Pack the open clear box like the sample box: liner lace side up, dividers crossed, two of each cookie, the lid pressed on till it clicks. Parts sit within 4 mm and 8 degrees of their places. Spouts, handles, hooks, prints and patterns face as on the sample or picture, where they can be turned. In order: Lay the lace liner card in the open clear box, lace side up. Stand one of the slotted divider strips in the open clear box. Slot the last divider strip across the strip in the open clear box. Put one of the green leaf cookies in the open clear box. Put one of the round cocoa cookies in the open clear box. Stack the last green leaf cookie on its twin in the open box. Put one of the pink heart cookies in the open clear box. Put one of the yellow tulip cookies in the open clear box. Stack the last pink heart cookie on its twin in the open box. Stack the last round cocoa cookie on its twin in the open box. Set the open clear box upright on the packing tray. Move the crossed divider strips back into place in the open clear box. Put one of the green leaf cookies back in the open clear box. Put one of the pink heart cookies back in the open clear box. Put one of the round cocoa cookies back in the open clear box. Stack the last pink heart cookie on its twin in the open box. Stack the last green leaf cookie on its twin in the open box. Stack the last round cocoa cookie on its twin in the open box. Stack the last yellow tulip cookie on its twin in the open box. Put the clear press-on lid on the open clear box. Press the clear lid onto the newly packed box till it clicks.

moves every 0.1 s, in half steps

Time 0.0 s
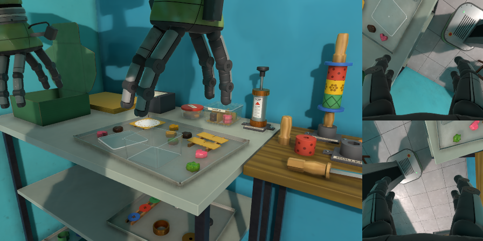C518 R500519339491600503578506562126t518426647i518574647m482574647r482426647e501484265 L414528396510599508491509401126t518574647i518426647m482426647r482574647e415493320

R499500498 L499498498
hold
Re500498500 Le500512504
hold
hold
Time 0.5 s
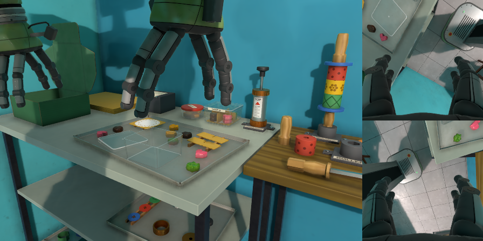C518 R500520339491600503578506562126t518426647i518574647m482574647r482426647e501483265 L414528396510599508491509401126t518574647i518426647m482426647r482574647e415495320

hold
hold
B501502500
B504509498
B510521495
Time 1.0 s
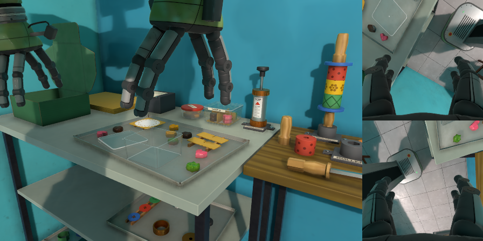C518 R499520339491600503578506562126t518426647i518574647m482574647r482426647e500483266 L414528397510599508491509401126t518574647i518426647m482426647r482574647e414495322

B516533492
B521543490
B525551488
R496500508 B527556487
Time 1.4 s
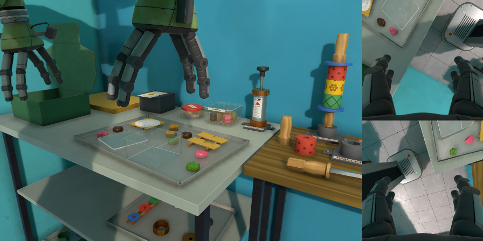C518 R492519350491600503580505560126t518426647i518574647m482574647r482426647e489483280 L408528410510599508488509401126t518574647i518426647m482426647r482574647e405495338

L501502502 B528557487
B526554488
B524550488
B521542490
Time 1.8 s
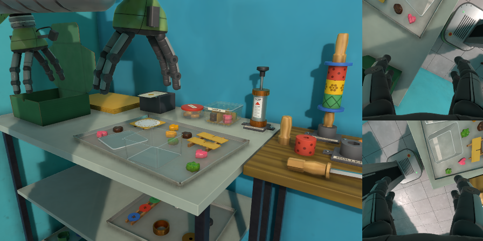C518 R478520374491600503582506557126t518426647i518574647m482574647r482426647e475483300 L397529438510599507484508402126t518574647i518426647m482426647r482574647e393495361

B516533492
B510522495
B505510497
hold
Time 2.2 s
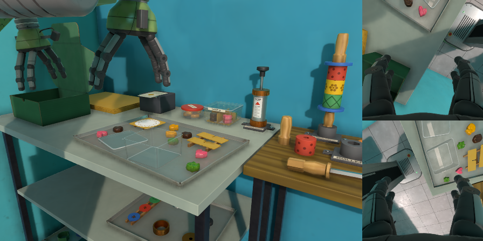C518 R473520383491600503583506555126t518426647i518574647m482574647r482426647e469483308 L393529448511599506483508402126t518574647i518426647m482426647r482574647e388495371

hold
hold
hold
hold
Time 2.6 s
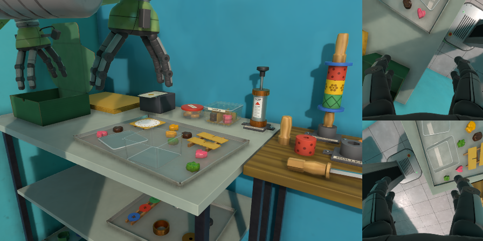C518 R475519381491600504583506555126t518426647i518574647m482574647r482426647e469483308 L394528446510599507482509402126t518574647i518426647m482426647r482574647e389495371

hold
hold
hold
hold
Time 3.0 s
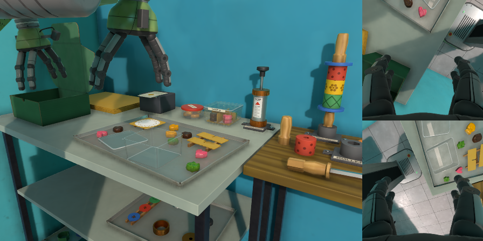C518 R474520383491600503583506555126t518426647i518574647m482574647r482426647e469483309 L394528447510599507483509402126t518574647i518426647m482426647r482574647e388495371

hold
R499508498e500510500 L499508498e500510500
R500522500e500524500 L500522500e500524500
R500532500e500534500 L500532500e500534500
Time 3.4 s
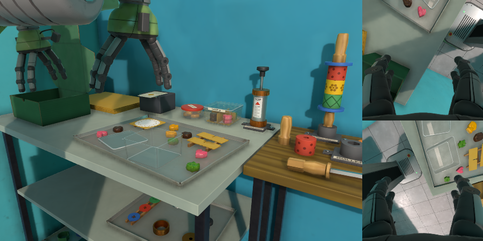C518 R474522382491600503583506555126t518426647i518574647m482574647r482426647e469486309 L394530447510599507483509402126t518574647i518426647m482426647r482574647e388497371

R500530500e500530500 L500530500e500530500
R499516498 L499516498e500518500
hold
hold
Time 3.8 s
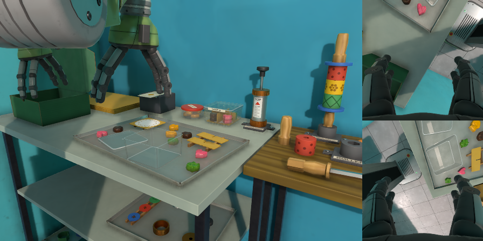C518 R474526382491600503583506555126t518426647i518574647m482574647r482426647e469490309 L394534447510599507482509402126t518574647i518426647m482426647r482574647e388501372

hold
hold
R541508519504478494500t500502500i500499500m500499500r500501500e503510520 L542514510505482492500t500498500i500502500m500502500r500498500e502504493
R580516538510456486500t500507500i500493500m500493500r500507500 L584526524512464485500t500493500i500507500m500507500r500493500
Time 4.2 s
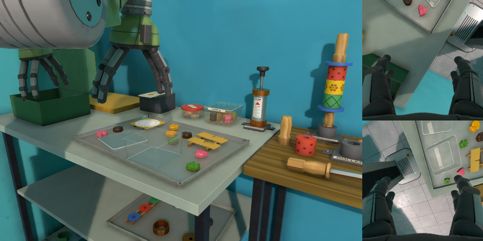C518 R475526383491600504582505557126t518426647i518574647m482574647r482426647e469490310 L395535447511599508484509402126t518574647i518426647m482426647r482574647e389502371

R598518547511446483500t500511500i500489500m500489500r500512500 L603532530512458481500t500488500i500512500m500512500r500488500
R601516548510444481500t500503501i500495502m500495502r500505502 L604530532513458478500i500509500m500509500r500491500
R601518548509444479500t500498500i500501500m500501500r500499500 L603532530512458476500t500498501i500505501m500505501r500495501
R598518547509446479500t500500499i500497499m500497499r500502499 L602530528512458474500t500504500i500501500m500501500r500499500
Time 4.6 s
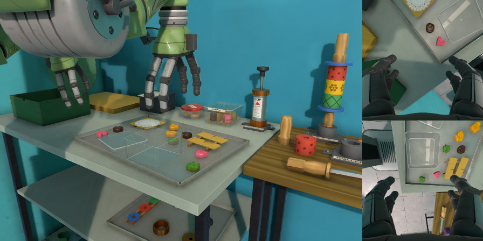C518 R498531394502600510550491586118t518433647i518567648m482567648r482434648e472493319 L419542455521595522520518404109t518563647i518438647m482438647r482562647e389506370

R598516547507446478500t500502499i500499499m500499499r500501499 L600528527509460473500t500501500i500502500m500502500r500498500
R600516544504446477500t500504500i500498499m500498499r500502499 L600530527509460471500t500498499
R599518531504444477500i500498500m500498500r500502500 L600532527508460469500t500496500i500499500m500499500r500501500
R597522513504446475500t500506501i500491501m500491501r500508501 L598530528508462469500t500495501i500505501m500505501r500495501
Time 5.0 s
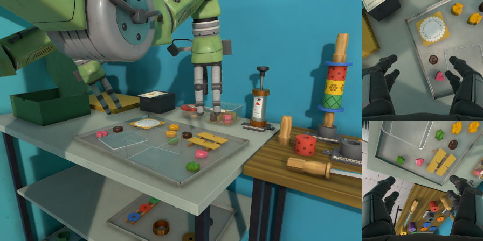C518 R519535403511598515510484598111t518436647i518563647m482563647r482437647e478494328 L440549462530589534550516415107t518563647i518439647m482439647r482561647e390510371

R592526483504446475500t500501500i500501500m500501500r500499500 L597530526507462467500t500498500i500500499m500500499r500500499
R586528455501446474500t500503501i500495501m500495501r500505501 L594530525507464467500t500498500i500503500m500503500r500497500
R584528439498448473500t500499499i500503499m500503499r500498499 L582530521504470471500t500494500i500508501m500508501r500492501
R581528438497450474500t500501500i500496500m500496500r500504500 L566528516504476475500t500500499i500499500m500499500r500501500
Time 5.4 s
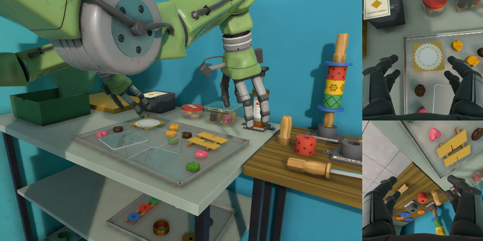C518 R536540398520596521474484595105t518439648i518560648m482560648r482440648e478497324 L458555467537581545571507429102t518560647i518441647m482441647r482559647e393512375

R566524448496460478500t500499499i500503499m500503499r500497499 L540526509502486482500
R547518461498472484500 L518522504501494491500
R524510478498484490500 L504512500t500502500i500497499m500497499r500503499
R507502491
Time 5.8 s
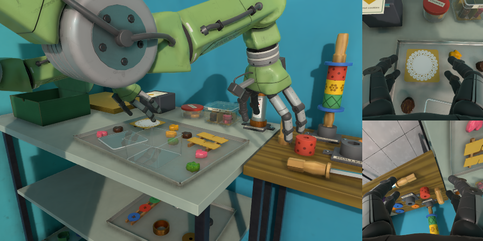C518 R550545389526593526447491585107t518438647i518562647m482562647r482438647e478500320 L465560469541577549577500436104t518560646i518440647m482440647r482560647e394513376

L499500498
L499500498
hold
R500500500
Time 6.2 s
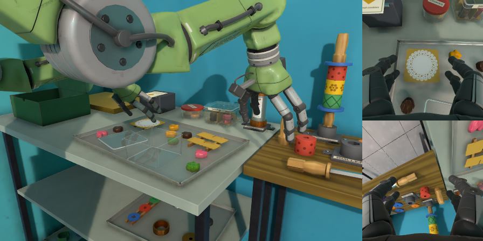C518 R550545388527593526447492584108t518438647i518562647m482562647r482438647e478500320 L465560469541577549577500436105t518561646i518439647m482440647r482561647e394513376

hold
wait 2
R497498497 L497498499
R497496497 L497496499
hold
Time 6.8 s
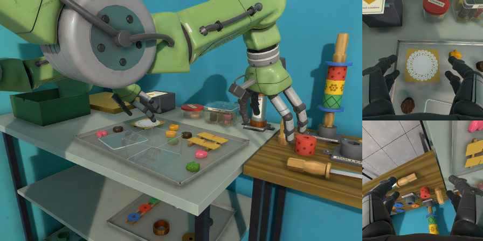C518 R550544388527593526447492585108t518438647i518562647m482562647r482438647e477500320 L465560469541577549577500436105t518561646i518439647m482439647r482561647e394513376

hold
hold
L500518500
L501536504
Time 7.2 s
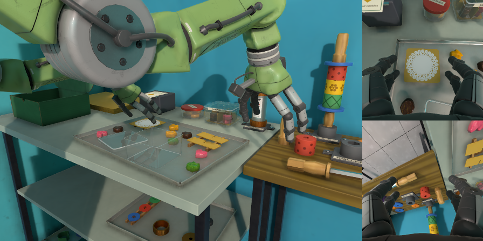C518 R550544388527593526447492585108t518438647i518562647m482562647r482438647e478500320 L465563469541577549577500436105t518561646i518439647m482439647r482561647e394513376

L501538504
L500528500
L499516498
L497508499
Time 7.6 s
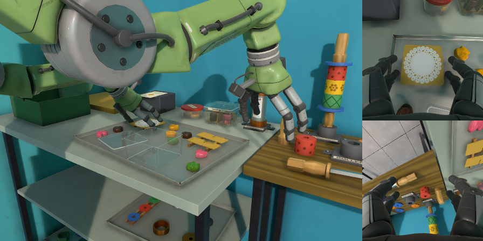C518 R550544388527593526447492585108t518438647i518562647m482562647r482438647e478500320 L466568470541577549577500436105t518561646i518439647m482439647r482561647e394514377

hold
hold
Lt500495500i500503500m500503500r500497500
Lt500493500i500505500m500505500r500494500
Li500505500
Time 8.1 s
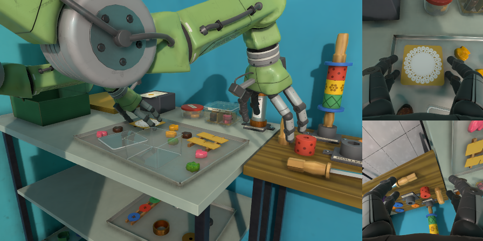C518 R550544388527593526447492585108t518438647i518562647m482562647r482438647e478500320 L465568470541577549577500436099t518557647i518442646m482441646r482560646e394514377

Li500505500m500506500r500494500
hold
hold
Lt500503500i500502500m500503501r500496501
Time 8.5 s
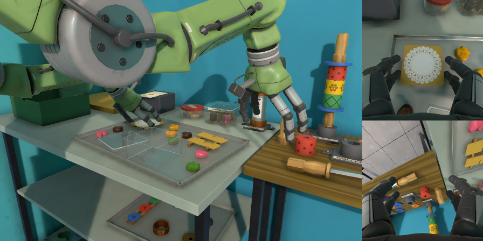C518 R550544388527593526447492585108t518438647i518562647m482562647r482438647e478500320 L465568470541577549577500436092t518554647i518446646m482444646r482556646e394514377

Lt500500501i500506500m500508501r500492501
hold
Lt500497501i500506501m500509501r500491501
L499502498t500498500
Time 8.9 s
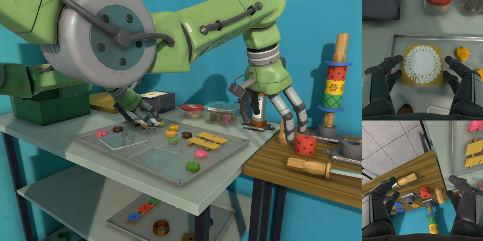C518 R550544388527593526447492585108t518438647i518562647m482562647r482438647e478500320 L465568470541577549577500436085t518553648i518452647m482447647r482553646e394514377

Lt500499499i500495500m500501500r500499500
hold
hold
hold
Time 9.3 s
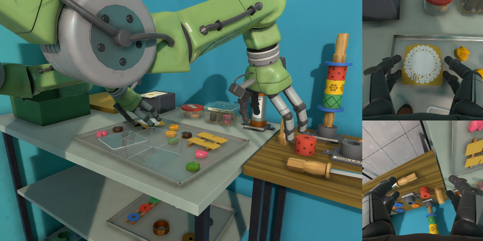C518 R550544388527593526447492585108t518438647i518562647m482562647r482438647e478500320 L466568470541577549577500436089t518553647i518447647m482447646r482553646e394514377

hold
L499474496
L500448494501502502500
L505434485501510508500r500499501
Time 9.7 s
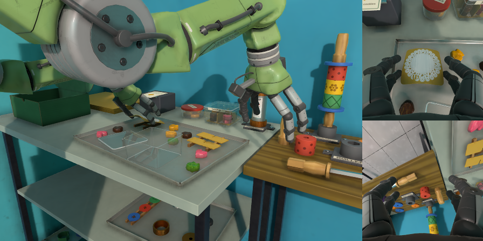C518 R550544388527593526447492585108t518438647i518562647m482562647r482438647e478500320 L466563470541577549577501436090t518553646i518447647m482446646r482554646e394514377

L510438469500520517500
L517440449499530526500m500502501r500498501
L524446433499540532500r500497500
L527448428498546535500r500496500
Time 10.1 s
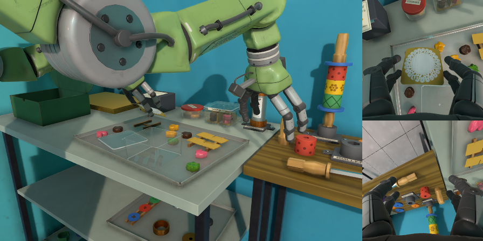C518 R550544388527593526447492585108t518438647i518562647m482562647r482438647e478500320 L470550458535585540557515419090t518553646i518447647m482445647r482555647e395510377

L525448424495548534500m500503500
L525448423495550532500
L525452423492550531500m500504500r500497500e531478514
L524460421491552529500e533480513
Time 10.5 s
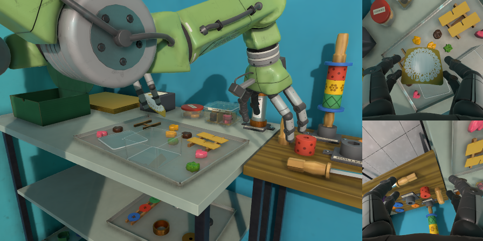C518 R550544388527593526447492585108t518438647i518562647m482562647r482438647e478500320 L475539441527593526521521404090t518553646i518447647m482446647r482553647e400506379

L524470416491552527500r500497500
L525486412490554525500
L523498408488554524500
L523504406486554520500
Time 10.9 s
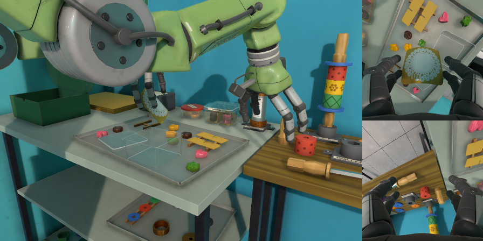C518 R550544388527593526447492585108t518438647i518562647m482562647r482438647e477499320 L480537423517598511480514403090t518553646i518447647m482447647r482553646e405501379

L522506404485554518500
L519506408485554516500
L517504419483548513500m500503500
L511502449488530509500
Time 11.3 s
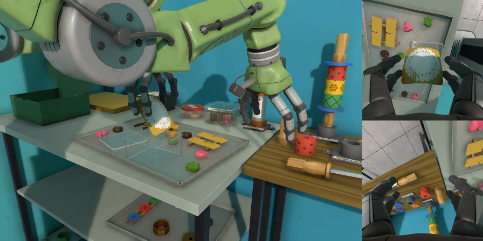C518 R550544388527593526447492585108t518438647i518562647m482562647r482438647e477499320 L484539405508600497447501415090t518553646i518447647m482447647r482553646e410498378

hold
hold
hold
L497498499499500498500
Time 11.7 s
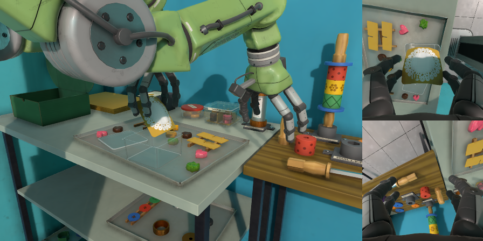C518 R550544388527593526447492585108t518438647i518562647m482562647r482438647e477499320 L484539404507600496445500417090t518553646i518447647m482447646r482553646e411497378

hold
L497500499
hold
L496506501501500504500
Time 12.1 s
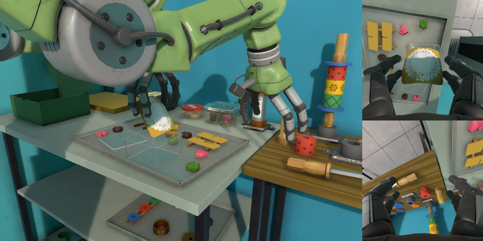C518 R550544388527593526447492585108t518438647i518562647m482562647r482438647e477499320 L484539404507600495445500417090t518553646i518447647m482447646r482553646e411497378

L491520503505500509500
L489536506509500512500
L496548501507500508500m500502501
Re500498500 L502554495r500498501e504528499
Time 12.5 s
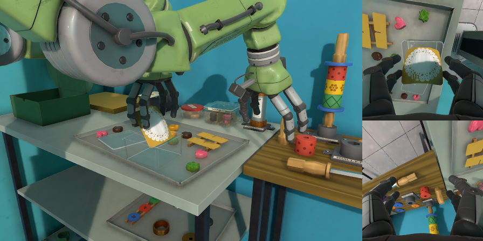C518 R550544388527593526447492585108t518438647i518562647m482562647r482438647e477499320 L483547404500600500445500417090t518553646i518447647m482447647r482553646e412499378

L506552493
L506542493
L503526497r500497500
L499516498t500505500i500495500m500497500r500502500
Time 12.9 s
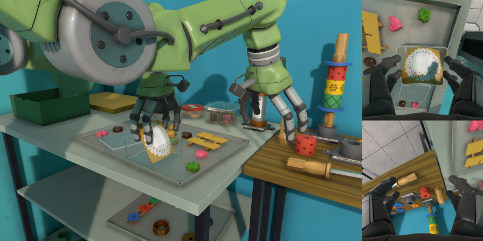C518 R550544388527593526447492585108t518438647i518562647m482562647r482438647e477499320 L484555404500600500445500417090t518553646i518447647m482447647r482553647e412503378

Lt500509500i500491500m500491500r500508500
Lm500490499r500510500
Lr500508500
Lm500498499r500503499
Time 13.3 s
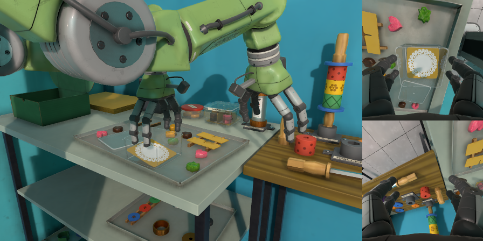C518 R550544388527593526447492585108t518438647i518562647m482562647r482438647e477499320 L484556404500600500445500417107t518561647i518439647m482437646r482563647e412504377

Lr500500499
Lm500501500
hold
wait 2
R469508524488494509500 L497468514503492497500
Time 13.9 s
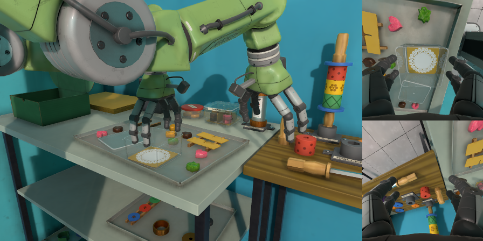C518 R549545388526593525447492584108t518438647i518562647m482562647r482438647e477499320 L484555404500600500445500416107t518562646i518438647m482438646r482562646e412504377

R440518550477488517500 L493436533507482491500
R428522565472486523500 L490420553509472484500
R428522565471486526500 L486420567509464479500
R428522565471484526500 L487420573511460477500
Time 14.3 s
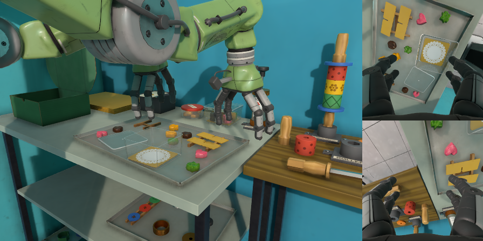C518 R534550401508599506439500579108t518438647i518562647m482562647r482438647e484495332 L483539416512599508466512407107t518562646i518438647m482438646r482562646e409500379

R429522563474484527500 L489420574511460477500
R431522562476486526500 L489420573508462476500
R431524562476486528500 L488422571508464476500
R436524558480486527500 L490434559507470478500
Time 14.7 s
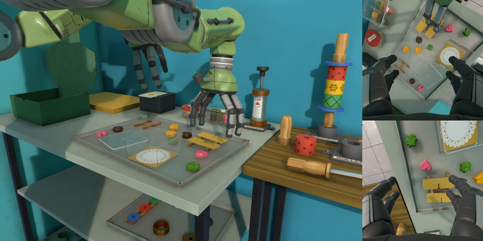C518 R519556414489599487431502572108t518438647i518562647m482562647r482438647e490489351 L481522432526595519495521402107t518562646i518438647m482438646r482562646e407497381

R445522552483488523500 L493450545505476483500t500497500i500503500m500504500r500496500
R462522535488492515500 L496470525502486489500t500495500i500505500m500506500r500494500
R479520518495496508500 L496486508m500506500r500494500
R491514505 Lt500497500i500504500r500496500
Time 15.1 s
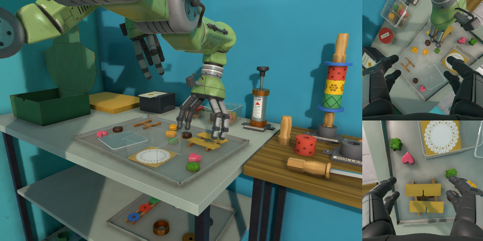C518 R512561421480595478427501568108t518438647i518562647m482562647r482438647e493485365 L480517437530593522505522403099t518557646i518443647m482443646r482557646e407496382

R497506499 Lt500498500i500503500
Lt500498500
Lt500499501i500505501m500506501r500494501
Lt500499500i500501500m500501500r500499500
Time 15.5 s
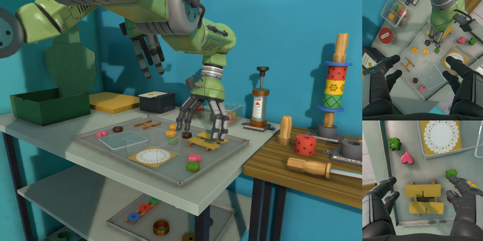C518 R512561421480596479427500568108t518438647i518562647m482562647r482438647e493486365 L480517437530593523505522403093t518556647i518446647m482446647r482553647e407496382

hold
R499502498 Lm500498500r500502500
R499518498 Li500499500
R501534497
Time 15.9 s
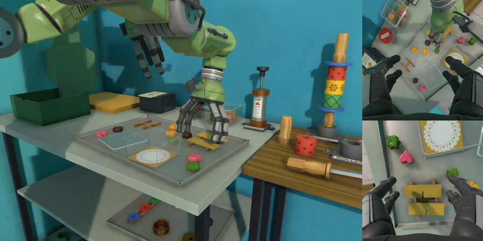C518 R512564421480596479427500568108t518438647i518562647m482562647r482438647e493486365 L480517437530593522505522403093t518555646i518446647m482445647r482555647e407496382

R502534499
R500526500
R499516498
hold
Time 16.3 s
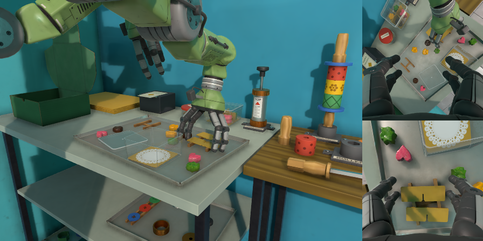C518 R512569421480596479427500568108t518438647i518562647m482562647r482438647e494488366 L480517437530593522505522403094t518555646i518445647m482445647r482555647e407496382

R499500498
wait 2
Rt500504500i500497500m500497500r500503500
Rt500507500i500495500m500495500r500505500
Rt500506500
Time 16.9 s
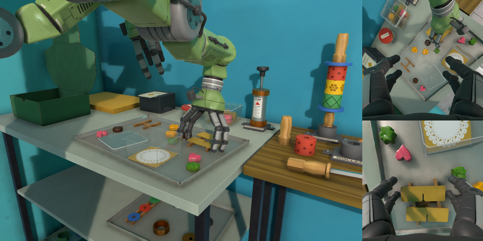C518 R512569421480596479427500568105t518440647i518561647m482561647r482439647e494488366 L480517437530593522505522403094t518555646i518445647m482445647r482555647e407496382

Rt500503500i500495500m500495500r500505500
Ri500496500m500495500r500505500
hold
Ri500499500m500499500r500501500
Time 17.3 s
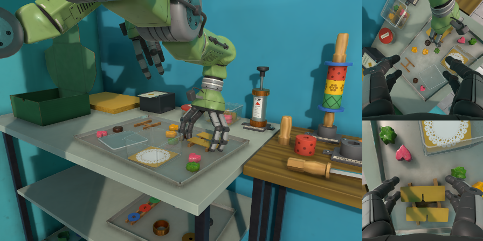C518 R512569421480596479427500568094t518445647i518555647m482557646r482443646e494488366 L480517437530593522505522403094t518555646i518445647m482445647r482555647e407496382

Rt500501501i500494501m500493501r500507501
Rt500505501i500489501m500487501r500513501
Rt500506500i500487500m500485501r500515501
Rt500505500i500491500
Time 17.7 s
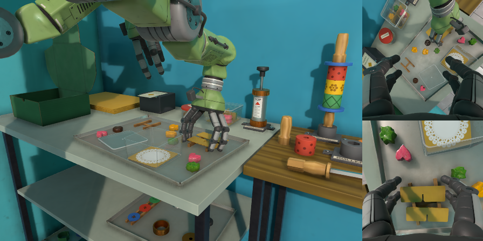C518 R512569421480596479427500568078t518450647i518544647m482555646r482444646e494488366 L480517437530593522505522403094t518555646i518445647m482445647r482555647e407496382

Rt500497499i500508499m500498500r500502500
hold
hold
R498478494502498499500t500499500m500496501r500504501e497490493 L508500493491500499500t500494500i500505500m500505500r500494500e516502513
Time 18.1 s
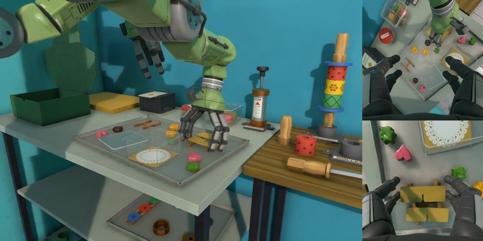C518 R512569421480596479427500568091t518446646i518553646m482557646r482443646e494488366 L480517436530593522505521402093t518555646i518445647m482445647r482555647e407496382

R499458492506494500500 L519500489485502499500t500488500i500511500m500511500r500489500
R501452487516484496500m500495501r500505501 L525498487482504498500t500488500i500511500m500512500r500488500
R502456478523476494500 L522500483480504499500i500512500m500512500r500488500
R502456471530470489500m500494500r500506500 L522500483480504499500t500496500i500512500m500512500r500488500
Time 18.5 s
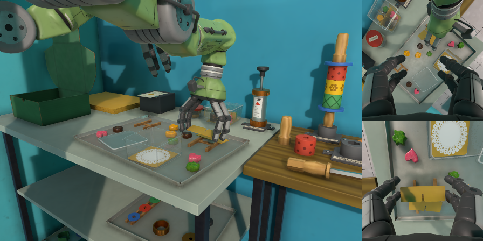C518 R513559418486598490419494558091t518446647i518553646m482556646r482444646e490489357 L486517434531595508503508400068t518542646i518458647m482458647r482541647e411494386

R503458469531468486500 L522498483482504496500t500497500i500512500m500512500r500488500
R504460471530466484500 L522500485482502496500t500495500i500512500m500512500r500488500
R505460473530466484500m500494501r500507501 L522502485480502499500t500491500i500512500m500512500r500488500
R507460474530466483500m500493501 L523502487480504499500t500488500i500512500m500512500r500488500
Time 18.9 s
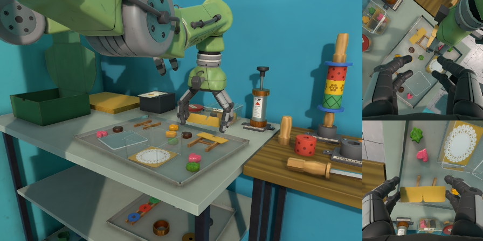C518 R514551413497599511406494534091t518446647i518553646m482556646r482444646e483493339 L491518430532594494500493400047t518535647i518472647m482472647r482527647e414490389

R507460474528468479500 L523500487482504496500t500488500i500513500m500512500r500488500
R505460475528468477500m500492501r500507501 L522500485482504496500t500488500i500506500m500505500r500495500
R505460475528468477500r500508501 L522500485482504498500t500488500i500505500m500505500r500495500
R506460476527468475500m500492501 L522500485482504498500t500497499i500506498m500506498r500494498
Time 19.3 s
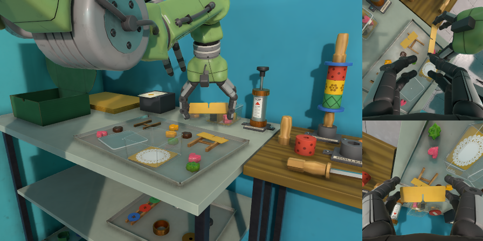C518 R516543409507595529401503514091t518446647i518553646m482556646r482444646e475496323 L495518427533592482497481402025t518522647i518481647m482480647r482519647e418487393

R506462476524468472500m500491501 L522502485482502496500t500499500i500502500m500503500r500498500
R506460476523470470500r500509501 L522502485482502496500t500499500i500501500m500501500
R505460479523472470500 L523500487480504497500t500495499i500504499m500503499r500497499
R504466482520476473500m500491501e469514452 L522500485480504497500t500499500i500499500m500499500r500501500e512488515
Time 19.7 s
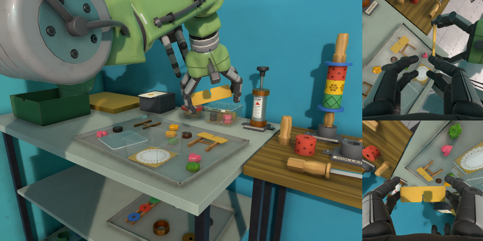C518 R518534404519584550404526492091t518446647i518553646m482555646r482444646e468497310 L501518424534587466494466406016t518518646i518485646m482484646r482516646e422484397

R503474486515482477500r500510501 L522502485482502496500t500499500i500502500m500502500r500498500
R503484490510488486500m500490501 L522502485482502498500t500499500i500503499m500504499r500496499
L523500487482504498500t500500501i500501500m500501500r500500501
R499498498r500510501 L522502485482504496500t500499501i500498501m500498501r500502501
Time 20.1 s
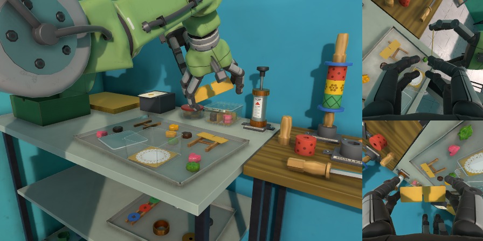C518 R519531403522579557407535487091t518446647i518553646m482555646r482445646e464499305 L506519421535582454492454412015t518518646i518486646m482486646r482514646e426481400

R497500499500500500500r500511501 L522502485482502496500
Rm500489501 L520502486482502496500r500502500
L520500486482504496500
R497498499 L517500487484502497500i500499500
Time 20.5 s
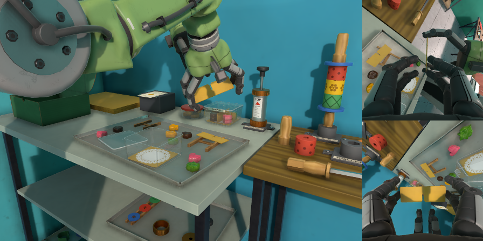C518 R519531403522579557407535487091t518446647i518553646m482555646r482445647e464499305 L511519417535574442488442419017t518517647i518484647m482484647r482517647e430479404

Rr500511501 L514500491489502498500
Rm500488501 L506500493493500498500
Rr500512501 L501498497497500499500
hold
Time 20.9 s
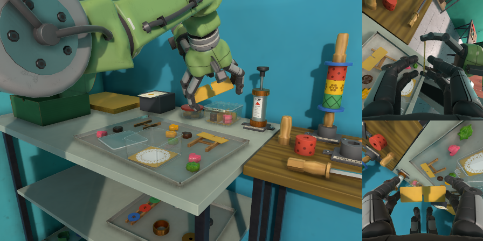C518 R519531403522579557407535487091t518446647i518553646m482555646r482445647e464499305 L513519417535571439488439422018t518517647i518483647m482484647r482517646e432479405

Rm500488501
L499500496502498499500
Rm500487501 L503508484513494501500
Rr500513501 L506516470525490504500
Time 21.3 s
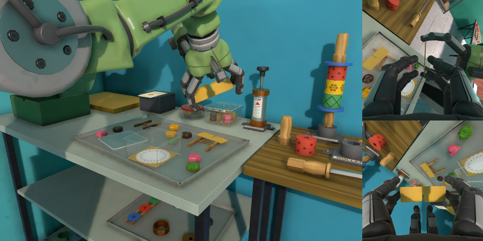C518 R519531403522580557407535487091t518446647i518553646m482555647r482445647e464499305 L514521415536575444490443418018t518517647i518483647m482483647r482517646e431480403

L509520467522490502500
L511522472515494501500
L508522482
Rm500487501 L507518489
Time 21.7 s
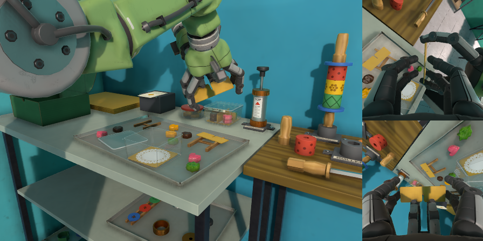C518 R519531403522579557407535487091t518446647i518553646m482555647r482445647e464499305 L516526410538580453494452413018t518517647i518483647m482483647r482517646e429485397

L504510494500500500500
Rr500514500
Rm500486500
Lt500496500i500504500m500503500r500497500
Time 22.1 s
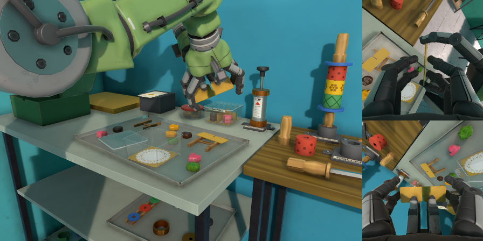C518 R519531403522580557407535487091t518446647i518553646m482555646r482446646e464499305 L517527410538580453494452413018t518517647i518483647m482483647r482517646e429485396

Rm500486501 Lt500494500i500506500m500506500r500495500
Rm500486501r500514501 Lt500494500
Lt500494500i500506500m500506500r500495500
Lt500500499i500506499m500506499r500495500
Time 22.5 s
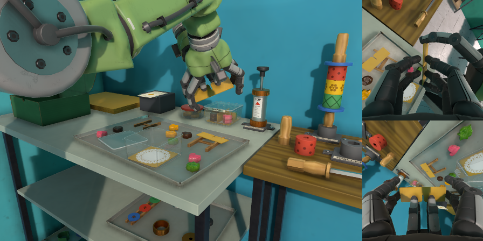C518 R519531403522580557407535487091t518446647i518553646m482555646r482445646e464499305 L517526410538580453494452413006t518511647i518489647m482489647r482512647e429485396

Rm500485501 Li500506500m500506500r500495500
Lt500501499i500505500m500505500r500498500
Lt500493498i500505497m500505497r500494497
Rr500515501 Lt500488496i500510494m500510494r500488494
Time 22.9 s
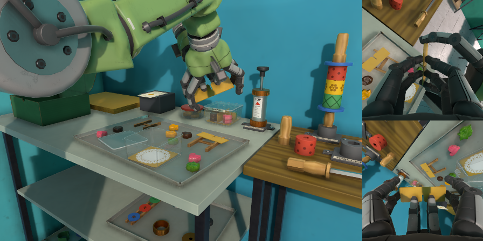C518 R519531403522580557407535487091t518446647i518553646m482555646r482445646e464499305 L517526410538580453494451413000t518510646i518495646m482495646r482510647e429485396

Lt500486495i500514492m500514492r500483492
Lt500488495r500484492
hold
Rm500484501r500516501 Lr500485493
Li500514493
hold
Rt500497500i500504500m500487501r500513501
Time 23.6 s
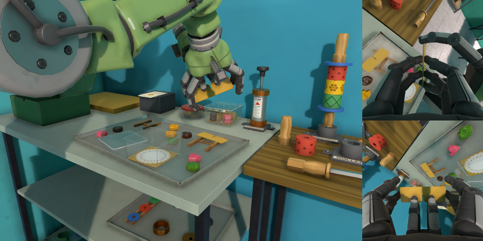C518 R519531403522580556407535487091t518446647i518553646m482555647r482445647e465499305 L517526409538580453494451413000t518508646i518495646m482495645r482509646e429485396

Rt500492500i500509500m500494502r500506502
Rt500492500i500509500m500496502r500505502
Rm500497502r500503502
Rm500497502r500502502
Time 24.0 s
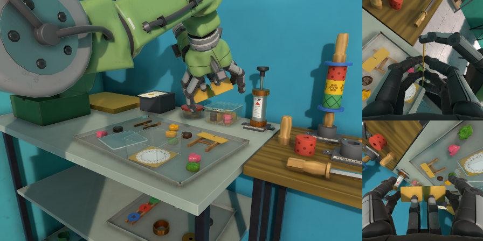C518 R519531403522580557407535487107t518438647i518562646m482556648r482444648e464499305 L517527409538580453494451413000t518508646i518495645m482495645r482508646e429485396

Rt500499500m500498501r500501501
Rm500499501r500500501
Rm500501500r500499500
Rm500501500r500498499 L497498499
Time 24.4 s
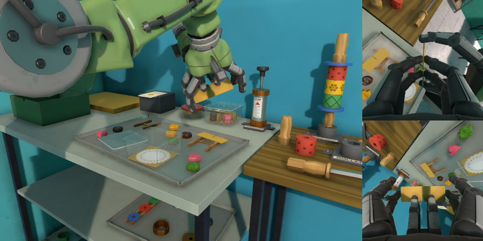C518 R519531403522580557407535487110t518437647i518563646m482558649r482443649e464499305 L517527410538580453494452413000t518508646i518495645m482495645r482508646e429485396

Rm500502499r500497499
Rm500504499r500496498
R496494495m500504498r500496498 L497496499
R495486491m500504499r500497499 L496494501
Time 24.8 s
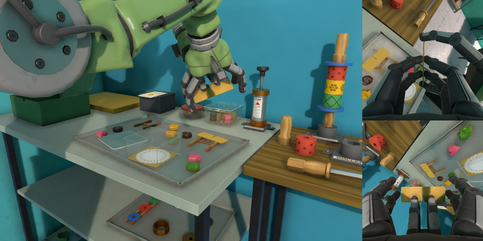C518 R519530403522579557407535487110t518437647i518563646m482561648r482439647e464499304 L517526410538580453494452413000t518508646i518495645m482495645r482508646e429485396

R490470480 L491486505
R489458470499498498500 L486482509502500499500
R490456474495488491500 L475488507509506501500
R496462484486478486500 L465500502516512503500
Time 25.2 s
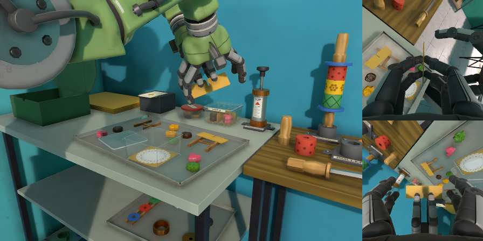C518 R517523398522580556409537483110t518437647i518563646m482563647r482437647e462496302 L514524411537581455493454412000t518508646i518495645m482495645r482508646e428484396

R506474500479464478500 L453518494525520505500
R513484512472454472500 L446532488533526507500
R515490518470446471500 L443540485534530511500t500488494m500512494r500486493
R516490520470444471500 L441540486535530513500
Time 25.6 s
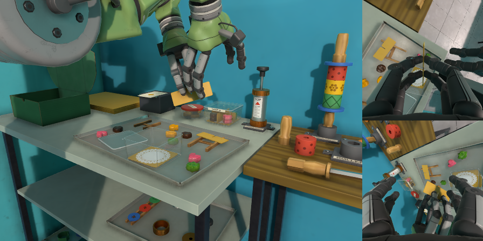C518 R520520399521585548427546449110t518437647i518563646m482563647r482437647e467493309 L503530410526591468479473406000t518508646i518495646m482495645r482508646e422488390

R516490520472444472500 L439540486533532513500
R515488518471444474500 L439540484533532513500
R515488518472444476500e517482528 L441542486532532516500e474542469
R515490518475446477500 L441542486528532517500
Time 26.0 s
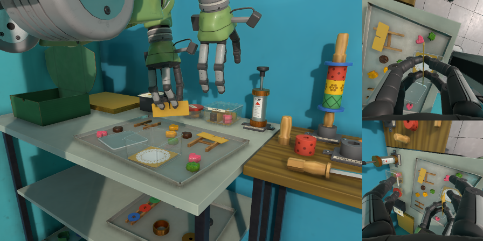C518 R524518403520590538464542417110t518437647i518563646m482563647r482437647e473488318 L490539408511598487459493409000t518508646i518495646m482495645r482508646e416495383

R512494515479458484500 L448540487523528517500
R507494508486472490500 L460538489518522515500
R503496501494486496500 L476530494512514508500
L488522496
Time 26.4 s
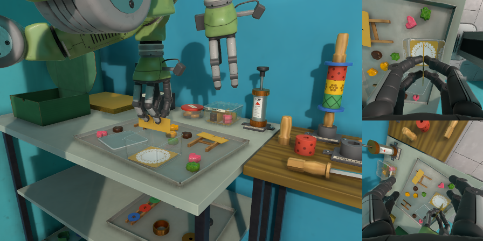C518 R526517405519593532488534407110t518437647i518563646m482563647r482437647e476486324 L482547406501600500445500416000t518508646i518495646m482495645r482508646e411500378

R497498499 L495512498
hold
hold
hold
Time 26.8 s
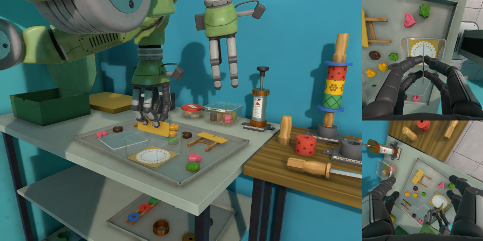C518 R526517405519593532488535407110t518437647i518563646m482563647r482437647e476486324 L481549406500600500445500417000t518508646i518495646m482495645r482508646e411501378

L500516500
L500532500
L498542501
L498544501
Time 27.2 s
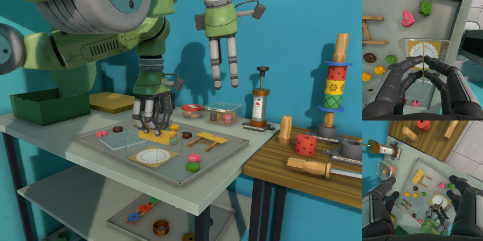C518 R526517405519593532488535407110t518437647i518563646m482563647r482437647e476486324 L481556406500600500445500417000t518508646i518495646m482495645r482508646e410503378

L498544501
L498542501
L497536499
L497528499
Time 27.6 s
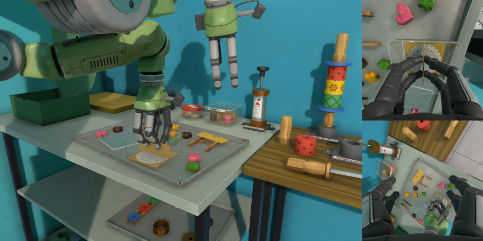C518 R526517405519593532488535407110t518437647i518563646m482563647r482437647e476486324 L481564407500600500445500417000t518508646i518495646m482495645r482508646e410506378

L499516498
L499508498
Lt500487493i500512494m500511495r500487494
L497508499
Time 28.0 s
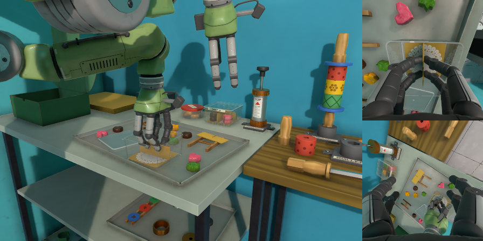C518 R525517405519593532488535407110t518437647i518563646m482563647r482437647e476486324 L481565407501600500445500417000t518507645i518495645m482495645r482508646e410507378

L497508499501500502500
hold
Rt500501500i500499500m500499500r500501500
L497504497
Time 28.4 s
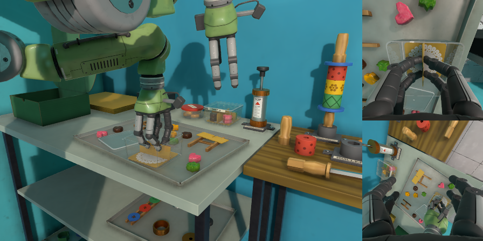C518 R526517405519593532488535407109t518437647i518562646m482563647r482438647e476486324 L482565407500600500444500417000t518507645i518494645m482495645r482508646e410507378

L497502497t500491496i500510496m500509496r500490496
Lt500497499i500504499m500503499r500497499
L497500499t500501500i500499500m500499500r500501500
Lt500501500i500499500m500499500r500501500
Lt500502500i500498500m500498500r500502500
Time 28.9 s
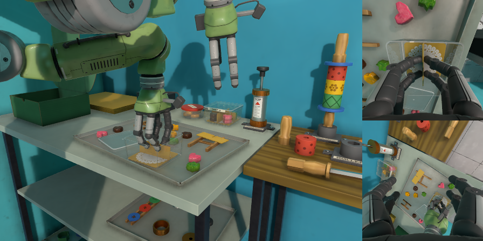C518 R526517405519593532488535407108t518438647i518562646m482562647r482438647e476486324 L481565407500600500445500417000t518509646i518492646m482493645r482510646e410506378

L497498497t500502500i500498500m500498500r500502500
L497490499t500503500i500497500m500497500r500503500
L499478498i500496500m500496500
L497468499t500502500i500496500m500495500r500502500
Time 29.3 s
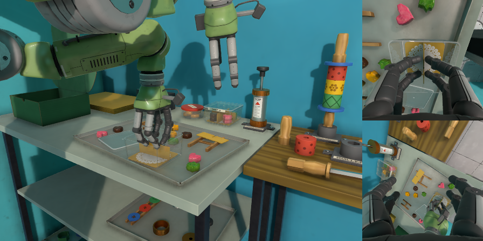C518 R526517405519593532488535407108t518438647i518562646m482562647r482438647e476486324 L481562407500600500445500417006t518512646i518489646m482490645r482513646e410506378

R497500499e501510504 L494456500501492497500t500505501i500494501m500493501r500504501
R499504503499498498500e502516506 L487448500502482495500i500495501m500494501
R497518514498488490500e501524508 L479448501503466490500
R496534529497478482500 L471454502503452486500t500502500r500502500
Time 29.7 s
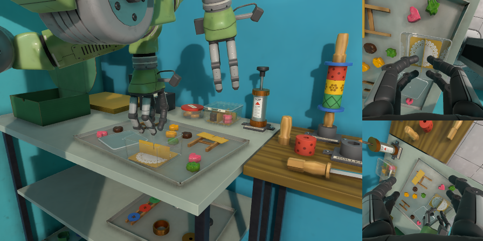C518 R526520408521592532495534406108t518438647i518562646m482562647r482438647e477489325 L479552407506600502461504408016t518516647i518484646m482484646r482516647e406503376

R495558544497466474500 L463458503505442483500i500499500
R496574557498456465500 L461458504504440482500i500499500
R494584564496450461500e494522500 L461458504501438478500e444502476
R493586567493450458500 L463458505500438477500
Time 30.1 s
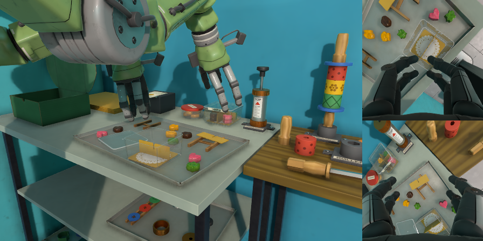C518 R525535420532587537532527409108t518438647i518562646m482562647r482438647e476495326 L471543408518598509505508400018t518517646i518483646m482484646r482517647e394503372

R491588567490452457500 L463460503498438477500
R490588566490454457500 L463460503496440478500
R491580557491458463500 L465462504494444477500
R491570546493466469500 L469466503494450477500
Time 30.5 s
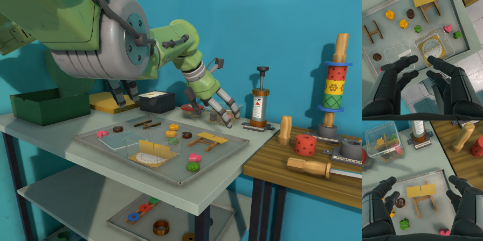C518 R524553434543580542564506423108t518438647i518562646m482562647r482438647e476500332 L464535409529594516547500412018t518517646i518483646m482484646r482517647e383501366

R493554528496478478500 L477476500496464484500
R498536511498488488500 L485486499497480491500
R499518503 L494494500499492496500
R500506500 L499498498
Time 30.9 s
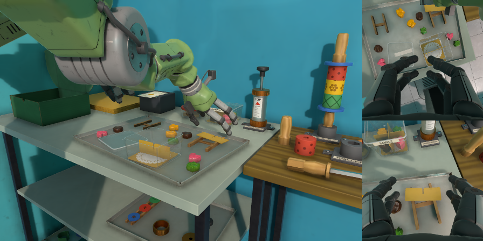C518 R524560437546577544570499428108t518438647i518562646m482562647r482438647e475502335 L461532410533593519559495419018t518517646i518483646m482484646r482517647e378500363

hold
R501500497
hold
hold
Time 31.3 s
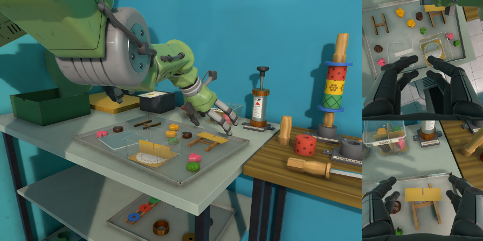C518 R524560437546577544570500428108t518438647i518562646m482562647r482438647e475502335 L461532410533593519559496419018t518517646i518483646m482484646r482517647e378500363

R499518498
R500536500
R500538500
R500526500
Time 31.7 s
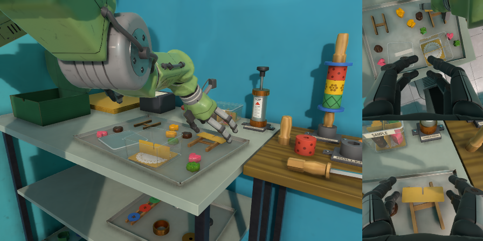C518 R524566437546577544570499428108t518438647i518562646m482562647r482438647e476504336 L461532410533593519558496419018t518517646i518483646m482484646r482517647e378500363

R499516498
R499508498
hold
hold
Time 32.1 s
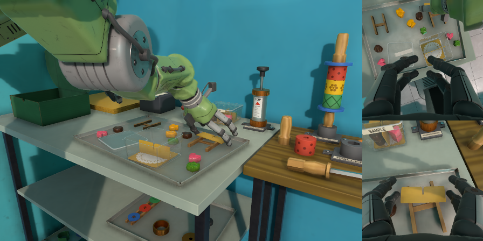C518 R524568437546577545570500428108t518438647i518562646m482562647r482438647e476504336 L461532410533593519558496419018t518517646i518483646m482484646r482517647e378500363

Rt500502500i500497500m500498500r500502500
Rt500505500i500494500m500496500r500504500
Rr500505500
Ri500495500m500496500r500505500
Rt500502500m500496500r500505500 L499498498
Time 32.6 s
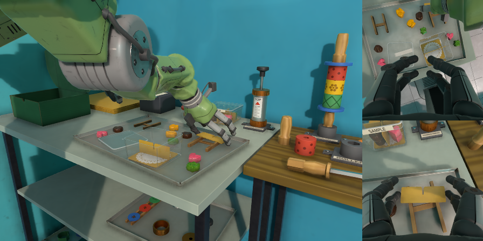C518 R524568437546577545570500428097t518443647i518556646m482559647r482442646e476504336 L461532410533593519558496419018t518517646i518483646m482484646r482517647e378500363

Rt500502500i500498500m500496500r500505500
Rt500502500m500496500
Rt500499500i500497500m500498500
Rt500503501i500491501m500492501r500509501
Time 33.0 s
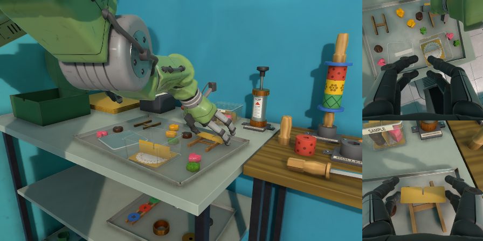C518 R524568437546577545570500428093t518444647i518553646m482558646r482443646e476504336 L461532410533593519558496419018t518517646i518483646m482484646r482517647e378500363

Rt500507501i500486501m500486501r500515501
hold
hold
Rt500496499i500511499m500498500r500501500
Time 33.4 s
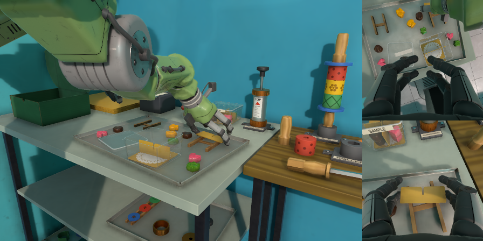C518 R524568437546577545570500428074t518451648i518541647m482556647r482445646e476504336 L461532410533593519558496419018t518517646i518483646m482484646r482517647e378500363

Rr500502500
Rt500496499m500497500
Rr500503501
Rm500495500r500504501
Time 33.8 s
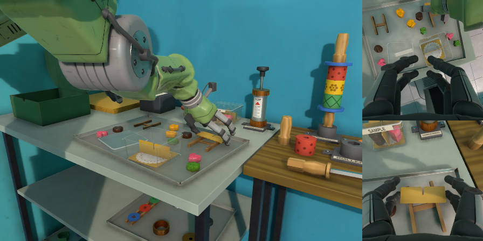C518 R524568437546577545570500428091t518446647i518554646m482557646r482444646e476504336 L462532410533593519558496419018t518517646i518483646m482484646r482517647e378500363

R499496498
R500480496501502504500m500494501
R501460491503508507500m500494501r500505501
R501452480505518519500r500506501 L504498499499498498500
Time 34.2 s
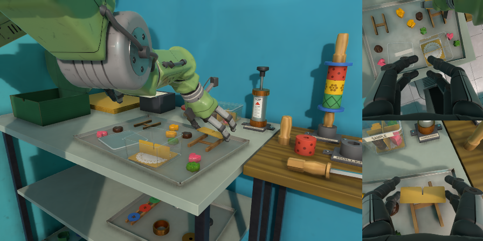C518 R524563436544578544567504426092t518446646i518554646m482556646r482443646e476503335 L462532410533593518559495419018t518517646i518483646m482484646r482517647e378500363

R501456468507528530500m500494501r500507501 L510498498497498497500
R502460459508536538500m500494501e505506485 L525500499491496493500e508498504
R502464454507540542500m500493501r500507501 L540500500487492488500
R502466452505544543500r500508500 L551500500481490484500
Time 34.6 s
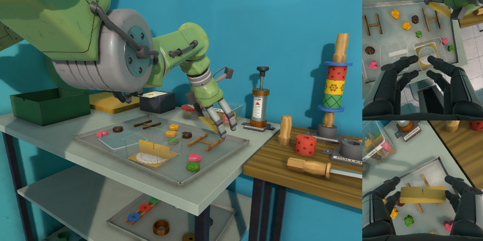C518 R524555427532587538541524412092t518446646i518554646m482556646r482444647e476503331 L468532410538592513561486422018t518517646i518483646m482484646r482517647e381500365

R502466452501546542500 L558496500480490482500
R500466453498546541500m500492500 L558500500480490482500
R499466451498546541500m500492501r500508501 L558500502480490482500
R496466450498548539500 L558500500479490482500
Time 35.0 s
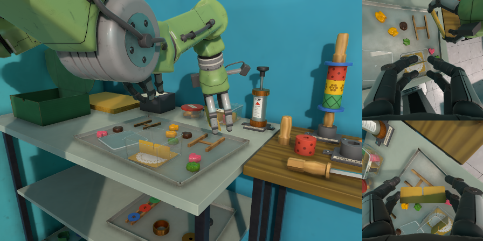C518 R524548417516594530502531405092t518446646i518554646m482555646r482444646e478500330 L481532410549587503564466431018t518517646i518483646m482484646r482517647e388501369

R495466453495548538500m500492501r500509501 L558498500479492482500
R495468453492548535500 L558498500479492482500
R495470457490544531500m500491500r500509501 L558500502477490485500
R496478467492532524500 L558500500477490485500
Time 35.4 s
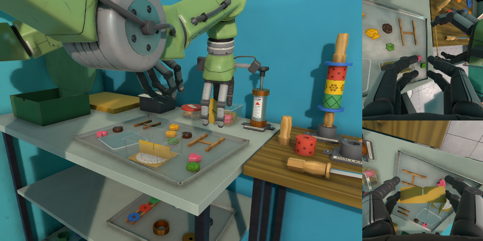C518 R522542407502597523465522409092t518446646i518554646m482555646r482445646e480497329 L494532410558581492563449442018t518517646i518483646m482484646r482517647e395501373

R499486479493520515500m500490500r500510501 L556500501477492485500
R498494490496510508500m500490501 L554500501477492485500
L549500501480492486500
L538498499486494490500
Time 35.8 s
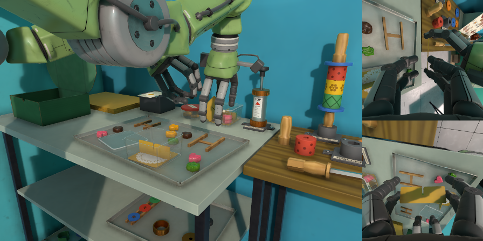C518 R522541406498598521458518411092t518446646i518554646m482555646r482445646e481496330 L506532410566573484561435455018t518517646i518483646m482484646r482517647e401501378

Rr500511501 L523500498491498493500
hold
Rm500490501
L497498499500498500500
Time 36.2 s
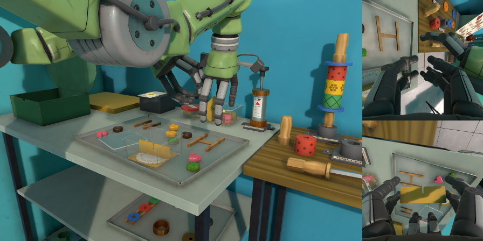C518 R522541405498598521458518411092t518446646i518554646m482555646r482445646e481495330 L508532410568571482559432457018t518517646i518483646m482484646r482517647e403502379

Rm500489501r500511501
L499500498500500500500
L501502497e500490500
L511512496e507492502
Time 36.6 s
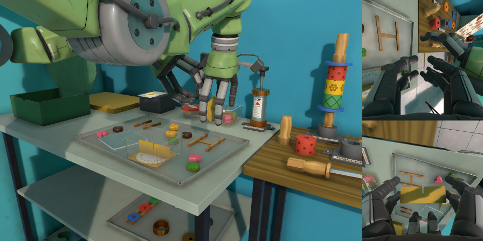C518 R522541406498598521458518411092t518446646i518554646m482555646r482445647e481495330 L509532410568571482560432458018t518517646i518483646m482484646r482517647e403501379

Rm500488501r500512501 L521522492e512500504
L524528491
L523522494t500498500i500502500m500502500r500497500
L517518494t500496500i500505500m500504500r500495500
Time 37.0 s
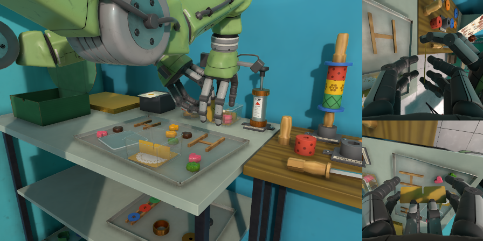C518 R522541406498598521458518411092t518446646i518554646m482555646r482445647e481495330 L514537409568571482560432458017t518517646i518483646m482484646r482517647e406501380

L509510497t500496500r500495500
L503504497t500496500i500505500m500504500r500495500
Lt500496500i500505500m500504500r500495500
Rm500487501 L497500499t500496500i500505500m500504500r500499500
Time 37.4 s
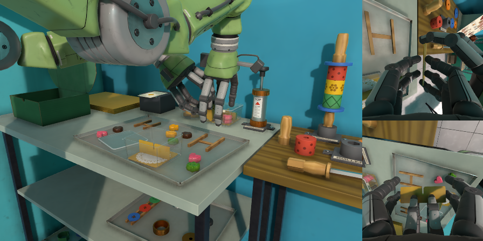C518 R522541405498598521458518411092t518446646i518554646m482555646r482445647e481495329 L515539408568571482560432458006t518511646i518489647m482488646r482511647e407502380

Lt500496500i500505500m500504500r500501500
Rr500513500 Lt500500501i500505500m500505500
Lt500501500i500504500
Lt500498499i500503499m500502499r500496499
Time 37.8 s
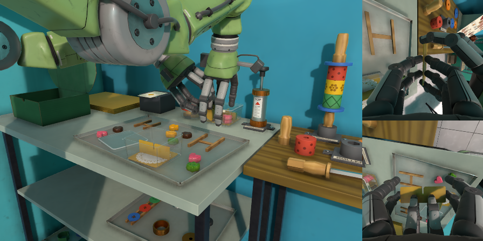C518 R522541406498598521458518411092t518446646i518554646m482555646r482445646e481495330 L515539409568571482560432458001t518511647i518494647m482494646r482512647e407502380

L499498498t500492497i500507496m500506497r500490496
Rr500513501 L499496498t500488495i500513493m500512494r500484493
Lt500487495i500515492m500514493r500484493
Rm500486501
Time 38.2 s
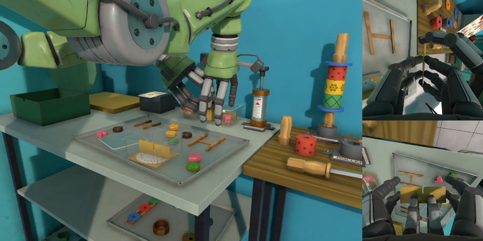C518 R522541406498598521458518411092t518446646i518554646m482555646r482445646e481495330 L515539408568571482560432458000t518508646i518495646m482495645r482509646e407501380

Lt500489495
Rr500514501
Rt500497500i500503500m500489502r500511501
Rt500492500i500509500m500496503r500505502
Rt500492500m500498503r500502502
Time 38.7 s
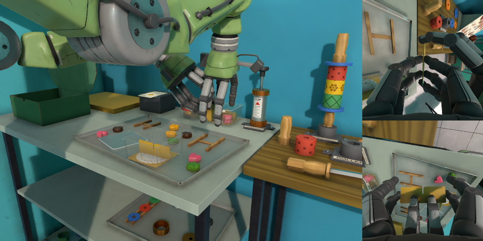C518 R522541406498598521458518411102t518441647i518559646m482556648r482444647e481495330 L515539408568571482560432458000t518508646i518495646m482495645r482508646e407501380

Rt500494500i500506500m500499502r500501502
Rm500499501r500500502
Rm500500501r500499501
Rm500501500r500498500
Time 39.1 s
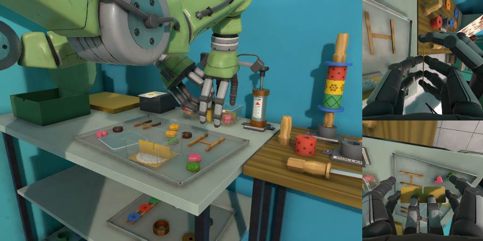C518 R522541406498598521458518411110t518437647i518563646m482557649r482443649e481495330 L515539408568571482560432458000t518508646i518495646m482495645r482508646e407501380

Rm500502499r500497499
Rm500504498r500495498 L499498498
R497498499m500505498
hold
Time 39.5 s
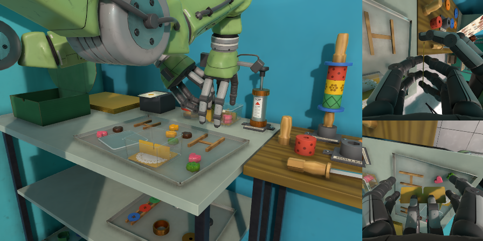C518 R522541405498598521458518411110t518437647i518563646m482561647r482438647e481495330 L515539408568571482560432458000t518508646i518495646m482495645r482508646e407501380

R499492496 L496498500
R499484496 L494494500
R499466492r500499500 L487488500
R503450486499500498500 L480482503501500502500
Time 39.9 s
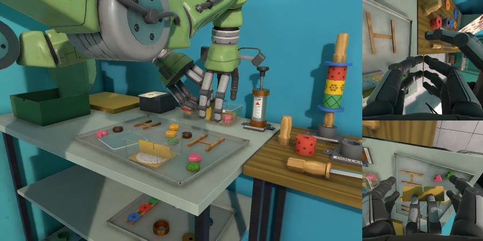C518 R522536404498598521458519411110t518437647i518563646m482563647r482437647e481494329 L514537409568571482560432457000t518508646i518495646m482495645r482508646e406501380

R519450476499496492500 L471486502503500507500
R539462468501492485500t500504500i500497500m500498500r500502500 L466492500506500515500
R564482459502488478500t500510500i500491500m500493500r500508500 L460502496509502524500
R581498453504486471500t500512500i500487500m500489500r500511500 L457510493510504533500
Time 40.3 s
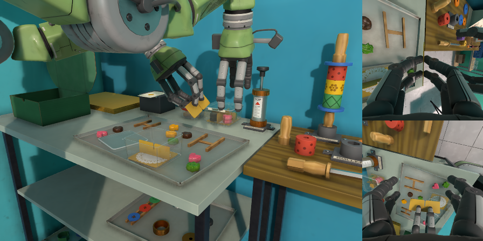C518 R533530397509597523466524409098t518443647i518557646m482559647r482441647e481491327 L506537409558580485568442454000t518508646i518495646m482495645r482508646e404499379

R586508451503486467500t500509500i500487500m500489500r500511500 L452514492511504536500
R581510455501486468500t500506500i500487500m500489500r500511500 L452514492511502536500
R560508465500490477500t500504500i500494500m500489500r500511500 L452516492511502536500
R537504478501494485500t500504500i500495500m500496500r500504500 L453516494509504537500
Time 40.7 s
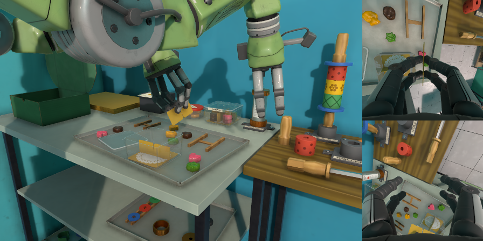C518 R549532389525593525480531407077t518451647i518545646m482545647r482455647e480495322 L496541407535593491579466449000t518508646i518495646m482495645r482508646e406496378

R517500489t500506500i500497500m500496500r500505500 L451516495509504537500
Rt500497500i500497500 L452516492509504537500
R497500499499500498500t500501500i500491499m500491499r500509499 L455516493511504534500
Rt500502500i500499500m500498500r500502500 L459516494510502533500
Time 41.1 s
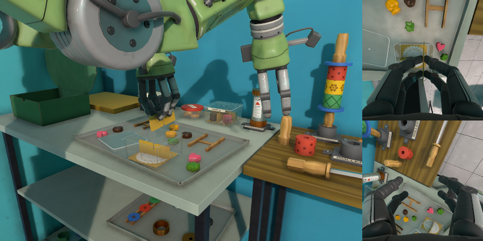C518 R550532388527593525481531407070t518453647i518539646m482540647r482460646e479495322 L485545407510599498583490445000t518508646i518495646m482495645r482508646e408492378

Rt500505500 L468520495507502525500
Rt500501500i500503501m500502500r500498500 L479520495504502516500
Rt500503500 L489516498
L496510500
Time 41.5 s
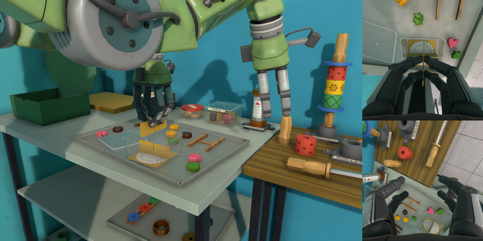C518 R550532388527593525481531407068t518457647i518541647m482541647r482459646e479495322 L481548406500600500583500444000t518508646i518495646m482495645r482508646e410492378

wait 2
L499500498
hold
L497500499
hold
L497502499t500486493i500518490m500517491r500483492
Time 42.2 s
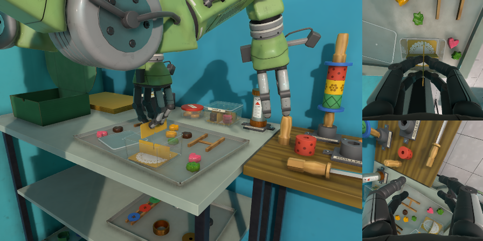C518 R550532388527593525481531407067t518458647i518541647m482541647r482459646e479495322 L481549406500600500583500444000t518508646i518495646m482495645r482508646e410492378

L497514499t500479488i500528482m500527483r500473484
L496528500t500476485i500532478m500530479r500469480
L494534500i500532478m500530479r500468480
L496532500
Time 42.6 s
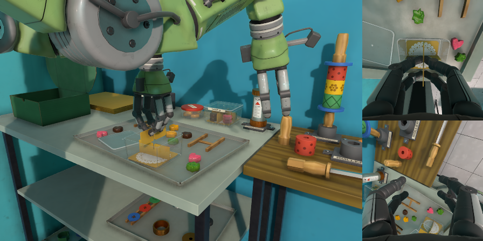C518 R550532388527593525481531407067t518458647i518541647m482541647r482459646e479495322 L481555406500600500583500444000t518507646i518496645m482496645r482508646e409494377

L497528499
L497524499
L497522499
L497522499
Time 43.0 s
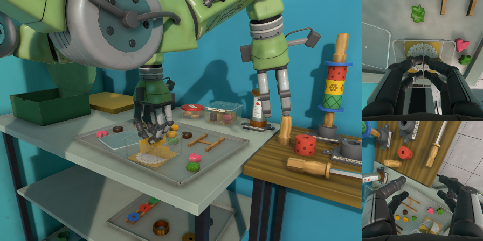C518 R550532388527593525481531407067t518458647i518541647m482541647r482459646e479495322 L481560406500600500583500444000t518507646i518496645m482496645r482508646e409496377

L497522499
L498520501
L498518501
L499518498
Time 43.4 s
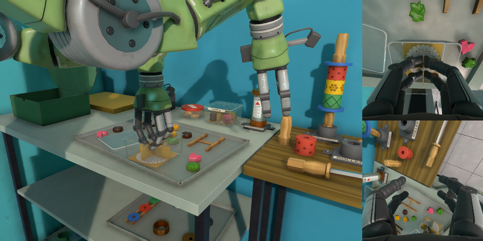C518 R550532388527593525481531407067t518458647i518541647m482541647r482459646e479495322 L481564406500600500583500444000t518507646i518495645m482496645r482508646e409497377

L499518498
L497516499
L496518500
L496520500
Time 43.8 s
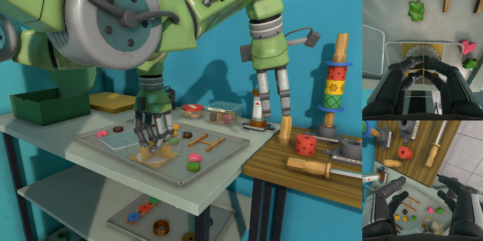C518 R550532388527593526481531407067t518458647i518541647m482541647r482459646e479495322 L481565406501600500583500444000t518507645i518496645m482496644r482508645e410498378

Lm500529480r500468479
hold
hold
L495512498
L493506498
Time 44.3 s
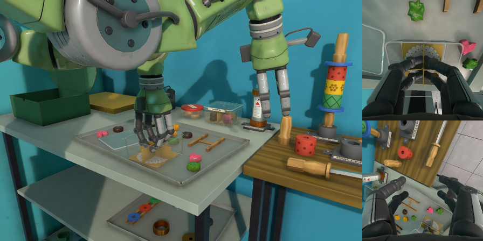C518 R550532388527593526481531407067t518458647i518541647m482541647r482459646e479495322 L481565406501600500583500444000t518507645i518496645m482496644r482508645e410498378

L496504500
L496502500t500482491i500525485m500523487r500475486
Lt500494497i500509496m500508496r500491496
Lt500501500i500500501m500499500r500501500
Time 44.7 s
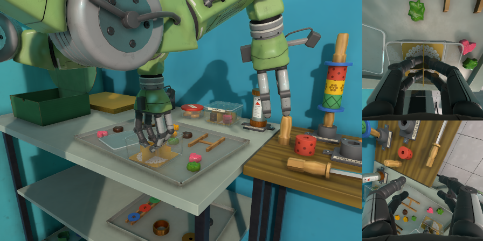C518 R550532388527593525481531407067t518458647i518541647m482541647r482459646e479495322 L481565406500600500583500444000t518508646i518495645m482496645r482509646e410498377

Li500499500
R498498501 Lt500501500i500498500m500499500r500501500
Lt500501500m500498500r500501500
Lt500503500i500497500m500497500r500503500
Li500497500m500497500
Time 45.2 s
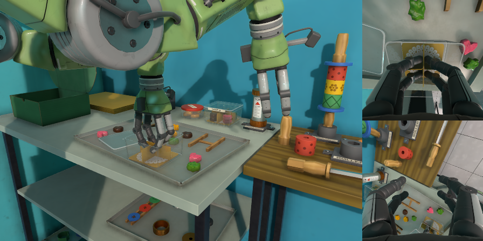C518 R550532389527593525481531407067t518458647i518541647m482541647r482459646e479495322 L481566406500600500583500444002t518510646i518493646m482493645r482511646e410498378

Li500496500m500497500
Lt500502500i500495500m500496501
Li500496501m500496502
Li500497501m500496502r500501501
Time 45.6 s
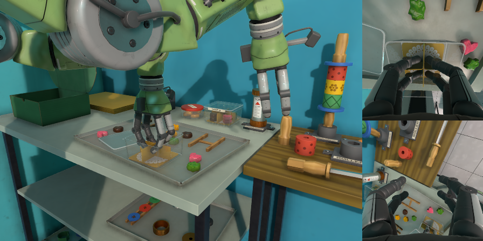C518 R550532388527593525481531407067t518458647i518541647m482541647r482459646e479495322 L481566406500600500583500444008t518513646i518488646m482490645r482513646e409498377

L497496499i500498501m500497501
L497488499t500501500
L499480498
L500468500t500501501m500499500
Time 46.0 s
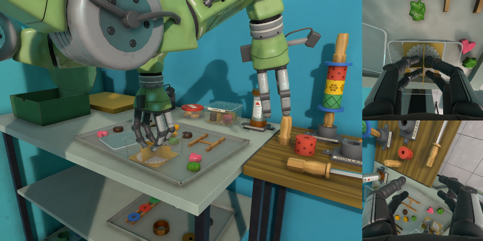C518 R550532389527593525481531407067t518458647i518541647m482541647r482459646e479495322 L481564406500600500583500444012t518514646i518486647m482486646r482514647e409497377

L502458506504502499500t500503501i500497500m500496500r500503500
L510456520508504493500t500509500i500491500m500491500r500509500
L517462534514506486500t500512500i500487500m500488500r500513500
L523474549521508482500m500490500
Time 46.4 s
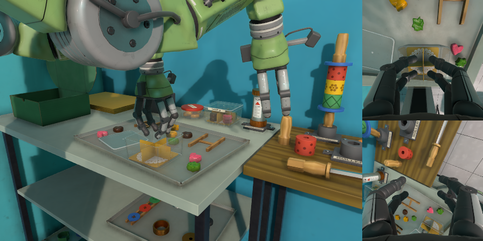C518 R550532388527593525481531407067t518458647i518541647m482541647r482459646e479495322 L483555410505600506582499442027t518522647i518479647m482479646r482521647e409495377

L529480560527510479500i500494500r500506500
L533484565530512478500
L534484564530512476500
L530488557528510479500
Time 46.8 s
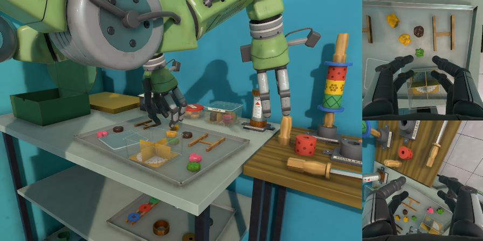C518 R550532389527593525481531407067t518458647i518541647m482541647r482459646e479495322 L491552424522595524576499436038t518527647i518473647m482473646r482527647e407499378

L524494549525508482500
L516504532519506487500
L508510516510504492500
L502510506
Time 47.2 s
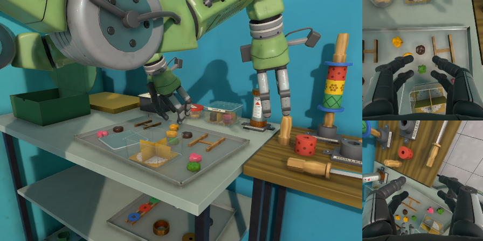C518 R550532388527593525481531407067t518458647i518541647m482541647r482459646e479495322 L495552432531589534573500432038t518527647i518473647m482473646r482527647e406502377

L500506500
L497504499
hold
hold
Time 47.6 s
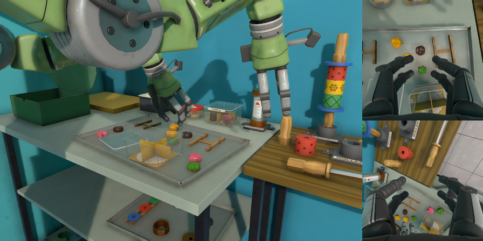C518 R550532388527593525481531407067t518458647i518541647m482541647r482459646e479495322 L495553432532588534573500432038t518527647i518473647m482473646r482527647e406502377

L498522501
L498546501
L498554501
L497548499
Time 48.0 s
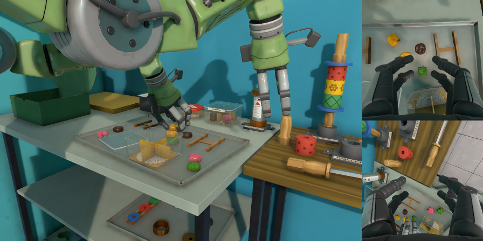C518 R550532388527593525481531407067t518458647i518541647m482541647r482459646e479495322 L495561432531589534573500432038t518527647i518473647m482473646r482527647e406504377

L497538499
L497528499
L497516499
hold
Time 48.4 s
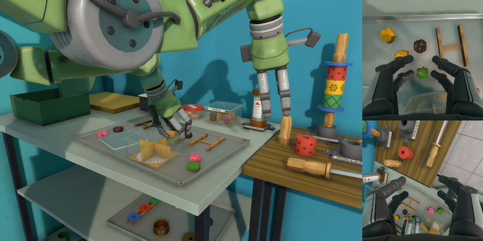C518 R550532388527593525481531407067t518458647i518541647m482541647r482459646e479495322 L495567432532588534573500432038t518527647i518473647m482473646r482527647e406505377

L499502498
hold
Lt500495500i500505500m500505500r500495500
hold
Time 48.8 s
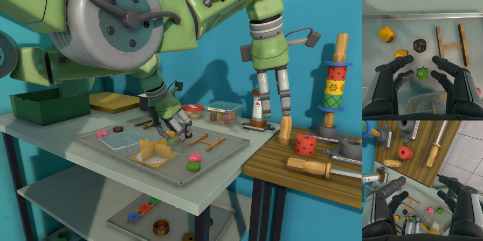C518 R550532388527593525481531407067t518458647i518541647m482541647r482459646e479495322 L495568432532588534573500432036t518526647i518474647m482474646r482526647e406506377

Lt500495500i500505500r500494500
Lt500496500i500505500m500505500r500495500
Lt500496499i500505499m500505499r500495499
Lt500495499i500507498m500507498r500493498
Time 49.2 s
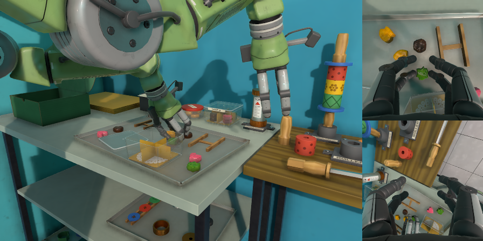C518 R550532388527593525481531407067t518458647i518541647m482541647r482459646e479495322 L495568432532588534573500432023t518520647i518480647m482479647r482521647e406506377

Lt500495499i500507498m500508498r500492498
Lr500492498
Lt500502501i500497502m500502501r500499500
Li500495502m500502500
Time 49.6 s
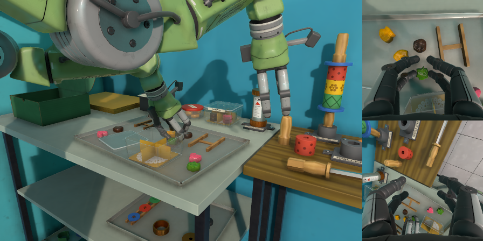C518 R550532388527593525481531407067t518458647i518541647m482541647r482459646e479495322 L495568432532588534573500432014t518516646i518486645m482479647r482520647e406506377

Lm500503500r500498500
hold
Lm500504499r500497499
L497488499m500504499r500496499
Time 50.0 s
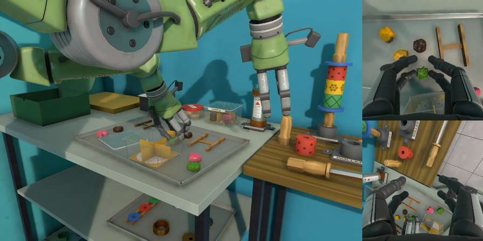C518 R550532388527593525481531407067t518458647i518541647m482541647r482459646e479495322 L495567432532588534573500432021t518518647i518481647m482479647r482521647e406505377

L497470499500504500500
L499450492503514501500m500505499
L498438484504528505500r500495499
L498434471507542506500r500495498
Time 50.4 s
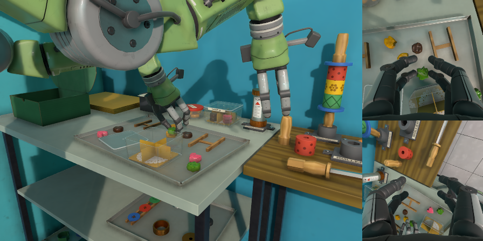C518 R550532389527593525481531407067t518458647i518541647m482541647r482459646e479495322 L495557430535588531563503422021t518518647i518481647m482480647r482521647e405504377

L498434460507552506500m500505498
L497448446508556505500r500494498
L496468431510558505500m500506498
L493492424510556503500
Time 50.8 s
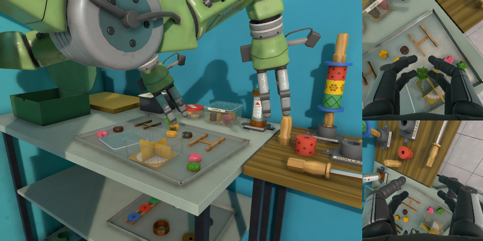C518 R550532388527593525481531407067t518458647i518541647m482541647r482459646e479495322 L495547417542588522526511404021t518519647i518481647m482480647r482521647e399502374

L493508428509550501500r500494498
L494518445506536500500m500506498r500493498
L497520469504520500500m500507498
L498516488
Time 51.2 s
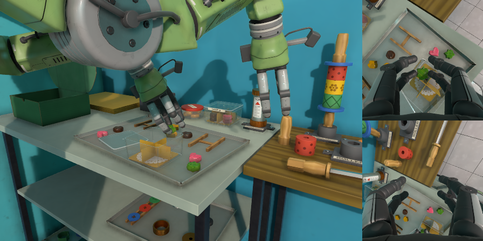C518 R550532388527593525481531407067t518458647i518541647m482541647r482459646e479495322 L494551408546587516504516401021t518519647i518481647m482480647r482520647e394504371

hold
L499504498r500492498
hold
Lm500508498
hold
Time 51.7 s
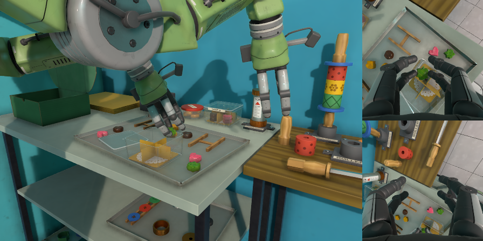C518 R550532389527593525481531407067t518458647i518541647m482541647r482459646e479495322 L495552407546587516504516401021t518519647i518481647m482480647r482520647e393504371

L497498499r500492498
L497504499r500491498
L496512500500502500500m500509497
L496516500r500491497
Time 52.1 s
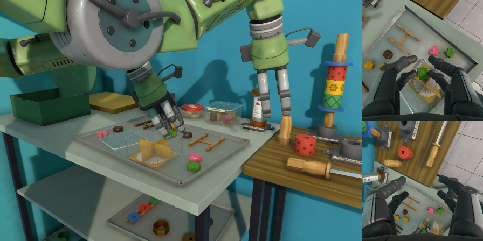C518 R550532389527593525481531407067t518458647i518541647m482541647r482459646e479495322 L494554407546587516504516401021t518519647i518481647m482480647r482520647e393504371

L497514499
Lt500506500i500495500m500504498r500496497
Lt500507500i500493500m500501498r500498498
L497500499i500494500r500499498
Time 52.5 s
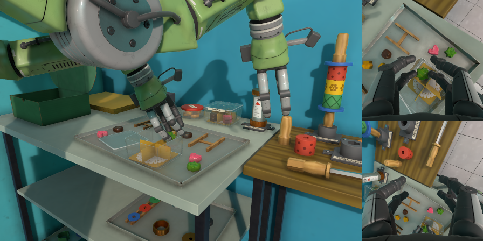C518 R550532389527593525481531407067t518458647i518541647m482541647r482459646e479495322 L494555407546587516504516401029t518523647i518478647m482479646r482521646e393505371

Lm500500498r500500498
Lm500500499r500501499
Lm500499500
Lm500499500r500501500
Lm500498501r500502501
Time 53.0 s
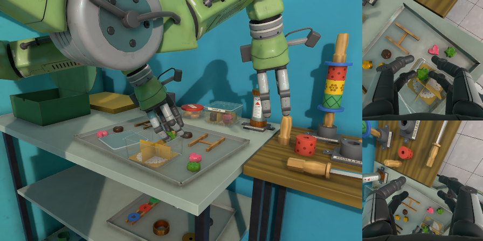C518 R550532389527593525481531407067t518458647i518541647m482541647r482459646e479495322 L494555407546587516504516401035t518525647i518475647m482478645r482522645e393505371

Lm500497501r500503502
hold
Lm500498501
hold
hold
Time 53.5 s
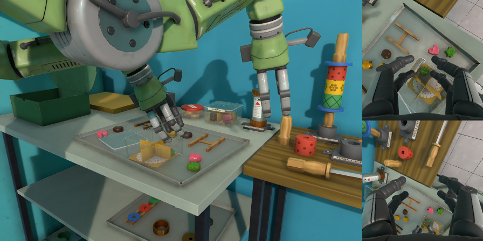C518 R550532388527593525481531407067t518458647i518541647m482541647r482459646e479495322 L494555407546587516504516401035t518525647i518475647m482475647r482525647e393505371

L500480500
L501464504500498500500
L505466519496488501500
L509480537491476503500t500502500i500498500m500498500r500503500
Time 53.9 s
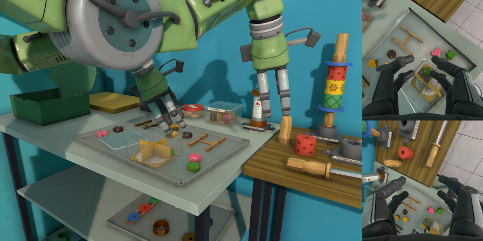C518 R550532388527593525481531407067t518458647i518541647m482541647r482459646e479495322 L495550410545588516509514401035t518525647i518475647m482475647r482525647e395503371

L520496559485460506500t500503500i500497500m500497500
L526510576482448509500
L525516585484444508500
L526518586486442507500
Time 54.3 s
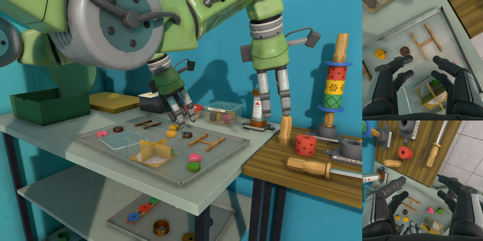C518 R550532389527593525481531407067t518458647i518541647m482541647r482459646e479495322 L500553426533592519544503410040t518528647i518472647m482472647r482528647e408500379

L523518585488440507500
L522516583489440506500
L518518572493448505500
L515520556495460504500
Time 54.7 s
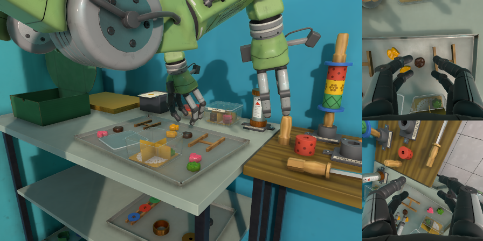C518 R550532389527593525481531407067t518458647i518541647m482541647r482459646e479495322 L505557443520595523576500434041t518528647i518472647m482472647r482528647e424494389

L506520532499474503500
L500518513500488500500
L498512501
hold
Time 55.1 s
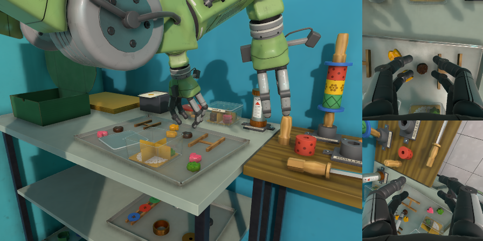C518 R550532388527593525481531407067t518458647i518541647m482541647r482459646e479495322 L505560446517596523581500441041t518528647i518472647m482472647r482528647e428493392

L497500499
hold
hold
hold
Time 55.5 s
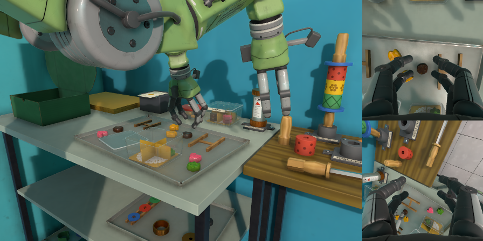C518 R550532389527593525481531407067t518458647i518541647m482541647r482459646e479495322 L505560446517596524581500441041t518528647i518472647m482472647r482528647e428493392

L498516501500498500500
L498534501
L498536501500498500500
L498526501
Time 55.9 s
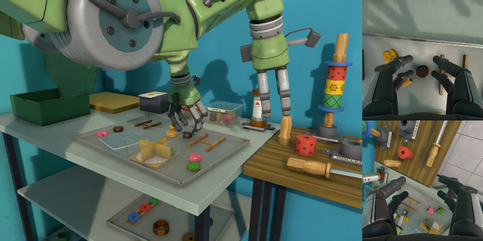C518 R550532388527593525481531407067t518458647i518541647m482541647r482459646e479495322 L505566447517596524581500442041t518528647i518472647m482472647r482528647e429494393

L497514499
L497506499
hold
hold
L497498499t500497500i500504500m500503500r500497500
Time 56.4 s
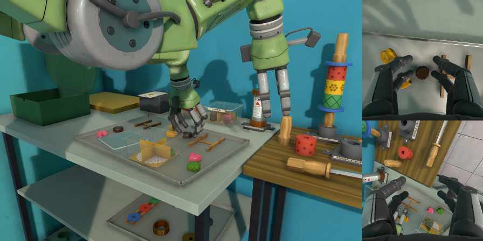C518 R550532388527593525481531407067t518458647i518541647m482541647r482459646e479495322 L505568447517596524582500442041t518528647i518472647m482472647r482528647e429495393

Lt500495500i500506500m500505500r500494500
Lt500495500m500505500
Lt500495500i500505500m500505500r500494500
Lt500497499i500504499m500504499r500496499
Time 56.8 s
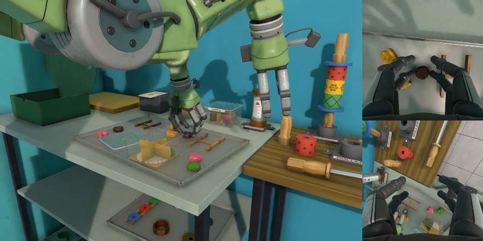C518 R550532388527593525481531407067t518458647i518541647m482541647r482459646e479495322 L505568447517596524582500442029t518523647i518477647m482477647r482522647e429495393

Lt500495499i500508498m500507498r500493498
Lt500496499m500507498r500493498
Lt500496499i500506498m500507498r500493498
Lt500501501i500497501m500502500r500499500
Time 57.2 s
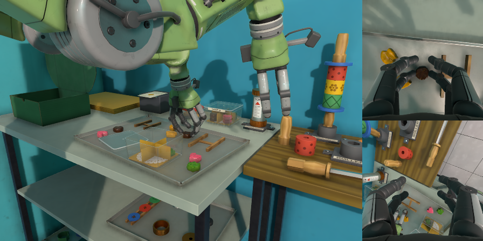C518 R550532388527593525481531407067t518458647i518541647m482541647r482459646e479495322 L505568447517596524582500442017t518518646i518485645m482478646r482521646e429495393

hold
Lm500503500
Lr500498500
Lm500504500
L497496499
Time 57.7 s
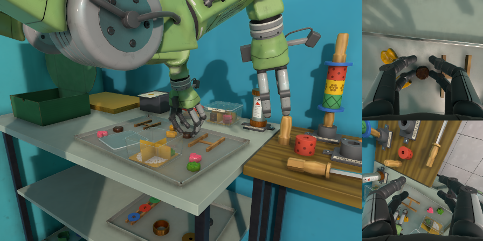C518 R550532388527593525481531407067t518458647i518541647m482541647r482459646e479495322 L505568447517596524582500442023t518520647i518481646m482478647r482522647e429495393

L497482497500502500500m500504500r500496499
L496468495501508502500m500504499
L493464486499522509500i500499500
L487468475497536514500m500504499r500495499
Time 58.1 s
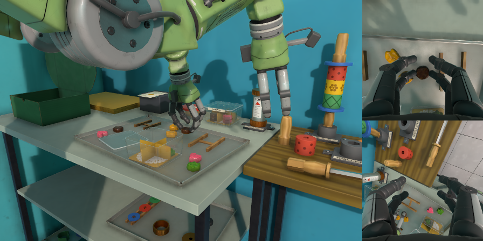C518 R550532389527593525481531407067t518458647i518541647m482541647r482459646e479495322 L505563445516596522577502436023t518520647i518480646m482479647r482522647e428493392

L483472466494550517500m500505499
L480476463494560517500m500505498
L479476461492564518500r500494498
L476478458491564516500
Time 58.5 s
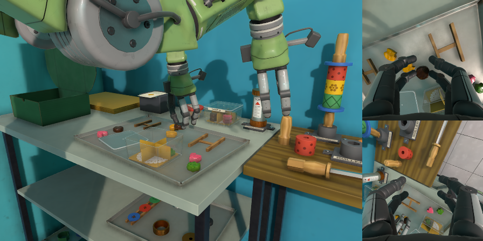C518 R550532388527593525481531407067t518458647i518541647m482541647r482459646e479495322 L501558437511599513545507411024t518520647i518480646m482479647r482522647e427492391

L476476458488564515500e497496497
L476478458488564513500r500494498e497498497
L473478457487564511500m500506498r500494498
L471478457486564509500
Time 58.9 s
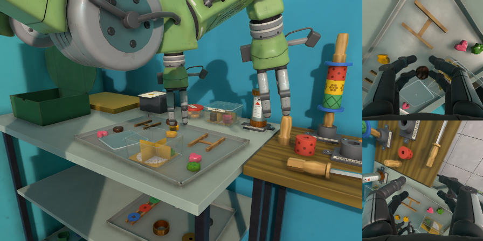C518 R550532388527593525481531407067t518458647i518541647m482541647r482459646e479495322 L496553428505600501499501400024t518520647i518480646m482479647r482521647e425491389

L469482456486566507500r500493498
L468486454485566506500m500507498
L466492453482564504500
L466496453482564503500
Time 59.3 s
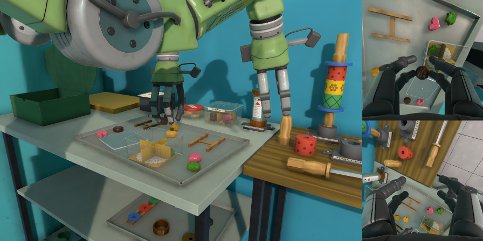C518 R550532388527593525481531407067t518458647i518541647m482541647r482459646e479495322 L489550418499599490453491412024t518520647i518480646m482479647r482521647e422490387

L464500454481564501500
L462500454480564499500r500492498
L461498457480564497500m500508498
L461498457479562495500e485506493
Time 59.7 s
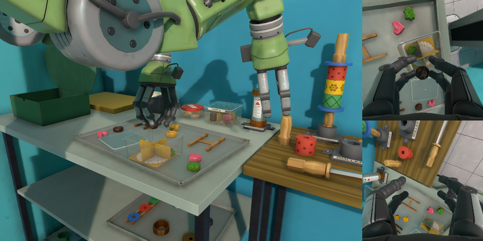C518 R550532388527593525481531407067t518458647i518541647m482541647r482459646e479495322 L482550409493597479418482445024t518520647i518480646m482479647r482521647e418491385

L461500459479558495500e486506492
L465502464481552494500e487506494
L476508475485538495500
L484514485490522497500m500509498r500491498
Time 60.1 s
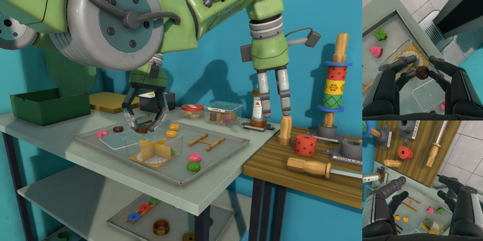C518 R550532388527593525481531407067t518458647i518541647m482541647r482459646e479495322 L475550402488595471404481478024t518520647i518480646m482479647r482521647e415492383

L493512494
L497508499498502501500m500509497r500491497
hold
L497502499
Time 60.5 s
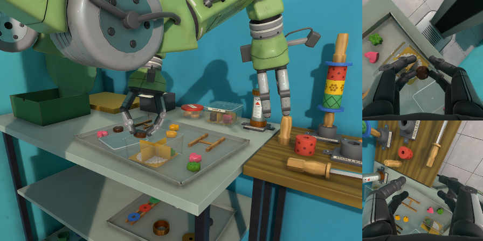C518 R550532389527593525481531407067t518458647i518541647m482541647r482459646e479495322 L474553401486594468403481486024t518520647i518480646m482479647r482521647e415493383

hold
hold
Lm500510497r500490497
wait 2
L500510500500504500500
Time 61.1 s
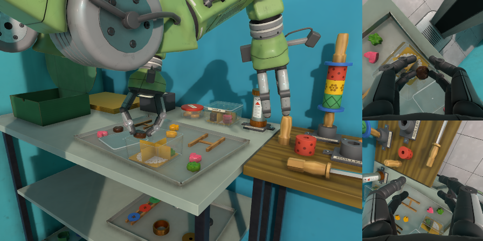C518 R550532388527593525481531407067t518458647i518541647m482541647r482459646e479495322 L474553401486594468403481485024t518520647i518480646m482479647r482521647e415493383

L500520500500506500500
L499520498
L499514498
Lm500511497r500489497
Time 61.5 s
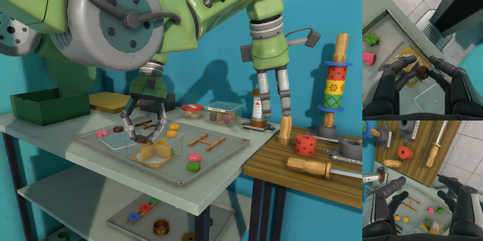C518 R550532389527593525481531407067t518458647i518541647m482541647r482459646e479495322 L474557401485594468403481488024t518520647i518480646m482479647r482521647e416495384

Lt500503500i500498500m500508497r500492497
Lt500507500i500494500m500504497r500496497
Lm500503497r500498497
L498500501m500502498r500498498
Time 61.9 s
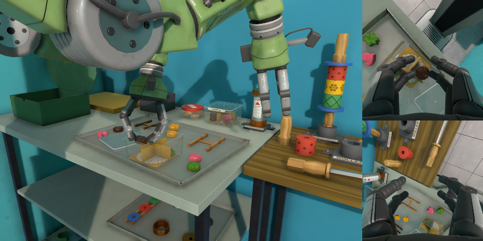C518 R550532388527593525481531407067t518458647i518541647m482541647r482459646e479495322 L474557401485594469403481488034t518525647i518476646m482479645r482522646e416495384

Lm500501499r500499499
Lm500500499r500499500
Lm500499500r500501500
hold
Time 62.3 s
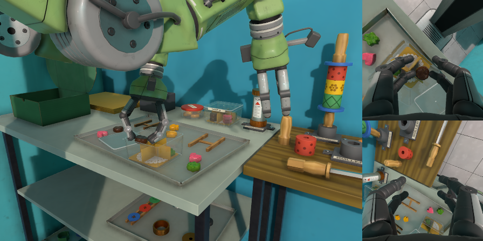C518 R550532389527593525481531407067t518458647i518541647m482541647r482459646e479495322 L474557401485594469403481488037t518527647i518474646m482477645r482522645e416495384

Lm500499501r500502500
Lm500497501r500503501
Lm500497501
hold
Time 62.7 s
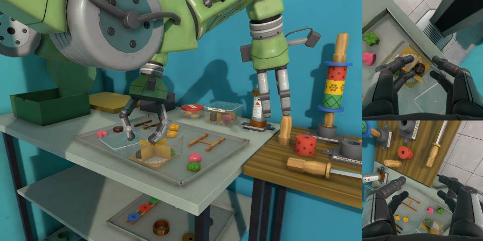C518 R550532388527593525481531407067t518458647i518541647m482541647r482459646e479495322 L474557401485594469403481488037t518527647i518474646m482474646r482525646e416495384

hold
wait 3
L497480499
L503462497
L519460489503490497500
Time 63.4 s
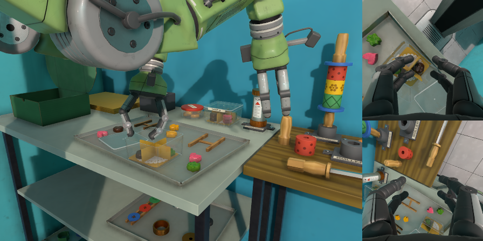C518 R550532389527593525481531407067t518458647i518541647m482541647r482459646e479495322 L475554401486594469403481488037t518527647i518474646m482474646r482526646e416493384

L537470480506478493500i500499500m500499500r500502500
L562484471507466491500
L580496462508458488500
L587508459508452486500
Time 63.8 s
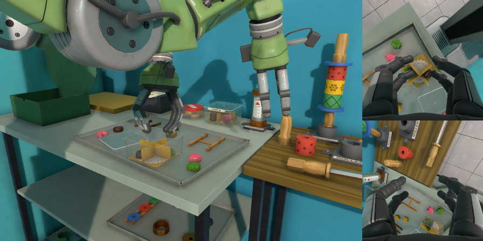C518 R550532388527593525481531407067t518458647i518541647m482541647r482459646e479495322 L487550395497596472407487465037t518527647i518473646m482473646r482527646e418493382

L585520460507450485500
L580528464505452483500
L571532467503458484500
L549532477501470487500
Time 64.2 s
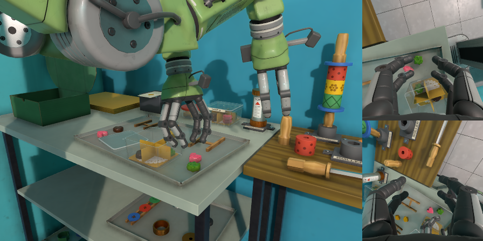C518 R550532388527593525481531407067t518458647i518541647m482541647r482459646e479495322 L505556387515596477423497436038t518527647i518473646m482473646r482527646e422496379

R497498499 L527528488501482491500
Re501498502 L511520494500490496500e499518498
L501510497
hold
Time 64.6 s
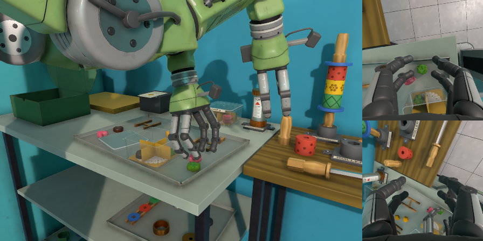C518 R550532388527593525481531407067t518458647i518541647m482541647r482459646e479495322 L509560386520596479429500430038t518527647i518473646m482473646r482527646e422499378

hold
hold
hold
Re499490498 L498518501e501494502
L496536501e501500502
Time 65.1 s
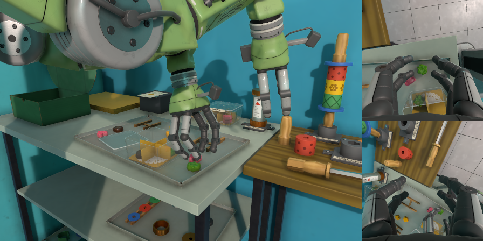C518 R550532388527593525481531407067t518458647i518541647m482541647r482459646e479495322 L509561386520596479429500430038t518527647i518473646m482473646r482527646e422499378

L496536501
L496528501
L498512501
hold
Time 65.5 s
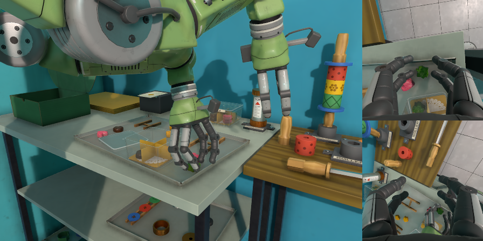C518 R550532388527593525481531407067t518458647i518541647m482541647r482459646e479494322 L509568386520596479429500430038t518527647i518473646m482473646r482527646e422500378

hold
L499498498
Lt500497500i500503500m500502500r500498500
Lt500495500i500505500m500504500r500496500
Lt500495500
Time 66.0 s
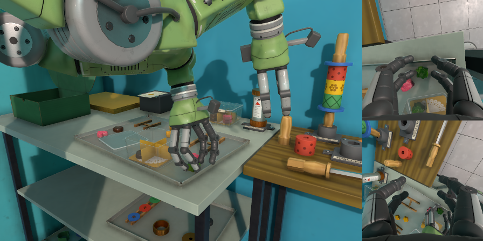C518 R550532388527593525481531407067t518458647i518541647m482541647r482459646e479494322 L509568386520596480429500430033t518524647i518475646m482475646r482526646e422500378

Lt500495500i500505500m500504500r500496500
Li500504500m500504500r500496500
Lr500496500
Lt500497499i500503499r500498500
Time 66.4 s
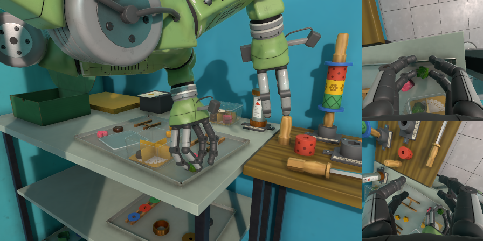C518 R550532388527593525481531407067t518458647i518541647m482541647r482459646e479494322 L509568386520596480429500430023t518519647i518480646m482479646r482522646e422500378

Lt500495498i500506498m500505498r500494498
Lt500501500i500501500m500502500r500497500
Lt500502501i500499501m500503501
Lr500497501
hold
Lm500504499r500496500
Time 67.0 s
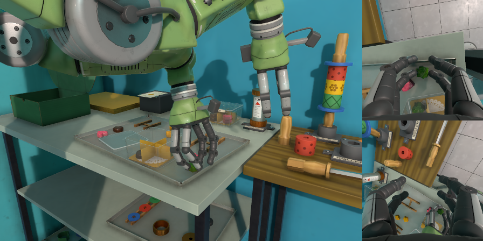C518 R550532388527593525481531407067t518458647i518541647m482541647r482459646e479494322 L509568386521596480429500430021t518519647i518482646m482479647r482521647e422500378

hold
Lr500495499
L498498501m500504499
L496480501499502498500m500505499r500495498
L493458503499506498500m500505498
L486436509502514495500r500494498
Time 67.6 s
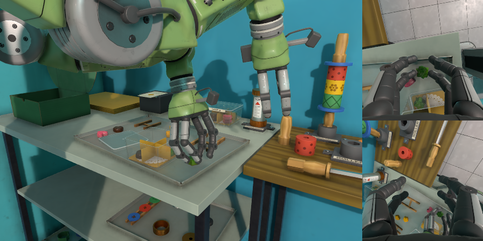C518 R550532388527593525481531407067t518458647i518541647m482541647r482459646e479494322 L508562387521595479427501432022t518519647i518481647m482479647r482521647e421499378

L477426519504524492500m500506498
L462428535507534491500r500494498
L448444549508542488500m500506498
L439472561507542489500
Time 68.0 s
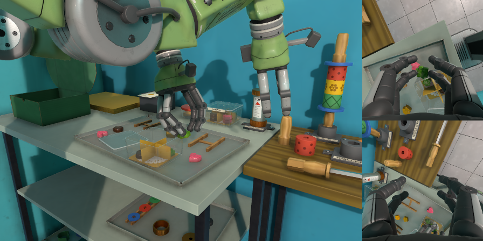C518 R550532388527593526481531407067t518458647i518541647m482541647r482459646e479494322 L500549395523595478413511453022t518519647i518481647m482479647r482520647e415497379

L438498563505538492500m500507498r500493498
L452516550504526494500
L472522528505516496500
L487518511
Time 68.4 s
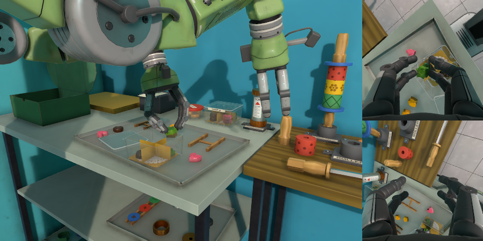C518 R550532389527593525481531407067t518458647i518541647m482541647r482459646e479494322 L492551404524594477407515468022t518519647i518481647m482479647r482520647e410499381

L494510502m500508498
L499502498500500500500r500492497
hold
Lm500508497
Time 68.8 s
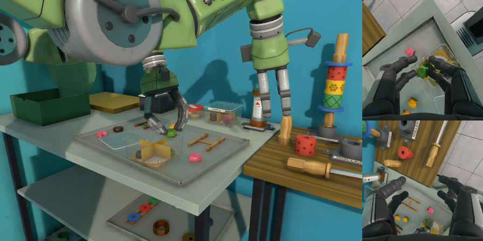C518 R550532388527593525481531407067t518458647i518541647m482541647r482459646e479494322 L492553404523594477406516469022t518519647i518481647m482479647r482520647e410499381

L497500499m500509497
hold
Lr500492498
L497500499m500509497r500491498
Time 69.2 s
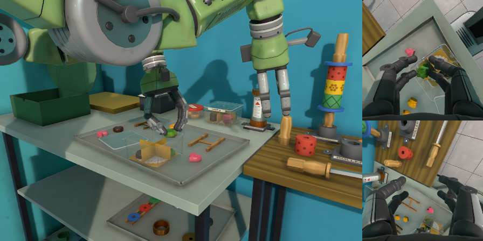C518 R550532388527593525481531407067t518458647i518541647m482541647r482459646e479494322 L492553404523594477406515469022t518519647i518481647m482480647r482520647e410499381

L496510500500494500500
L494518500500488500500m500510497r500491497
L496518500500490500500
L497512499t500503500i500497500m500507497r500493497
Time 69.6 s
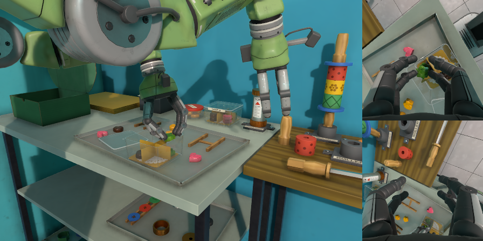C518 R550532388527593525481531407067t518458647i518541647m482541647r482459646e479494322 L491556404524595478408515464022t518519647i518481647m482480647r482520647e409500380

Lt500506500i500493500m500503498r500498498
Lm500502498
Lm500501498r500499498
Lm500500499r500499499
Lm500500499r500500499
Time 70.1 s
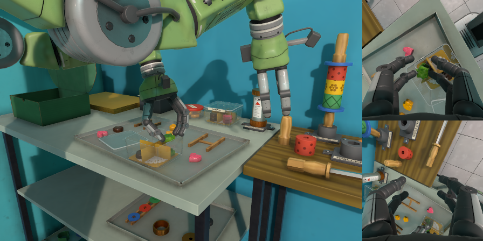C518 R550532388527593525481531407067t518458647i518541647m482541647r482459646e479494322 L491557404524594478408515463034t518525647i518475647m482478645r482522645e408501380

Lm500499500r500501500
Lm500499500r500502500
Lm500498501
Lm500497501r500503501
Lm500497501
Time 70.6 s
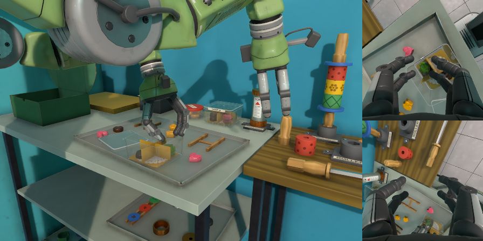C518 R550532388527593525481531407067t518458647i518541647m482541647r482459646e479494322 L491557404524594478408515463034t518525647i518474647m482477646r482523645e408501380

Lr500502501
hold
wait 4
L500486500
L500474500500498500500t500503500i500498500m500497500r500503500
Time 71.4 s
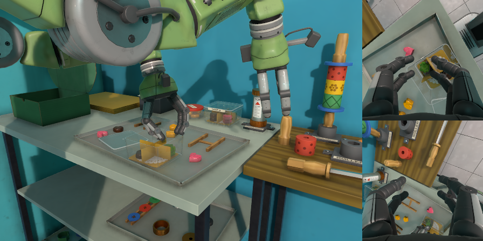C518 R550532388527593525481531407067t518458647i518541647m482541647r482459646e479494322 L491556404524595478408515463034t518525647i518474647m482475646r482525646e409500380

L503474501501496502500t500509500i500492500m500492500r500508500
L505484502500494504500t500514500i500487500m500487500r500513500
L510492505500492506500t500516500i500483500m500483500r500517500
L513498506500490506500t500517500i500482500m500481500r500519500
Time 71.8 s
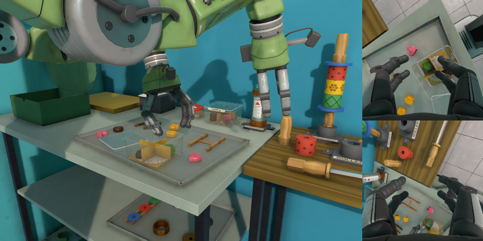C518 R550532388527593525481531407067t518458647i518541647m482541647r482459646e479494322 L493552405522595480410512459064t518541647i518460647m482460646r482540647e411498381

L513502506501488508500t500518500i500481500m500481500r500519500
L513500506501488508500t500518500i500481500m500481500r500519500
L513500506501488508500t500514500i500484500m500484500r500515500
L510502505501488508500t500509500m500490500r500510500
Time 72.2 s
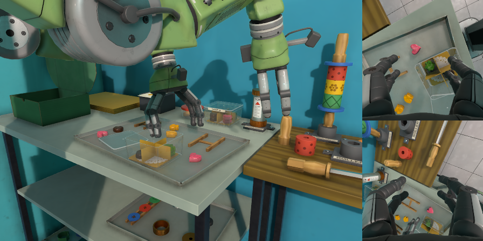C518 R550532388527593525481531407067t518458647i518541647m482541647r482459646e479494322 L496553407518597482413507451107t518561647i518439647m482438647r482561647e416496383

L511502507501488508500
L513500506500488506500
L513500506500488506500
L511500507503488507500
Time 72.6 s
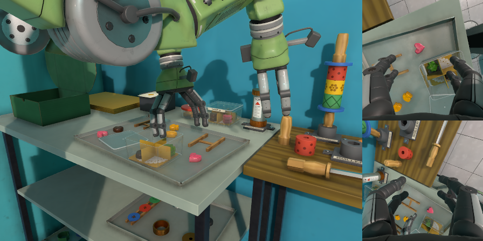C518 R550532388527593525481531407067t518458647i518541647m482541647r482459646e479494322 L499553408514598483418502443112t518564647i518436647m482436647r482564647e420494385

L511502507503488507500
L510500505502490506500
L510500505502490506500
L508500505501488508500
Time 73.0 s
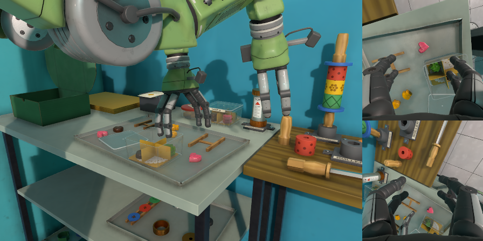C518 R550532388527593525481531407067t518458647i518541647m482541647r482459646e479494322 L502554410510598486423499437112t518564647i518436647m482436647r482564647e425493386

L509500507501488508500
L511500507503488507500
L510500505503488507500
L508500505502488506500
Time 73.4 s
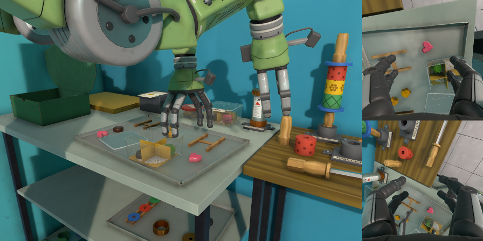C518 R550532388527593525481531407067t518458647i518541647m482541647r482459646e479494322 L504554411505599488429495430112t518564647i518436647m482436647r482564647e430490387

L508500505502488506500
L508504505502490506500
L506508504504492505500
L503516501503494503500
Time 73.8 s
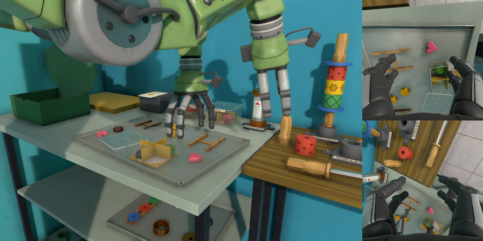C518 R550532388527593525481531407067t518458647i518541647m482541647r482459646e479494321 L506556412502599490434493425112t518564647i518436647m482436647r482564647e434488388

L499522498
L499524496
L497522497
L497520499
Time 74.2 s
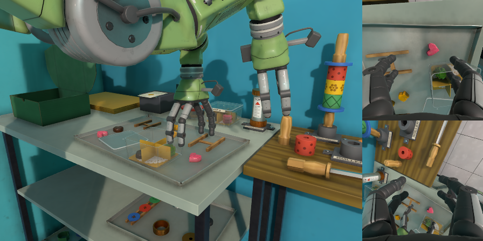C518 R550532388527593525481531407067t518458647i518541647m482541647r482459646e479494321 L506561412501599490435493425112t518564647i518436647m482436647r482564647e434490388

L498514501
L497508499
hold
hold
hold
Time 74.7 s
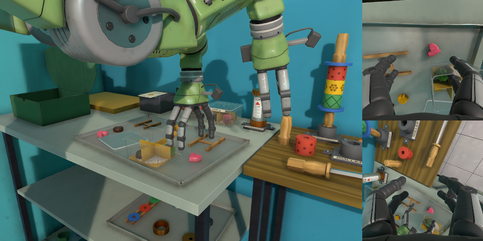C518 R550532388527593525481531407067t518458647i518541647m482541647r482459646e479494321 L506563412502599490435493425112t518564647i518436647m482436647r482564647e434490388

L497502499
L499506498
hold
L500502500
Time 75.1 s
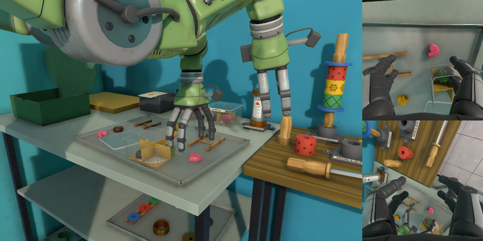C518 R550532388527593525481531407067t518458647i518541647m482541647r482459646e479494321 L506564412501599490435493425112t518564647i518436647m482436647r482564647e435491388

hold
hold
hold
Lr500499500
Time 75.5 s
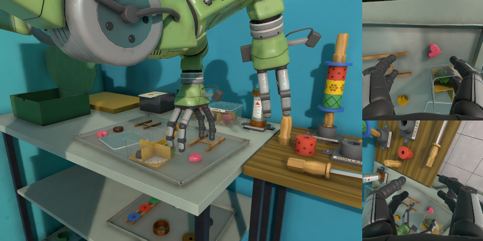C518 R550532388527593525481531407067t518458647i518541647m482541647r482459646e479494321 L506564412501599490435493425112t518564647i518436647m482436647r482565647e435491388

hold
L497498497
L496498495
Lr500499500
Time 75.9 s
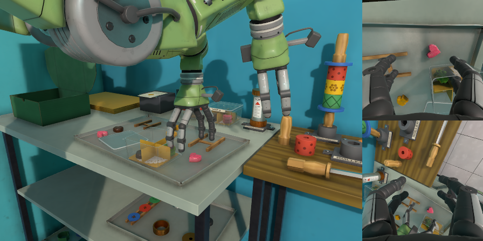C518 R550532388527593525481531407067t518458647i518541647m482541647r482459646e479494322 L506564411501599490435493425112t518564647i518436647m482436647r482564647e435491388

hold
hold
hold
Lr500501500
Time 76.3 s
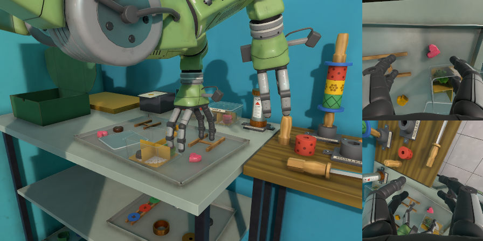C518 R550532388527593525481531407067t518458647i518541647m482541647r482459646e479494322 L506564411502599490435493425112t518564647i518436647m482436647r482563647e434491388

L497496499
L497490499
L495484498
L492482495
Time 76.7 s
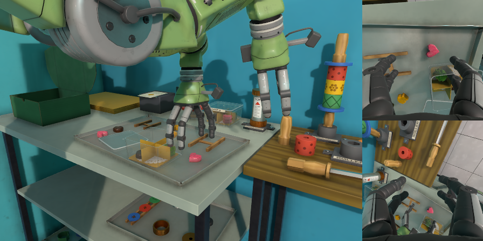C518 R550532388527593525481531407067t518458647i518541647m482541647r482459646e479494321 L506562411502599490435494425112t518564647i518436647m482436647r482564647e434490388

L488486490
L486492484
L485500482
L487508483
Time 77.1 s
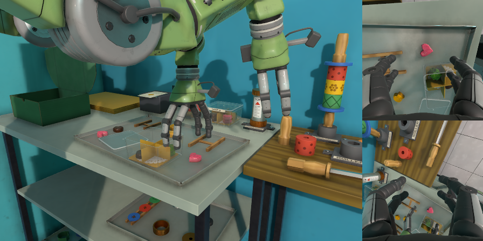C518 R550532388527593525481531407067t518458647i518541647m482541647r482459646e479494322 L504561408502599490435494425112t518564647i518436647m482436647r482564647e431491386

L492514490
L495518498
L499514503
hold
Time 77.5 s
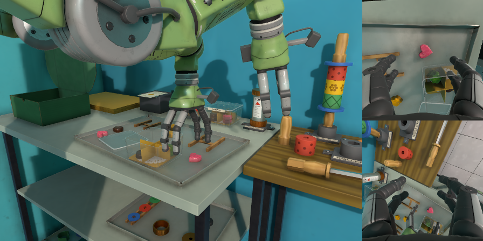C518 R550532388527593525481531407067t518458647i518541647m482541647r482459646e479494322 L503564407502599490435493425112t518564647i518436647m482436647r482564647e431492386

L499502503
L501500504
L501500504
L501498504
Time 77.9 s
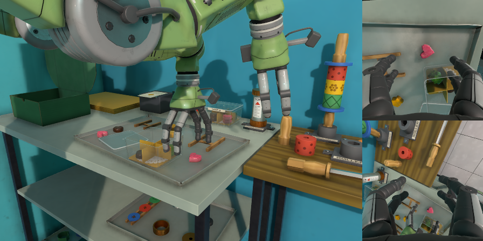C518 R550532388527593525481531407067t518458647i518541647m482541647r482459646e479494322 L504565408502599490435493425112t518564647i518436647m482436647r482564647e431492386

L500498504
hold
L499500503
hold
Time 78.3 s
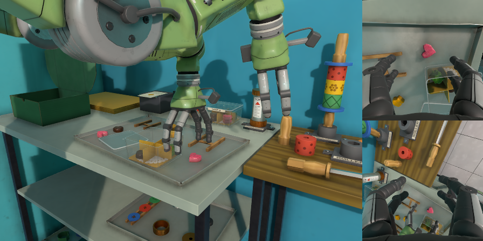C518 R550532388527593525481531407067t518458647i518541647m482541647r482459646e479494322 L504565409501599490435493425112t518564647i518436647m482436647r482564647e432492387

hold
hold
L499490498
L499484496
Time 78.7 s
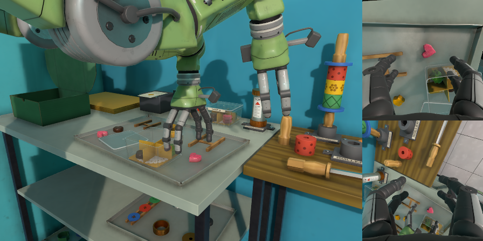C518 R550532388527593525481531407067t518458647i518541647m482541647r482459646e479494322 L504564409502599490435494424112t518564647i518436647m482436647r482564647e432492387

L500480500
L501480504
L507484512
L511492517
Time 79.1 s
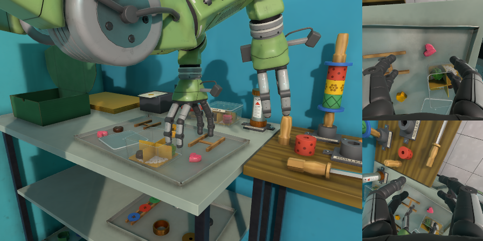C518 R550532388527593525481531407067t518458647i518541647m482541647r482459646e479494322 L505561410502599490435493425112t518564647i518436647m482436647r482564647e433490387

L511500517
L509506514
L503510507
L498512501
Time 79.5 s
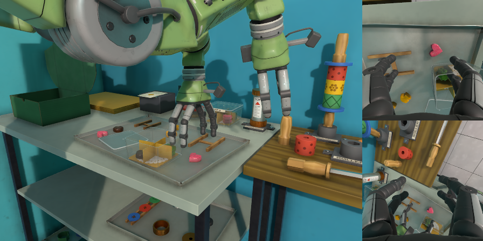C518 R550532388527593525481531407067t518458647i518541647m482541647r482459646e479494321 L508562413501599490435493425112t518564647i518436647m482436647r482564647e436489389

L497510497
L496504495
L493502494
L493502494
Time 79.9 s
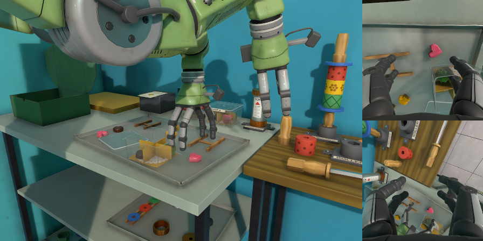C518 R550532388527593525481531407067t518458647i518541647m482541647r482459646e479494321 L507564412502599490435493425112t518564647i518436647m482436647r482564647e436490389

L493502494
hold
L496500495
L497500497
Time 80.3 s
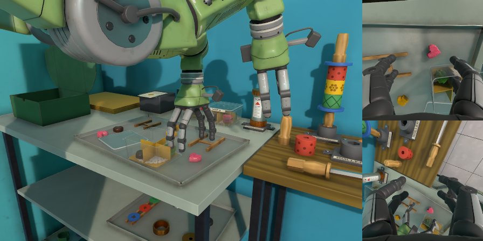C518 R550532388527593525481531407067t518458647i518541647m482541647r482459646e479494321 L507564411502599490435493425112t518564647i518436647m482436647r482564647e435490388

hold
hold
L497498499
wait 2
L497502499
L496504500
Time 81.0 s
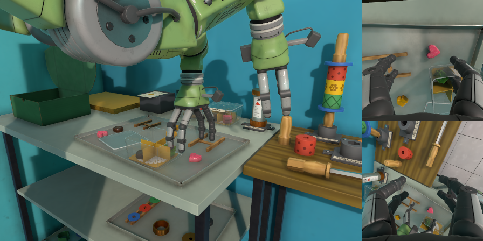C518 R550532388527593525481531407067t518458647i518541647m482541647r482459646e479494321 L506564411502599490435493425112t518564647i518436647m482436647r482564647e435491388

L496502501
L497500503
L497500503
L497500503
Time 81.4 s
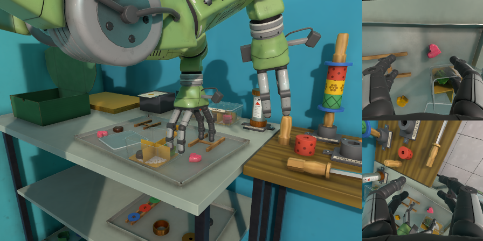C518 R550532388527593525481531407067t518458647i518541647m482541647r482459646e479494321 L506565411502599490435493425112t518564647i518436647m482436647r482564647e435491388

L497498503
L497498503
hold
hold
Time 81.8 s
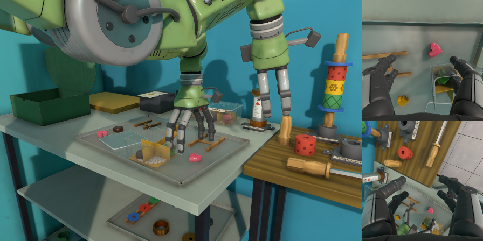C518 R550532388527593525481531407067t518458647i518541647m482541647r482459646e479494321 L506565412502599490435493425112t518564647i518436647m482436647r482564647e435491389

hold
L497488499
L497478497
L497464497
L492458501498502501500t500497500i500501500m500502500r500497500
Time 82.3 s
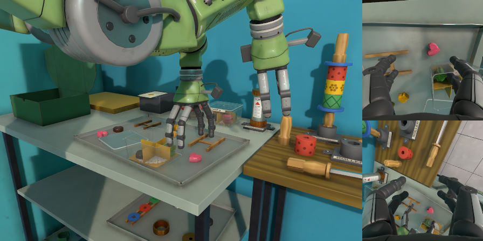C518 R550532388527593525481531407067t518458647i518541647m482541647r482459646e479494321 L506561412502599490435494425112t518564647i518436647m482436647r482564647e434489388

L478464508497506499500t500492500i500507500m500508500r500492500
L461476515497512499500t500489500i500510500m500511500r500488500
L444488521495516498500t500491499i500510499m500511500r500488500
L435496526495520498500t500494499i500510499m500511500r500488500
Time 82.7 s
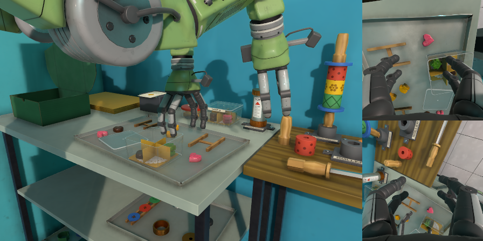C518 R550532388527593526481531407067t518458647i518541647m482541647r482459646e479494322 L499555415502599488429493430093t518554647i518445647m482446647r482554647e428489388

L429502528495522498500t500496500i500511500m500511500r500488500
L429502528495522498500t500495500i500512500m500512500r500488500
L429500526495520498500t500493500i500513500m500512500r500488500
L429500526495520498500t500492500i500512500m500512500r500488500
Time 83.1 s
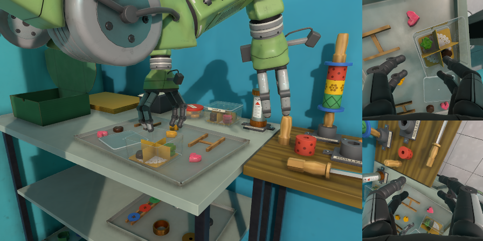C518 R550532388527593525481531407067t518458647i518541647m482541647r482459646e479494322 L484556421503599484419493442073t518548647i518458647m482459647r482540647e418492388

L429502528495520498500t500492500i500512500m500512500r500489500
L431502528494520496500t500492500i500505500m500505500r500495500
L431502528496520495500t500489500i500505500m500505500r500496500
L429502528497522497500t500492500i500501500m500501500r500499500
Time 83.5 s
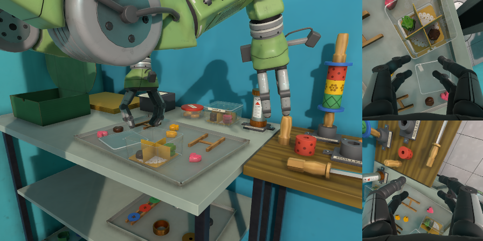C518 R550532388527593525481531407067t518458647i518541647m482541647r482459646e479494322 L470556427503598480411494455053t518537647i518468647m482469647r482531647e410494388

L429500528497522497500t500494499i500512498m500512498r500488498
L429500528494520496500t500498500i500502500m500502500r500499500
L429502528494520496500t500497499i500503499m500504499r500497499
L429502528496520495500t500497501i500497501m500496501r500504501
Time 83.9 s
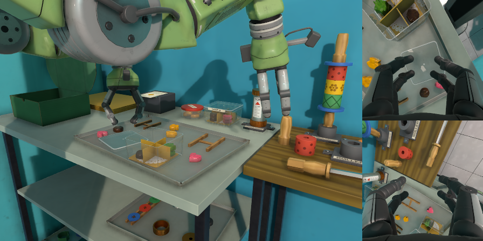C518 R550532388527593525481531407067t518458647i518541647m482541647r482459646e479494322 L455556433503597476405496470042t518531646i518473646m482474646r482526646e404494388

L429502528496520495500t500498500
L431500528496520495500
L435504526497520497500
L444506523497518497500
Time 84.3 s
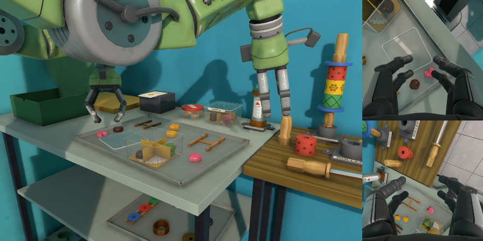C518 R550532388527593525481531407067t518458647i518541647m482541647r482459646e479494322 L441557439504596472401499484041t518529646i518472647m482472647r482528647e400495389

L461512516497512499500
L478514508
L492512501500502500500
L497506499
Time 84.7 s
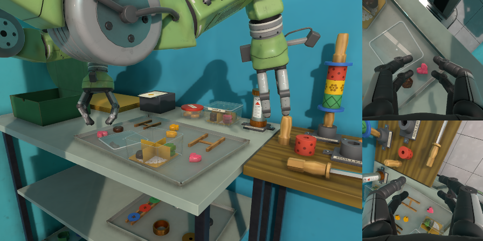C518 R550532389527593525481531407067t518458647i518541647m482541647r482459646e479494322 L435560441503595470400500490041t518529646i518472647m482472647r482528647e399496391

hold
L499500498
hold
hold
L500520500
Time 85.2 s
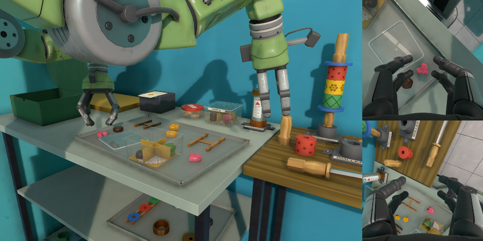C518 R550532388527593525481531407067t518458647i518541647m482541647r482459646e479494322 L435560441503596471400500490041t518529646i518472647m482472647r482528647e399497391

L500538500500498500500
L497536499
L498524501
L499514498
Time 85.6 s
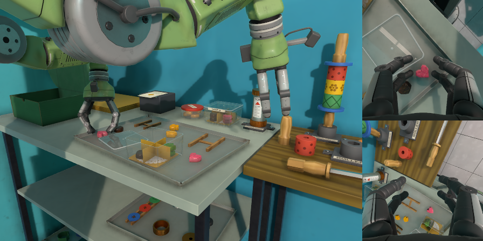C518 R550532389527593525481531407067t518458647i518541647m482541647r482459646e479494322 L435567442503595470401500489041t518529646i518472647m482472647r482528647e399500391

L499506498
hold
hold
Lt500498501i500503500m500504500r500497500
Lt500496500i500505500m500506500r500495500
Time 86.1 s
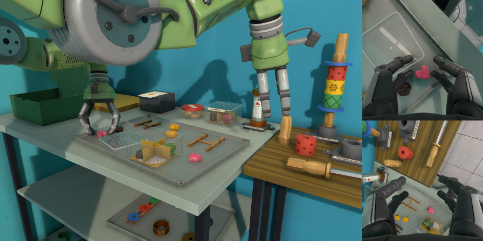C518 R550532388527593525481531407067t518458647i518541647m482541647r482459646e479494322 L435568442503596471401500489041t518529646i518472647m482472647r482528647e399500391

Lt500495500i500505500r500495500
Lt500494500i500505500m500505500r500495500
Lt500498500i500501500m500501500r500499500
Lt500497499i500505498m500507498r500494498
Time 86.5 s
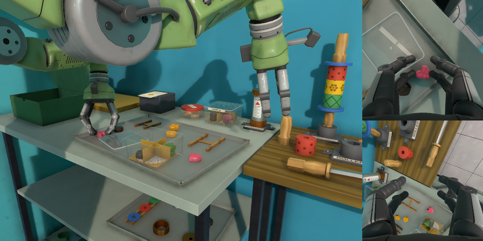C518 R550532389527593525481531407067t518458647i518541647m482541647r482459646e479494322 L435568442503596471401500489030t518523647i518477647m482477647r482523647e399500391

Lt500497499i500506498m500508498r500493498
Lt500496499i500507499m500509498r500492498
Li500505499m500508498r500492498
hold
Lt500501501i500495502m500501500r500498500
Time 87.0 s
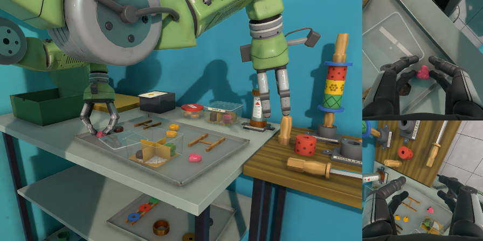C518 R550532389527593525481531407067t518458647i518541647m482541647r482459646e479494322 L435568442503596471401500489018t518519646i518485645m482479647r482522646e399500391

Lt500502501
hold
Li500498500r500497500
L499496498m500502499r500496500
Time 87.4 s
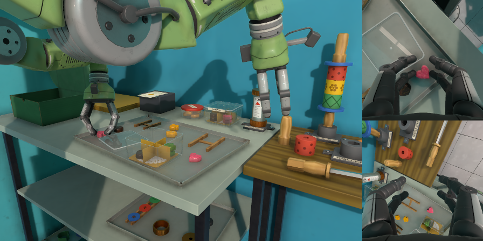C518 R550532388527593525481531407067t518458647i518541647m482541647r482459646e479494322 L435568442503596471401500489025t518521646i518479647m482478647r482523647e399500391

L502482495500498500500
L509466490500492500500m500503499r500495499
L525458476501478502500
L545460460501460504500m500504499
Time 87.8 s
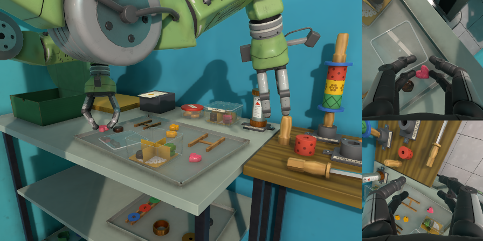C518 R550532389527593525481531407067t518458647i518541647m482541647r482459646e479494322 L439561438505596472402499478025t518521646i518479646m482477647r482522647e399497389

L563462445502446506500r500495498
L573460439500438506500
L574460436498434505500m500505498
L575464438497432503500e496490472
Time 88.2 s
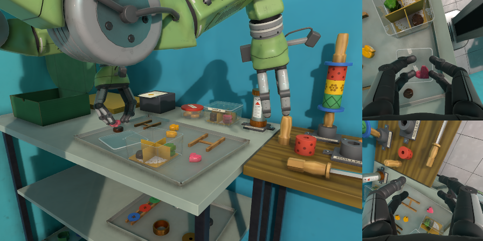C518 R550532388527593525481531407067t518458647i518541647m482541647r482459646e479494322 L455553426513596477422495437025t518521646i518479646m482478647r482522647e398493382

L575470438494432502500m500506498e495502476
L575476438492434501500r500495498
L574488436492434501500
L574496436491432499500m500506499r500494498
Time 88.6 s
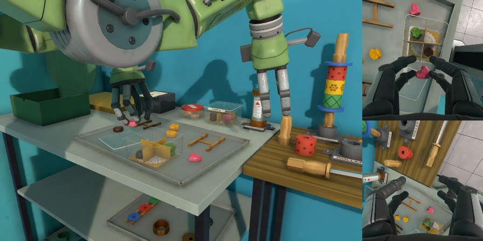C518 R550532388527593525481531407067t518458647i518541647m482541647r482459646e479495322 L471549413521596481461490408025t518521646i518479646m482478646r482522646e398492377

L574500436489432500500m500507499r500494499
L571500439489436498500
L562506447489444498500
L548510457490454497500m500507498
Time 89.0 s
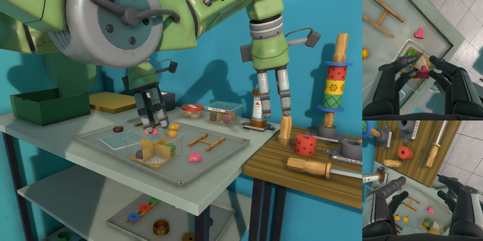C518 R550532388527593525481531407067t518458647i518541647m482541647r482459646e479495322 L484550402529595484499484401025t518521646i518479646m482478647r482522647e399491375

L529514474495472498500r500493498
L511514490497488499500m500507498
L501510497
Lm500508498r500492498
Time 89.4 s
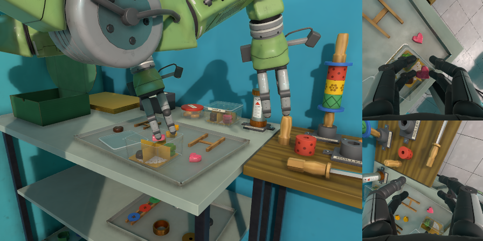C518 R550532388527593525481531407067t518458647i518541647m482541647r482459646e479495322 L489553399531594486512481403025t518521646i518479646m482478647r482522647e400492374

L497502499
hold
hold
hold
Re499490498 L496510501500498500500m500508497r500491498e500494500
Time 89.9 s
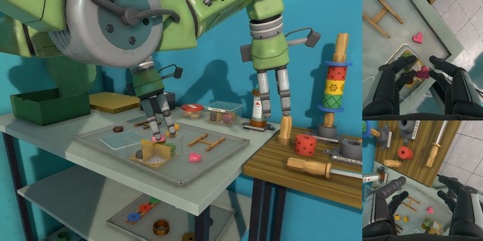C518 R550532388527593525481531407067t518458647i518541647m482541647r482459646e479495322 L489553399531594486512481403025t518521646i518479646m482478647r482522647e399492374

L497520503500496500500m500509497
L497522503
L498516501r500491497
L498506501
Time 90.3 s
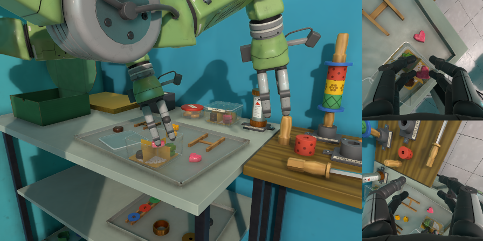C518 R550532388527593525481531407067t518458647i518541647m482541647r482459646e479494321 L488557399531594486514481403025t518521646i518479646m482479647r482522647e400492374

Lt500503500i500497500m500506497r500494497
L497500499t500506500i500494500m500502498r500498498
Lm500501498r500499498
Lm500500498r500499498
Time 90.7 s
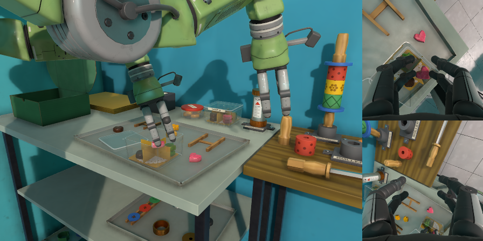C518 R550532388527593525481531407067t518458647i518541647m482541647r482459646e479494321 L488557400531594486514481403035t518526647i518475646m482478646r482522646e399493374

Lm500500499r500500499
Lm500499500r500501500
Lm500499501
Lm500498501r500502501
Lm500497501r500503501
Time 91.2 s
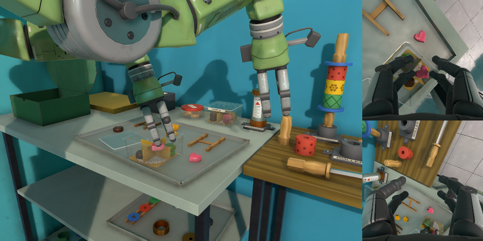C518 R550532388527593525481531407067t518458647i518541647m482541647r482459646e479494321 L488557400531594486514481403037t518527647i518473646m482476646r482524645e399493374

Lr500503501
hold
hold
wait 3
L500480500e500502500
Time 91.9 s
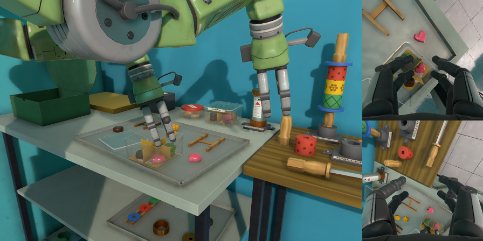C518 R550532388527593525481531407067t518458647i518541647m482541647r482459646e479494321 L488557400531594486514481403037t518527647i518473646m482474646r482526646e399493374

Re501500502 L500462504501502497500e501504502
Re500496500 L501464521501508497500e507502508
L503476544503516497500t500503500i500497500m500497500r500503500
L507492572504524494500t500504500i500496500m500496500r500505500
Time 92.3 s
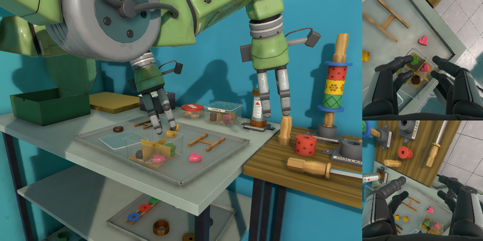C518 R550532388527593525481531407067t518458647i518541647m482541647r482459646e479493321 L489551406532593485505483402040t518528647i518472646m482472646r482528646e401493376

L510504595505530492500r500504500
L510510603507534489500
L509510605508536488500
L509508605508534486500
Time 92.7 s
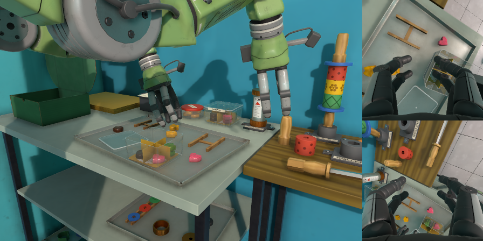C518 R550532389527593525481531407067t518458647i518541647m482541647r482459646e479493321 L492553428535591480479487403045t518531647i518470646m482470646r482531646e410493387

L509508603508534486500
L507510604508534488500
L509510603510534488500
L508512595510530488500
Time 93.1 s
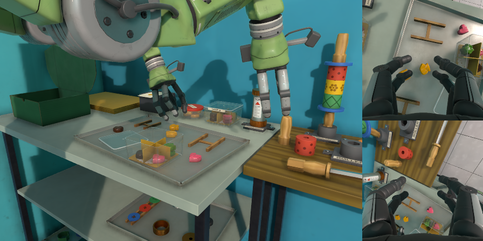C518 R550532388527593525481531407067t518458647i518541647m482541647r482459646e479493321 L494555450538589475455495411045t518531647i518469646m482470646r482531646e420490405

L506514579508526488500
L502516551505516492500
L501516525505508496500
L498512505
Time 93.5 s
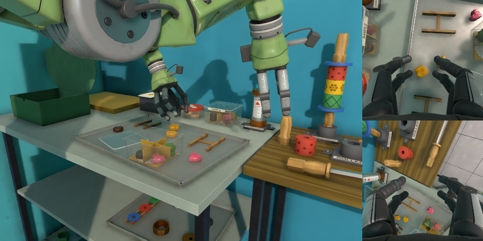C518 R550532389527593525481531407067t518458647i518541647m482541647r482459646e479493321 L495559460539588474445500416045t518531647i518469646m482470646r482531646e424487416

L500504500
L499502498
hold
hold
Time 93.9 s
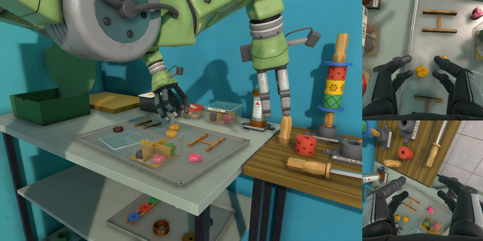C518 R550532388527593525481531407067t518458647i518541647m482541647r482459646e479493321 L495560460539588474445500416045t518531647i518469646m482470646r482531646e424487416

hold
L497518499
L497536499
L497536497
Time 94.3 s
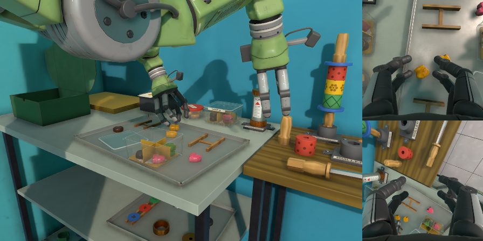C518 R550532388527593525481531407067t518458647i518541647m482541647r482459646e479493321 L495565460539588474445500416045t518531647i518469646m482470646r482531646e425488417

L499524498
L499514498
L499504498500502500500
L497500499
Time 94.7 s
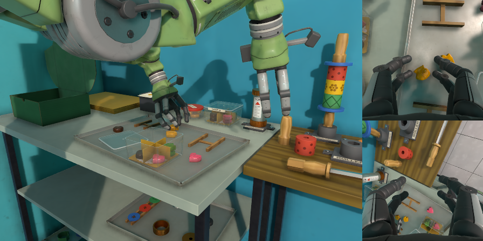C518 R550532388527593525481531407067t518458647i518541647m482541647r482459646e479493321 L495567460539588474445500417045t518531647i518469646m482470646r482531646e426488418

hold
hold
Lt500497500i500503500m500502500r500498500
Lt500495500i500505500m500504500r500495500
Lt500495500
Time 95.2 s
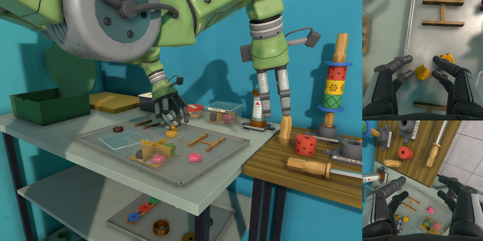C518 R550532388527593525481531407067t518458647i518541647m482541647r482459646e479493321 L495567460539588474445500417038t518527647i518472646m482472646r482528646e426488418

Lt500495500i500505500m500504500r500495500
Li500504500m500504500r500496500
Li500503499
Lt500495499i500507499m500507499r500493499
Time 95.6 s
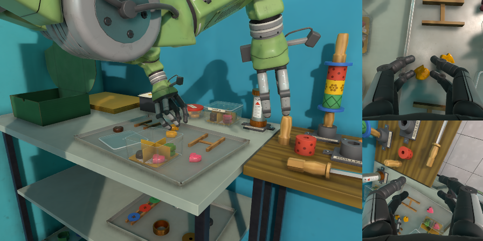C518 R550532388527593525481531407067t518458647i518541647m482541647r482459646e479493321 L495567460539588474445500417030t518523646i518477646m482475646r482524646e426488418

hold
Lt500496499i500506499m500507498r500493498
Lt500503501i500497501m500501500r500499500
hold
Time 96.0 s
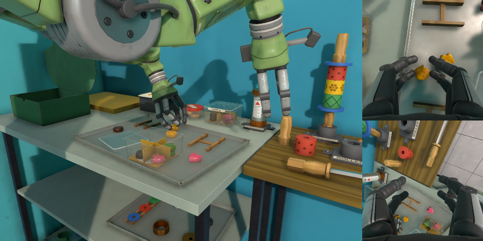C518 R550532388527593525481531407067t518458647i518541647m482541647r482459646e479493321 L495567460539588474445500417021t518519646i518482645m482476646r482523646e426488418

hold
L498480494502498499500m500502500
L496464489503494501500m500503500
L494456472503484503500i500499500
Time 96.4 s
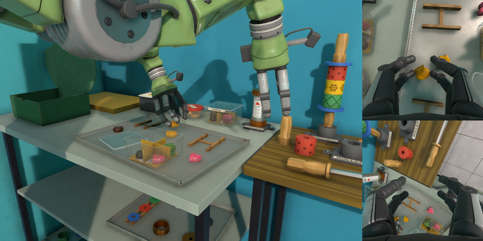C518 R550532389527593525481531407067t518458647i518541647m482541647r482459646e479493321 L495563459539589477448501415029t518523647i518478647m482476647r482524647e424489415

L491456452507474506500r500498500
L487458437509464507500m500503500
L484458427511458507500e449528402
L482460423512454504500m500503499r500497499e445528403
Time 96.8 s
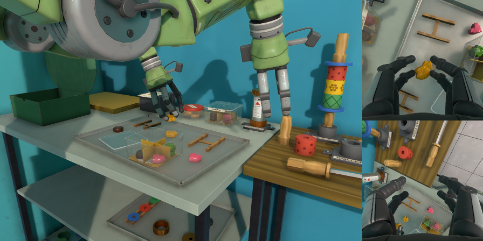C518 R550532388527593525481531407067t518458647i518541647m482541647r482459646e479493321 L492554446539592494473506404030t518523647i518477647m482476647r482524647e415494397

Re503504503 L482464423511454502500m500504499
L482474422511454500500r500496499
L481484420511454496500
L480492418512454493500
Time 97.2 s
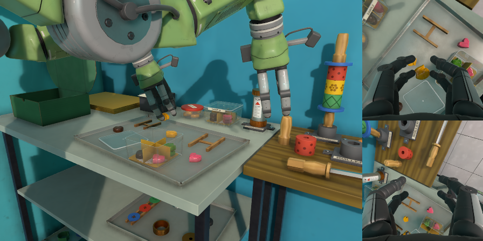C518 R550532388527593525481531407067t518458647i518541647m482541647r482459646e479494321 L488549430539591516506515401030t518523647i518477647m482477647r482524647e402497379

L478498417512456491500r500496499
L478504425510462492500m500504499
L481510439510468492500r500495499
L490514461506480493500
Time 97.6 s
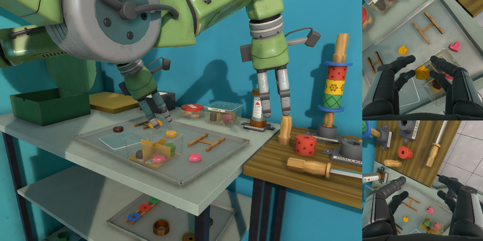C518 R550532388527593525481531407067t518458647i518541647m482541647r482459646e479494322 L484550416537587533533521408030t518523647i518477647m482477647r482524647e389498369

L496516482501490497500
L498512494m500504498
L497506499500500500500
L497502499m500505498
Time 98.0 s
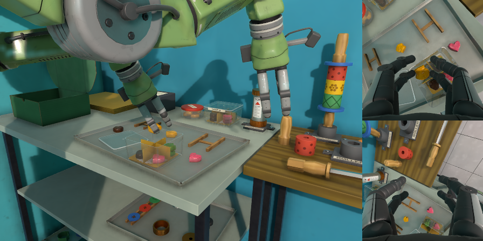C518 R550532389527593525481531407067t518458647i518541647m482541647r482459646e479494322 L484552416537586534535521409030t518523647i518477647m482477646r482524647e388499369

Lr500495499
hold
Lm500505499r500494498
L499500498
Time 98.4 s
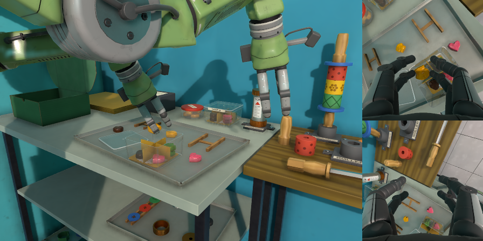C518 R550532388527593525481531407067t518458647i518541647m482541647r482459646e479494322 L484552415537586534535521409030t518523647i518477647m482477646r482523647e388499369

L499508498500496500500
L499518498500494500500
L497518499
L497512499500498500500t500503500i500497500m500503499r500498499
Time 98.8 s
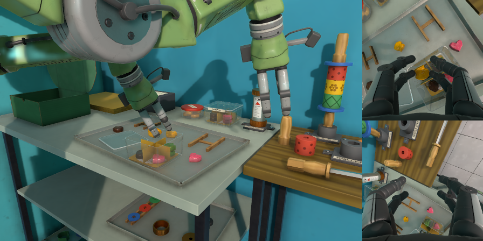C518 R550532388527593525481531407067t518458647i518541647m482541647r482459646e479494322 L484556415536586535537521410030t518523647i518477647m482476647r482523646e388500369

Lt500506500i500494500m500499499r500502499
Lm500498499r500503499
Lm500497500r500503500
Lm500496500r500503500
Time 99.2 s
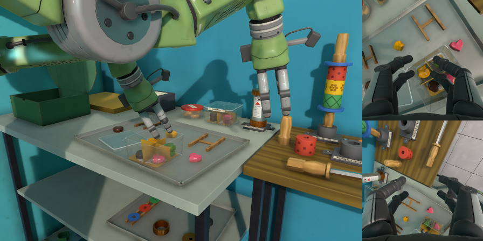C518 R550532388527593525481531407067t518458647i518541647m482541647r482459646e479494322 L484556415536586535538521410041t518529647i518471647m482474646r482526646e388500369

Lr500503501
Lm500497501
hold
Lr500501500
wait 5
L499480498
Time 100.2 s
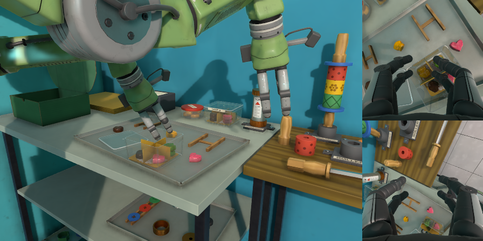C518 R550532388527593525481531407067t518458647i518541647m482541647r482459646e479494322 L484556415536586535538521410042t518529647i518471647m482470647r482529646e388500369

L503462497500502500500
L514462493496508500500
L530472484492516501500m500501500
L550486475488526502500
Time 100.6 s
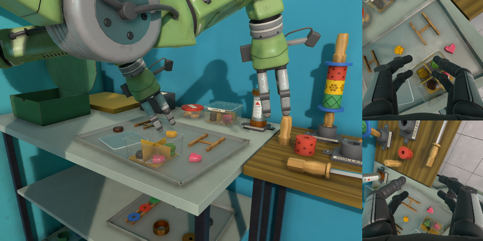C518 R550532388527593525481531407067t518458647i518541647m482541647r482459646e479494322 L487549414538587530533518407042t518529647i518471647m482471647r482529646e391498370

L565498469485534501500
L571510467484538497500
L568520466483538495500
L563530468485536495500
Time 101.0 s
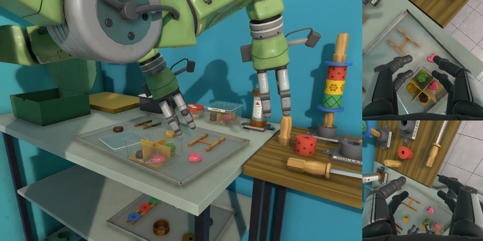C518 R550532389527593525481531407067t518458647i518541647m482541647r482459646e479494322 L502551406543590510507508401042t518529647i518471647m482471647r482529646e402498374

L555532471487534494500
L537532480490524495500
L521528488494514496500
L506520493497506497500
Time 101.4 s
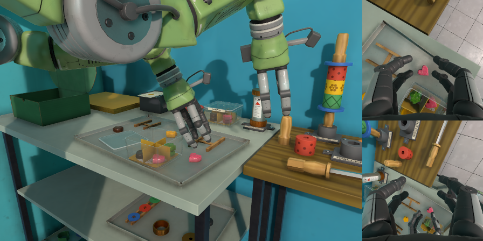C518 R550532388527593525481531407067t518458647i518541647m482541647r482459646e479494321 L511558402546589496489501401042t518529647i518471647m482471647r482529646e410499377

L499510498
hold
hold
hold
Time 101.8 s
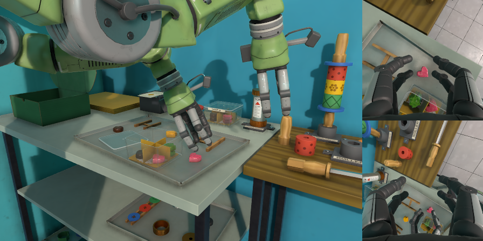C518 R550532388527593525481531407067t518458647i518541647m482541647r482459646e479494321 L512559401547588495489500401042t518529647i518471647m482471647r482529646e410499377

L497518499
L497534499
L496536500500502500500
L497524499
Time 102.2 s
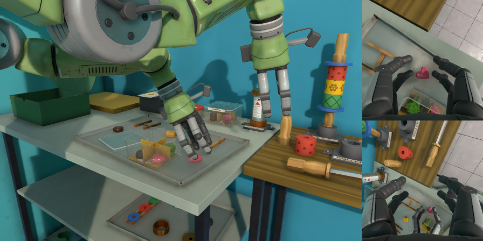C518 R550532388527593525481531407067t518458647i518541647m482541647r482459646e479494321 L511566401547588494488500401042t518529647i518471647m482471647r482529646e410501377

L497514499
L497504499
hold
Lt500497500i500503500m500503500r500498500
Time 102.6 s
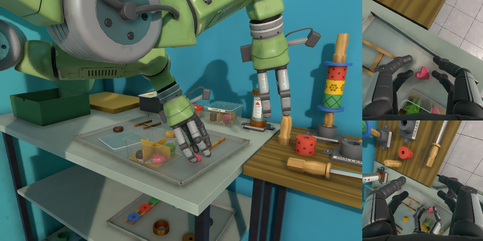C518 R550532388527593525481531407067t518458647i518541647m482541647r482459646e479494321 L511567401547588494488500401042t518529647i518471647m482471647r482529646e410501377

Lt500495500i500505500m500506500r500495500
Lt500495500
Lt500495500i500505500m500506500r500495500
Lt500496500i500504500r500495500
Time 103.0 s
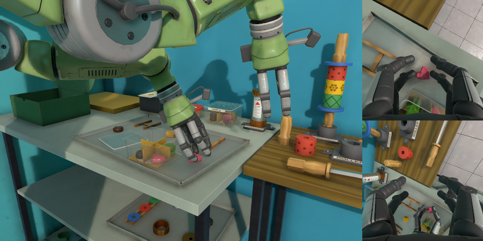C518 R550532388527593525481531407067t518458647i518541647m482541647r482459646e479494321 L511567401547588494488500401030t518523647i518477647m482478647r482524646e410501377

Lt500497499i500504499m500505499r500496499
Lt500496498i500506498m500507497r500494498
Lt500499500i500501500m500501499r500498500
Lt500501501m500501500
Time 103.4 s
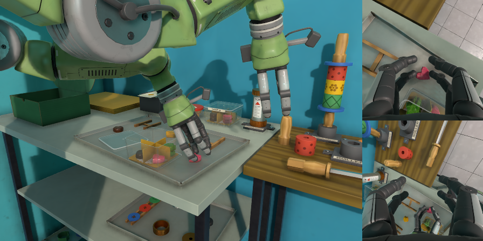C518 R550532388527593525481531407067t518458647i518541647m482541647r482459646e479494321 L511567401547588494488500401023t518519646i518481646m482479646r482523646e410501377

Lr500497500
hold
Lr500496500
hold
Lm500503500
hold
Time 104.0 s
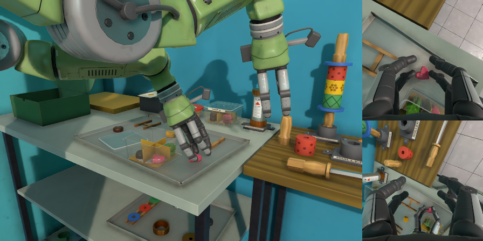C518 R550532388527593525481531407067t518458647i518541647m482541647r482459646e479494321 L511567401547588494488500401025t518521647i518480646m482477647r482521647e410501377

Lm500504499
Lr500496499
Lm500505498
hold
hold
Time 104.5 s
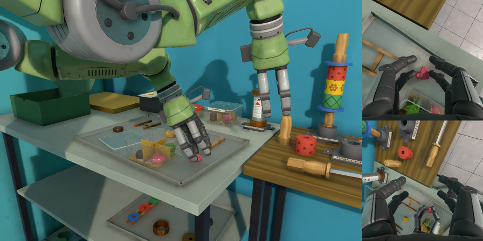C518 R550532388527593525481531407067t518458647i518541647m482541647r482459646e479494321 L511567401547588494488500401025t518521647i518480646m482478647r482521647e410501377

hold
Lm500505499r500496498
L497490499
L497470499500498500500r500495498
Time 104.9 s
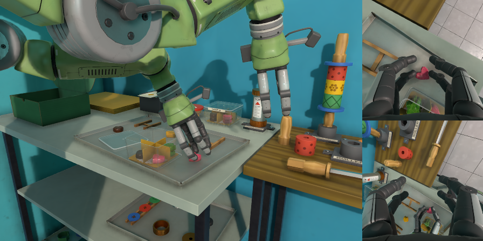C518 R550532388527593525481531407067t518458647i518541647m482541647r482459646e479494321 L511566401547588494488500401025t518521647i518480646m482478647r482522647e410501377

L494444500497496499500m500506499
L487424499494492500500
L476414498489488500500m500506498
L463412497487484500500
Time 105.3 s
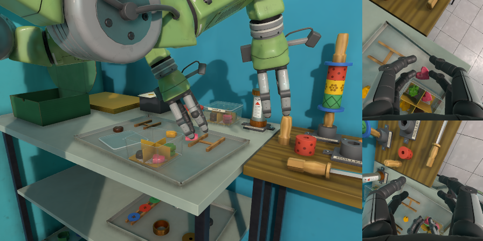C518 R550532388527593525481531407067t518458647i518541647m482541647r482459646e479494321 L508550401548588493495495400025t518521647i518480646m482479647r482522647e407497377

L442434494485482501500m500506498
L423466492485482501500m500506498r500494499
L417502490485484501500
L428532490487486500500
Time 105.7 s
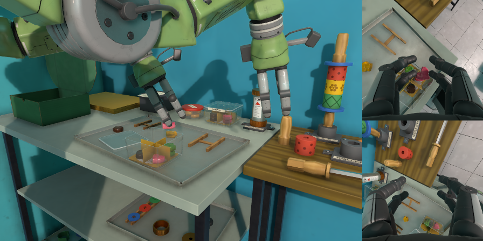C518 R550532388527593526481531407067t518458647i518541647m482541647r482459646e479494321 L493545400548587490508485401025t518521647i518480646m482479646r482522647e395495372

L450544493489488500500
L473538495r500493498
L489526498498498501500
Lm500506498
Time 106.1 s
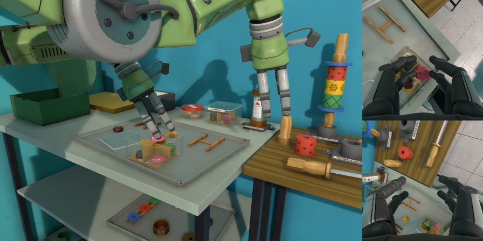C518 R550532388527593525481531407067t518458647i518541647m482541647r482459646e479494322 L488552399549587489512481402025t518521647i518480646m482479646r482522647e389497369

L497504499r500492498
hold
hold
hold
Lm500507499
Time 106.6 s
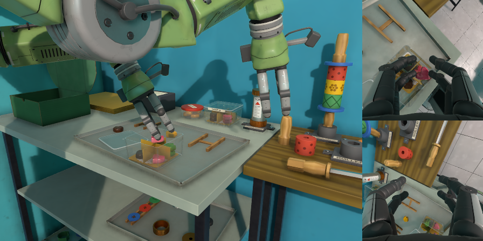C518 R550532388527593525481531407067t518458647i518541647m482541647r482459646e479494321 L488552399549587489512481402025t518521647i518480646m482479646r482521647e389497369

L500504500
L499514503500502500500
L498520505r500492497
L497518503
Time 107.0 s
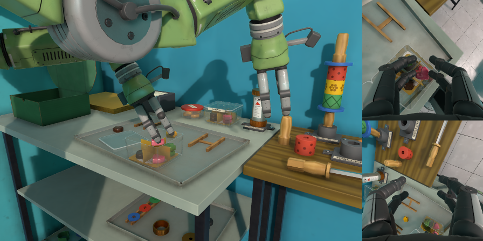C518 R550532388527593525481531407067t518458647i518541647m482541647r482459646e479494322 L488555400549587489511481402025t518521647i518480646m482478647r482521647e390498370

L498512501m500508498
L497506499
L499502498t500505500i500494500m500503498r500498498
Lt500506499i500493500m500501497r500500498
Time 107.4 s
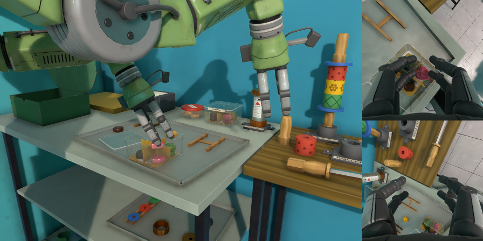C518 R550532388527593525481531407067t518458647i518541647m482541647r482459646e479494321 L488557400549587489511481402025t518521647i518480646m482478647r482521646e390498370

Lt500505500m500500498r500501499
Lm500499498r500501499
Li500499500m500498499r500502500
Lm500498500r500502500
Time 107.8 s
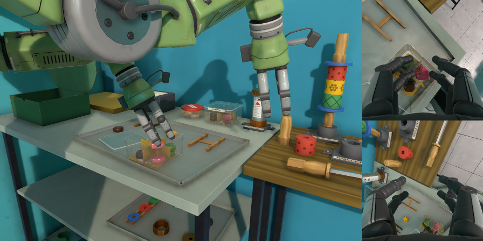C518 R550532388527593525481531407067t518458647i518541647m482541647r482459646e479494321 L488557400549587489511481402038t518527647i518473646m482477645r482523645e390498370

Lm500497501r500503501
Lm500497502r500503501
hold
hold
Lr500501501
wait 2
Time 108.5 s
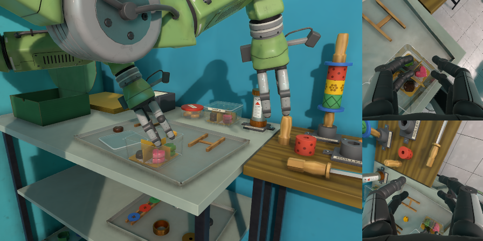C518 R550532388527593525481531407067t518458647i518541647m482541647r482459646e479494321 L488557400549587489511481402038t518527647i518473646m482473647r482527647e390498370

L497480499
L495462504498498501500
L485464518498490505500
L475478537498478511500t500501500i500499500m500499500r500501500
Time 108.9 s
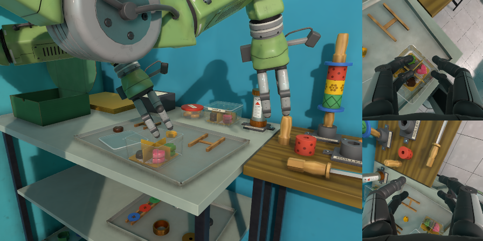C518 R550532388527593525481531407067t518458647i518541647m482541647r482459646e479494321 L486551402547588490516480403038t518527647i518473646m482473647r482527647e390496370

L462492559495464517500e508494505
L453504575494454519500e512496508
L446508584495450521500t500501500m500499500e512496510
L444510585497448520500
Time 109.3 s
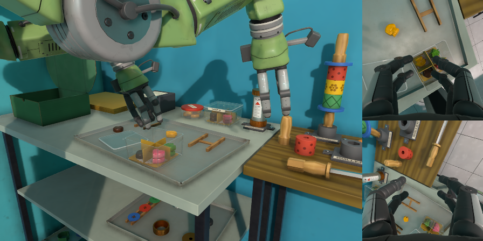C518 R550532389527593525481531407067t518458647i518541647m482541647r482459646e479493322 L476552419536593500549481415040t518528647i518472646m482472647r482528647e392495371

L441510584499446520500
L441510584503444518500
L440510584504444516500
L441508584505444513500
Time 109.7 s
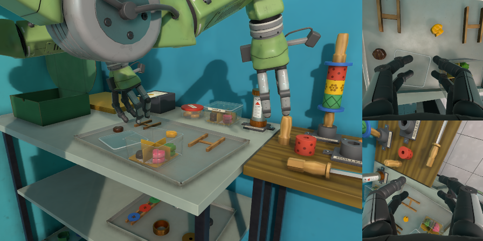C518 R550532388527593525481531407067t518458647i518541647m482541647r482459646e479494321 L463554437522597512580489442040t518528647i518472646m482472647r482528647e394494375

L441508582509444512500
L441508582510444511500
L440510580512446508500
L444510572512450508500
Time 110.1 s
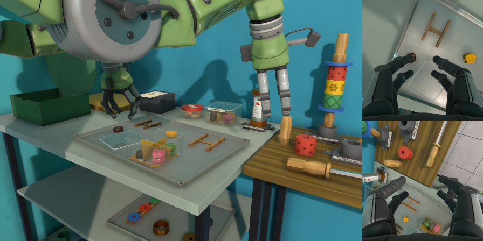C518 R550532388527593525481531407067t518458647i518541647m482541647r482459646e479494321 L452556453510597523596496473040t518528647i518472646m482472647r482528647e397494379

L456514555511462507500
L473516536508474504500
L485516516504486500500
L494510507
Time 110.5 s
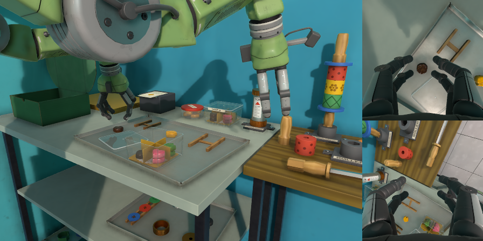C518 R550532389527593525481531407067t518458647i518541647m482541647r482459646e479494321 L445560462502596529600500494040t518528647i518472646m482472647r482528647e398495382

L499506498
hold
L499500498
hold
hold
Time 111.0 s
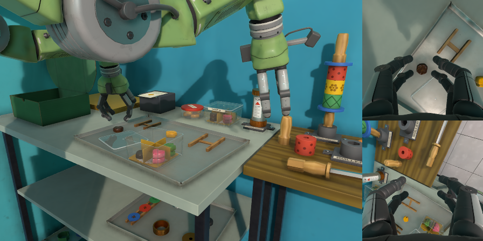C518 R550532388527593525481531407067t518458647i518541647m482541647r482459646e479493321 L445560462502596529600500493040t518528647i518472646m482472647r482528647e398495382

L497516499
L497534499500498500500
L497536499
L499526498
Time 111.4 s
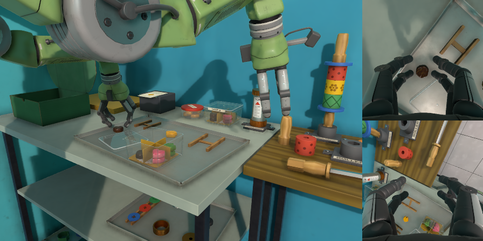C518 R550532388527593525481531407067t518458647i518541647m482541647r482459646e479494321 L445566462502596529600500494040t518528647i518472646m482472647r482528647e398496382

L499512498
L499506498
hold
hold
Lt500497500i500502500m500503500r500497500
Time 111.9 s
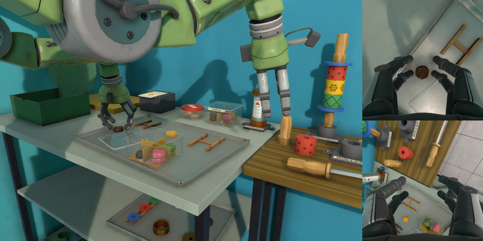C518 R550532388527593525481531407067t518458647i518541647m482541647r482459646e479493321 L445568462502596529600500494040t518528647i518472646m482472647r482528647e398497382

Lt500495500i500505500m500505500r500494500
Lt500495500m500505500
Lt500495500i500505500m500505500r500494500
Lt500499500i500501500m500501500r500498500
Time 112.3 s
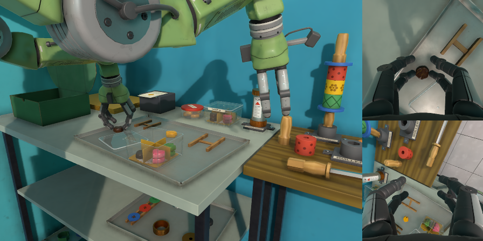C518 R550532388527593525481531407067t518458647i518541647m482541647r482459646e479493321 L445568462502596529600500494029t518522647i518477646m482477647r482522647e398497382

Lt500495499i500506499m500506499r500493498
Li500506498m500507498r500493497
Lt500495499i500506499m500508498r500492498
Lt500501500i500499501m500502500r500500501
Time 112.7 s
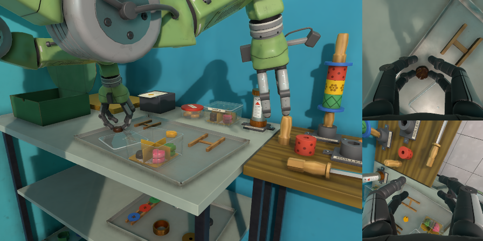C518 R550532388527593525481531407067t518458647i518541647m482541647r482459646e479493321 L445568462502596529600500494019t518518646i518483645m482478647r482520646e398497382

Lt500502501r500500501
Lm500503500
Lr500498499
hold
Lm500504499
Lr500497499
hold
Lm500504499r500496499
hold
L499492498
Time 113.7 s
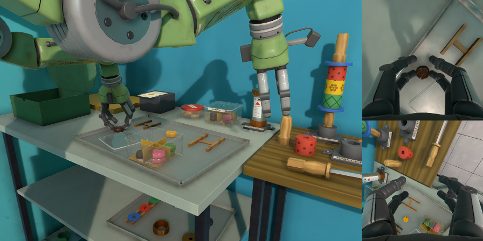C518 R550532388527593525481531407067t518458647i518541647m482541647r482459646e479493321 L445568462502596529600500494024t518520647i518480647m482479647r482522647e398497382

L500476496501502502500r500495499
L505464490498512505500m500505499
L512466481495528508500
L522472473490544514500r500495499
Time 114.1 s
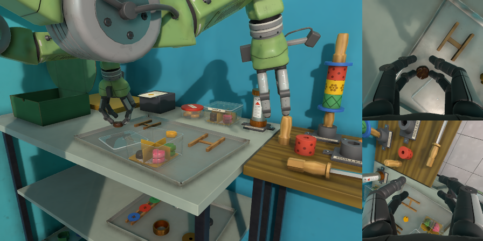C518 R550532388527593525481531407067t518458647i518541647m482541647r482459646e479493321 L446562460501596527599503485024t518520647i518480647m482479647r482522647e398495382

L527478464487556518500r500494498
L532480458485564518500m500505498
L530482455485566516500
L530482455484566514500r500494498
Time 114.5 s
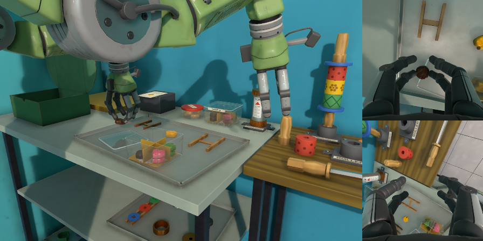C518 R550532389527593525481531407067t518458647i518541647m482541647r482459646e479493321 L453558451499598518581512443024t518520647i518480647m482479647r482521647e401493383

L528482454483566513500m500506498
L527482452483566511500r500494498
L527482452482566509500
L525482452482564509500r500493498
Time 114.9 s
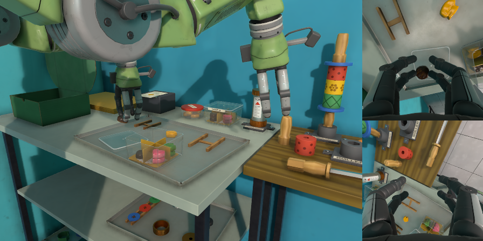C518 R550532388527593525481531407067t518458647i518541647m482541647r482459646e479493321 L459554441496600507543508410024t518520647i518480647m482479647r482521647e404490384

L524482450483564506500m500507498
L522482451482566504500e516496503
L520488450480566503500e516498503
L521492447479566501500e516496503
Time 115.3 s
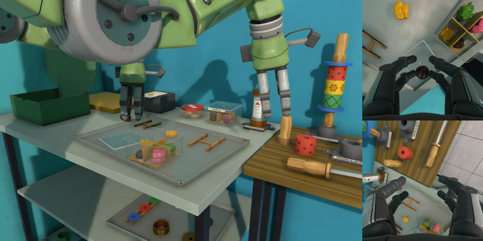C518 R550532388527593525481531407067t518458647i518541647m482541647r482459646e479494321 L464551430493600497496497400024t518520647i518480647m482479647r482521647e407489384

L521496447480566499500e515496501
L518498446480566497500m500508498e513498500
L517498449479564495500e513498501
L517496449479564495500r500492498e515498501
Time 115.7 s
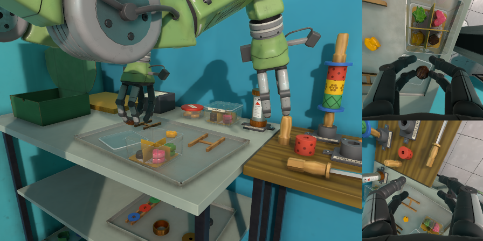C518 R550532388527593525481531407067t518458647i518541647m482541647r482459646e479494321 L468551419491599487450484415024t518520647i518480647m482479647r482521647e410488384

L515498449478564493500e515500501
L516498451478564491500m500508498e513500501
Re501498502 L514498452477564489500e513504500
L513496455478562487500m500509498
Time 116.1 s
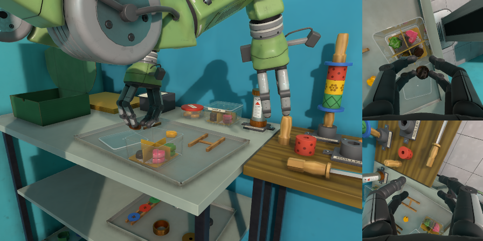C518 R550532388527593525481531407067t518458647i518541647m482541647r482459646e479494321 L472550408488596476416477451024t518520647i518480647m482479647r482521647e413489384

L510498458480556486500
L506504466483544489500
L505512479489528493500r500491498
L503514490494514496500
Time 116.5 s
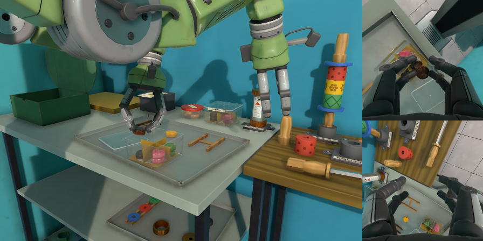C518 R550532388527593525481531407067t518458647i518541647m482541647r482459646e479494321 L474551401486594469403481484024t518520647i518480647m482479647r482521647e415490383

L499510496
L497504499m500509497
L497502499500500500500
hold
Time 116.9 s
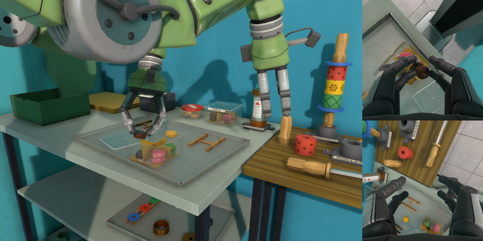C518 R550532388527593525481531407067t518458647i518541647m482541647r482459646e479494321 L474553401486594468403481486024t518520647i518480647m482479647r482521647e415491383

Lr500490497
Lm500509497
L500504500
L500514500
L497520499500502500500
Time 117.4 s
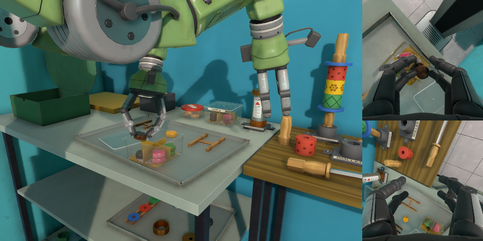C518 R550532388527593525481531407067t518458647i518541647m482541647r482459646e479494321 L474554401486594468403481486024t518520647i518480647m482479647r482521647e415491384

L497518499
L497512499
L497506499
Lt500505500i500495500m500505497r500494497
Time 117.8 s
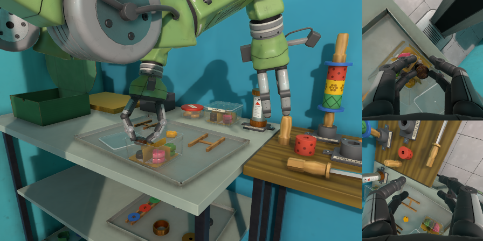C518 R550532388527593525481531407067t518458647i518541647m482541647r482459646e479494321 L474557401486594468403481487024t518520647i518480647m482479647r482521647e415493384

Lt500506500i500494500m500502497r500497497
Lm500501497r500498497
Li500497500m500501498r500499498
Lm500500499r500500499
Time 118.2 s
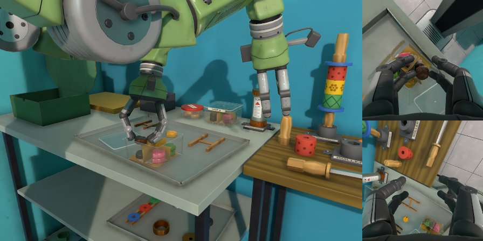C518 R550532388527593525481531407067t518458647i518541647m482541647r482459646e479494321 L474557401486594469403481487036t518526647i518474647m482478645r482522645e415493384

Lm500499500r500501500
Lm500499501r500501500
Lm500498501r500502501
Lm500498502r500503502
Lm500497501r500504502
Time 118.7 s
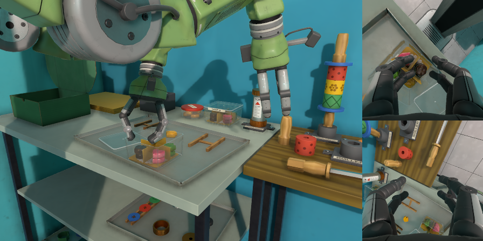C518 R550532388527593525481531407067t518458647i518541647m482541647r482459646e479494321 L474557401486594469403481487036t518526647i518474647m482476646r482524646e415493384

Lm500498501
hold
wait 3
L500486500
L499474503502496499500t500502500i500498500m500498500r500502500
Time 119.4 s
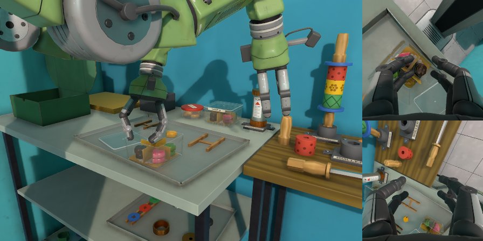C518 R550532388527593525481531407067t518458647i518541647m482541647r482459646e479494321 L474556401486594469403481487036t518526647i518474647m482474647r482526647e416492384

L502474510504490500500t500508500i500492500m500492500r500508500
L503484518508484504500t500513500i500487500m500487500r500513500
L505494530511478507500t500517500i500483500m500483500r500517500
L507500536513472506500t500518500i500481500m500482500r500518500
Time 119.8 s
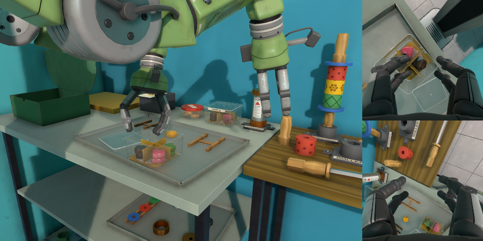C518 R550532388527593525481531407067t518458647i518541647m482541647r482459646e479494321 L475553405487595472405479476060t518538647i518463647m482463647r482538647e416490385

L507502536515470505500t500516500i500483500m500483500r500516500
L505502537517470505500m500489500
L505500537516470503500
L504500535516470503500
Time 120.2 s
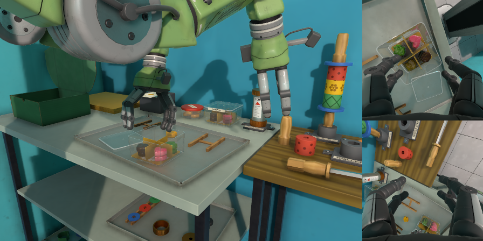C518 R550532388527593525481531407067t518458647i518541647m482541647r482459646e479494321 L477553413489597480414480453091t518554647i518446647m482447647r482553647e418490386

L504500533514470503500
L504500533514470503500
L502500533515470501500
L501500532515470501500
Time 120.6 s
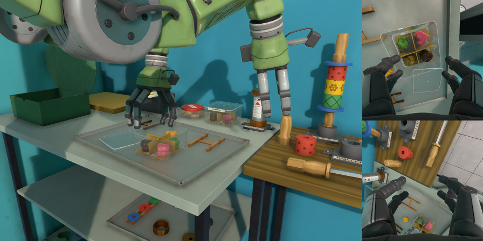C518 R550532388527593525481531407067t518458647i518541647m482541647r482459646e479494321 L478554421490599487427484433092t518554647i518446647m482447647r482553647e419490388

L501498532515470501500
L502498529515470499500
L501502525513474500500
L499510520510478498500
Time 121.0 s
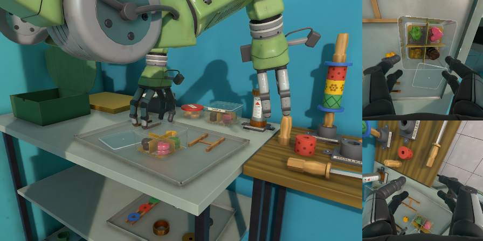C518 R550532388527593525481531407067t518458647i518541647m482541647r482459646e479494321 L479554427492600495443491418092t518554647i518446647m482446647r482553647e419490389

L498520511506486500500
L498528505504494499500
L498530501502498499500
L494536496r500499500
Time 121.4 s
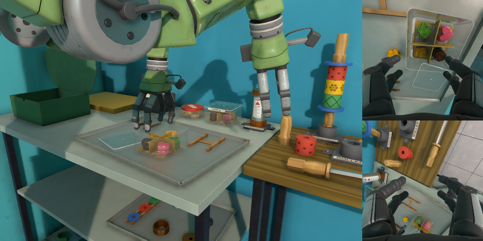C518 R550532388527593526481531407067t518458647i518541647m482541647r482459646e479494321 L479557430492600498449494414092t518554647i518446647m482446647r482557646e420491389

L492544495r500497501
L490550495r500494503
L489552493r500489505
L489550493r500483507
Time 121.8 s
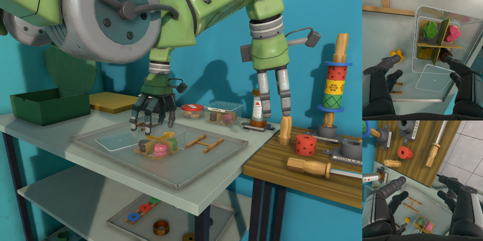C518 R550532388527593526481531407067t518458647i518541647m482541647r482459646e479494322 L479560430489599495449490415092t518554647i518446647m482446647r482573640e422491391

L489546493r500473509
Lr500463510
Lr500455511
Lr500449510
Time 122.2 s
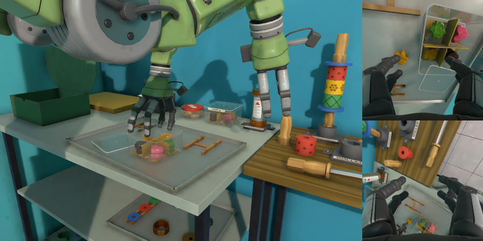C518 R550532388527593526481531407067t518458647i518541647m482541647r482459646e479494322 L479562430487599493449487415092t518554647i518446647m482446647r482581639e423491392

Lr500444509
Lr500439507
L493536494r500437505
Lr500437504
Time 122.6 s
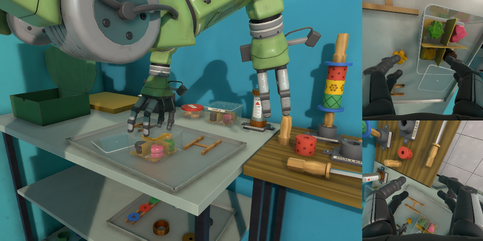C518 R550532388527593526481531407067t518458647i518541647m482541647r482459646e479494322 L478561429487599492449486415093t518555647i518446647m482446647r482578641e423490392

Lr500436502
Lr500436501
hold
hold
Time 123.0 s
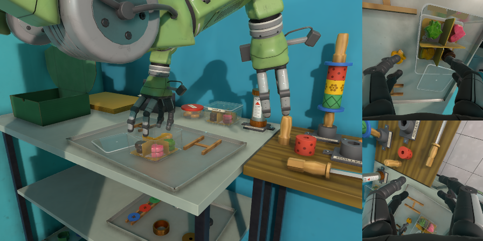C518 R550532388527593526481531407067t518458647i518541647m482541647r482459646e479494322 L478561429486599492449486415093t518555647i518446647m482446647r482574641e423490392

hold
hold
hold
Lr500499502
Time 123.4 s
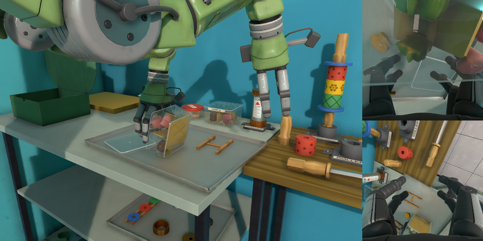C518 R550532389527593525481531407067t518458647i518541647m482541647r482459646e479494322 L478566429489599494449489415093t518555647i518446647m482446647r482520643e421494390

Lr500528504
Lr500534504
Lr500524500
hold
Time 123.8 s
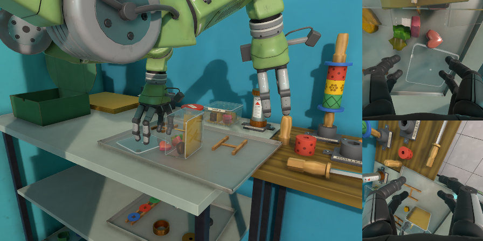C518 R550532388527593526481531407067t518458647i518541647m482541647r482459646e479494321 L478566429492600498449494414093t518555647i518446647m482446647r482549648e419495389

hold
hold
hold
L491480503
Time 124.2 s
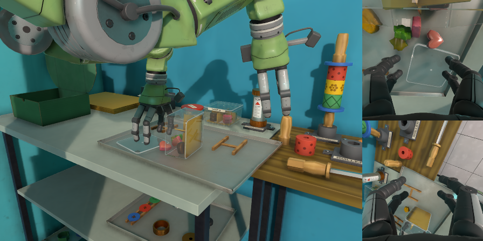C518 R550532389527593525481531407067t518458647i518541647m482541647r482459646e479494321 L478566429492600498449494414092t518554647i518446647m482446647r482554647e419495389

L482462509499500498500
L474464516497502493500
L469478526493504486500
L463494537487506477500
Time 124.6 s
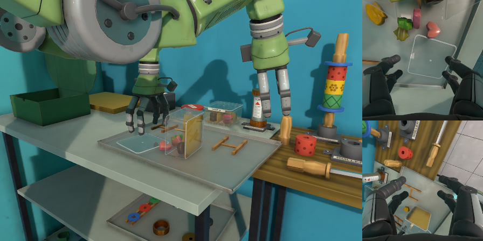C518 R550532388527593526481531407067t518458647i518541647m482541647r482459646e479494321 L474559432498600495447495415092t518554647i518446647m482446647r482554647e414494389

L457504546485506471500
L452510550484506468500
L453510552484508468500
L458510543487508471500
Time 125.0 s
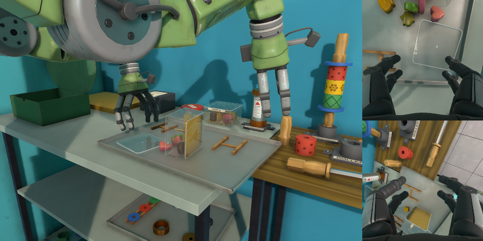C518 R550532389527593525481531407067t518458647i518541647m482541647r482459646e479494321 L465561443520597483442497418092t518554647i518446647m482446647r482554647e406496392

L468506533489506476500
L479506518493502486500
L493500509
L498500501
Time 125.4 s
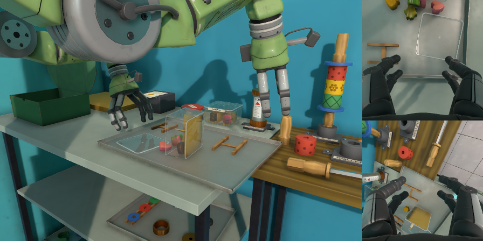C518 R550532389527593525481531407067t518458647i518541647m482541647r482459646e479494321 L461562448530592477440500420092t518554647i518446647m482446647r482554647e404497395

hold
hold
L499512498
L497522499
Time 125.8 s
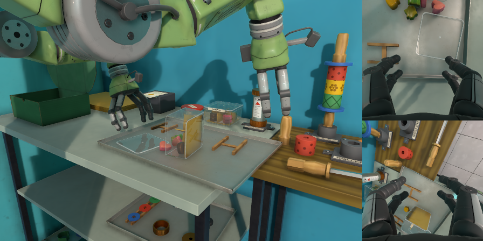C518 R550532388527593525481531407067t518458647i518541647m482541647r482459646e479494321 L461563448530593477440500420092t518554647i518446647m482446647r482554647e404497395

L497526499
L497522499
L496516501
L493510503
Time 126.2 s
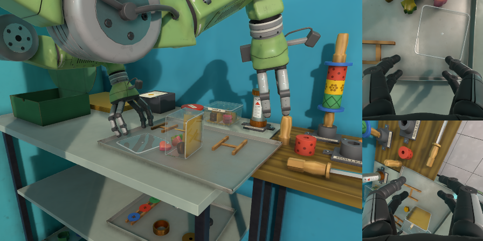C518 R550532389527593525481531407067t518458647i518541647m482541647r482459646e479494321 L461567448530593477440500420092t518554647i518446647m482446647r482554647e404499396

L489502504
L486500503
L484498504
L481498505
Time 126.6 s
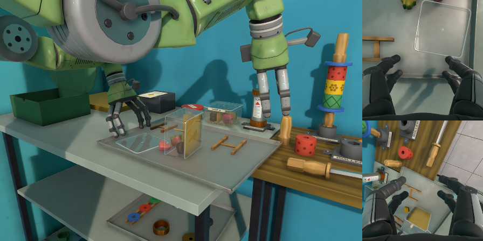C518 R550532388527593525481531407067t518458647i518541647m482541647r482459646e479494321 L458568449530593477440500420092t518554647i518446647m482446647r482554647e403499396

L475498507
L470500507
L469500507
L469500509
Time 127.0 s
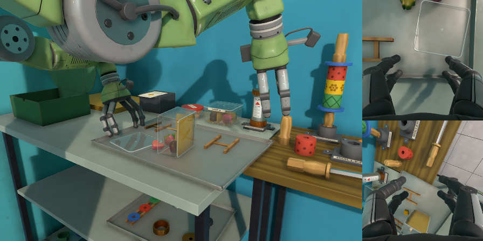C518 R550532389527593525481531407067t518458647i518541647m482541647r482459646e479494321 L453568451530593477440500420092t518554647i518446647m482446647r482554647e401499396

L469498509
L467498510
L467500508
L469500507
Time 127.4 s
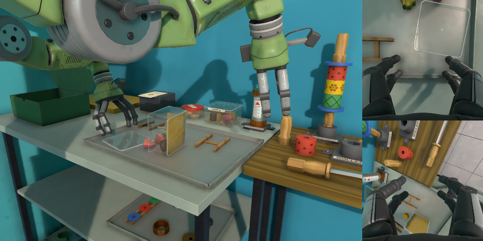C518 R550532389527593525481531407067t518458647i518541647m482541647r482459646e479494321 L446568453530593477440500420092t518554647i518446647m482446647r482554647e399499396

L473498508
L475498507
L481498505
L486498503
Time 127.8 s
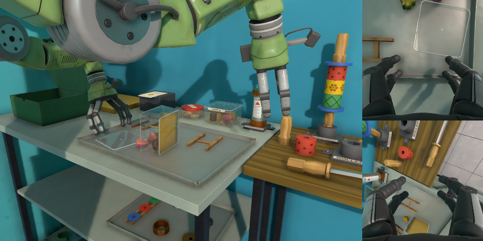C518 R550532389527593525481531407067t518458647i518541647m482541647r482459646e479494321 L441568455530593477440500420092t518554647i518446647m482446647r482554647e398499396

L494492500
L499484498
L503474497
L503468497
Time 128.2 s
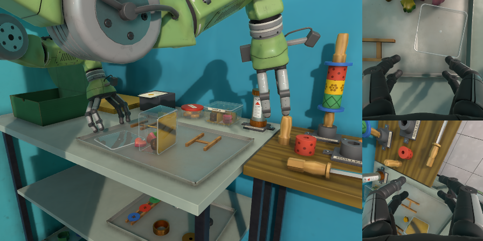C518 R550532389527593525481531407067t518458647i518541647m482541647r482459646e479494321 L441565455530593477440500420092t518554647i518446647m482446647r482554647e398498396

L501472497
L499482498
L499492498
hold
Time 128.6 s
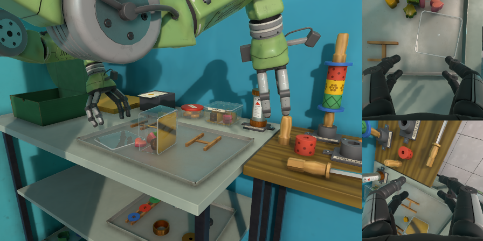C518 R550532388527593525481531407067t518458647i518541647m482541647r482459646e479494321 L441561455530593478440500420092t518554647i518446647m482446647r482554647e397496396

hold
hold
L512468485497496493500t500504500i500495500m500495500r500505500
L523438470493492486500t500510500i500490500m500489500r500511500
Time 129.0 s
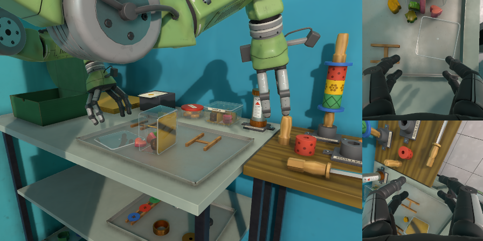C518 R550532389527593525481531407067t518458647i518541647m482541647r482459646e479494321 L443557453534591477442501419097t518556647i518444647m482444647r482556647e397495395

L530428461489490483500t500513500i500486500m500486500r500514500
L535434457489488483500t500510500
L542444452489488483500
L545454449487490483500r500502500
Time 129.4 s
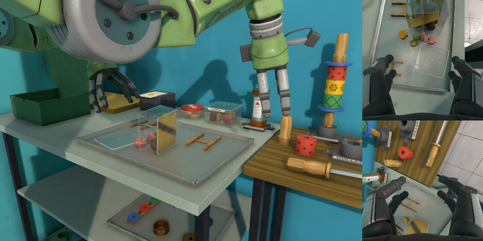C518 R550532388527593525481531407067t518458647i518541647m482541647r482459646e479494321 L451544444546585474449501414121t518569647i518431647m482431647r482569647e395491388

L545464449488492485500
L541472455491492486500
L527482469494494489500
L513490482
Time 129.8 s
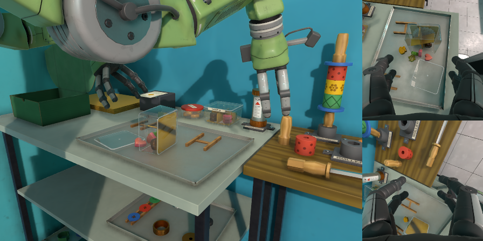C518 R550532388527593525481531407067t518458647i518541647m482541647r482459646e479494321 L459539436554579472453501411122t518569647i518431647m482431647r482569647e394490383

L504494494497500497500
L499498498
hold
hold
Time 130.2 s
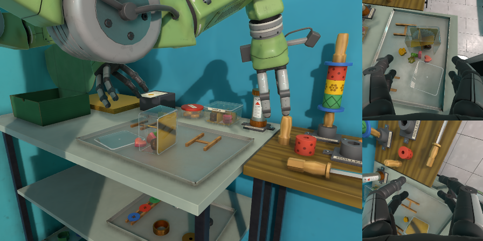C518 R550532389527593525481531407067t518458647i518541647m482541647r482459646e479494321 L459538436555578471453500412122t518569647i518431647m482431647r482569647e394490383

hold
L515516499507500512500t500503500i500497500m500497500r500502500
L530534500513500525500t500505500i500495500m500495500r500505500
L535540496517502530500
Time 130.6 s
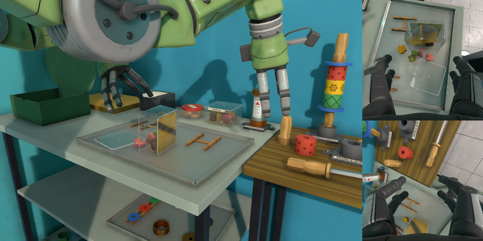C518 R550532388527593525481531407067t518458647i518541647m482541647r482459646e479494321 L463544436545586475453499412126t518573647i518427647m482427647r482573647e396490384

L532540488517502528500
L525538480517502528500
L521534477516500526500
L516526479511500519500
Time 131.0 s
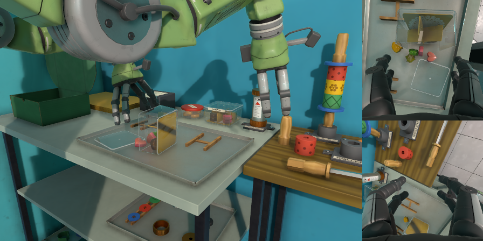C518 R550532389527593525481531407067t518458647i518541647m482541647r482459646e479494321 L468551433529595484452500412126t518574647i518426647m482426647r482574647e400492383

L509518484509500512500
L504508492504500505500
L499502498501500502500
Le500516500
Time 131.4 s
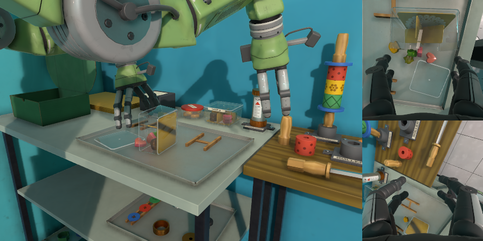C518 R550532388527593525481531407067t518458647i518541647m482541647r482459646e479494321 L469554431523597488452500412126t518574647i518426647m482426647r482574647e401493383

Re500498500 L497500499e500518500
hold
hold
hold
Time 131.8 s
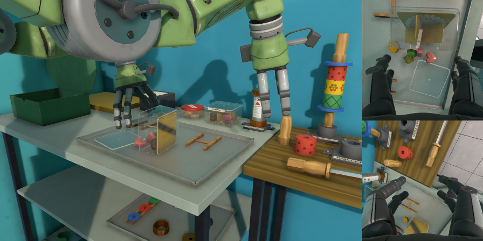C518 R550532388527593525481531407067t518458647i518541647m482541647r482459646e479493321 L469554431523597488452500412126t518574647i518426647m482426647r482574647e401495383

hold
L510500492
L522502485
L527504481
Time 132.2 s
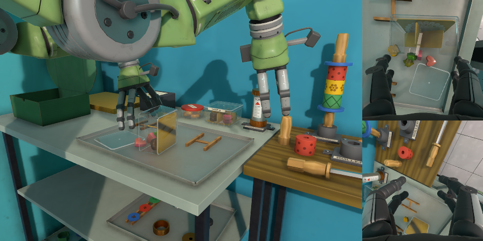C518 R550532388527593525481531407067t518458647i518541647m482541647r482459646e479493321 L472554429523597488452500412126t518574647i518426647m482426647r482574647e402495383

L525504482
L522506485
L519506487
L514508491
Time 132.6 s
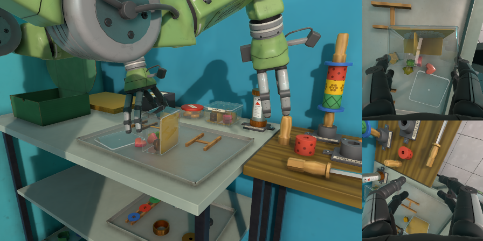C518 R550532388527593525481531407067t518458647i518541647m482541647r482459646e479493321 L477555426523597488452500412126t518574647i518426647m482426647r482574647e404495383

L510508492
L504506494
L501502497
hold
hold
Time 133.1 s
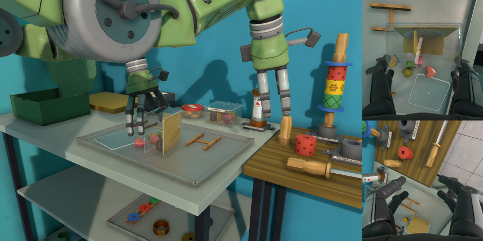C518 R550532388527593525481531407067t518458647i518541647m482541647r482459646e479493321 L478557426523597487452500412126t518574647i518426647m482426647r482574647e405495383

Lt500497500i500503500m500503500r500497500
Lt500492500i500509500m500508500r500491500
Lt500489500i500511500m500511500r500488500
Lt500490499i500511499m500511499r500489499
Lt500492499i500510499m500510499r500489499
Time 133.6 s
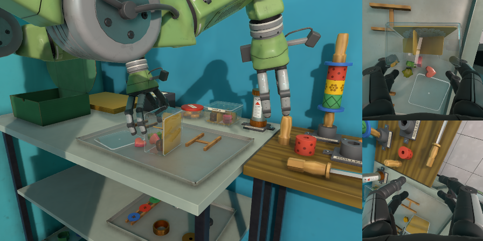C518 R550532388527593525481531407067t518458647i518541647m482541647r482459646e479493321 L478557426523597487452500412109t518563647i518438646m482439647r482561647e405495383

Lt500501500i500499500m500511500r500489500
Lt500507500m500512500r500488500
Lm500512500r500487500
Lt500497500i500505501m500501500r500498500
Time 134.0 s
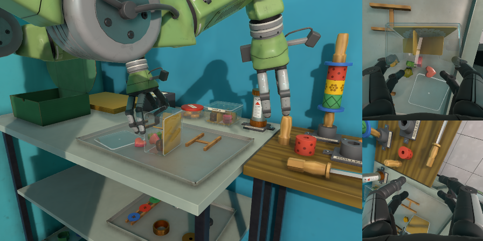C518 R550532388527593525481531407067t518458647i518541647m482541647r482459646e479493321 L478557426523597487452500412116t518569646i518436647m482453647r482546646e405495383

Lt500488501i500513501m500505500r500495500
Lt500491500i500504500m500504500
Li500503501m500504500r500495500
Lt500493501i500511502m500508500r500492500
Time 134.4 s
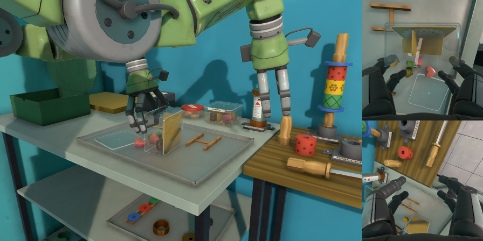C518 R550532388527593525481531407067t518458647i518541647m482541647r482459646e479493321 L478557426523597488452500412109t518562646i518436646m482456647r482543647e405496383

Lt500490502i500518503m500512499r500487499
Li500519503
hold
Li500516502
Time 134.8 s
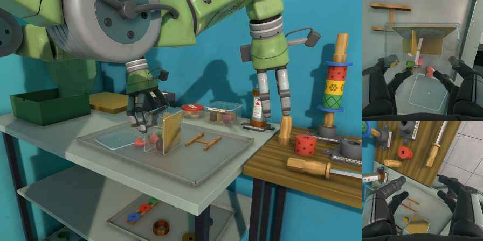C518 R550532388527593525481531407067t518458647i518541647m482541647r482459646e479493321 L478557426523597488452500412108t518562646i518437647m482466646r482532646e405496383

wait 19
Lt500495501i500508502
Lt500501500i500500501
Li500499500m500499500r500501500
Lt500502500i500499500m500498500r500502500
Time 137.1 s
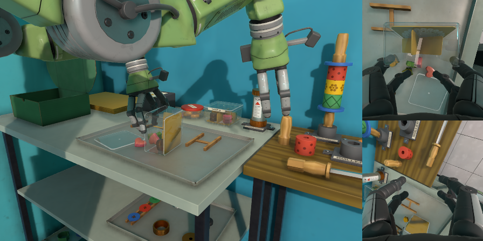C518 R550532388527593525481531407067t518458647i518541647m482541647r482459646e479493321 L478557426523597488452500412113t518564646i518435647m482467646r482531646e405496383

Lt500502500i500499500m500497500r500503500
Lt500502500i500498500m500496500r500504500
Lt500504500i500492500m500486501r500514501
Lt500507500i500491500m500476501r500524501
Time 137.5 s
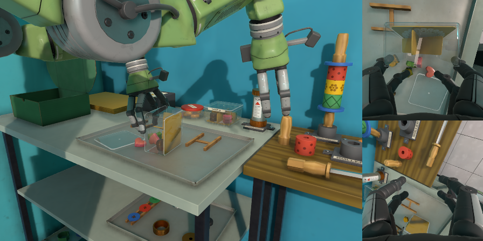C518 R550532388527593525481531407067t518458647i518541647m482541647r482459646e479493321 L478557426523597488452500412120t518567646i518431646m482462646r482537646e405495383

Lt500509500i500494500m500470501r500532501
Lt500505500i500499500m500476500r500528500
Lm500483499r500519499
Lm500491499
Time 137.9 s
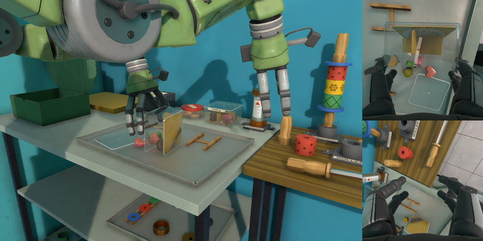C518 R550532388527593525481531407067t518458647i518541647m482541647r482459646e479493321 L478557426523597488452500412126t518575646i518425646m482430647r482571647e405495383

Lt500499501
hold
hold
hold
hold
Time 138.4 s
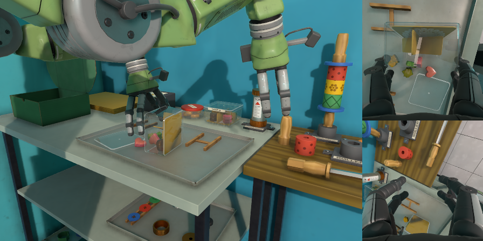C518 R550532388527593525481531407067t518458647i518541647m482541647r482459646e479493321 L478557426523597488452500412126t518574647i518426646m482426646r482574646e405495383

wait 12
L497498499499500498500
L497498499499500496500
L497498499497500491500
L497496499493500488500
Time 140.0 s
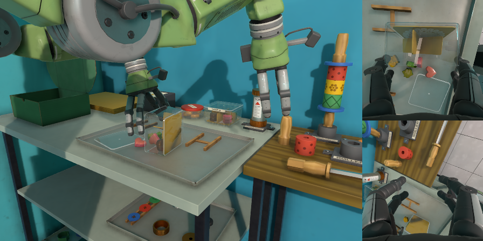C518 R550532388527593525481531407067t518458647i518541647m482541647r482459646e479493321 L478556426526596486452501412126t518574647i518426646m482426646r482574646e404496383

L496498500493498488500
L496496501493498488500
L496496501493500486500
L496496501493500486500
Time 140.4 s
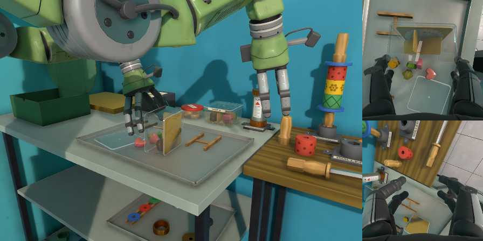C518 R550532388527593525481531407067t518458647i518541647m482541647r482459646e479493321 L478556426535592481453500412126t518574647i518426646m482426646r482574646e402497382

L496498500493498486500
L497498499493498486500
L497496499493500486500
L497496499493500486500
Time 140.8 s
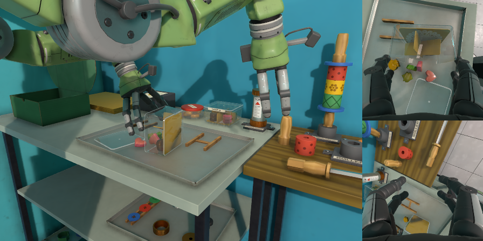C518 R550532388527593525481531407067t518458647i518541647m482541647r482459646e479493321 L478555426545586477453500412126t518574647i518426646m482426646r482574646e399498382

L496498501493498488500
L498498501495498491500
L499498498498500494500
L502498495499500496500
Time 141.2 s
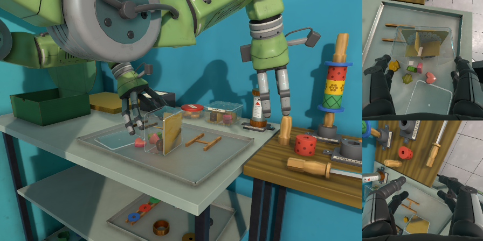C518 R550532388527593525481531407067t518458647i518541647m482541647r482459646e479493321 L478555426551582474454500411126t518574647i518426646m482426646r482574646e398498382

L506498493
L510498492
L510500492
L509500495
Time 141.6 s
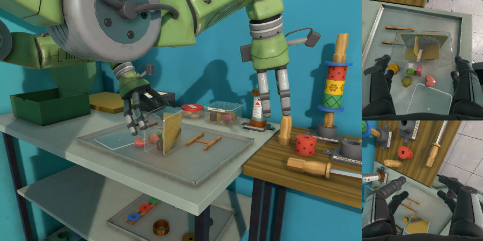C518 R550532388527593525481531407067t518458647i518541647m482541647r482459646e479493321 L480555425551582474454500411126t518574647i518426646m482426646r482574646e399498382

L505498496
hold
hold
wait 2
L499500498500502500500
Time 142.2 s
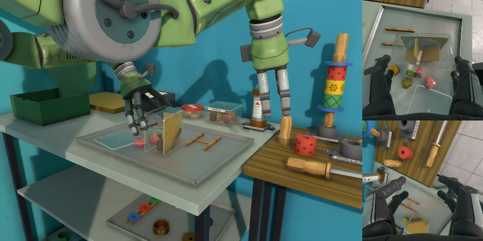C518 R550532388527593525481531407067t518458647i518541647m482541647r482459646e479493321 L480555424551582474454500411126t518574647i518426646m482426646r482574646e399498382

L501500497
hold
hold
Lt500497499i500504500m500503500r500497500
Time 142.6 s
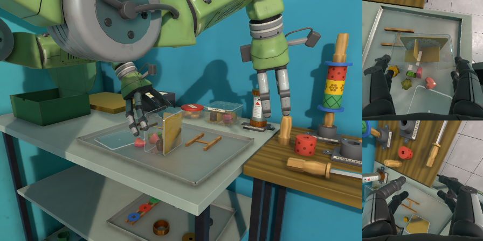C518 R550532388527593525481531407067t518458647i518541647m482541647r482459646e479493321 L481555424551582473453500412126t518574647i518426646m482426646r482574646e399498382

Lt500495499i500506500m500505500r500495500
Lt500496500i500506500m500505500r500495500
Lt500496500i500505500m500505500r500495500
Lt500496500i500505500m500505500r500495500
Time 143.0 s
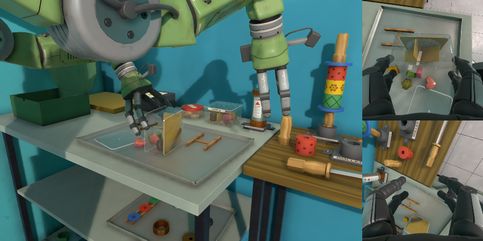C518 R550532388527593525481531407067t518458647i518541647m482541647r482459646e479493321 L481555424551582473453500411118t518568647i518434646m482433647r482567647e399498382

Li500505500m500505500r500495500
Lt500497500i500505500m500505500r500495500
Lt500497500i500505500m500504500r500495500
Lt500497500i500505500m500504500r500496500
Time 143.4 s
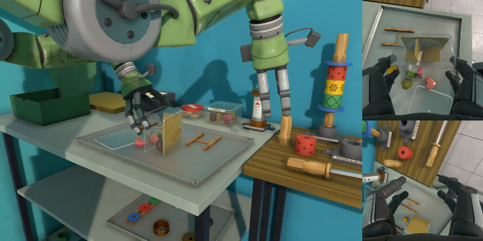C518 R550532388527593525481531407067t518458647i518541647m482541647r482459646e479493321 L481555424551582473453500411109t518564646i518438646m482439647r482561647e399498382

Lt500502500i500500501m500504500r500496500
Lm500505500r500495500
Lm500505500r500495500
Li500500499m500505500r500495500
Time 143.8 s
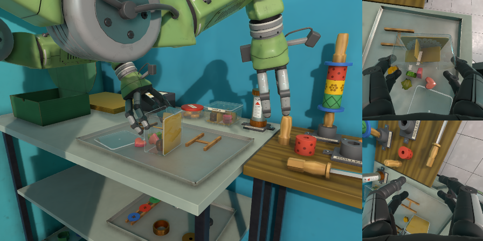C518 R550532388527593525481531407067t518458647i518541647m482541647r482459646e479493321 L481555424551582473453500411113t518567646i518437647m482443647r482556647e399498382

Li500499500m500505500r500495500
Lm500505500r500495500
Li500499500m500505500r500495500
Lm500505500r500495500
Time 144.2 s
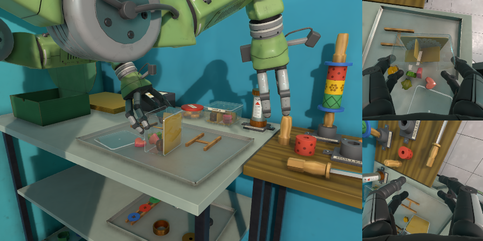C518 R550532388527593525481531407067t518458647i518541647m482541647r482459646e479493321 L481555424551582473453500412114t518567646i518436647m482450647r482550647e399498382

Lm500505500r500495500
Lm500505500r500495500
Lm500505500r500495500
Lm500505500r500495500
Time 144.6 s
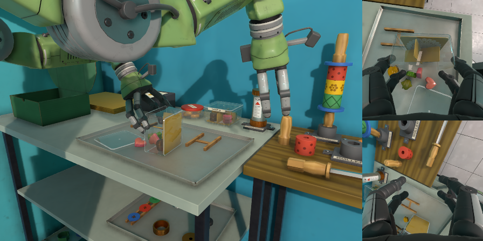C518 R550532388527593525481531407067t518458647i518541647m482541647r482459646e479493321 L481555424551582473453500412115t518567646i518436646m482455647r482544647e399498382

Lm500505500r500495500
Lm500505500r500495500
Lm500505500r500495500
Lm500505500r500495500
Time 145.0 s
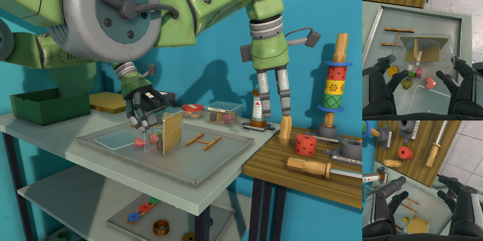C518 R550532388527593525481531407067t518458647i518541647m482541647r482459646e479493321 L481555424551582473453500412115t518567646i518436646m482461647r482539647e399498382

Lt500499500m500505500r500495500
Lm500505500r500495500
Lm500505500r500495500
Lm500505500r500495500
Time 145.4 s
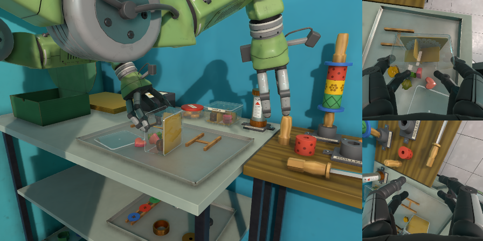C518 R550532388527593525481531407067t518458647i518541647m482541647r482459646e479493321 L481555424551582473453500412114t518566646i518436646m482467647r482533647e399498382

Lm500505500r500495500
Lm500505500r500495500
Lm500505500r500495500
Lm500505500r500495500
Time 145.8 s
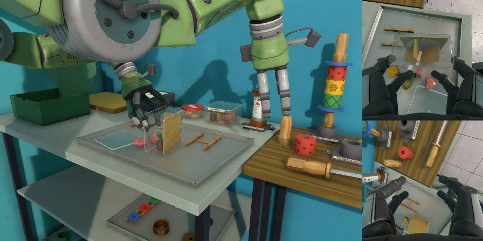C518 R550532388527593525481531407067t518458647i518541647m482541647r482459646e479493321 L481555424551582473453500412115t518566646i518436646m482471647r482528647e399498382

Lm500505500r500495500
Lm500505500r500495500
Lm500505500r500495500
Lm500505500r500495500
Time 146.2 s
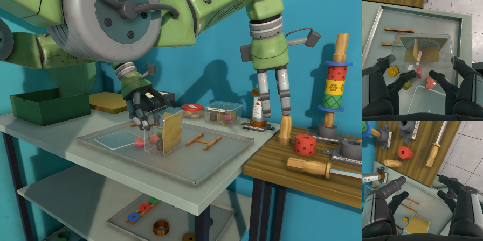C518 R550532388527593525481531407067t518458647i518541647m482541647r482459646e479493321 L481555424551582473453500412115t518566646i518436646m482477647r482523647e399498382

Lm500505500r500495500
Lm500505500r500495500
Lm500505500r500495500
Lm500505500r500495500
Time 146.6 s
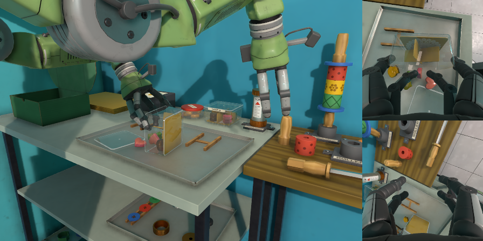C518 R550532388527593525481531407067t518458647i518541647m482541647r482459646e479493321 L481555424551582473453500412115t518566646i518436646m482484647r482516647e399498382

Lm500505500r500495500
Lm500505500r500495500
Lm500505500r500495500
Lm500505500r500495500
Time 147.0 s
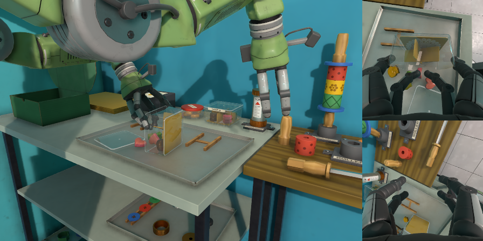C518 R550532388527593525481531407067t518458647i518541647m482541647r482459646e479493321 L481555424551582473453500412115t518566646i518436646m482489647r482511647e399498382

Lm500505500r500495500
Lm500506500r500494500
Lt500487501i500504501m500503499r500497499
Lt500482501i500510502m500507496r500493496
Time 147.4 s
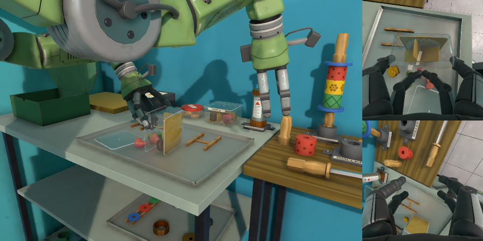C518 R550532388527593525481531407067t518458647i518541647m482541647r482459646e479493321 L481555424551582473453500412110t518561647i518435646m482493647r482507647e399498382

Lt500481501i500517503m500511494r500489494
Lt500487500i500522503m500512494r500489494
Li500520503
Lm500511495
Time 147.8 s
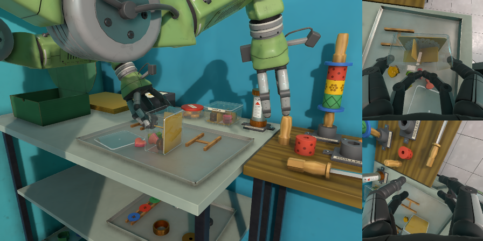C518 R550532388527593525481531407067t518458647i518541647m482541647r482459646e479493321 L481555424551582473453500412107t518558646i518434646m482494646r482506646e399498382

Lt500488501i500519503
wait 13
L499498498
hold
L502498495
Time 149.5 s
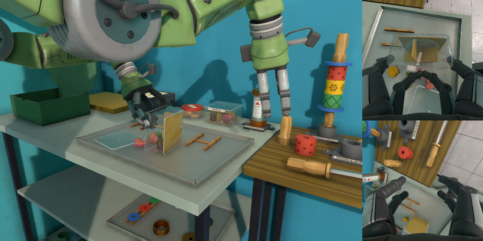C518 R550532388527593525481531407067t518458647i518541647m482541647r482459646e479493321 L481555424551582473453500411107t518558646i518434646m482494646r482506646e399498382

L504498492
L505498490
L505496490
L505496492
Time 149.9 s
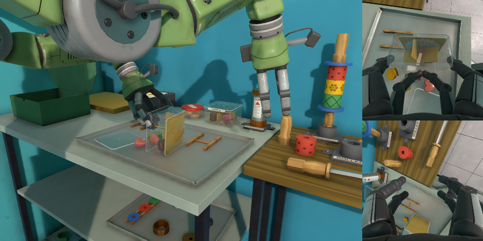C518 R550532388527593525481531407067t518458647i518541647m482541647r482459646e479493321 L482555422551582473453500411107t518558646i518434646m482494646r482506646e399498381

L504494492
L502494495
L501492497
L499494498
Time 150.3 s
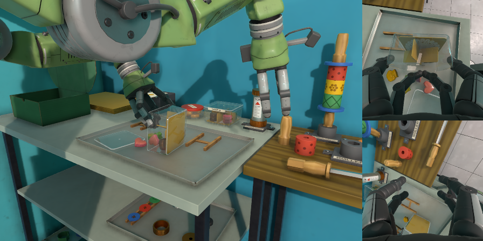C518 R550532388527593525481531407067t518458647i518541647m482541647r482459646e479493321 L483553422551582473453500412107t518558646i518434646m482494646r482506646e399498381

L497496499
L497498499
hold
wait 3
L499482498
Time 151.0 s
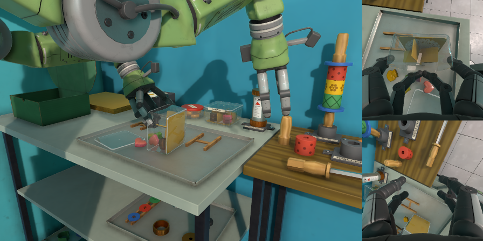C518 R550532388527593525481531407067t518458647i518541647m482541647r482459646e479493321 L483553422551582473453500412107t518558646i518434646m482494646r482506646e399498381

L499466498
L499460498
L499462498
L499462498
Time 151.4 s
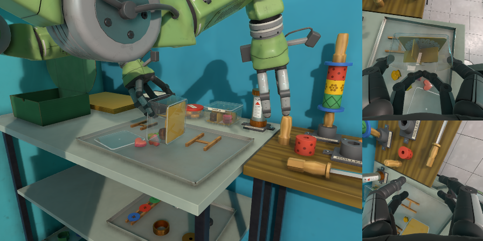C518 R550532388527593525481531407067t518458647i518541647m482541647r482459646e479493321 L483545422551582473454500411107t518558646i518434646m482494646r482506646e399496381

L501466502500498500500
L504472511501494502500
L506480523501488502500
L508490533501482502500
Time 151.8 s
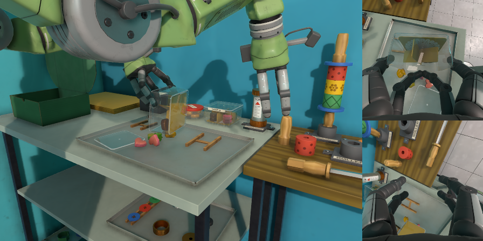C518 R550532388527593525481531407067t518458647i518541647m482541647r482459646e479493321 L484540425551583477459500409107t518558646i518434646m482494646r482506646e400493382

L508498540501478502500
L510498543501476504500
L510498545501476504500
L510498543503476501500
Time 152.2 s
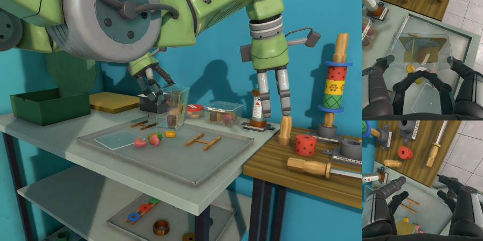C518 R550532388527593525481531407067t518458647i518541647m482541647r482459646e479493321 L487540435552584486475499403107t518558646i518434646m482494646r482506646e403493385

L510500543502476499500
L508500544502476499500
L508498544502476499500
L508498544502476499500
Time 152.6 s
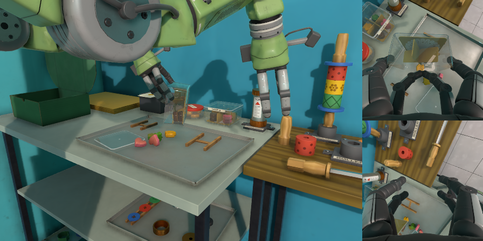C518 R550532388527593525481531407067t518458647i518541647m482541647r482459646e479493321 L489541445554584496493500400107t518558646i518434646m482494646r482506646e405493388

L506498545502476499500
L506498545501476497500
L505498543501476497500
L505498543501476497500
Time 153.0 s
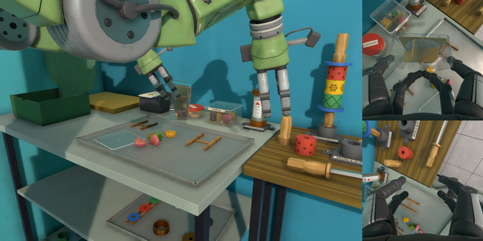C518 R550532388527593525481531407067t518458647i518541647m482541647r482459646e479493321 L491540455555583506510500401107t518558646i518434646m482494646r482506646e407493391

L505498543500476496500
L504502539502478493500
L499506532504482492500
L494516519504488488500
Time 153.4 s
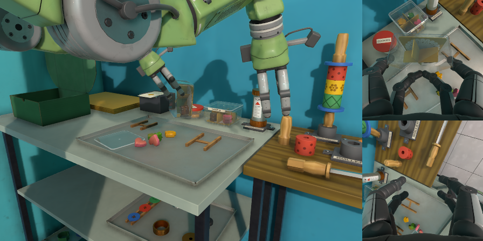C518 R550532389527593525481531407067t518458647i518541647m482541647r482459646e479493321 L492542463557581515524500403107t518558646i518434646m482494646r482506646e408493394

L490522508505494483500
L485528499505498483500
L483528495506500483500
L485528493506500481500
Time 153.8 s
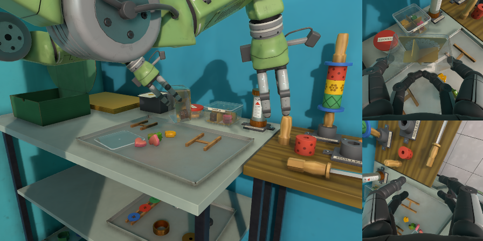C518 R550532388527593525481531407067t518458647i518541647m482541647r482459646e479493321 L489548463566573518526500403107t518558646i518434646m482494646r482506646e404498390

L487526494504500482500
L486520497505500483500
L488512496505500485500
L490508495503500486500
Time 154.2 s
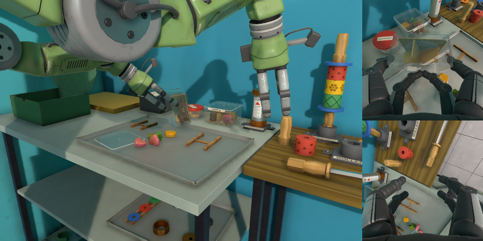C518 R550532389527593525481531407067t518458647i518541647m482541647r482459646e479493321 L487551463573565520526500403107t518558646i518434646m482494646r482506646e399502386

L490506495503500486500
L488506496503500486500
L488508496503500486500
L490506497503500486500
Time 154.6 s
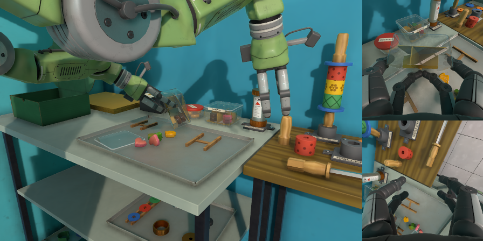C518 R550532388527593525481531407067t518458647i518541647m482541647r482459646e479493321 L485553463579557521526500403107t518558646i518434646m482494646r482506646e397505383

L490508495504500488500
L492504496505498490500
L494502496504500492500
L497500497500500496500
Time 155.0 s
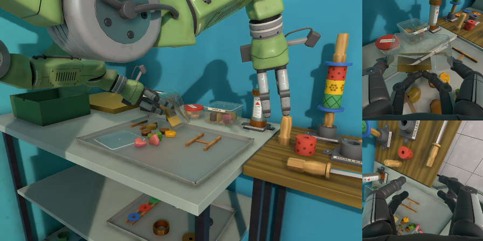C518 R550532388527593525481531407067t518458647i518541647m482541647r482459646e479493321 L484554462584550523526500403107t518558646i518434646m482494646r482506646e395507381

L497500499
hold
hold
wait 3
L506486500499500509500
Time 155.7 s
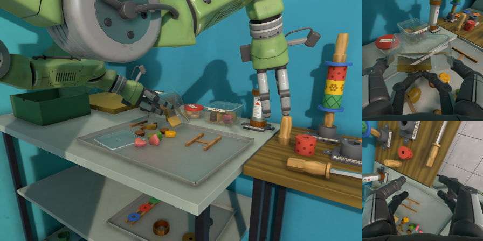C518 R550532388527593525481531407067t518458647i518541647m482541647r482459646e479493321 L484554462584550523526500404107t518558646i518434646m482494646r482506646e395507381

L513472501495500517500
L518466504494500519500
L518470502495500521500
L516472498496500523500
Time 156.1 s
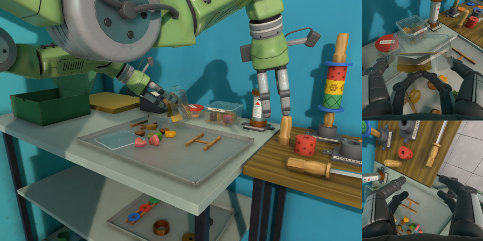C518 R550532388527593525481531407067t518458647i518541647m482541647r482459646e479493321 L487549463576561521526500404107t518558646i518434646m482494646r482506646e398503385

L513476495494500524500
L511478494493500522500
L509480490493500522500
L508482488494500524500
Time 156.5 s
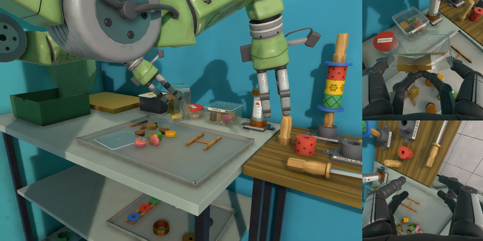C518 R550532388527593525481531407067t518458647i518541647m482541647r482459646e479493321 L490545461565574518526500404107t518557646i518434646m482494646r482506646e403498388

L511482490494500524500
L511484490494500524500
L511482490493500522500
L511484490493500522500
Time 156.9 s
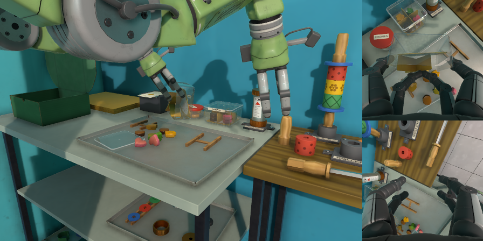C518 R550532388527593525481531407067t518458647i518541647m482541647r482459646e479493321 L492542459551585514527500404107t518558646i518434646m482494646r482506646e409492392

L511482490496502523500
L510484488496502523500
L510486486497506520500
L508492480505514513500
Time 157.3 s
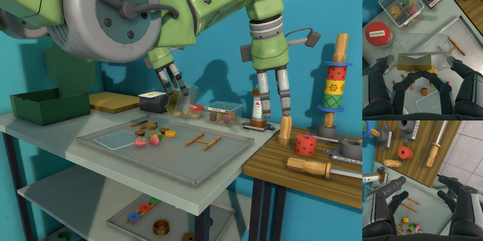C518 R550532388527593525481531407067t518458647i518541647m482541647r482459646e479493321 L494539457537592511525501403107t518558646i518434646m482494646r482506646e416486396

L505496473512524508500
L500500466518534504500
L499498464523540500500
L498500465523540500500
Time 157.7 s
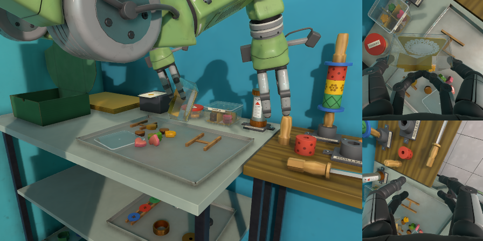C518 R550532388527593525481531407067t518458647i518541647m482541647r482459646e479493321 L495539451536592514502514401107t518558646i518434646m482494646r482506646e414489391

L499500464524540502500
L499502464526540501500
L501502463526540501500
L500500466527540503500
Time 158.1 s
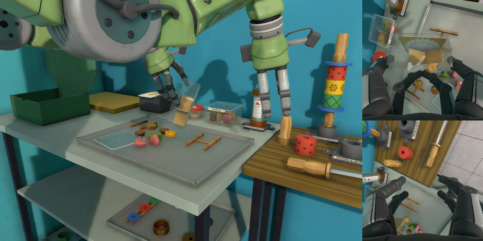C518 R550532388527593525481531407067t518458647i518541647m482541647r482459646e479493321 L495540444540589520473532409107t518558646i518434646m482494646r482506646e409493385

L500500466527540503500
L501502463527538503500
L501500463527538505500
L501500463528538507500
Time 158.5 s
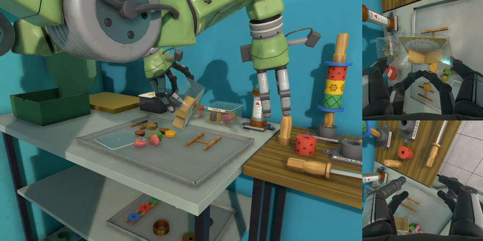C518 R550532388527593525481531407067t518458647i518541647m482541647r482459646e479493321 L496540437544586525451546426107t518558646i518434646m482494646r482506646e404496379

L501500463528538507500
L501500463528538507500
L503500463528536507500
L503500463530536506500
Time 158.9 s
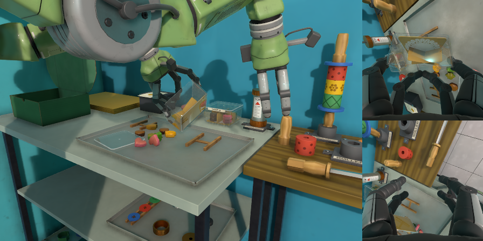C518 R550532388527593525481531407067t518458647i518541647m482541647r482459646e479493321 L497540429547583530429556457107t518558646i518434646m482494646r482506646e399499375

L501500463531536508500
L501502463531536508500
L501502463531536510500
L499508462531534510500
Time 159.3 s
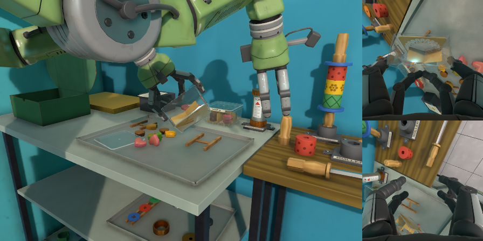C518 R550532388527593525481531407067t518458647i518541647m482541647r482459646e479493321 L498540421551578536419557491107t518558646i518434646m482494646r482506646e394501371

L497510463531534510500
L497510463532534512500
L497510463532532512500
L499510462532532512500
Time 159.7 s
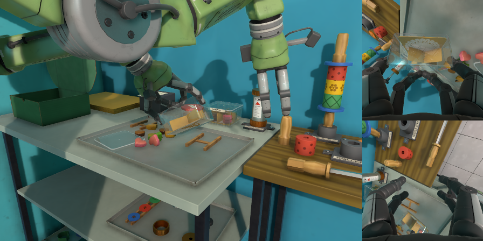C518 R550532388527593525481531407067t518458647i518541647m482541647r482459646e479493321 L497542414554573541416549524107t518558646i518434646m482494646r482506646e389503369

L499512462532532512500
L499512462533530513500
L496512461533530513500
L498510460535530513500
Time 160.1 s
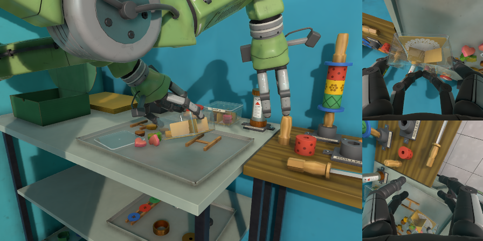C518 R550532388527593525481531407067t518458647i518541647m482541647r482459646e479493322 L497545406557569545421531553107t518558646i518434646m482494646r482506646e385504369

L498512460535530515500
L497512463533528515500
L498514465531524514500
L498520473523518511500
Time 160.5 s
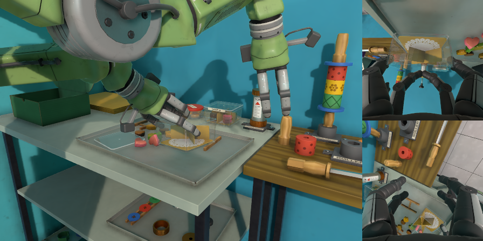C518 R550532388527593525481531407067t518458647i518541647m482541647r482459646e479493322 L497548398559563550432507573107t518558646i518434646m482494646r482506646e383506369

L497524482513512506500
L497528493505506502500
L499528496
L499524498
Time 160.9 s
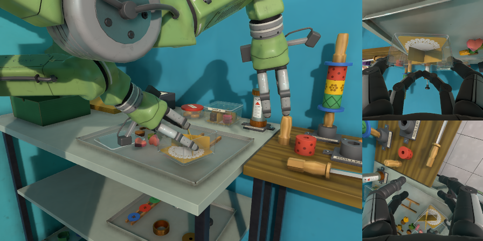C518 R550532388527593525481531407067t518458647i518541647m482541647r482459646e479493321 L498553396560562550436500577107t518557646i518434646m482494646r482506646e383507369

L497520499500500500500
L497510499
L497504499
hold
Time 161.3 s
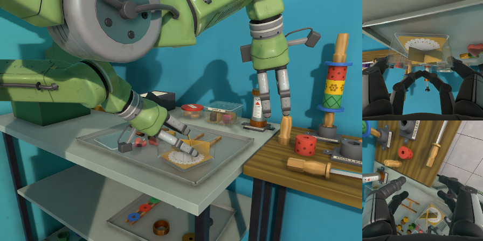C518 R550532388527593525481531407067t518458647i518541647m482541647r482459646e479493321 L497557396560562550436500577107t518557646i518434646m482494646r482506646e383508369

hold
hold
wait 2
L501500497500498500500
L503504497499496503500
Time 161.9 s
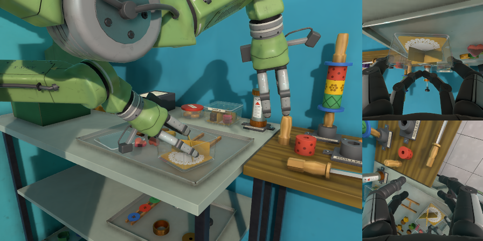C518 R550532388527593525481531407067t518458647i518541647m482541647r482459646e479493321 L498557396560562551435500576107t518557646i518434646m482494646r482506646e384508369

L502508495499496503500
L502508495499496503500
L501506497
L501506497
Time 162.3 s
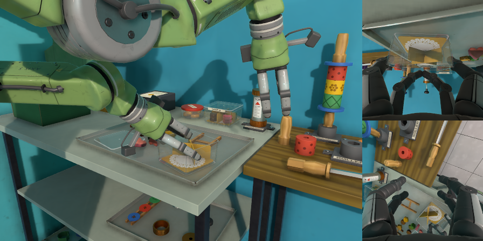C518 R550532388527593525481531407067t518458647i518541647m482541647r482459646e479493321 L498559395558563552433500575107t518557646i518434646m482494646r482506646e386508369

L497506499
L497502499
L497502499
Lt500491501i499514503m500508496r500492496
Lt500497501i500505502m500503499r500497499
Lt500501500i500499500m500499500r500501500
Lt500501500i500499500m500499500r500501500
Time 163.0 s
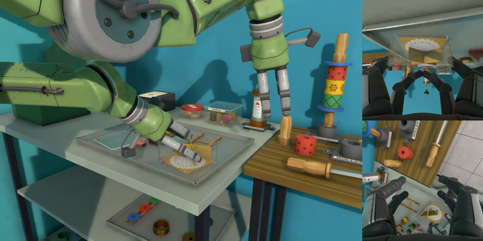C518 R550532388527593525481531407067t518458647i518541647m482541647r482459646e479493321 L498559395558563551433500575109t518558646i518433646m482494646r482506646e386508369

Lt500501500i500499500m500498500r500502500
Lt500502500i500498501m500498500r500502500
Lt500504500i500496501m500493500r500507500
Lt500507500i500493501m500481500r500519500
Lt500509500m500471500r500529500
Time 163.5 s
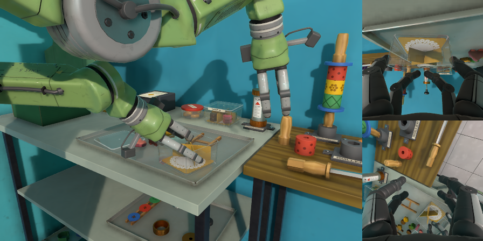C518 R550532388527593525481531407067t518458647i518541647m482541647r482459646e479493321 L498560395558564551433500575122t518564646i518426646m482486646r482514646e386508369

Lt500511501m500464501r500536501
Lt500506501m500462500r500538500
Lt500503501i500502501m500462500r500538500
Li500503501m500475500r500524500
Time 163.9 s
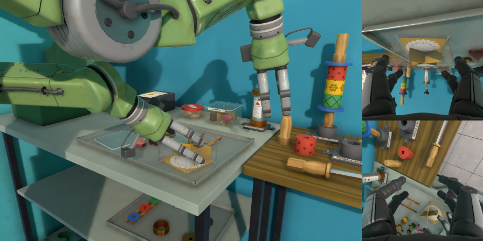C518 R550532388527593525481531407067t518458647i518541647m482541647r482459646e479493321 L498559395558564551433500575126t518574647i518423646m482442648r482558648e386508369

Lm500485499r500516499
Li500503501
hold
Li500502501
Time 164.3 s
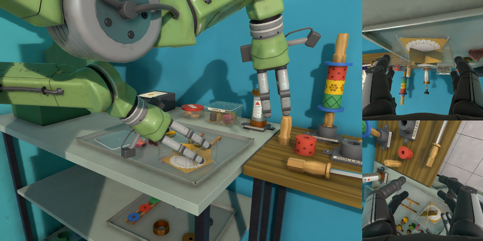C518 R550532388527593525481531407067t518458647i518541647m482541647r482459646e479493321 L498559395558564551433500575126t518574647i518425647m482427647r482574647e386508369

Lm500499500
hold
hold
Li500501500
hold
hold
hold
Li500500499
hold
hold
Li500499500
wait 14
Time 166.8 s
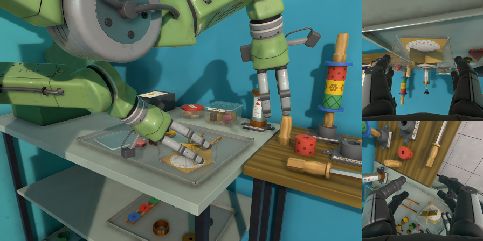C518 R550532388527593525481531407067t518458647i518541647m482541647r482459646e479493321 L498560395558563552433500575126t518574647i518426647m482426647r482574647e386508369

L493490494
L488480490
L485476488
L485476488
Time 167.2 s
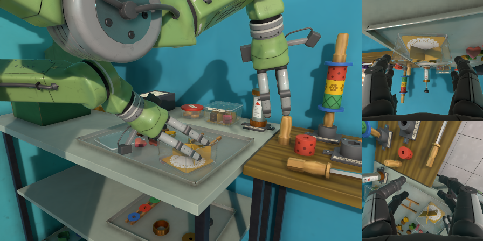C518 R550532388527593525481531407067t518458647i518541647m482541647r482459646e479493322 L497556394558563552433500575126t518574647i518426647m482426647r482574647e384507369

L485478488
L490474489
L490466491
L493456494
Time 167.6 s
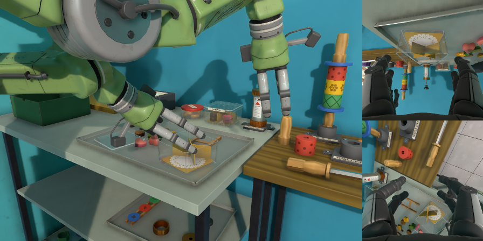C518 R550532388527593525481531407067t518458647i518541647m482541647r482459646e479493322 L494551392558563551434500575126t518574647i518426647m482426647r482574647e382506370

L496452500499500503500
L496450506500502504500
L491456516497510514500
L489466528496518523500
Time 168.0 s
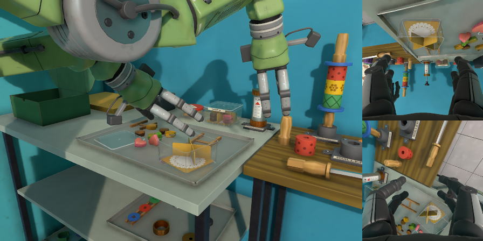C518 R550532388527593525481531407067t518458647i518541647m482541647r482459646e479493322 L493541393556567549436498577126t518574647i518426647m482426647r482574647e382503370

L488474536493524528500
L487480541490526531500e524486495
L486480542491528533500e533488498
L486480542490532531500
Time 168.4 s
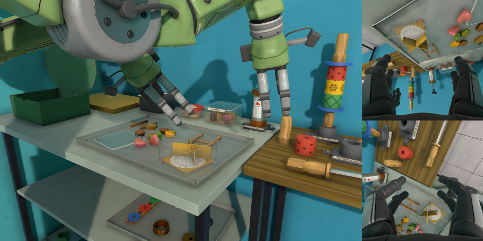C518 R550532388527593525481531407067t518458647i518541647m482541647r482459646e479493321 L491537401548581535453490588126t518574647i518426647m482426647r482574647e386500369

L486480543488534530500
L486482543487534528500
L486482542486534525500
L486482542485534523500
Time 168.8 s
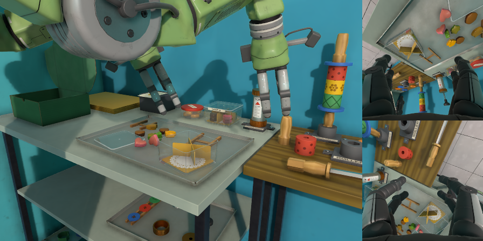C518 R550532388527593525481531407067t518458647i518541647m482541647r482459646e479493321 L488534410537592515479492597126t518574647i518426647m482426647r482574647e396495372

L489482538486532520500
L488486532487526518500
Re500498500 L491490521492518512500e532492524
L495494510496510506500e518502513
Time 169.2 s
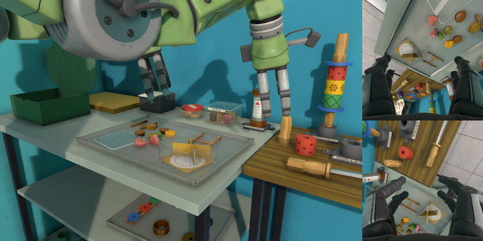C518 R550532389527593525481531407067t518458647i518541647m482541647r482459646e479493321 L485531416527596501497499600126t518574647i518426647m482426647r482574647e404491378

Le508504504
hold
hold
hold
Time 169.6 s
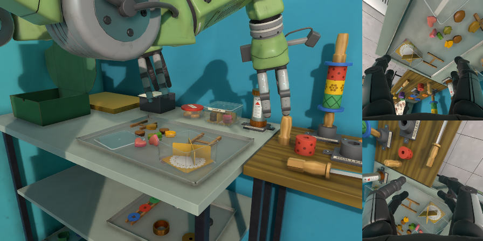C518 R550532388527593525481531407067t518458647i518541647m482541647r482459646e479493321 L485531417526597500500500600126t518574647i518426647m482426647r482574647e405492379

hold
L520522478495476508500
L542544457489452517500
L553552446491442521500
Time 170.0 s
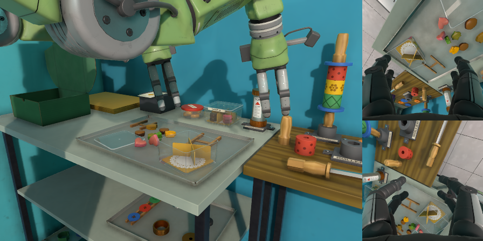C518 R550532388527593525481531407067t518458647i518541647m482541647r482459646e479493321 L491537411518598500478504597126t518574647i518426647m482426647r482574647e410491379

L553552446493442522500
L551552449494442519500
L547550453495446517500
L535544463497458514500
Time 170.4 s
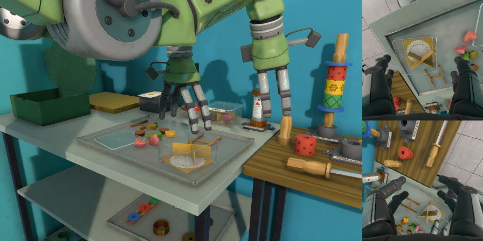C518 R550532388527593525481531407067t518458647i518541647m482541647r482459646e479493321 L501548401503600500441501581126t518574647i518426647m482426647r482574647e423488380

L521536475499472509500
L508524488499486503500
L500514496
hold
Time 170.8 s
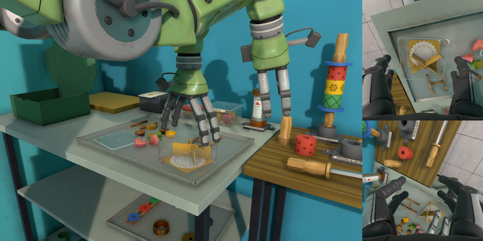C518 R550532388527593525481531407067t518458647i518541647m482541647r482459646e479493321 L503553399500600500434500575126t518574647i518426647m482426647r482574647e429487379

hold
hold
hold
L497512499
L496526500
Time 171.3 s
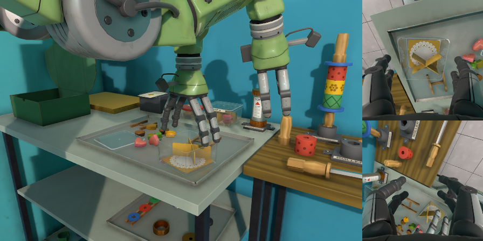C518 R550532388527593525481531407067t518458647i518541647m482541647r482459646e479493321 L503554399500600500434500575126t518574647i518426647m482426647r482574647e429488379

L496532500
L497530499
L497526499
L496518500
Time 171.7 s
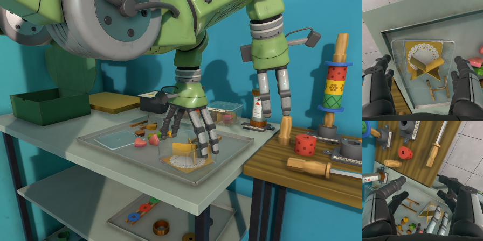C518 R550532388527593525481531407067t518458647i518541647m482541647r482459646e479493321 L503561399500600500434500575126t518574647i518426647m482426647r482574647e429490380

L497510499
hold
hold
Lt500497500i500503500m500503500r500497500
Lt500491500i500509500m500509500r500491500
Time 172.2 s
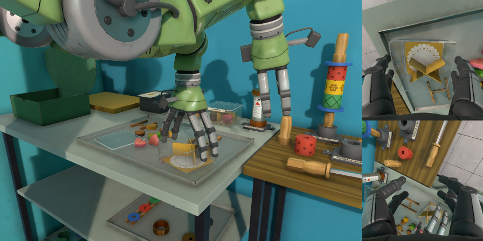C518 R550532388527593525481531407067t518458647i518541647m482541647r482459646e479493321 L503562399500600500434500575126t518572647i518428647m482428647r482572647e429491379

Lt500488500i500512500m500511500r500488500
Lt500490500i500511500m500510500r500489500
Lt500492499i500504499m500504499r500496499
Lt500498500i500499500m500503500r500501500
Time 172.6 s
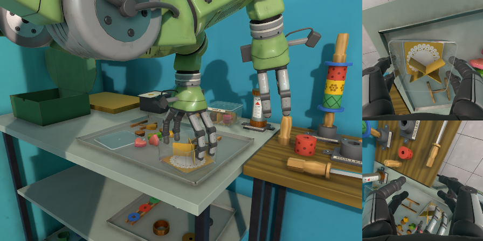C518 R550532388527593525481531407067t518458647i518541647m482541647r482459646e479493321 L503562399500600500434500575108t518561646i518437646m482437647r482562646e429491379

Lt500503501i500506501m500504501r500495501
Lt500500502i500513502m500510502r500489502
Lt500494502i500516502m500515502r500484502
Lm500513502
Lr500484502
Lr500484502
Li500514502
hold
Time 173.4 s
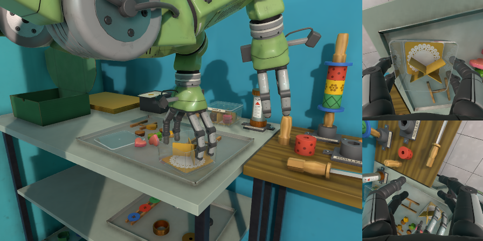C518 R550532388527593525481531407067t518458647i518541647m482541647r482459646e479493321 L503562399500600500434500575107t518563648i518440647m482440647r482562647e429491379

hold
hold
L496486501500496500500
L496474500500492500500
L494476500500478500500
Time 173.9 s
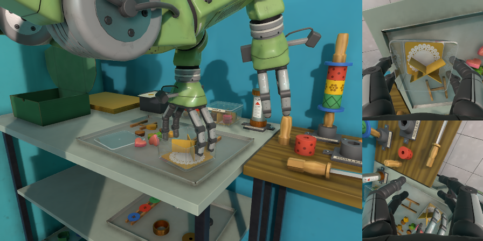C518 R550532388527593525481531407067t518458647i518541647m482541647r482459646e479493321 L503559399500600500431500572107t518563648i518440647m482440647r482562647e428490379

L489484500500464500500
L485492501500452500500
L484496502500444500500
L484500502500442500500
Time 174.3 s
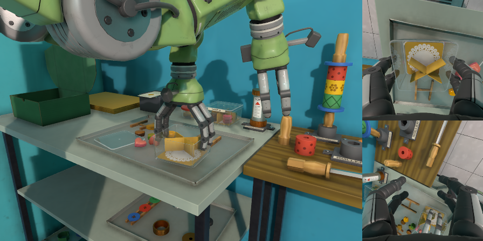C518 R550532388527593525481531407067t518458647i518541647m482541647r482459646e479493321 L500558399500600500409500542107t518563648i518440647m482440647r482562647e426488379

L484498504500444500500
L485498501500444500500
L485498501500442500500
L484500502500442500500
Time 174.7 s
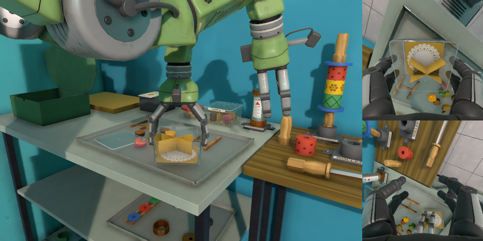C518 R550532388527593525481531407067t518458647i518541647m482541647r482459646e479493321 L497558400500600500400500501107t518563648i518440647m482440647r482562647e424487379

L485498501500442500500
Re501498502 L485500499500444500500e489502498
L485498501500444500500
L484498502500442500500
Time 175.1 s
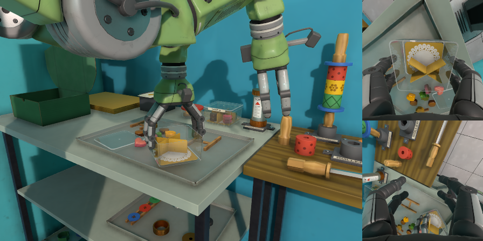C518 R550532388527593525481531407067t518458647i518541647m482541647r482459646e479493321 L495558400500600500408500460107t518563648i518440647m482440647r482562647e421487379

L485498501500442500500
L483500500500442500500
L485498501500444500500
L488502502500452500500
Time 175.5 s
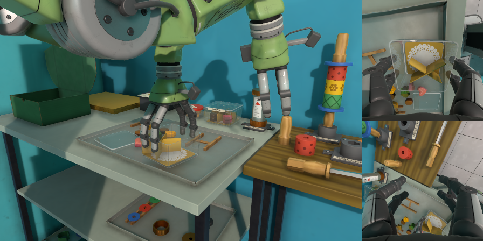C518 R550532388527593525481531407067t518458647i518541647m482541647r482459646e479493321 L492558400500600500432500426107t518563648i518440647m482440647r482562647e419486378

L490506502500462500500
L492512501500476500500
L496516500
L497516499500498500500
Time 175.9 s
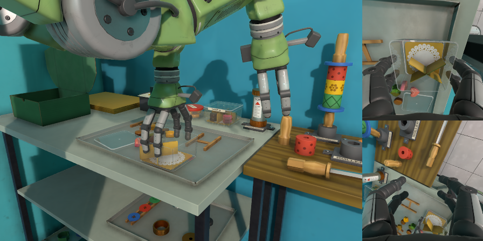C518 R550532388527593525481531407067t518458647i518541647m482541647r482459646e479493321 L491561401500600500444500417107t518563648i518440647m482440647r482562647e418486378

L497510499
L497506499
hold
L497500499
Lt500496501i500510501m500509501r500488502
Lt500499501i500504501m500503501r500496501
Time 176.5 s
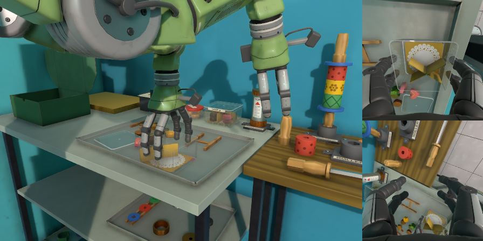C518 R550532388527593525481531407067t518458647i518541647m482541647r482459646e479493321 L491562400500600500444500417109t518564648i518439647m482438647r482563647e418487378

Lt500501500i500499500m500499500r500501500
Lt500501500i500499500m500499500r500501500
Lt500502500i500498500m500498500r500502500
Lt500502500i500498500m500498500r500502500
Lt500505500i500493500m500494500r500506500
Lt500508499i500490500m500491500r500509500
Lt500506499m500492500
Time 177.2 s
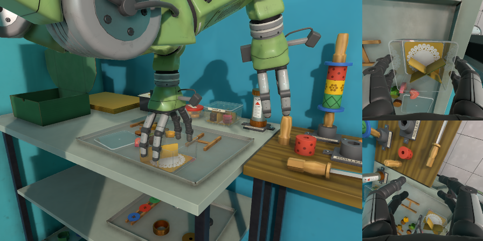C518 R550532388527593525481531407067t518458647i518541647m482541647r482459646e479493321 L491562400500600500444500417123t518570647i518431647m482431647r482570647e418487378

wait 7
Lm500499499
hold
hold
hold
hold
hold
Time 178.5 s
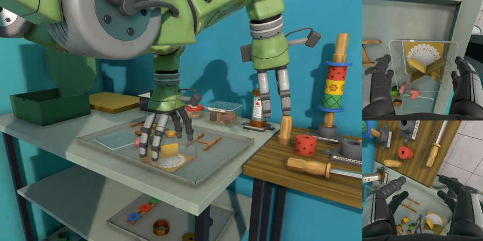C518 R550532388527593525481531407067t518458647i518541647m482541647r482459646e479493321 L491562400500600500444500417126t518573647i518427647m482426646r482574647e418487378

Re499492498 L497480499
L497460499
Re500494500 L498454501e497494499
Re500498500 L497462499e497508499
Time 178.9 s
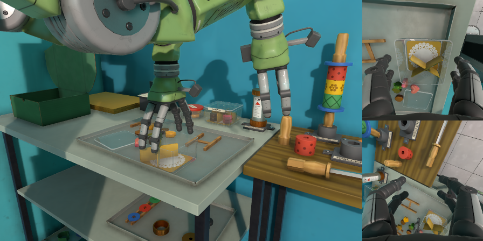C518 R550532388527593525481531407067t518458647i518541647m482541647r482459646e478491321 L491556400500600500444500417126t518573647i518427647m482426646r482574647e417484378

L498470501
L499480498
hold
hold
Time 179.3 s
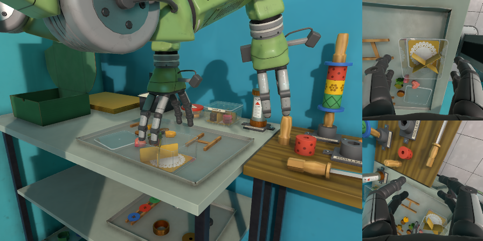C518 R550532388527593525481531407067t518458647i518541647m482541647r482459646e478491321 L491552400500600500444500417126t518573647i518427647m482426646r482574647e417484378

hold
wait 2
L498492501t500494500i500505500m500507500r500495500
L498486501502498499500t500488500i500511500m500512500r500489500
L498486501502496499500t500488500i500511500m500512500r500489500
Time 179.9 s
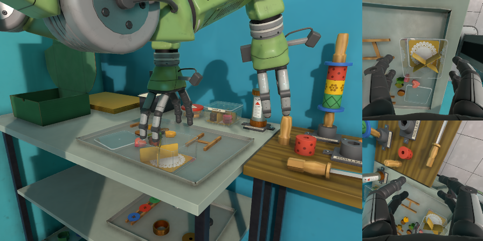C518 R550532388527593525481531407067t518458647i518541647m482541647r482459646e478491321 L491551401501600500444500417119t518567647i518432647m482433647r482568647e417484378

L497490499501492497500t500491500i500511500m500512500r500489500
L500494500502488495500t500494500i500511500m500512500r500489500
L501496502502484493500t500496500i500511500m500512500r500489500
L501498502501484491500t500495500i500511500m500512500r500489500
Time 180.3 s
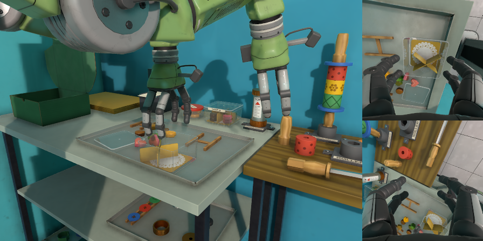C518 R550532388527593525481531407067t518458647i518541647m482541647r482459646e478491321 L492549401503600501451503413095t518557647i518446647m482448647r482554647e416483377

L499498503503482490500t500494500i500511500m500512500r500489500
L501498502503482490500t500492500i500511500m500512500r500489500
L501498502502484493500t500492500i500511500m500512500r500489500
L499498503502484493500t500491500i500511500m500512500r500489500
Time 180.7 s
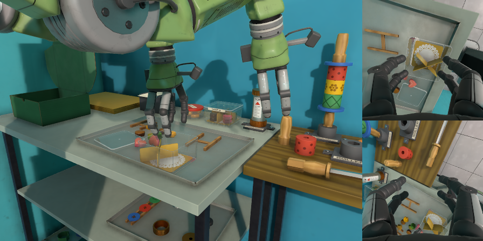C518 R550532388527593525481531407067t518458647i518541647m482541647r482459646e478491321 L492549401509600504463507407074t518549647i518459647m482461647r482542647e413484376

L501498502501482491500t500491500i500512500m500512500r500488500
L501498502501482491500t500491500i500512500m500512500r500488500
L501498502501482491500t500490500i500513500m500512500r500487500
L498498501501484491500t500488500i500513500m500512500r500487500
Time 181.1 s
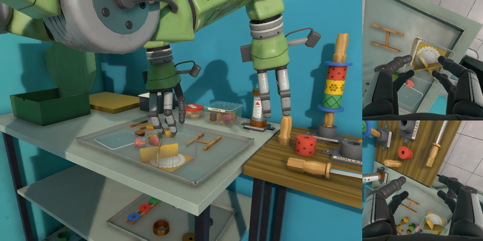C518 R550532388527593525481531407067t518458647i518541647m482541647r482459646e478491321 L493549402515599506476509403049t518537647i518473647m482475647r482528647e410485376

L498498501501484491500t500488500i500512500m500505500r500487500
L499498503500484489500t500487500i500506500m500505500r500494500
L501498502498482490500t500487500i500505500m500504500r500495500
L499498503499482492500t500497499i500506498m500505499r500494498
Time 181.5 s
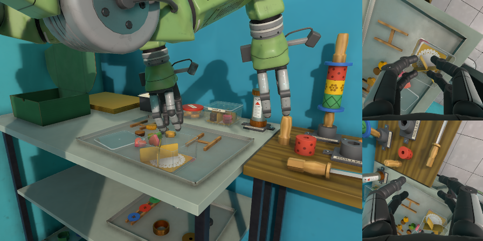C518 R550532388527593525481531407067t518458647i518541647m482541647r482459646e478491321 L493549403521598508489510401022t518521647i518483647m482483647r482517647e407486375

L499498503499484492500t500491496i500517493m500517494r500483493
L498498501498484490500t500496500i500501500m500501500r500499500
L500498500500484489500t500492498i500507497m500507497r500493497
L498498501500484489500t500503502i500492503m500493503r500508503
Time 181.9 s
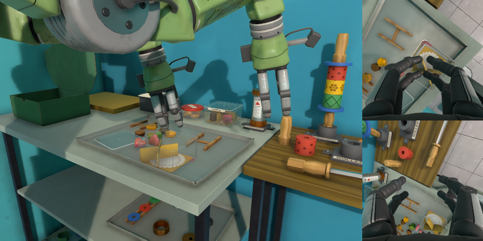C518 R550532388527593525481531407067t518458647i518541647m482541647r482459646e478491321 L494548403526596510502510401007t518514646i518491645m482490645r482509645e404486374

L498498501498484490500t500501500i500497501m500498501r500503501
L499498503497482491500t500501501i500493502m500494502r500507502
L499498503498484490500t500499501i500496501
L499498503498484490500
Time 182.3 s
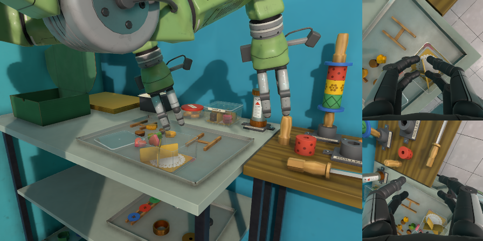C518 R550532388527593525481531407067t518458647i518541647m482541647r482459646e478491321 L494548404531594512515508401013t518515646i518486646m482486646r482514646e401487373

L498498501497484491500
L499498503497484491500
L498500501498484490500
L498498501498484490500
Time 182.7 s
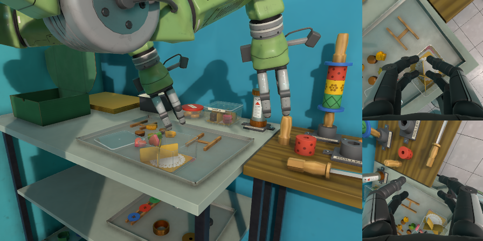C518 R550532388527593525481531407067t518458647i518541647m482541647r482459646e478491321 L494548405536592514527504404014t518515647i518485646m482485646r482515646e398487372

L498498501497486491500
L499500503497488491500
L498506501497490493500
L497510499
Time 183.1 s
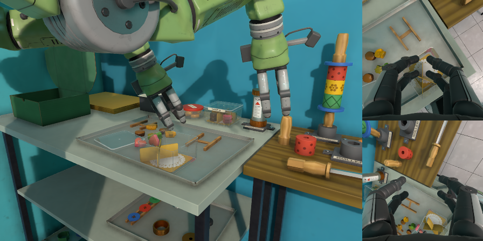C518 R550532388527593525481531407067t518458647i518541647m482541647r482459646e478491321 L494548405541590516536500407014t518515647i518485646m482485646r482515646e395488371

L499512498
L499512498
L499512498
L497510499
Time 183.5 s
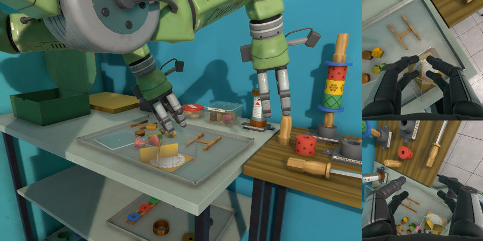C518 R550532388527593525481531407067t518458647i518541647m482541647r482459646e478491321 L494551405541590516536500407014t518515647i518485646m482485646r482515646e395489371

L497508499
hold
hold
hold
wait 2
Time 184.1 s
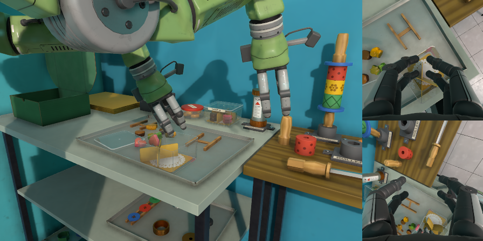C518 R550532388527593525481531407067t518458647i518541647m482541647r482459646e478491321 L494552405541590516536500407014t518515647i518485646m482485646r482515646e395489371

Re500498500 L495500498500514506500t500494499i500504500m500504500r500496500e508510504
L490500497503528514500
L490500497503534518500t500495500i500504500m500504500
L490500497503536518500t500496500i500504500m500504500r500496500
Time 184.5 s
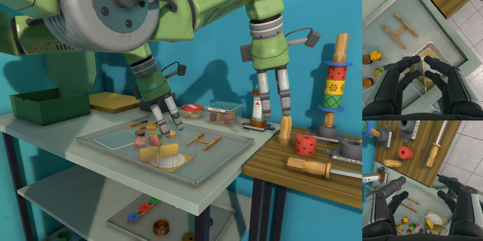C518 R550532388527593525481531407067t518458647i518541647m482541647r482459646e478491321 L493553404535593511520504402005t518509646i518488646m482489646r482512646e398490372

L490500495502536516500t500496500i500504500m500504500r500496500
L488500496502536516500t500495500i500504500m500504500r500496500
L488500496501534519500i500505500m500505500r500496500
L490500495503534518500i500505500r500496500
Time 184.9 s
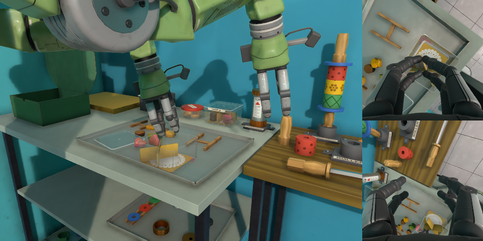C518 R550532388527593525481531407067t518458647i518541647m482541647r482459646e478491321 L491553404527596505497506400000t518506647i518491647m482492646r482508646e402489374

L490500495503536518500t500497499i500504498m500503499r500497499
L487502494502536516500t500495498i500507497m500505498r500494498
L485502495502534516500m500506498
L485502495501534519500m500505498
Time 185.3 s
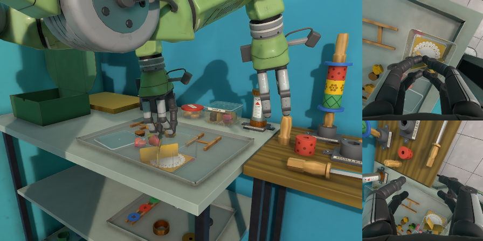C518 R550532388527593525481531407067t518458647i518541647m482541647r482459646e478491321 L488554403514599501467505406000t518505647i518493647m482494647r482507647e407488376

L487500494503534518500r500495498
L490500495502532516500
L490500497500524513500t500496498i500506498
L493500498501516508500
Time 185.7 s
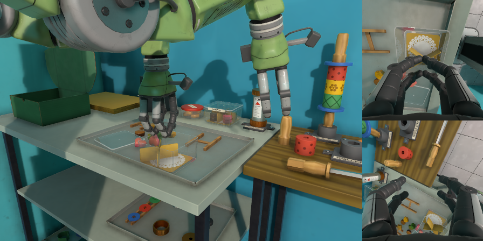C518 R550532388527593525481531407067t518458647i518541647m482541647r482459646e478491321 L486554402502600500447501415000t518505647i518492647m482494647r482507647e412486377

L493500498501508504500
Lt500497498
L497498499i500505497r500496498
hold
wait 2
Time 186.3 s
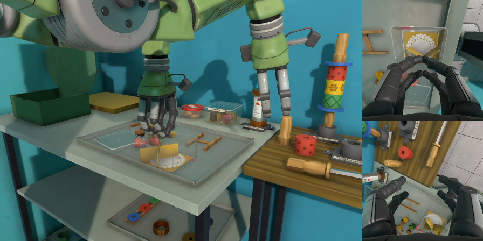C518 R550532388527593525481531407067t518458647i518541647m482541647r482459646e478491321 L485554402500600500444500417000t518505646i518493646m482494647r482507647e412486377

L497510499i500505498m500504498
L497522499
Re500498500 L497526499e503522501
L500522500t500497499
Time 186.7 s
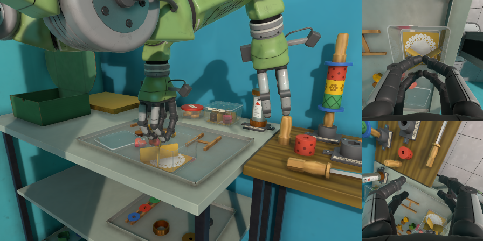C518 R550532388527593525481531407067t518458647i518541647m482541647r482459646e478491321 L485557402500600500444500417000t518505646i518492646m482494647r482507646e412489377

L497516499i500504498m500504498
L497512499
L497510499
L497508499t500498498
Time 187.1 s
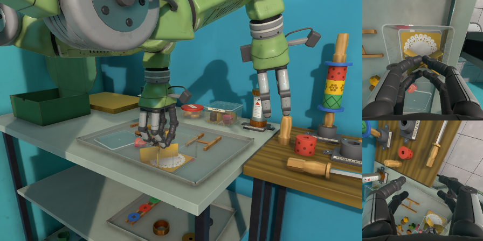C518 R550532388527593525481531407067t518458647i518541647m482541647r482459646e478491321 L485561402500600500444500417000t518505646i518492646m482494646r482507646e412490377

L497506499
hold
hold
Lr500497498
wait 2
L498502501m500503498
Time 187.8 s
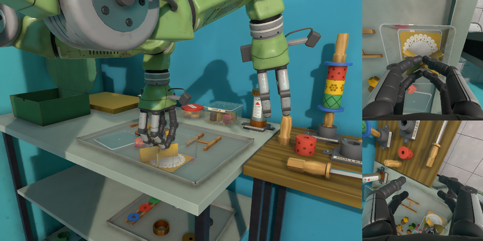C518 R550532388527593525481531407067t518458647i518541647m482541647r482459646e478491321 L485562402500600500444500417000t518505646i518493646m482494646r482507646e412491377

L498504501
hold
L499500498
hold
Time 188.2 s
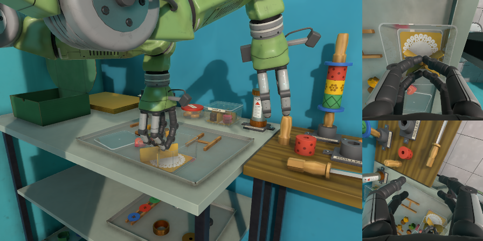C518 R550532388527593525481531407067t518458647i518541647m482541647r482459646e478491321 L485563402500600500444500417000t518505646i518493646m482494646r482507646e412491377

L497500499
hold
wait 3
L497502499
hold
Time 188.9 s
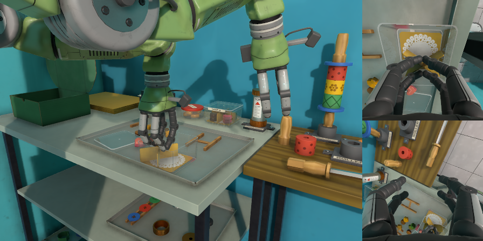C518 R550532388527593525481531407067t518458647i518541647m482541647r482459646e478491321 L485563402500600500444500417000t518505646i518493646m482494646r482507646e412491377

hold
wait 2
L500502500
hold
L497500499i500503499
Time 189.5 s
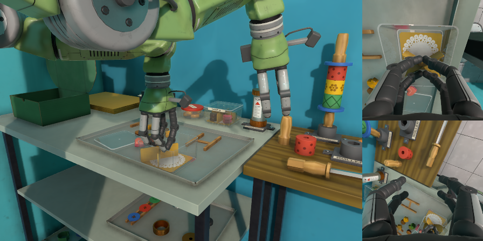C518 R550532388527593525481531407067t518458647i518541647m482541647r482459646e478491321 L485563402500600500444500417000t518506646i518493646m482494646r482507646e413491377

Lt500498499
hold
hold
L497500499
L497502499
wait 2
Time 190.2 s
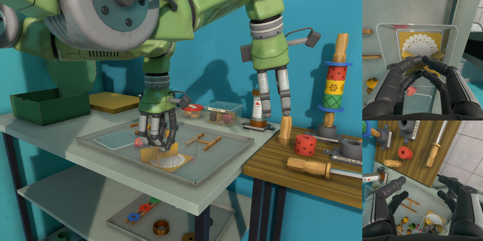C518 R550532388527593525481531407067t518458647i518541647m482541647r482459646e478491321 L485564402500600500444500417000t518506646i518493646m482494646r482507646e412491377

hold
L504500499
L507500497
L509500497
L509500497
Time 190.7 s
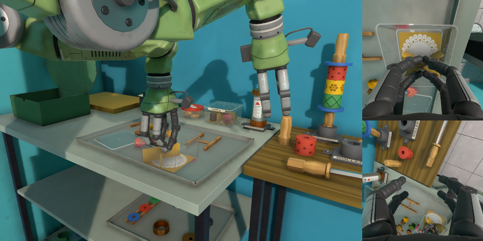C518 R550532388527593525481531407067t518458647i518541647m482541647r482459646e478491321 L487564401500600500444500417000t518506646i518493646m482494646r482507646e414491377

L511500496
L509500497
L509500497
L509500497t500496499i500505499m500504499r500496499
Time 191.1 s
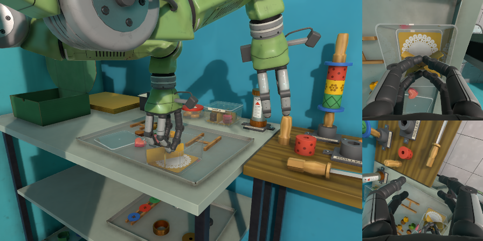C518 R550532388527593525481531407067t518458647i518541647m482541647r482459646e478491321 L489564401500600500444500417000t518506646i518493646m482494646r482507646e416491378

L509500497
L507500497
L506500498i500505498
hold
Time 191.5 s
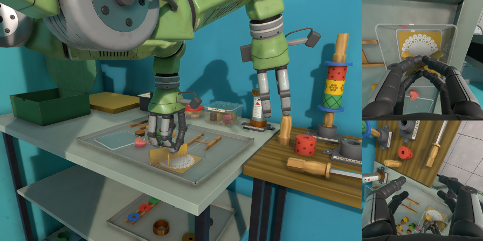C518 R550532388527593525481531407067t518458647i518541647m482541647r482459646e478491321 L491564400500600500444500417000t518505646i518493647m482494646r482507646e418491378

Li500506497m500505498r500495498
Lt500495498r500494498
Lt500494498i500508497m500507497r500493497
hold
Li500507498m500506498r500494498
Lt500496499i500506498m500505499r500495499
hold
Lm500505498r500495498
L498500501500502500500
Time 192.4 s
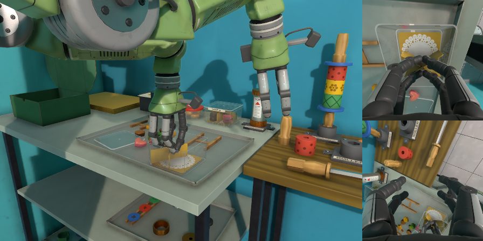C518 R550532388527593525481531407067t518458647i518541647m482541647r482459646e478491321 L491564400500600500444500417000t518505647i518493647m482494647r482507647e418491378

L498500501500510500500
L497500499500520500500
L497500499500524500500
L497500499500524500500
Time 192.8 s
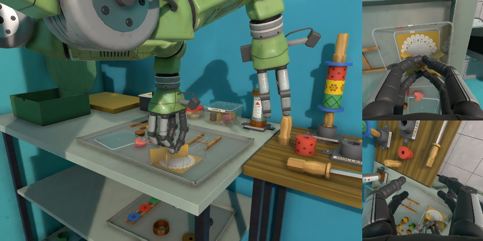C518 R550532388527593525481531407067t518458647i518541647m482541647r482459646e478491321 L491564400500600500433500426000t518505647i518493647m482494646r482507647e418491378

L497500499500524500500
L497500499500524500500
L498500501500524500500
L498500501500524500500
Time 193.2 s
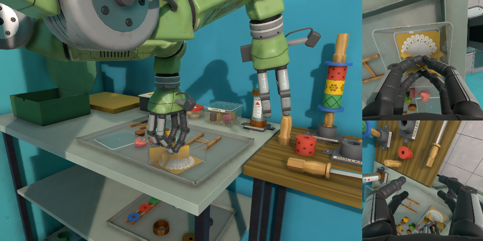C518 R550532388527593525481531407067t518458647i518541647m482541647r482459646e478491321 L491564400500600500421500439000t518505647i518493647m482495646r482507647e418492378

L497500499500526500500
L497500499500526500500
L497500499500524500500
L498500501500524500500t500496498
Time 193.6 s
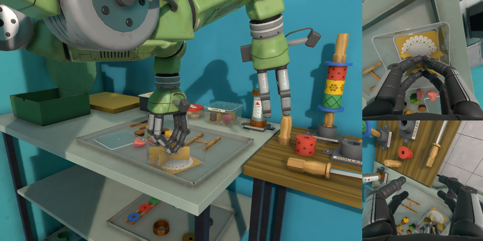C518 R550532388527593525481531407067t518458647i518541647m482541647r482459646e478491321 L491564400500600500411500454000t519504647i518492647m482495646r482507647e418492378

L498500501500524500500
L497500499500524500500
L497500499500524500500
L497500499500524500500
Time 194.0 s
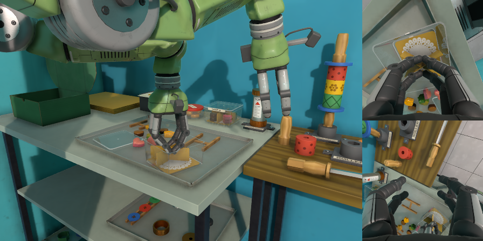C518 R550532388527593525481531407067t518458647i518541647m482541647r482459646e478491321 L491564400500600500404500470000t519504647i518492647m482495646r482507647e418493378

L497500499500520500500
L497498499500514500500
L497498499500508500500
L498496501
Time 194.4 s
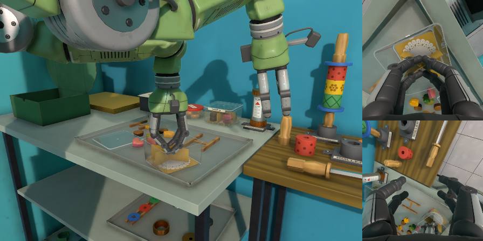C518 R550532388527593525481531407067t518458647i518541647m482541647r482459646e478491321 L491564400500600500402500479000t519505647i518493647m482494646r482507647e418493378

L498492501500502500500
L497486499
L497478499
L497470499
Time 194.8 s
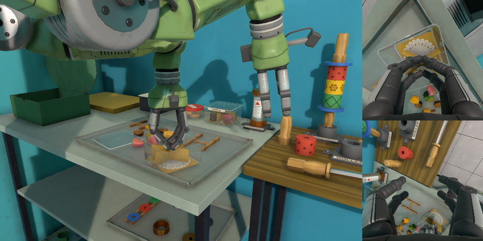C518 R550532388527593525481531407067t518458647i518541647m482541647r482459646e478491321 L491560400500600500402500480000t519505647i518493647m482494646r482507647e417492378

Re500498500 L497462499497500499500t500500499i500502498m500500499r500499499e501494502
L499462498493500498500t500508500i500494499m500493500r500506500
L499470498484500497500t500513500i500489500m500488500r500511500
L499482496475500496500t500512500i500489500m500488500r500511500
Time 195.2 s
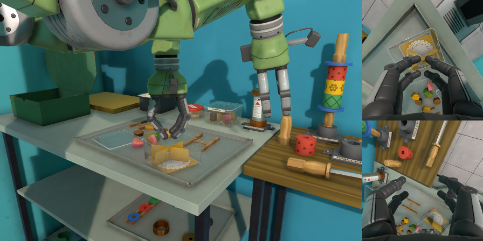C518 R550532388527593526481531407067t518458647i518541647m482541647r482459646e478490321 L491554400502600492402500480012t519514647i518486646m482487646r482513646e417490379

L498492494467502493500
L500496494463502492500
L498498494461500493500
L498498494463500492500
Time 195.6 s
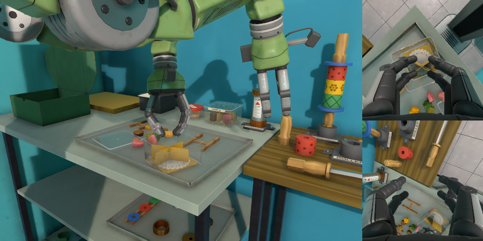C518 R550532388527593525481531407067t518458647i518541647m482541647r482459646e478490321 L491553398506594466402500481022t519519647i518481646m482481646r482519646e418489383

L499498496470502494500
L499498496479502495500
L499500496489500498500
L497500499
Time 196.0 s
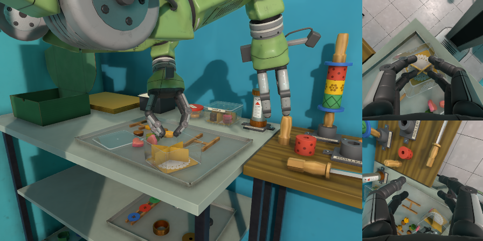C518 R550532388527593525481531407067t518458647i518541647m482541647r482459646e478490321 L492553397509588454402500481022t519519647i518481646m482481646r482519646e420488387

hold
hold
L497500499499500498500
hold
L497498499500500500500
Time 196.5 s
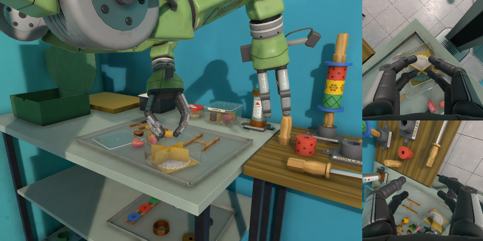C518 R550532388527593525481531407067t518458647i518541647m482541647r482459646e478490321 L492553397509588454402501481022t519519647i518481646m482481646r482519646e420488387

hold
hold
L500502500500498500500
L500504500500494500500
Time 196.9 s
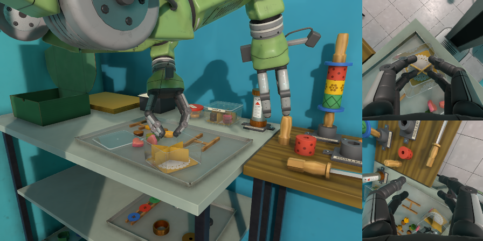C518 R550532388527593525481531407067t518458647i518541647m482541647r482459646e478490321 L492553397509588454402500481022t519519647i518481646m482481646r482519646e420488387

L500504500500492500500
L499504498500492500500
L499504498500494500500
L499504498500494500500
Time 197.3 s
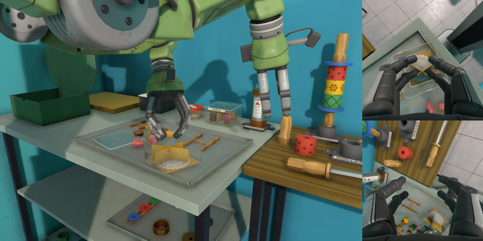C518 R550532388527593525481531407067t518458647i518541647m482541647r482459646e478490321 L492554397511588454403500476022t519519647i518481646m482481646r482519646e419489387

L500504500500494500500
hold
hold
hold
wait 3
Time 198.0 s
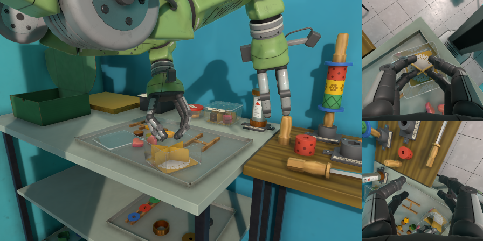C518 R550532388527593525481531407067t518458647i518541647m482541647r482459646e478490321 L492555397512588455404500473022t519519647i518481646m482481646r482519646e419489387

Re499488498 L497510499e500494500
L497520499
L497524499
L497524499
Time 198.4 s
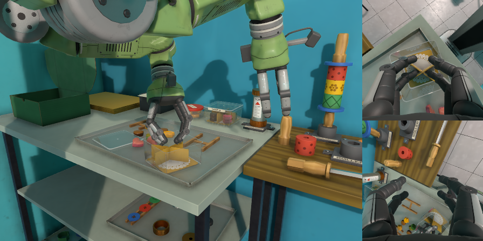C518 R550532388527593525481531407067t518458647i518541647m482541647r482459646e478489321 L492558397512588454404499473022t519519647i518481646m482481646r482519646e419489387

L498516501
L497512499
L497508499
L499506498
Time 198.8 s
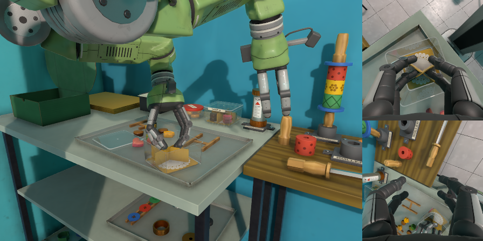C518 R550532388527593525481531407067t518458647i518541647m482541647r482459646e478489321 L492561397512588454404499473022t519519647i518481646m482481646r482519646e419491387

L501504497501502497500
hold
L500498496500504500500
L504498494500504500500
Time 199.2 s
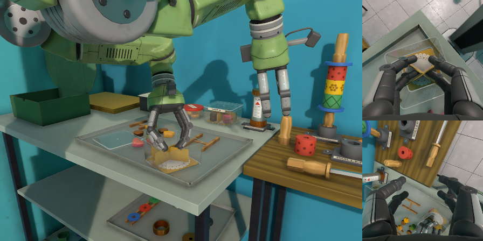C518 R550532388527593525481531407067t518458647i518541647m482541647r482459646e478489321 L493562397512588454403500475022t519519647i518481646m482481646r482519646e420491387

L504498494500504500500
L502500495500504500500
L504498494500506500500
L504498494500506500500
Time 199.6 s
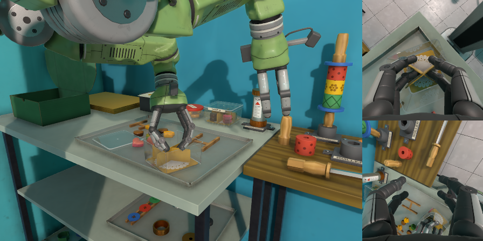C518 R550532388527593525481531407067t518458647i518541647m482541647r482459646e478489321 L494562396510588454402500478022t519519647i518481646m482481646r482519646e422490388

L500498496500508500500
L499500496500510500500
L497498499500512500500
L496498500500512500500
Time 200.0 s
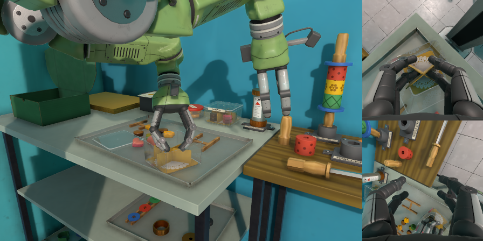C518 R550532388527593525481531407067t518458647i518541647m482541647r482459646e478489321 L494562395507588453401500485022t519519647i518481646m482481646r482519646e424490388

L497498499500512500500
L497500499500510500500
L497500499500508500500
hold
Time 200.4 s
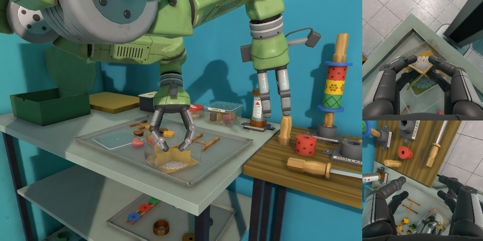C518 R550532388527593525481531407067t518458647i518541647m482541647r482459646e478489321 L494562395503588453400500493022t519519647i518481646m482481646r482519646e426489389

hold
hold
hold
L497498499499508498500
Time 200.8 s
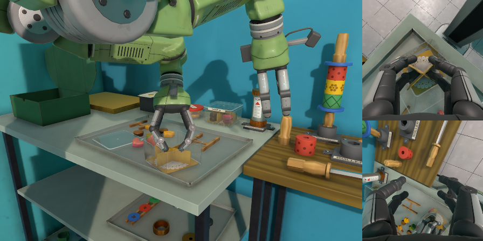C518 R550532388527593525481531407067t518458647i518541647m482541647r482459646e478489321 L494562395503588453400500493022t519519647i518481646m482481646r482519646e426489389

L496498500499516498500
L496498501500518500500
L498498501502518499500
L497498499502518499500
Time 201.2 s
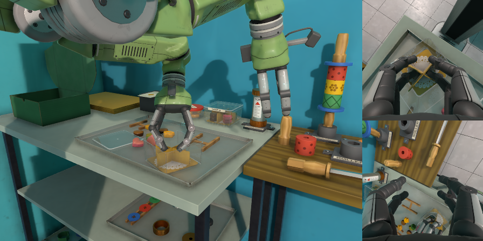C518 R550532388527593525481531407067t518458647i518541647m482541647r482459646e478489321 L494562395498588453400500505022t519519647i518481646m482481646r482519646e428489390

L495498498500518500500
L496498500500516500500
L497498499500514500500
L497500499500510500500
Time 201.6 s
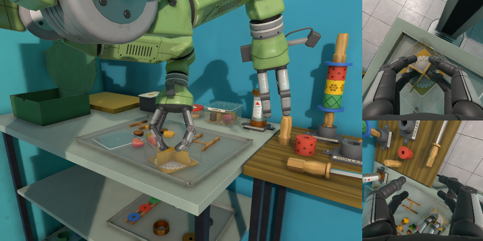C518 R550532388527593525481531407067t518458647i518541647m482541647r482459646e478489321 L493562395493588453401500516022t519519647i518481646m482481646r482519646e431488390

L497500499500506500500
hold
hold
hold
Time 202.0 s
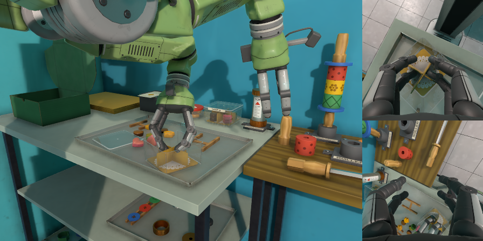C518 R550532388527593525481531407067t518458647i518541647m482541647r482459646e478489321 L493562395491588454402500520022t519519647i518481646m482481646r482519646e432488391

L498498501500506500500
L496498501500514500500
L496498500500516500500
L496498500500516500500
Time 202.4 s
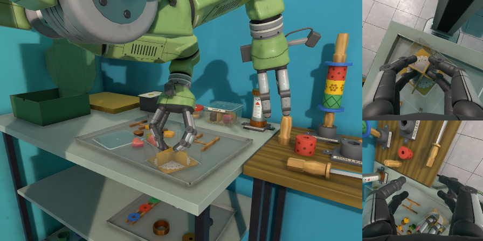C518 R550532388527593525481531407067t518458647i518541647m482541647r482459646e478489321 L493562395487588455404500529022t519519647i518481646m482481646r482519646e433487391

L497498499500516500500
L497498499500516500500
L497498499502514499500
L496498500502510499500
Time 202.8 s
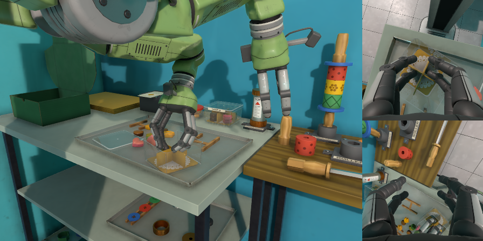C518 R550532388527593525481531407067t518458647i518541647m482541647r482459646e478489321 L492562395482588457408500539022t519519647i518481646m482481646r482519646e436486391

hold
L497498499
hold
hold
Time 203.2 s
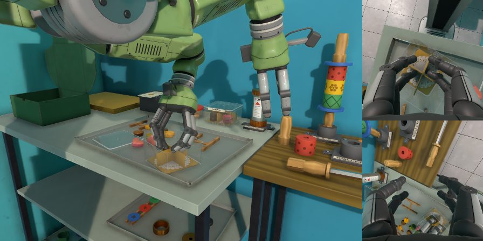C518 R550532388527593525481531407067t518458647i518541647m482541647r482459646e478489321 L492562395481588457408500540022t519519647i518481646m482481646r482519646e436486391

hold
L498498501500494500500
L498494501500486500500
L497490499500486500500
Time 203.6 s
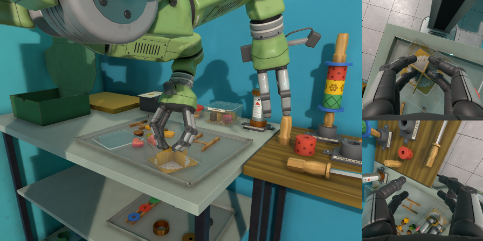C518 R550532388527593525481531407067t518458647i518541647m482541647r482459646e478489321 L492561395484588456406500534022t519519647i518481646m482481646r482519646e435486391

L497486497500490500500
Re501498502 L497478499e494502500
L497472499e493502498
L499466498500494500500e492496496
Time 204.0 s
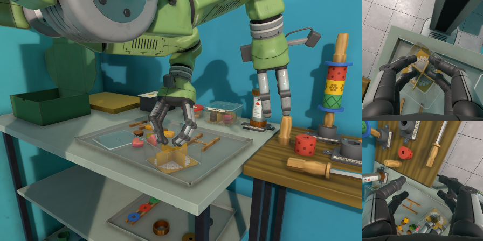C518 R550532388527593525481531407067t518458647i518541647m482541647r482459646e478489321 L493556395486589456405500531022t519519647i518481646m482481646r482519646e433486390

L499466498503488501500e490494495
Re503506501 L499478498510474503500e479498489
L500488496514460503500
L502494495514450503500
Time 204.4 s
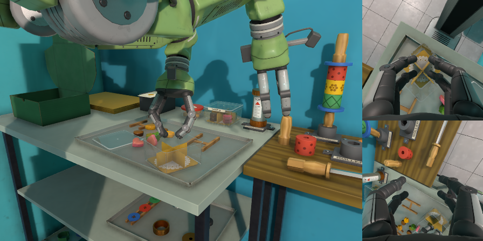C518 R550532388527593526481531407067t518458647i518541647m482541647r482459646e478489321 L493552395494591460400497508022t519519647i518481646m482481646r482519646e429486388

L503498497513446501500
L504500499513446500500
L502502499513444500500
L502500499510444498500
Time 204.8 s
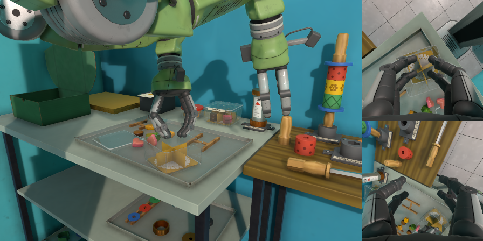C518 R550532388527593525481531407067t518458647i518541647m482541647r482459646e478489321 L495553395506594468404497473022t519519647i518481646m482481646r482519646e421488383

L502500499507444495500
L503500501504444494500
L501500502502444495500
L501498504502444493500
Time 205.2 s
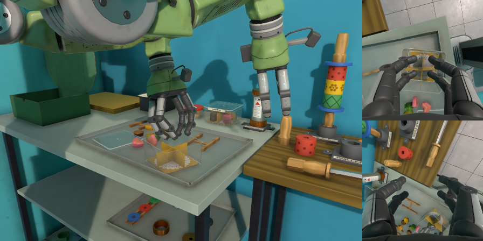C518 R550532388527593525481531407067t518458647i518541647m482541647r482459646e478489321 L496553396522595478427502432022t519519647i518481646m482481646r482519646e412490379

L501498504498444490500
L500500504496444489500
L498498505496444489500
L498498505493444488500
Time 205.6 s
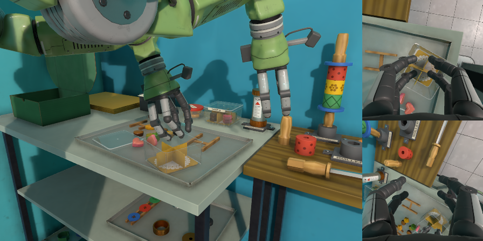C518 R550532388527593525481531407067t518458647i518541647m482541647r482459646e478489321 L497552397537592488461504408022t519519647i518481646m482481646r482519646e404491375

Re500498500 L498498505491448486500e460520483
L497502503491458488500
L496506501495470491500
L498508501498482494500
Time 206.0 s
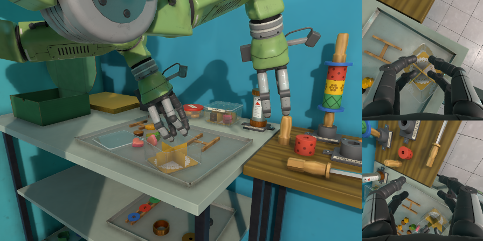C518 R550532388527593525481531407067t518458647i518541647m482541647r482459646e478489321 L497553398545589494486501401022t519519647i518481646m482481646r482519646e397494373

L497512499
L500506500
L499504498
hold
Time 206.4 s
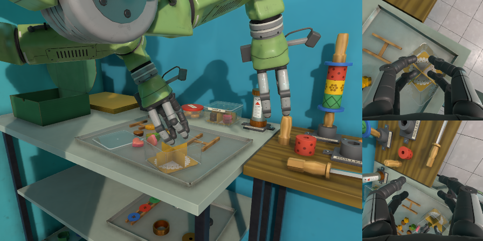C518 R550532388527593525481531407067t518458647i518541647m482541647r482459646e478489321 L497555398546588495490500401022t519519647i518481646m482481646r482519646e396495372

L497500499
L497498499499500498500
hold
hold
hold
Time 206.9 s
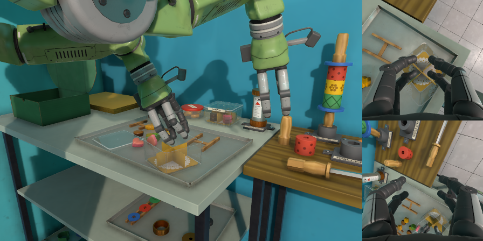C518 R550532388527593525481531407067t518458647i518541647m482541647r482459646e478489321 L497555398547588495490500401022t519519647i518481646m482481646r482519646e396495372

L500510500
L500520500
L498522501
L497518499500502500500
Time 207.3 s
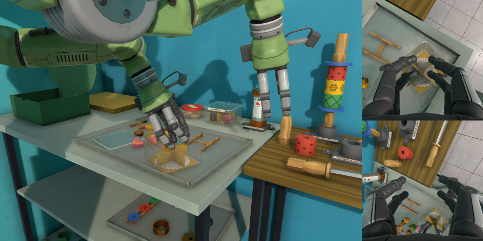C518 R550532388527593525481531407067t518458647i518541647m482541647r482459646e478489321 L497558398547588495490500401022t519519647i518481646m482481646r482519646e397496372

L497516499
L497512499500504500500
L497508499500508500500
L499506498500510500500
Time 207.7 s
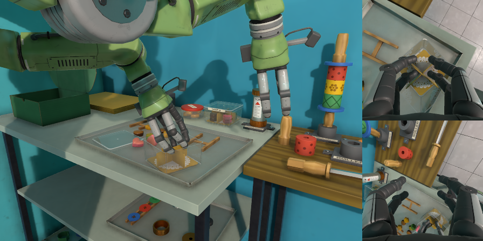C518 R550532388527593525481531407067t518458647i518541647m482541647r482459646e478489321 L497561398547588493486500401022t519519647i518481646m482481646r482519646e397497373

L497502499500514500500
L497500499500516500500
L499498498502518499500
L499498496500518500500
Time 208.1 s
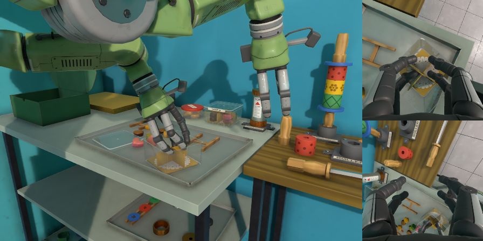C518 R550532388527593525481531407067t518458647i518541647m482541647r482459646e478489321 L497561398546588489475500403022t519519647i518481646m482481646r482519646e399497374

L497498497500518500500
L497498499500518500500
L497498499500516500500
L497500499500512500500
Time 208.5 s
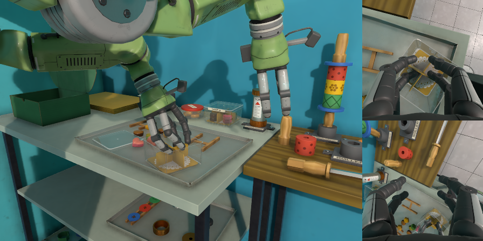C518 R550532388527593525481531407067t518458647i518541647m482541647r482459646e478489321 L497561397544588483463500407022t519519647i518481646m482481646r482519646e400497375

L497500499500508500500
hold
hold
hold
hold
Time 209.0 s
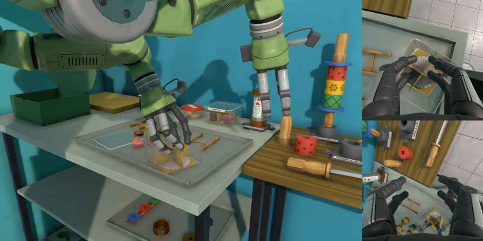C518 R550532388527593525481531407067t518458647i518541647m482541647r482459646e478489321 L497561397543588481459500409022t519519647i518481646m482481646r482519646e401497375

L500498500500490500500
L500498500500478500500
L498500501500472500500
L497500499499472498500
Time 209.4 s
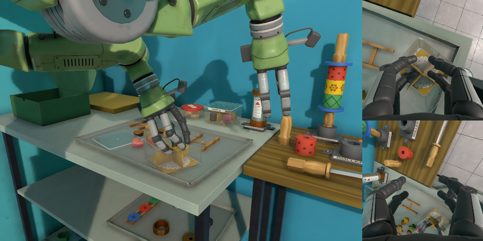C518 R550532388527593525481531407067t518458647i518541647m482541647r482459646e478489321 L497562398545588487471500404022t519519647i518481646m482481646r482519646e399497374

L500498500501472497500
L500498500502470499500
L500498500500470500500
L498500501500472500500
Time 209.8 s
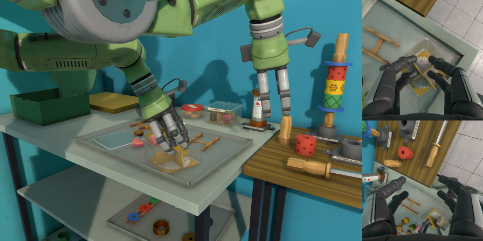C518 R550532388527593525481531407067t518458647i518541647m482541647r482459646e478489321 L497561398547588497493500400022t519519647i518481646m482481646r482519646e396497372

L498500501500476500500
L498498501500478500500
L498498501500484500500
L498498501500490500500
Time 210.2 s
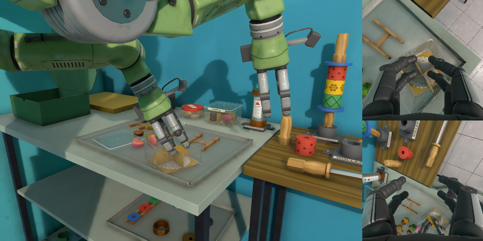C518 R550532388527593525481531407067t518458647i518541647m482541647r482459646e478489321 L497561399547588504509500400022t519519647i518481646m482481646r482519646e395496371

hold
hold
hold
L499498498500512500500
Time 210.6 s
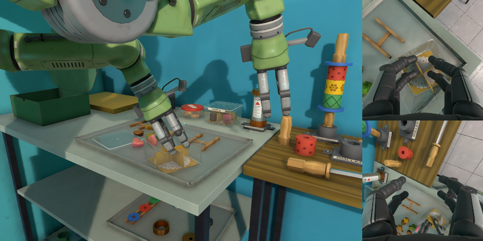C518 R550532388527593525481531407067t518458647i518541647m482541647r482459646e478489321 L497561399547588504509500400022t519519647i518481646m482481646r482519646e395496371

L499496496502522499500
L497490499502520499500
L497484499500514500500
L499478498
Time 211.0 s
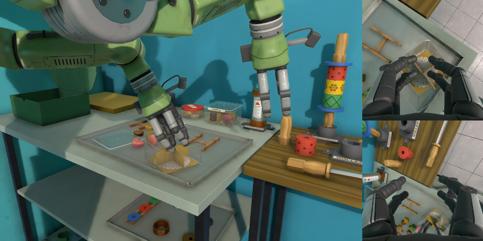C518 R550532388527593525481531407067t518458647i518541647m482541647r482459646e478489321 L497559398547588499496500400022t519519647i518481646m482481646r482519646e396496372

L499472498
L497464499
L497460499
L497466499
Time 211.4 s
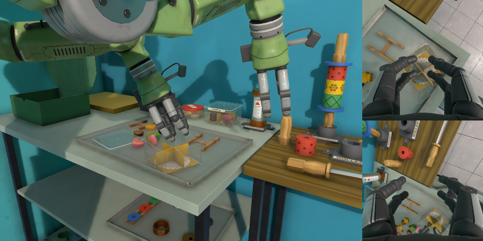C518 R550532388527593525481531407067t518458647i518541647m482541647r482459646e478489321 L497553398547588499496500400022t519519647i518481646m482481646r482519646e395494372

L499476498
L500488500
hold
hold
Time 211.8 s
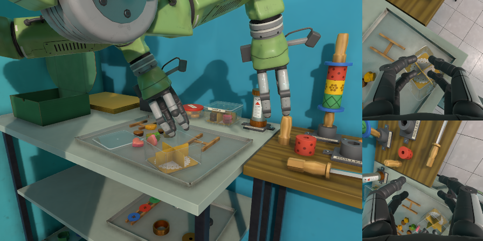C518 R550532388527593525481531407067t518458647i518541647m482541647r482459646e478489321 L497550398547588499496500400022t519519647i518481646m482481646r482519646e396493372

hold
L488500509493486511500
L481502518488472524500
L479504523487464528500
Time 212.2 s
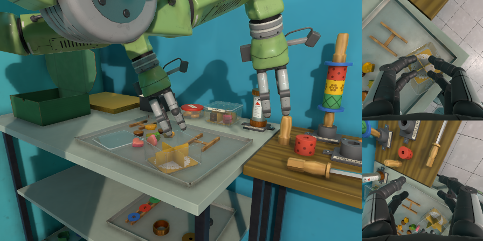C518 R550532388527593525481531407067t518458647i518541647m482541647r482459646e478489321 L495550401537593499510495401022t519519647i518481646m482481646r482519646e398491373

L480506522490462529500
L480506522490462529500
L478504521492462531500
L478504521494462530500
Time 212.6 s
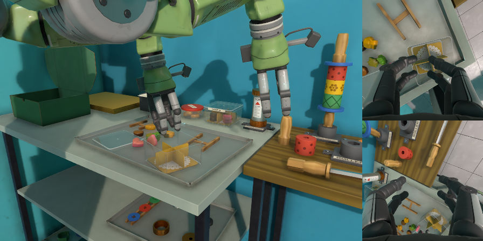C518 R550532388527593525481531407067t518458647i518541647m482541647r482459646e478489321 L490552406516599500538493408022t519519647i518481646m482481646r482519646e407487376

L480504520497464527500
L481504518498468524500
L486504514501476519500
L492502507500486511500
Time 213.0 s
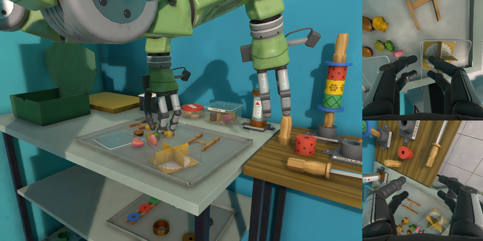C518 R550532388527593525481531407067t518458647i518541647m482541647r482459646e478489321 L486553410501600500557500418022t519519647i518481646m482481646r482519646e414483380

L494500502500494504500
hold
hold
hold
Re501498502 L497516499e500516500
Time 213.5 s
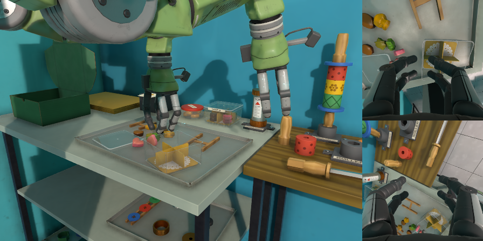C518 R550532388527593525481531407067t518458647i518541647m482541647r482459646e478489321 L486553410500600500558500419022t519519647i518481646m482481646r482519646e415483380

L497530499
L497534499
L497526499t500497500i500502500m500502500r500498500
L495518498t500495500i500504500m500504500r500496500
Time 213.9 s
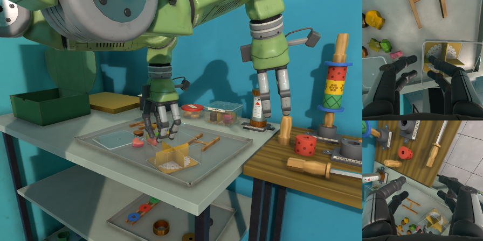C518 R550532388527593525481531407067t518458647i518541647m482541647r482459646e478489321 L486560410499600500558500419021t519518647i518481646m482481646r482519646e415487380

L497508499t500495500i500504500m500504500r500496500
Lt500495500i500504500m500504500r500496500e497508499
Lt500495500i500504500m500504500r500496500
Li500504500m500504500r500496500
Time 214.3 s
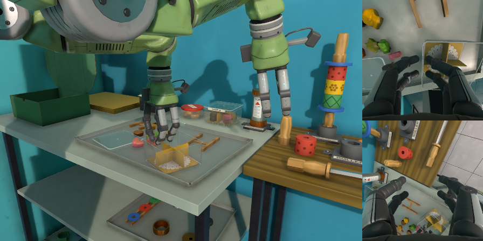C518 R550532388527593525481531407067t518458647i518541647m482541647r482459646e478489321 L486561410500600500558500419010t519512647i518486646m482486646r482514646e415488380

Li500504500m500504500r500496500
L497498499500498500500t500498499i500503499m500503499r500497499
L496498500500496500500t500496498i500505498m500504498r500495498
L491498499500492500500t500499500i500501500m500501500r500499500
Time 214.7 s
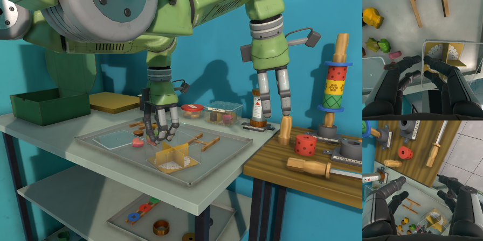C518 R550532388527593525481531407067t518458647i518541647m482541647r482459646e478489321 L485561410500600500559500420002t519508646i518490646m482490646r482510646e415487380

L489498500500488500500t500498499i500503499m500504499r500496499
L487500500500484500500
L487500499500484500500i500503499
L487498499502484499500
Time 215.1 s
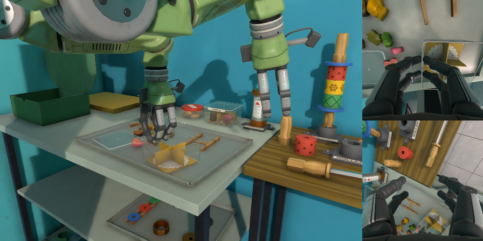C518 R550532388527593525481531407067t518458647i518541647m482541647r482459646e478489321 L483561410500600500567500426000t519507645i518491645m482492645r482508645e413487380

L487498500502484499500
L485500501500484500500
L485500501500484500500t500498500
L487500499500484500500
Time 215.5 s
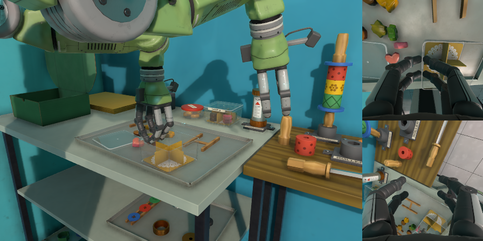C518 R550532388527593525481531407067t518458647i518541647m482541647r482459646e478489321 L481561410500600500576500435000t519508646i518492645m482492645r482508645e411487379

L487498500500484500500
L489498500500488500500
L493500498500492500500m500501499
L496500500500496500500t500499500i500501500m500501500r500499500
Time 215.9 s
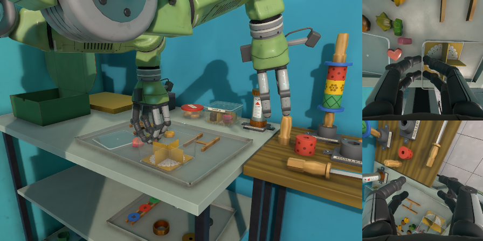C518 R550532388527593525481531407067t518458647i518541647m482541647r482459646e478489321 L479561410500600500581500442000t519507646i518491645m482491645r482508645e410486378

L496500500500498500500r500499500
Lt500500499i500501500m500501500r500499500
Lt500501500i500500499m500500499r500501500
Li500499500m500499500
Lt500502500i500498500m500498500r500502500
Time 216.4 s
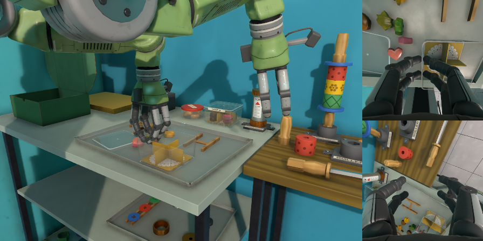C518 R550532388527593525481531407067t518458647i518541647m482541647r482459646e478489321 L479561410500600500582500443002t519508646i518491646m482491645r482508646e409486378

Lt500503500i500497500m500497500r500503500
Lt500507500i500493500m500493500r500507500
Lt500509501i500492501m500492501r500508501
Lr500507501
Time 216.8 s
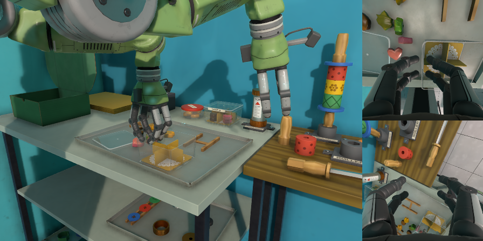C518 R550532388527593525481531407067t518458647i518541647m482541647r482459646e478489321 L479561410500600500582500443016t519516647i518484646m482484646r482515646e409486378

Lt500504500r500505501
hold
Li500499500m500499500
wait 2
L499496498
L499488498
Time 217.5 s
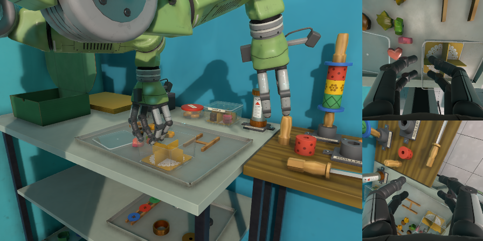C518 R550532388527593525481531407067t518458647i518541647m482541647r482459646e478489321 L479561410500600500582500443021t519519646i518481646m482481646r482519647e409486378

L498478501
L498470501
L497466499
L499470498
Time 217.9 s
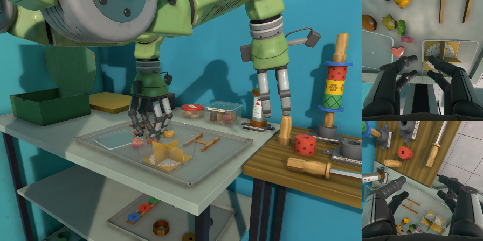C518 R550532388527593525481531407067t518458647i518541647m482541647r482459646e478489321 L479555410500600500582500442021t519519646i518481646m482481646r482519647e409484378

L499480498
L497490499
hold
hold
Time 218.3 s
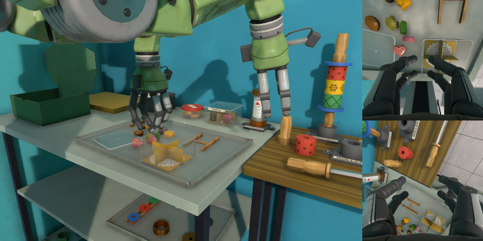C518 R550532388527593525481531407067t518458647i518541647m482541647r482459646e478489321 L479553410500600500582500443021t519519646i518481646m482481646r482519647e409484378

hold
hold
Lt500502500i500498500m500498500r500502500
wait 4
R503498503 Le501488502
R529498527e533502531 Le503486501
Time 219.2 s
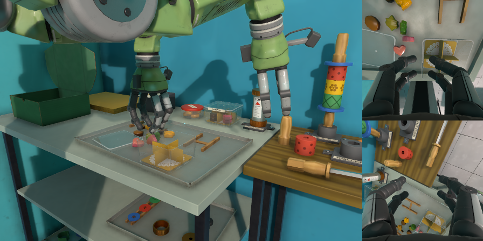C518 R551532389527593525481531407067t518458647i518541647m482541647r482459646e478488321 L479553410500600500582500443025t519521646i518480647m482480646r482520647e409483378

R558498553e562514558 Le503490501
R569500560e568508562
R562498547e557494549
R534496524e531494527
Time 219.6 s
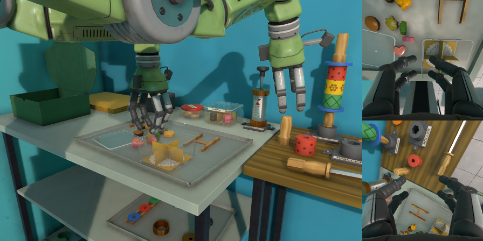C518 R564532400526593525481530407067t518458647i518541647m482541647r482459646e491489332 L479553410500600500582500443025t519521646i518479647m482480646r482520647e409482378

R508494505
hold
hold
hold
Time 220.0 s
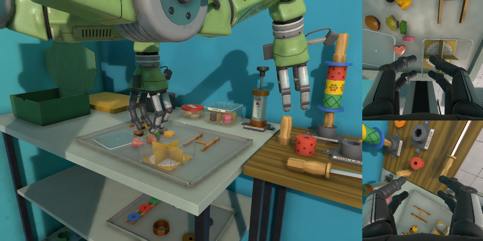C518 R565532400527593525481531407067t518458647i518541647m482541647r482459646e492489333 L479553410500600500582500443025t519521646i518479647m482480646r482520647e409482378

hold
R501502502
hold
hold
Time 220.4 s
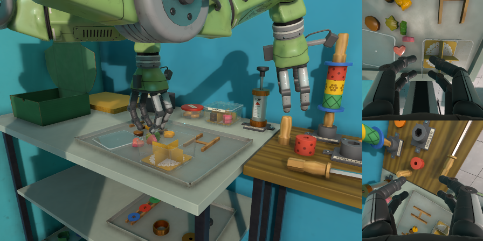C518 R565532401527593525481531407067t518458647i518541647m482541647r482459646e492489333 L479553410500600500582500443025t519521646i518479647m482480646r482520647e409482378

R497498499
hold
hold
L500498528504506492500t500499500
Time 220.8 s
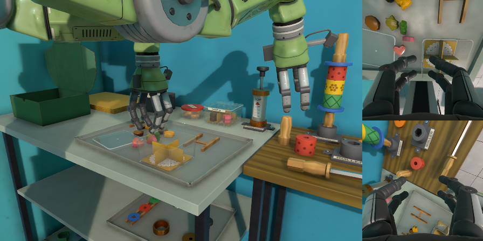C518 R565532401527593525481531407067t518458647i518541647m482541647r482459646e492489333 L479553410500600500582500443025t519521646i518479647m482480646r482520647e409482378

L502496557505510485500
L502496570506512483500
L502496570509514484500
L503500565509514484500
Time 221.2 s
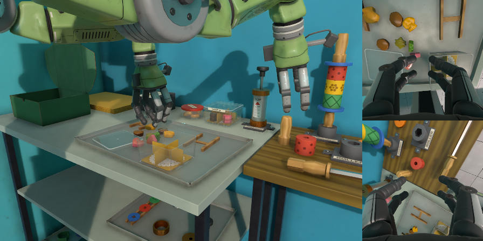C518 R565532401527593525481531407067t518458647i518541647m482541647r482459646e492489333 L480552423511599504576494436024t519520646i518479647m482480646r482520647e407485381

L503506561509512484500
R497498499 L506516551509512484500
L506526540508510486500
L505524524507506489500
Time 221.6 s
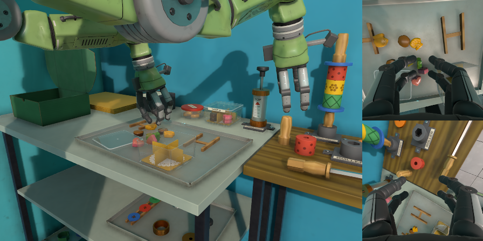C518 R565532401527593525481531407067t518458647i518541647m482541647r482459646e492489333 L482556435522597508569490429024t519520646i518479647m482480646r482520647e407488383

L502512512504504494500
Le495538498
L499500498
Le497532497
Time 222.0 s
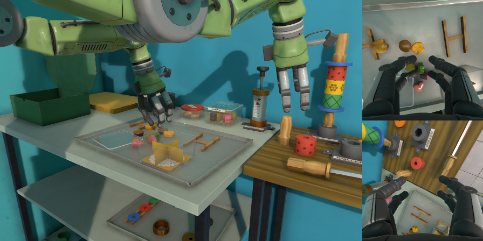C518 R565532401527593525481531407067t518458647i518541647m482541647r482459646e492489333 L482558436524597509568490427024t519520646i518479647m482480646r482520647e407491383

L497500499
hold
Le497512499
hold
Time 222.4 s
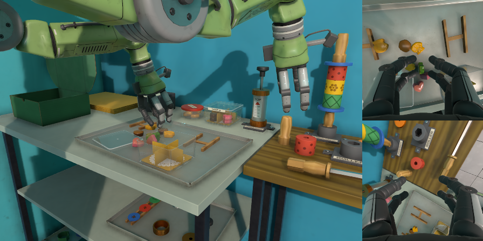C518 R565532401527593525481531407067t518458647i518541647m482541647r482459646e492489333 L482558436524597509568490427024t519520646i518479647m482480646r482520647e406493383

L499498498
L499502498
L499514498
L497526499
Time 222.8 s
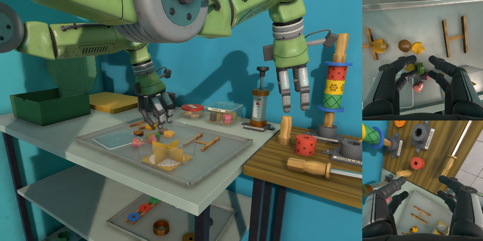C518 R565532401527593525481531407067t518458647i518541647m482541647r482459646e492489333 L482558436524597509568490427024t519520646i518479647m482480646r482520647e406494383

L497530499
L497528499
L498518501501500497500
L498510501
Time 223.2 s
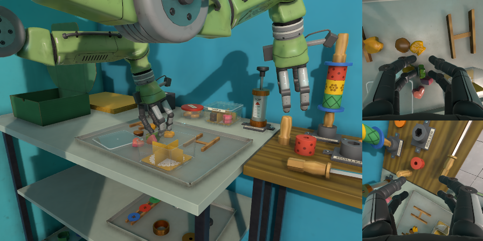C518 R565532401527593525481531407067t518458647i518541647m482541647r482459646e492489333 L482565436524597509568490427024t519520646i518479647m482480646r482520647e407496383

L497504499
L499500498
hold
Lt500498500i500503500m500502500r500497500
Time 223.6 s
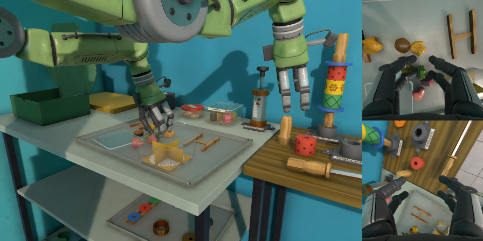C518 R565532401527593525481531407067t518458647i518541647m482541647r482459646e492489333 L482565436525596509568489427024t519520646i518480647m482480646r482520647e406496383

Lt500496500i500505500m500508500r500495500
Lt500496500m500509500r500495500
Lt500496500i500505500m500504500r500495500
Lt500496500i500505500m500504500r500495500
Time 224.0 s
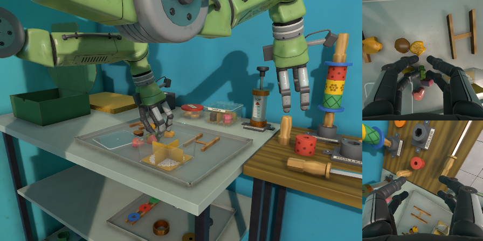C518 R565532401527593525481531407067t518458647i518541647m482541647r482459646e492489333 L482565436525596509568489427014t519515646i518485647m482486647r482515647e406496383

Lt500496500i500505500m500500501r500498500
Lt500499499i500503498m500505498r500495498
Lt500500499i500503498m500506498
Lt500498499i500504498m500508497r500493497
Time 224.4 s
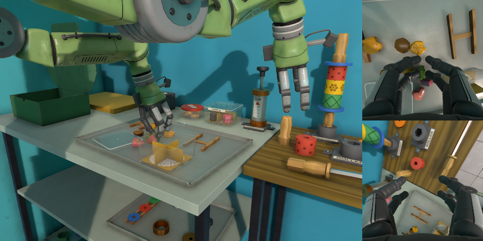C518 R565532401527593525481531407067t518458647i518541647m482541647r482459646e492489333 L482565436525596509568489427007t519513645i518490645m482487647r482514646e406496383

Lr500493498
Li500502500m500507498
Lt500499500
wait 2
L501480502
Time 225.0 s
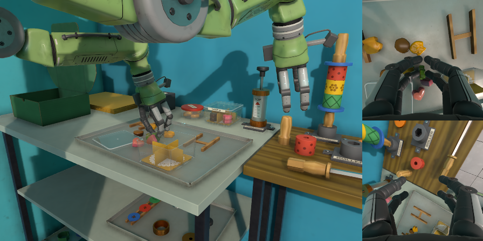C518 R565532401527593525481531407067t518458647i518541647m482541647r482459646e492489333 L482565436525596509568489427002t519510645i518492645m482487647r482513647e406496383

L505464507499500496500
L518466519494498489500
L531480531489498481500
L545492545484498474500
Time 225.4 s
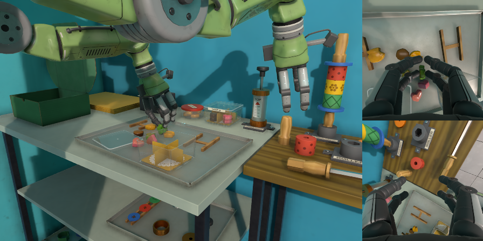C518 R565532401527593526481531407067t518458647i518541647m482541647r482459646e492489333 L488559441534594504567479429002t519510645i518492645m482487647r482513647e408494386

L552500553483496470500
L555502556482496468500
L554502554482496468500
L548506548485496471500
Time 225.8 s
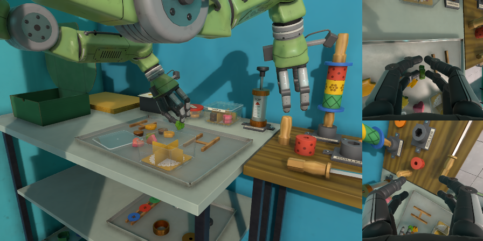C518 R565532401527593525481531407067t518458647i518541647m482541647r482459646e492489333 L501560453554584493562455435002t519510645i518492645m482487647r482513647e415493399

L535510538489498476500
L521516522493498486500
L507520508
L500518500
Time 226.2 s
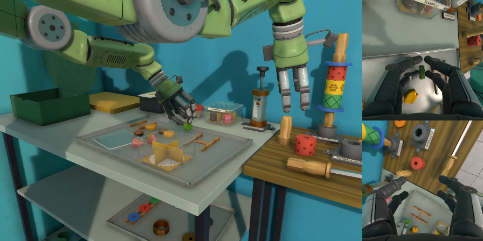C518 R565532401527593525481531407067t518458647i518541647m482541647r482459646e492489333 L505563457560579489558447438002t519510645i518492645m482487647r482513647e419493406

L499514498
L499506498
hold
hold
L497500499
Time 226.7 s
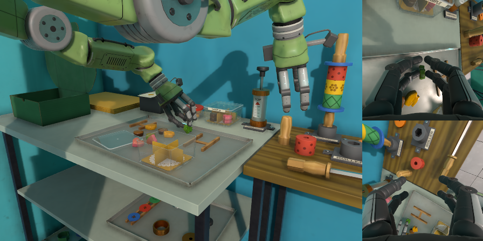C518 R565532401527593525481531407067t518458647i518541647m482541647r482459646e492489333 L505565457561579490558447438002t519510645i518492645m482487647r482513647e419494406

L497502499r500494498
L497502499499500498500t500502501i500497501m500504499r500497499
Lt500507501i500492501m500498499r500502499
Lt500509501i500489502m500493500r500506500
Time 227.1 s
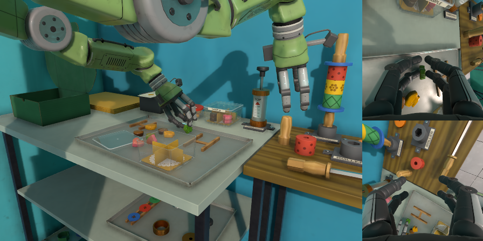C518 R565532401527593525481531407067t518458647i518541647m482541647r482459646e492489333 L505565457561578490558447438007t519512646i518489645m482487647r482515647e419494406

Lt500508501i500491501m500493500r500506500
Lm500494500
Li500497500
Lm500499500
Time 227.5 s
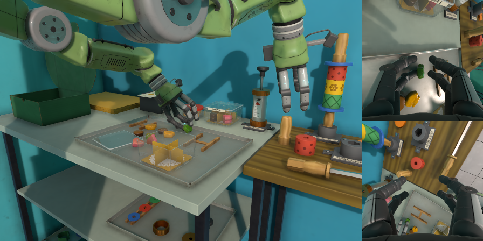C518 R565532401527593525481531407067t518458647i518541647m482541647r482459646e492489333 L505566457561578490558447438023t519520647i518481646m482480647r482520647e419494406

hold
L496498501
L493498505
L488498509
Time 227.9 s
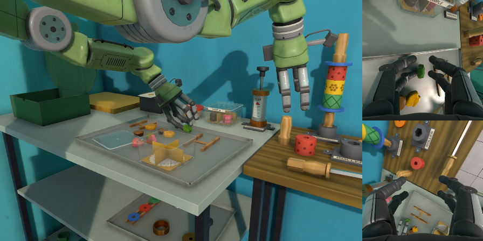C518 R565532401527593525481531407067t518458647i518541647m482541647r482459646e492489333 L504566458561578490558447438024t519520647i518480646m482480647r482520647e419494407

L486500509
L485500512
L487500511
L490498508
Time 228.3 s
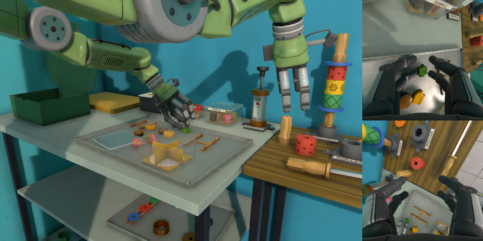C518 R565532401527593525481531407067t518458647i518541647m482541647r482459646e492489333 L502566460561578490558447438024t519520647i518480646m482480647r482520647e418494408

L493498505
L494498502
hold
hold
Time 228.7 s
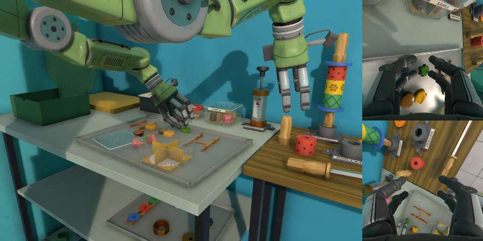C518 R565532401527593525481531407067t518458647i518541647m482541647r482459646e492489333 L501566461561578490558447438024t519520647i518480646m482480647r482520647e418493408

hold
L499482498506508500500
L499468498513520501500t500503500i500498500m500498500r500502500
L504468494522534502500t500507500i500493500m500493500r500507500
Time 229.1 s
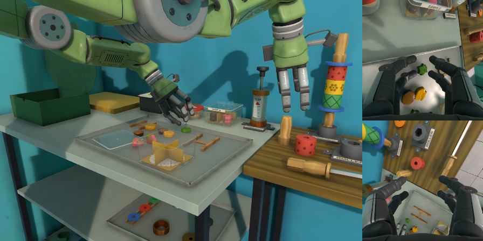C518 R565532401527593525481531407067t518458647i518541647m482541647r482459646e492489333 L501562461560580489552451430027t519522647i518479646m482479647r482521647e418493408

L509478490529546502500
L512484487530554502500
L512486485530558502500
L510486486530560502500
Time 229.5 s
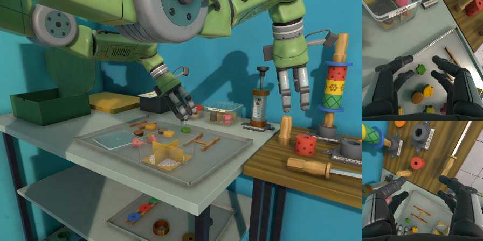C518 R565532401527593525481531407067t518458647i518541647m482541647r482459646e492489333 L504559458553583485519471406038t519527647i518473646m482473647r482527647e421491409

L507488485530560502500
L507488485530560500500
L505490483527560498500
L505490485525556497500
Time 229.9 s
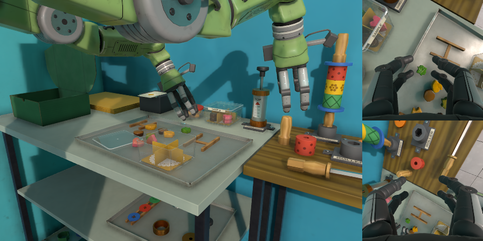C518 R565532401527593525481531407067t518458647i518541647m482541647r482459646e492489333 L505557455546587481476491403038t519527647i518473646m482473647r482527647e425490410

L503496486521550499500
L501504491513534500500
L498512494506518500500
L497512497
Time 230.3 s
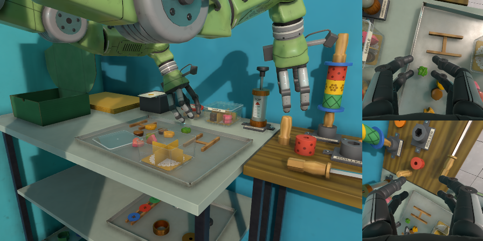C518 R565532401527593525481531407067t518458647i518541647m482541647r482459646e492489333 L506559454542588479456500410038t519527647i518473646m482473647r482527647e427489411

L497506499502502499500
L497500499
hold
hold
hold
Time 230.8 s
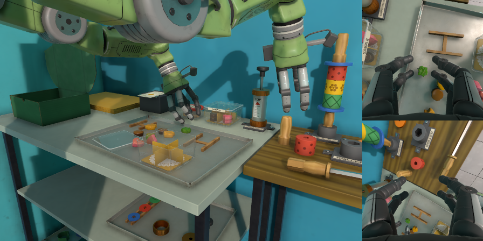C518 R565532401527593525481531407067t518458647i518541647m482541647r482459646e492489333 L506559454542588479455500411038t519527647i518473646m482473647r482527647e427490411

L499518498
L499536496500502500500
L499538496
L497526499
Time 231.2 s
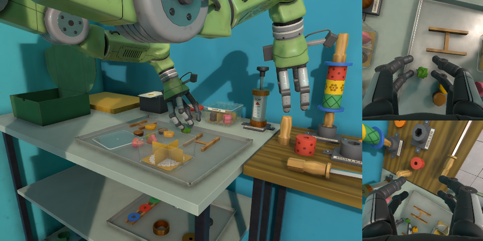C518 R565532401527593525481531407067t518458647i518541647m482541647r482459646e492489333 L506565453542588478454500411038t519527647i518473646m482473647r482527647e428490412

L497514499
L497506499
hold
L499498498
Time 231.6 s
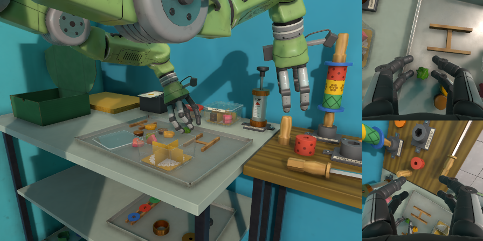C518 R565532401527593525481531407067t518458647i518541647m482541647r482459646e492489333 L506567453542588479454500411038t519527647i518473646m482473647r482527647e429491412

Lt500497500i500503500m500503500r500497500
Lt500494500i500505500m500505500r500495500
L497498499m500505500r500495500
Lt500495500i500505500m500505500r500495500
Lt500498499i500502499m500503499r500498499
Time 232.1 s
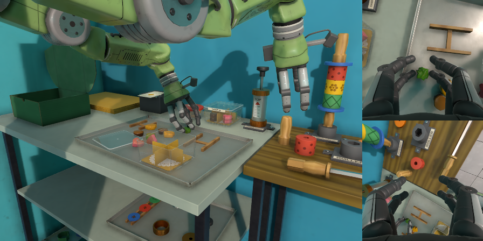C518 R565532401527593525481531407067t518458647i518541647m482541647r482459646e492489333 L506567453542588479454500411027t519521647i518478646m482478647r482522647e429491412

Lt500495498i500507498m500507498r500493498
Lm500507498r500493498
Lt500496499m500507498
hold
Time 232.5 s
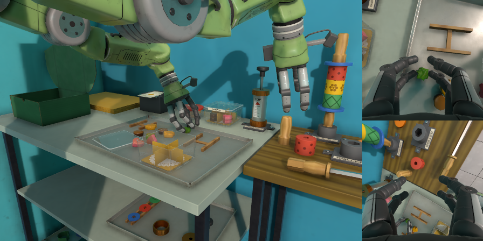C518 R565532401527593525481531407067t518458647i518541647m482541647r482459646e492489333 L506567453542588479454500411016t519516645i518484645m482479646r482521646e429491412

hold
L498480494500502500500
L497462486500506500500
L494452462502516499500t500504502i500496502m500502501r500498501e487506475
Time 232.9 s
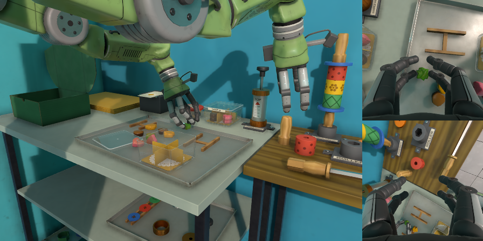C518 R565532401527593525481531407067t518458647i518541647m482541647r482459646e492489333 L506562451541588478452500412015t519515645i518484645m482479646r482521646e428490411

L492450437506528498500e484518463
Re503500501 L490448414507538495500m500503500r500497500e481514456
L487450402505546496500r500496499
L487458396505548496500m500504499
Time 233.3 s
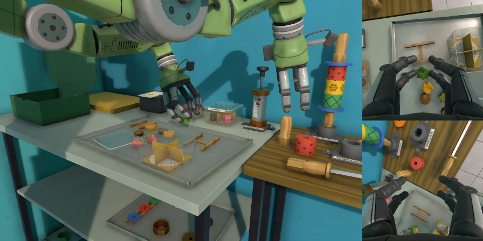C518 R565532401527593525481531407067t518458647i518541647m482541647r482459646e492489333 L504552433536589471429506430022t519519647i518481646m482479647r482521647e423493401

L487468392504548494500m500504499r500495499
L487480390504548492500m500505499
L485492390501548491500m500505498
L486502399501544491500r500494498
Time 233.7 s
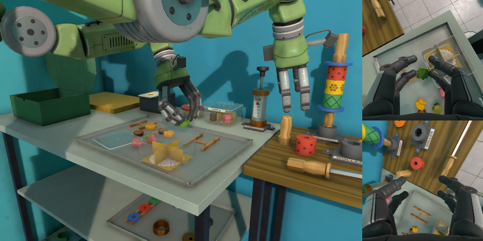C518 R565532401527593525481531407067t518458647i518541647m482541647r482459646e492489333 L501548410530588463411513457022t519519647i518481646m482479647r482521648e419496391

L488510415500536494500m500506498
L491514446499524496500
L495514474499512498500r500494498
L497512493m500507498
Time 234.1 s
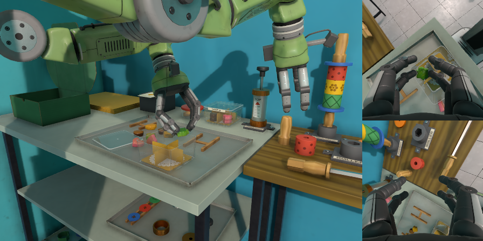C518 R565532401527593525481531407067t518458647i518541647m482541647r482459646e492489333 L500551401527587459406515471022t519519647i518481646m482479647r482521647e417498386

L497506499r500493498
Lm500508498
hold
Lm500508497
Lm500508497r500492497
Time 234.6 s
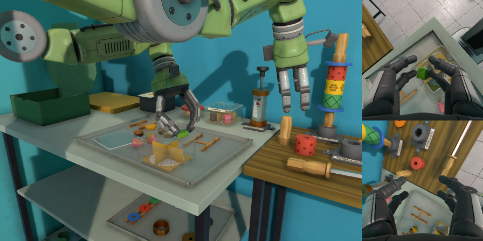C518 R565532401527593525481531407067t518458647i518541647m482541647r482459646e492489333 L500552401527587459406515471022t519519647i518481646m482479647r482521647e417498386

L497502499m500509497
L497510499500498500500
L497518497500496500500r500491497
L497518497499496498500m500509497
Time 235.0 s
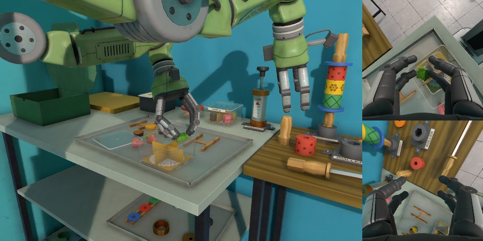C518 R565532401527593525481531407067t518458647i518541647m482541647r482459646e492489333 L499554400527587459406515469022t519519647i518481646m482479647r482521647e416499386

L497514499m500510497
hold
L497502499t500503500i500497500m500507498r500493498
Lt500506500i500494500m500503498r500498498
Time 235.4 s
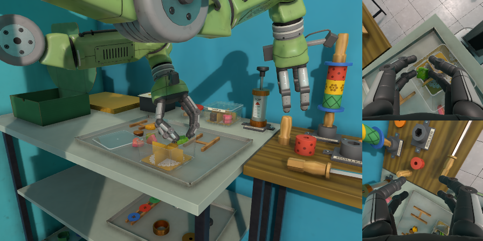C518 R565532401527593525481531407067t518458647i518541647m482541647r482459646e492489333 L499556400528587459406516469025t519521647i518479647m482479647r482521647e416500386

Lm500502498
Lm500501498r500499498
Lm500501499r500499499
Lm500500499r500500499
Lr500501500
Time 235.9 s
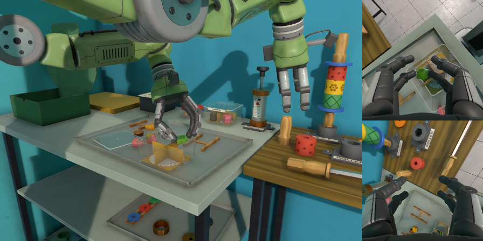C518 R565532401527593525481531407067t518458647i518541647m482541647r482459646e492489333 L499556400528587459406516469034t519525647i518475647m482478645r482522645e416500385

Lm500499500r500501500
Lm500498501r500501501
Lm500497501r500502501
Lm500497501r500502501
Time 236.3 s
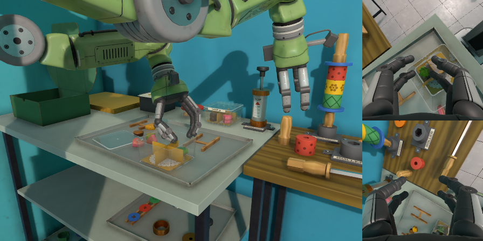C518 R565532401527593525481531407067t518458647i518541647m482541647r482459646e492489333 L499556400528587459406516469034t519525647i518475647m482477646r482524646e416500385

hold
hold
hold
Lr500501500
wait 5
L498480501
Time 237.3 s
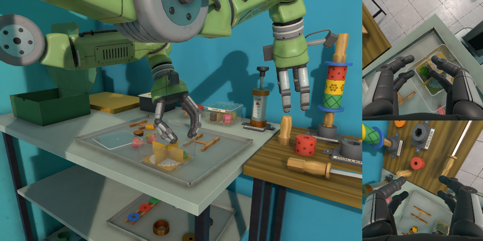C518 R565532401527593525481531407067t518458647i518541647m482541647r482459646e492489333 L499556400528587459406516469034t519525647i518475647m482475646r482525646e416500385

L496462501501498502500
L488460509505494509500
L481472518510490515500t500497500i500503500m500502500r500498500
L473486529513484523500t500496500i500505500m500504500r500496500
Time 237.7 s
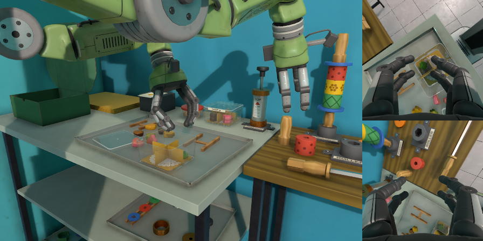C518 R565532401527593525481531407067t518458647i518541647m482541647r482459646e492489333 L497549403524591465407510464031t519523647i518476647m482475646r482525646e416497385

L467494538517478528500t500496500r500496500
L463498544520476531500t500497499i500503499r500497499
L460500542522476530500t500492497i500510497m500510497r500490497
L462500542524474530500t500499500i500502500m500501500r500499500
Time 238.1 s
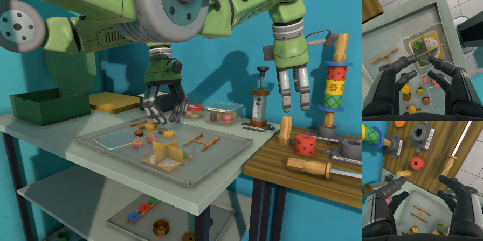C518 R565532401527593525481531407067t518458647i518541647m482541647r482459646e492489333 L489549413508598482415497448018t519517645i518483645m482482645r482518645e417494386

L462500542526474529500t500502501i500498501
L464498541527474526500
L463500539527474526500i500497501m500498501e511500500
L465504537528474524500
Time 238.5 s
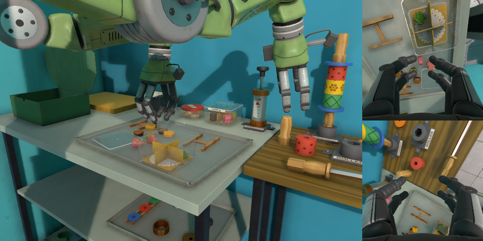C518 R565533401527593525481531407067t518458647i518541647m482541647r482459646e492489333 L481550422490599500427493432025t519520647i518480647m482480646r482520646e419492386

L466510534530474523500
L472518528529476521500
L477528517526480518500
L482532509519486512500
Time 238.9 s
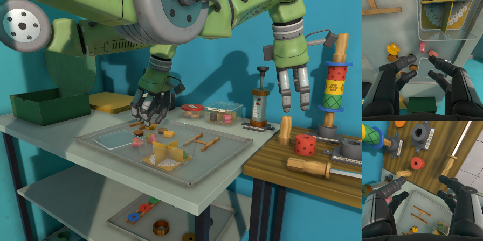C518 R565532401527593525481531407067t518458647i518541647m482541647r482459646e492489333 L475554428474595516441498420025t519520647i518479647m482479647r482520646e421493385

L491528503513492506500
L496520501505496502500
L496510500
L496502500
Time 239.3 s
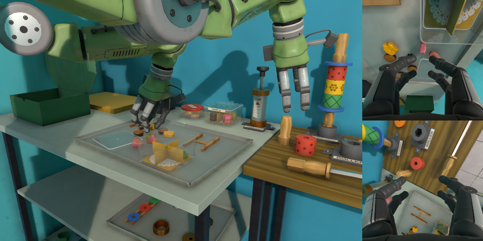C518 R565532401527593525481531407067t518458647i518541647m482541647r482459646e492489333 L474558429472594519443500418025t519520647i518479647m482479647r482520646e422495384

L497500499
hold
hold
L497514499
L497528499
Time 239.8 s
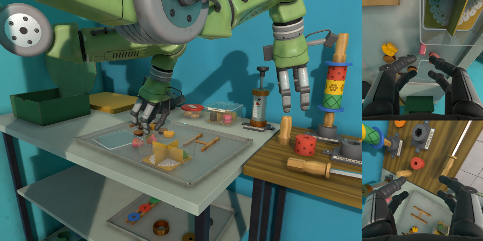C518 R565532401527593525481531407067t518458647i518541647m482541647r482459646e492489333 L474560428472594519443500418025t519520647i518479647m482479647r482520646e422495384

L499532498
L500526500
L498518501
L497510499
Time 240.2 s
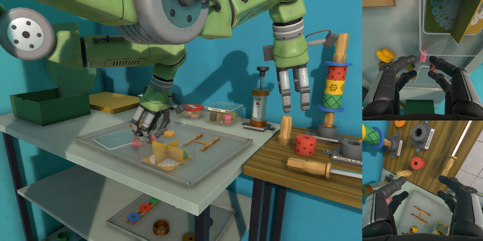C518 R565532401527593525481531407067t518458647i518541647m482541647r482459646e492489333 L475565429472594519443499418025t519520647i518479647m482479647r482520646e422497385

L497504499502500499500
hold
hold
Lt500497500i500503500m500503500r500498501
Lt500495500i500505500m500505500r500493501
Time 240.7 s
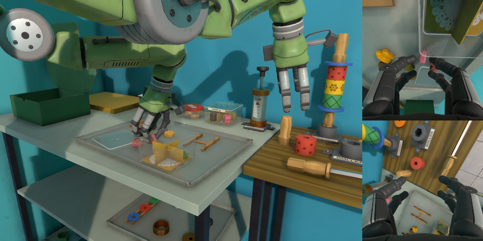C518 R565532401527593525481531407067t518458647i518541647m482541647r482459646e492489333 L474566429472594520443500418024t519520647i518480647m482480647r482520646e422497384

Lt500495500i500505500m500505500r500491500
Lt500495500i500506500m500505500r500494500
Lt500495500i500506500m500505500r500495500
Lt500498500i500502500m500502500r500499500
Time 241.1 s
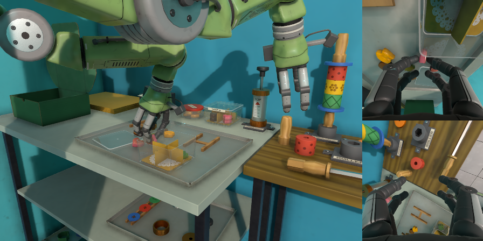C518 R565532401527593525481531407067t518458647i518541647m482541647r482459646e492489333 L474566429472594520443500418012t519514647i518486647m482486647r482513647e422497384

Lt500497498i500505497m500504498r500494497
Lr500495498
Lt500495498i500507497m500505498r500494498
Li500505499
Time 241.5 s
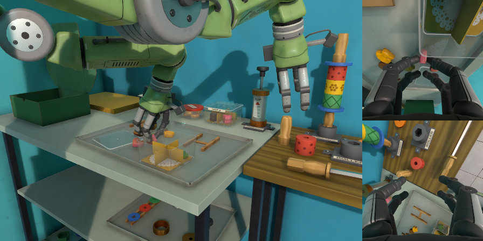C518 R565532401527593525481531407067t518458647i518541647m482541647r482459646e492489333 L474566429472594520443500418011t519514646i518487646m482489645r482507645e422497384

Lm500502500r500498500
Li500506499
hold
hold
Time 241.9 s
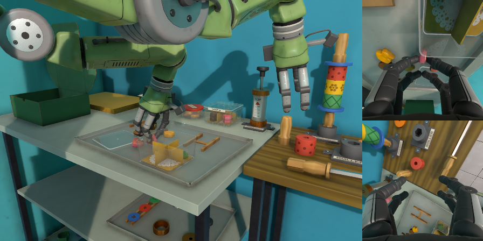C518 R565532401527593525481531407067t518458647i518541647m482541647r482459646e492489333 L474566429472594520443500418010t519513646i518486647m482491645r482506645e422497384

L501480502
L505462507
L518464521
L531480533502500499500
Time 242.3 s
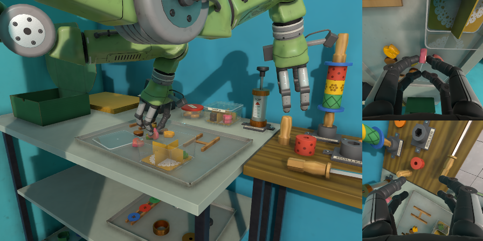C518 R565532401527593525481531407067t518458647i518541647m482541647r482459646e492489333 L476561431472594520443500418010t519513646i518487647m482491645r482506645e424495386

L542490544511500496500
L546498549521498492500
L547500547530498489500
L546500545536498487500
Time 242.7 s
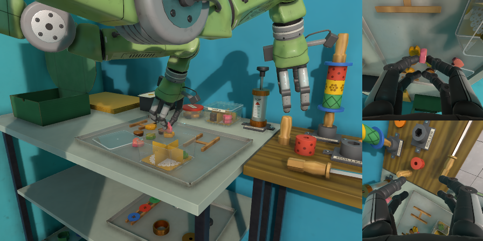C518 R565533401527593525481531407067t518458647i518541647m482541647r482459646e492489333 L486560441475592531444513418010t519513646i518487647m482491645r482506645e432494389

L544500543539498484500
L544502543539498484500
L543504542539500484500
L540506539535500485500
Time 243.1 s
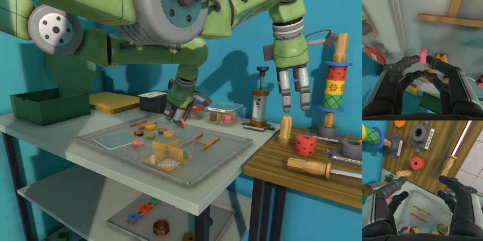C518 R565532401527593525481531407067t518458647i518541647m482541647r482459646e492489333 L496560451484582554448540424010t519513646i518487647m482491645r482506645e436495388

L528510530526500488500
L517516517516500492500
L507522506509502495500
L501520502
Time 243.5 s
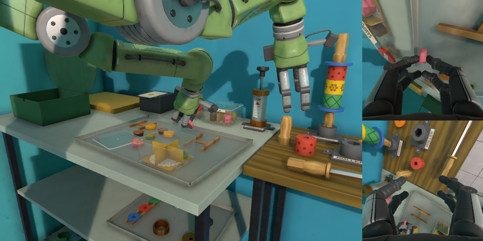C518 R565533401527593525481531407067t518458647i518541647m482541647r482459646e492489333 L501563456487576564451552430010t519513646i518487647m482491645r482506645e439496388

L496516500501500497500
L496508500t500497499i500505498
Lt500499500i500502500
Lt500501500i500499500m500499500r500501500
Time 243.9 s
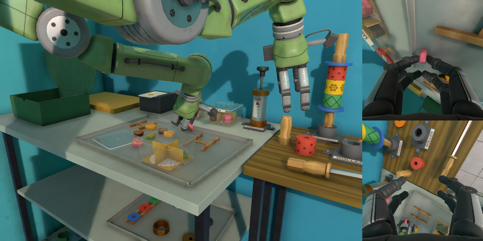C518 R565532401527593525481531407067t518458647i518541647m482541647r482459646e492489333 L501566456488575565452553430011t519513647i518486647m482491645r482506645e439496388

L497500499t500501500m500498500r500502500
Lt500502500i500498500m500497500r500503500
Lt500503500i500498500m500497500r500503500
Lt500506500i500495500m500494501r500508501
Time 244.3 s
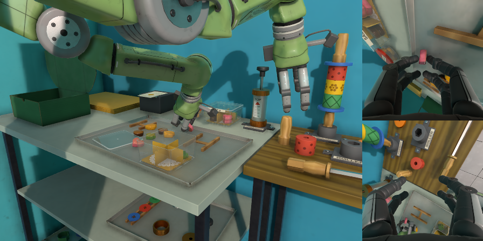C518 R565532401527593525481531407067t518458647i518541647m482541647r482459646e492489333 L501566456489575565452553430015t518515647i518484647m482488645r482508645e439496388

Lt500504500m500493501r500510501
Li500497499m500494501r500509501
Lt500501500m500496501r500506501
hold
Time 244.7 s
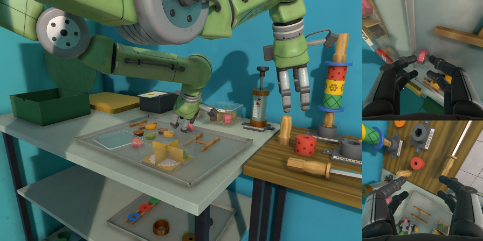C518 R565532401527593525481531407067t518458647i518541647m482541647r482459646e492489333 L501566456489575565452553430023t518520647i518480647m482482646r482518646e439496388

Lm500498500
L497498497m500499500r500501500
L493498494
L490498489r500501500
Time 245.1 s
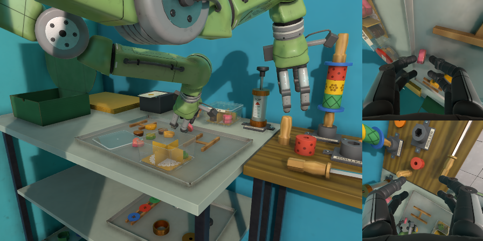C518 R565532401527593525481531407067t518458647i518541647m482541647r482459646e492489333 L501566455489575565452553430024t518520647i518480646m482480646r482519647e439497388

L486500486
L486500486
L489498487
L491500488
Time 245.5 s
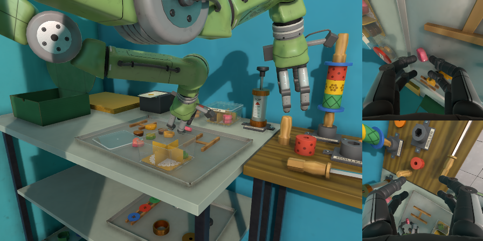C518 R565532401527593525481531407067t518458647i518541647m482541647r482459646e492489333 L498566452489575565452553430024t518520647i518480646m482480646r482520647e436498386

L493500492
L494498496
hold
hold
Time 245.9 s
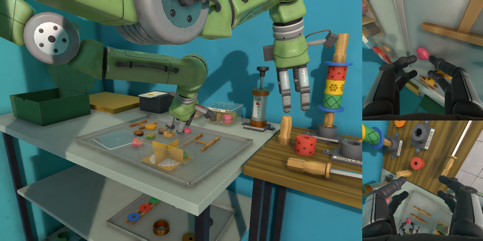C518 R565532401527593525481531407067t518458647i518541647m482541647r482459646e492489333 L498566452489575565452553430024t518520647i518480646m482480646r482520647e435499385

hold
L493498492
L488496485
L488490485
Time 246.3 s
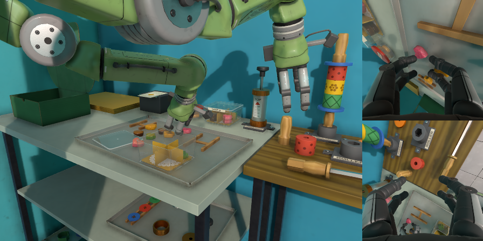C518 R565532401527593525481531407067t518458647i518541647m482541647r482459646e492489333 L497566450489575565452553430024t518520647i518480646m482480646r482520647e433500385

L490482489
L491482493
L496486495
L497492499
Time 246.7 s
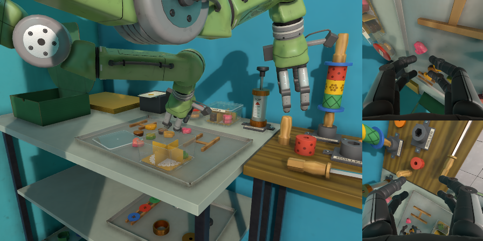C518 R565532401527593525481531407067t518458647i518541647m482541647r482459646e492489333 L496563448489575565452553430024t518520647i518480646m482480646r482520647e431500383

hold
hold
hold
L503494503490494485500t500503500i500497500m500497500r500503500
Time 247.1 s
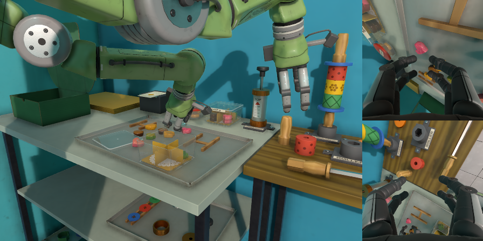C518 R565532401527593525481531407067t518458647i518541647m482541647r482459646e492489333 L496562449488575565452553430024t518520647i518480646m482480646r482520647e431500383

L509488507482488468500t500508500i500491500m500491500r500508500
L510484511477486462500t500508500r500508500
L508486510475486462500
L510486511473486463500
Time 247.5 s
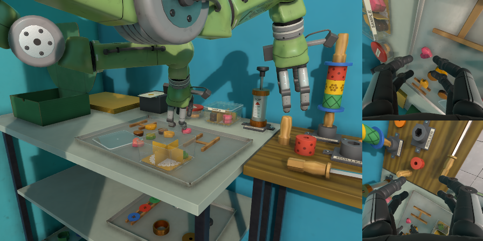C518 R565532401527593525481531407067t518458647i518541647m482541647r482459646e492489333 L499560450505586550475550417040t518528647i518472646m482472646r482528647e426500386

L510488511472484464500
L509488512470484464500
L509488512470484466500
L509490514470484466500
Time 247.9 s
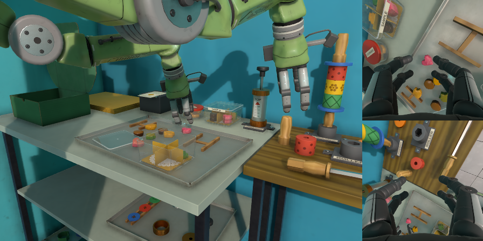C518 R565532401527593525481531407067t518458647i518541647m482541647r482459646e492489333 L502558452523592532496534406041t518529647i518471646m482472646r482528647e423500390

L507492514469482469500
L507492512467482469500
L507492512467484469500
L507496512471486474500
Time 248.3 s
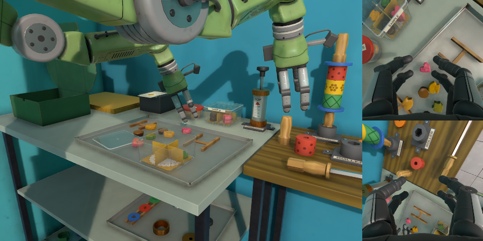C518 R565532401527593525481531407067t518458647i518541647m482541647r482459646e492489333 L505557455540590515514510401041t518529647i518471646m482472646r482528647e420499395

L503504509476490481500
L501510504485494488500
L500512500
L497510499499500498500
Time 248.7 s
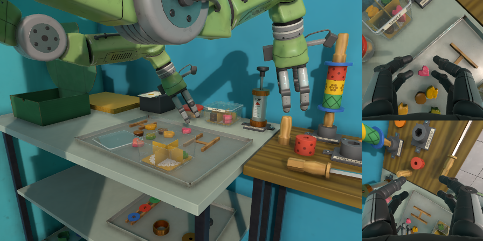C518 R565532401527593525481531407067t518458647i518541647m482541647r482459646e492489333 L506559456546588508518500402041t518529647i518471646m482472646r482528647e420498398

L497504499
hold
hold
L499518498500498500500e503510501
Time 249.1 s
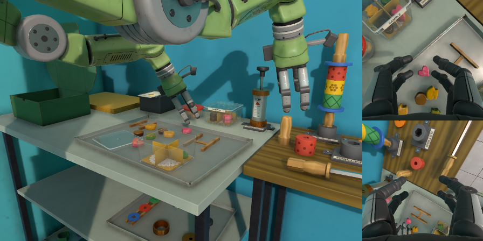C518 R565532401527593525481531407067t518458647i518541647m482541647r482459646e492489333 L506559456547588508518500402041t518529647i518471646m482472646r482528647e420499398

L502536495
L500538496500498500500
L499524498
L497516497
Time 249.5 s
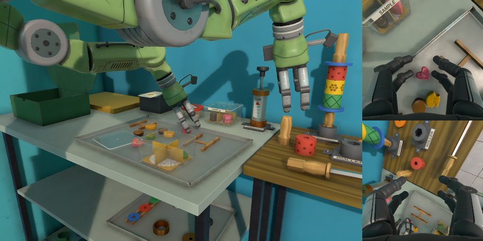C518 R565532401527593525481531407067t518458647i518541647m482541647r482459646e492490333 L506567455546588509519500402041t518529647i518471646m482472646r482528647e420501398

L499506498
hold
L497500499
Lt500497500i500502500m500502500r500497500
Lt500495500i500505500m500505500r500495500
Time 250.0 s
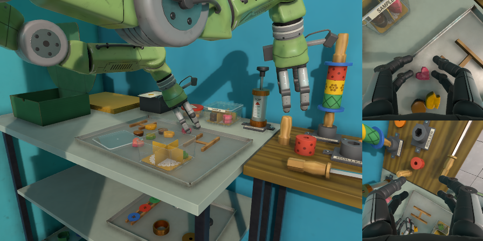C518 R565532401527593525481531407067t518458647i518541647m482541647r482459646e492490333 L506567455546588509519500402039t518527647i518472646m482472646r482527647e420501398

Lt500495500r500495500
Lt500495500i500505500m500504500r500495500
Li500504500m500504500r500496500
Lt500496499i500505499m500505499r500495499
Lt500496498i500506498m500507498r500493498
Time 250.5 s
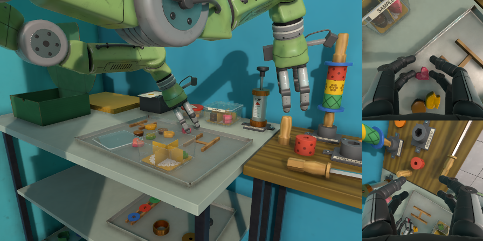C518 R565532401527593525481531407067t518458647i518541647m482541647r482459646e492490333 L506567455546588509519500402028t518521647i518478646m482477646r482522647e420501398

Lt500495498i500506498m500507498r500492497
Li500504499r500493498
Lt500498500r500493498
hold
Lt500504502i500495502m500502501r500500501
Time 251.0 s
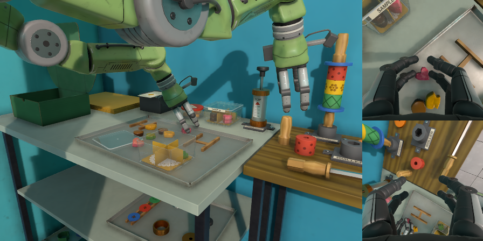C518 R565532401527593525481531407067t518458647i518541647m482541647r482459646e492490333 L506567455546588509519500402016t518516645i518484645m482478646r482521646e420501398

Li500495502
Lr500499500
Lm500503500
Lt500501500r500497499
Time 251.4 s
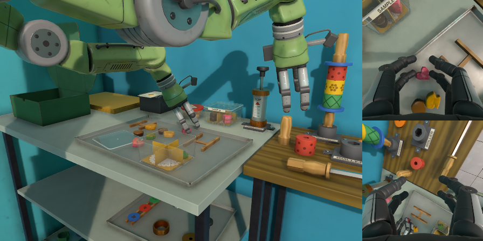C518 R565532401527593525481531407067t518458647i518541647m482541647r482459646e492490333 L506567455546588509519500402025t518520647i518479646m482478647r482523647e420501398

L497496499m500503499
L498482494m500504499r500496499
L495464487
L491454465496502500500
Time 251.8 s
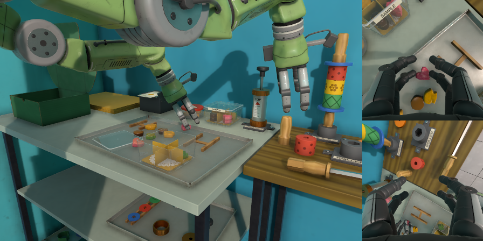C518 R565532401527593525481531407067t518458647i518541647m482541647r482459646e492490333 L506563453546588509519500402025t518521647i518479646m482478647r482522647e419501397

L488454440493502498500r500495499
L485454418491504499500m500504498
L482454404491504499500
L482456400491506499500m500505498r500495499
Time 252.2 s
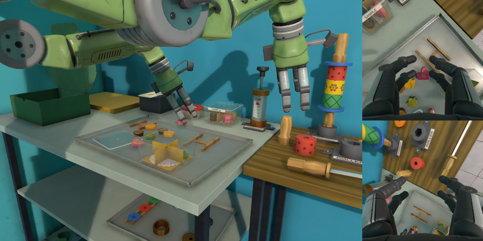C518 R565532401527593525481531407067t518458647i518541647m482541647r482459646e492490333 L502553436547588503517494402025t518521647i518479646m482478647r482522647e413502388

L481464398489506500500
L483474396489506498500r500494499
L481486392489504498500
L479496391489504498500r500494498
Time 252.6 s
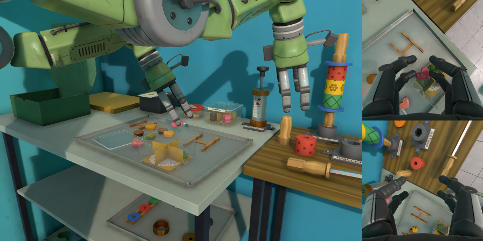C518 R565532401527593525481531407067t518458647i518541647m482541647r482459646e492490334 L499548414548587495514487402025t518521647i518479646m482478647r482522647e404502378

L479500392489506500500m500506499r500494498
L483506408489506500500
L487512430491504499500r500494498
L492516460
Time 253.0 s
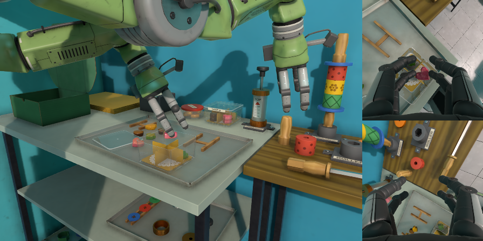C518 R565532401527593525481531407067t518458647i518541647m482541647r482459646e492490334 L496550396549587489511482402025t518521647i518479646m482478647r482521647e396502372

L496516482m500507498
Lr500494498
Lr500493498
L497500499
Lm500508498
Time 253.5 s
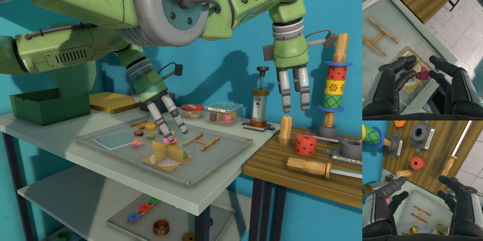C518 R565532401527593525481531407067t518458647i518541647m482541647r482459646e492490334 L495552395548587488510481402025t518521647i518479646m482478647r482521647e395503372

hold
hold
L499510498
L499522498
L497522499m500508497
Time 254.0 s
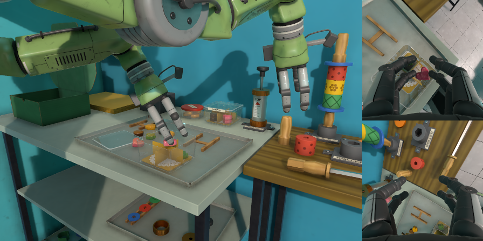C518 R565532401527593525481531407067t518458647i518541647m482541647r482459646e492490334 L496554395548587488510481402025t518521647i518479646m482478647r482521647e394504372

L498516501r500492498
Lm500509497
L497504499t500503500i500497500m500505498r500495498
Lt500506500i500494500m500501498r500499498
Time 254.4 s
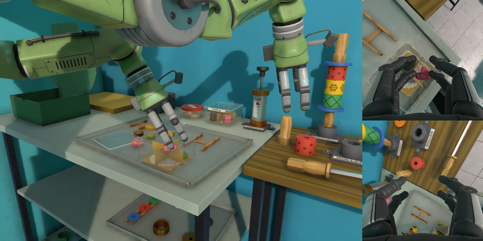C518 R565532401527593525481531407067t518458647i518541647m482541647r482459646e492490334 L496557395549587488510481402026t518521647i518479646m482479646r482522647e394504372

Lm500500498r500500498
Lm500499499r500501498
Lm500499500r500501499
Lm500498500r500502500
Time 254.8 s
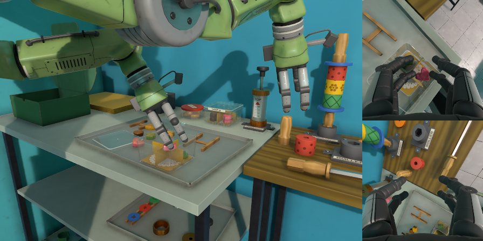C518 R565532401527593525481531407067t518458647i518541647m482541647r482459646e492490334 L496557395549587488510481402037t518527647i518474646m482477645r482523645e394504372

Lm500498501r500502501
Lm500497501r500503501
Lm500497501r500503501
Lr500502501
hold
L497496499
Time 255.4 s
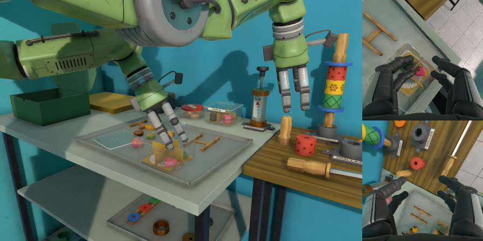C518 R565532401527593525481531407067t518458647i518541647m482541647r482459646e492490334 L496557395549587488510481402037t518527647i518473646m482474646r482527646e394504372

L498480501
L498464505
L491466522499506496500
L484476544499514492500t500503500i500497500m500497500r500502500
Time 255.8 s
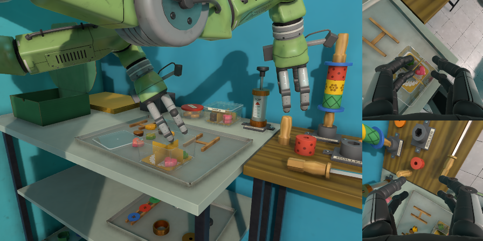C518 R565532401527593525481531407067t518458647i518541647m482541647r482459646e492490334 L495552397549586487509481402037t518527647i518474646m482473646r482527647e395503372

L475492571500522487500
L468504593501528485500t500502500
L466510604502532482500
L467510606501532480500
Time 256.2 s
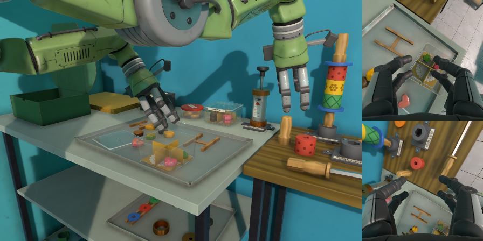C518 R565532401527593526481531407067t518458647i518541647m482541647r482459646e492490334 L489551415555580477487481403043t518529647i518471647m482471646r482529647e398504378

L464510605502530478500
L464510603502530478500
L464510603504528477500
L464510605504528477500
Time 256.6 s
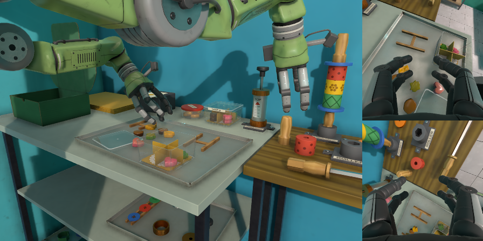C518 R565532401527593526481531407067t518458647i518541647m482541647r482459646e492490334 L482554437561571465463486408043t518529647i518471647m482471646r482529647e404503394

L462512606506526476500
L464510603506524476500
L470512586505520479500
L478514566505516483500
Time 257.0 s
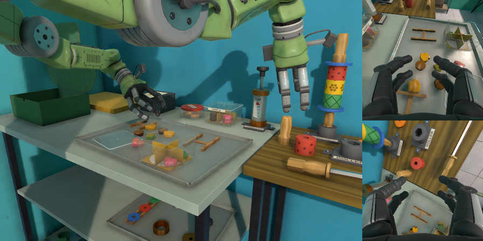C518 R565532401527593525481531407067t518458647i518541647m482541647r482459646e492490333 L475556458566561455446496416043t518529647i518471647m482471646r482529647e407497417

L486514537505508492500
L495510515503502497500
L500508500
hold
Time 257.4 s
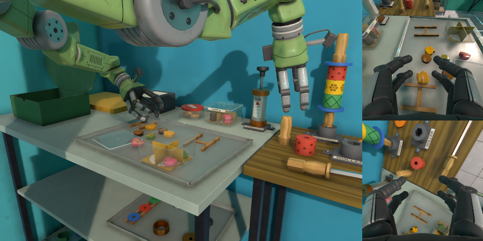C518 R565532401527593525481531407067t518458647i518541647m482541647r482459646e492490333 L474559463566558453442500418043t518529647i518471647m482471646r482529647e408493425

hold
hold
L499518496500502500500
L499536496500504500500
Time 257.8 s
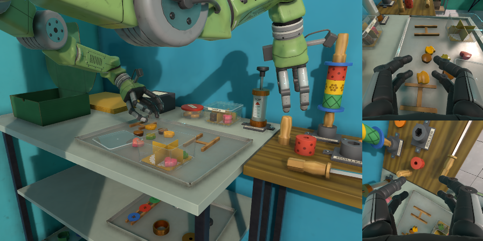C518 R565532401527593525481531407067t518458647i518541647m482541647r482459646e492490333 L474561463566558453442500419043t518529647i518471647m482471646r482529647e409493426

L499536496
L499524498
L499514496503500501500
L499504496
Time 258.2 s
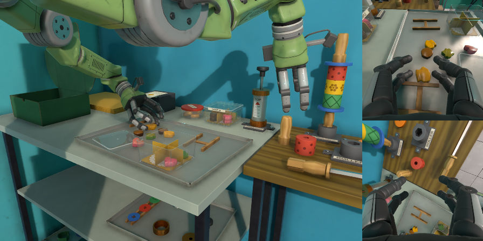C518 R565532401527593525481531407067t518458647i518541647m482541647r482459646e492490333 L474567463566558452441499419043t518529647i518471647m482471646r482529647e410491430

Le503488509
L499500496
hold
Lt500497500i500503500m500502500r500497500
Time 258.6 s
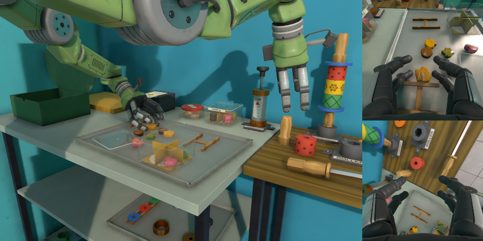C518 R565532401527593525481531407067t518458647i518541647m482541647r482459646e492490333 L474567463565559452441500419043t518529647i518471647m482471646r482529646e411490431

Lt500495500i500505500m500504500r500495500
Lt500495500
Lt500495500i500505500m500504500r500495500
Lt500496500i500505500m500504500r500495500
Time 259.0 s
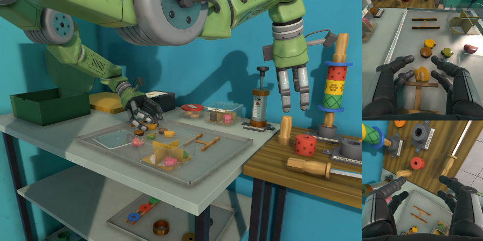C518 R565532401527593525481531407067t518458647i518541647m482541647r482459646e492490333 L474567463565559452441500419032t518524647i518475647m482474646r482527647e411490431

Lm500504500r500495500
Lm500504500r500495500
Lt500498499i500503499m500502499r500496499
Li500502499
Lr500497499
Lm500502500
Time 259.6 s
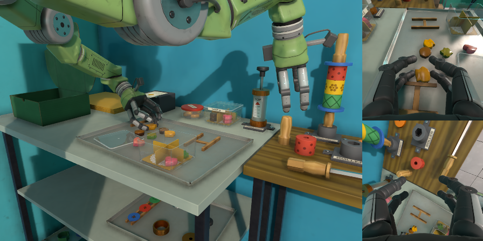C518 R565532401527593525481531407067t518458647i518541647m482541647r482459646e492490333 L474567463565559452441500419023t518520646i518481646m482476646r482524646e411490431

hold
hold
hold
L501480497503500501500e497518480
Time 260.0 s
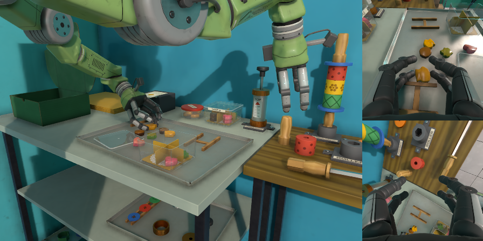C518 R565532401527593525481531407067t518458647i518541647m482541647r482459646e492490333 L474567463565559452441500419023t518520646i518481646m482476646r482525646e411490431

Re501498502 L505464496506502504500e494524462
L515464490514504510500
L522478485523506515500
L530490484528508519500
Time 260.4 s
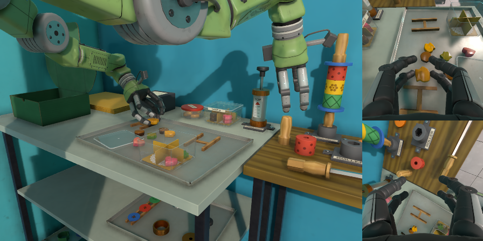C518 R565532401527593525481531407067t518458647i518541647m482541647r482459646e492489333 L476562462561566455439502421023t518520646i518481646m482476646r482524646e410496421

L534494487531508520500
L534498489530510523500
L534500489530510523500
L536500489530510523500
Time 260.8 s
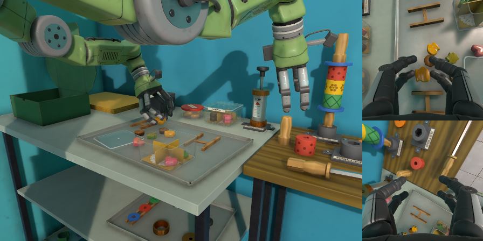C518 R565532401527593525481531407067t518458647i518541647m482541647r482459646e492489333 L484562460544585470432510427023t518520646i518481646m482476646r482524646e416498414

L533502486529510526500
L534500487529512526500
L534500487529512526500
L533500490527512526500
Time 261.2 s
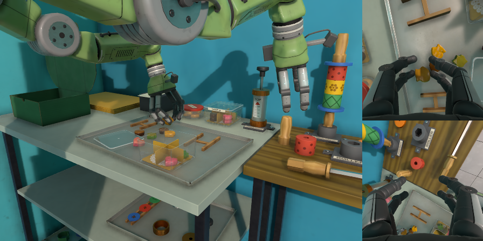C518 R565532401527593525481531407067t518458647i518541647m482541647r482459646e492489333 L491563458525596486425511435023t518520646i518481646m482476646r482524646e424497409

L532502488527512526500
L533502490527512526500
L530504489526512529500
L529504491523512528500
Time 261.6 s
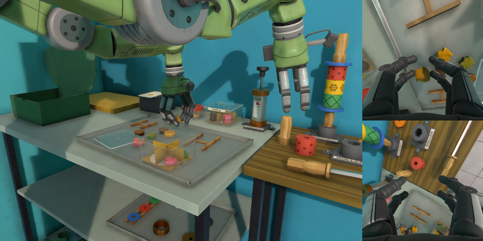C518 R565532401527593525481531407067t518458647i518541647m482541647r482459646e492489333 L497564457505600503417506444023t518520646i518481646m482476646r482524646e434492406

L526508490520510525500
L519512493515508518500
L509516495510506509500
L500516496
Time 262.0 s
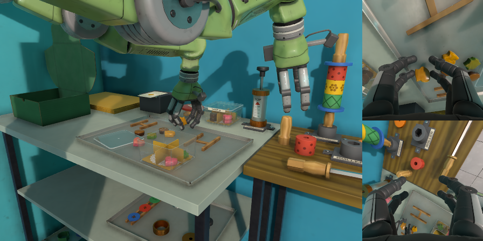C518 R565533401527593525481531407067t518458647i518541647m482541647r482459646e492489333 L501567456491599515414500450023t518520646i518481646m482476646r482524646e444487405

L497514497
L498508494
L502502493497500499500
L503502490495500498500
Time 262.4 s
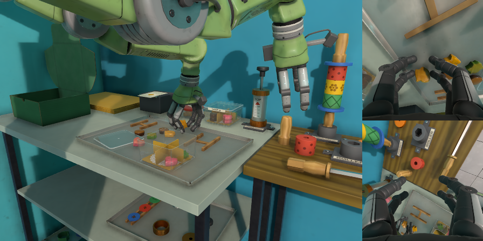C518 R565532401527593525481531407067t518458647i518541647m482541647r482459646e492489333 L502569455492599515413500450023t518520646i518481646m482476646r482524646e445486405

L504502488495500498500
L502500489495500498500
L501498491497500497500
hold
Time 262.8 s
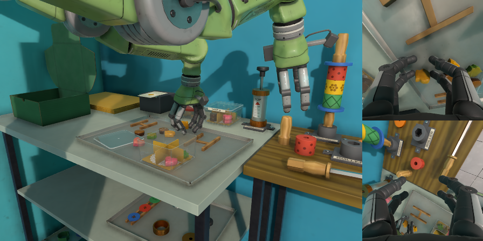C518 R565532401527593525481531407067t518458647i518541647m482541647r482459646e492489333 L503570453493599511413500450023t518520646i518481646m482476646r482524646e445486405

L499498496
L497498497
hold
hold
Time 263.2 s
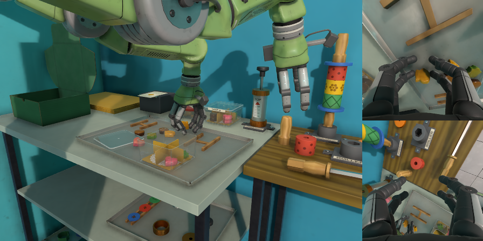C518 R565532401527593525481531407067t518458647i518541647m482541647r482459646e492489333 L503570453494599511413500450023t518520646i518481646m482476646r482524646e445486405

hold
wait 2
L495498498
hold
hold
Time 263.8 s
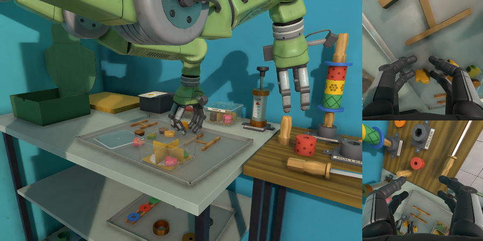C518 R565532401527593525481531407067t518458647i518541647m482541647r482459646e492489333 L503570453493599511413500450023t518520646i518481646m482476646r482524646e444487405

hold
L499498496495500498500
L500498494492500495500
L500500494489500493500
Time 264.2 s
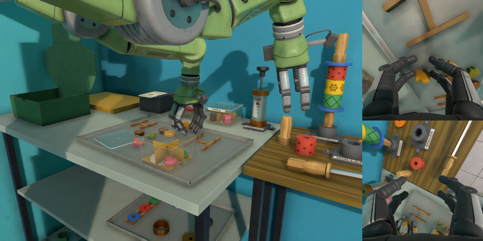C518 R565532401527593525481531407067t518458647i518541647m482541647r482459646e492489333 L504570452496600507413500450023t518520646i518481646m482476646r482523646e444486406

L499500492490500495500
L501498491492500495500t500499500i500501500m500502499r500498499
L501500491494500496500
L501500491494500496500
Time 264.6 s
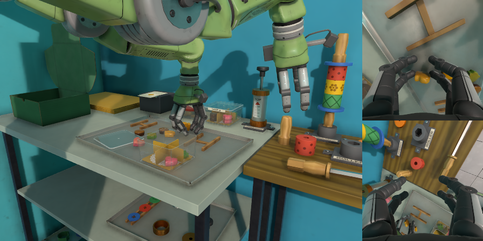C518 R565532401527593525481531407067t518458647i518541647m482541647r482459646e492489333 L504570450499600502413500450021t518519646i518481646m482477646r482523646e444486407

L501500491m500502500r500498500
L500500494497500499500
hold
Lr500498500
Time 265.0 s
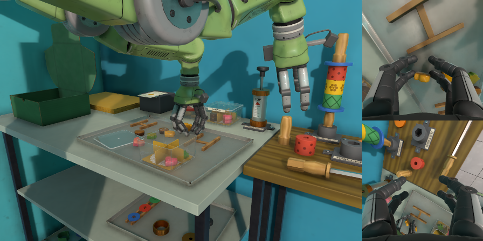C518 R565532401527593525481531407067t518458647i518541647m482541647r482459646e492489333 L505571449500600500413500450021t518519646i518482646m482477646r482522646e444486407

hold
hold
L497496497508500504500
L499494496515500507500
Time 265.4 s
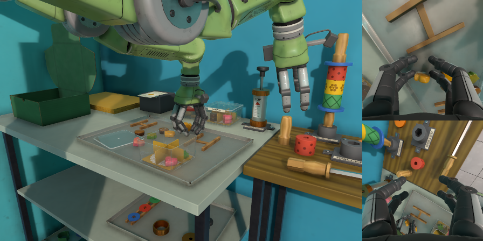C518 R565532401527593525481531407067t518458647i518541647m482541647r482459646e492489333 L505570449498600503413500450021t518519646i518482646m482477646r482522646e444486406

L499494496515500507500t500502501i500498501m500502500r500498500
L499496496511500507500t500506501i500494501m500499501r500502501
L499496496506500504500t500511501i500489501m500492501r500509501
L497498499m500491500r500510500
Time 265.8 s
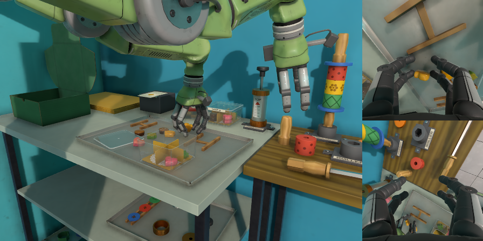C518 R565532401527593525481531407067t518458647i518541647m482541647r482459646e492489333 L505570449494599510413500450036t518526647i518475647m482474647r482526647e445486404

Li500493500m500494500r500507500
L496498500r500502500
L496494500
L496490500i500498501r500499500
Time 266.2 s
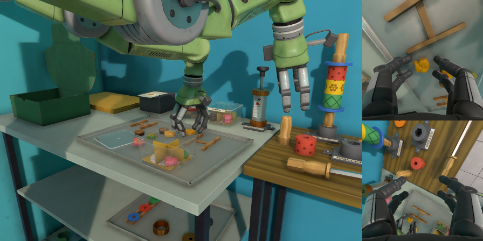C518 R565532401527593525481531407067t518458647i518541647m482541647r482459646e492489333 L505569449494599510413500450043t518530647i518470646m482469647r482531647e445486404

L497478499m500501500
L497470497
L497470499i500501500
L496478500
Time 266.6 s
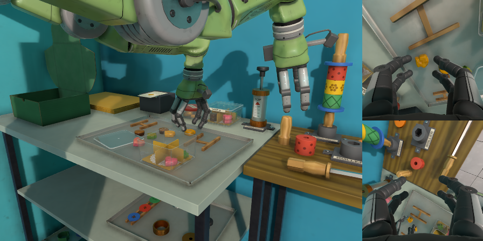C518 R565532401527593525481531407067t518458647i518541647m482541647r482459646e492489333 L505564449494599510413500450044t518530647i518469647m482470647r482530647e444487403

L497488499
L497494499
hold
hold
L499494498500478487500t500501500i500499500m500499500r500501500
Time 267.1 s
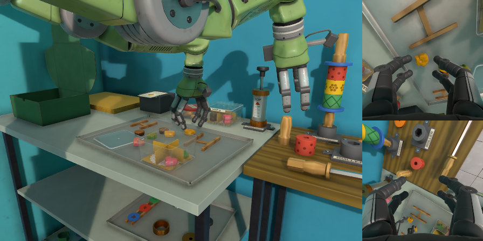C518 R565532401527593525481531407067t518458647i518541647m482541647r482459646e492489333 L505563449494599510413500450044t518530647i518470647m482470647r482530647e444487403

L502490499499456475500
L500488500497448469500
L502486499495448470500
L502488499491448471500
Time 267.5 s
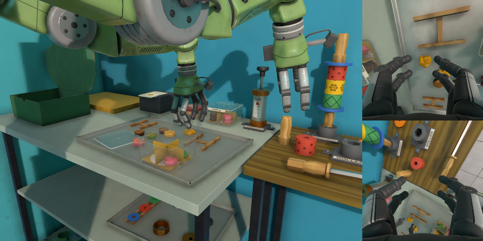C518 R565532401527593525481531407067t518458647i518541647m482541647r482459646e492489333 L507561449510599509437513423045t518531647i518469647m482469647r482531647e436493401

L501488502489448470500
L501488502487450471500
L498488501485450471500
L498488501483450470500
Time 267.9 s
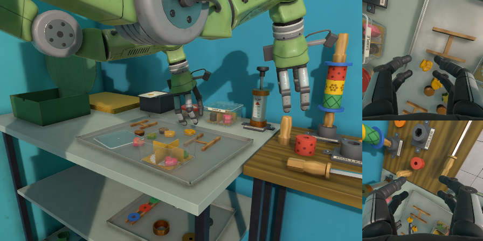C518 R565532401527593525481531407067t518458647i518541647m482541647r482459646e492489333 L508559449528596507473515405045t518531647i518469647m482469647r482531647e428497399

L496488501481452471500
L497492503481458473500
L496498501483464477500
L496506501488476485500
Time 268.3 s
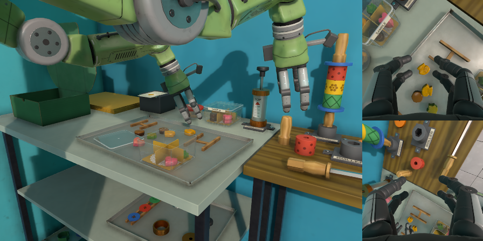C518 R565532401527593525481531407067t518458647i518541647m482541647r482459646e492489333 L508557450544589506507503400045t518531647i518469647m482469647r482531647e421501396

L497512499493488494500
L497512499
L497506499
hold
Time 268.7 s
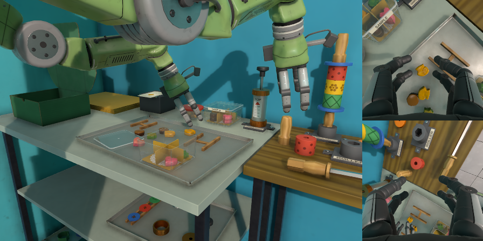C518 R565532401527593525481531407067t518458647i518541647m482541647r482459646e492489333 L508559450546588506512500401045t518531647i518469647m482469647r482531647e420502396

L497500499499500498500
hold
hold
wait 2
L500498500
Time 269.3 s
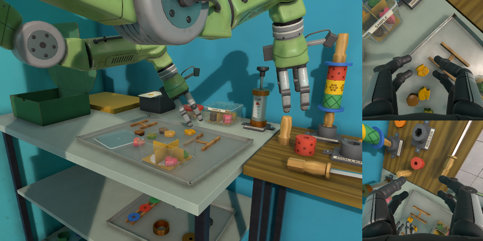C518 R565532401527593525481531407067t518458647i518541647m482541647r482459646e492489333 L508559450547588505512499401045t518531647i518469647m482469647r482531647e420502396

hold
hold
hold
L501516497
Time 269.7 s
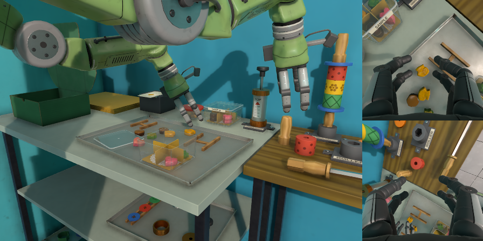C518 R565532401527593525481531407067t518458647i518541647m482541647r482459646e492489333 L508560450547588505512500401045t518531647i518469647m482469647r482531647e420502396

L503534497
L501536497
L499526498
L497516499
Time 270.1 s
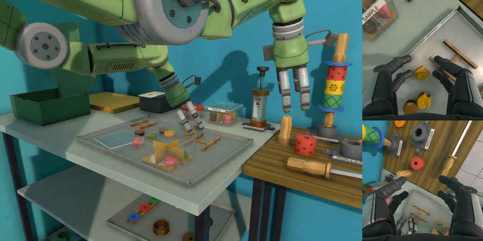C518 R565532401527593525481531407067t518458647i518541647m482541647r482459646e492489333 L509567450547588505512499401045t518531647i518469647m482469647r482531647e421503396

L497508499
hold
hold
Lt500497500i500504500m500504500r500497500
Lt500494500i500506500m500506500r500494500
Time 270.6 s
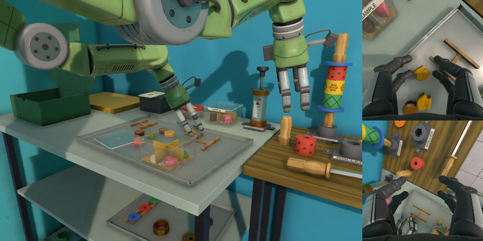C518 R565532401527593525481531407067t518458647i518541647m482541647r482459646e492489333 L509567450547588505512499401043t518529647i518471647m482471647r482530647e421503397

hold
Lt500495500i500505500m500505500r500494500
Lt500497499i500506499m500505499r500495499
Lt500495499i500508498m500508498r500492498
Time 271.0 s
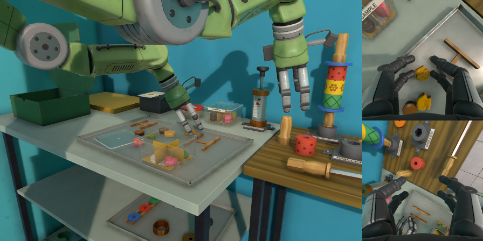C518 R565532401527593525481531407067t518458647i518541647m482541647r482459646e492489333 L509567450547588505512499401029t518523646i518478647m482476647r482524647e421503397

Lt500499500i500501500m500502500r500498500
Lm500501500r500498500
hold
Li500498500m500502499
Lr500497499
Lm500503499
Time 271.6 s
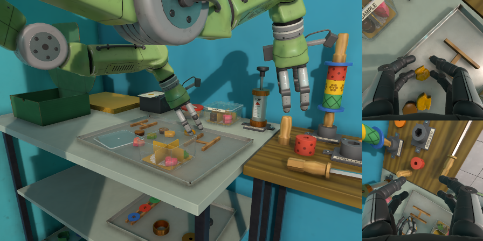C518 R565532401527593525481531407067t518458647i518541647m482541647r482459646e492489333 L509567450547588505512499401029t518522647i518477647m482476647r482524647e421503397

hold
L499494498r500497499
L496480495m500504499
L493462488503498501500r500496499
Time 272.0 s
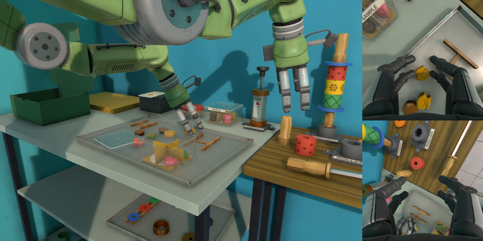C518 R565532401527593525481531407067t518458647i518541647m482541647r482459646e492489333 L509567450547588505512499401029t518522647i518477647m482476647r482524647e420503396

L486450469505494502500
L476444447510490503500
L467444427512488504500m500505499
L464446413512486504500
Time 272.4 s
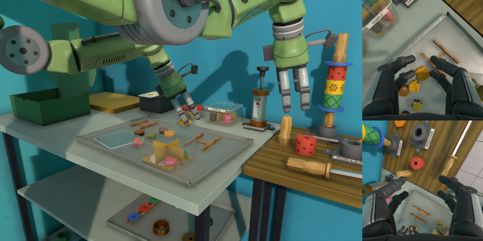C518 R565532401527593525481531407067t518458647i518541647m482541647r482459646e492489333 L504555440545588514519506402029t518522647i518477647m482476647r482524647e413505386

L461458406514484503500r500495499
L458474405514484503500m500505499
L459492406512486504500e442516453
Re500496500 L464504415511488502500e470514477
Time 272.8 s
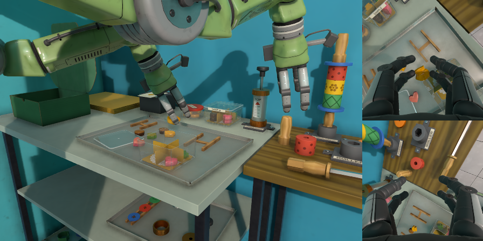C518 R565532401527593525481531407067t518458647i518541647m482541647r482459646e492490334 L496549421540587528529516406029t518522647i518477647m482476647r482524647e400507374

L474512441509492501500e464512477
L484516468504496500500m500506499e477504489
L491516486e490502495
L498508494r500494499e497502499
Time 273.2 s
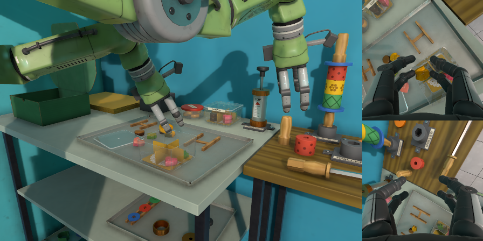C518 R565532401527593525481531407067t518458647i518541647m482541647r482459646e492489334 L492551413538586533533521408029t518522647i518477647m482476647r482524647e395509371

Le500500500
hold
Lm500506498
L497500499
hold
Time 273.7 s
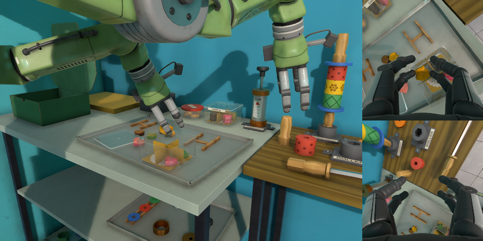C518 R565532401527593525481531407067t518458647i518541647m482541647r482459646e492489333 L492552412538586533533521408029t518522647i518477647m482477647r482524647e395509371

Lm500506498
Lr500493498
L497504499500498500500
L499514498500496500500
L499520498500496500500m500507498
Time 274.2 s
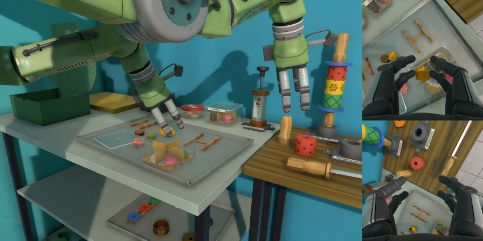C518 R565532401527593525481531407067t518458647i518541647m482541647r482459646e492489333 L492553412537587533534521408029t518522647i518477647m482476647r482523647e395509371

L499516498r500493498
L499510498502498499500
hold
Lt500506500i500495500m500501499r500499499
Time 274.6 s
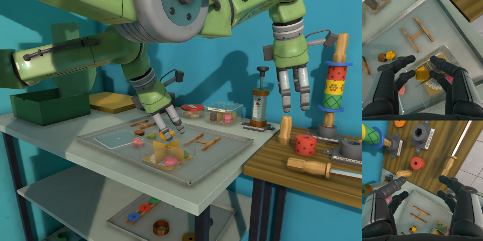C518 R565532401527593525481531407067t518458647i518541647m482541647r482459646e492489333 L493556412537586535536521409029t518522647i518477647m482477647r482523647e395510371

Lt500507500i500494500m500499499r500500499
Lm500499499r500501499
Lm500498499r500502499
Lm500498500r500503500
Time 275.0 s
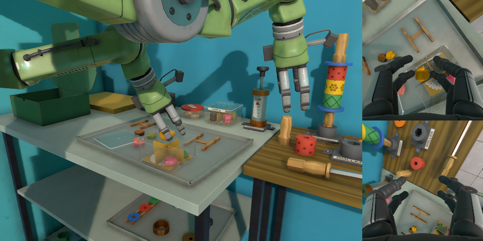C518 R565532401527593525481531407067t518458647i518541647m482541647r482459646e492489333 L493556412537586535536521409042t518529647i518471647m482475646r482525646e395510371

Lm500497500r500503500
Lm500497501r500503501
hold
hold
Lr500501500
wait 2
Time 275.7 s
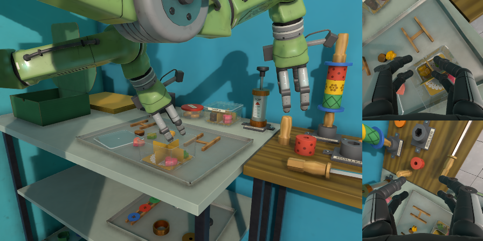C518 R565532401527593525481531407067t518458647i518541647m482541647r482459646e492489333 L493556412537586534536521409042t518529647i518471647m482471646r482529647e395510371

L498480501
L495462504499498498500
L483464517502494493500
L468480533505490485500t500499500
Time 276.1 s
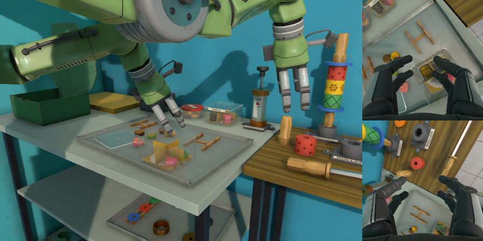C518 R565532401527593525481531407067t518458647i518541647m482541647r482459646e492489333 L492551414538585535538520410042t518529647i518471647m482471646r482529646e394509371

L450498555508486476500
L438510570509480467500
L433516578509478462500
L432518581511480460500
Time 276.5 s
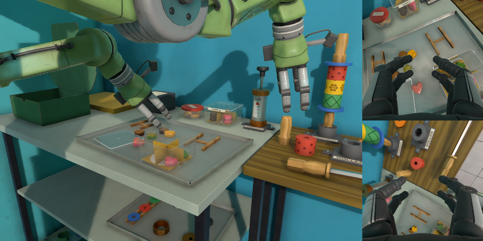C518 R565532401527593525481531407067t518458647i518541647m482541647r482459646e492489333 L480552428550574545553515416041t518528647i518471647m482471646r482529646e380511365

L431518579511480460500
L432520576509482460500
L443522564508486465500
L455522551507488474500
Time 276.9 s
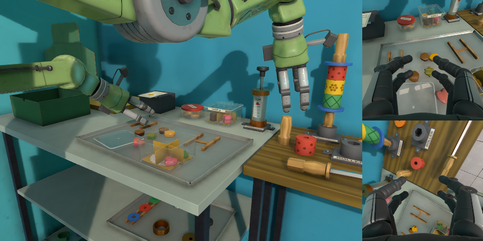C518 R565532401527593525481531407067t518458647i518541647m482541647r482459646e492489334 L469555442561557554564504423041t518528647i518471647m482471646r482529646e374512355

L471520530505492485500
L486516514502496493500
L495510504
hold
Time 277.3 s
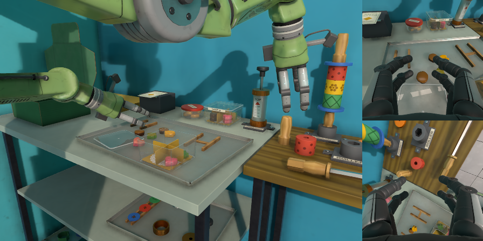C518 R565532401527593525481531407067t518458647i518541647m482541647r482459646e492489334 L464558448564550559568499426041t518528647i518471647m482471646r482529646e375513353

hold
hold
L500518500498502505500
L501536502495506508500
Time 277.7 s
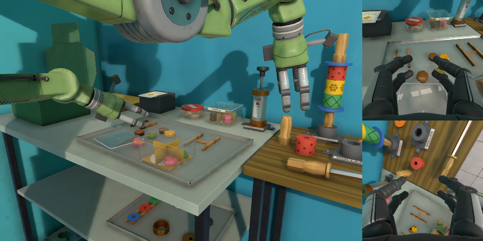C518 R565532401527593525481531407067t518458647i518541647m482541647r482459646e492489334 L464560448564551558567500426041t518528647i518471647m482471646r482529646e376513354

L499536503494504507500
L498528501
L498516501
L499506498
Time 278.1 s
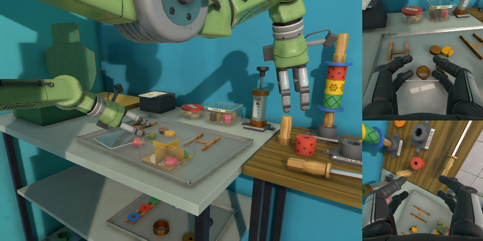C518 R565532401527593525481531407067t518458647i518541647m482541647r482459646e492489334 L464567449563554555566500425041t518528647i518471647m482471646r482529646e378514355

hold
L497500499
hold
Lt500495500i500505500m500505500r500495500
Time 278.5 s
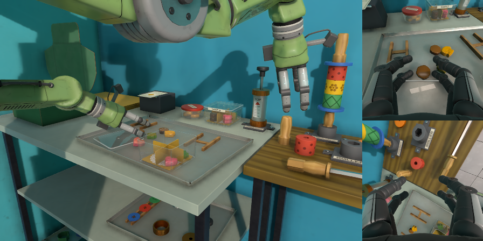C518 R565532401527593525481531407067t518458647i518541647m482541647r482459646e492489334 L464567449563554555566500425041t518528647i518471647m482471646r482529646e378514356

L499500498
Lt500495500i500505500m500505500
Lt500495500i500505500m500505500r500495500
Li500505500m500505500r500495500
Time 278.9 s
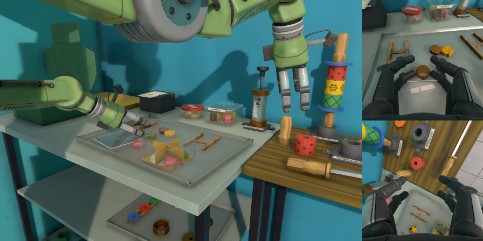C518 R565532401527593525481531407067t518458647i518541647m482541647r482459646e492489334 L464567449563554555566500425031t518523647i518476647m482476646r482525646e378514356

Lr500495500
Lt500499499i500502499m500503499r500497499
hold
hold
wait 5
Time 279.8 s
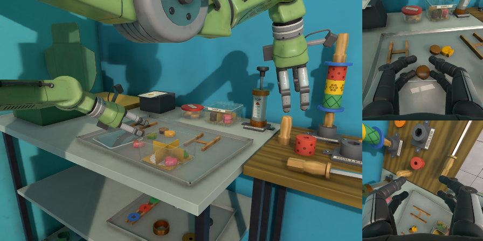C518 R565532401527593525481531407067t518458647i518541647m482541647r482459646e492489334 L464567449563554555566500425023t518520646i518480646m482478646r482523647e378514356

L502480499501502504500
L507462502503506509500
L519464506508512522500
L530480506513520536500
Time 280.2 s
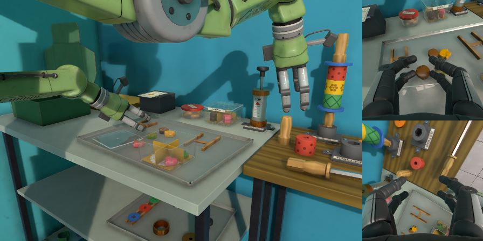C518 R565532401527593525481531407067t518458647i518541647m482541647r482459646e492489334 L467562449560559554560511421023t518520646i518480646m482478646r482523647e378514357

L538490509517526545500
L540496511516528549500
L542498510514530550500
L539500507514534548500
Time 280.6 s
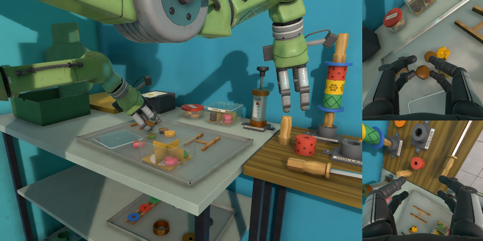C518 R565532401527593525481531407067t518458647i518541647m482541647r482459646e492489334 L475562451547572550534538414023t518520646i518480646m482478646r482523647e387514367

L539500507512536549500
L537502508510536550500
L538500509507538548500
L535502508505538547500
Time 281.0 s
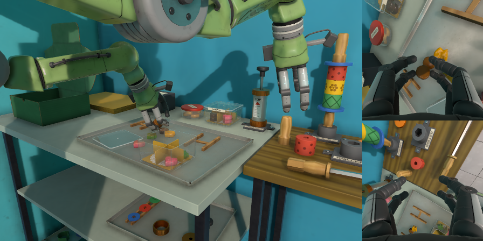C518 R565532401527593525481531407067t518458647i518541647m482541647r482459646e492489333 L483563453532583545493549413023t518520646i518480646m482478646r482523647e399512377

L535502508502540546500
L533502509501540544500
L533500509499542543500
L531502508497542544500
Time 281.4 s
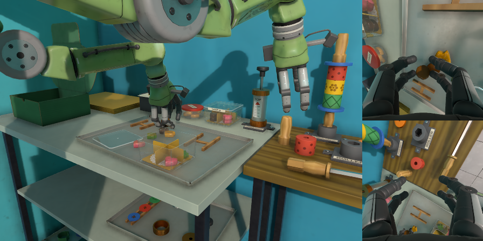C518 R565532401527593525481531407067t518458647i518541647m482541647r482459646e492489333 L490564455516591538453541422023t518520646i518480646m482478646r482523647e414507387

L531500508494544543500
L531500508494544541500
L529498510491544540500
L527500509489544540500
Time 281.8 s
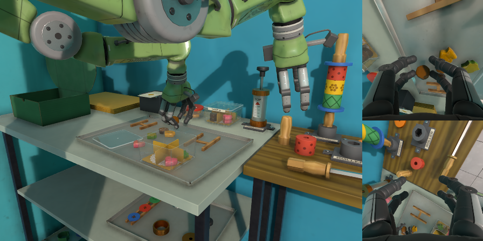C518 R565532401527593525481531407067t518458647i518541647m482541647r482459646e492489333 L496564457498595531421517441023t518520646i518480646m482478646r482523647e430498396

L524502508489538534500
L517506506490530525500
L508510505494518513500
L503514501498508505500
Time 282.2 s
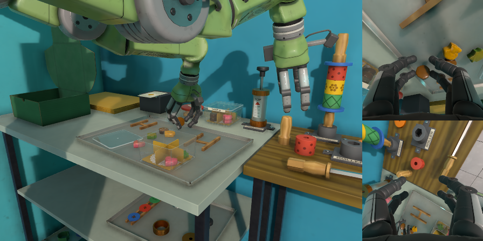C518 R565533401527593525481531407067t518458647i518541647m482541647r482459646e492489333 L500567459487596527410500457023t518520646i518480646m482478646r482523647e443488402

L499514496498502501500
L499510496495500498500
L500506494492500495500
L503500490489500493500
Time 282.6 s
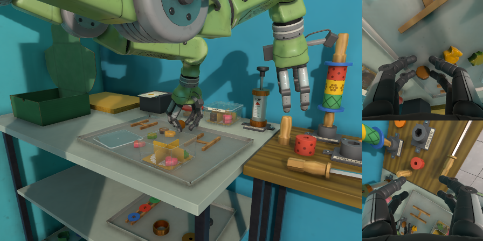C518 R565532401527593525481531407067t518458647i518541647m482541647r482459646e492489333 L500569457489597522409500458023t518520646i518480646m482478646r482524646e444486404

L501502487489500493500
L502502489490500495500
L502502489490500495500e500502506
L502498489490500495500
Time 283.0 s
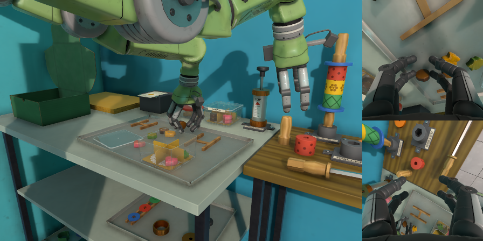C518 R565533401527593525481531407067t518458647i518541647m482541647r482459646e492489333 L502569455493599515409500458023t518520646i518480646m482478646r482523646e444486405

L500500489487500494500
L501500491485500493500
L499502492484500491500
L499500492485500493500t500499500i500501500
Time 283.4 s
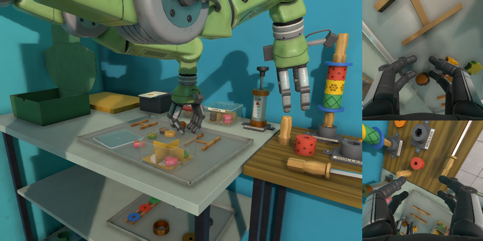C518 R565532401527593525481531407067t518458647i518541647m482541647r482459646e492489333 L502570453498600505409500458023t518520646i518480646m482480646r482521646e443486407

L500500494489500493500m500501500r500498500
L500500496492500496500t500500501i500500501m500500501r500499501
Li500501500m500502500r500498500
Lt500499500i500502500m500503500r500498500
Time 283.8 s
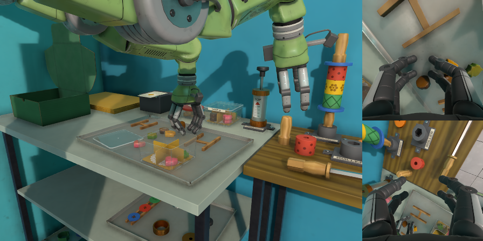C518 R565532401527593525481531407067t518458647i518541647m482541647r482459646e492489333 L503570452499600500409499458022t518519646i518481646m482481646r482520646e443485409

Lt500500501i500500501m500501500r500499500
Lt500501500
Lt500501500
Li500499500
L497494499m500499500
L499480496
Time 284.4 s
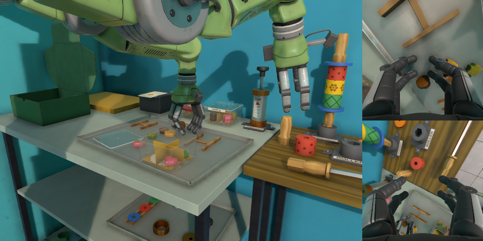C518 R565532401527593525481531407067t518458647i518541647m482541647r482459646e492489333 L503570452499600500409499458023t518520646i518481647m482481646r482519646e443485409

L499464496502498499500t500498500i500503500m500502500r500498500
L495456508503494501500t500495500i500505500m500504500r500496500
L488454526503492503500i500505500r500496500
L476464543505488502500t500495500i500505500m500504500r500496500
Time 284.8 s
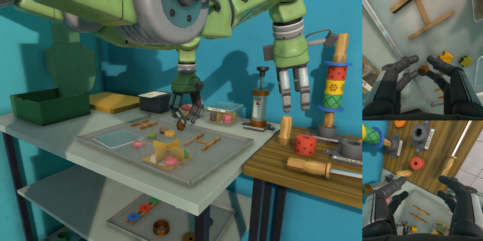C518 R565532401527593526481531407067t518458647i518541647m482541647r482459646e492489333 L502561455499600502411500454014t518515646i518485647m482484646r482516646e442483408

L464480552508486504500t500495500i500505500m500504500r500495500
L455496557508484505500i500505500m500504500
L456504555508486505500t500495500i500506500m500504500r500495500
L464516541506488504500t500496500i500506500m500504500r500495500
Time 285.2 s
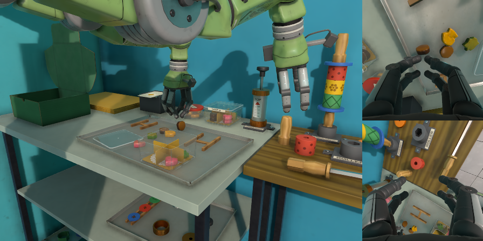C518 R565532401527593525481531407067t518458647i518541647m482541647r482459646e492489333 L494561467495600507417500445003t518510646i518491647m482489646r482511646e440482413

L477526525505492502500t500496500i500506500m500504500r500495500
L487528511t500495500m500505500r500495500
L496522500m500505500r500495500
L500510494t500498500m500502500r500499500
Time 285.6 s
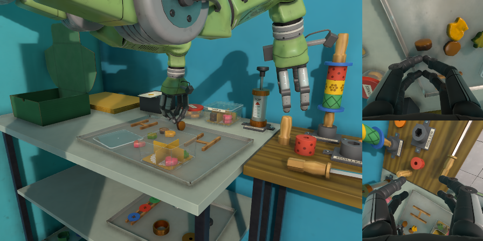C518 R565532401527593525481531407067t518458647i518541647m482541647r482459646e492489333 L492566470494599508418500442000t519506647i518493648m482493647r482506647e440482415

L501502491t500497498i500506497m500504498r500496498
L504498488t500496498m500504498r500495498
L505496485
L507496485i500506498
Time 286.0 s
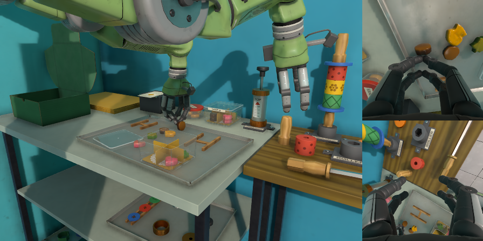C518 R565532401527593525481531407067t518458647i518541647m482541647r482459646e492489333 L493566467494599509418500443000t519506647i518494647m482493646r482506647e440483414

L509496484
L509494484
L506494483
L506496483
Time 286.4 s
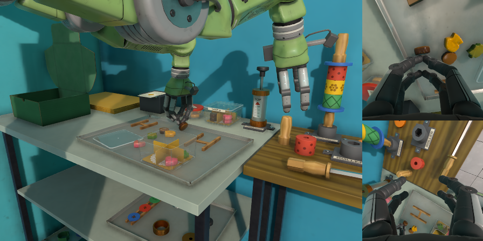C518 R565532401527593525481531407067t518458647i518541647m482541647r482459646e492489333 L496566464494599509418500443000t519506647i518494647m482493646r482506647e441483412

L506496487t500497499i500505498
L502492493
L499488496t500498499r500497499
L497482497t500503500i500498499m500497500r500503500
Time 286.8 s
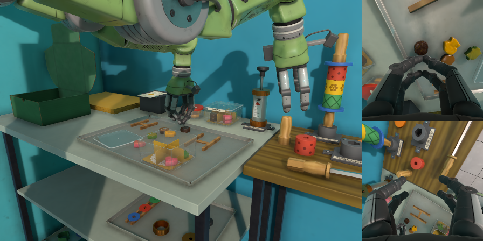C518 R565532401527593525481531407067t518458647i518541647m482541647r482459646e492489333 L496564463494599509418500443000t519507647i518494647m482493646r482506647e441483411

L497478499t500514500i500486500m500487500r500514500
L497484499t500517499i500478499m500480500r500521499
L497492499t500518499i500480500m500482500r500519500
hold
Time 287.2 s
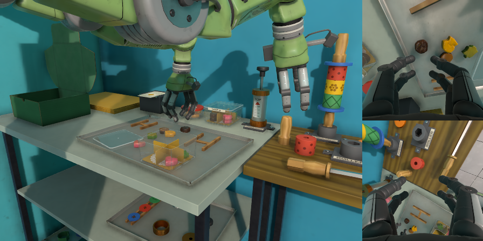C518 R565532401527593525481531407067t518458647i518541647m482541647r482459646e492489333 L497561463494599509418500443035t518525646i518475647m482475647r482525646e441482411

Lt500505500i500495500
hold
hold
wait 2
L506490487488494490500
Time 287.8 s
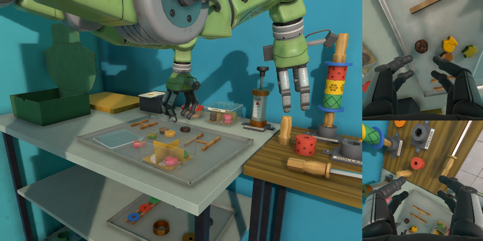C518 R565532401527593525481531407067t518458647i518541647m482541647r482459646e492489333 L497561463494600508418500442040t518528646i518472647m482472646r482528647e441482411

L515484477477488479500
L519482476474486476500
L519486476472486476500
L517488477473488478500e490496519
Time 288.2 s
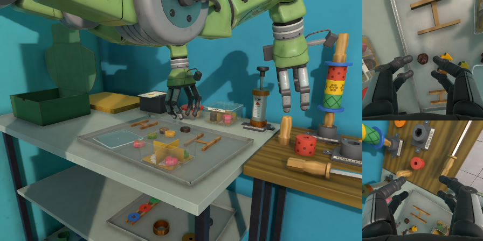C518 R565532401527593525481531407067t518458647i518541647m482541647r482459646e492489333 L502558457512599489425501434040t518528646i518472647m482472646r482528647e438481413

L516492479476488481500e492498518
L510502486482492487500e497498514
Re503498503 L504508492491496493500e500500511
L498510494
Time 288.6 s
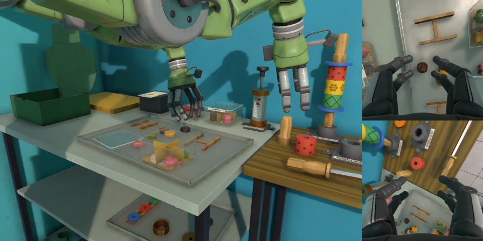C518 R565532401527593525481531407067t518458647i518541647m482541647r482459646e492489333 L504559455520596479428500430040t518528646i518472647m482472646r482528647e437482415

L497506499499500498500
L497502499
hold
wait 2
L499518496
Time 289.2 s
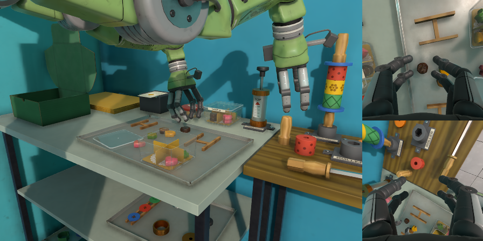C518 R565532401527593525481531407067t518458647i518541647m482541647r482459646e492489333 L504560455520596479428500431040t518528646i518472647m482472646r482528647e437482416

L499534496500498500500
L499536496
L499526498
L497516499
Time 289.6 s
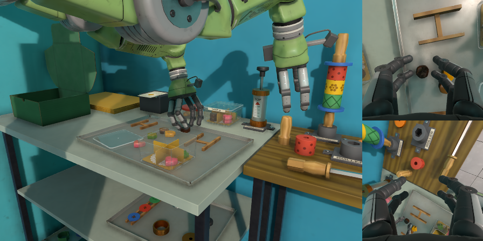C518 R565532401527593525481531407067t518458647i518541647m482541647r482459646e492489333 L505567454520596479429500430040t518528646i518472647m482472646r482528647e439482417

hold
L497498499
L497498497t500498500i500503500m500503500r500497500
Lt500496500i500506500m500505500r500495500
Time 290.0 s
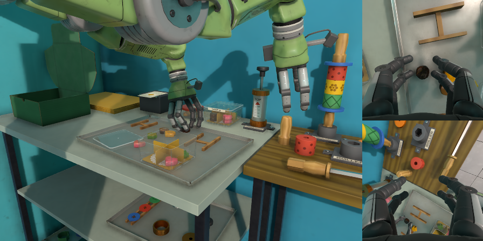C518 R565532401527593525481531407067t518458647i518541647m482541647r482459646e492489333 L505568454520596479429500430038t518527646i518473647m482473646r482527647e439482417

Lt500496500r500495500
Lt500496500i500506500m500505500r500495500
Lt500496500m500504500r500496500
Lt500498500i500504499m500503499r500497499
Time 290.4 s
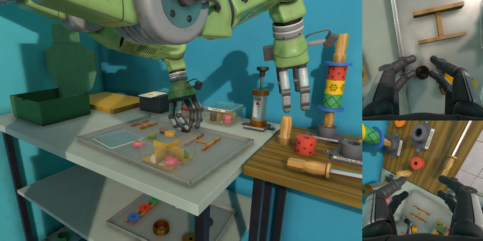C518 R565532401527593525481531407067t518458647i518541647m482541647r482459646e492489333 L505568454520596479429500430027t518522646i518479647m482478647r482522647e439483417

Lt500497499i500506498m500506498r500493498
hold
Lt500496499i500506498m500507498r500492498
hold
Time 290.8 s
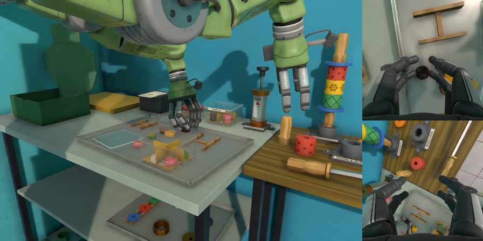C518 R565532401527593525481531407067t518458647i518541647m482541647r482459646e492489333 L505568454520596479429500430017t518519645i518485645m482478646r482521646e439483417

Lt500498500i500502500
hold
Lt500502501i500493502m500502500r500499500
Lm500502501
Lt500502501
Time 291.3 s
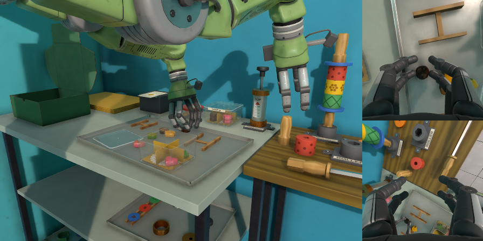C518 R565532401527593525481531407067t518458647i518541647m482541647r482459646e492489333 L505568454520596479429500430022t518519646i518481646m482478647r482521647e439483417

Lm500504500
hold
Lm500504499
L495498498m500504499r500497499
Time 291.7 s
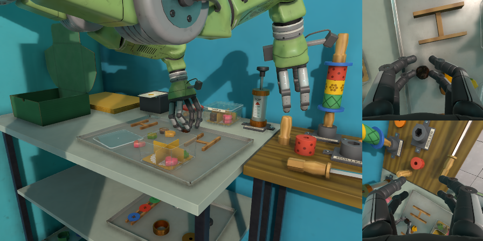C518 R565532401527593525481531407067t518458647i518541647m482541647r482459646e492489333 L505568454520596479429500430024t518520646i518480646m482478647r482522647e439483417

Lm500504499
Lr500496499
L497498497m500504499
Lr500495499
L496490495m500505498
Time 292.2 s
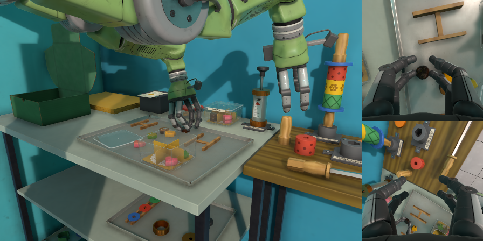C518 R565532401527593525481531407067t518458647i518541647m482541647r482459646e492489333 L504568454520596479429500430024t518520646i518480646m482479647r482522647e438483417

L495472491500502500500
L489458476499508503500r500495499
L480452452500516506500m500505499r500494499
L471454428499524509500
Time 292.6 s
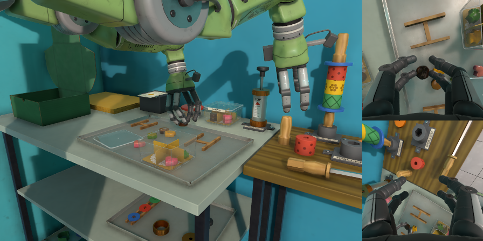C518 R565532401527593525481531407067t518458647i518541647m482541647r482459646e492489333 L502560447516596478423498436024t518520646i518480646m482479647r482522647e435484412

L465452411499532509500e476516447
L461454401497534510500m500506498r500493498
L461460399496536512500
L458472398494536513500
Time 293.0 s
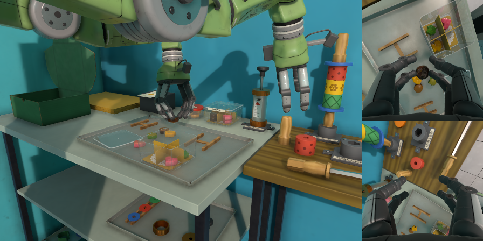C518 R565532401527593525481531407067t518458647i518541647m482541647r482459646e492489333 L494551427504597475410492456024t518520646i518480646m482479647r482521647e429487399

L458482398492536512500
L457494396491534510500m500507498r500493498
L459500396491534510500
L461506408491530510500
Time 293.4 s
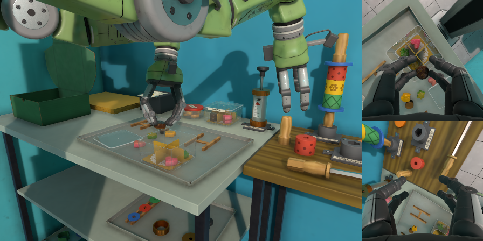C518 R565532401527593525481531407067t518458647i518541647m482541647r482459646e492489333 L485549406491595471403485480024t518520646i518480646m482479647r482521647e423487388

L470512430492522507500r500492497
L482516458493514505500
L491514482m500508498
L496510495
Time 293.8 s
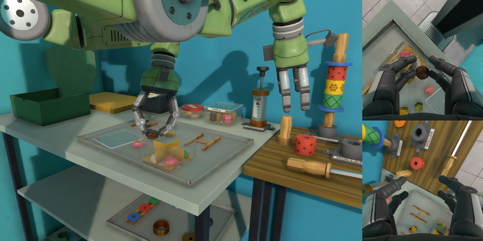C518 R565532401527593525481531407067t518458647i518541647m482541647r482459646e492489333 L482552398486594469402481489024t518520646i518480646m482479647r482521647e421488385

hold
Lr500492498
Lm500509498
hold
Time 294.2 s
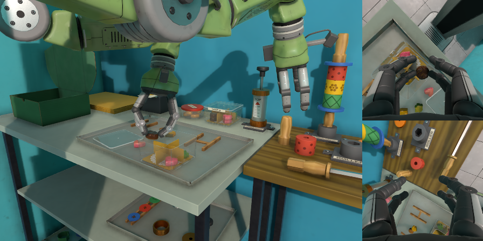C518 R565532401527593525481531407067t518458647i518541647m482541647r482459646e492489333 L482553398486594469402481489024t518520646i518480646m482479647r482521647e421488385

hold
Lr500491497
Lm500509497
hold
L498498501
hold
L498500501m500510497r500490497
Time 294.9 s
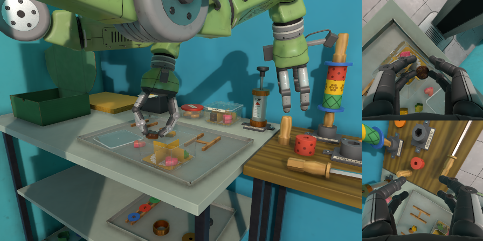C518 R565532401527593525481531407067t518458647i518541647m482541647r482459646e492489333 L482553398486594469402481489024t518520646i518480646m482479647r482521647e421488385

hold
hold
Re501498502 L499510498500502500500e505512502
L501520497
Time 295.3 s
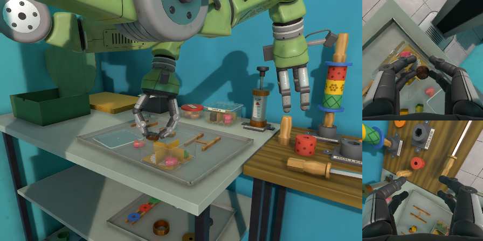C518 R565533401527593525481531407067t518458647i518541647m482541647r482459646e492488333 L482554398485594469402481490024t518520646i518480646m482479647r482521647e422489385

L501522497500502500500
L501514497m500510496
L499508498
L497504499t500503500i500497500m500507496r500492497
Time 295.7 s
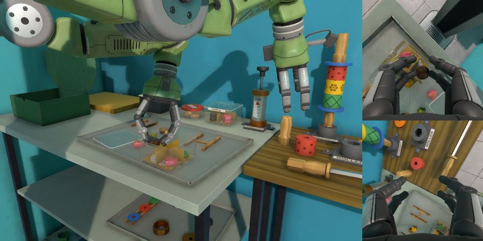C518 R565532401527593525481531407067t518458647i518541647m482541647r482459646e492488333 L483557398485594469402481490024t518520646i518480646m482479646r482521647e422491385

Lt500507500i500494500m500503497r500497497
Lt500506500m500502498r500498498
Lm500501498r500499498
Lm500501499r500499499
Lm500501500r500500499
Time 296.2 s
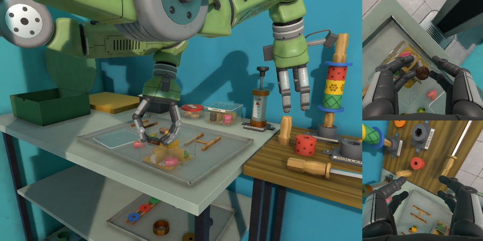C518 R565532401527593525481531407067t518458647i518541647m482541647r482459646e492488333 L483557398485594469402481490036t518526647i518474646m482478644r482522645e422491385

Lm500499501r500501500
Lr500501501
Lm500498501r500501501
Lm500497501r500503501
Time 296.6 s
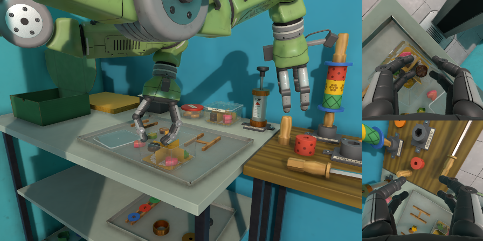C518 R565532401527593525481531407067t518458647i518541647m482541647r482459646e492488333 L483557398485594469402481490036t518526647i518474646m482477645r482523646e422491385

Lr500503501
hold
hold
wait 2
L497480499
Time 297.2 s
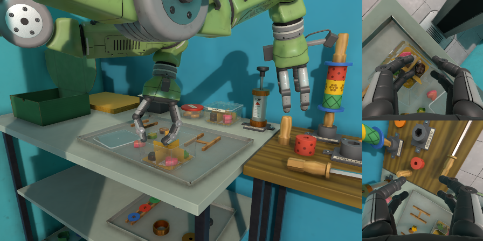C518 R565532401527593525481531407067t518458647i518541647m482541647r482459646e492488333 L483557398485594469402481490036t518526647i518474646m482474646r482526647e422491385

L496462501
L493462505498494494500
L489474510498486490500t500503500i500497500m500497500r500503500
L484490519496478484500
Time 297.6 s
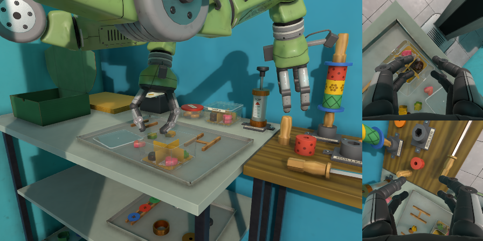C518 R565532401527593525481531407067t518458647i518541647m482541647r482459646e492488333 L482550400492594467402486484039t518528647i518473646m482473646r482527647e419489384

L482500526492470479500t500502500
L479506529490468478500
L479506529490468478500
L479506529487468477500
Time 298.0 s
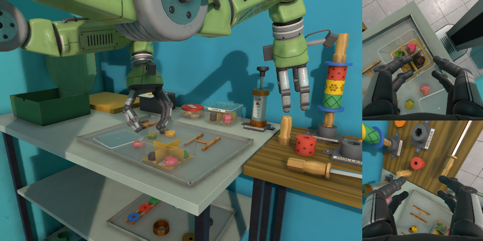C518 R565532401527593525481531407067t518458647i518541647m482541647r482459646e492488333 L479551405512592462407498465042t518529647i518471646m482472646r482529647e409493383

L479506529485468478500
L476508528485470478500
L477508530483472478500
L479508529482472479500
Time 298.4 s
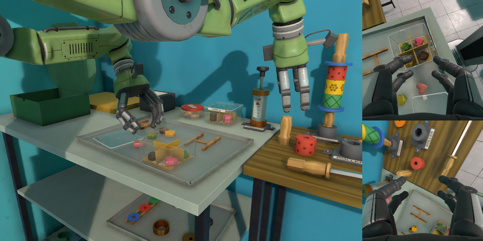C518 R565532401527593526481531407067t518458647i518541647m482541647r482459646e492488333 L475553412538581457419507442042t518529647i518471646m482471646r482529647e400496382

L479506529480472480500
L477508530478472480500
L477508530476474481500
L477508530473476480500
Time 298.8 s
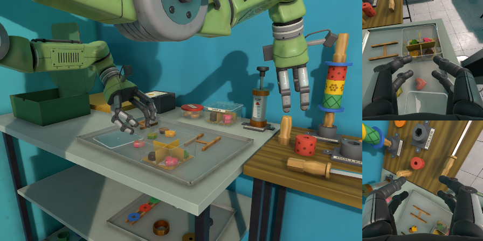C518 R565532401527593525481531407067t518458647i518541647m482541647r482459646e492488333 L471554418558567453433506426042t518529647i518471646m482471646r482529647e396499382

L477510530473476480500
L480512527477480483500
L485514523480484486500
L490516512488490492500
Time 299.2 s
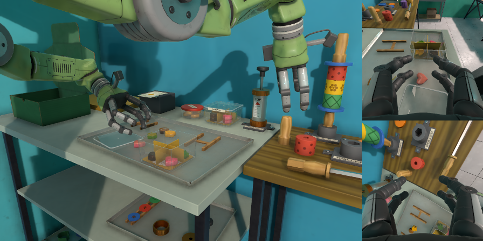C518 R565532401527593525481531407067t518458647i518541647m482541647r482459646e492488333 L468557424572551452444500417042t518529647i518471646m482471646r482529647e395501385

L493516505494496496500
L497512499
L499506498
hold
hold
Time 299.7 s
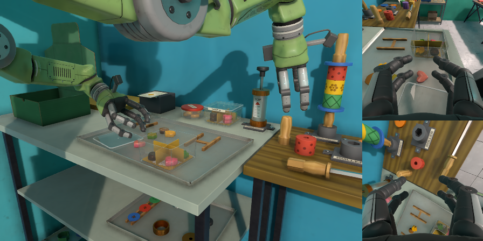C518 R565532401527593525481531407067t518458647i518541647m482541647r482459646e492488333 L467559424572549452445500417042t518529647i518471646m482471646r482529647e395502387

hold
L501518497503502503500
L505536496505504507500
L504536494
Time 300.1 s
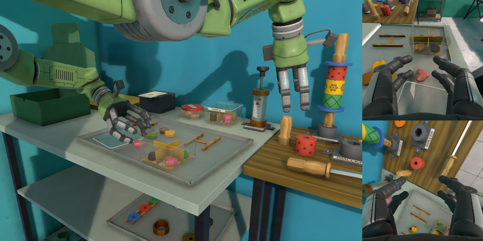C518 R565532401527593525481531407067t518458647i518541647m482541647r482459646e492488333 L468564424570552452443500418042t518529647i518471646m482471646r482529647e396503388

L501528497
L499518498
hold
L497500497
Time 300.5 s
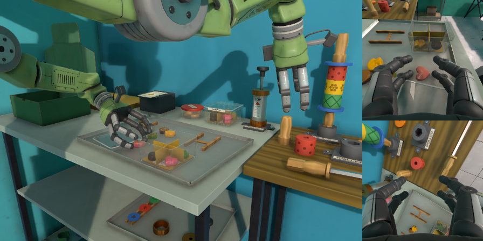C518 R565532401527593525481531407067t518458647i518541647m482541647r482459646e492488333 L468567424570553452443500418042t518529647i518471646m482471646r482529647e397504389

L497500497t500497500i500502500m500502500r500497500
Lt500495500i500505500m500504500r500495500
Lt500495500
Lt500495500i500504500m500504500r500495500
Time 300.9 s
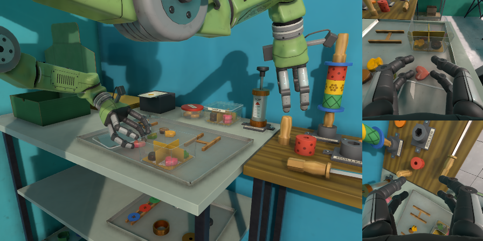C518 R565532401527593525481531407067t518458647i518541647m482541647r482459646e492488333 L468567424570553452443500418033t518524646i518475646m482474646r482525647e397504389

Lt500496500i500504500m500504500r500495500
Li500504500m500504500
Li500502499m500503499r500497499
Li500501499m500503499
Lr500497499
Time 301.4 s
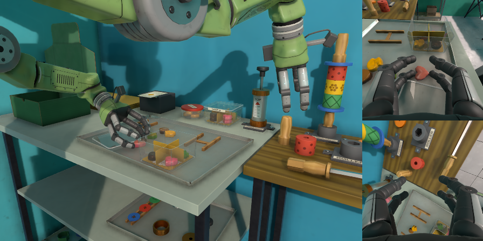C518 R565532401527593525481531407067t518458647i518541647m482541647r482459646e492488333 L468567424570553452443500418026t518521646i518479645m482475646r482523647e397504388

hold
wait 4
L503480501503502501500
L506462504506502504500
L516464513515502512500
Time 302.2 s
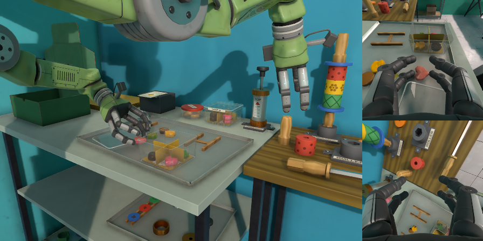C518 R565532401527593525481531407067t518458647i518541647m482541647r482459646e492488333 L469563425569555453443501418026t518521646i518479645m482475646r482523647e397502388

L524480519521504516500
L531490527528506519500
L533496531532508522500
L533496531531508525500
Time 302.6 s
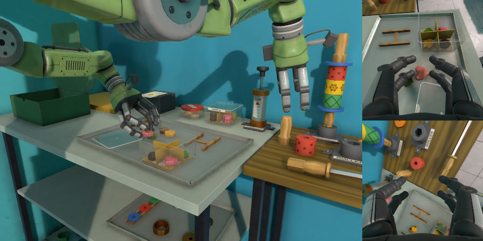C518 R565532401527593525481531407067t518458647i518541647m482541647r482459646e492488333 L474561429560569460440507421026t518521646i518479645m482475646r482523647e400500389

L535498530530508523500
L535498530530508523500
L533500531531508525500
L533500531531510525500
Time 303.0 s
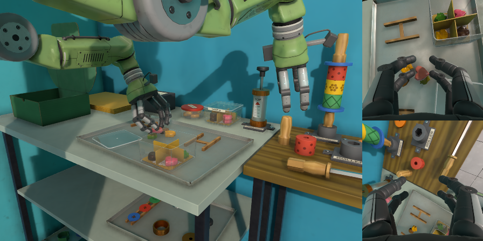C518 R565532401527593525481531407067t518458647i518541647m482541647r482459646e492488333 L482562437542588476432512428026t518521646i518479645m482475646r482523647e407498393

L533500531529510526500
L533500531529510527500
L533500531529510527500
L533502531528510528500
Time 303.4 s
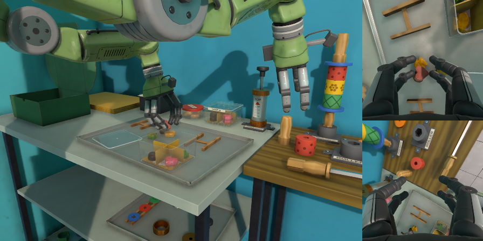C518 R565532401527593525481531407067t518458647i518541647m482541647r482459646e492488333 L488563445522597493424512436026t518521646i518479645m482475646r482523647e418495397

L533502531526510529500
L531502531525512527500
L531502531525512527500
L528504530525510527500
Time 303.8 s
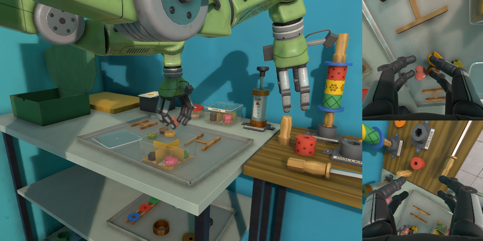C518 R565532401527593525481531407067t518458647i518541647m482541647r482459646e492488333 L494564451504600507418507444026t518521646i518479645m482475646r482523647e432489401

L528506528522510526500
L518512519516508520500
L510514511510504511500
L501518504504502505500
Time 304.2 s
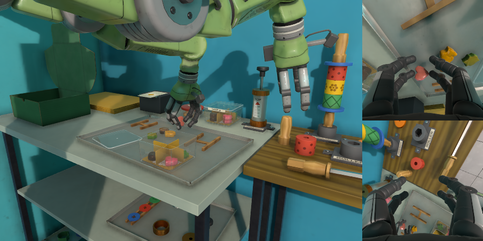C518 R565533401527593525481531407067t518458647i518541647m482541647r482459646e492488333 L499566457487597522414500449026t518521646i518479645m482475646r482523647e444483404

L499514498
L498510494497500497500
L499506492491500493500
L501502491488500492500
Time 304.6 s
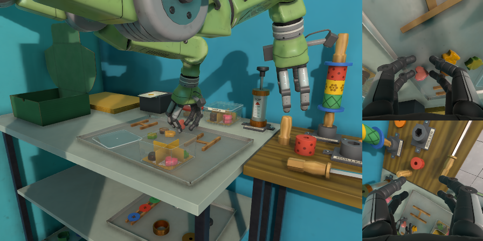C518 R565532401527593525481531407067t518458647i518541647m482541647r482459646e492488333 L500569457488597520414500450026t518521646i518479645m482476646r482523647e445483405

L501502491489500493500
L500502494492500496500
L499500496495500498500
hold
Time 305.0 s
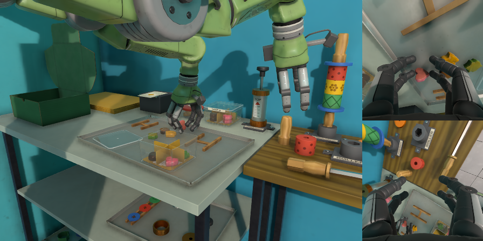C518 R565532401527593525481531407067t518458647i518541647m482541647r482459646e492488333 L501569455492599514413500450026t518521646i518479645m482476646r482523647e445482406

hold
hold
L499500496497500497500
L500500494492500496500
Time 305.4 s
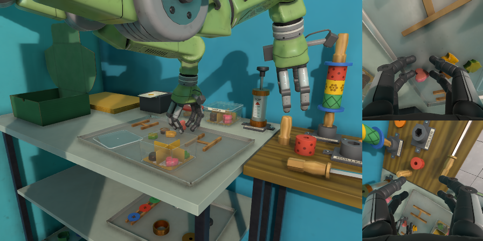C518 R565532401527593525481531407067t518458647i518541647m482541647r482459646e492488333 L501569455493599513414500450026t518521646i518479645m482476646r482523647e444482406

L499500492492500495500
L501502491492500495500
L501502491492500495500
L502500493492500495500
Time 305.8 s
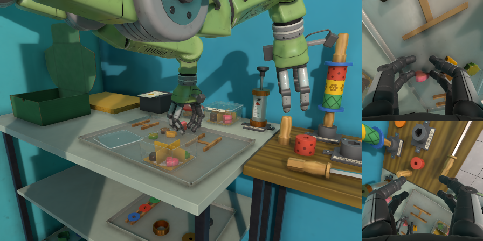C518 R565532401527593525481531407067t518458647i518541647m482541647r482459646e492488333 L502570453497600506414500450026t518521646i518479645m482476646r482523647e444482407

L500500494492500495500
L500500494492500495500
L498500494492500496500
L498500494495500498500
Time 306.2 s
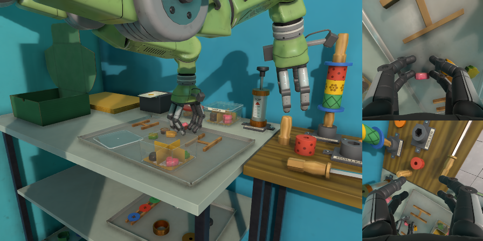C518 R565532401527593525481531407067t518458647i518541647m482541647r482459646e492488333 L503570452499600500414500450026t518521646i518479645m482476646r482523647e444482409

hold
hold
hold
hold
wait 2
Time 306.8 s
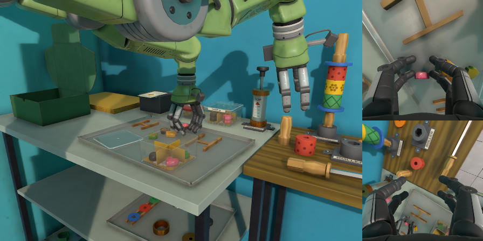C518 R565532401527593525481531407067t518458647i518541647m482541647r482459646e492488333 L503570452500600500414500450026t518521646i518479645m482476646r482523647e444482409

L495496498
hold
hold
L497498499
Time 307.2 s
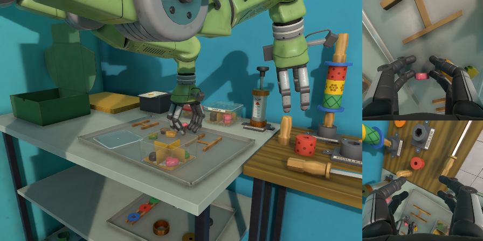C518 R565532401527593525481531407067t518458647i518541647m482541647r482459646e492488333 L502570452500600500414500450026t518521646i518479645m482476646r482523647e443482409

hold
Lt500502500i500498501m500501500r500499500
Lt500506500i500495501m500498500r500503500
Lt500508500i500493501m500496500r500506500
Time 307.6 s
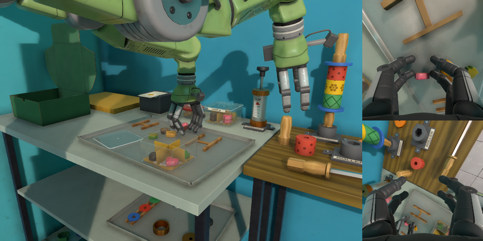C518 R565532401527593525481531407067t518458647i518541647m482541647r482459646e492488333 L503570452500600500414500450029t518523647i518477646m482475646r482524647e443482409

Li500494501m500495500
Lm500497500
Li500498500
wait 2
L497494499
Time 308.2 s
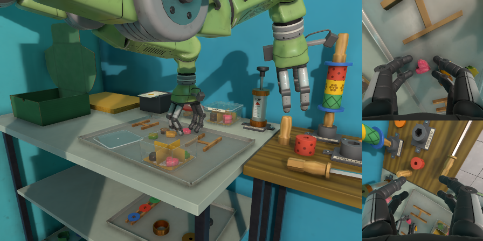C518 R565532401527593525481531407067t518458647i518541647m482541647r482459646e492488333 L503570452500600500414500450041t518529647i518471647m482471646r482529647e443482409

L497490499
L495480498
L495470498
L497470499
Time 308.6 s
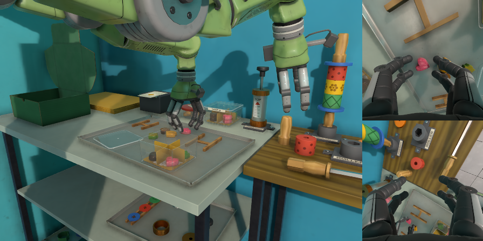C518 R565532401527593525481531407067t518458647i518541647m482541647r482459646e492488333 L502566452500600500413500450042t518529647i518471647m482471646r482529647e442481408

L497478499
L497488499
hold
hold
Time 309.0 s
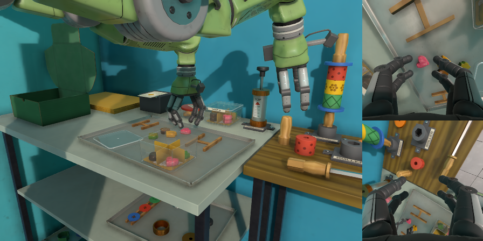C518 R565532401527593525481531407067t518458647i518541647m482541647r482459646e492488333 L503564452500600500414500450042t518529647i518471647m482471646r482529647e442480408

L499490498491486488500e485508506
L500482500483472478500e469516507
L499480503479466473500e463516509
Re503508503 L500482500478466474500e466510511
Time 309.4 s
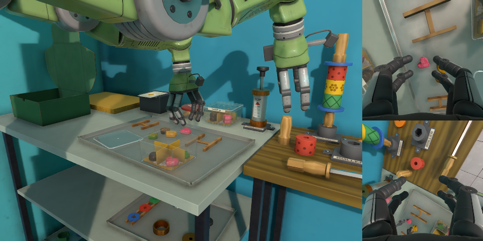C518 R565532401527593525481531407067t518458647i518541647m482541647r482459646e492488333 L503561452513599492423505436042t518529647i518471647m482471646r482529647e437483409

L500482500476466475500e468504512
L501482502474468476500
L501484502475470477500
L500492500479474482500
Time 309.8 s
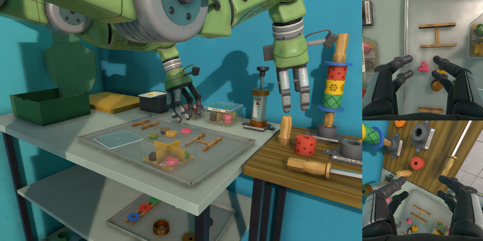C518 R565532401527593525481531407067t518458647i518541647m482541647r482459646e492489333 L505557452533592480441503419042t518529647i518471647m482471646r482529647e430484411

L498502501485482488500
L498510501491490493500
L497510499
L497506499
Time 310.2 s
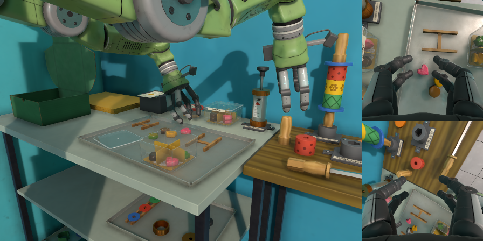C518 R565532401527593525481531407067t518458647i518541647m482541647r482459646e492489333 L505559452540588476449500414042t518529647i518471647m482471646r482529647e428486412

hold
L499498498
hold
hold
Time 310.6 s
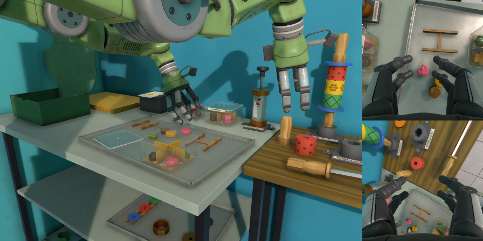C518 R565532401527593525481531407067t518458647i518541647m482541647r482459646e492489333 L505559452540588476449500414042t518529647i518471647m482471646r482529647e428486412

L500516496500502500500
L502534493
L502536493500502500500
L500526496
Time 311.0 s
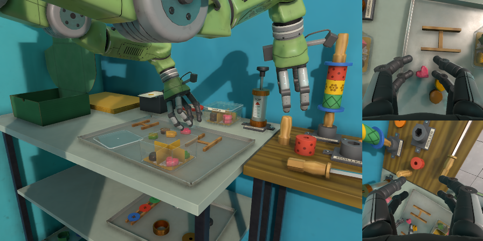C518 R565532401527593525481531407067t518458647i518541647m482541647r482459646e492489333 L506565451540588475448500415042t518529647i518471647m482471646r482529647e430486413

L499514498
L497506497
L497500499
Lt500497500i500503500m500502500r500497500
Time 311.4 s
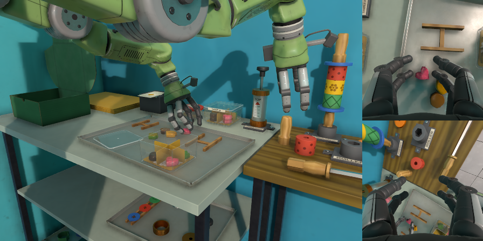C518 R565532401527593525481531407067t518458647i518541647m482541647r482459646e492489333 L506567451540588475448500415042t518529647i518471647m482471646r482529647e430487413

Lt500495500i500505500m500504500r500495500
Lm500504500r500495500
Lt500495500i500505500m500504500r500495500
Lt500496500i500504500m500504500r500495500
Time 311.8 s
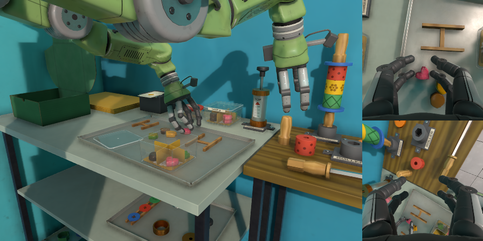C518 R565532401527593525481531407067t518458647i518541647m482541647r482459646e492489333 L506567451540588475448500415032t518524646i518476647m482475646r482524647e430487413

Lm500504500
Lt500497499i500505499m500505499r500494499
Lt500496499i500506498m500506498r500493498
Lt500500501i500500501m500502500r500499499
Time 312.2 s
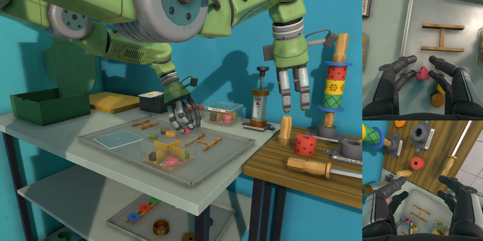C518 R565532401527593525481531407067t518458647i518541647m482541647r482459646e492489333 L506567451540588475448500415022t518519646i518481646m482477646r482521647e430487413

L497498499t500501501i500498501m500503501r500499500
hold
Lt500501500
Lm500503499
Lm500503499r500497499
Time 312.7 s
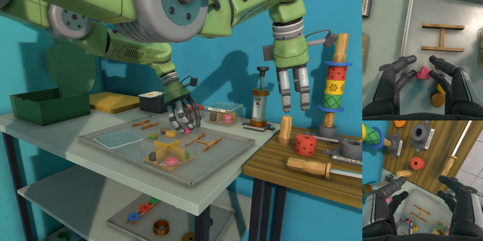C518 R565532401527593525481531407067t518458647i518541647m482541647r482459646e492489333 L506567451540588475448500415025t518521647i518479647m482478647r482523647e430487413

Lm500504499
Lr500496499
L497496497m500504499
L498480494r500496499
L497464486498496501500r500495499
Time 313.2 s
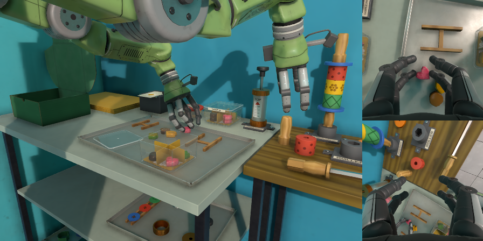C518 R565532401527593525481531407067t518458647i518541647m482541647r482459646e492489333 L506565450540588476448500415025t518521647i518479647m482478647r482522647e430487412

L494454466496488501500
L487454441494480502500m500504498r500495498
L483452419493474503500r500495498
L482452406491470503500m500505498
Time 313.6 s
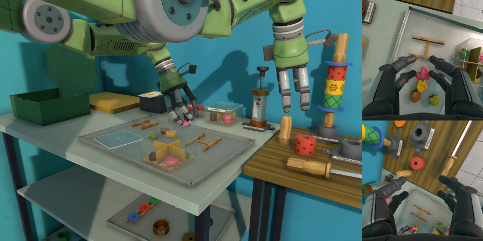C518 R565532401527593525481531407067t518458647i518541647m482541647r482459646e492489333 L503555437542588479462496407025t518521647i518479647m482478647r482522647e422489401

L483458402490466502500r500495499
L482466400490466502500
L481478398488466502500r500494499
L481488396488468502500m500506499
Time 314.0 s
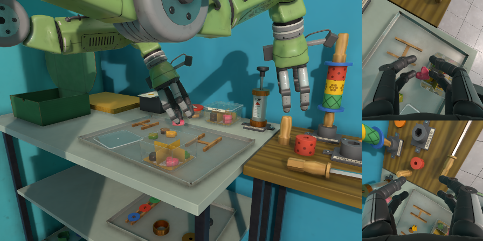C518 R565532401527593525481531407067t518458647i518541647m482541647r482459646e492489333 L500549416546588484487489402025t518521647i518479647m482478646r482522647e410491384

L480498394487468500500e440514441
L480502401489470500500e443518449
L483508421489476500500r500494498e454514464
L488512445494484500500m500507498
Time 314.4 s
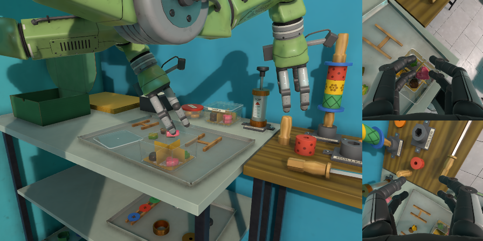C518 R565532401527593525481531407067t518458647i518541647m482541647r482459646e492489334 L497549398548587487507482402025t518521647i518479647m482478647r482521647e397493373

L493516470496492501500r500493498
L497514491
L497508499
L497502499499500498500
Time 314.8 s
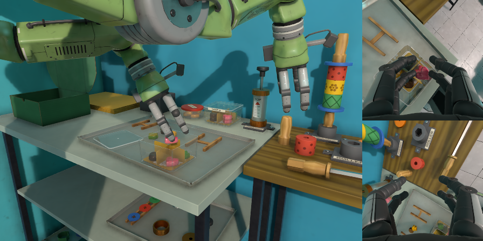C518 R565532401527593525481531407067t518458647i518541647m482541647r482459646e492489334 L496552396548587488509481402025t518521647i518479647m482478647r482521647e396494372

Lm500508498
hold
Lr500493498
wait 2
Lr500492498
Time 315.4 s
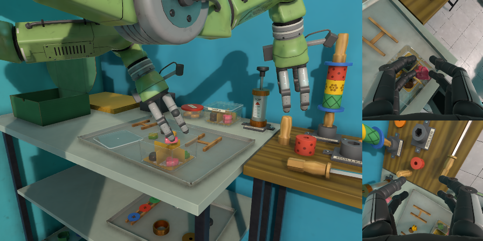C518 R565532401527593525481531407067t518458647i518541647m482541647r482459646e492489334 L496552396549586488509481402025t518521647i518479647m482478647r482521647e395494372

L500500500
Lm500509498
Lm500509497
hold
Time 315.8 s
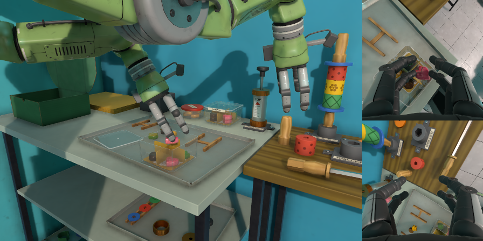C518 R565532401527593525481531407067t518458647i518541647m482541647r482459646e492489334 L496552396549586488509481402025t518521647i518479647m482479647r482522647e395494372

hold
L498510501500496500500
L499522503500494500500
L498524501r500491497
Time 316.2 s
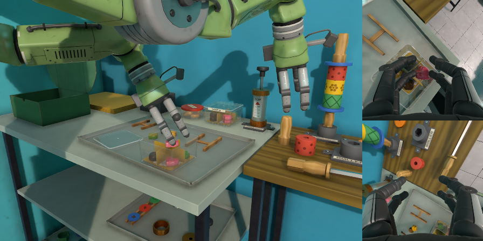C518 R565532401527593525481531407067t518458647i518541647m482541647r482459646e492489334 L496555396549587489511481403025t518521647i518479647m482479647r482522647e395495372

L498516501500498500500
L500508500
Lt500503500i500497500m500506498r500493498
Lt500506500i500494500m500502498r500498498
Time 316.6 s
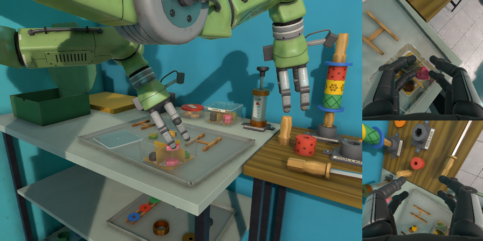C518 R565532401527593525481531407067t518458647i518541647m482541647r482459646e492489334 L497557396549587489512481403028t518522647i518478647m482478647r482521647e396496372

Lm500501498r500499498
Lm500500498r500500498
Lm500499499r500500499
Lm500499500r500501500
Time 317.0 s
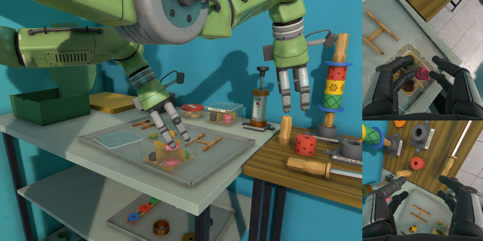C518 R565532401527593525481531407067t518458647i518541647m482541647r482459646e492489334 L497557396549587489512481403037t518527647i518474647m482477645r482523645e396496372

Lm500498500r500502500
Lm500498501r500503501
Lm500497501r500503501
Lr500503501
Lm500498501
L497496499
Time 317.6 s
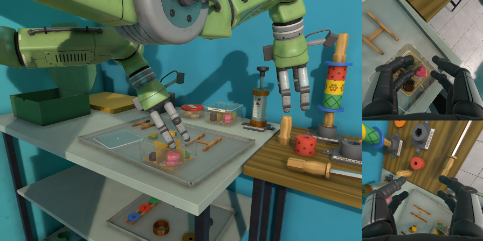C518 R565532401527593525481531407067t518458647i518541647m482541647r482459646e492489334 L497557396549587489512481403037t518527647i518474647m482474646r482526646e396496372

L497480499
L495464504501500497500
L489460521502504493500
L478470544503508486500t500501500i500499500
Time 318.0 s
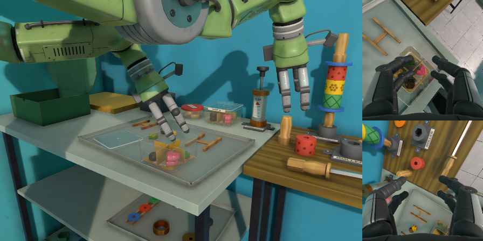C518 R565532401527593525481531407067t518458647i518541647m482541647r482459646e492489334 L496551398550586489511481402037t518527647i518474647m482473647r482527646e394494372

L466480570506510476500
L456490589509512471500
L453500598510514469500
L454510600511514466500
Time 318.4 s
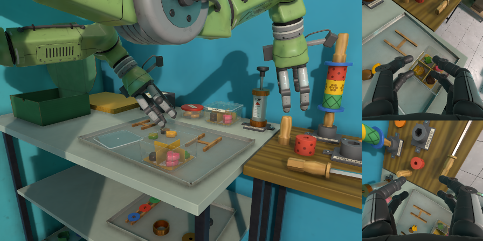C518 R565532401527593526481531407067t518458647i518541647m482541647r482459646e492489334 L488548416565575488498485401039t518528647i518473647m482473647r482527646e391497371

L453522598513512465500
L454530594513510467500
L460534583513510472500
L467534568512508476500
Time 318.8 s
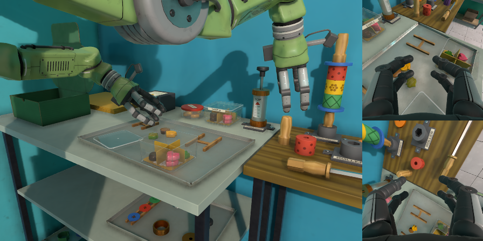C518 R565532401527593525481531407067t518458647i518541647m482541647r482459646e492489334 L479554435580559487487495401039t518528647i518473647m482473647r482527646e393502377

L477528543509504484500
L488522519
L495514504
L499506498
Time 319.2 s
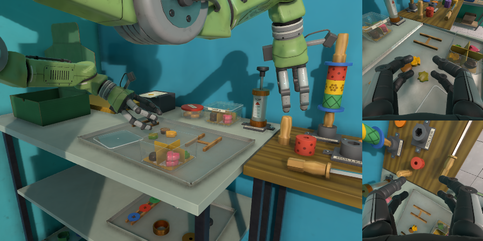C518 R565532401527593525481531407067t518458647i518541647m482541647r482459646e492489333 L477559442584553487485500401039t518528647i518473647m482473647r482527646e394505381

L499500498500500500500
hold
hold
hold
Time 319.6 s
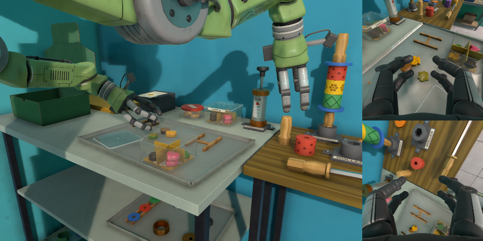C518 R565532401527593525481531407067t518458647i518541647m482541647r482459646e492489334 L477559442584553487485499401039t518528647i518473647m482473647r482527646e394505382

L500518496
L502536495
L502538495500502500500
L499526498
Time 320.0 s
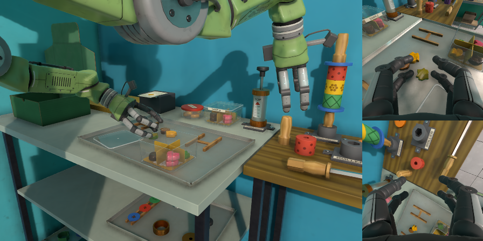C518 R565532401527593525481531407067t518458647i518541647m482541647r482459646e492489334 L477565441584553487485499401039t518528647i518473647m482473647r482527646e395506383

L497514499
L497508499
hold
L499500498
Lt500497500i500503500m500503500r500498500
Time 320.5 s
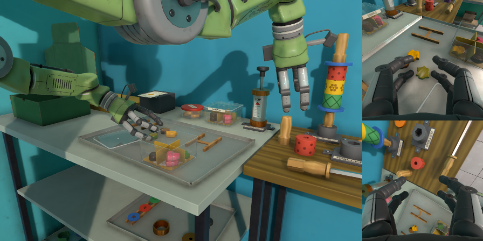C518 R565532401527593525481531407067t518458647i518541647m482541647r482459646e492489333 L477567441584553486484499401039t518528647i518473647m482473647r482527646e395507384

Lt500494500i500505500m500505500r500496500
Li500505500m500505500
Lt500494500i500505500m500505500r500496500
Li500505500m500504500r500496500
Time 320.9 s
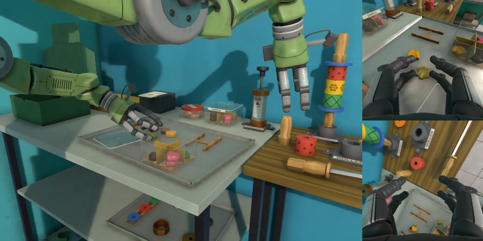C518 R565532401527593525481531407067t518458647i518541647m482541647r482459646e492489334 L477567441584553486484500401028t518521647i518478647m482477647r482523646e395507384

Lt500499500i500501500m500501500r500500501
Lt500499499i500503499m500504499r500497499
Lt500499499
Lt500497499i500504499m500505499r500495499
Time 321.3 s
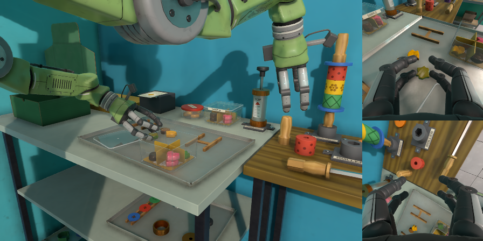C518 R565532401527593525481531407067t518458647i518541647m482541647r482459646e492489334 L477567441584553487484500401022t518519646i518481646m482478647r482523647e395507384

hold
Li500502500
hold
Lt500502501i500498501m500503500r500496500
Lr500495500
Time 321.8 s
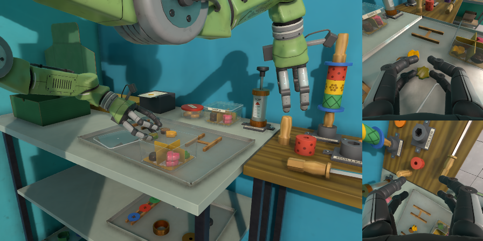C518 R565532401527593525481531407067t518458647i518541647m482541647r482459646e492489334 L477567441584553487484500401018t518517646i518483646m482478647r482523647e395507384

hold
Lm500504499r500494499
Li500499500m500505498r500493498
L499496498502500499500m500506498
L502478499504502500500r500493498
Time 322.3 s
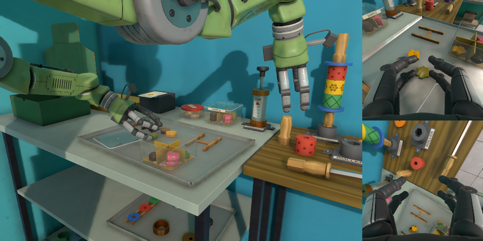C518 R565532401527593525481531407067t518458647i518541647m482541647r482459646e492489334 L477567441584553487484500401021t518519647i518481647m482478647r482522647e395507383

L506460500511506502500m500507498r500492498
L513456500525514505500m500508498
L519464499537524508500r500491497
L526472501547530510500m500509498
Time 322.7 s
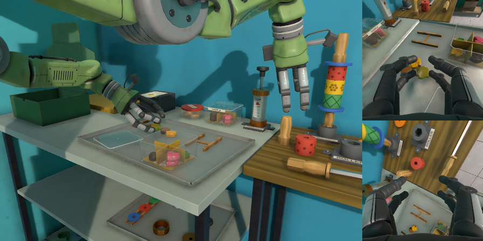C518 R565532401527593525481531407067t518458647i518541647m482541647r482459646e492489334 L480559441580558488474516405022t518519647i518481647m482478647r482521647e395505382

L529476504552534513500r500490497
L529476504552538515500m500510497
L529478504551540515500r500490497
L527478505548540514500m500511497
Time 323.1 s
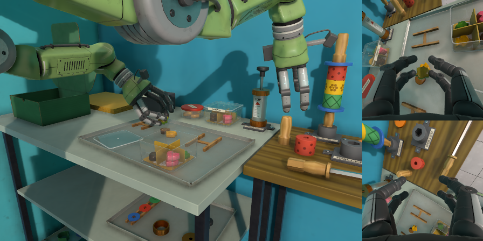C518 R565532401527593525481531407067t518458647i518541647m482541647r482459646e492489334 L486555442571570492448544427022t518519647i518481647m482478647r482521647e398504384

L525478505548542514500m500511497r500489497
L525478505546544515500m500512496r500489496
L524482506545546517500r500488496
L524488508543546518500m500513496
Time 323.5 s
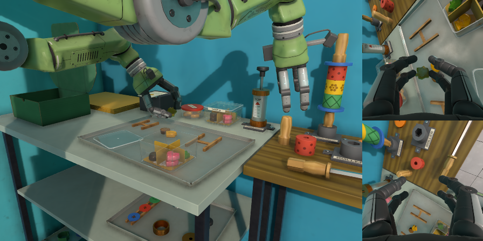C518 R565532401527593525481531407067t518458647i518541647m482541647r482459646e492489333 L491551444560580496424556465022t518519647i518481647m482479647r482521647e404502387

L523498511539548518500m500513496
L523510511537550518500m500514496r500487496
L524518512537550520500
L522524513536550521500
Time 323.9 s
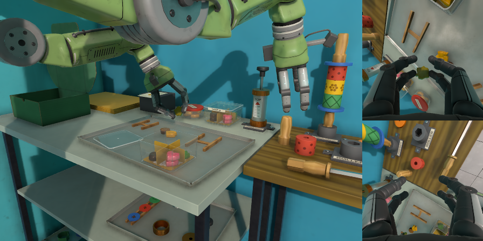C518 R565532401527593525481531407067t518458647i518541647m482541647r482459646e492489333 L496554447548588500413547511022t518519647i518481647m482479647r482521647e412501392

L522524513533552520500m500515496r500486495
L523524515531552520500m500515495
L523522515529554521500m500516495r500485495
L523520517527554522500
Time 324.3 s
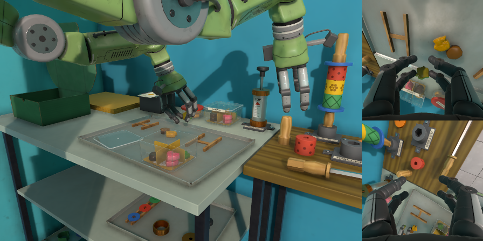C518 R565532401527593525481531407067t518458647i518541647m482541647r482459646e492489333 L501559450536593504418530548022t518519647i518481647m482479647r482521647e421498397

L523520517525554523500
L521520518524552523500m500517494r500484494
L518520515520546520500
L512520508513532512500r500483494
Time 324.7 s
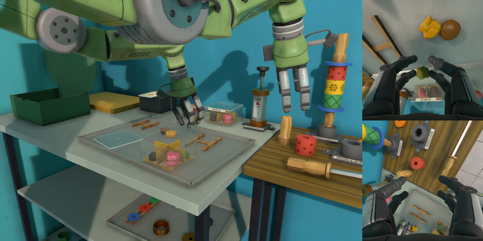C518 R565532401527593525481531407067t518458647i518541647m482541647r482459646e492489333 L506564454521597510443504582022t518519647i518481647m482479647r482521647e431494402

L506520504507518506500m500518494
L498518501501506504500
L496514500500500504500r500482494
L492508496498500505500
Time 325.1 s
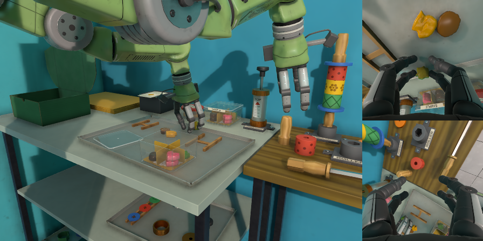C518 R565532401527593525481531407067t518458647i518541647m482541647r482459646e492489333 L506569455518598510450500586022t518519647i518481647m482479647r482521647e434493403

L492502495495500508500m500519493r500482493
L489504493493500511500
L489504493493500511500m500520493r500481493
L486504492495500510500
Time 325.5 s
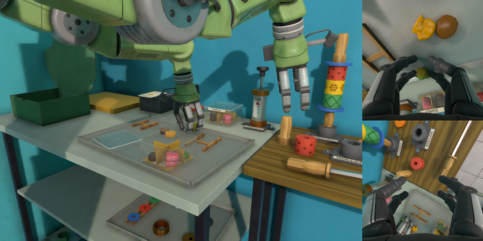C518 R565532401527593525481531407067t518458647i518541647m482541647r482459646e492489333 L505569454512599507450500587022t518519647i518481647m482479647r482521647e437490405

L486504492495500508500m500520493
L489506493r500480493
L490506495497500503500m500521493
hold
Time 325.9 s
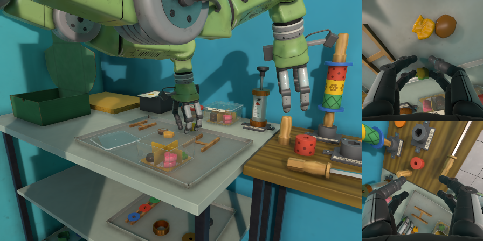C518 R565532401527593525481531407067t518458647i518541647m482541647r482459646e492489333 L504569453508600505450500587022t518519647i518481647m482479647r482521646e438489406

Lm500521492r500479493
hold
Lm500522492
Lr500478493
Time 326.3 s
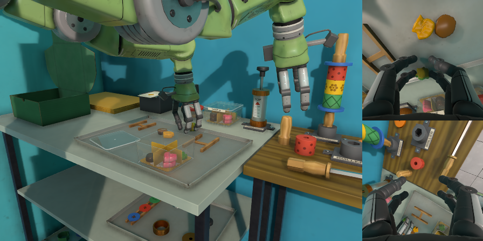C518 R565532401527593525481531407067t518458647i518541647m482541647r482459646e492489333 L504568453508600505450500587022t518519647i518481647m482479647r482521647e438489406

L495504498m500522492
Lt500503500i500497500m500519492r500481493
L497504497
L497502497m500519493
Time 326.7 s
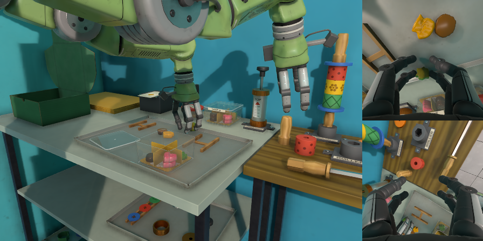C518 R565532401527593525481531407067t518458647i518541647m482541647r482459646e492489333 L504568454508600505450500587026t518521647i518479647m482480646r482521647e438488406

Lm500518493r500481493
hold
hold
Lm500517494r500482493
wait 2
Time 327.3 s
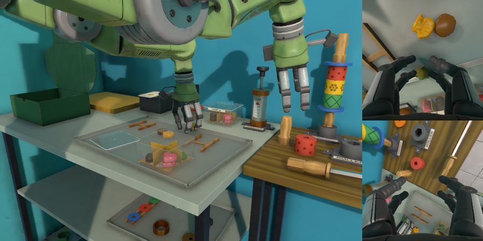C518 R565532401527593525481531407067t518458647i518541647m482541647r482459646e492489333 L504568453508600504450500587027t518522647i518478647m482479646r482521646e438488406

hold
L495502498505500490500m500516494
L492502496511500479500
L490500497516498473500m500516495r500483494
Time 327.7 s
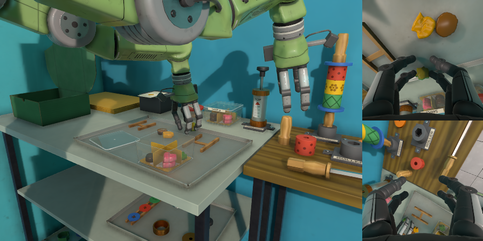C518 R565533401527593525481531407067t518458647i518541647m482541647r482459646e492489333 L504569453514599508450500587027t518522647i518478647m482479646r482521646e433493402

L490498497516498475500m500516495
L493496498513500478500
L497498499509500484500m500516495
Lm500515495r500484494
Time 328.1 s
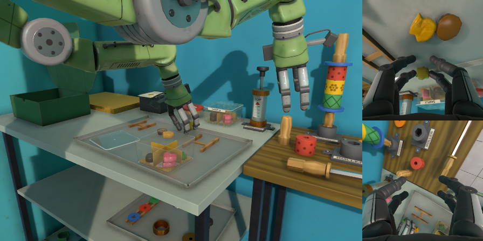C518 R565532401527593525481531407067t518458647i518541647m482541647r482459646e492489333 L503568453529594517450500586027t518522647i518478647m482479646r482521646e424501396

L500500500501500497500
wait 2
Lr500485495
hold
Lm500514495
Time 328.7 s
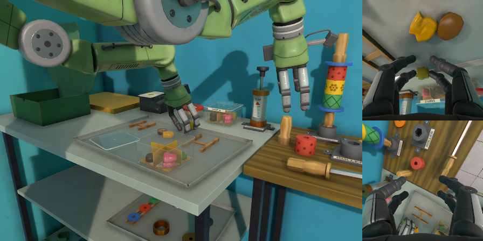C518 R565532401527593525481531407067t518458647i518541647m482541647r482459646e492489333 L503569453530594518450500586027t518522647i518478647m482479646r482521646e423501396

L497500499
Lt500503500i500497500m500512496r500488495
Lt500508500i500491500m500505497r500495496
Li500489500m500503497r500496497
Li500490500m500502498r500498498
Li500493500m500501499r500499499
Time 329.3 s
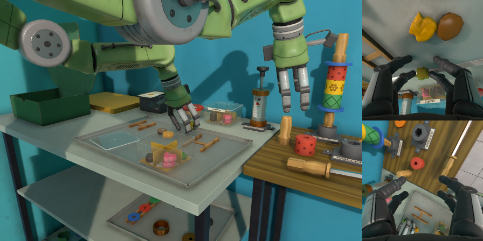C518 R565532401527593525481531407067t518458647i518541647m482541647r482459646e492489333 L503569453530594518450500586043t518529647i518470646m482478645r482522645e423501396

Li500495500m500500499r500500499
Li500497500m500498500r500502500
Li500499500m500497500r500503500
Lm500496501r500504501
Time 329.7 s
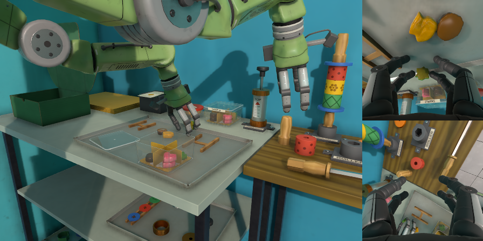C518 R565532401527593525481531407067t518458647i518541647m482541647r482459646e492489333 L503569453530594518450500586047t518530647i518466646m482476645r482524644e423501396

Li500501501m500495502r500505502
Lt500501500i500502501m500495502r500505502
hold
Li500503500
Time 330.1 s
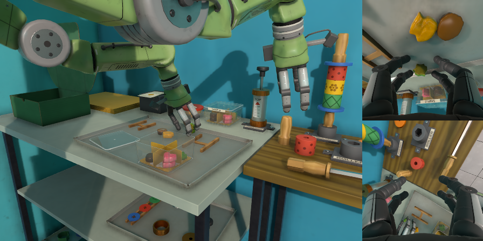C518 R565532401527593525481531407067t518458647i518541647m482541647r482459646e492489333 L503569453530594517450500586047t518530647i518467647m482471647r482529646e423501396

Li500503500
Li500504500
hold
hold
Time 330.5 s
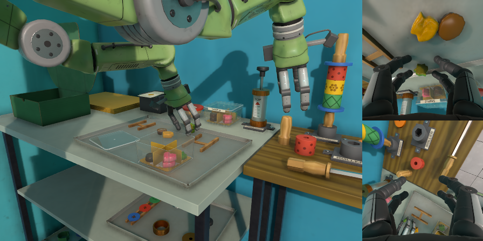C518 R565532401527593525481531407067t518458647i518541647m482541647r482459646e492489333 L503569453530594517450500586045t518530647i518469647m482470647r482529646e423501396

L497500499502500499500i500503500
hold
L499486503i500502499
L500462506
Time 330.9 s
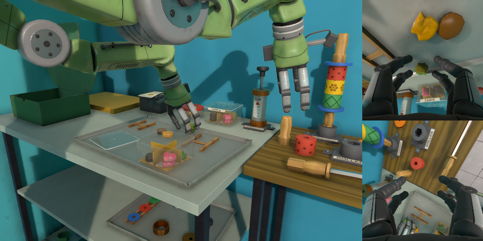C518 R565532401527593525481531407067t518458647i518541647m482541647r482459646e492489333 L503567454530594518450500586043t518530647i518472646m482470647r482529646e423501395

L506448517498500501500i500499500
L515456529497500503500
L525472544498500505500
L534494551498500505500i500499500
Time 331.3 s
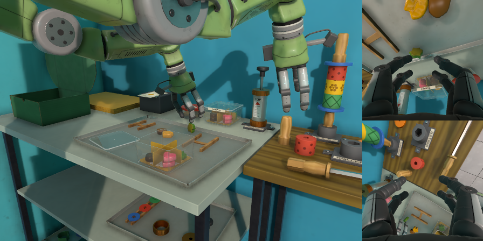C518 R565532401527593525481531407067t518458647i518541647m482541647r482459646e492489333 L507559461528595516450500586044t518530647i518471647m482470647r482529646e428496401

L532510546
L523522528499500503500
L511526513
L501522504
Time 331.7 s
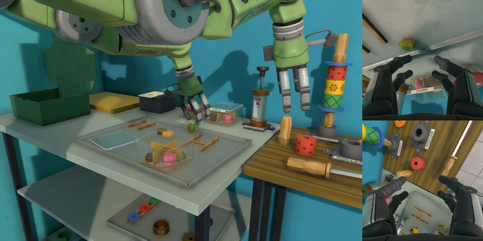C518 R565532401527593525481531407067t518458647i518541647m482541647r482459646e492489333 L512564467526595515450500586044t518530647i518470647m482470647r482529646e437489409

L495514498
L492504495
L488498492
L484498491
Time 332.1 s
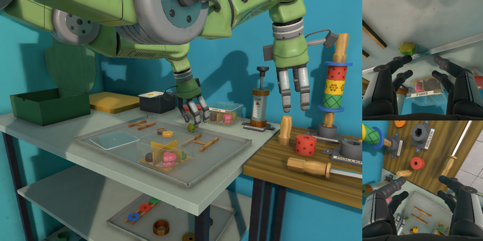C518 R565532401527593525481531407067t518458647i518541647m482541647r482459646e492489333 L511566466526595515450500586044t518530647i518470647m482470647r482529646e436490408

L484496491
L481496490
L481496490
L481498490
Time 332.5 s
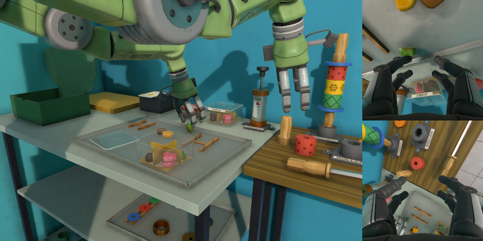C518 R565532401527593525481531407067t518458647i518541647m482541647r482459646e492489333 L507565464526595516450500586044t518530647i518470647m482470647r482529646e432493405

L484498491
L486498492
L492490496t500498500i500503500m500503500r500498500
L495486498t500497499i500504499m500504499r500497499
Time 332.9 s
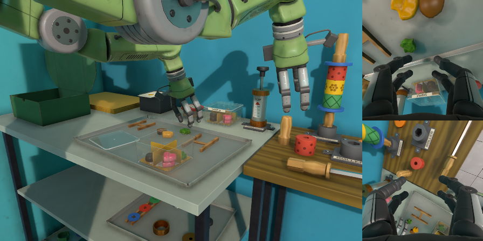C518 R565532401527593525481531407067t518458647i518541647m482541647r482459646e492489333 L505564463527595516450500586042t518530647i518471647m482471647r482529646e430495404

L497480499t500498500i500502500m500502500r500498500
L497480499
L499486498m500499500
Li500499500r500501500
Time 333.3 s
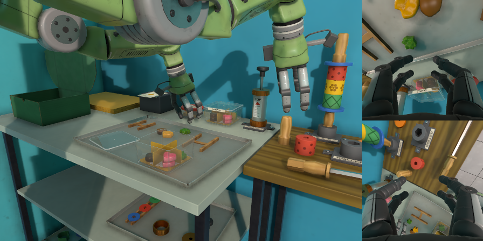C518 R565532401527593525481531407067t518458647i518541647m482541647r482459646e492489333 L505561463526595516450500586040t518528647i518472646m482472647r482527646e430494403

hold
L497498499
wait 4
L492494484489490510500t500498500i500503500m500503500r500497500
L484490468480480520500
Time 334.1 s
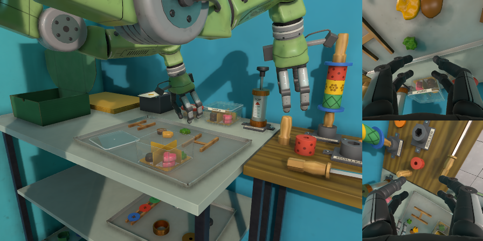C518 R565532401527593525481531407067t518458647i518541647m482541647r482459646e492489333 L505561461523596513447501585040t518528647i518472646m482472646r482528646e431493404

L482486462476476526500m500502500r500498500
L482488462476476528500t500501500i500499500m500499500r500501500
L482486464477476530500t500501500
L483492466479478529500
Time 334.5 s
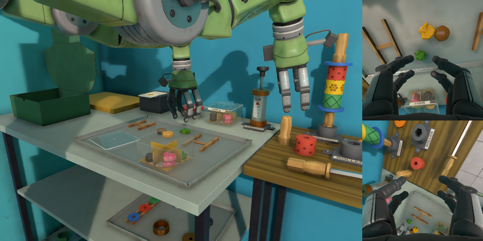C518 R565532401527593525481531407067t518458647i518541647m482541647r482459646e492489333 L501559453503600499433503574038t518527647i518473646m482474646r482527646e438484407

L488500473485484523500
L491506482490488514500
L492510490
L494508496
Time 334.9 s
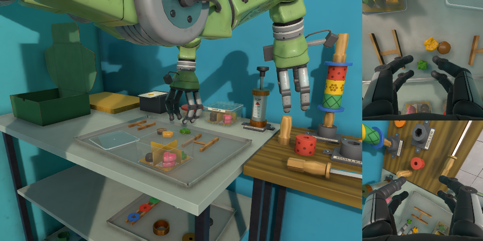C518 R565532401527593525481531407067t518458647i518541647m482541647r482459646e492489333 L499560449492599491426500567038t518527647i518473646m482473646r482527646e444478410

hold
L497500499500500500500
hold
hold
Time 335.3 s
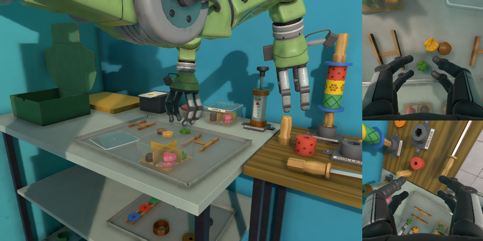C518 R565532401527593525481531407067t518458647i518541647m482541647r482459646e492489333 L499561449492599491426500567038t518527647i518473646m482473646r482527646e444478410

hold
hold
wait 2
L495496498
hold
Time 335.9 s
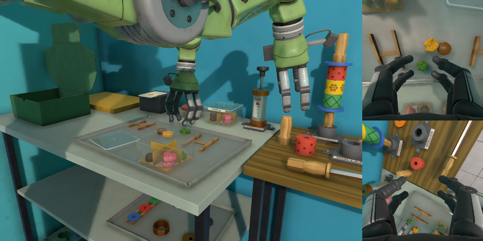C518 R565532401527593525481531407067t518458647i518541647m482541647r482459646e492489333 L499561449492599491426500567038t518527647i518473646m482473646r482527646e444478410

hold
hold
L497518497
L497534497500498500500
L497536497
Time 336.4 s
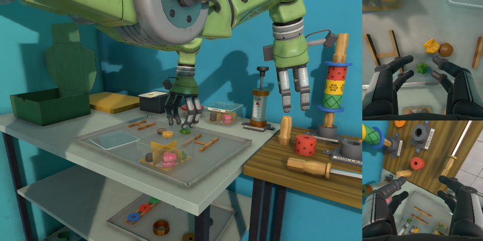C518 R565532401527593525481531407067t518458647i518541647m482541647r482459646e492489333 L499565449491599491426500567038t518527647i518473646m482473646r482527646e445478411

L497524499
L497514499
L497504499
hold
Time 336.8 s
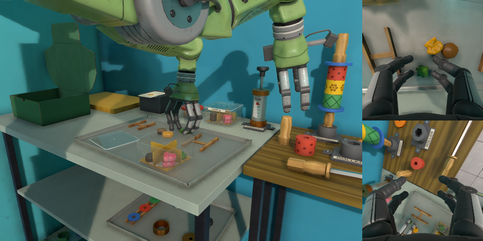C518 R565532401527593525481531407067t518458647i518541647m482541647r482459646e492489333 L499568449491599491425500567038t518527647i518473646m482473646r482527646e446479411

hold
hold
Lt500497500i500502500m500502500r500498500
Lt500495500i500505500m500504500r500496500
Lt500495500m500504500r500496500
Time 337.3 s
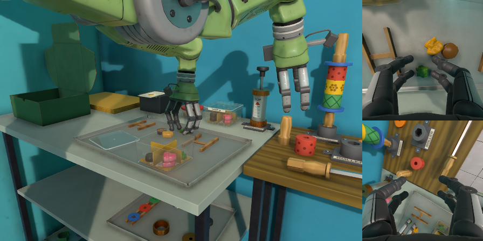C518 R565532401527593525481531407067t518458647i518541647m482541647r482459646e492489333 L499569449492599491425500567034t518525647i518474646m482474646r482526646e446479411

Lt500495500i500505500m500504500r500496500
Lt500496500i500505500m500504500r500496500
Lm500504500r500496500
Lt500497499i500504499m500504499r500496499
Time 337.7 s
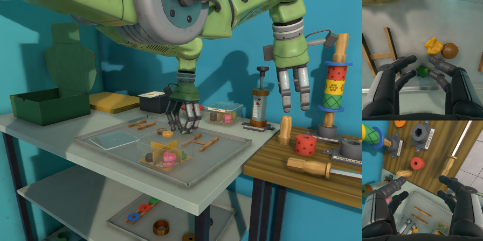C518 R565532401527593525481531407067t518458647i518541647m482541647r482459646e492489333 L499569449492599491425500567023t518519647i518480646m482479646r482522646e446479411

Lt500496498i500505498m500506498r500494498
Lt500495499i500506498m500507498r500493498
hold
hold
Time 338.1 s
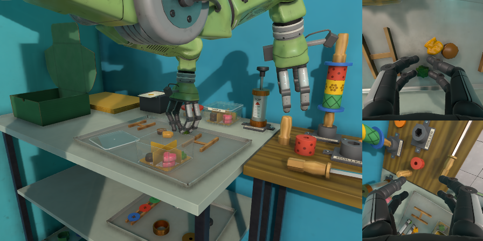C518 R565532401527593525481531407067t518458647i518541647m482541647r482459646e492489333 L499569449492599491425500567013t518515645i518486645m482480646r482521646e446479411

Lt500505501i500495502m500501500r500498500
Lm500502501r500498501
Lr500497501
Lm500503500
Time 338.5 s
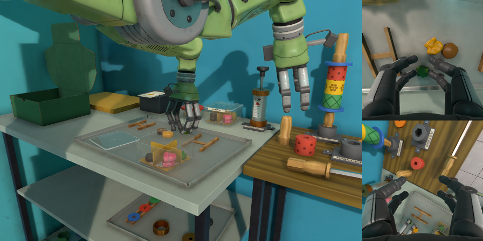C518 R565532401527593525481531407067t518458647i518541647m482541647r482459646e492489333 L499568449492599491425500567022t518519646i518481646m482479647r482521647e446479411

hold
Lm500504499r500496499
hold
Lr500495499
Lm500505498
Lr500495498
hold
Lm500506498r500494498
L496486495500498500500
L497468491500494500500
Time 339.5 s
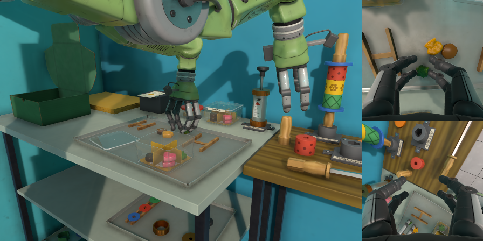C518 R565532401527593525481531407067t518458647i518541647m482541647r482459646e492489333 L499567448492599491425500566022t518519646i518481646m482479647r482520647e445479411

L497454469500482496500
Re503502503 L496450444502468493500m500507498e456524450
L493450419504454492500r500493498
L495446406501442491500
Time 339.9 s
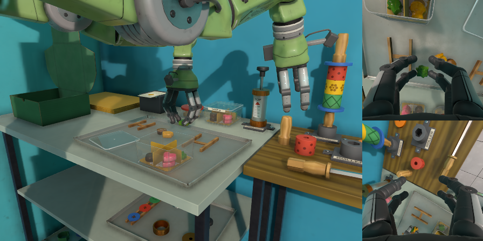C518 R565532401527593525481531407067t518458647i518541647m482541647r482459646e492489333 L499557436499600492410503544022t518519646i518481646m482479647r482520647e437483401

L495454395498438490500m500508498
L496464393496436489500
L496480393494436489500
L498492392494436489500m500508498r500492497
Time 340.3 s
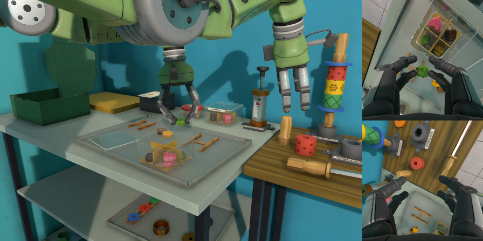C518 R565532401527593525481531407067t518458647i518541647m482541647r482459646e492490333 L499550414511599492401511499022t518519646i518481646m482480647r482520647e423486387

L498502403492446490500
L497508422493458492500m500509498
L497512452493472494500r500492498
L498514477497486497500
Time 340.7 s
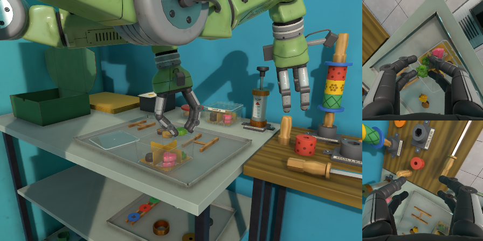C518 R565532401527593526481531407067t518458647i518541647m482541647r482459646e492490334 L499552400518598493405515472022t518519646i518481646m482480647r482520647e415488378

L499512492m500510497
L499506498
Lr500491497
Lr500490497
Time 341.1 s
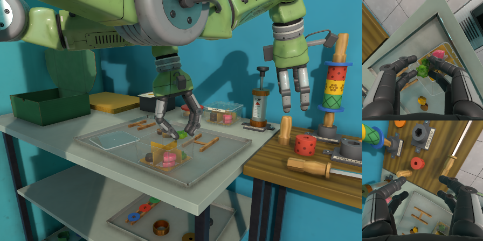C518 R565532401527593525481531407067t518458647i518541647m482541647r482459646e492490334 L499553399518598493406515471022t518519646i518481646m482480647r482521647e415488378

Lm500510497
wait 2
Lr500489497
Lm500510496
L498500501
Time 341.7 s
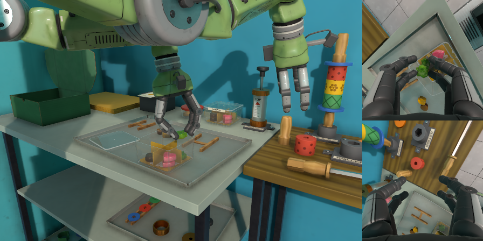C518 R565532401527593525481531407067t518458647i518541647m482541647r482459646e492490334 L499553399518598493406515471022t518519646i518481646m482480647r482520647e415488378

Lm500511496r500489497
hold
hold
L499508498500496500500r500488496
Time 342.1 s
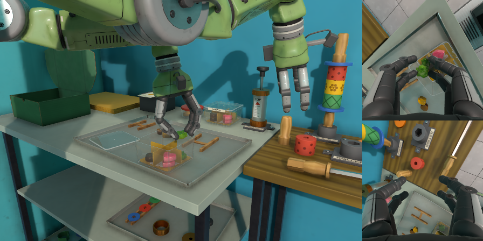C518 R565532401527593525481531407067t518458647i518541647m482541647r482459646e492490334 L499554399518598493406515471022t518519646i518481646m482480647r482520647e415488378

L499518496500492500500
L497520497500492500500
L497514499r500487496
L497506499
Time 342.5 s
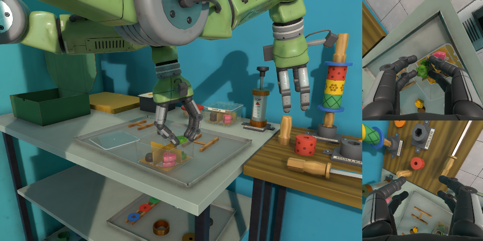C518 R565532401527593525481531407067t518458647i518541647m482541647r482459646e492490334 L499557399518598493407515467022t518519646i518481646m482480647r482520647e415489378

Lt500503500i500496500m500508496r500491496
Lt500506500i500494500m500504497r500495497
Li500494500m500504497r500496497
Lm500503498r500497497
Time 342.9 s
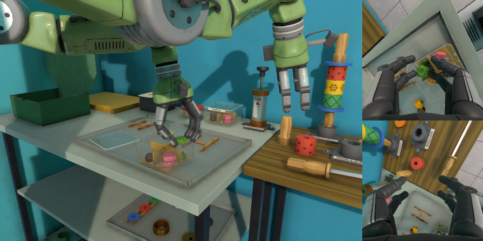C518 R565532401527593525481531407067t518458647i518541647m482541647r482459646e492490334 L499557399518598493407515467032t518524646i518476647m482479645r482520646e415490378

Lm500502498r500498498
Lm500502499r500498499
Lm500501500r500499500
Lr500500501
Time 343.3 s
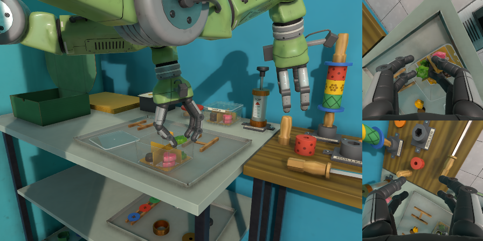C518 R565532401527593525481531407067t518458647i518541647m482541647r482459646e492490334 L499557399518598493407515467035t518525646i518474647m482479645r482521645e415490378

Lm500500501r500501501
Lm500499501
Lr500501500
Lm500497501r500503501
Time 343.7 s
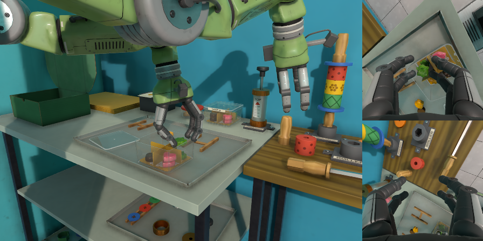C518 R565532401527593525481531407067t518458647i518541647m482541647r482459646e492490334 L499557399518598493407515467035t518525646i518474647m482477646r482522646e415490378

Lt500502501i500498500m500496501r500505501
Lt500502500
Li500499500m500497500
hold
hold
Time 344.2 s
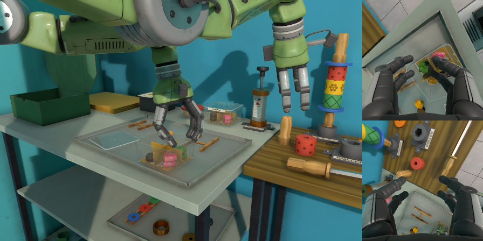C518 R565532401527593525481531407067t518458647i518541647m482541647r482459646e492490334 L499557399518598493407515467038t518527646i518473647m482473647r482527647e415490378

hold
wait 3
L498480501
L497462503499498498500
L493460515495492493500
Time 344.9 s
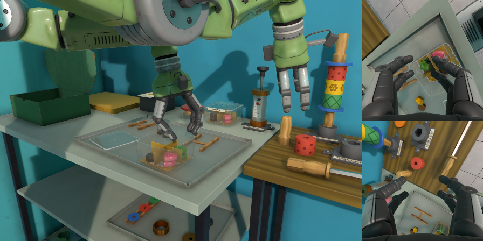C518 R565532401527593525481531407067t518458647i518541647m482541647r482459646e492490334 L499553400520598493407516466038t518527646i518473647m482473647r482527647e414488378

L486472531490486489500t500502500i500498500m500498500r500502500
L480482550482480481500
L476490567478476476500
L474494574476472475500
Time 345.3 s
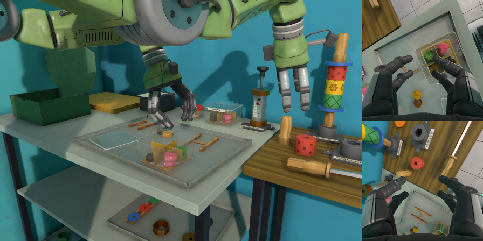C518 R565532401527593526481531407067t518458647i518541647m482541647r482459646e492490334 L496549411535592484417523449042t518529646i518471647m482471647r482529647e408489380

L473496576474472476500
L473498576472472476500
L474502574470474477500
L473510572468474478500
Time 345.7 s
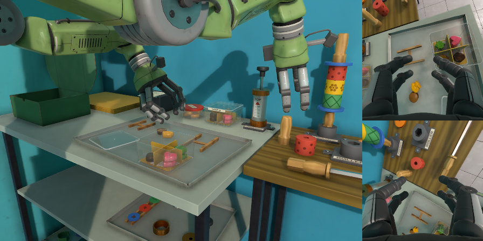C518 R565532401527593526481531407067t518458647i518541647m482541647r482459646e492490334 L491549427554580474433522429042t518529646i518471647m482471647r482529647e405490386

L473516572468476478500
L472520574466476478500
L472522574464478479500
L473522570465480481500
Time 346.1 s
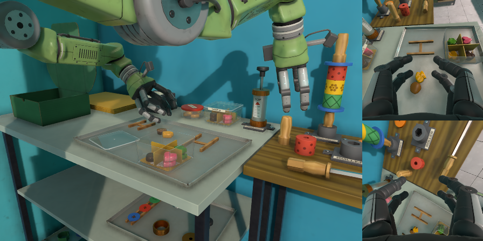C518 R565532401527593526481531407067t518458647i518541647m482541647r482459646e492490333 L486553442570562466449511415042t518529646i518471647m482471647r482529647e405492397

Re501498502 L475522565468482482500e506512573
L480522550476486488500
L487522533484492491500
Re503496501 L492518514492496496500e503510526
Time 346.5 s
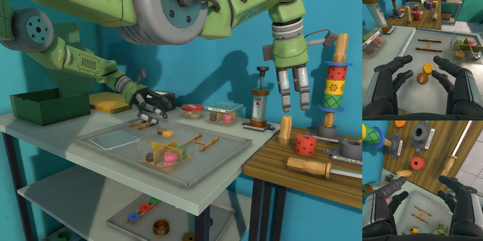C518 R565532401527593525481531407067t518458647i518541647m482541647r482459646e492489333 L482558452578550462457500410042t518529646i518471647m482471647r482529647e406494410

L496514501
hold
hold
hold
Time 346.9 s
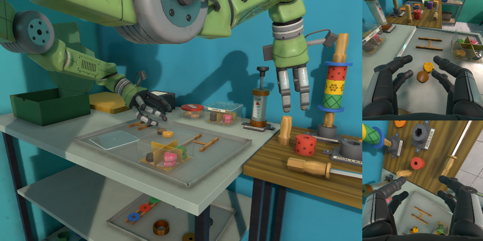C518 R565532401527593525481531407067t518458647i518541647m482541647r482459646e492489333 L482559452578550463457500410042t518529646i518471647m482471647r482529647e406495411

L499500498
hold
hold
L499498498
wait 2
L500498496
hold
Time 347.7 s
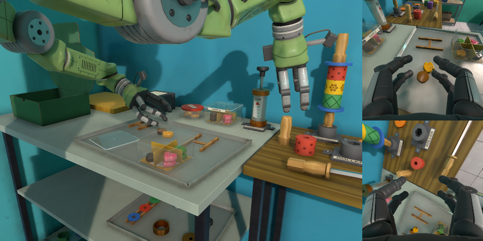C518 R565532401527593525481531407067t518458647i518541647m482541647r482459646e492489333 L483559452578550463457500410042t518529646i518471647m482471647r482529647e406495411

L499498498
hold
hold
L500518496500502500500
L502534493
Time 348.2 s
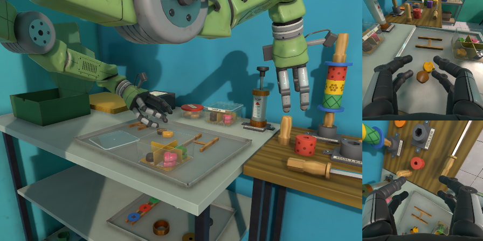C518 R565532401527593525481531407067t518458647i518541647m482541647r482459646e492489333 L483562452578550462456500410042t518529646i518471647m482471647r482529647e406495411

L500536496500502500500
L499528498
L499516498
L499506496
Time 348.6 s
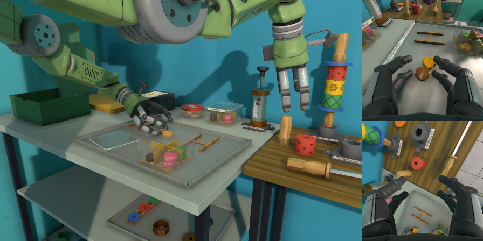C518 R565532401527593525481531407067t518458647i518541647m482541647r482459646e492489333 L483567451578550461456500410042t518529646i518471647m482471647r482529647e408497414

hold
L499498498
hold
Lt500498500i500503500m500503500r500497500
Lt500496500i500505500m500505500r500495500
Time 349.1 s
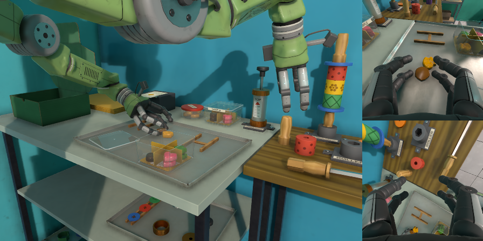C518 R565532401527593525481531407067t518458647i518541647m482541647r482459646e492489333 L483567451578550462456500410041t518529646i518471647m482471647r482528647e408497414

Lt500496500i500505500r500495500
Lt500496500i500505500m500505500r500495500
Lt500496500i500504500m500505500r500496500
Lt500496500i500503500m500501500r500499500
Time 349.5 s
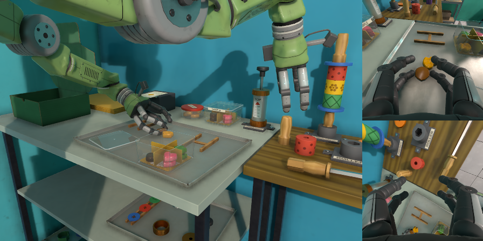C518 R565532401527593525481531407067t518458647i518541647m482541647r482459646e492489333 L483567451578550462456500410030t518524646i518477647m482476647r482524647e408497414

Lt500499500i500503499m500504499r500496499
hold
hold
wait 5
Re503498501 L497480499503500501500e495510487
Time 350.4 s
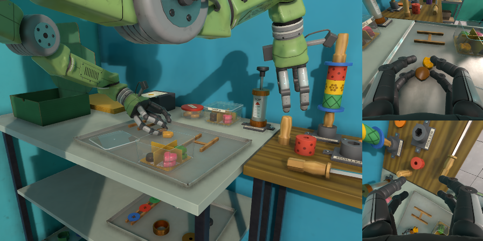C518 R565532401527593525481531407067t518458647i518541647m482541647r482459646e492489333 L483567451578550462456500410027t518523646i518480646m482476647r482524647e408497414

L498462501506502504500e494504477
L498466501513504512500e497498475
L499478503520504518500e502494478
Re503506503 L500490504525506523500
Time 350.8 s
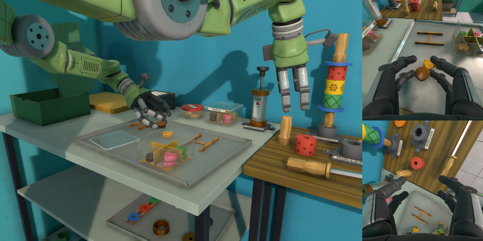C518 R565532401527593525481531407067t518458647i518541647m482541647r482459646e492488333 L483561452572559465454504411027t518523646i518480646m482476647r482524647e407497408

L500494506529508526500
L500498506528508528500
L498498507528510528500
L498498507528510528500
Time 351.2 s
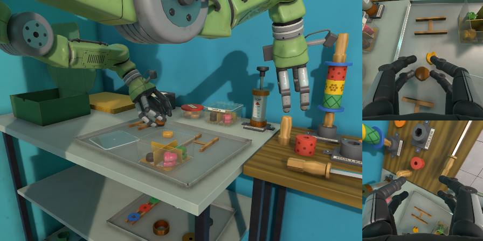C518 R565532401527593525481531407067t518458647i518541647m482541647r482459646e492489333 L482561454557578475447512416027t518523646i518480646m482476647r482524647e409496404

L498498507528510528500
L498500507526510529500
L498500507526512529500
L498500507526512531500
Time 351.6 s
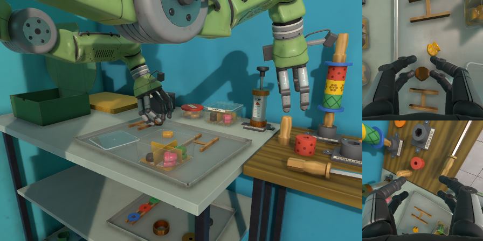C518 R565532401527593525481531407067t518458647i518541647m482541647r482459646e492489333 L482562456538592488437515424027t518523646i518480646m482476647r482524647e413495402

L498500507524512531500
L496502508523512532500
L496504508523512532500
L496502508522512530500
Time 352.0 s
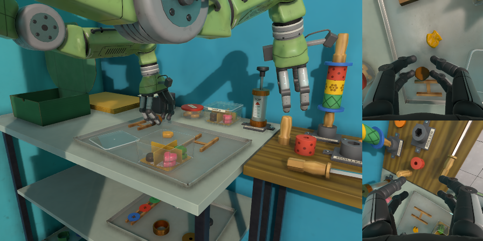C518 R565532401527593525481531407067t518458647i518541647m482541647r482459646e492489333 L481563459515599502428512432027t518523646i518480646m482476647r482524647e419493401

L496502508521512533500
L494504507519512534500
L496506508517512530500
L496512506513510523500
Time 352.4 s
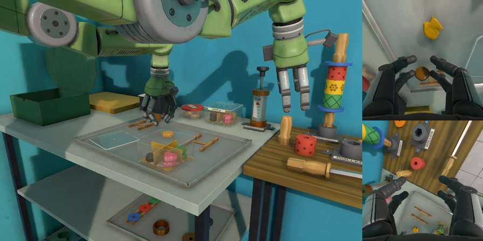C518 R565532401527593525481531407067t518458647i518541647m482541647r482459646e492489333 L480564461492598516420503440027t518523646i518480646m482476647r482524647e426491401

L497516503510506515500
L496516501
L497516499
L499510496497500497500
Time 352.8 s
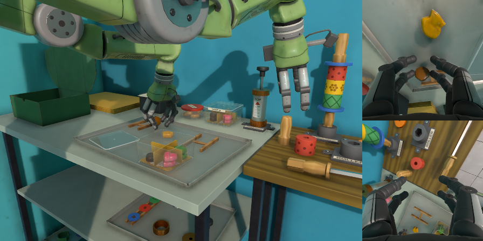C518 R565532401527593525481531407067t518458647i518541647m482541647r482459646e492489333 L479568462486597520418500442027t518523646i518480646m482476647r482524647e429491402

L502506493492500495500
L504502492489500493500
L504500492490500491500
L502500493491500493500
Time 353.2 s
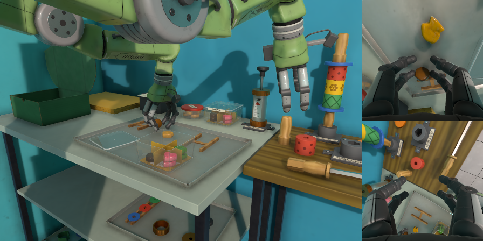C518 R565532401527593525481531407067t518458647i518541647m482541647r482459646e492489333 L480569460490599514418500442027t518523646i518480646m482476647r482524647e428491403

L500500494m500503499
L499500496497500499500
hold
Lr500496499
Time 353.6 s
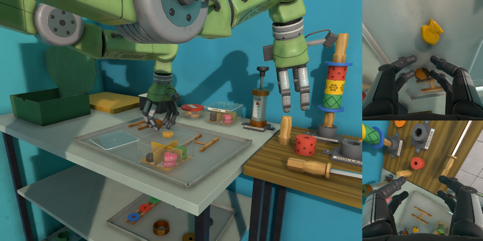C518 R565532401527593525481531407067t518458647i518541647m482541647r482459646e492489333 L481569460492599511418500442027t518523646i518480646m482476646r482524647e428491403

hold
hold
L499500496497500497500
L500500494494500496500
L502502493494500496500
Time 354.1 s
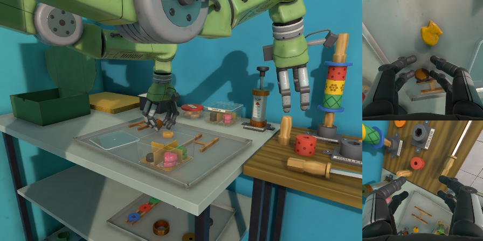C518 R565532401527593525481531407067t518458647i518541647m482541647r482459646e492489333 L481569459494599509418500442027t518523646i518480646m482476646r482524647e428491403

L502502493493500494500
L502502493492500495500
L502500493492500495500
L504500492493500494500
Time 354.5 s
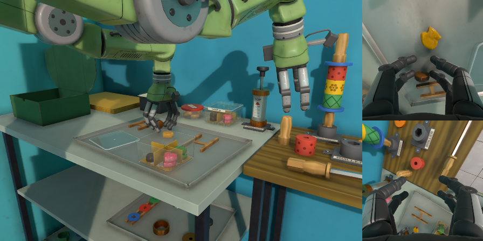C518 R565532401527593525481531407067t518458647i518541647m482541647r482459646e492489333 L482570458497600503418500442027t518523646i518480646m482476646r482523647e428490404

L502500493494500496500
L502500495494500496500
L500500496
L500500496497500499500
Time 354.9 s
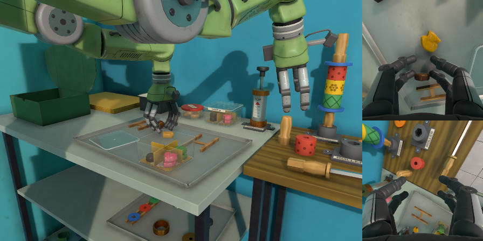C518 R565532401527593525481531407067t518458647i518541647m482541647r482459646e492489333 L483570457500600500418500442027t518523646i518480646m482476646r482523646e427490405

hold
hold
hold
hold
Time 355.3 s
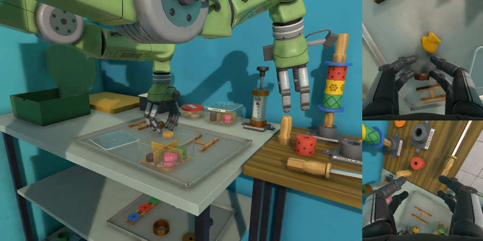C518 R565532401527593525481531407067t518458647i518541647m482541647r482459646e492489333 L483570456500600500418499442027t518523646i518480646m482476646r482523646e428490405

hold
hold
Lt500502500i500498501m500501500r500499500
Lt500504500i500494501m500498500r500503500
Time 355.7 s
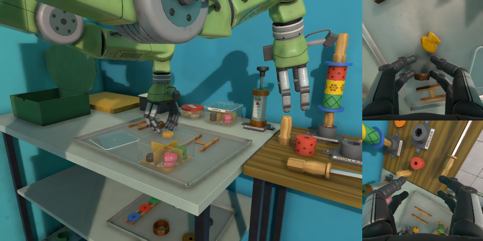C518 R565532401527593525481531407067t518458647i518541647m482541647r482459646e492489333 L483570456500600500418500442028t518524646i518479646m482476646r482523647e428490405

Lt500505500i500492501m500495500r500505500
Lt500504500r500506500
Li500496500r500504500
hold
hold
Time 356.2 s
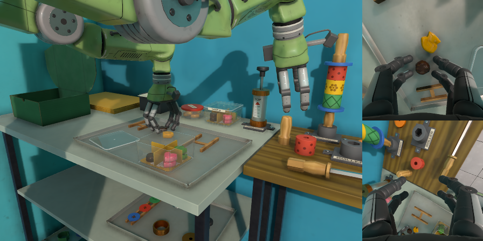C518 R565532401527593525481531407067t518458647i518541647m482541647r482459646e492489333 L483570456500600500418500442040t518528646i518472647m482472646r482529647e428490405

L497498499
L497496499
L497490499
L497478499
L497470499
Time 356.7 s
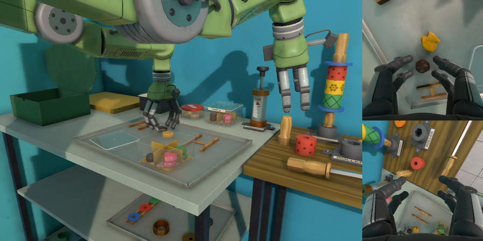C518 R565532401527593525481531407067t518458647i518541647m482541647r482459646e492489333 L483568456500600500418500442041t518528646i518472647m482472646r482529647e427489405

L497472499
L497478499
hold
hold
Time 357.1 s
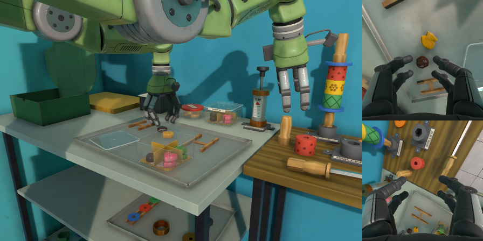C518 R565532401527593525481531407067t518458647i518541647m482541647r482459646e492489333 L483563456500600500418500442041t518528646i518472647m482472646r482529647e427488405

hold
L499498498
L499496498499504498500t500499500i500502500m500501500r500498500
L496492495492524501500i500501500r500499500
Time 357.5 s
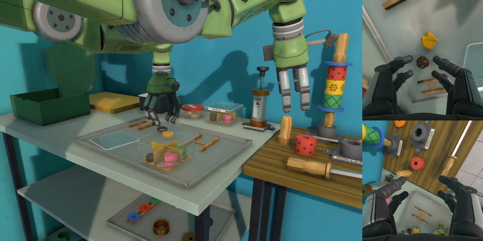C518 R565532401527593525481531407067t518458647i518541647m482541647r482459646e492489333 L483563456500600499417499445040t518528646i518472647m482472646r482528647e427488405

L493486494484548502500i500500499
L495482493479560501500i500499500
L495484493478560499500t500501500
L494482496477560496500
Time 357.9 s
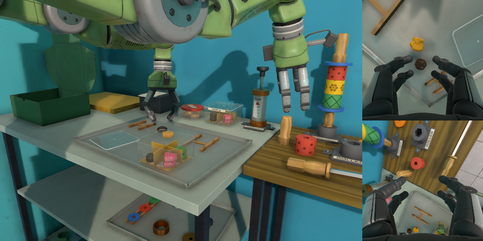C518 R565532401527593525481531407067t518458647i518541647m482541647r482459646e492489333 L482560455496599485401494485040t518528646i518472647m482472646r482528647e430484410

L492482496476560494500
L494486496478554493500
Re503498503 L495492498483544494500e517490528
L495502498488530496500
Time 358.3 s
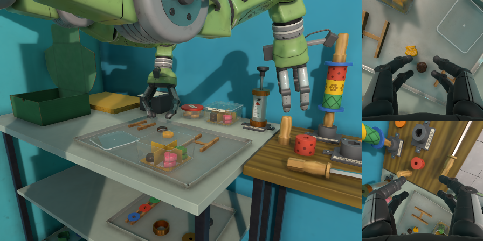C518 R565532401527593525481531407067t518458647i518541647m482541647r482459646e492489333 L481558454493596473402499522041t518528646i518472647m482472646r482528647e433480416

L496510500495516498500
L497508499
L497504499
Re503498503 L499500496e501506502
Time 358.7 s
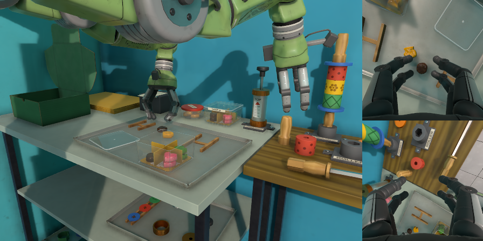C518 R565532401527593525481531407067t518458647i518541647m482541647r482459646e492489333 L481560454492596472403500526041t518528646i518472647m482472646r482528647e434481417

Le501504502
R497498499
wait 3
L496498500
hold
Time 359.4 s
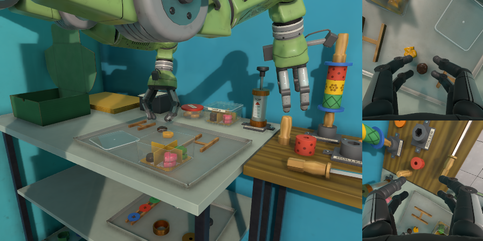C518 R565532401527593525481531407067t518458647i518541647m482541647r482459646e492488333 L481560454492596472403500526041t518528646i518472647m482472646r482528647e434481417

hold
hold
L497518499500496500500
L499536498500494500500
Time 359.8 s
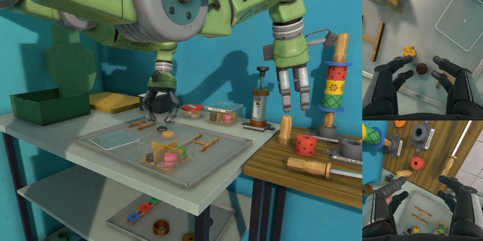C518 R565532401527593525481531407067t518458647i518541647m482541647r482459646e492488333 L481563454492596472403499524041t518528646i518472647m482472646r482528647e434482417

L499536498500494500500
L497524499
L497514499
hold
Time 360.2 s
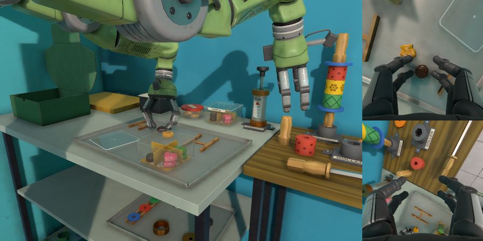C518 R565532401527593525481531407067t518458647i518541647m482541647r482459646e492488333 L481568454493596471403499522041t518528646i518472647m482472646r482528647e435483419

hold
hold
L497500497
Lt500498500i500503500m500502500r500497500
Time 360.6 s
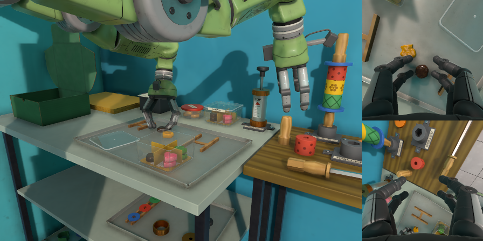C518 R565532401527593525481531407067t518458647i518541647m482541647r482459646e492488333 L481568454493596472403499522041t518528646i518472647m482472646r482528647e435483419

Lt500495500i500505500m500505500r500495500
Li500505500r500495500
Lt500496500i500505500m500505500r500495500
Li500501500m500501500r500499500
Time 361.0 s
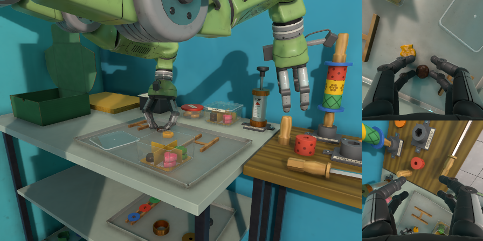C518 R565532401527593525481531407067t518458647i518541647m482541647r482459646e492488333 L481568454493596472403499522031t518524646i518477647m482477646r482523647e435483418

Lt500496499i500506498m500505498r500494498
Lt500496499i500506498m500506498r500493498
Lt500496499i500506498m500507498r500493498
Lm500506499
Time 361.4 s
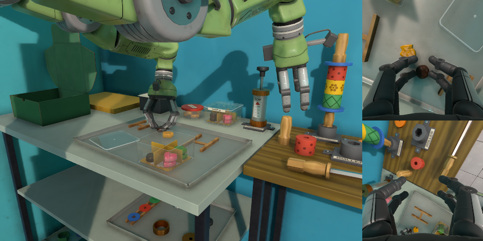C518 R565532401527593525481531407067t518458647i518541647m482541647r482459646e492488333 L481568454493596472403499522020t518519645i518483645m482478646r482521646e435483418

Li500502500
hold
hold
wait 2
L497478493
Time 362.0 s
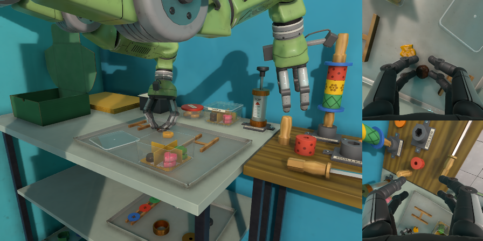C518 R565532401527593525481531407067t518458647i518541647m482541647r482459646e492488333 L481568454493596472403499522018t518518645i518484645m482479646r482521646e435483418

L497462486500498500500
L497454463499494503500
L498452437498488507500e483510455
L498450413499484509500
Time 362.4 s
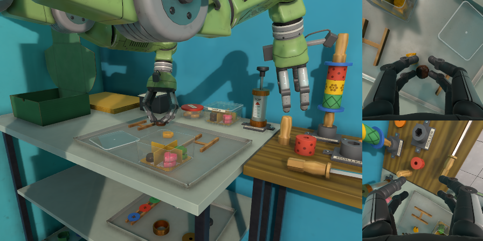C518 R565532401527593525481531407067t518458647i518541647m482541647r482459646e492488333 L481559447492595471402498518018t518518645i518484645m482479646r482521646e432484412

Re503506503 L497452401499482509500e489504466
L497460394498482511500
L499466394500482511500
L498478390500480511500
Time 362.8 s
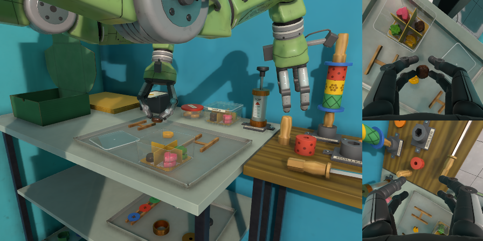C518 R565532401527593525481531407067t518458647i518541647m482541647r482459646e492489333 L481550426490595471401491505018t518518645i518484645m482479646r482521646e426484398

L498488390498480511500
L498498390498482511500
L498504396498482511500
L498510420498486507500
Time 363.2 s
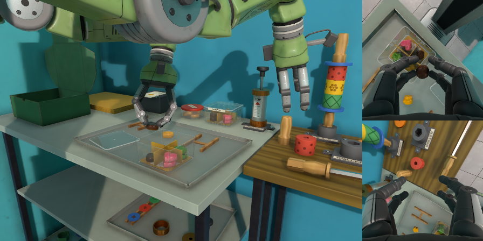C518 R565532401527593525481531407067t518458647i518541647m482541647r482459646e492489333 L481549403487594470402483491018t518518645i518484645m482479646r482521646e421483386

L499516447498492505500
L498516473499496503500
L499512492
L497506499
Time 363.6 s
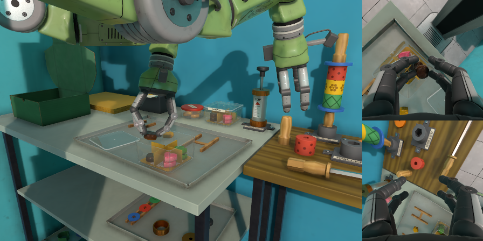C518 R565532401527593525481531407067t518458647i518541647m482541647r482459646e492489333 L481552396486594469403481487018t518518645i518484645m482479646r482521646e420484384

hold
hold
L499510498t500498500i500502500m500508498r500492498
L501522497t500497499i500505499m500511497r500489497
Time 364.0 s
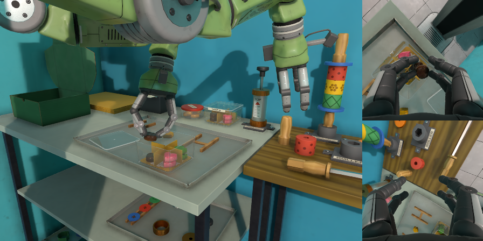C518 R565532401527593525481531407067t518458647i518541647m482541647r482459646e492489333 L481553396486594469403481487017t518518645i518485645m482479646r482521646e421485384

L501522497t500497499i500505498
L502516499t500503502i500494502m500501501r500499501
L499510498t500504502
Lt500507502i500489503m500499501r500502501
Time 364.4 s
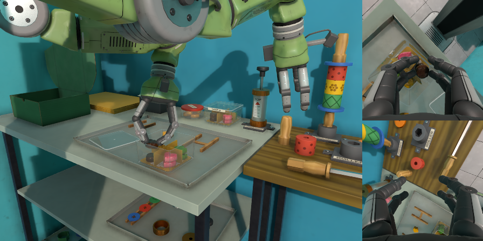C518 R565532401527593525481531407067t518458647i518541647m482541647r482459646e492489333 L482557396485594469403481488019t518519646i518483646m482478647r482522647e421486384

Lt500508500i500490501m500495499r500506499
Lm500495499r500506499
hold
Lm500498500r500501500
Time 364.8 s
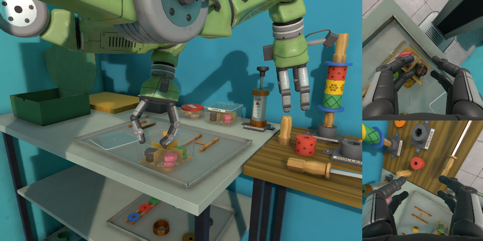C518 R565532401527593525481531407067t518458647i518541647m482541647r482459646e492489333 L482557396486594469403481487037t518526646i518474647m482473647r482527646e421486384

hold
hold
hold
L496480501m500501500
L498464505500502500500
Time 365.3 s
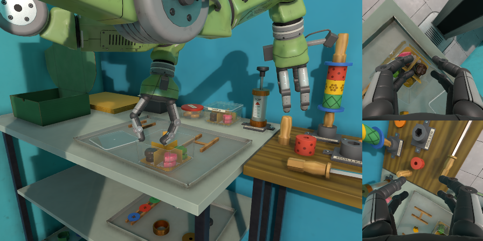C518 R565532401527593525481531407067t518458647i518541647m482541647r482459646e492489333 L482555396486594469403481488037t518526646i518473647m482473647r482527647e421486384

L500464523499512496500
L501478544498522494500t500503500i500497500m500497500r500503500
L504496573498536490500t500504500i500496500m500495500r500504500
L506508596498548488500
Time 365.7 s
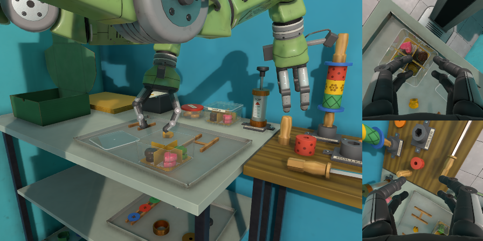C518 R565532401527593526481531407067t518458647i518541647m482541647r482459646e492489333 L483552408485594470401486508043t518529646i518471647m482471647r482529647e424484388

L506514607497554486500t500502500
L504514609497554486500m500499500
L504514609499554485500
L506514602500552487500
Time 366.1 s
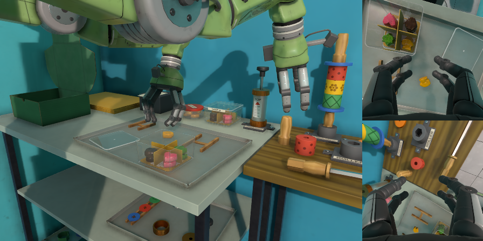C518 R565532401527593525481531407067t518458647i518541647m482541647r482459646e492489333 L484555428483595473409495541045t518531646i518470647m482469647r482530647e432484400

L505516581500542489500
L502520557501528491500
L500518530500516496500
L499514509
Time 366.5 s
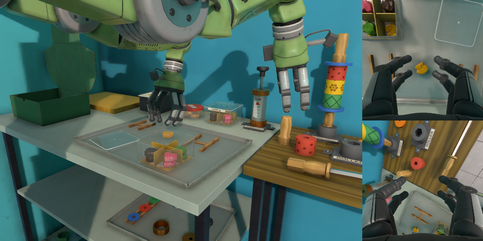C518 R565532401527593525481531407067t518458647i518541647m482541647r482459646e492489333 L485559442482595476421500561045t518531646i518469647m482469647r482530647e437484409

hold
L497502499
hold
hold
hold
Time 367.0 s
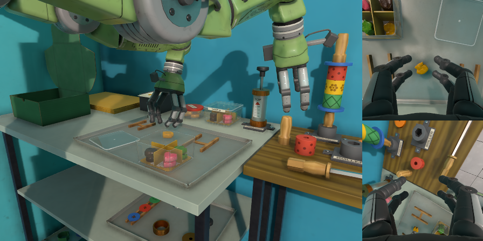C518 R565532401527593525481531407067t518458647i518541647m482541647r482459646e492489333 L485560442482595476421500561045t518531646i518469647m482469647r482530647e438484409

L497518499502498499500
L497534499
L497536499
L499524498
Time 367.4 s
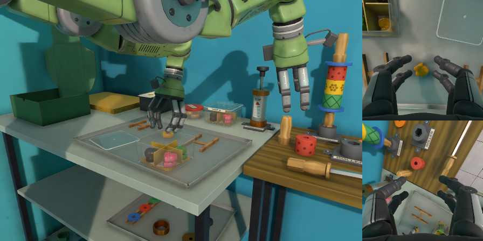C518 R565532401527593525481531407067t518458647i518541647m482541647r482459646e492489333 L485566442482595476420500560045t518531646i518469647m482469647r482530647e438485409

L497514499
hold
L497500499
Lt500498500i500503500m500503500r500497500
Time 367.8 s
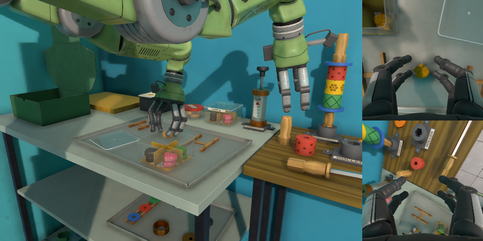C518 R565532401527593525481531407067t518458647i518541647m482541647r482459646e492489333 L485568442482596477420500560045t518531646i518469647m482469647r482530647e439486410

Lt500495500i500505500m500505500r500495500
Li500505500m500505500
Lt500496500i500505500m500505500r500495500
Lt500499500i500502500m500502500r500498500
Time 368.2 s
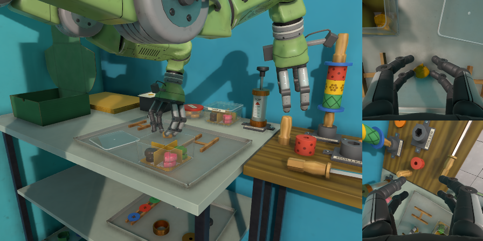C518 R565532401527593525481531407067t518458647i518541647m482541647r482459646e492489333 L485568442482596477420500560034t518525646i518475647m482475647r482525647e439486410

Lt500496499i500507498m500507498r500493498
Lt500500501i500501500m500501500r500499500
Lt500497500i500506499m500506499r500494499
Lt500497499i500505499m500506499r500494499
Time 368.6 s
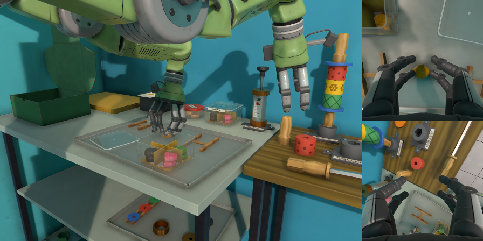C518 R565532401527593525481531407067t518458647i518541647m482541647r482459646e492489333 L485568442482596477420500560028t518523647i518479646m482476646r482523646e439486410

Lt500495498i500506498m500508498r500492498
Lt500501500i500497501m500501500r500499500
Lt500502501
hold
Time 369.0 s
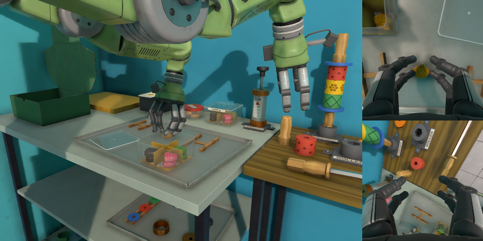C518 R565532401527593525481531407067t518458647i518541647m482541647r482459646e492489333 L485568442482596477420500560027t518522646i518479646m482476647r482524647e439486410

Lm500502500r500499500
hold
Li500499500
Lm500503500r500498500
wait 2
Lm500503499
Lr500497499
Lm500503499
Lr500496499
Lt500504500i500496500m500499499r500501499
Lt500506500i500494500m500496499r500504499
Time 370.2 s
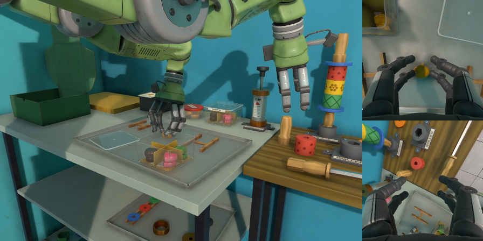C518 R565532401527593525481531407067t518458647i518541647m482541647r482459646e492489333 L485568442482596477420500560033t518525646i518476647m482476647r482525646e439486410

Lm500495499r500505499
Lr500504500
Lm500497500
L497498497m500499501
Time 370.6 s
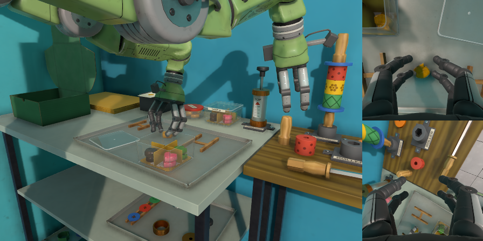C518 R565532401527593525481531407067t518458647i518541647m482541647r482459646e492489333 L485568442482596477420500560041t518529646i518471647m482471646r482529646e439486410

hold
L494498496
Li500501500m500501500
Lt500496500i500505500m500505500r500496500
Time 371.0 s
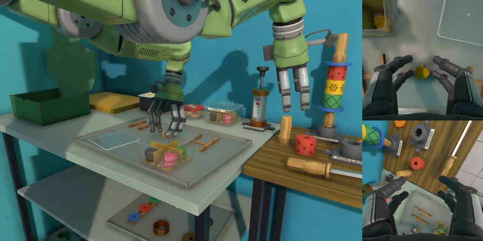C518 R565532401527593525481531407067t518458647i518541647m482541647r482459646e492489333 L485568441482596477420500560041t518529646i518472647m482471647r482529646e438486409

hold
Lt500496500i500505500m500505500r500496500
Lt500499500i500502499m500502499r500499500
Lt500496499i500507498m500507498r500494499
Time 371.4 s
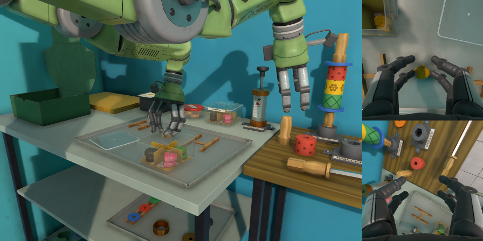C518 R565532401527593525481531407067t518458647i518541647m482541647r482459646e492489333 L485568442482596477420500560032t518525646i518477646m482476646r482525646e438486409

Lt500496499m500507498
Lt500496499r500494499
Li500503500m500506499r500494499
Lt500502502i500495502m500499501r500499501
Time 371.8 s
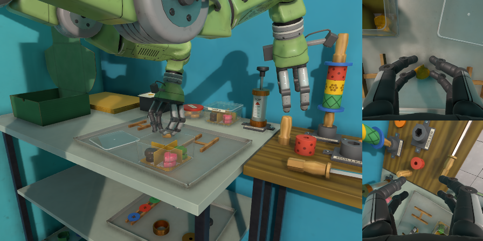C518 R565532401527593525481531407067t518458647i518541647m482541647r482459646e492489333 L485568441482596477420500560022t518520645i518483645m482477646r482524646e438486409

Lt500502502r500498501
Lt500502501r500498500
Lm500501500
hold
Lr500498500
Lm500502500
Lm500503499
hold
Lr500497499
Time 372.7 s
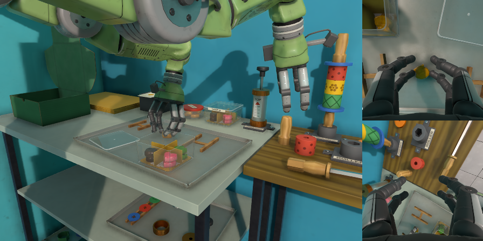C518 R565532401527593525481531407067t518458647i518541647m482541647r482459646e492489333 L485568441482596477420500560030t518523647i518477647m482476647r482524647e438486409

Lm500503499
L497486497500498500500
L498468494502494499500
L500462489507482502500m500504499
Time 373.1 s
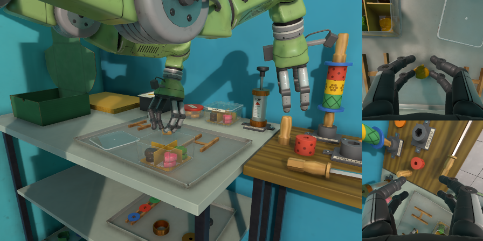C518 R565532401527593525481531407067t518458647i518541647m482541647r482459646e492489333 L485564441483596477418499557030t518523647i518477647m482476647r482523647e437486408

Re503502501 L501468478511466502500r500497499e482510475
L502474471518452502500
L505480466520442501500
L507480467520436501500m500504499
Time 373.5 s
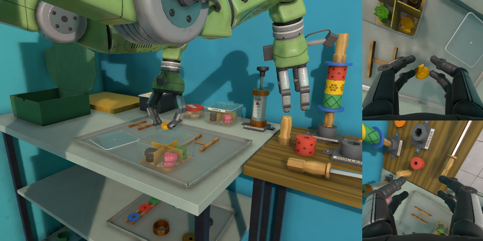C518 R565532401527593525481531407067t518458647i518541647m482541647r482459646e492489333 L486559435489598485403493524030t518523647i518477647m482476647r482523647e432489401

L507480467519436499500m500505499
L506480470518436497500
L506482470518434496500r500496499
L507480472517434494500
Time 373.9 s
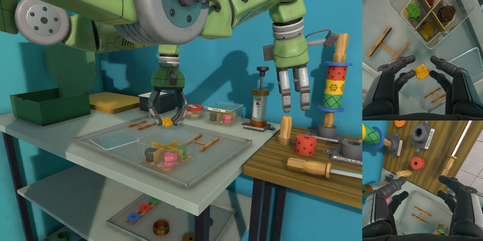C518 R565532401527593525481531407067t518458647i518541647m482541647r482459646e492489333 L489555429496600495403495475030t518523647i518477647m482477647r482524647e426490393

L507480472514436493500
L505480475514436491500
L505482475513434489500
L504486475510434488500r500495499
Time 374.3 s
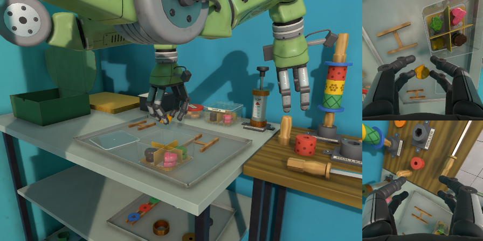C518 R565532401527593525481531407067t518458647i518541647m482541647r482459646e492489333 L490551424503600505426506433030t518523647i518477647m482477647r482524647e420491386

L503492473510436486500
L503496473509436484500
L502498471508436482500m500505499
L500498472508436480500
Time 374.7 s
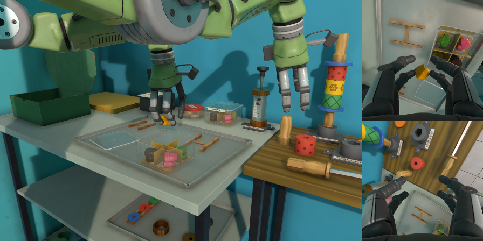C518 R565532401527593525481531407067t518458647i518541647m482541647r482459646e492489333 L492550419511598515465518408030t518523647i518477647m482477647r482524647e415492380

L498498473505436479500e470516477
L498496473504436477500
L496498472504438475500m500505498r500494498
L497498475502444478500
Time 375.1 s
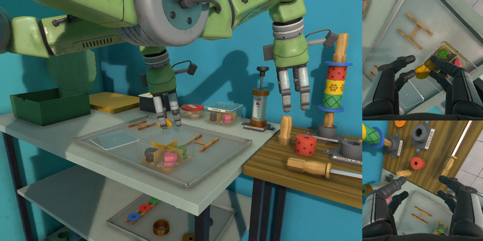C518 R565532401527593525481531407067t518458647i518541647m482541647r482459646e492490334 L492550414518595525513522403030t518523647i518477647m482477647r482523647e408494375

L494506479501452480500
L497510486501468485500
L497514491499484492500m500506499
L497512497
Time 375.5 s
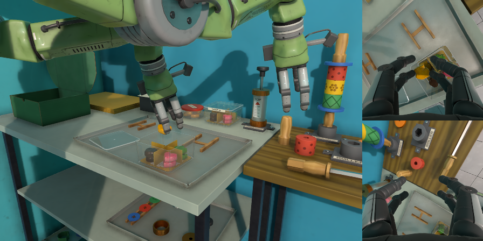C518 R565532401527593525481531407067t518458647i518541647m482541647r482459646e492490334 L492552411521594529534520408030t518523647i518477647m482476646r482523646e404496373

hold
L498502501
hold
Lr500495499
hold
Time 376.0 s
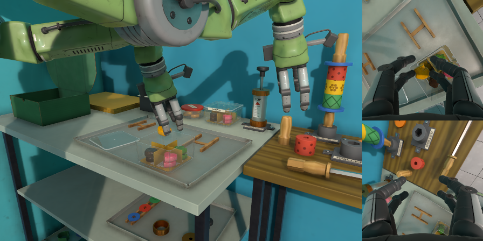C518 R565532401527593525481531407067t518458647i518541647m482541647r482459646e492490334 L492553411521594528534520408030t518523647i518477647m482477647r482523646e404496373

Lm500507498
L499508498500496500500r500494499
L502520495502492499500
L502522495502492499500
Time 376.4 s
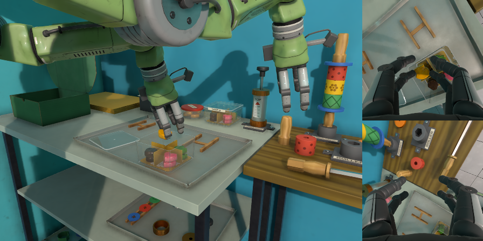C518 R565532401527593525481531407067t518458647i518541647m482541647r482459646e492490334 L492555411520593530537521410030t518523647i518477647m482477646r482523647e405496373

L501516497500496500500
L497508499
L497502499t500502500i500498500m500505499r500495499
Lt500506500i500494500m500499499r500501499
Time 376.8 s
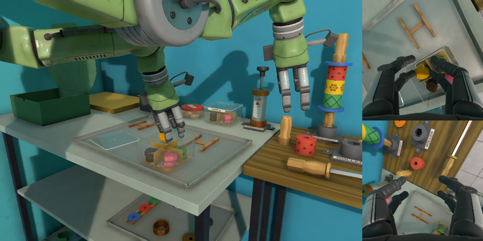C518 R565532401527593525481531407067t518458647i518541647m482541647r482459646e492490334 L492557411519593530538521410032t518524647i518476647m482477646r482524647e405497373

Lm500498499r500502499
Lm500497499r500502499
Lm500497500r500503499
Lm500496501r500503500
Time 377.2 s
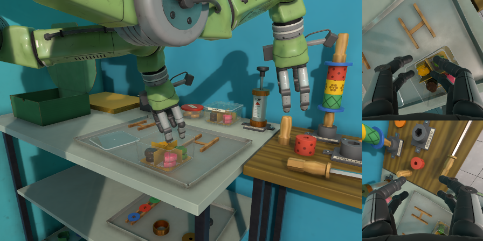C518 R565532401527593525481531407067t518458647i518541647m482541647r482459646e492490334 L492557411519593530538521410041t518529647i518471647m482474646r482526646e405497373

Lr500503501
hold
hold
L497482499m500499500
L497466499
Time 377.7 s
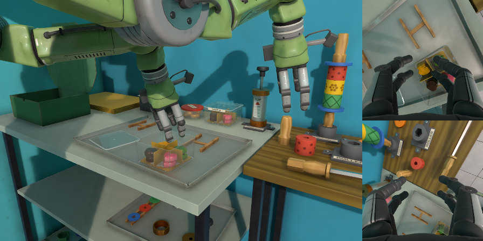C518 R565532401527593525481531407067t518458647i518541647m482541647r482459646e492490334 L492555411520593530538521410041t518529647i518471647m482471647r482529647e405497373

L496462501
L491468503500498500500t500503500i500497500m500498500r500502500
L484476508499496498500t500508500i500492500m500492500r500508500
L475486513499494496500t500513500i500487500m500487500r500514500
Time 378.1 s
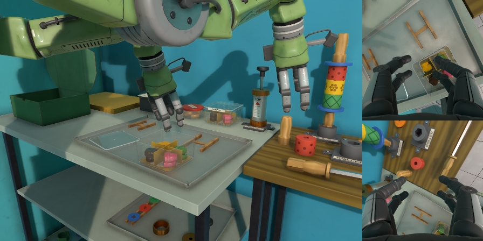C518 R565532401527593525481531407067t518458647i518541647m482541647r482459646e492490334 L490549412520593530540520411051t518534647i518467647m482467647r482533647e404495373

L466496517498494494500t500516500i500483500m500483500r500517500
L465498520500492494500t500518500i500481500m500482500r500519500
L465498520500492494500t500518500i500481500m500481500r500519500
L465498520498492494500t500518500i500481500m500481500r500519500
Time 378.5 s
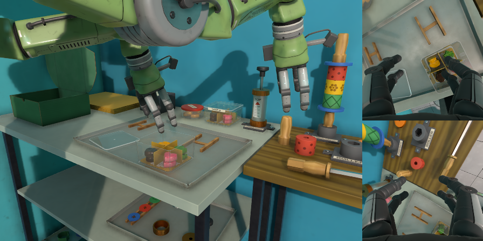C518 R565532401527593525481531407067t518458647i518541647m482541647r482459646e492490334 L483549416523593530546517413095t519556647i518445647m482445647r482555647e397495372

L464500518498492494500t500515500i500482499m500481499r500518499
L464500518500492494500t500512499i500487499r500513499
L465500520500492494500t500506500m500493500
L465500520498494494500t500504500m500497500
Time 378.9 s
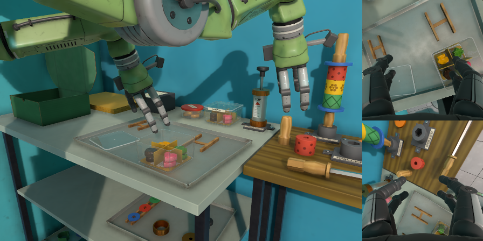C518 R565532401527593525481531407067t518458647i518541647m482541647r482459646e492490334 L476549420525592530551514415124t519570647i518430647m482429646r482571646e391496370

L465500520498494494500
L465502520500492496500
L464506518500492496500
L466510517498492494500
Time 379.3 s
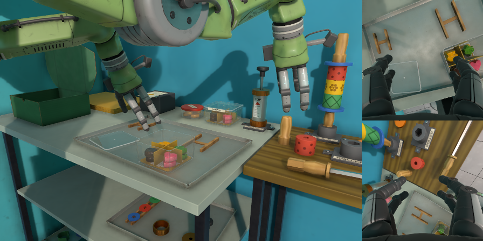C518 R565532401527593525481531407067t518458647i518541647m482541647r482459646e492490334 L469550424527591530556511418126t519572647i518429646m482429647r482571646e385496367

L466512517498492494500
L466512519498492494500
L466512519500492494500
Re500498500 L466512517500492494500e486514484
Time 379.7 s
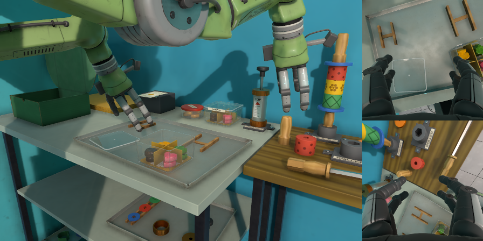C518 R565532401527593525481531407067t518458647i518541647m482541647r482459646e492490334 L462552429529590531561507421126t519572647i518429646m482429647r482571646e382496364

L466514517498492494500
L468512518498494494500
L466512517498494494500
L466512517500492494500
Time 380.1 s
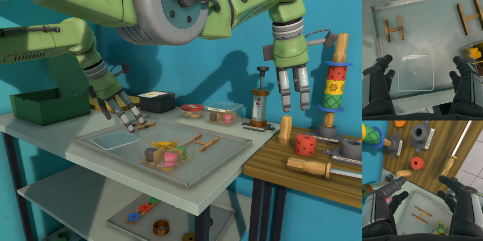C518 R565532401527593525481531407067t518458647i518541647m482541647r482459646e492490334 L455555433532590531565503424126t519572647i518429646m482429647r482571646e379498361

L470514516498492494500
L473516514499494496500
L480518510499496498500
L489518504
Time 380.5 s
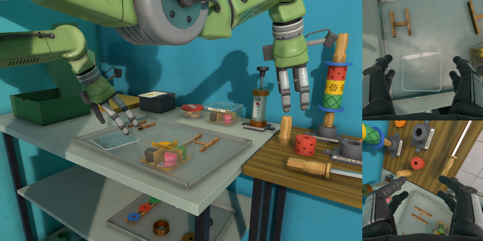C518 R565532401527593525481531407067t518458647i518541647m482541647r482459646e492490334 L450559435533589531568500427126t519572647i518429646m482429647r482571646e379499358

L496514501
L498508501
Le499522496
Le497522497
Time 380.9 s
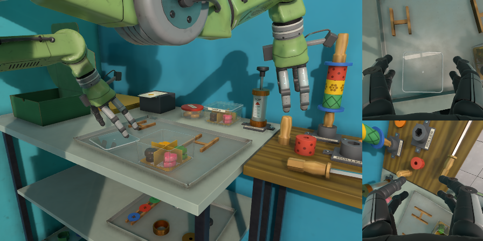C518 R565532401527593525481531407067t518458647i518541647m482541647r482459646e492490334 L450561436533589531568500427126t519572647i518429646m482429647r482571646e379500358

hold
L499498498
L499502496
L499518496
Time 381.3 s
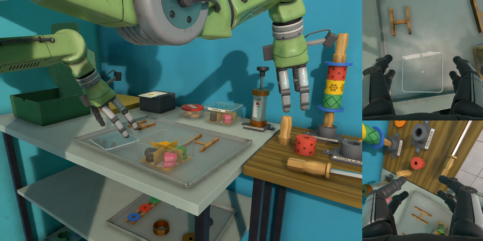C518 R565532401527593525481531407067t518458647i518541647m482541647r482459646e492490334 L450561435533589531568500427126t519572647i518429646m482429647r482571646e379501358

L499534498
L500536500501500497500
L499528498
L497516499
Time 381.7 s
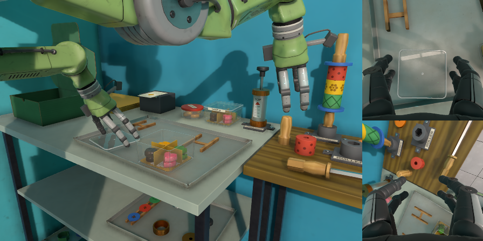C518 R565532401527593525481531407067t518458647i518541647m482541647r482459646e492490334 L450568435534589531568500427126t519572647i518429646m482429647r482571646e379503358

L499508498
L499502498
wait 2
Lt500497500i500503500m500503500r500497500
Lt500491500i500505500m500505500r500494500
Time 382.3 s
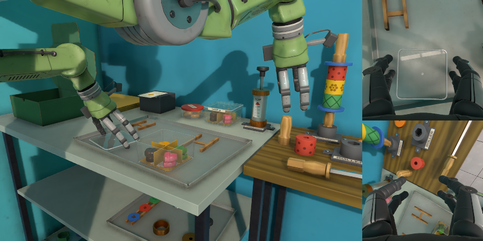C518 R565532401527593525481531407067t518458647i518541647m482541647r482459646e492490334 L450569435534589531568500427123t519570647i518431647m482430647r482569647e379504358

Lt500490500i500505500m500505500
Lt500497500i500505500m500505500r500495500
Lt500500499i500505500m500505500r500495500
Lt500501500m500505500
Lt500498500m500501501r500499501
Lt500501500i500502500m500504501r500496501
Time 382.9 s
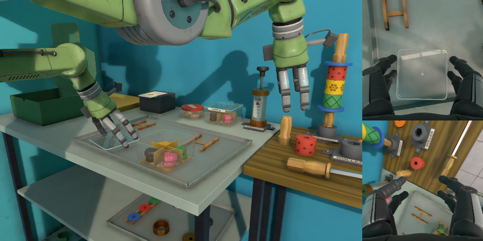C518 R565532401527593525481531407067t518458647i518541647m482541647r482459646e492490334 L450569435534589531568500427109t519563647i518439647m482434646r482565646e379503358

Lt500497501i500507501m500510502r500490502
Lt500493502i500513502m500516503r500483503
Lt500491502i500514502m500518503r500482503
hold
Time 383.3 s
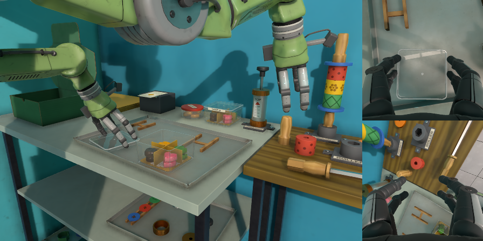C518 R565532401527593525481531407067t518458647i518541647m482541647r482459646e492490334 L450569435534589531568500427092t519557648i518449648m482435646r482564647e379503358

hold
Lt500506498i500487498m500504500r500497500
hold
Lm500505500r500496500
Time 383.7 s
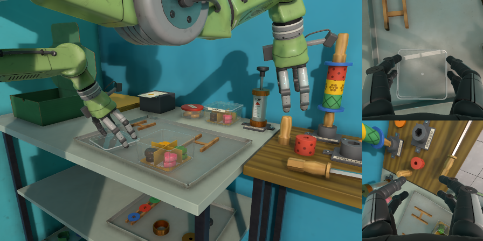C518 R565532401527593525481531407067t518458647i518541647m482541647r482459646e492490334 L450569435534589531568500427093t519557648i518448648m482435646r482564646e379503358

Lm500506501r500494501
Lm500507501
Li500499500m500508501r500493501
Lr500492502
Lm500509502r500491502
Lr500490502
Lm500510503
Lr500489502
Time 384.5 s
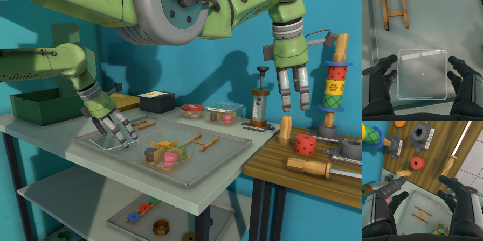C518 R565532401527593525481531407067t518458647i518541647m482541647r482459646e492490334 L450569435534589531568500427106t519561647i518439647m482436646r482565646e379503358

L500500500m500511502r500488502
Lm500512502
Lm500513502r500487502
hold
Lm500514502r500486502
L499490498m500515502r500485502
L501474497500502500500
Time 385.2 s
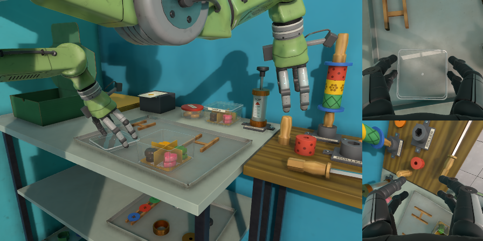C518 R565532401527593525481531407067t518458647i518541647m482541647r482459646e492490334 L451568435533589531568500427106t519561647i518439647m482436646r482564646e379503358

L510460492499510503500m500516502r500484502
L523458481498522505500
L536460470498536505500m500517502r500483502
L547460461498548505500r500482502
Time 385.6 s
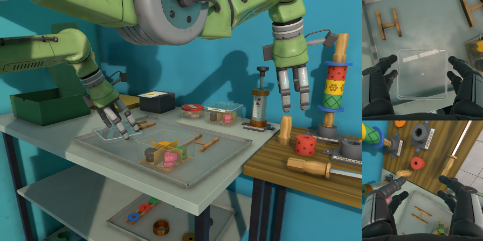C518 R565532401527593525481531407067t518458647i518541647m482541647r482459646e492490334 L455560431535590525556501417106t519561647i518439647m482436646r482564646e380501360

L552460455498554505500m500518502
L553462453497556503500r500481502
L553464453498556501500m500519502
L553466453499556498500m500520502r500480503
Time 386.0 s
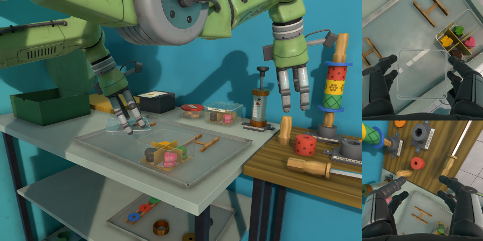C518 R565532401527593525481531407067t518458647i518541647m482541647r482459646e492490334 L465553423539591511525501403106t519561647i518439647m482436646r482564646e384500365

L554472450499558496500
L554480450498556494500m500521502r500479503
L556486449499556492500
L555490448500554487500m500521502r500478502
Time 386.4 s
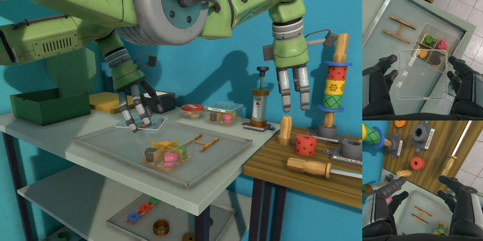C518 R565532401527593525481531407067t518458647i518541647m482541647r482459646e492490334 L477548412543590494484501401106t519561647i518439647m482436646r482564646e390500370

L551494449501552487500m500522502r500477502
L547496453501548487500r500476502
L535500463501538487500m500523502
L520510478501522491500r500475502
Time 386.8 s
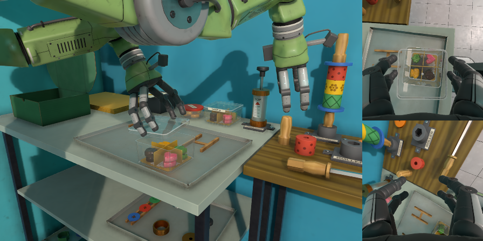C518 R565532401527593525481531407067t518458647i518541647m482541647r482459646e492490334 L489547401546586478447506415106t519561647i518439647m482436646r482564646e395501373

L508512488500510496500m500524502
L501508497r500474502
L498504501m500525502
Lr500473502
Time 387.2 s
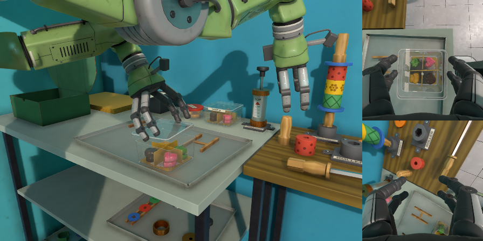C518 R565532401527593525481531407067t518458647i518541647m482541647r482459646e492490334 L490549399546585476443508418106t519561647i518439647m482436646r482564646e396501374

L497500499m500526502
Lm500526501r500472502
Lm500527501
Lr500471502
L499504498m500528502
L499514498r500470502
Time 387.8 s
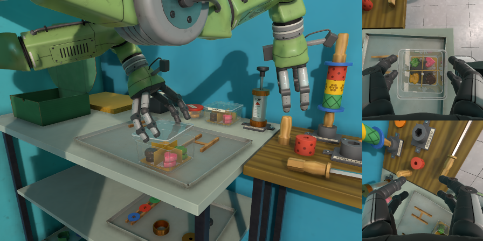C518 R565532401527593525481531407067t518458647i518541647m482541647r482459646e492490334 L490550399546585476444507418106t519561647i518439647m482437646r482564646e396502374

L499518498m500529502
L501514497r500469502
L504506499
L504502500m500530502r500468502
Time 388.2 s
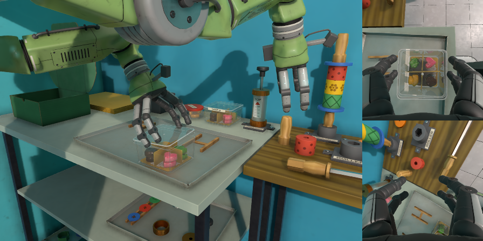C518 R565532401527593525481531407067t518458647i518541647m482541647r482459646e492490334 L491553399546585476444507418106t519561647i518439647m482437646r482564646e396502374

L506500500r500468501
L506500500m500531502r500467501
L504500500501500502500
L504502500500500504500m500532502r500466501
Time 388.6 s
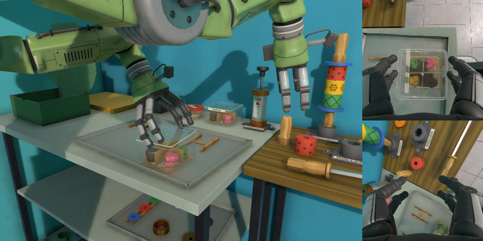C518 R565532401527593525481531407067t518458647i518541647m482541647r482459646e492490334 L493553399545586476443507418106t519561647i518439647m482436646r482563646e398502375

L503504501498500505500
L502506499498500507500m500533502
L500506500499500509500r500465501
L502506499499500509500m500534502
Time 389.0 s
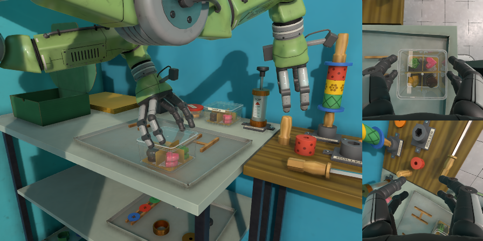C518 R565532401527593525481531407067t518458647i518541647m482541647r482459646e492490334 L493555400540588475443502418106t519561647i518439647m482436646r482563646e401502376

L500506500498502507500r500464501
L500504500500500506500m500535501
L497502499500500504500
L497502499m500536501r500463500
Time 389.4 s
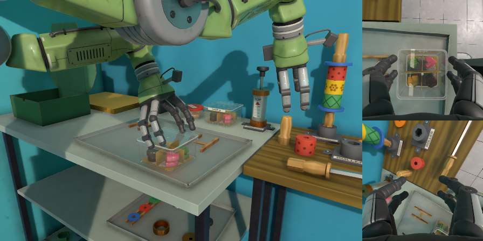C518 R565532401527593525481531407067t518458647i518541647m482541647r482459646e492490334 L494556400537589474443500418106t519561647i518439647m482436646r482563646e403501377

hold
Lm500537501r500462500
Le497510499
Lm500538501
Lr500461500
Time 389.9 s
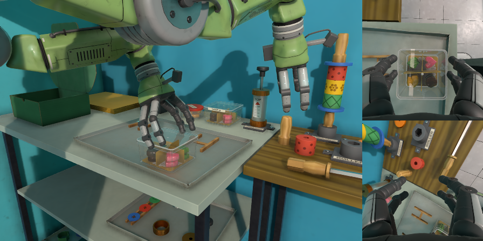C518 R565532401527593525481531407067t518458647i518541647m482541647r482459646e492490334 L493556400537589474443500418106t519561647i518439647m482436646r482563646e403501378

Lm500539501
Lt500506500i500493500m500533504r500467504
Lt500511500i500488500m500527507r500472507
Lt500510500m500526508r500474508
Lm500524507r500475507
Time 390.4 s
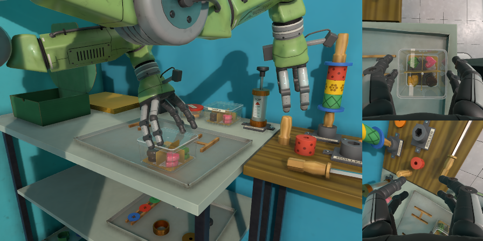C518 R565532401527593525481531407067t518458647i518541647m482541647r482459646e492489334 L493555400537589474443500418126t519571647i518428647m482436649r482564649e403501378

Li500499500m500522505r500477505
Lm500521504r500479504
Lm500519503r500481503
Lm500517503r500483503
Lm500515503r500484503
Lm500513502r500486502
Lm500512502r500488502
Lm500510502r500490502
Lm500509501r500491501
Lm500507501r500493501
Lm500506501r500494501
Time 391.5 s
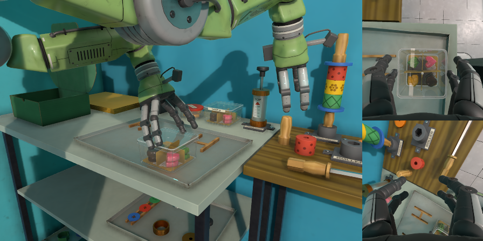C518 R565532401527593525481531407067t518458647i518541647m482541647r482459646e492490334 L493555400537589474443500418126t519572647i518427647m482435649r482564649e403501378

L497498499m500504501r500496501
Lm500503501r500498501
Lm500501500r500499500
Lm500500499r500500499
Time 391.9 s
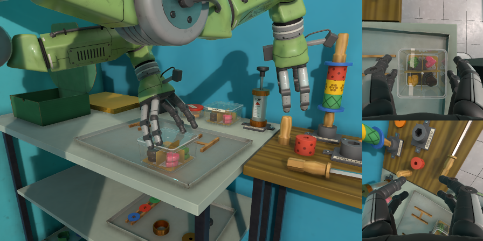C518 R565532401527593525481531407067t518458647i518541647m482541647r482459646e492490334 L493555400537589474443500418126t519572647i518427647m482434649r482565649e403501378

Lm500499499r500501499
Lt500502500i500499500m500496499r500504499
Lm500495500r500506499
Lt500501500m500494499r500507499
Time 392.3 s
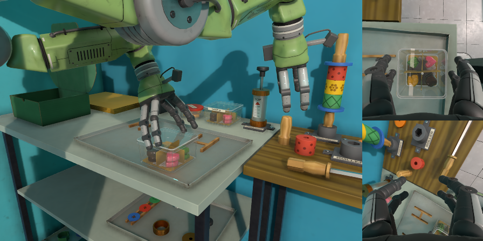C518 R565532401527593525481531407067t518458647i518541647m482541647r482459646e492490334 L493555400537589474443500418126t519574647i518426647m482430648r482570648e403501378

L500498500m500496499r500505499
Lm500497499
hold
hold
hold
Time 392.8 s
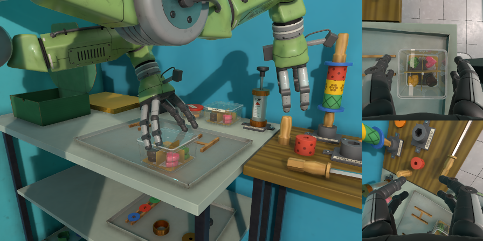C518 R565532401527593525481531407067t518458647i518541647m482541647r482459646e492490334 L494555400537589474443500418126t519574647i518426647m482426647r482574647e404501378

L497492499503500503500
L496484500507500506500t500497500i500503500m500503500r500498500
L496484500509500514500t500492500i500508500m500508500r500492500
L496492500514500520500t500488500i500512500m500512500r500489500
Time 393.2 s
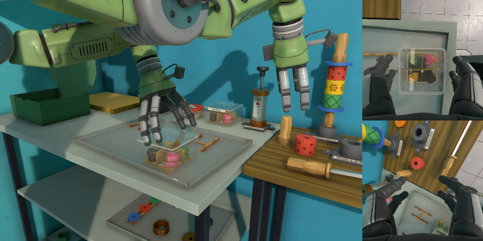C518 R565532401527593525481531407067t518458647i518541647m482541647r482459646e492490334 L493553400530593479443500418120t519568647i518432647m482432647r482568647e405500378

L494496502517500523500t500489500i500511500m500511500r500490500
L494498502518500525500t500492499i500511499m500511499r500490499
L493498503519500527500t500494500i500504500m500504500r500492500
L493498503518500525500t500495500i500504500m500504500r500497500
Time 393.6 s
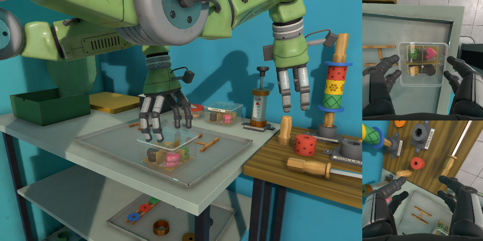C518 R565532401527593525481531407067t518458647i518541647m482541647r482459646e492490334 L491553401512599492443500418098t519557647i518443647m482443647r482556647e411496378

L493498503517500522500t500501500i500504500m500504500r500497500
L494498502513500519500t500495501i500519500m500519500r500483500
L496498501509500512500t500500499i500501500m500501500r500498500
L496500501505500507500t500494500i500506500m500506500r500493500
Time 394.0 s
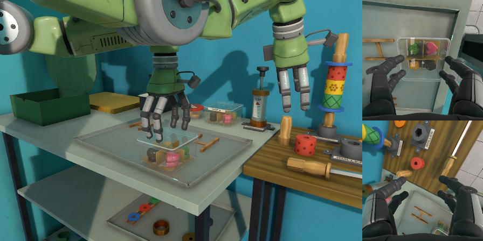C518 R565532401527593525481531407067t518458647i518541647m482541647r482459646e492490334 L491553402501600500443500418086t519554647i518452647m482452647r482548647e416494378

L497500499t500500499i500492500m500492500r500508500
Lr500505499
Lt500502500
hold
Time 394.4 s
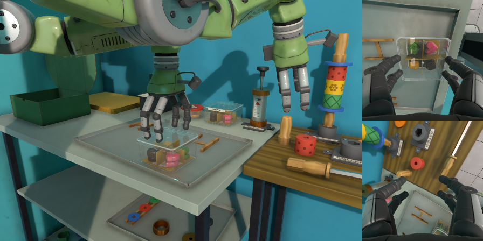C518 R565532401527593525481531407067t518458647i518541647m482541647r482459646e492490334 L490553402500600500443500418091t519554646i518447647m482447647r482553647e417494378

Lr500501500
hold
L497500499
L499506498
L501514497
L501518497
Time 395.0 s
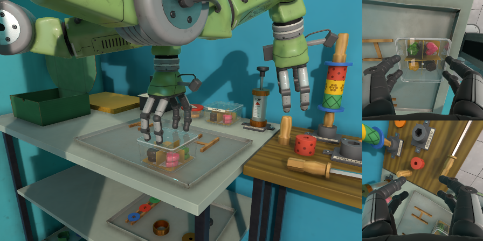C518 R565532401527593525481531407067t518458647i518541647m482541647r482459646e492490334 L491555402500600500443500418092t519555647i518446647m482446647r482554647e417494378

L499516498
L497520497i500499500
L495526498
L495526498m500499500
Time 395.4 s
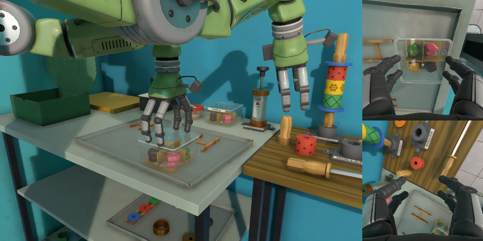C518 R565532400527593526481531407067t518458647i518541647m482541647r482459646e492489334 L491555402501600501443501418092t519555647i518446647m482446647r482555646e418495378

hold
Li500498500
hold
L493522498m500498500r500499502
L493506498
L493488498
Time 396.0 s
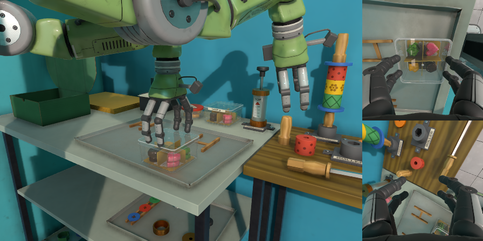C518 R565532401527593526481531407067t518458647i518541647m482541647r482459646e492490334 L491555402500600500443500418093t519555647i518446647m482445647r482554647e418494378

L490468497500498496500i500498500
L486450497502498489500t500503500i500497500m500497500r500503500
L476448492505498483500t500508500i500492500m500492500r500509499
L471450490507498478500t500512500i500487500m500487500r500514499
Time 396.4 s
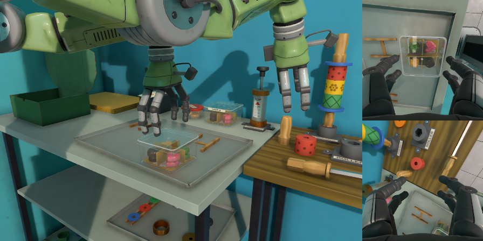C518 R565532401527593525481531407067t518458647i518541647m482541647r482459646e492490334 L489547401507600502444505417100t519558647i518442647m482442647r482557647e411493376

L469452490508498476500t500509500
L469454492508498476500t500507500
Re501498502 L469456492506498476500e435512479
L471456491506498476500
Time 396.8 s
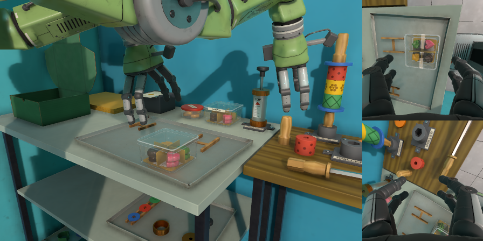C518 R565532401527593526481531407067t518458647i518541647m482541647r482459646e492489334 L483537399525597508447520417122t519569647i518431647m482431647r482568647e396495372

L474462493505498479500
L478470493505498483500
L488484496
hold
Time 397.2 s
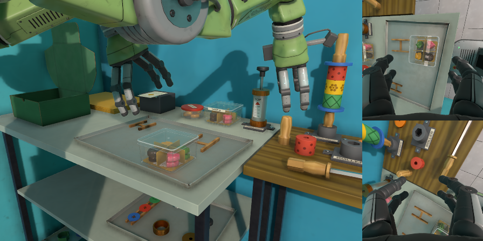C518 R565532401527593525481531407067t518458647i518541647m482541647r482459646e492489334 L479531398536593511452529417122t519569647i518431647m482431647r482568647e387496369

hold
hold
hold
L497498497
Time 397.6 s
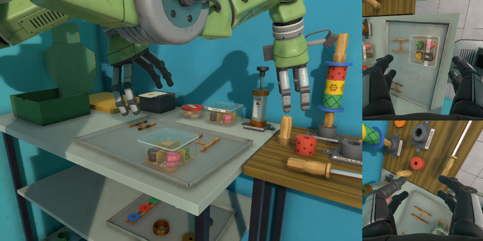C518 R565532401527593525481531407067t518458647i518541647m482541647r482459646e492489334 L480531399536593511451528417122t519569647i518431647m482431647r482568647e387496369

hold
hold
hold
hold
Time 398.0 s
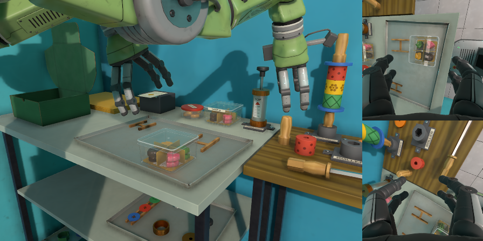C518 R565532401527593525481531407067t518458647i518541647m482541647r482459646e492489334 L479531398536593511451528417122t519569647i518431647m482431647r482568647e387496369

hold
hold
hold
hold
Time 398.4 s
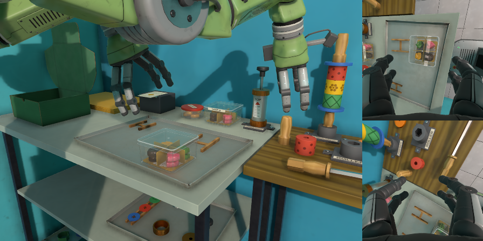C518 R565532401527593525481531407067t518458647i518541647m482541647r482459646e492489334 L479531398536593511451528417122t519569647i518431647m482431647r482568647e387496369

hold
hold
hold
hold
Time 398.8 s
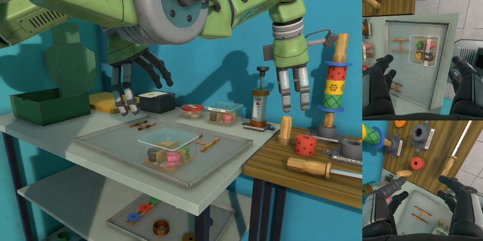C518 R565532401527593525481531407067t518458647i518541647m482541647r482459646e492489334 L479531398536593511451528417122t519569647i518431647m482431647r482568647e387496369

done
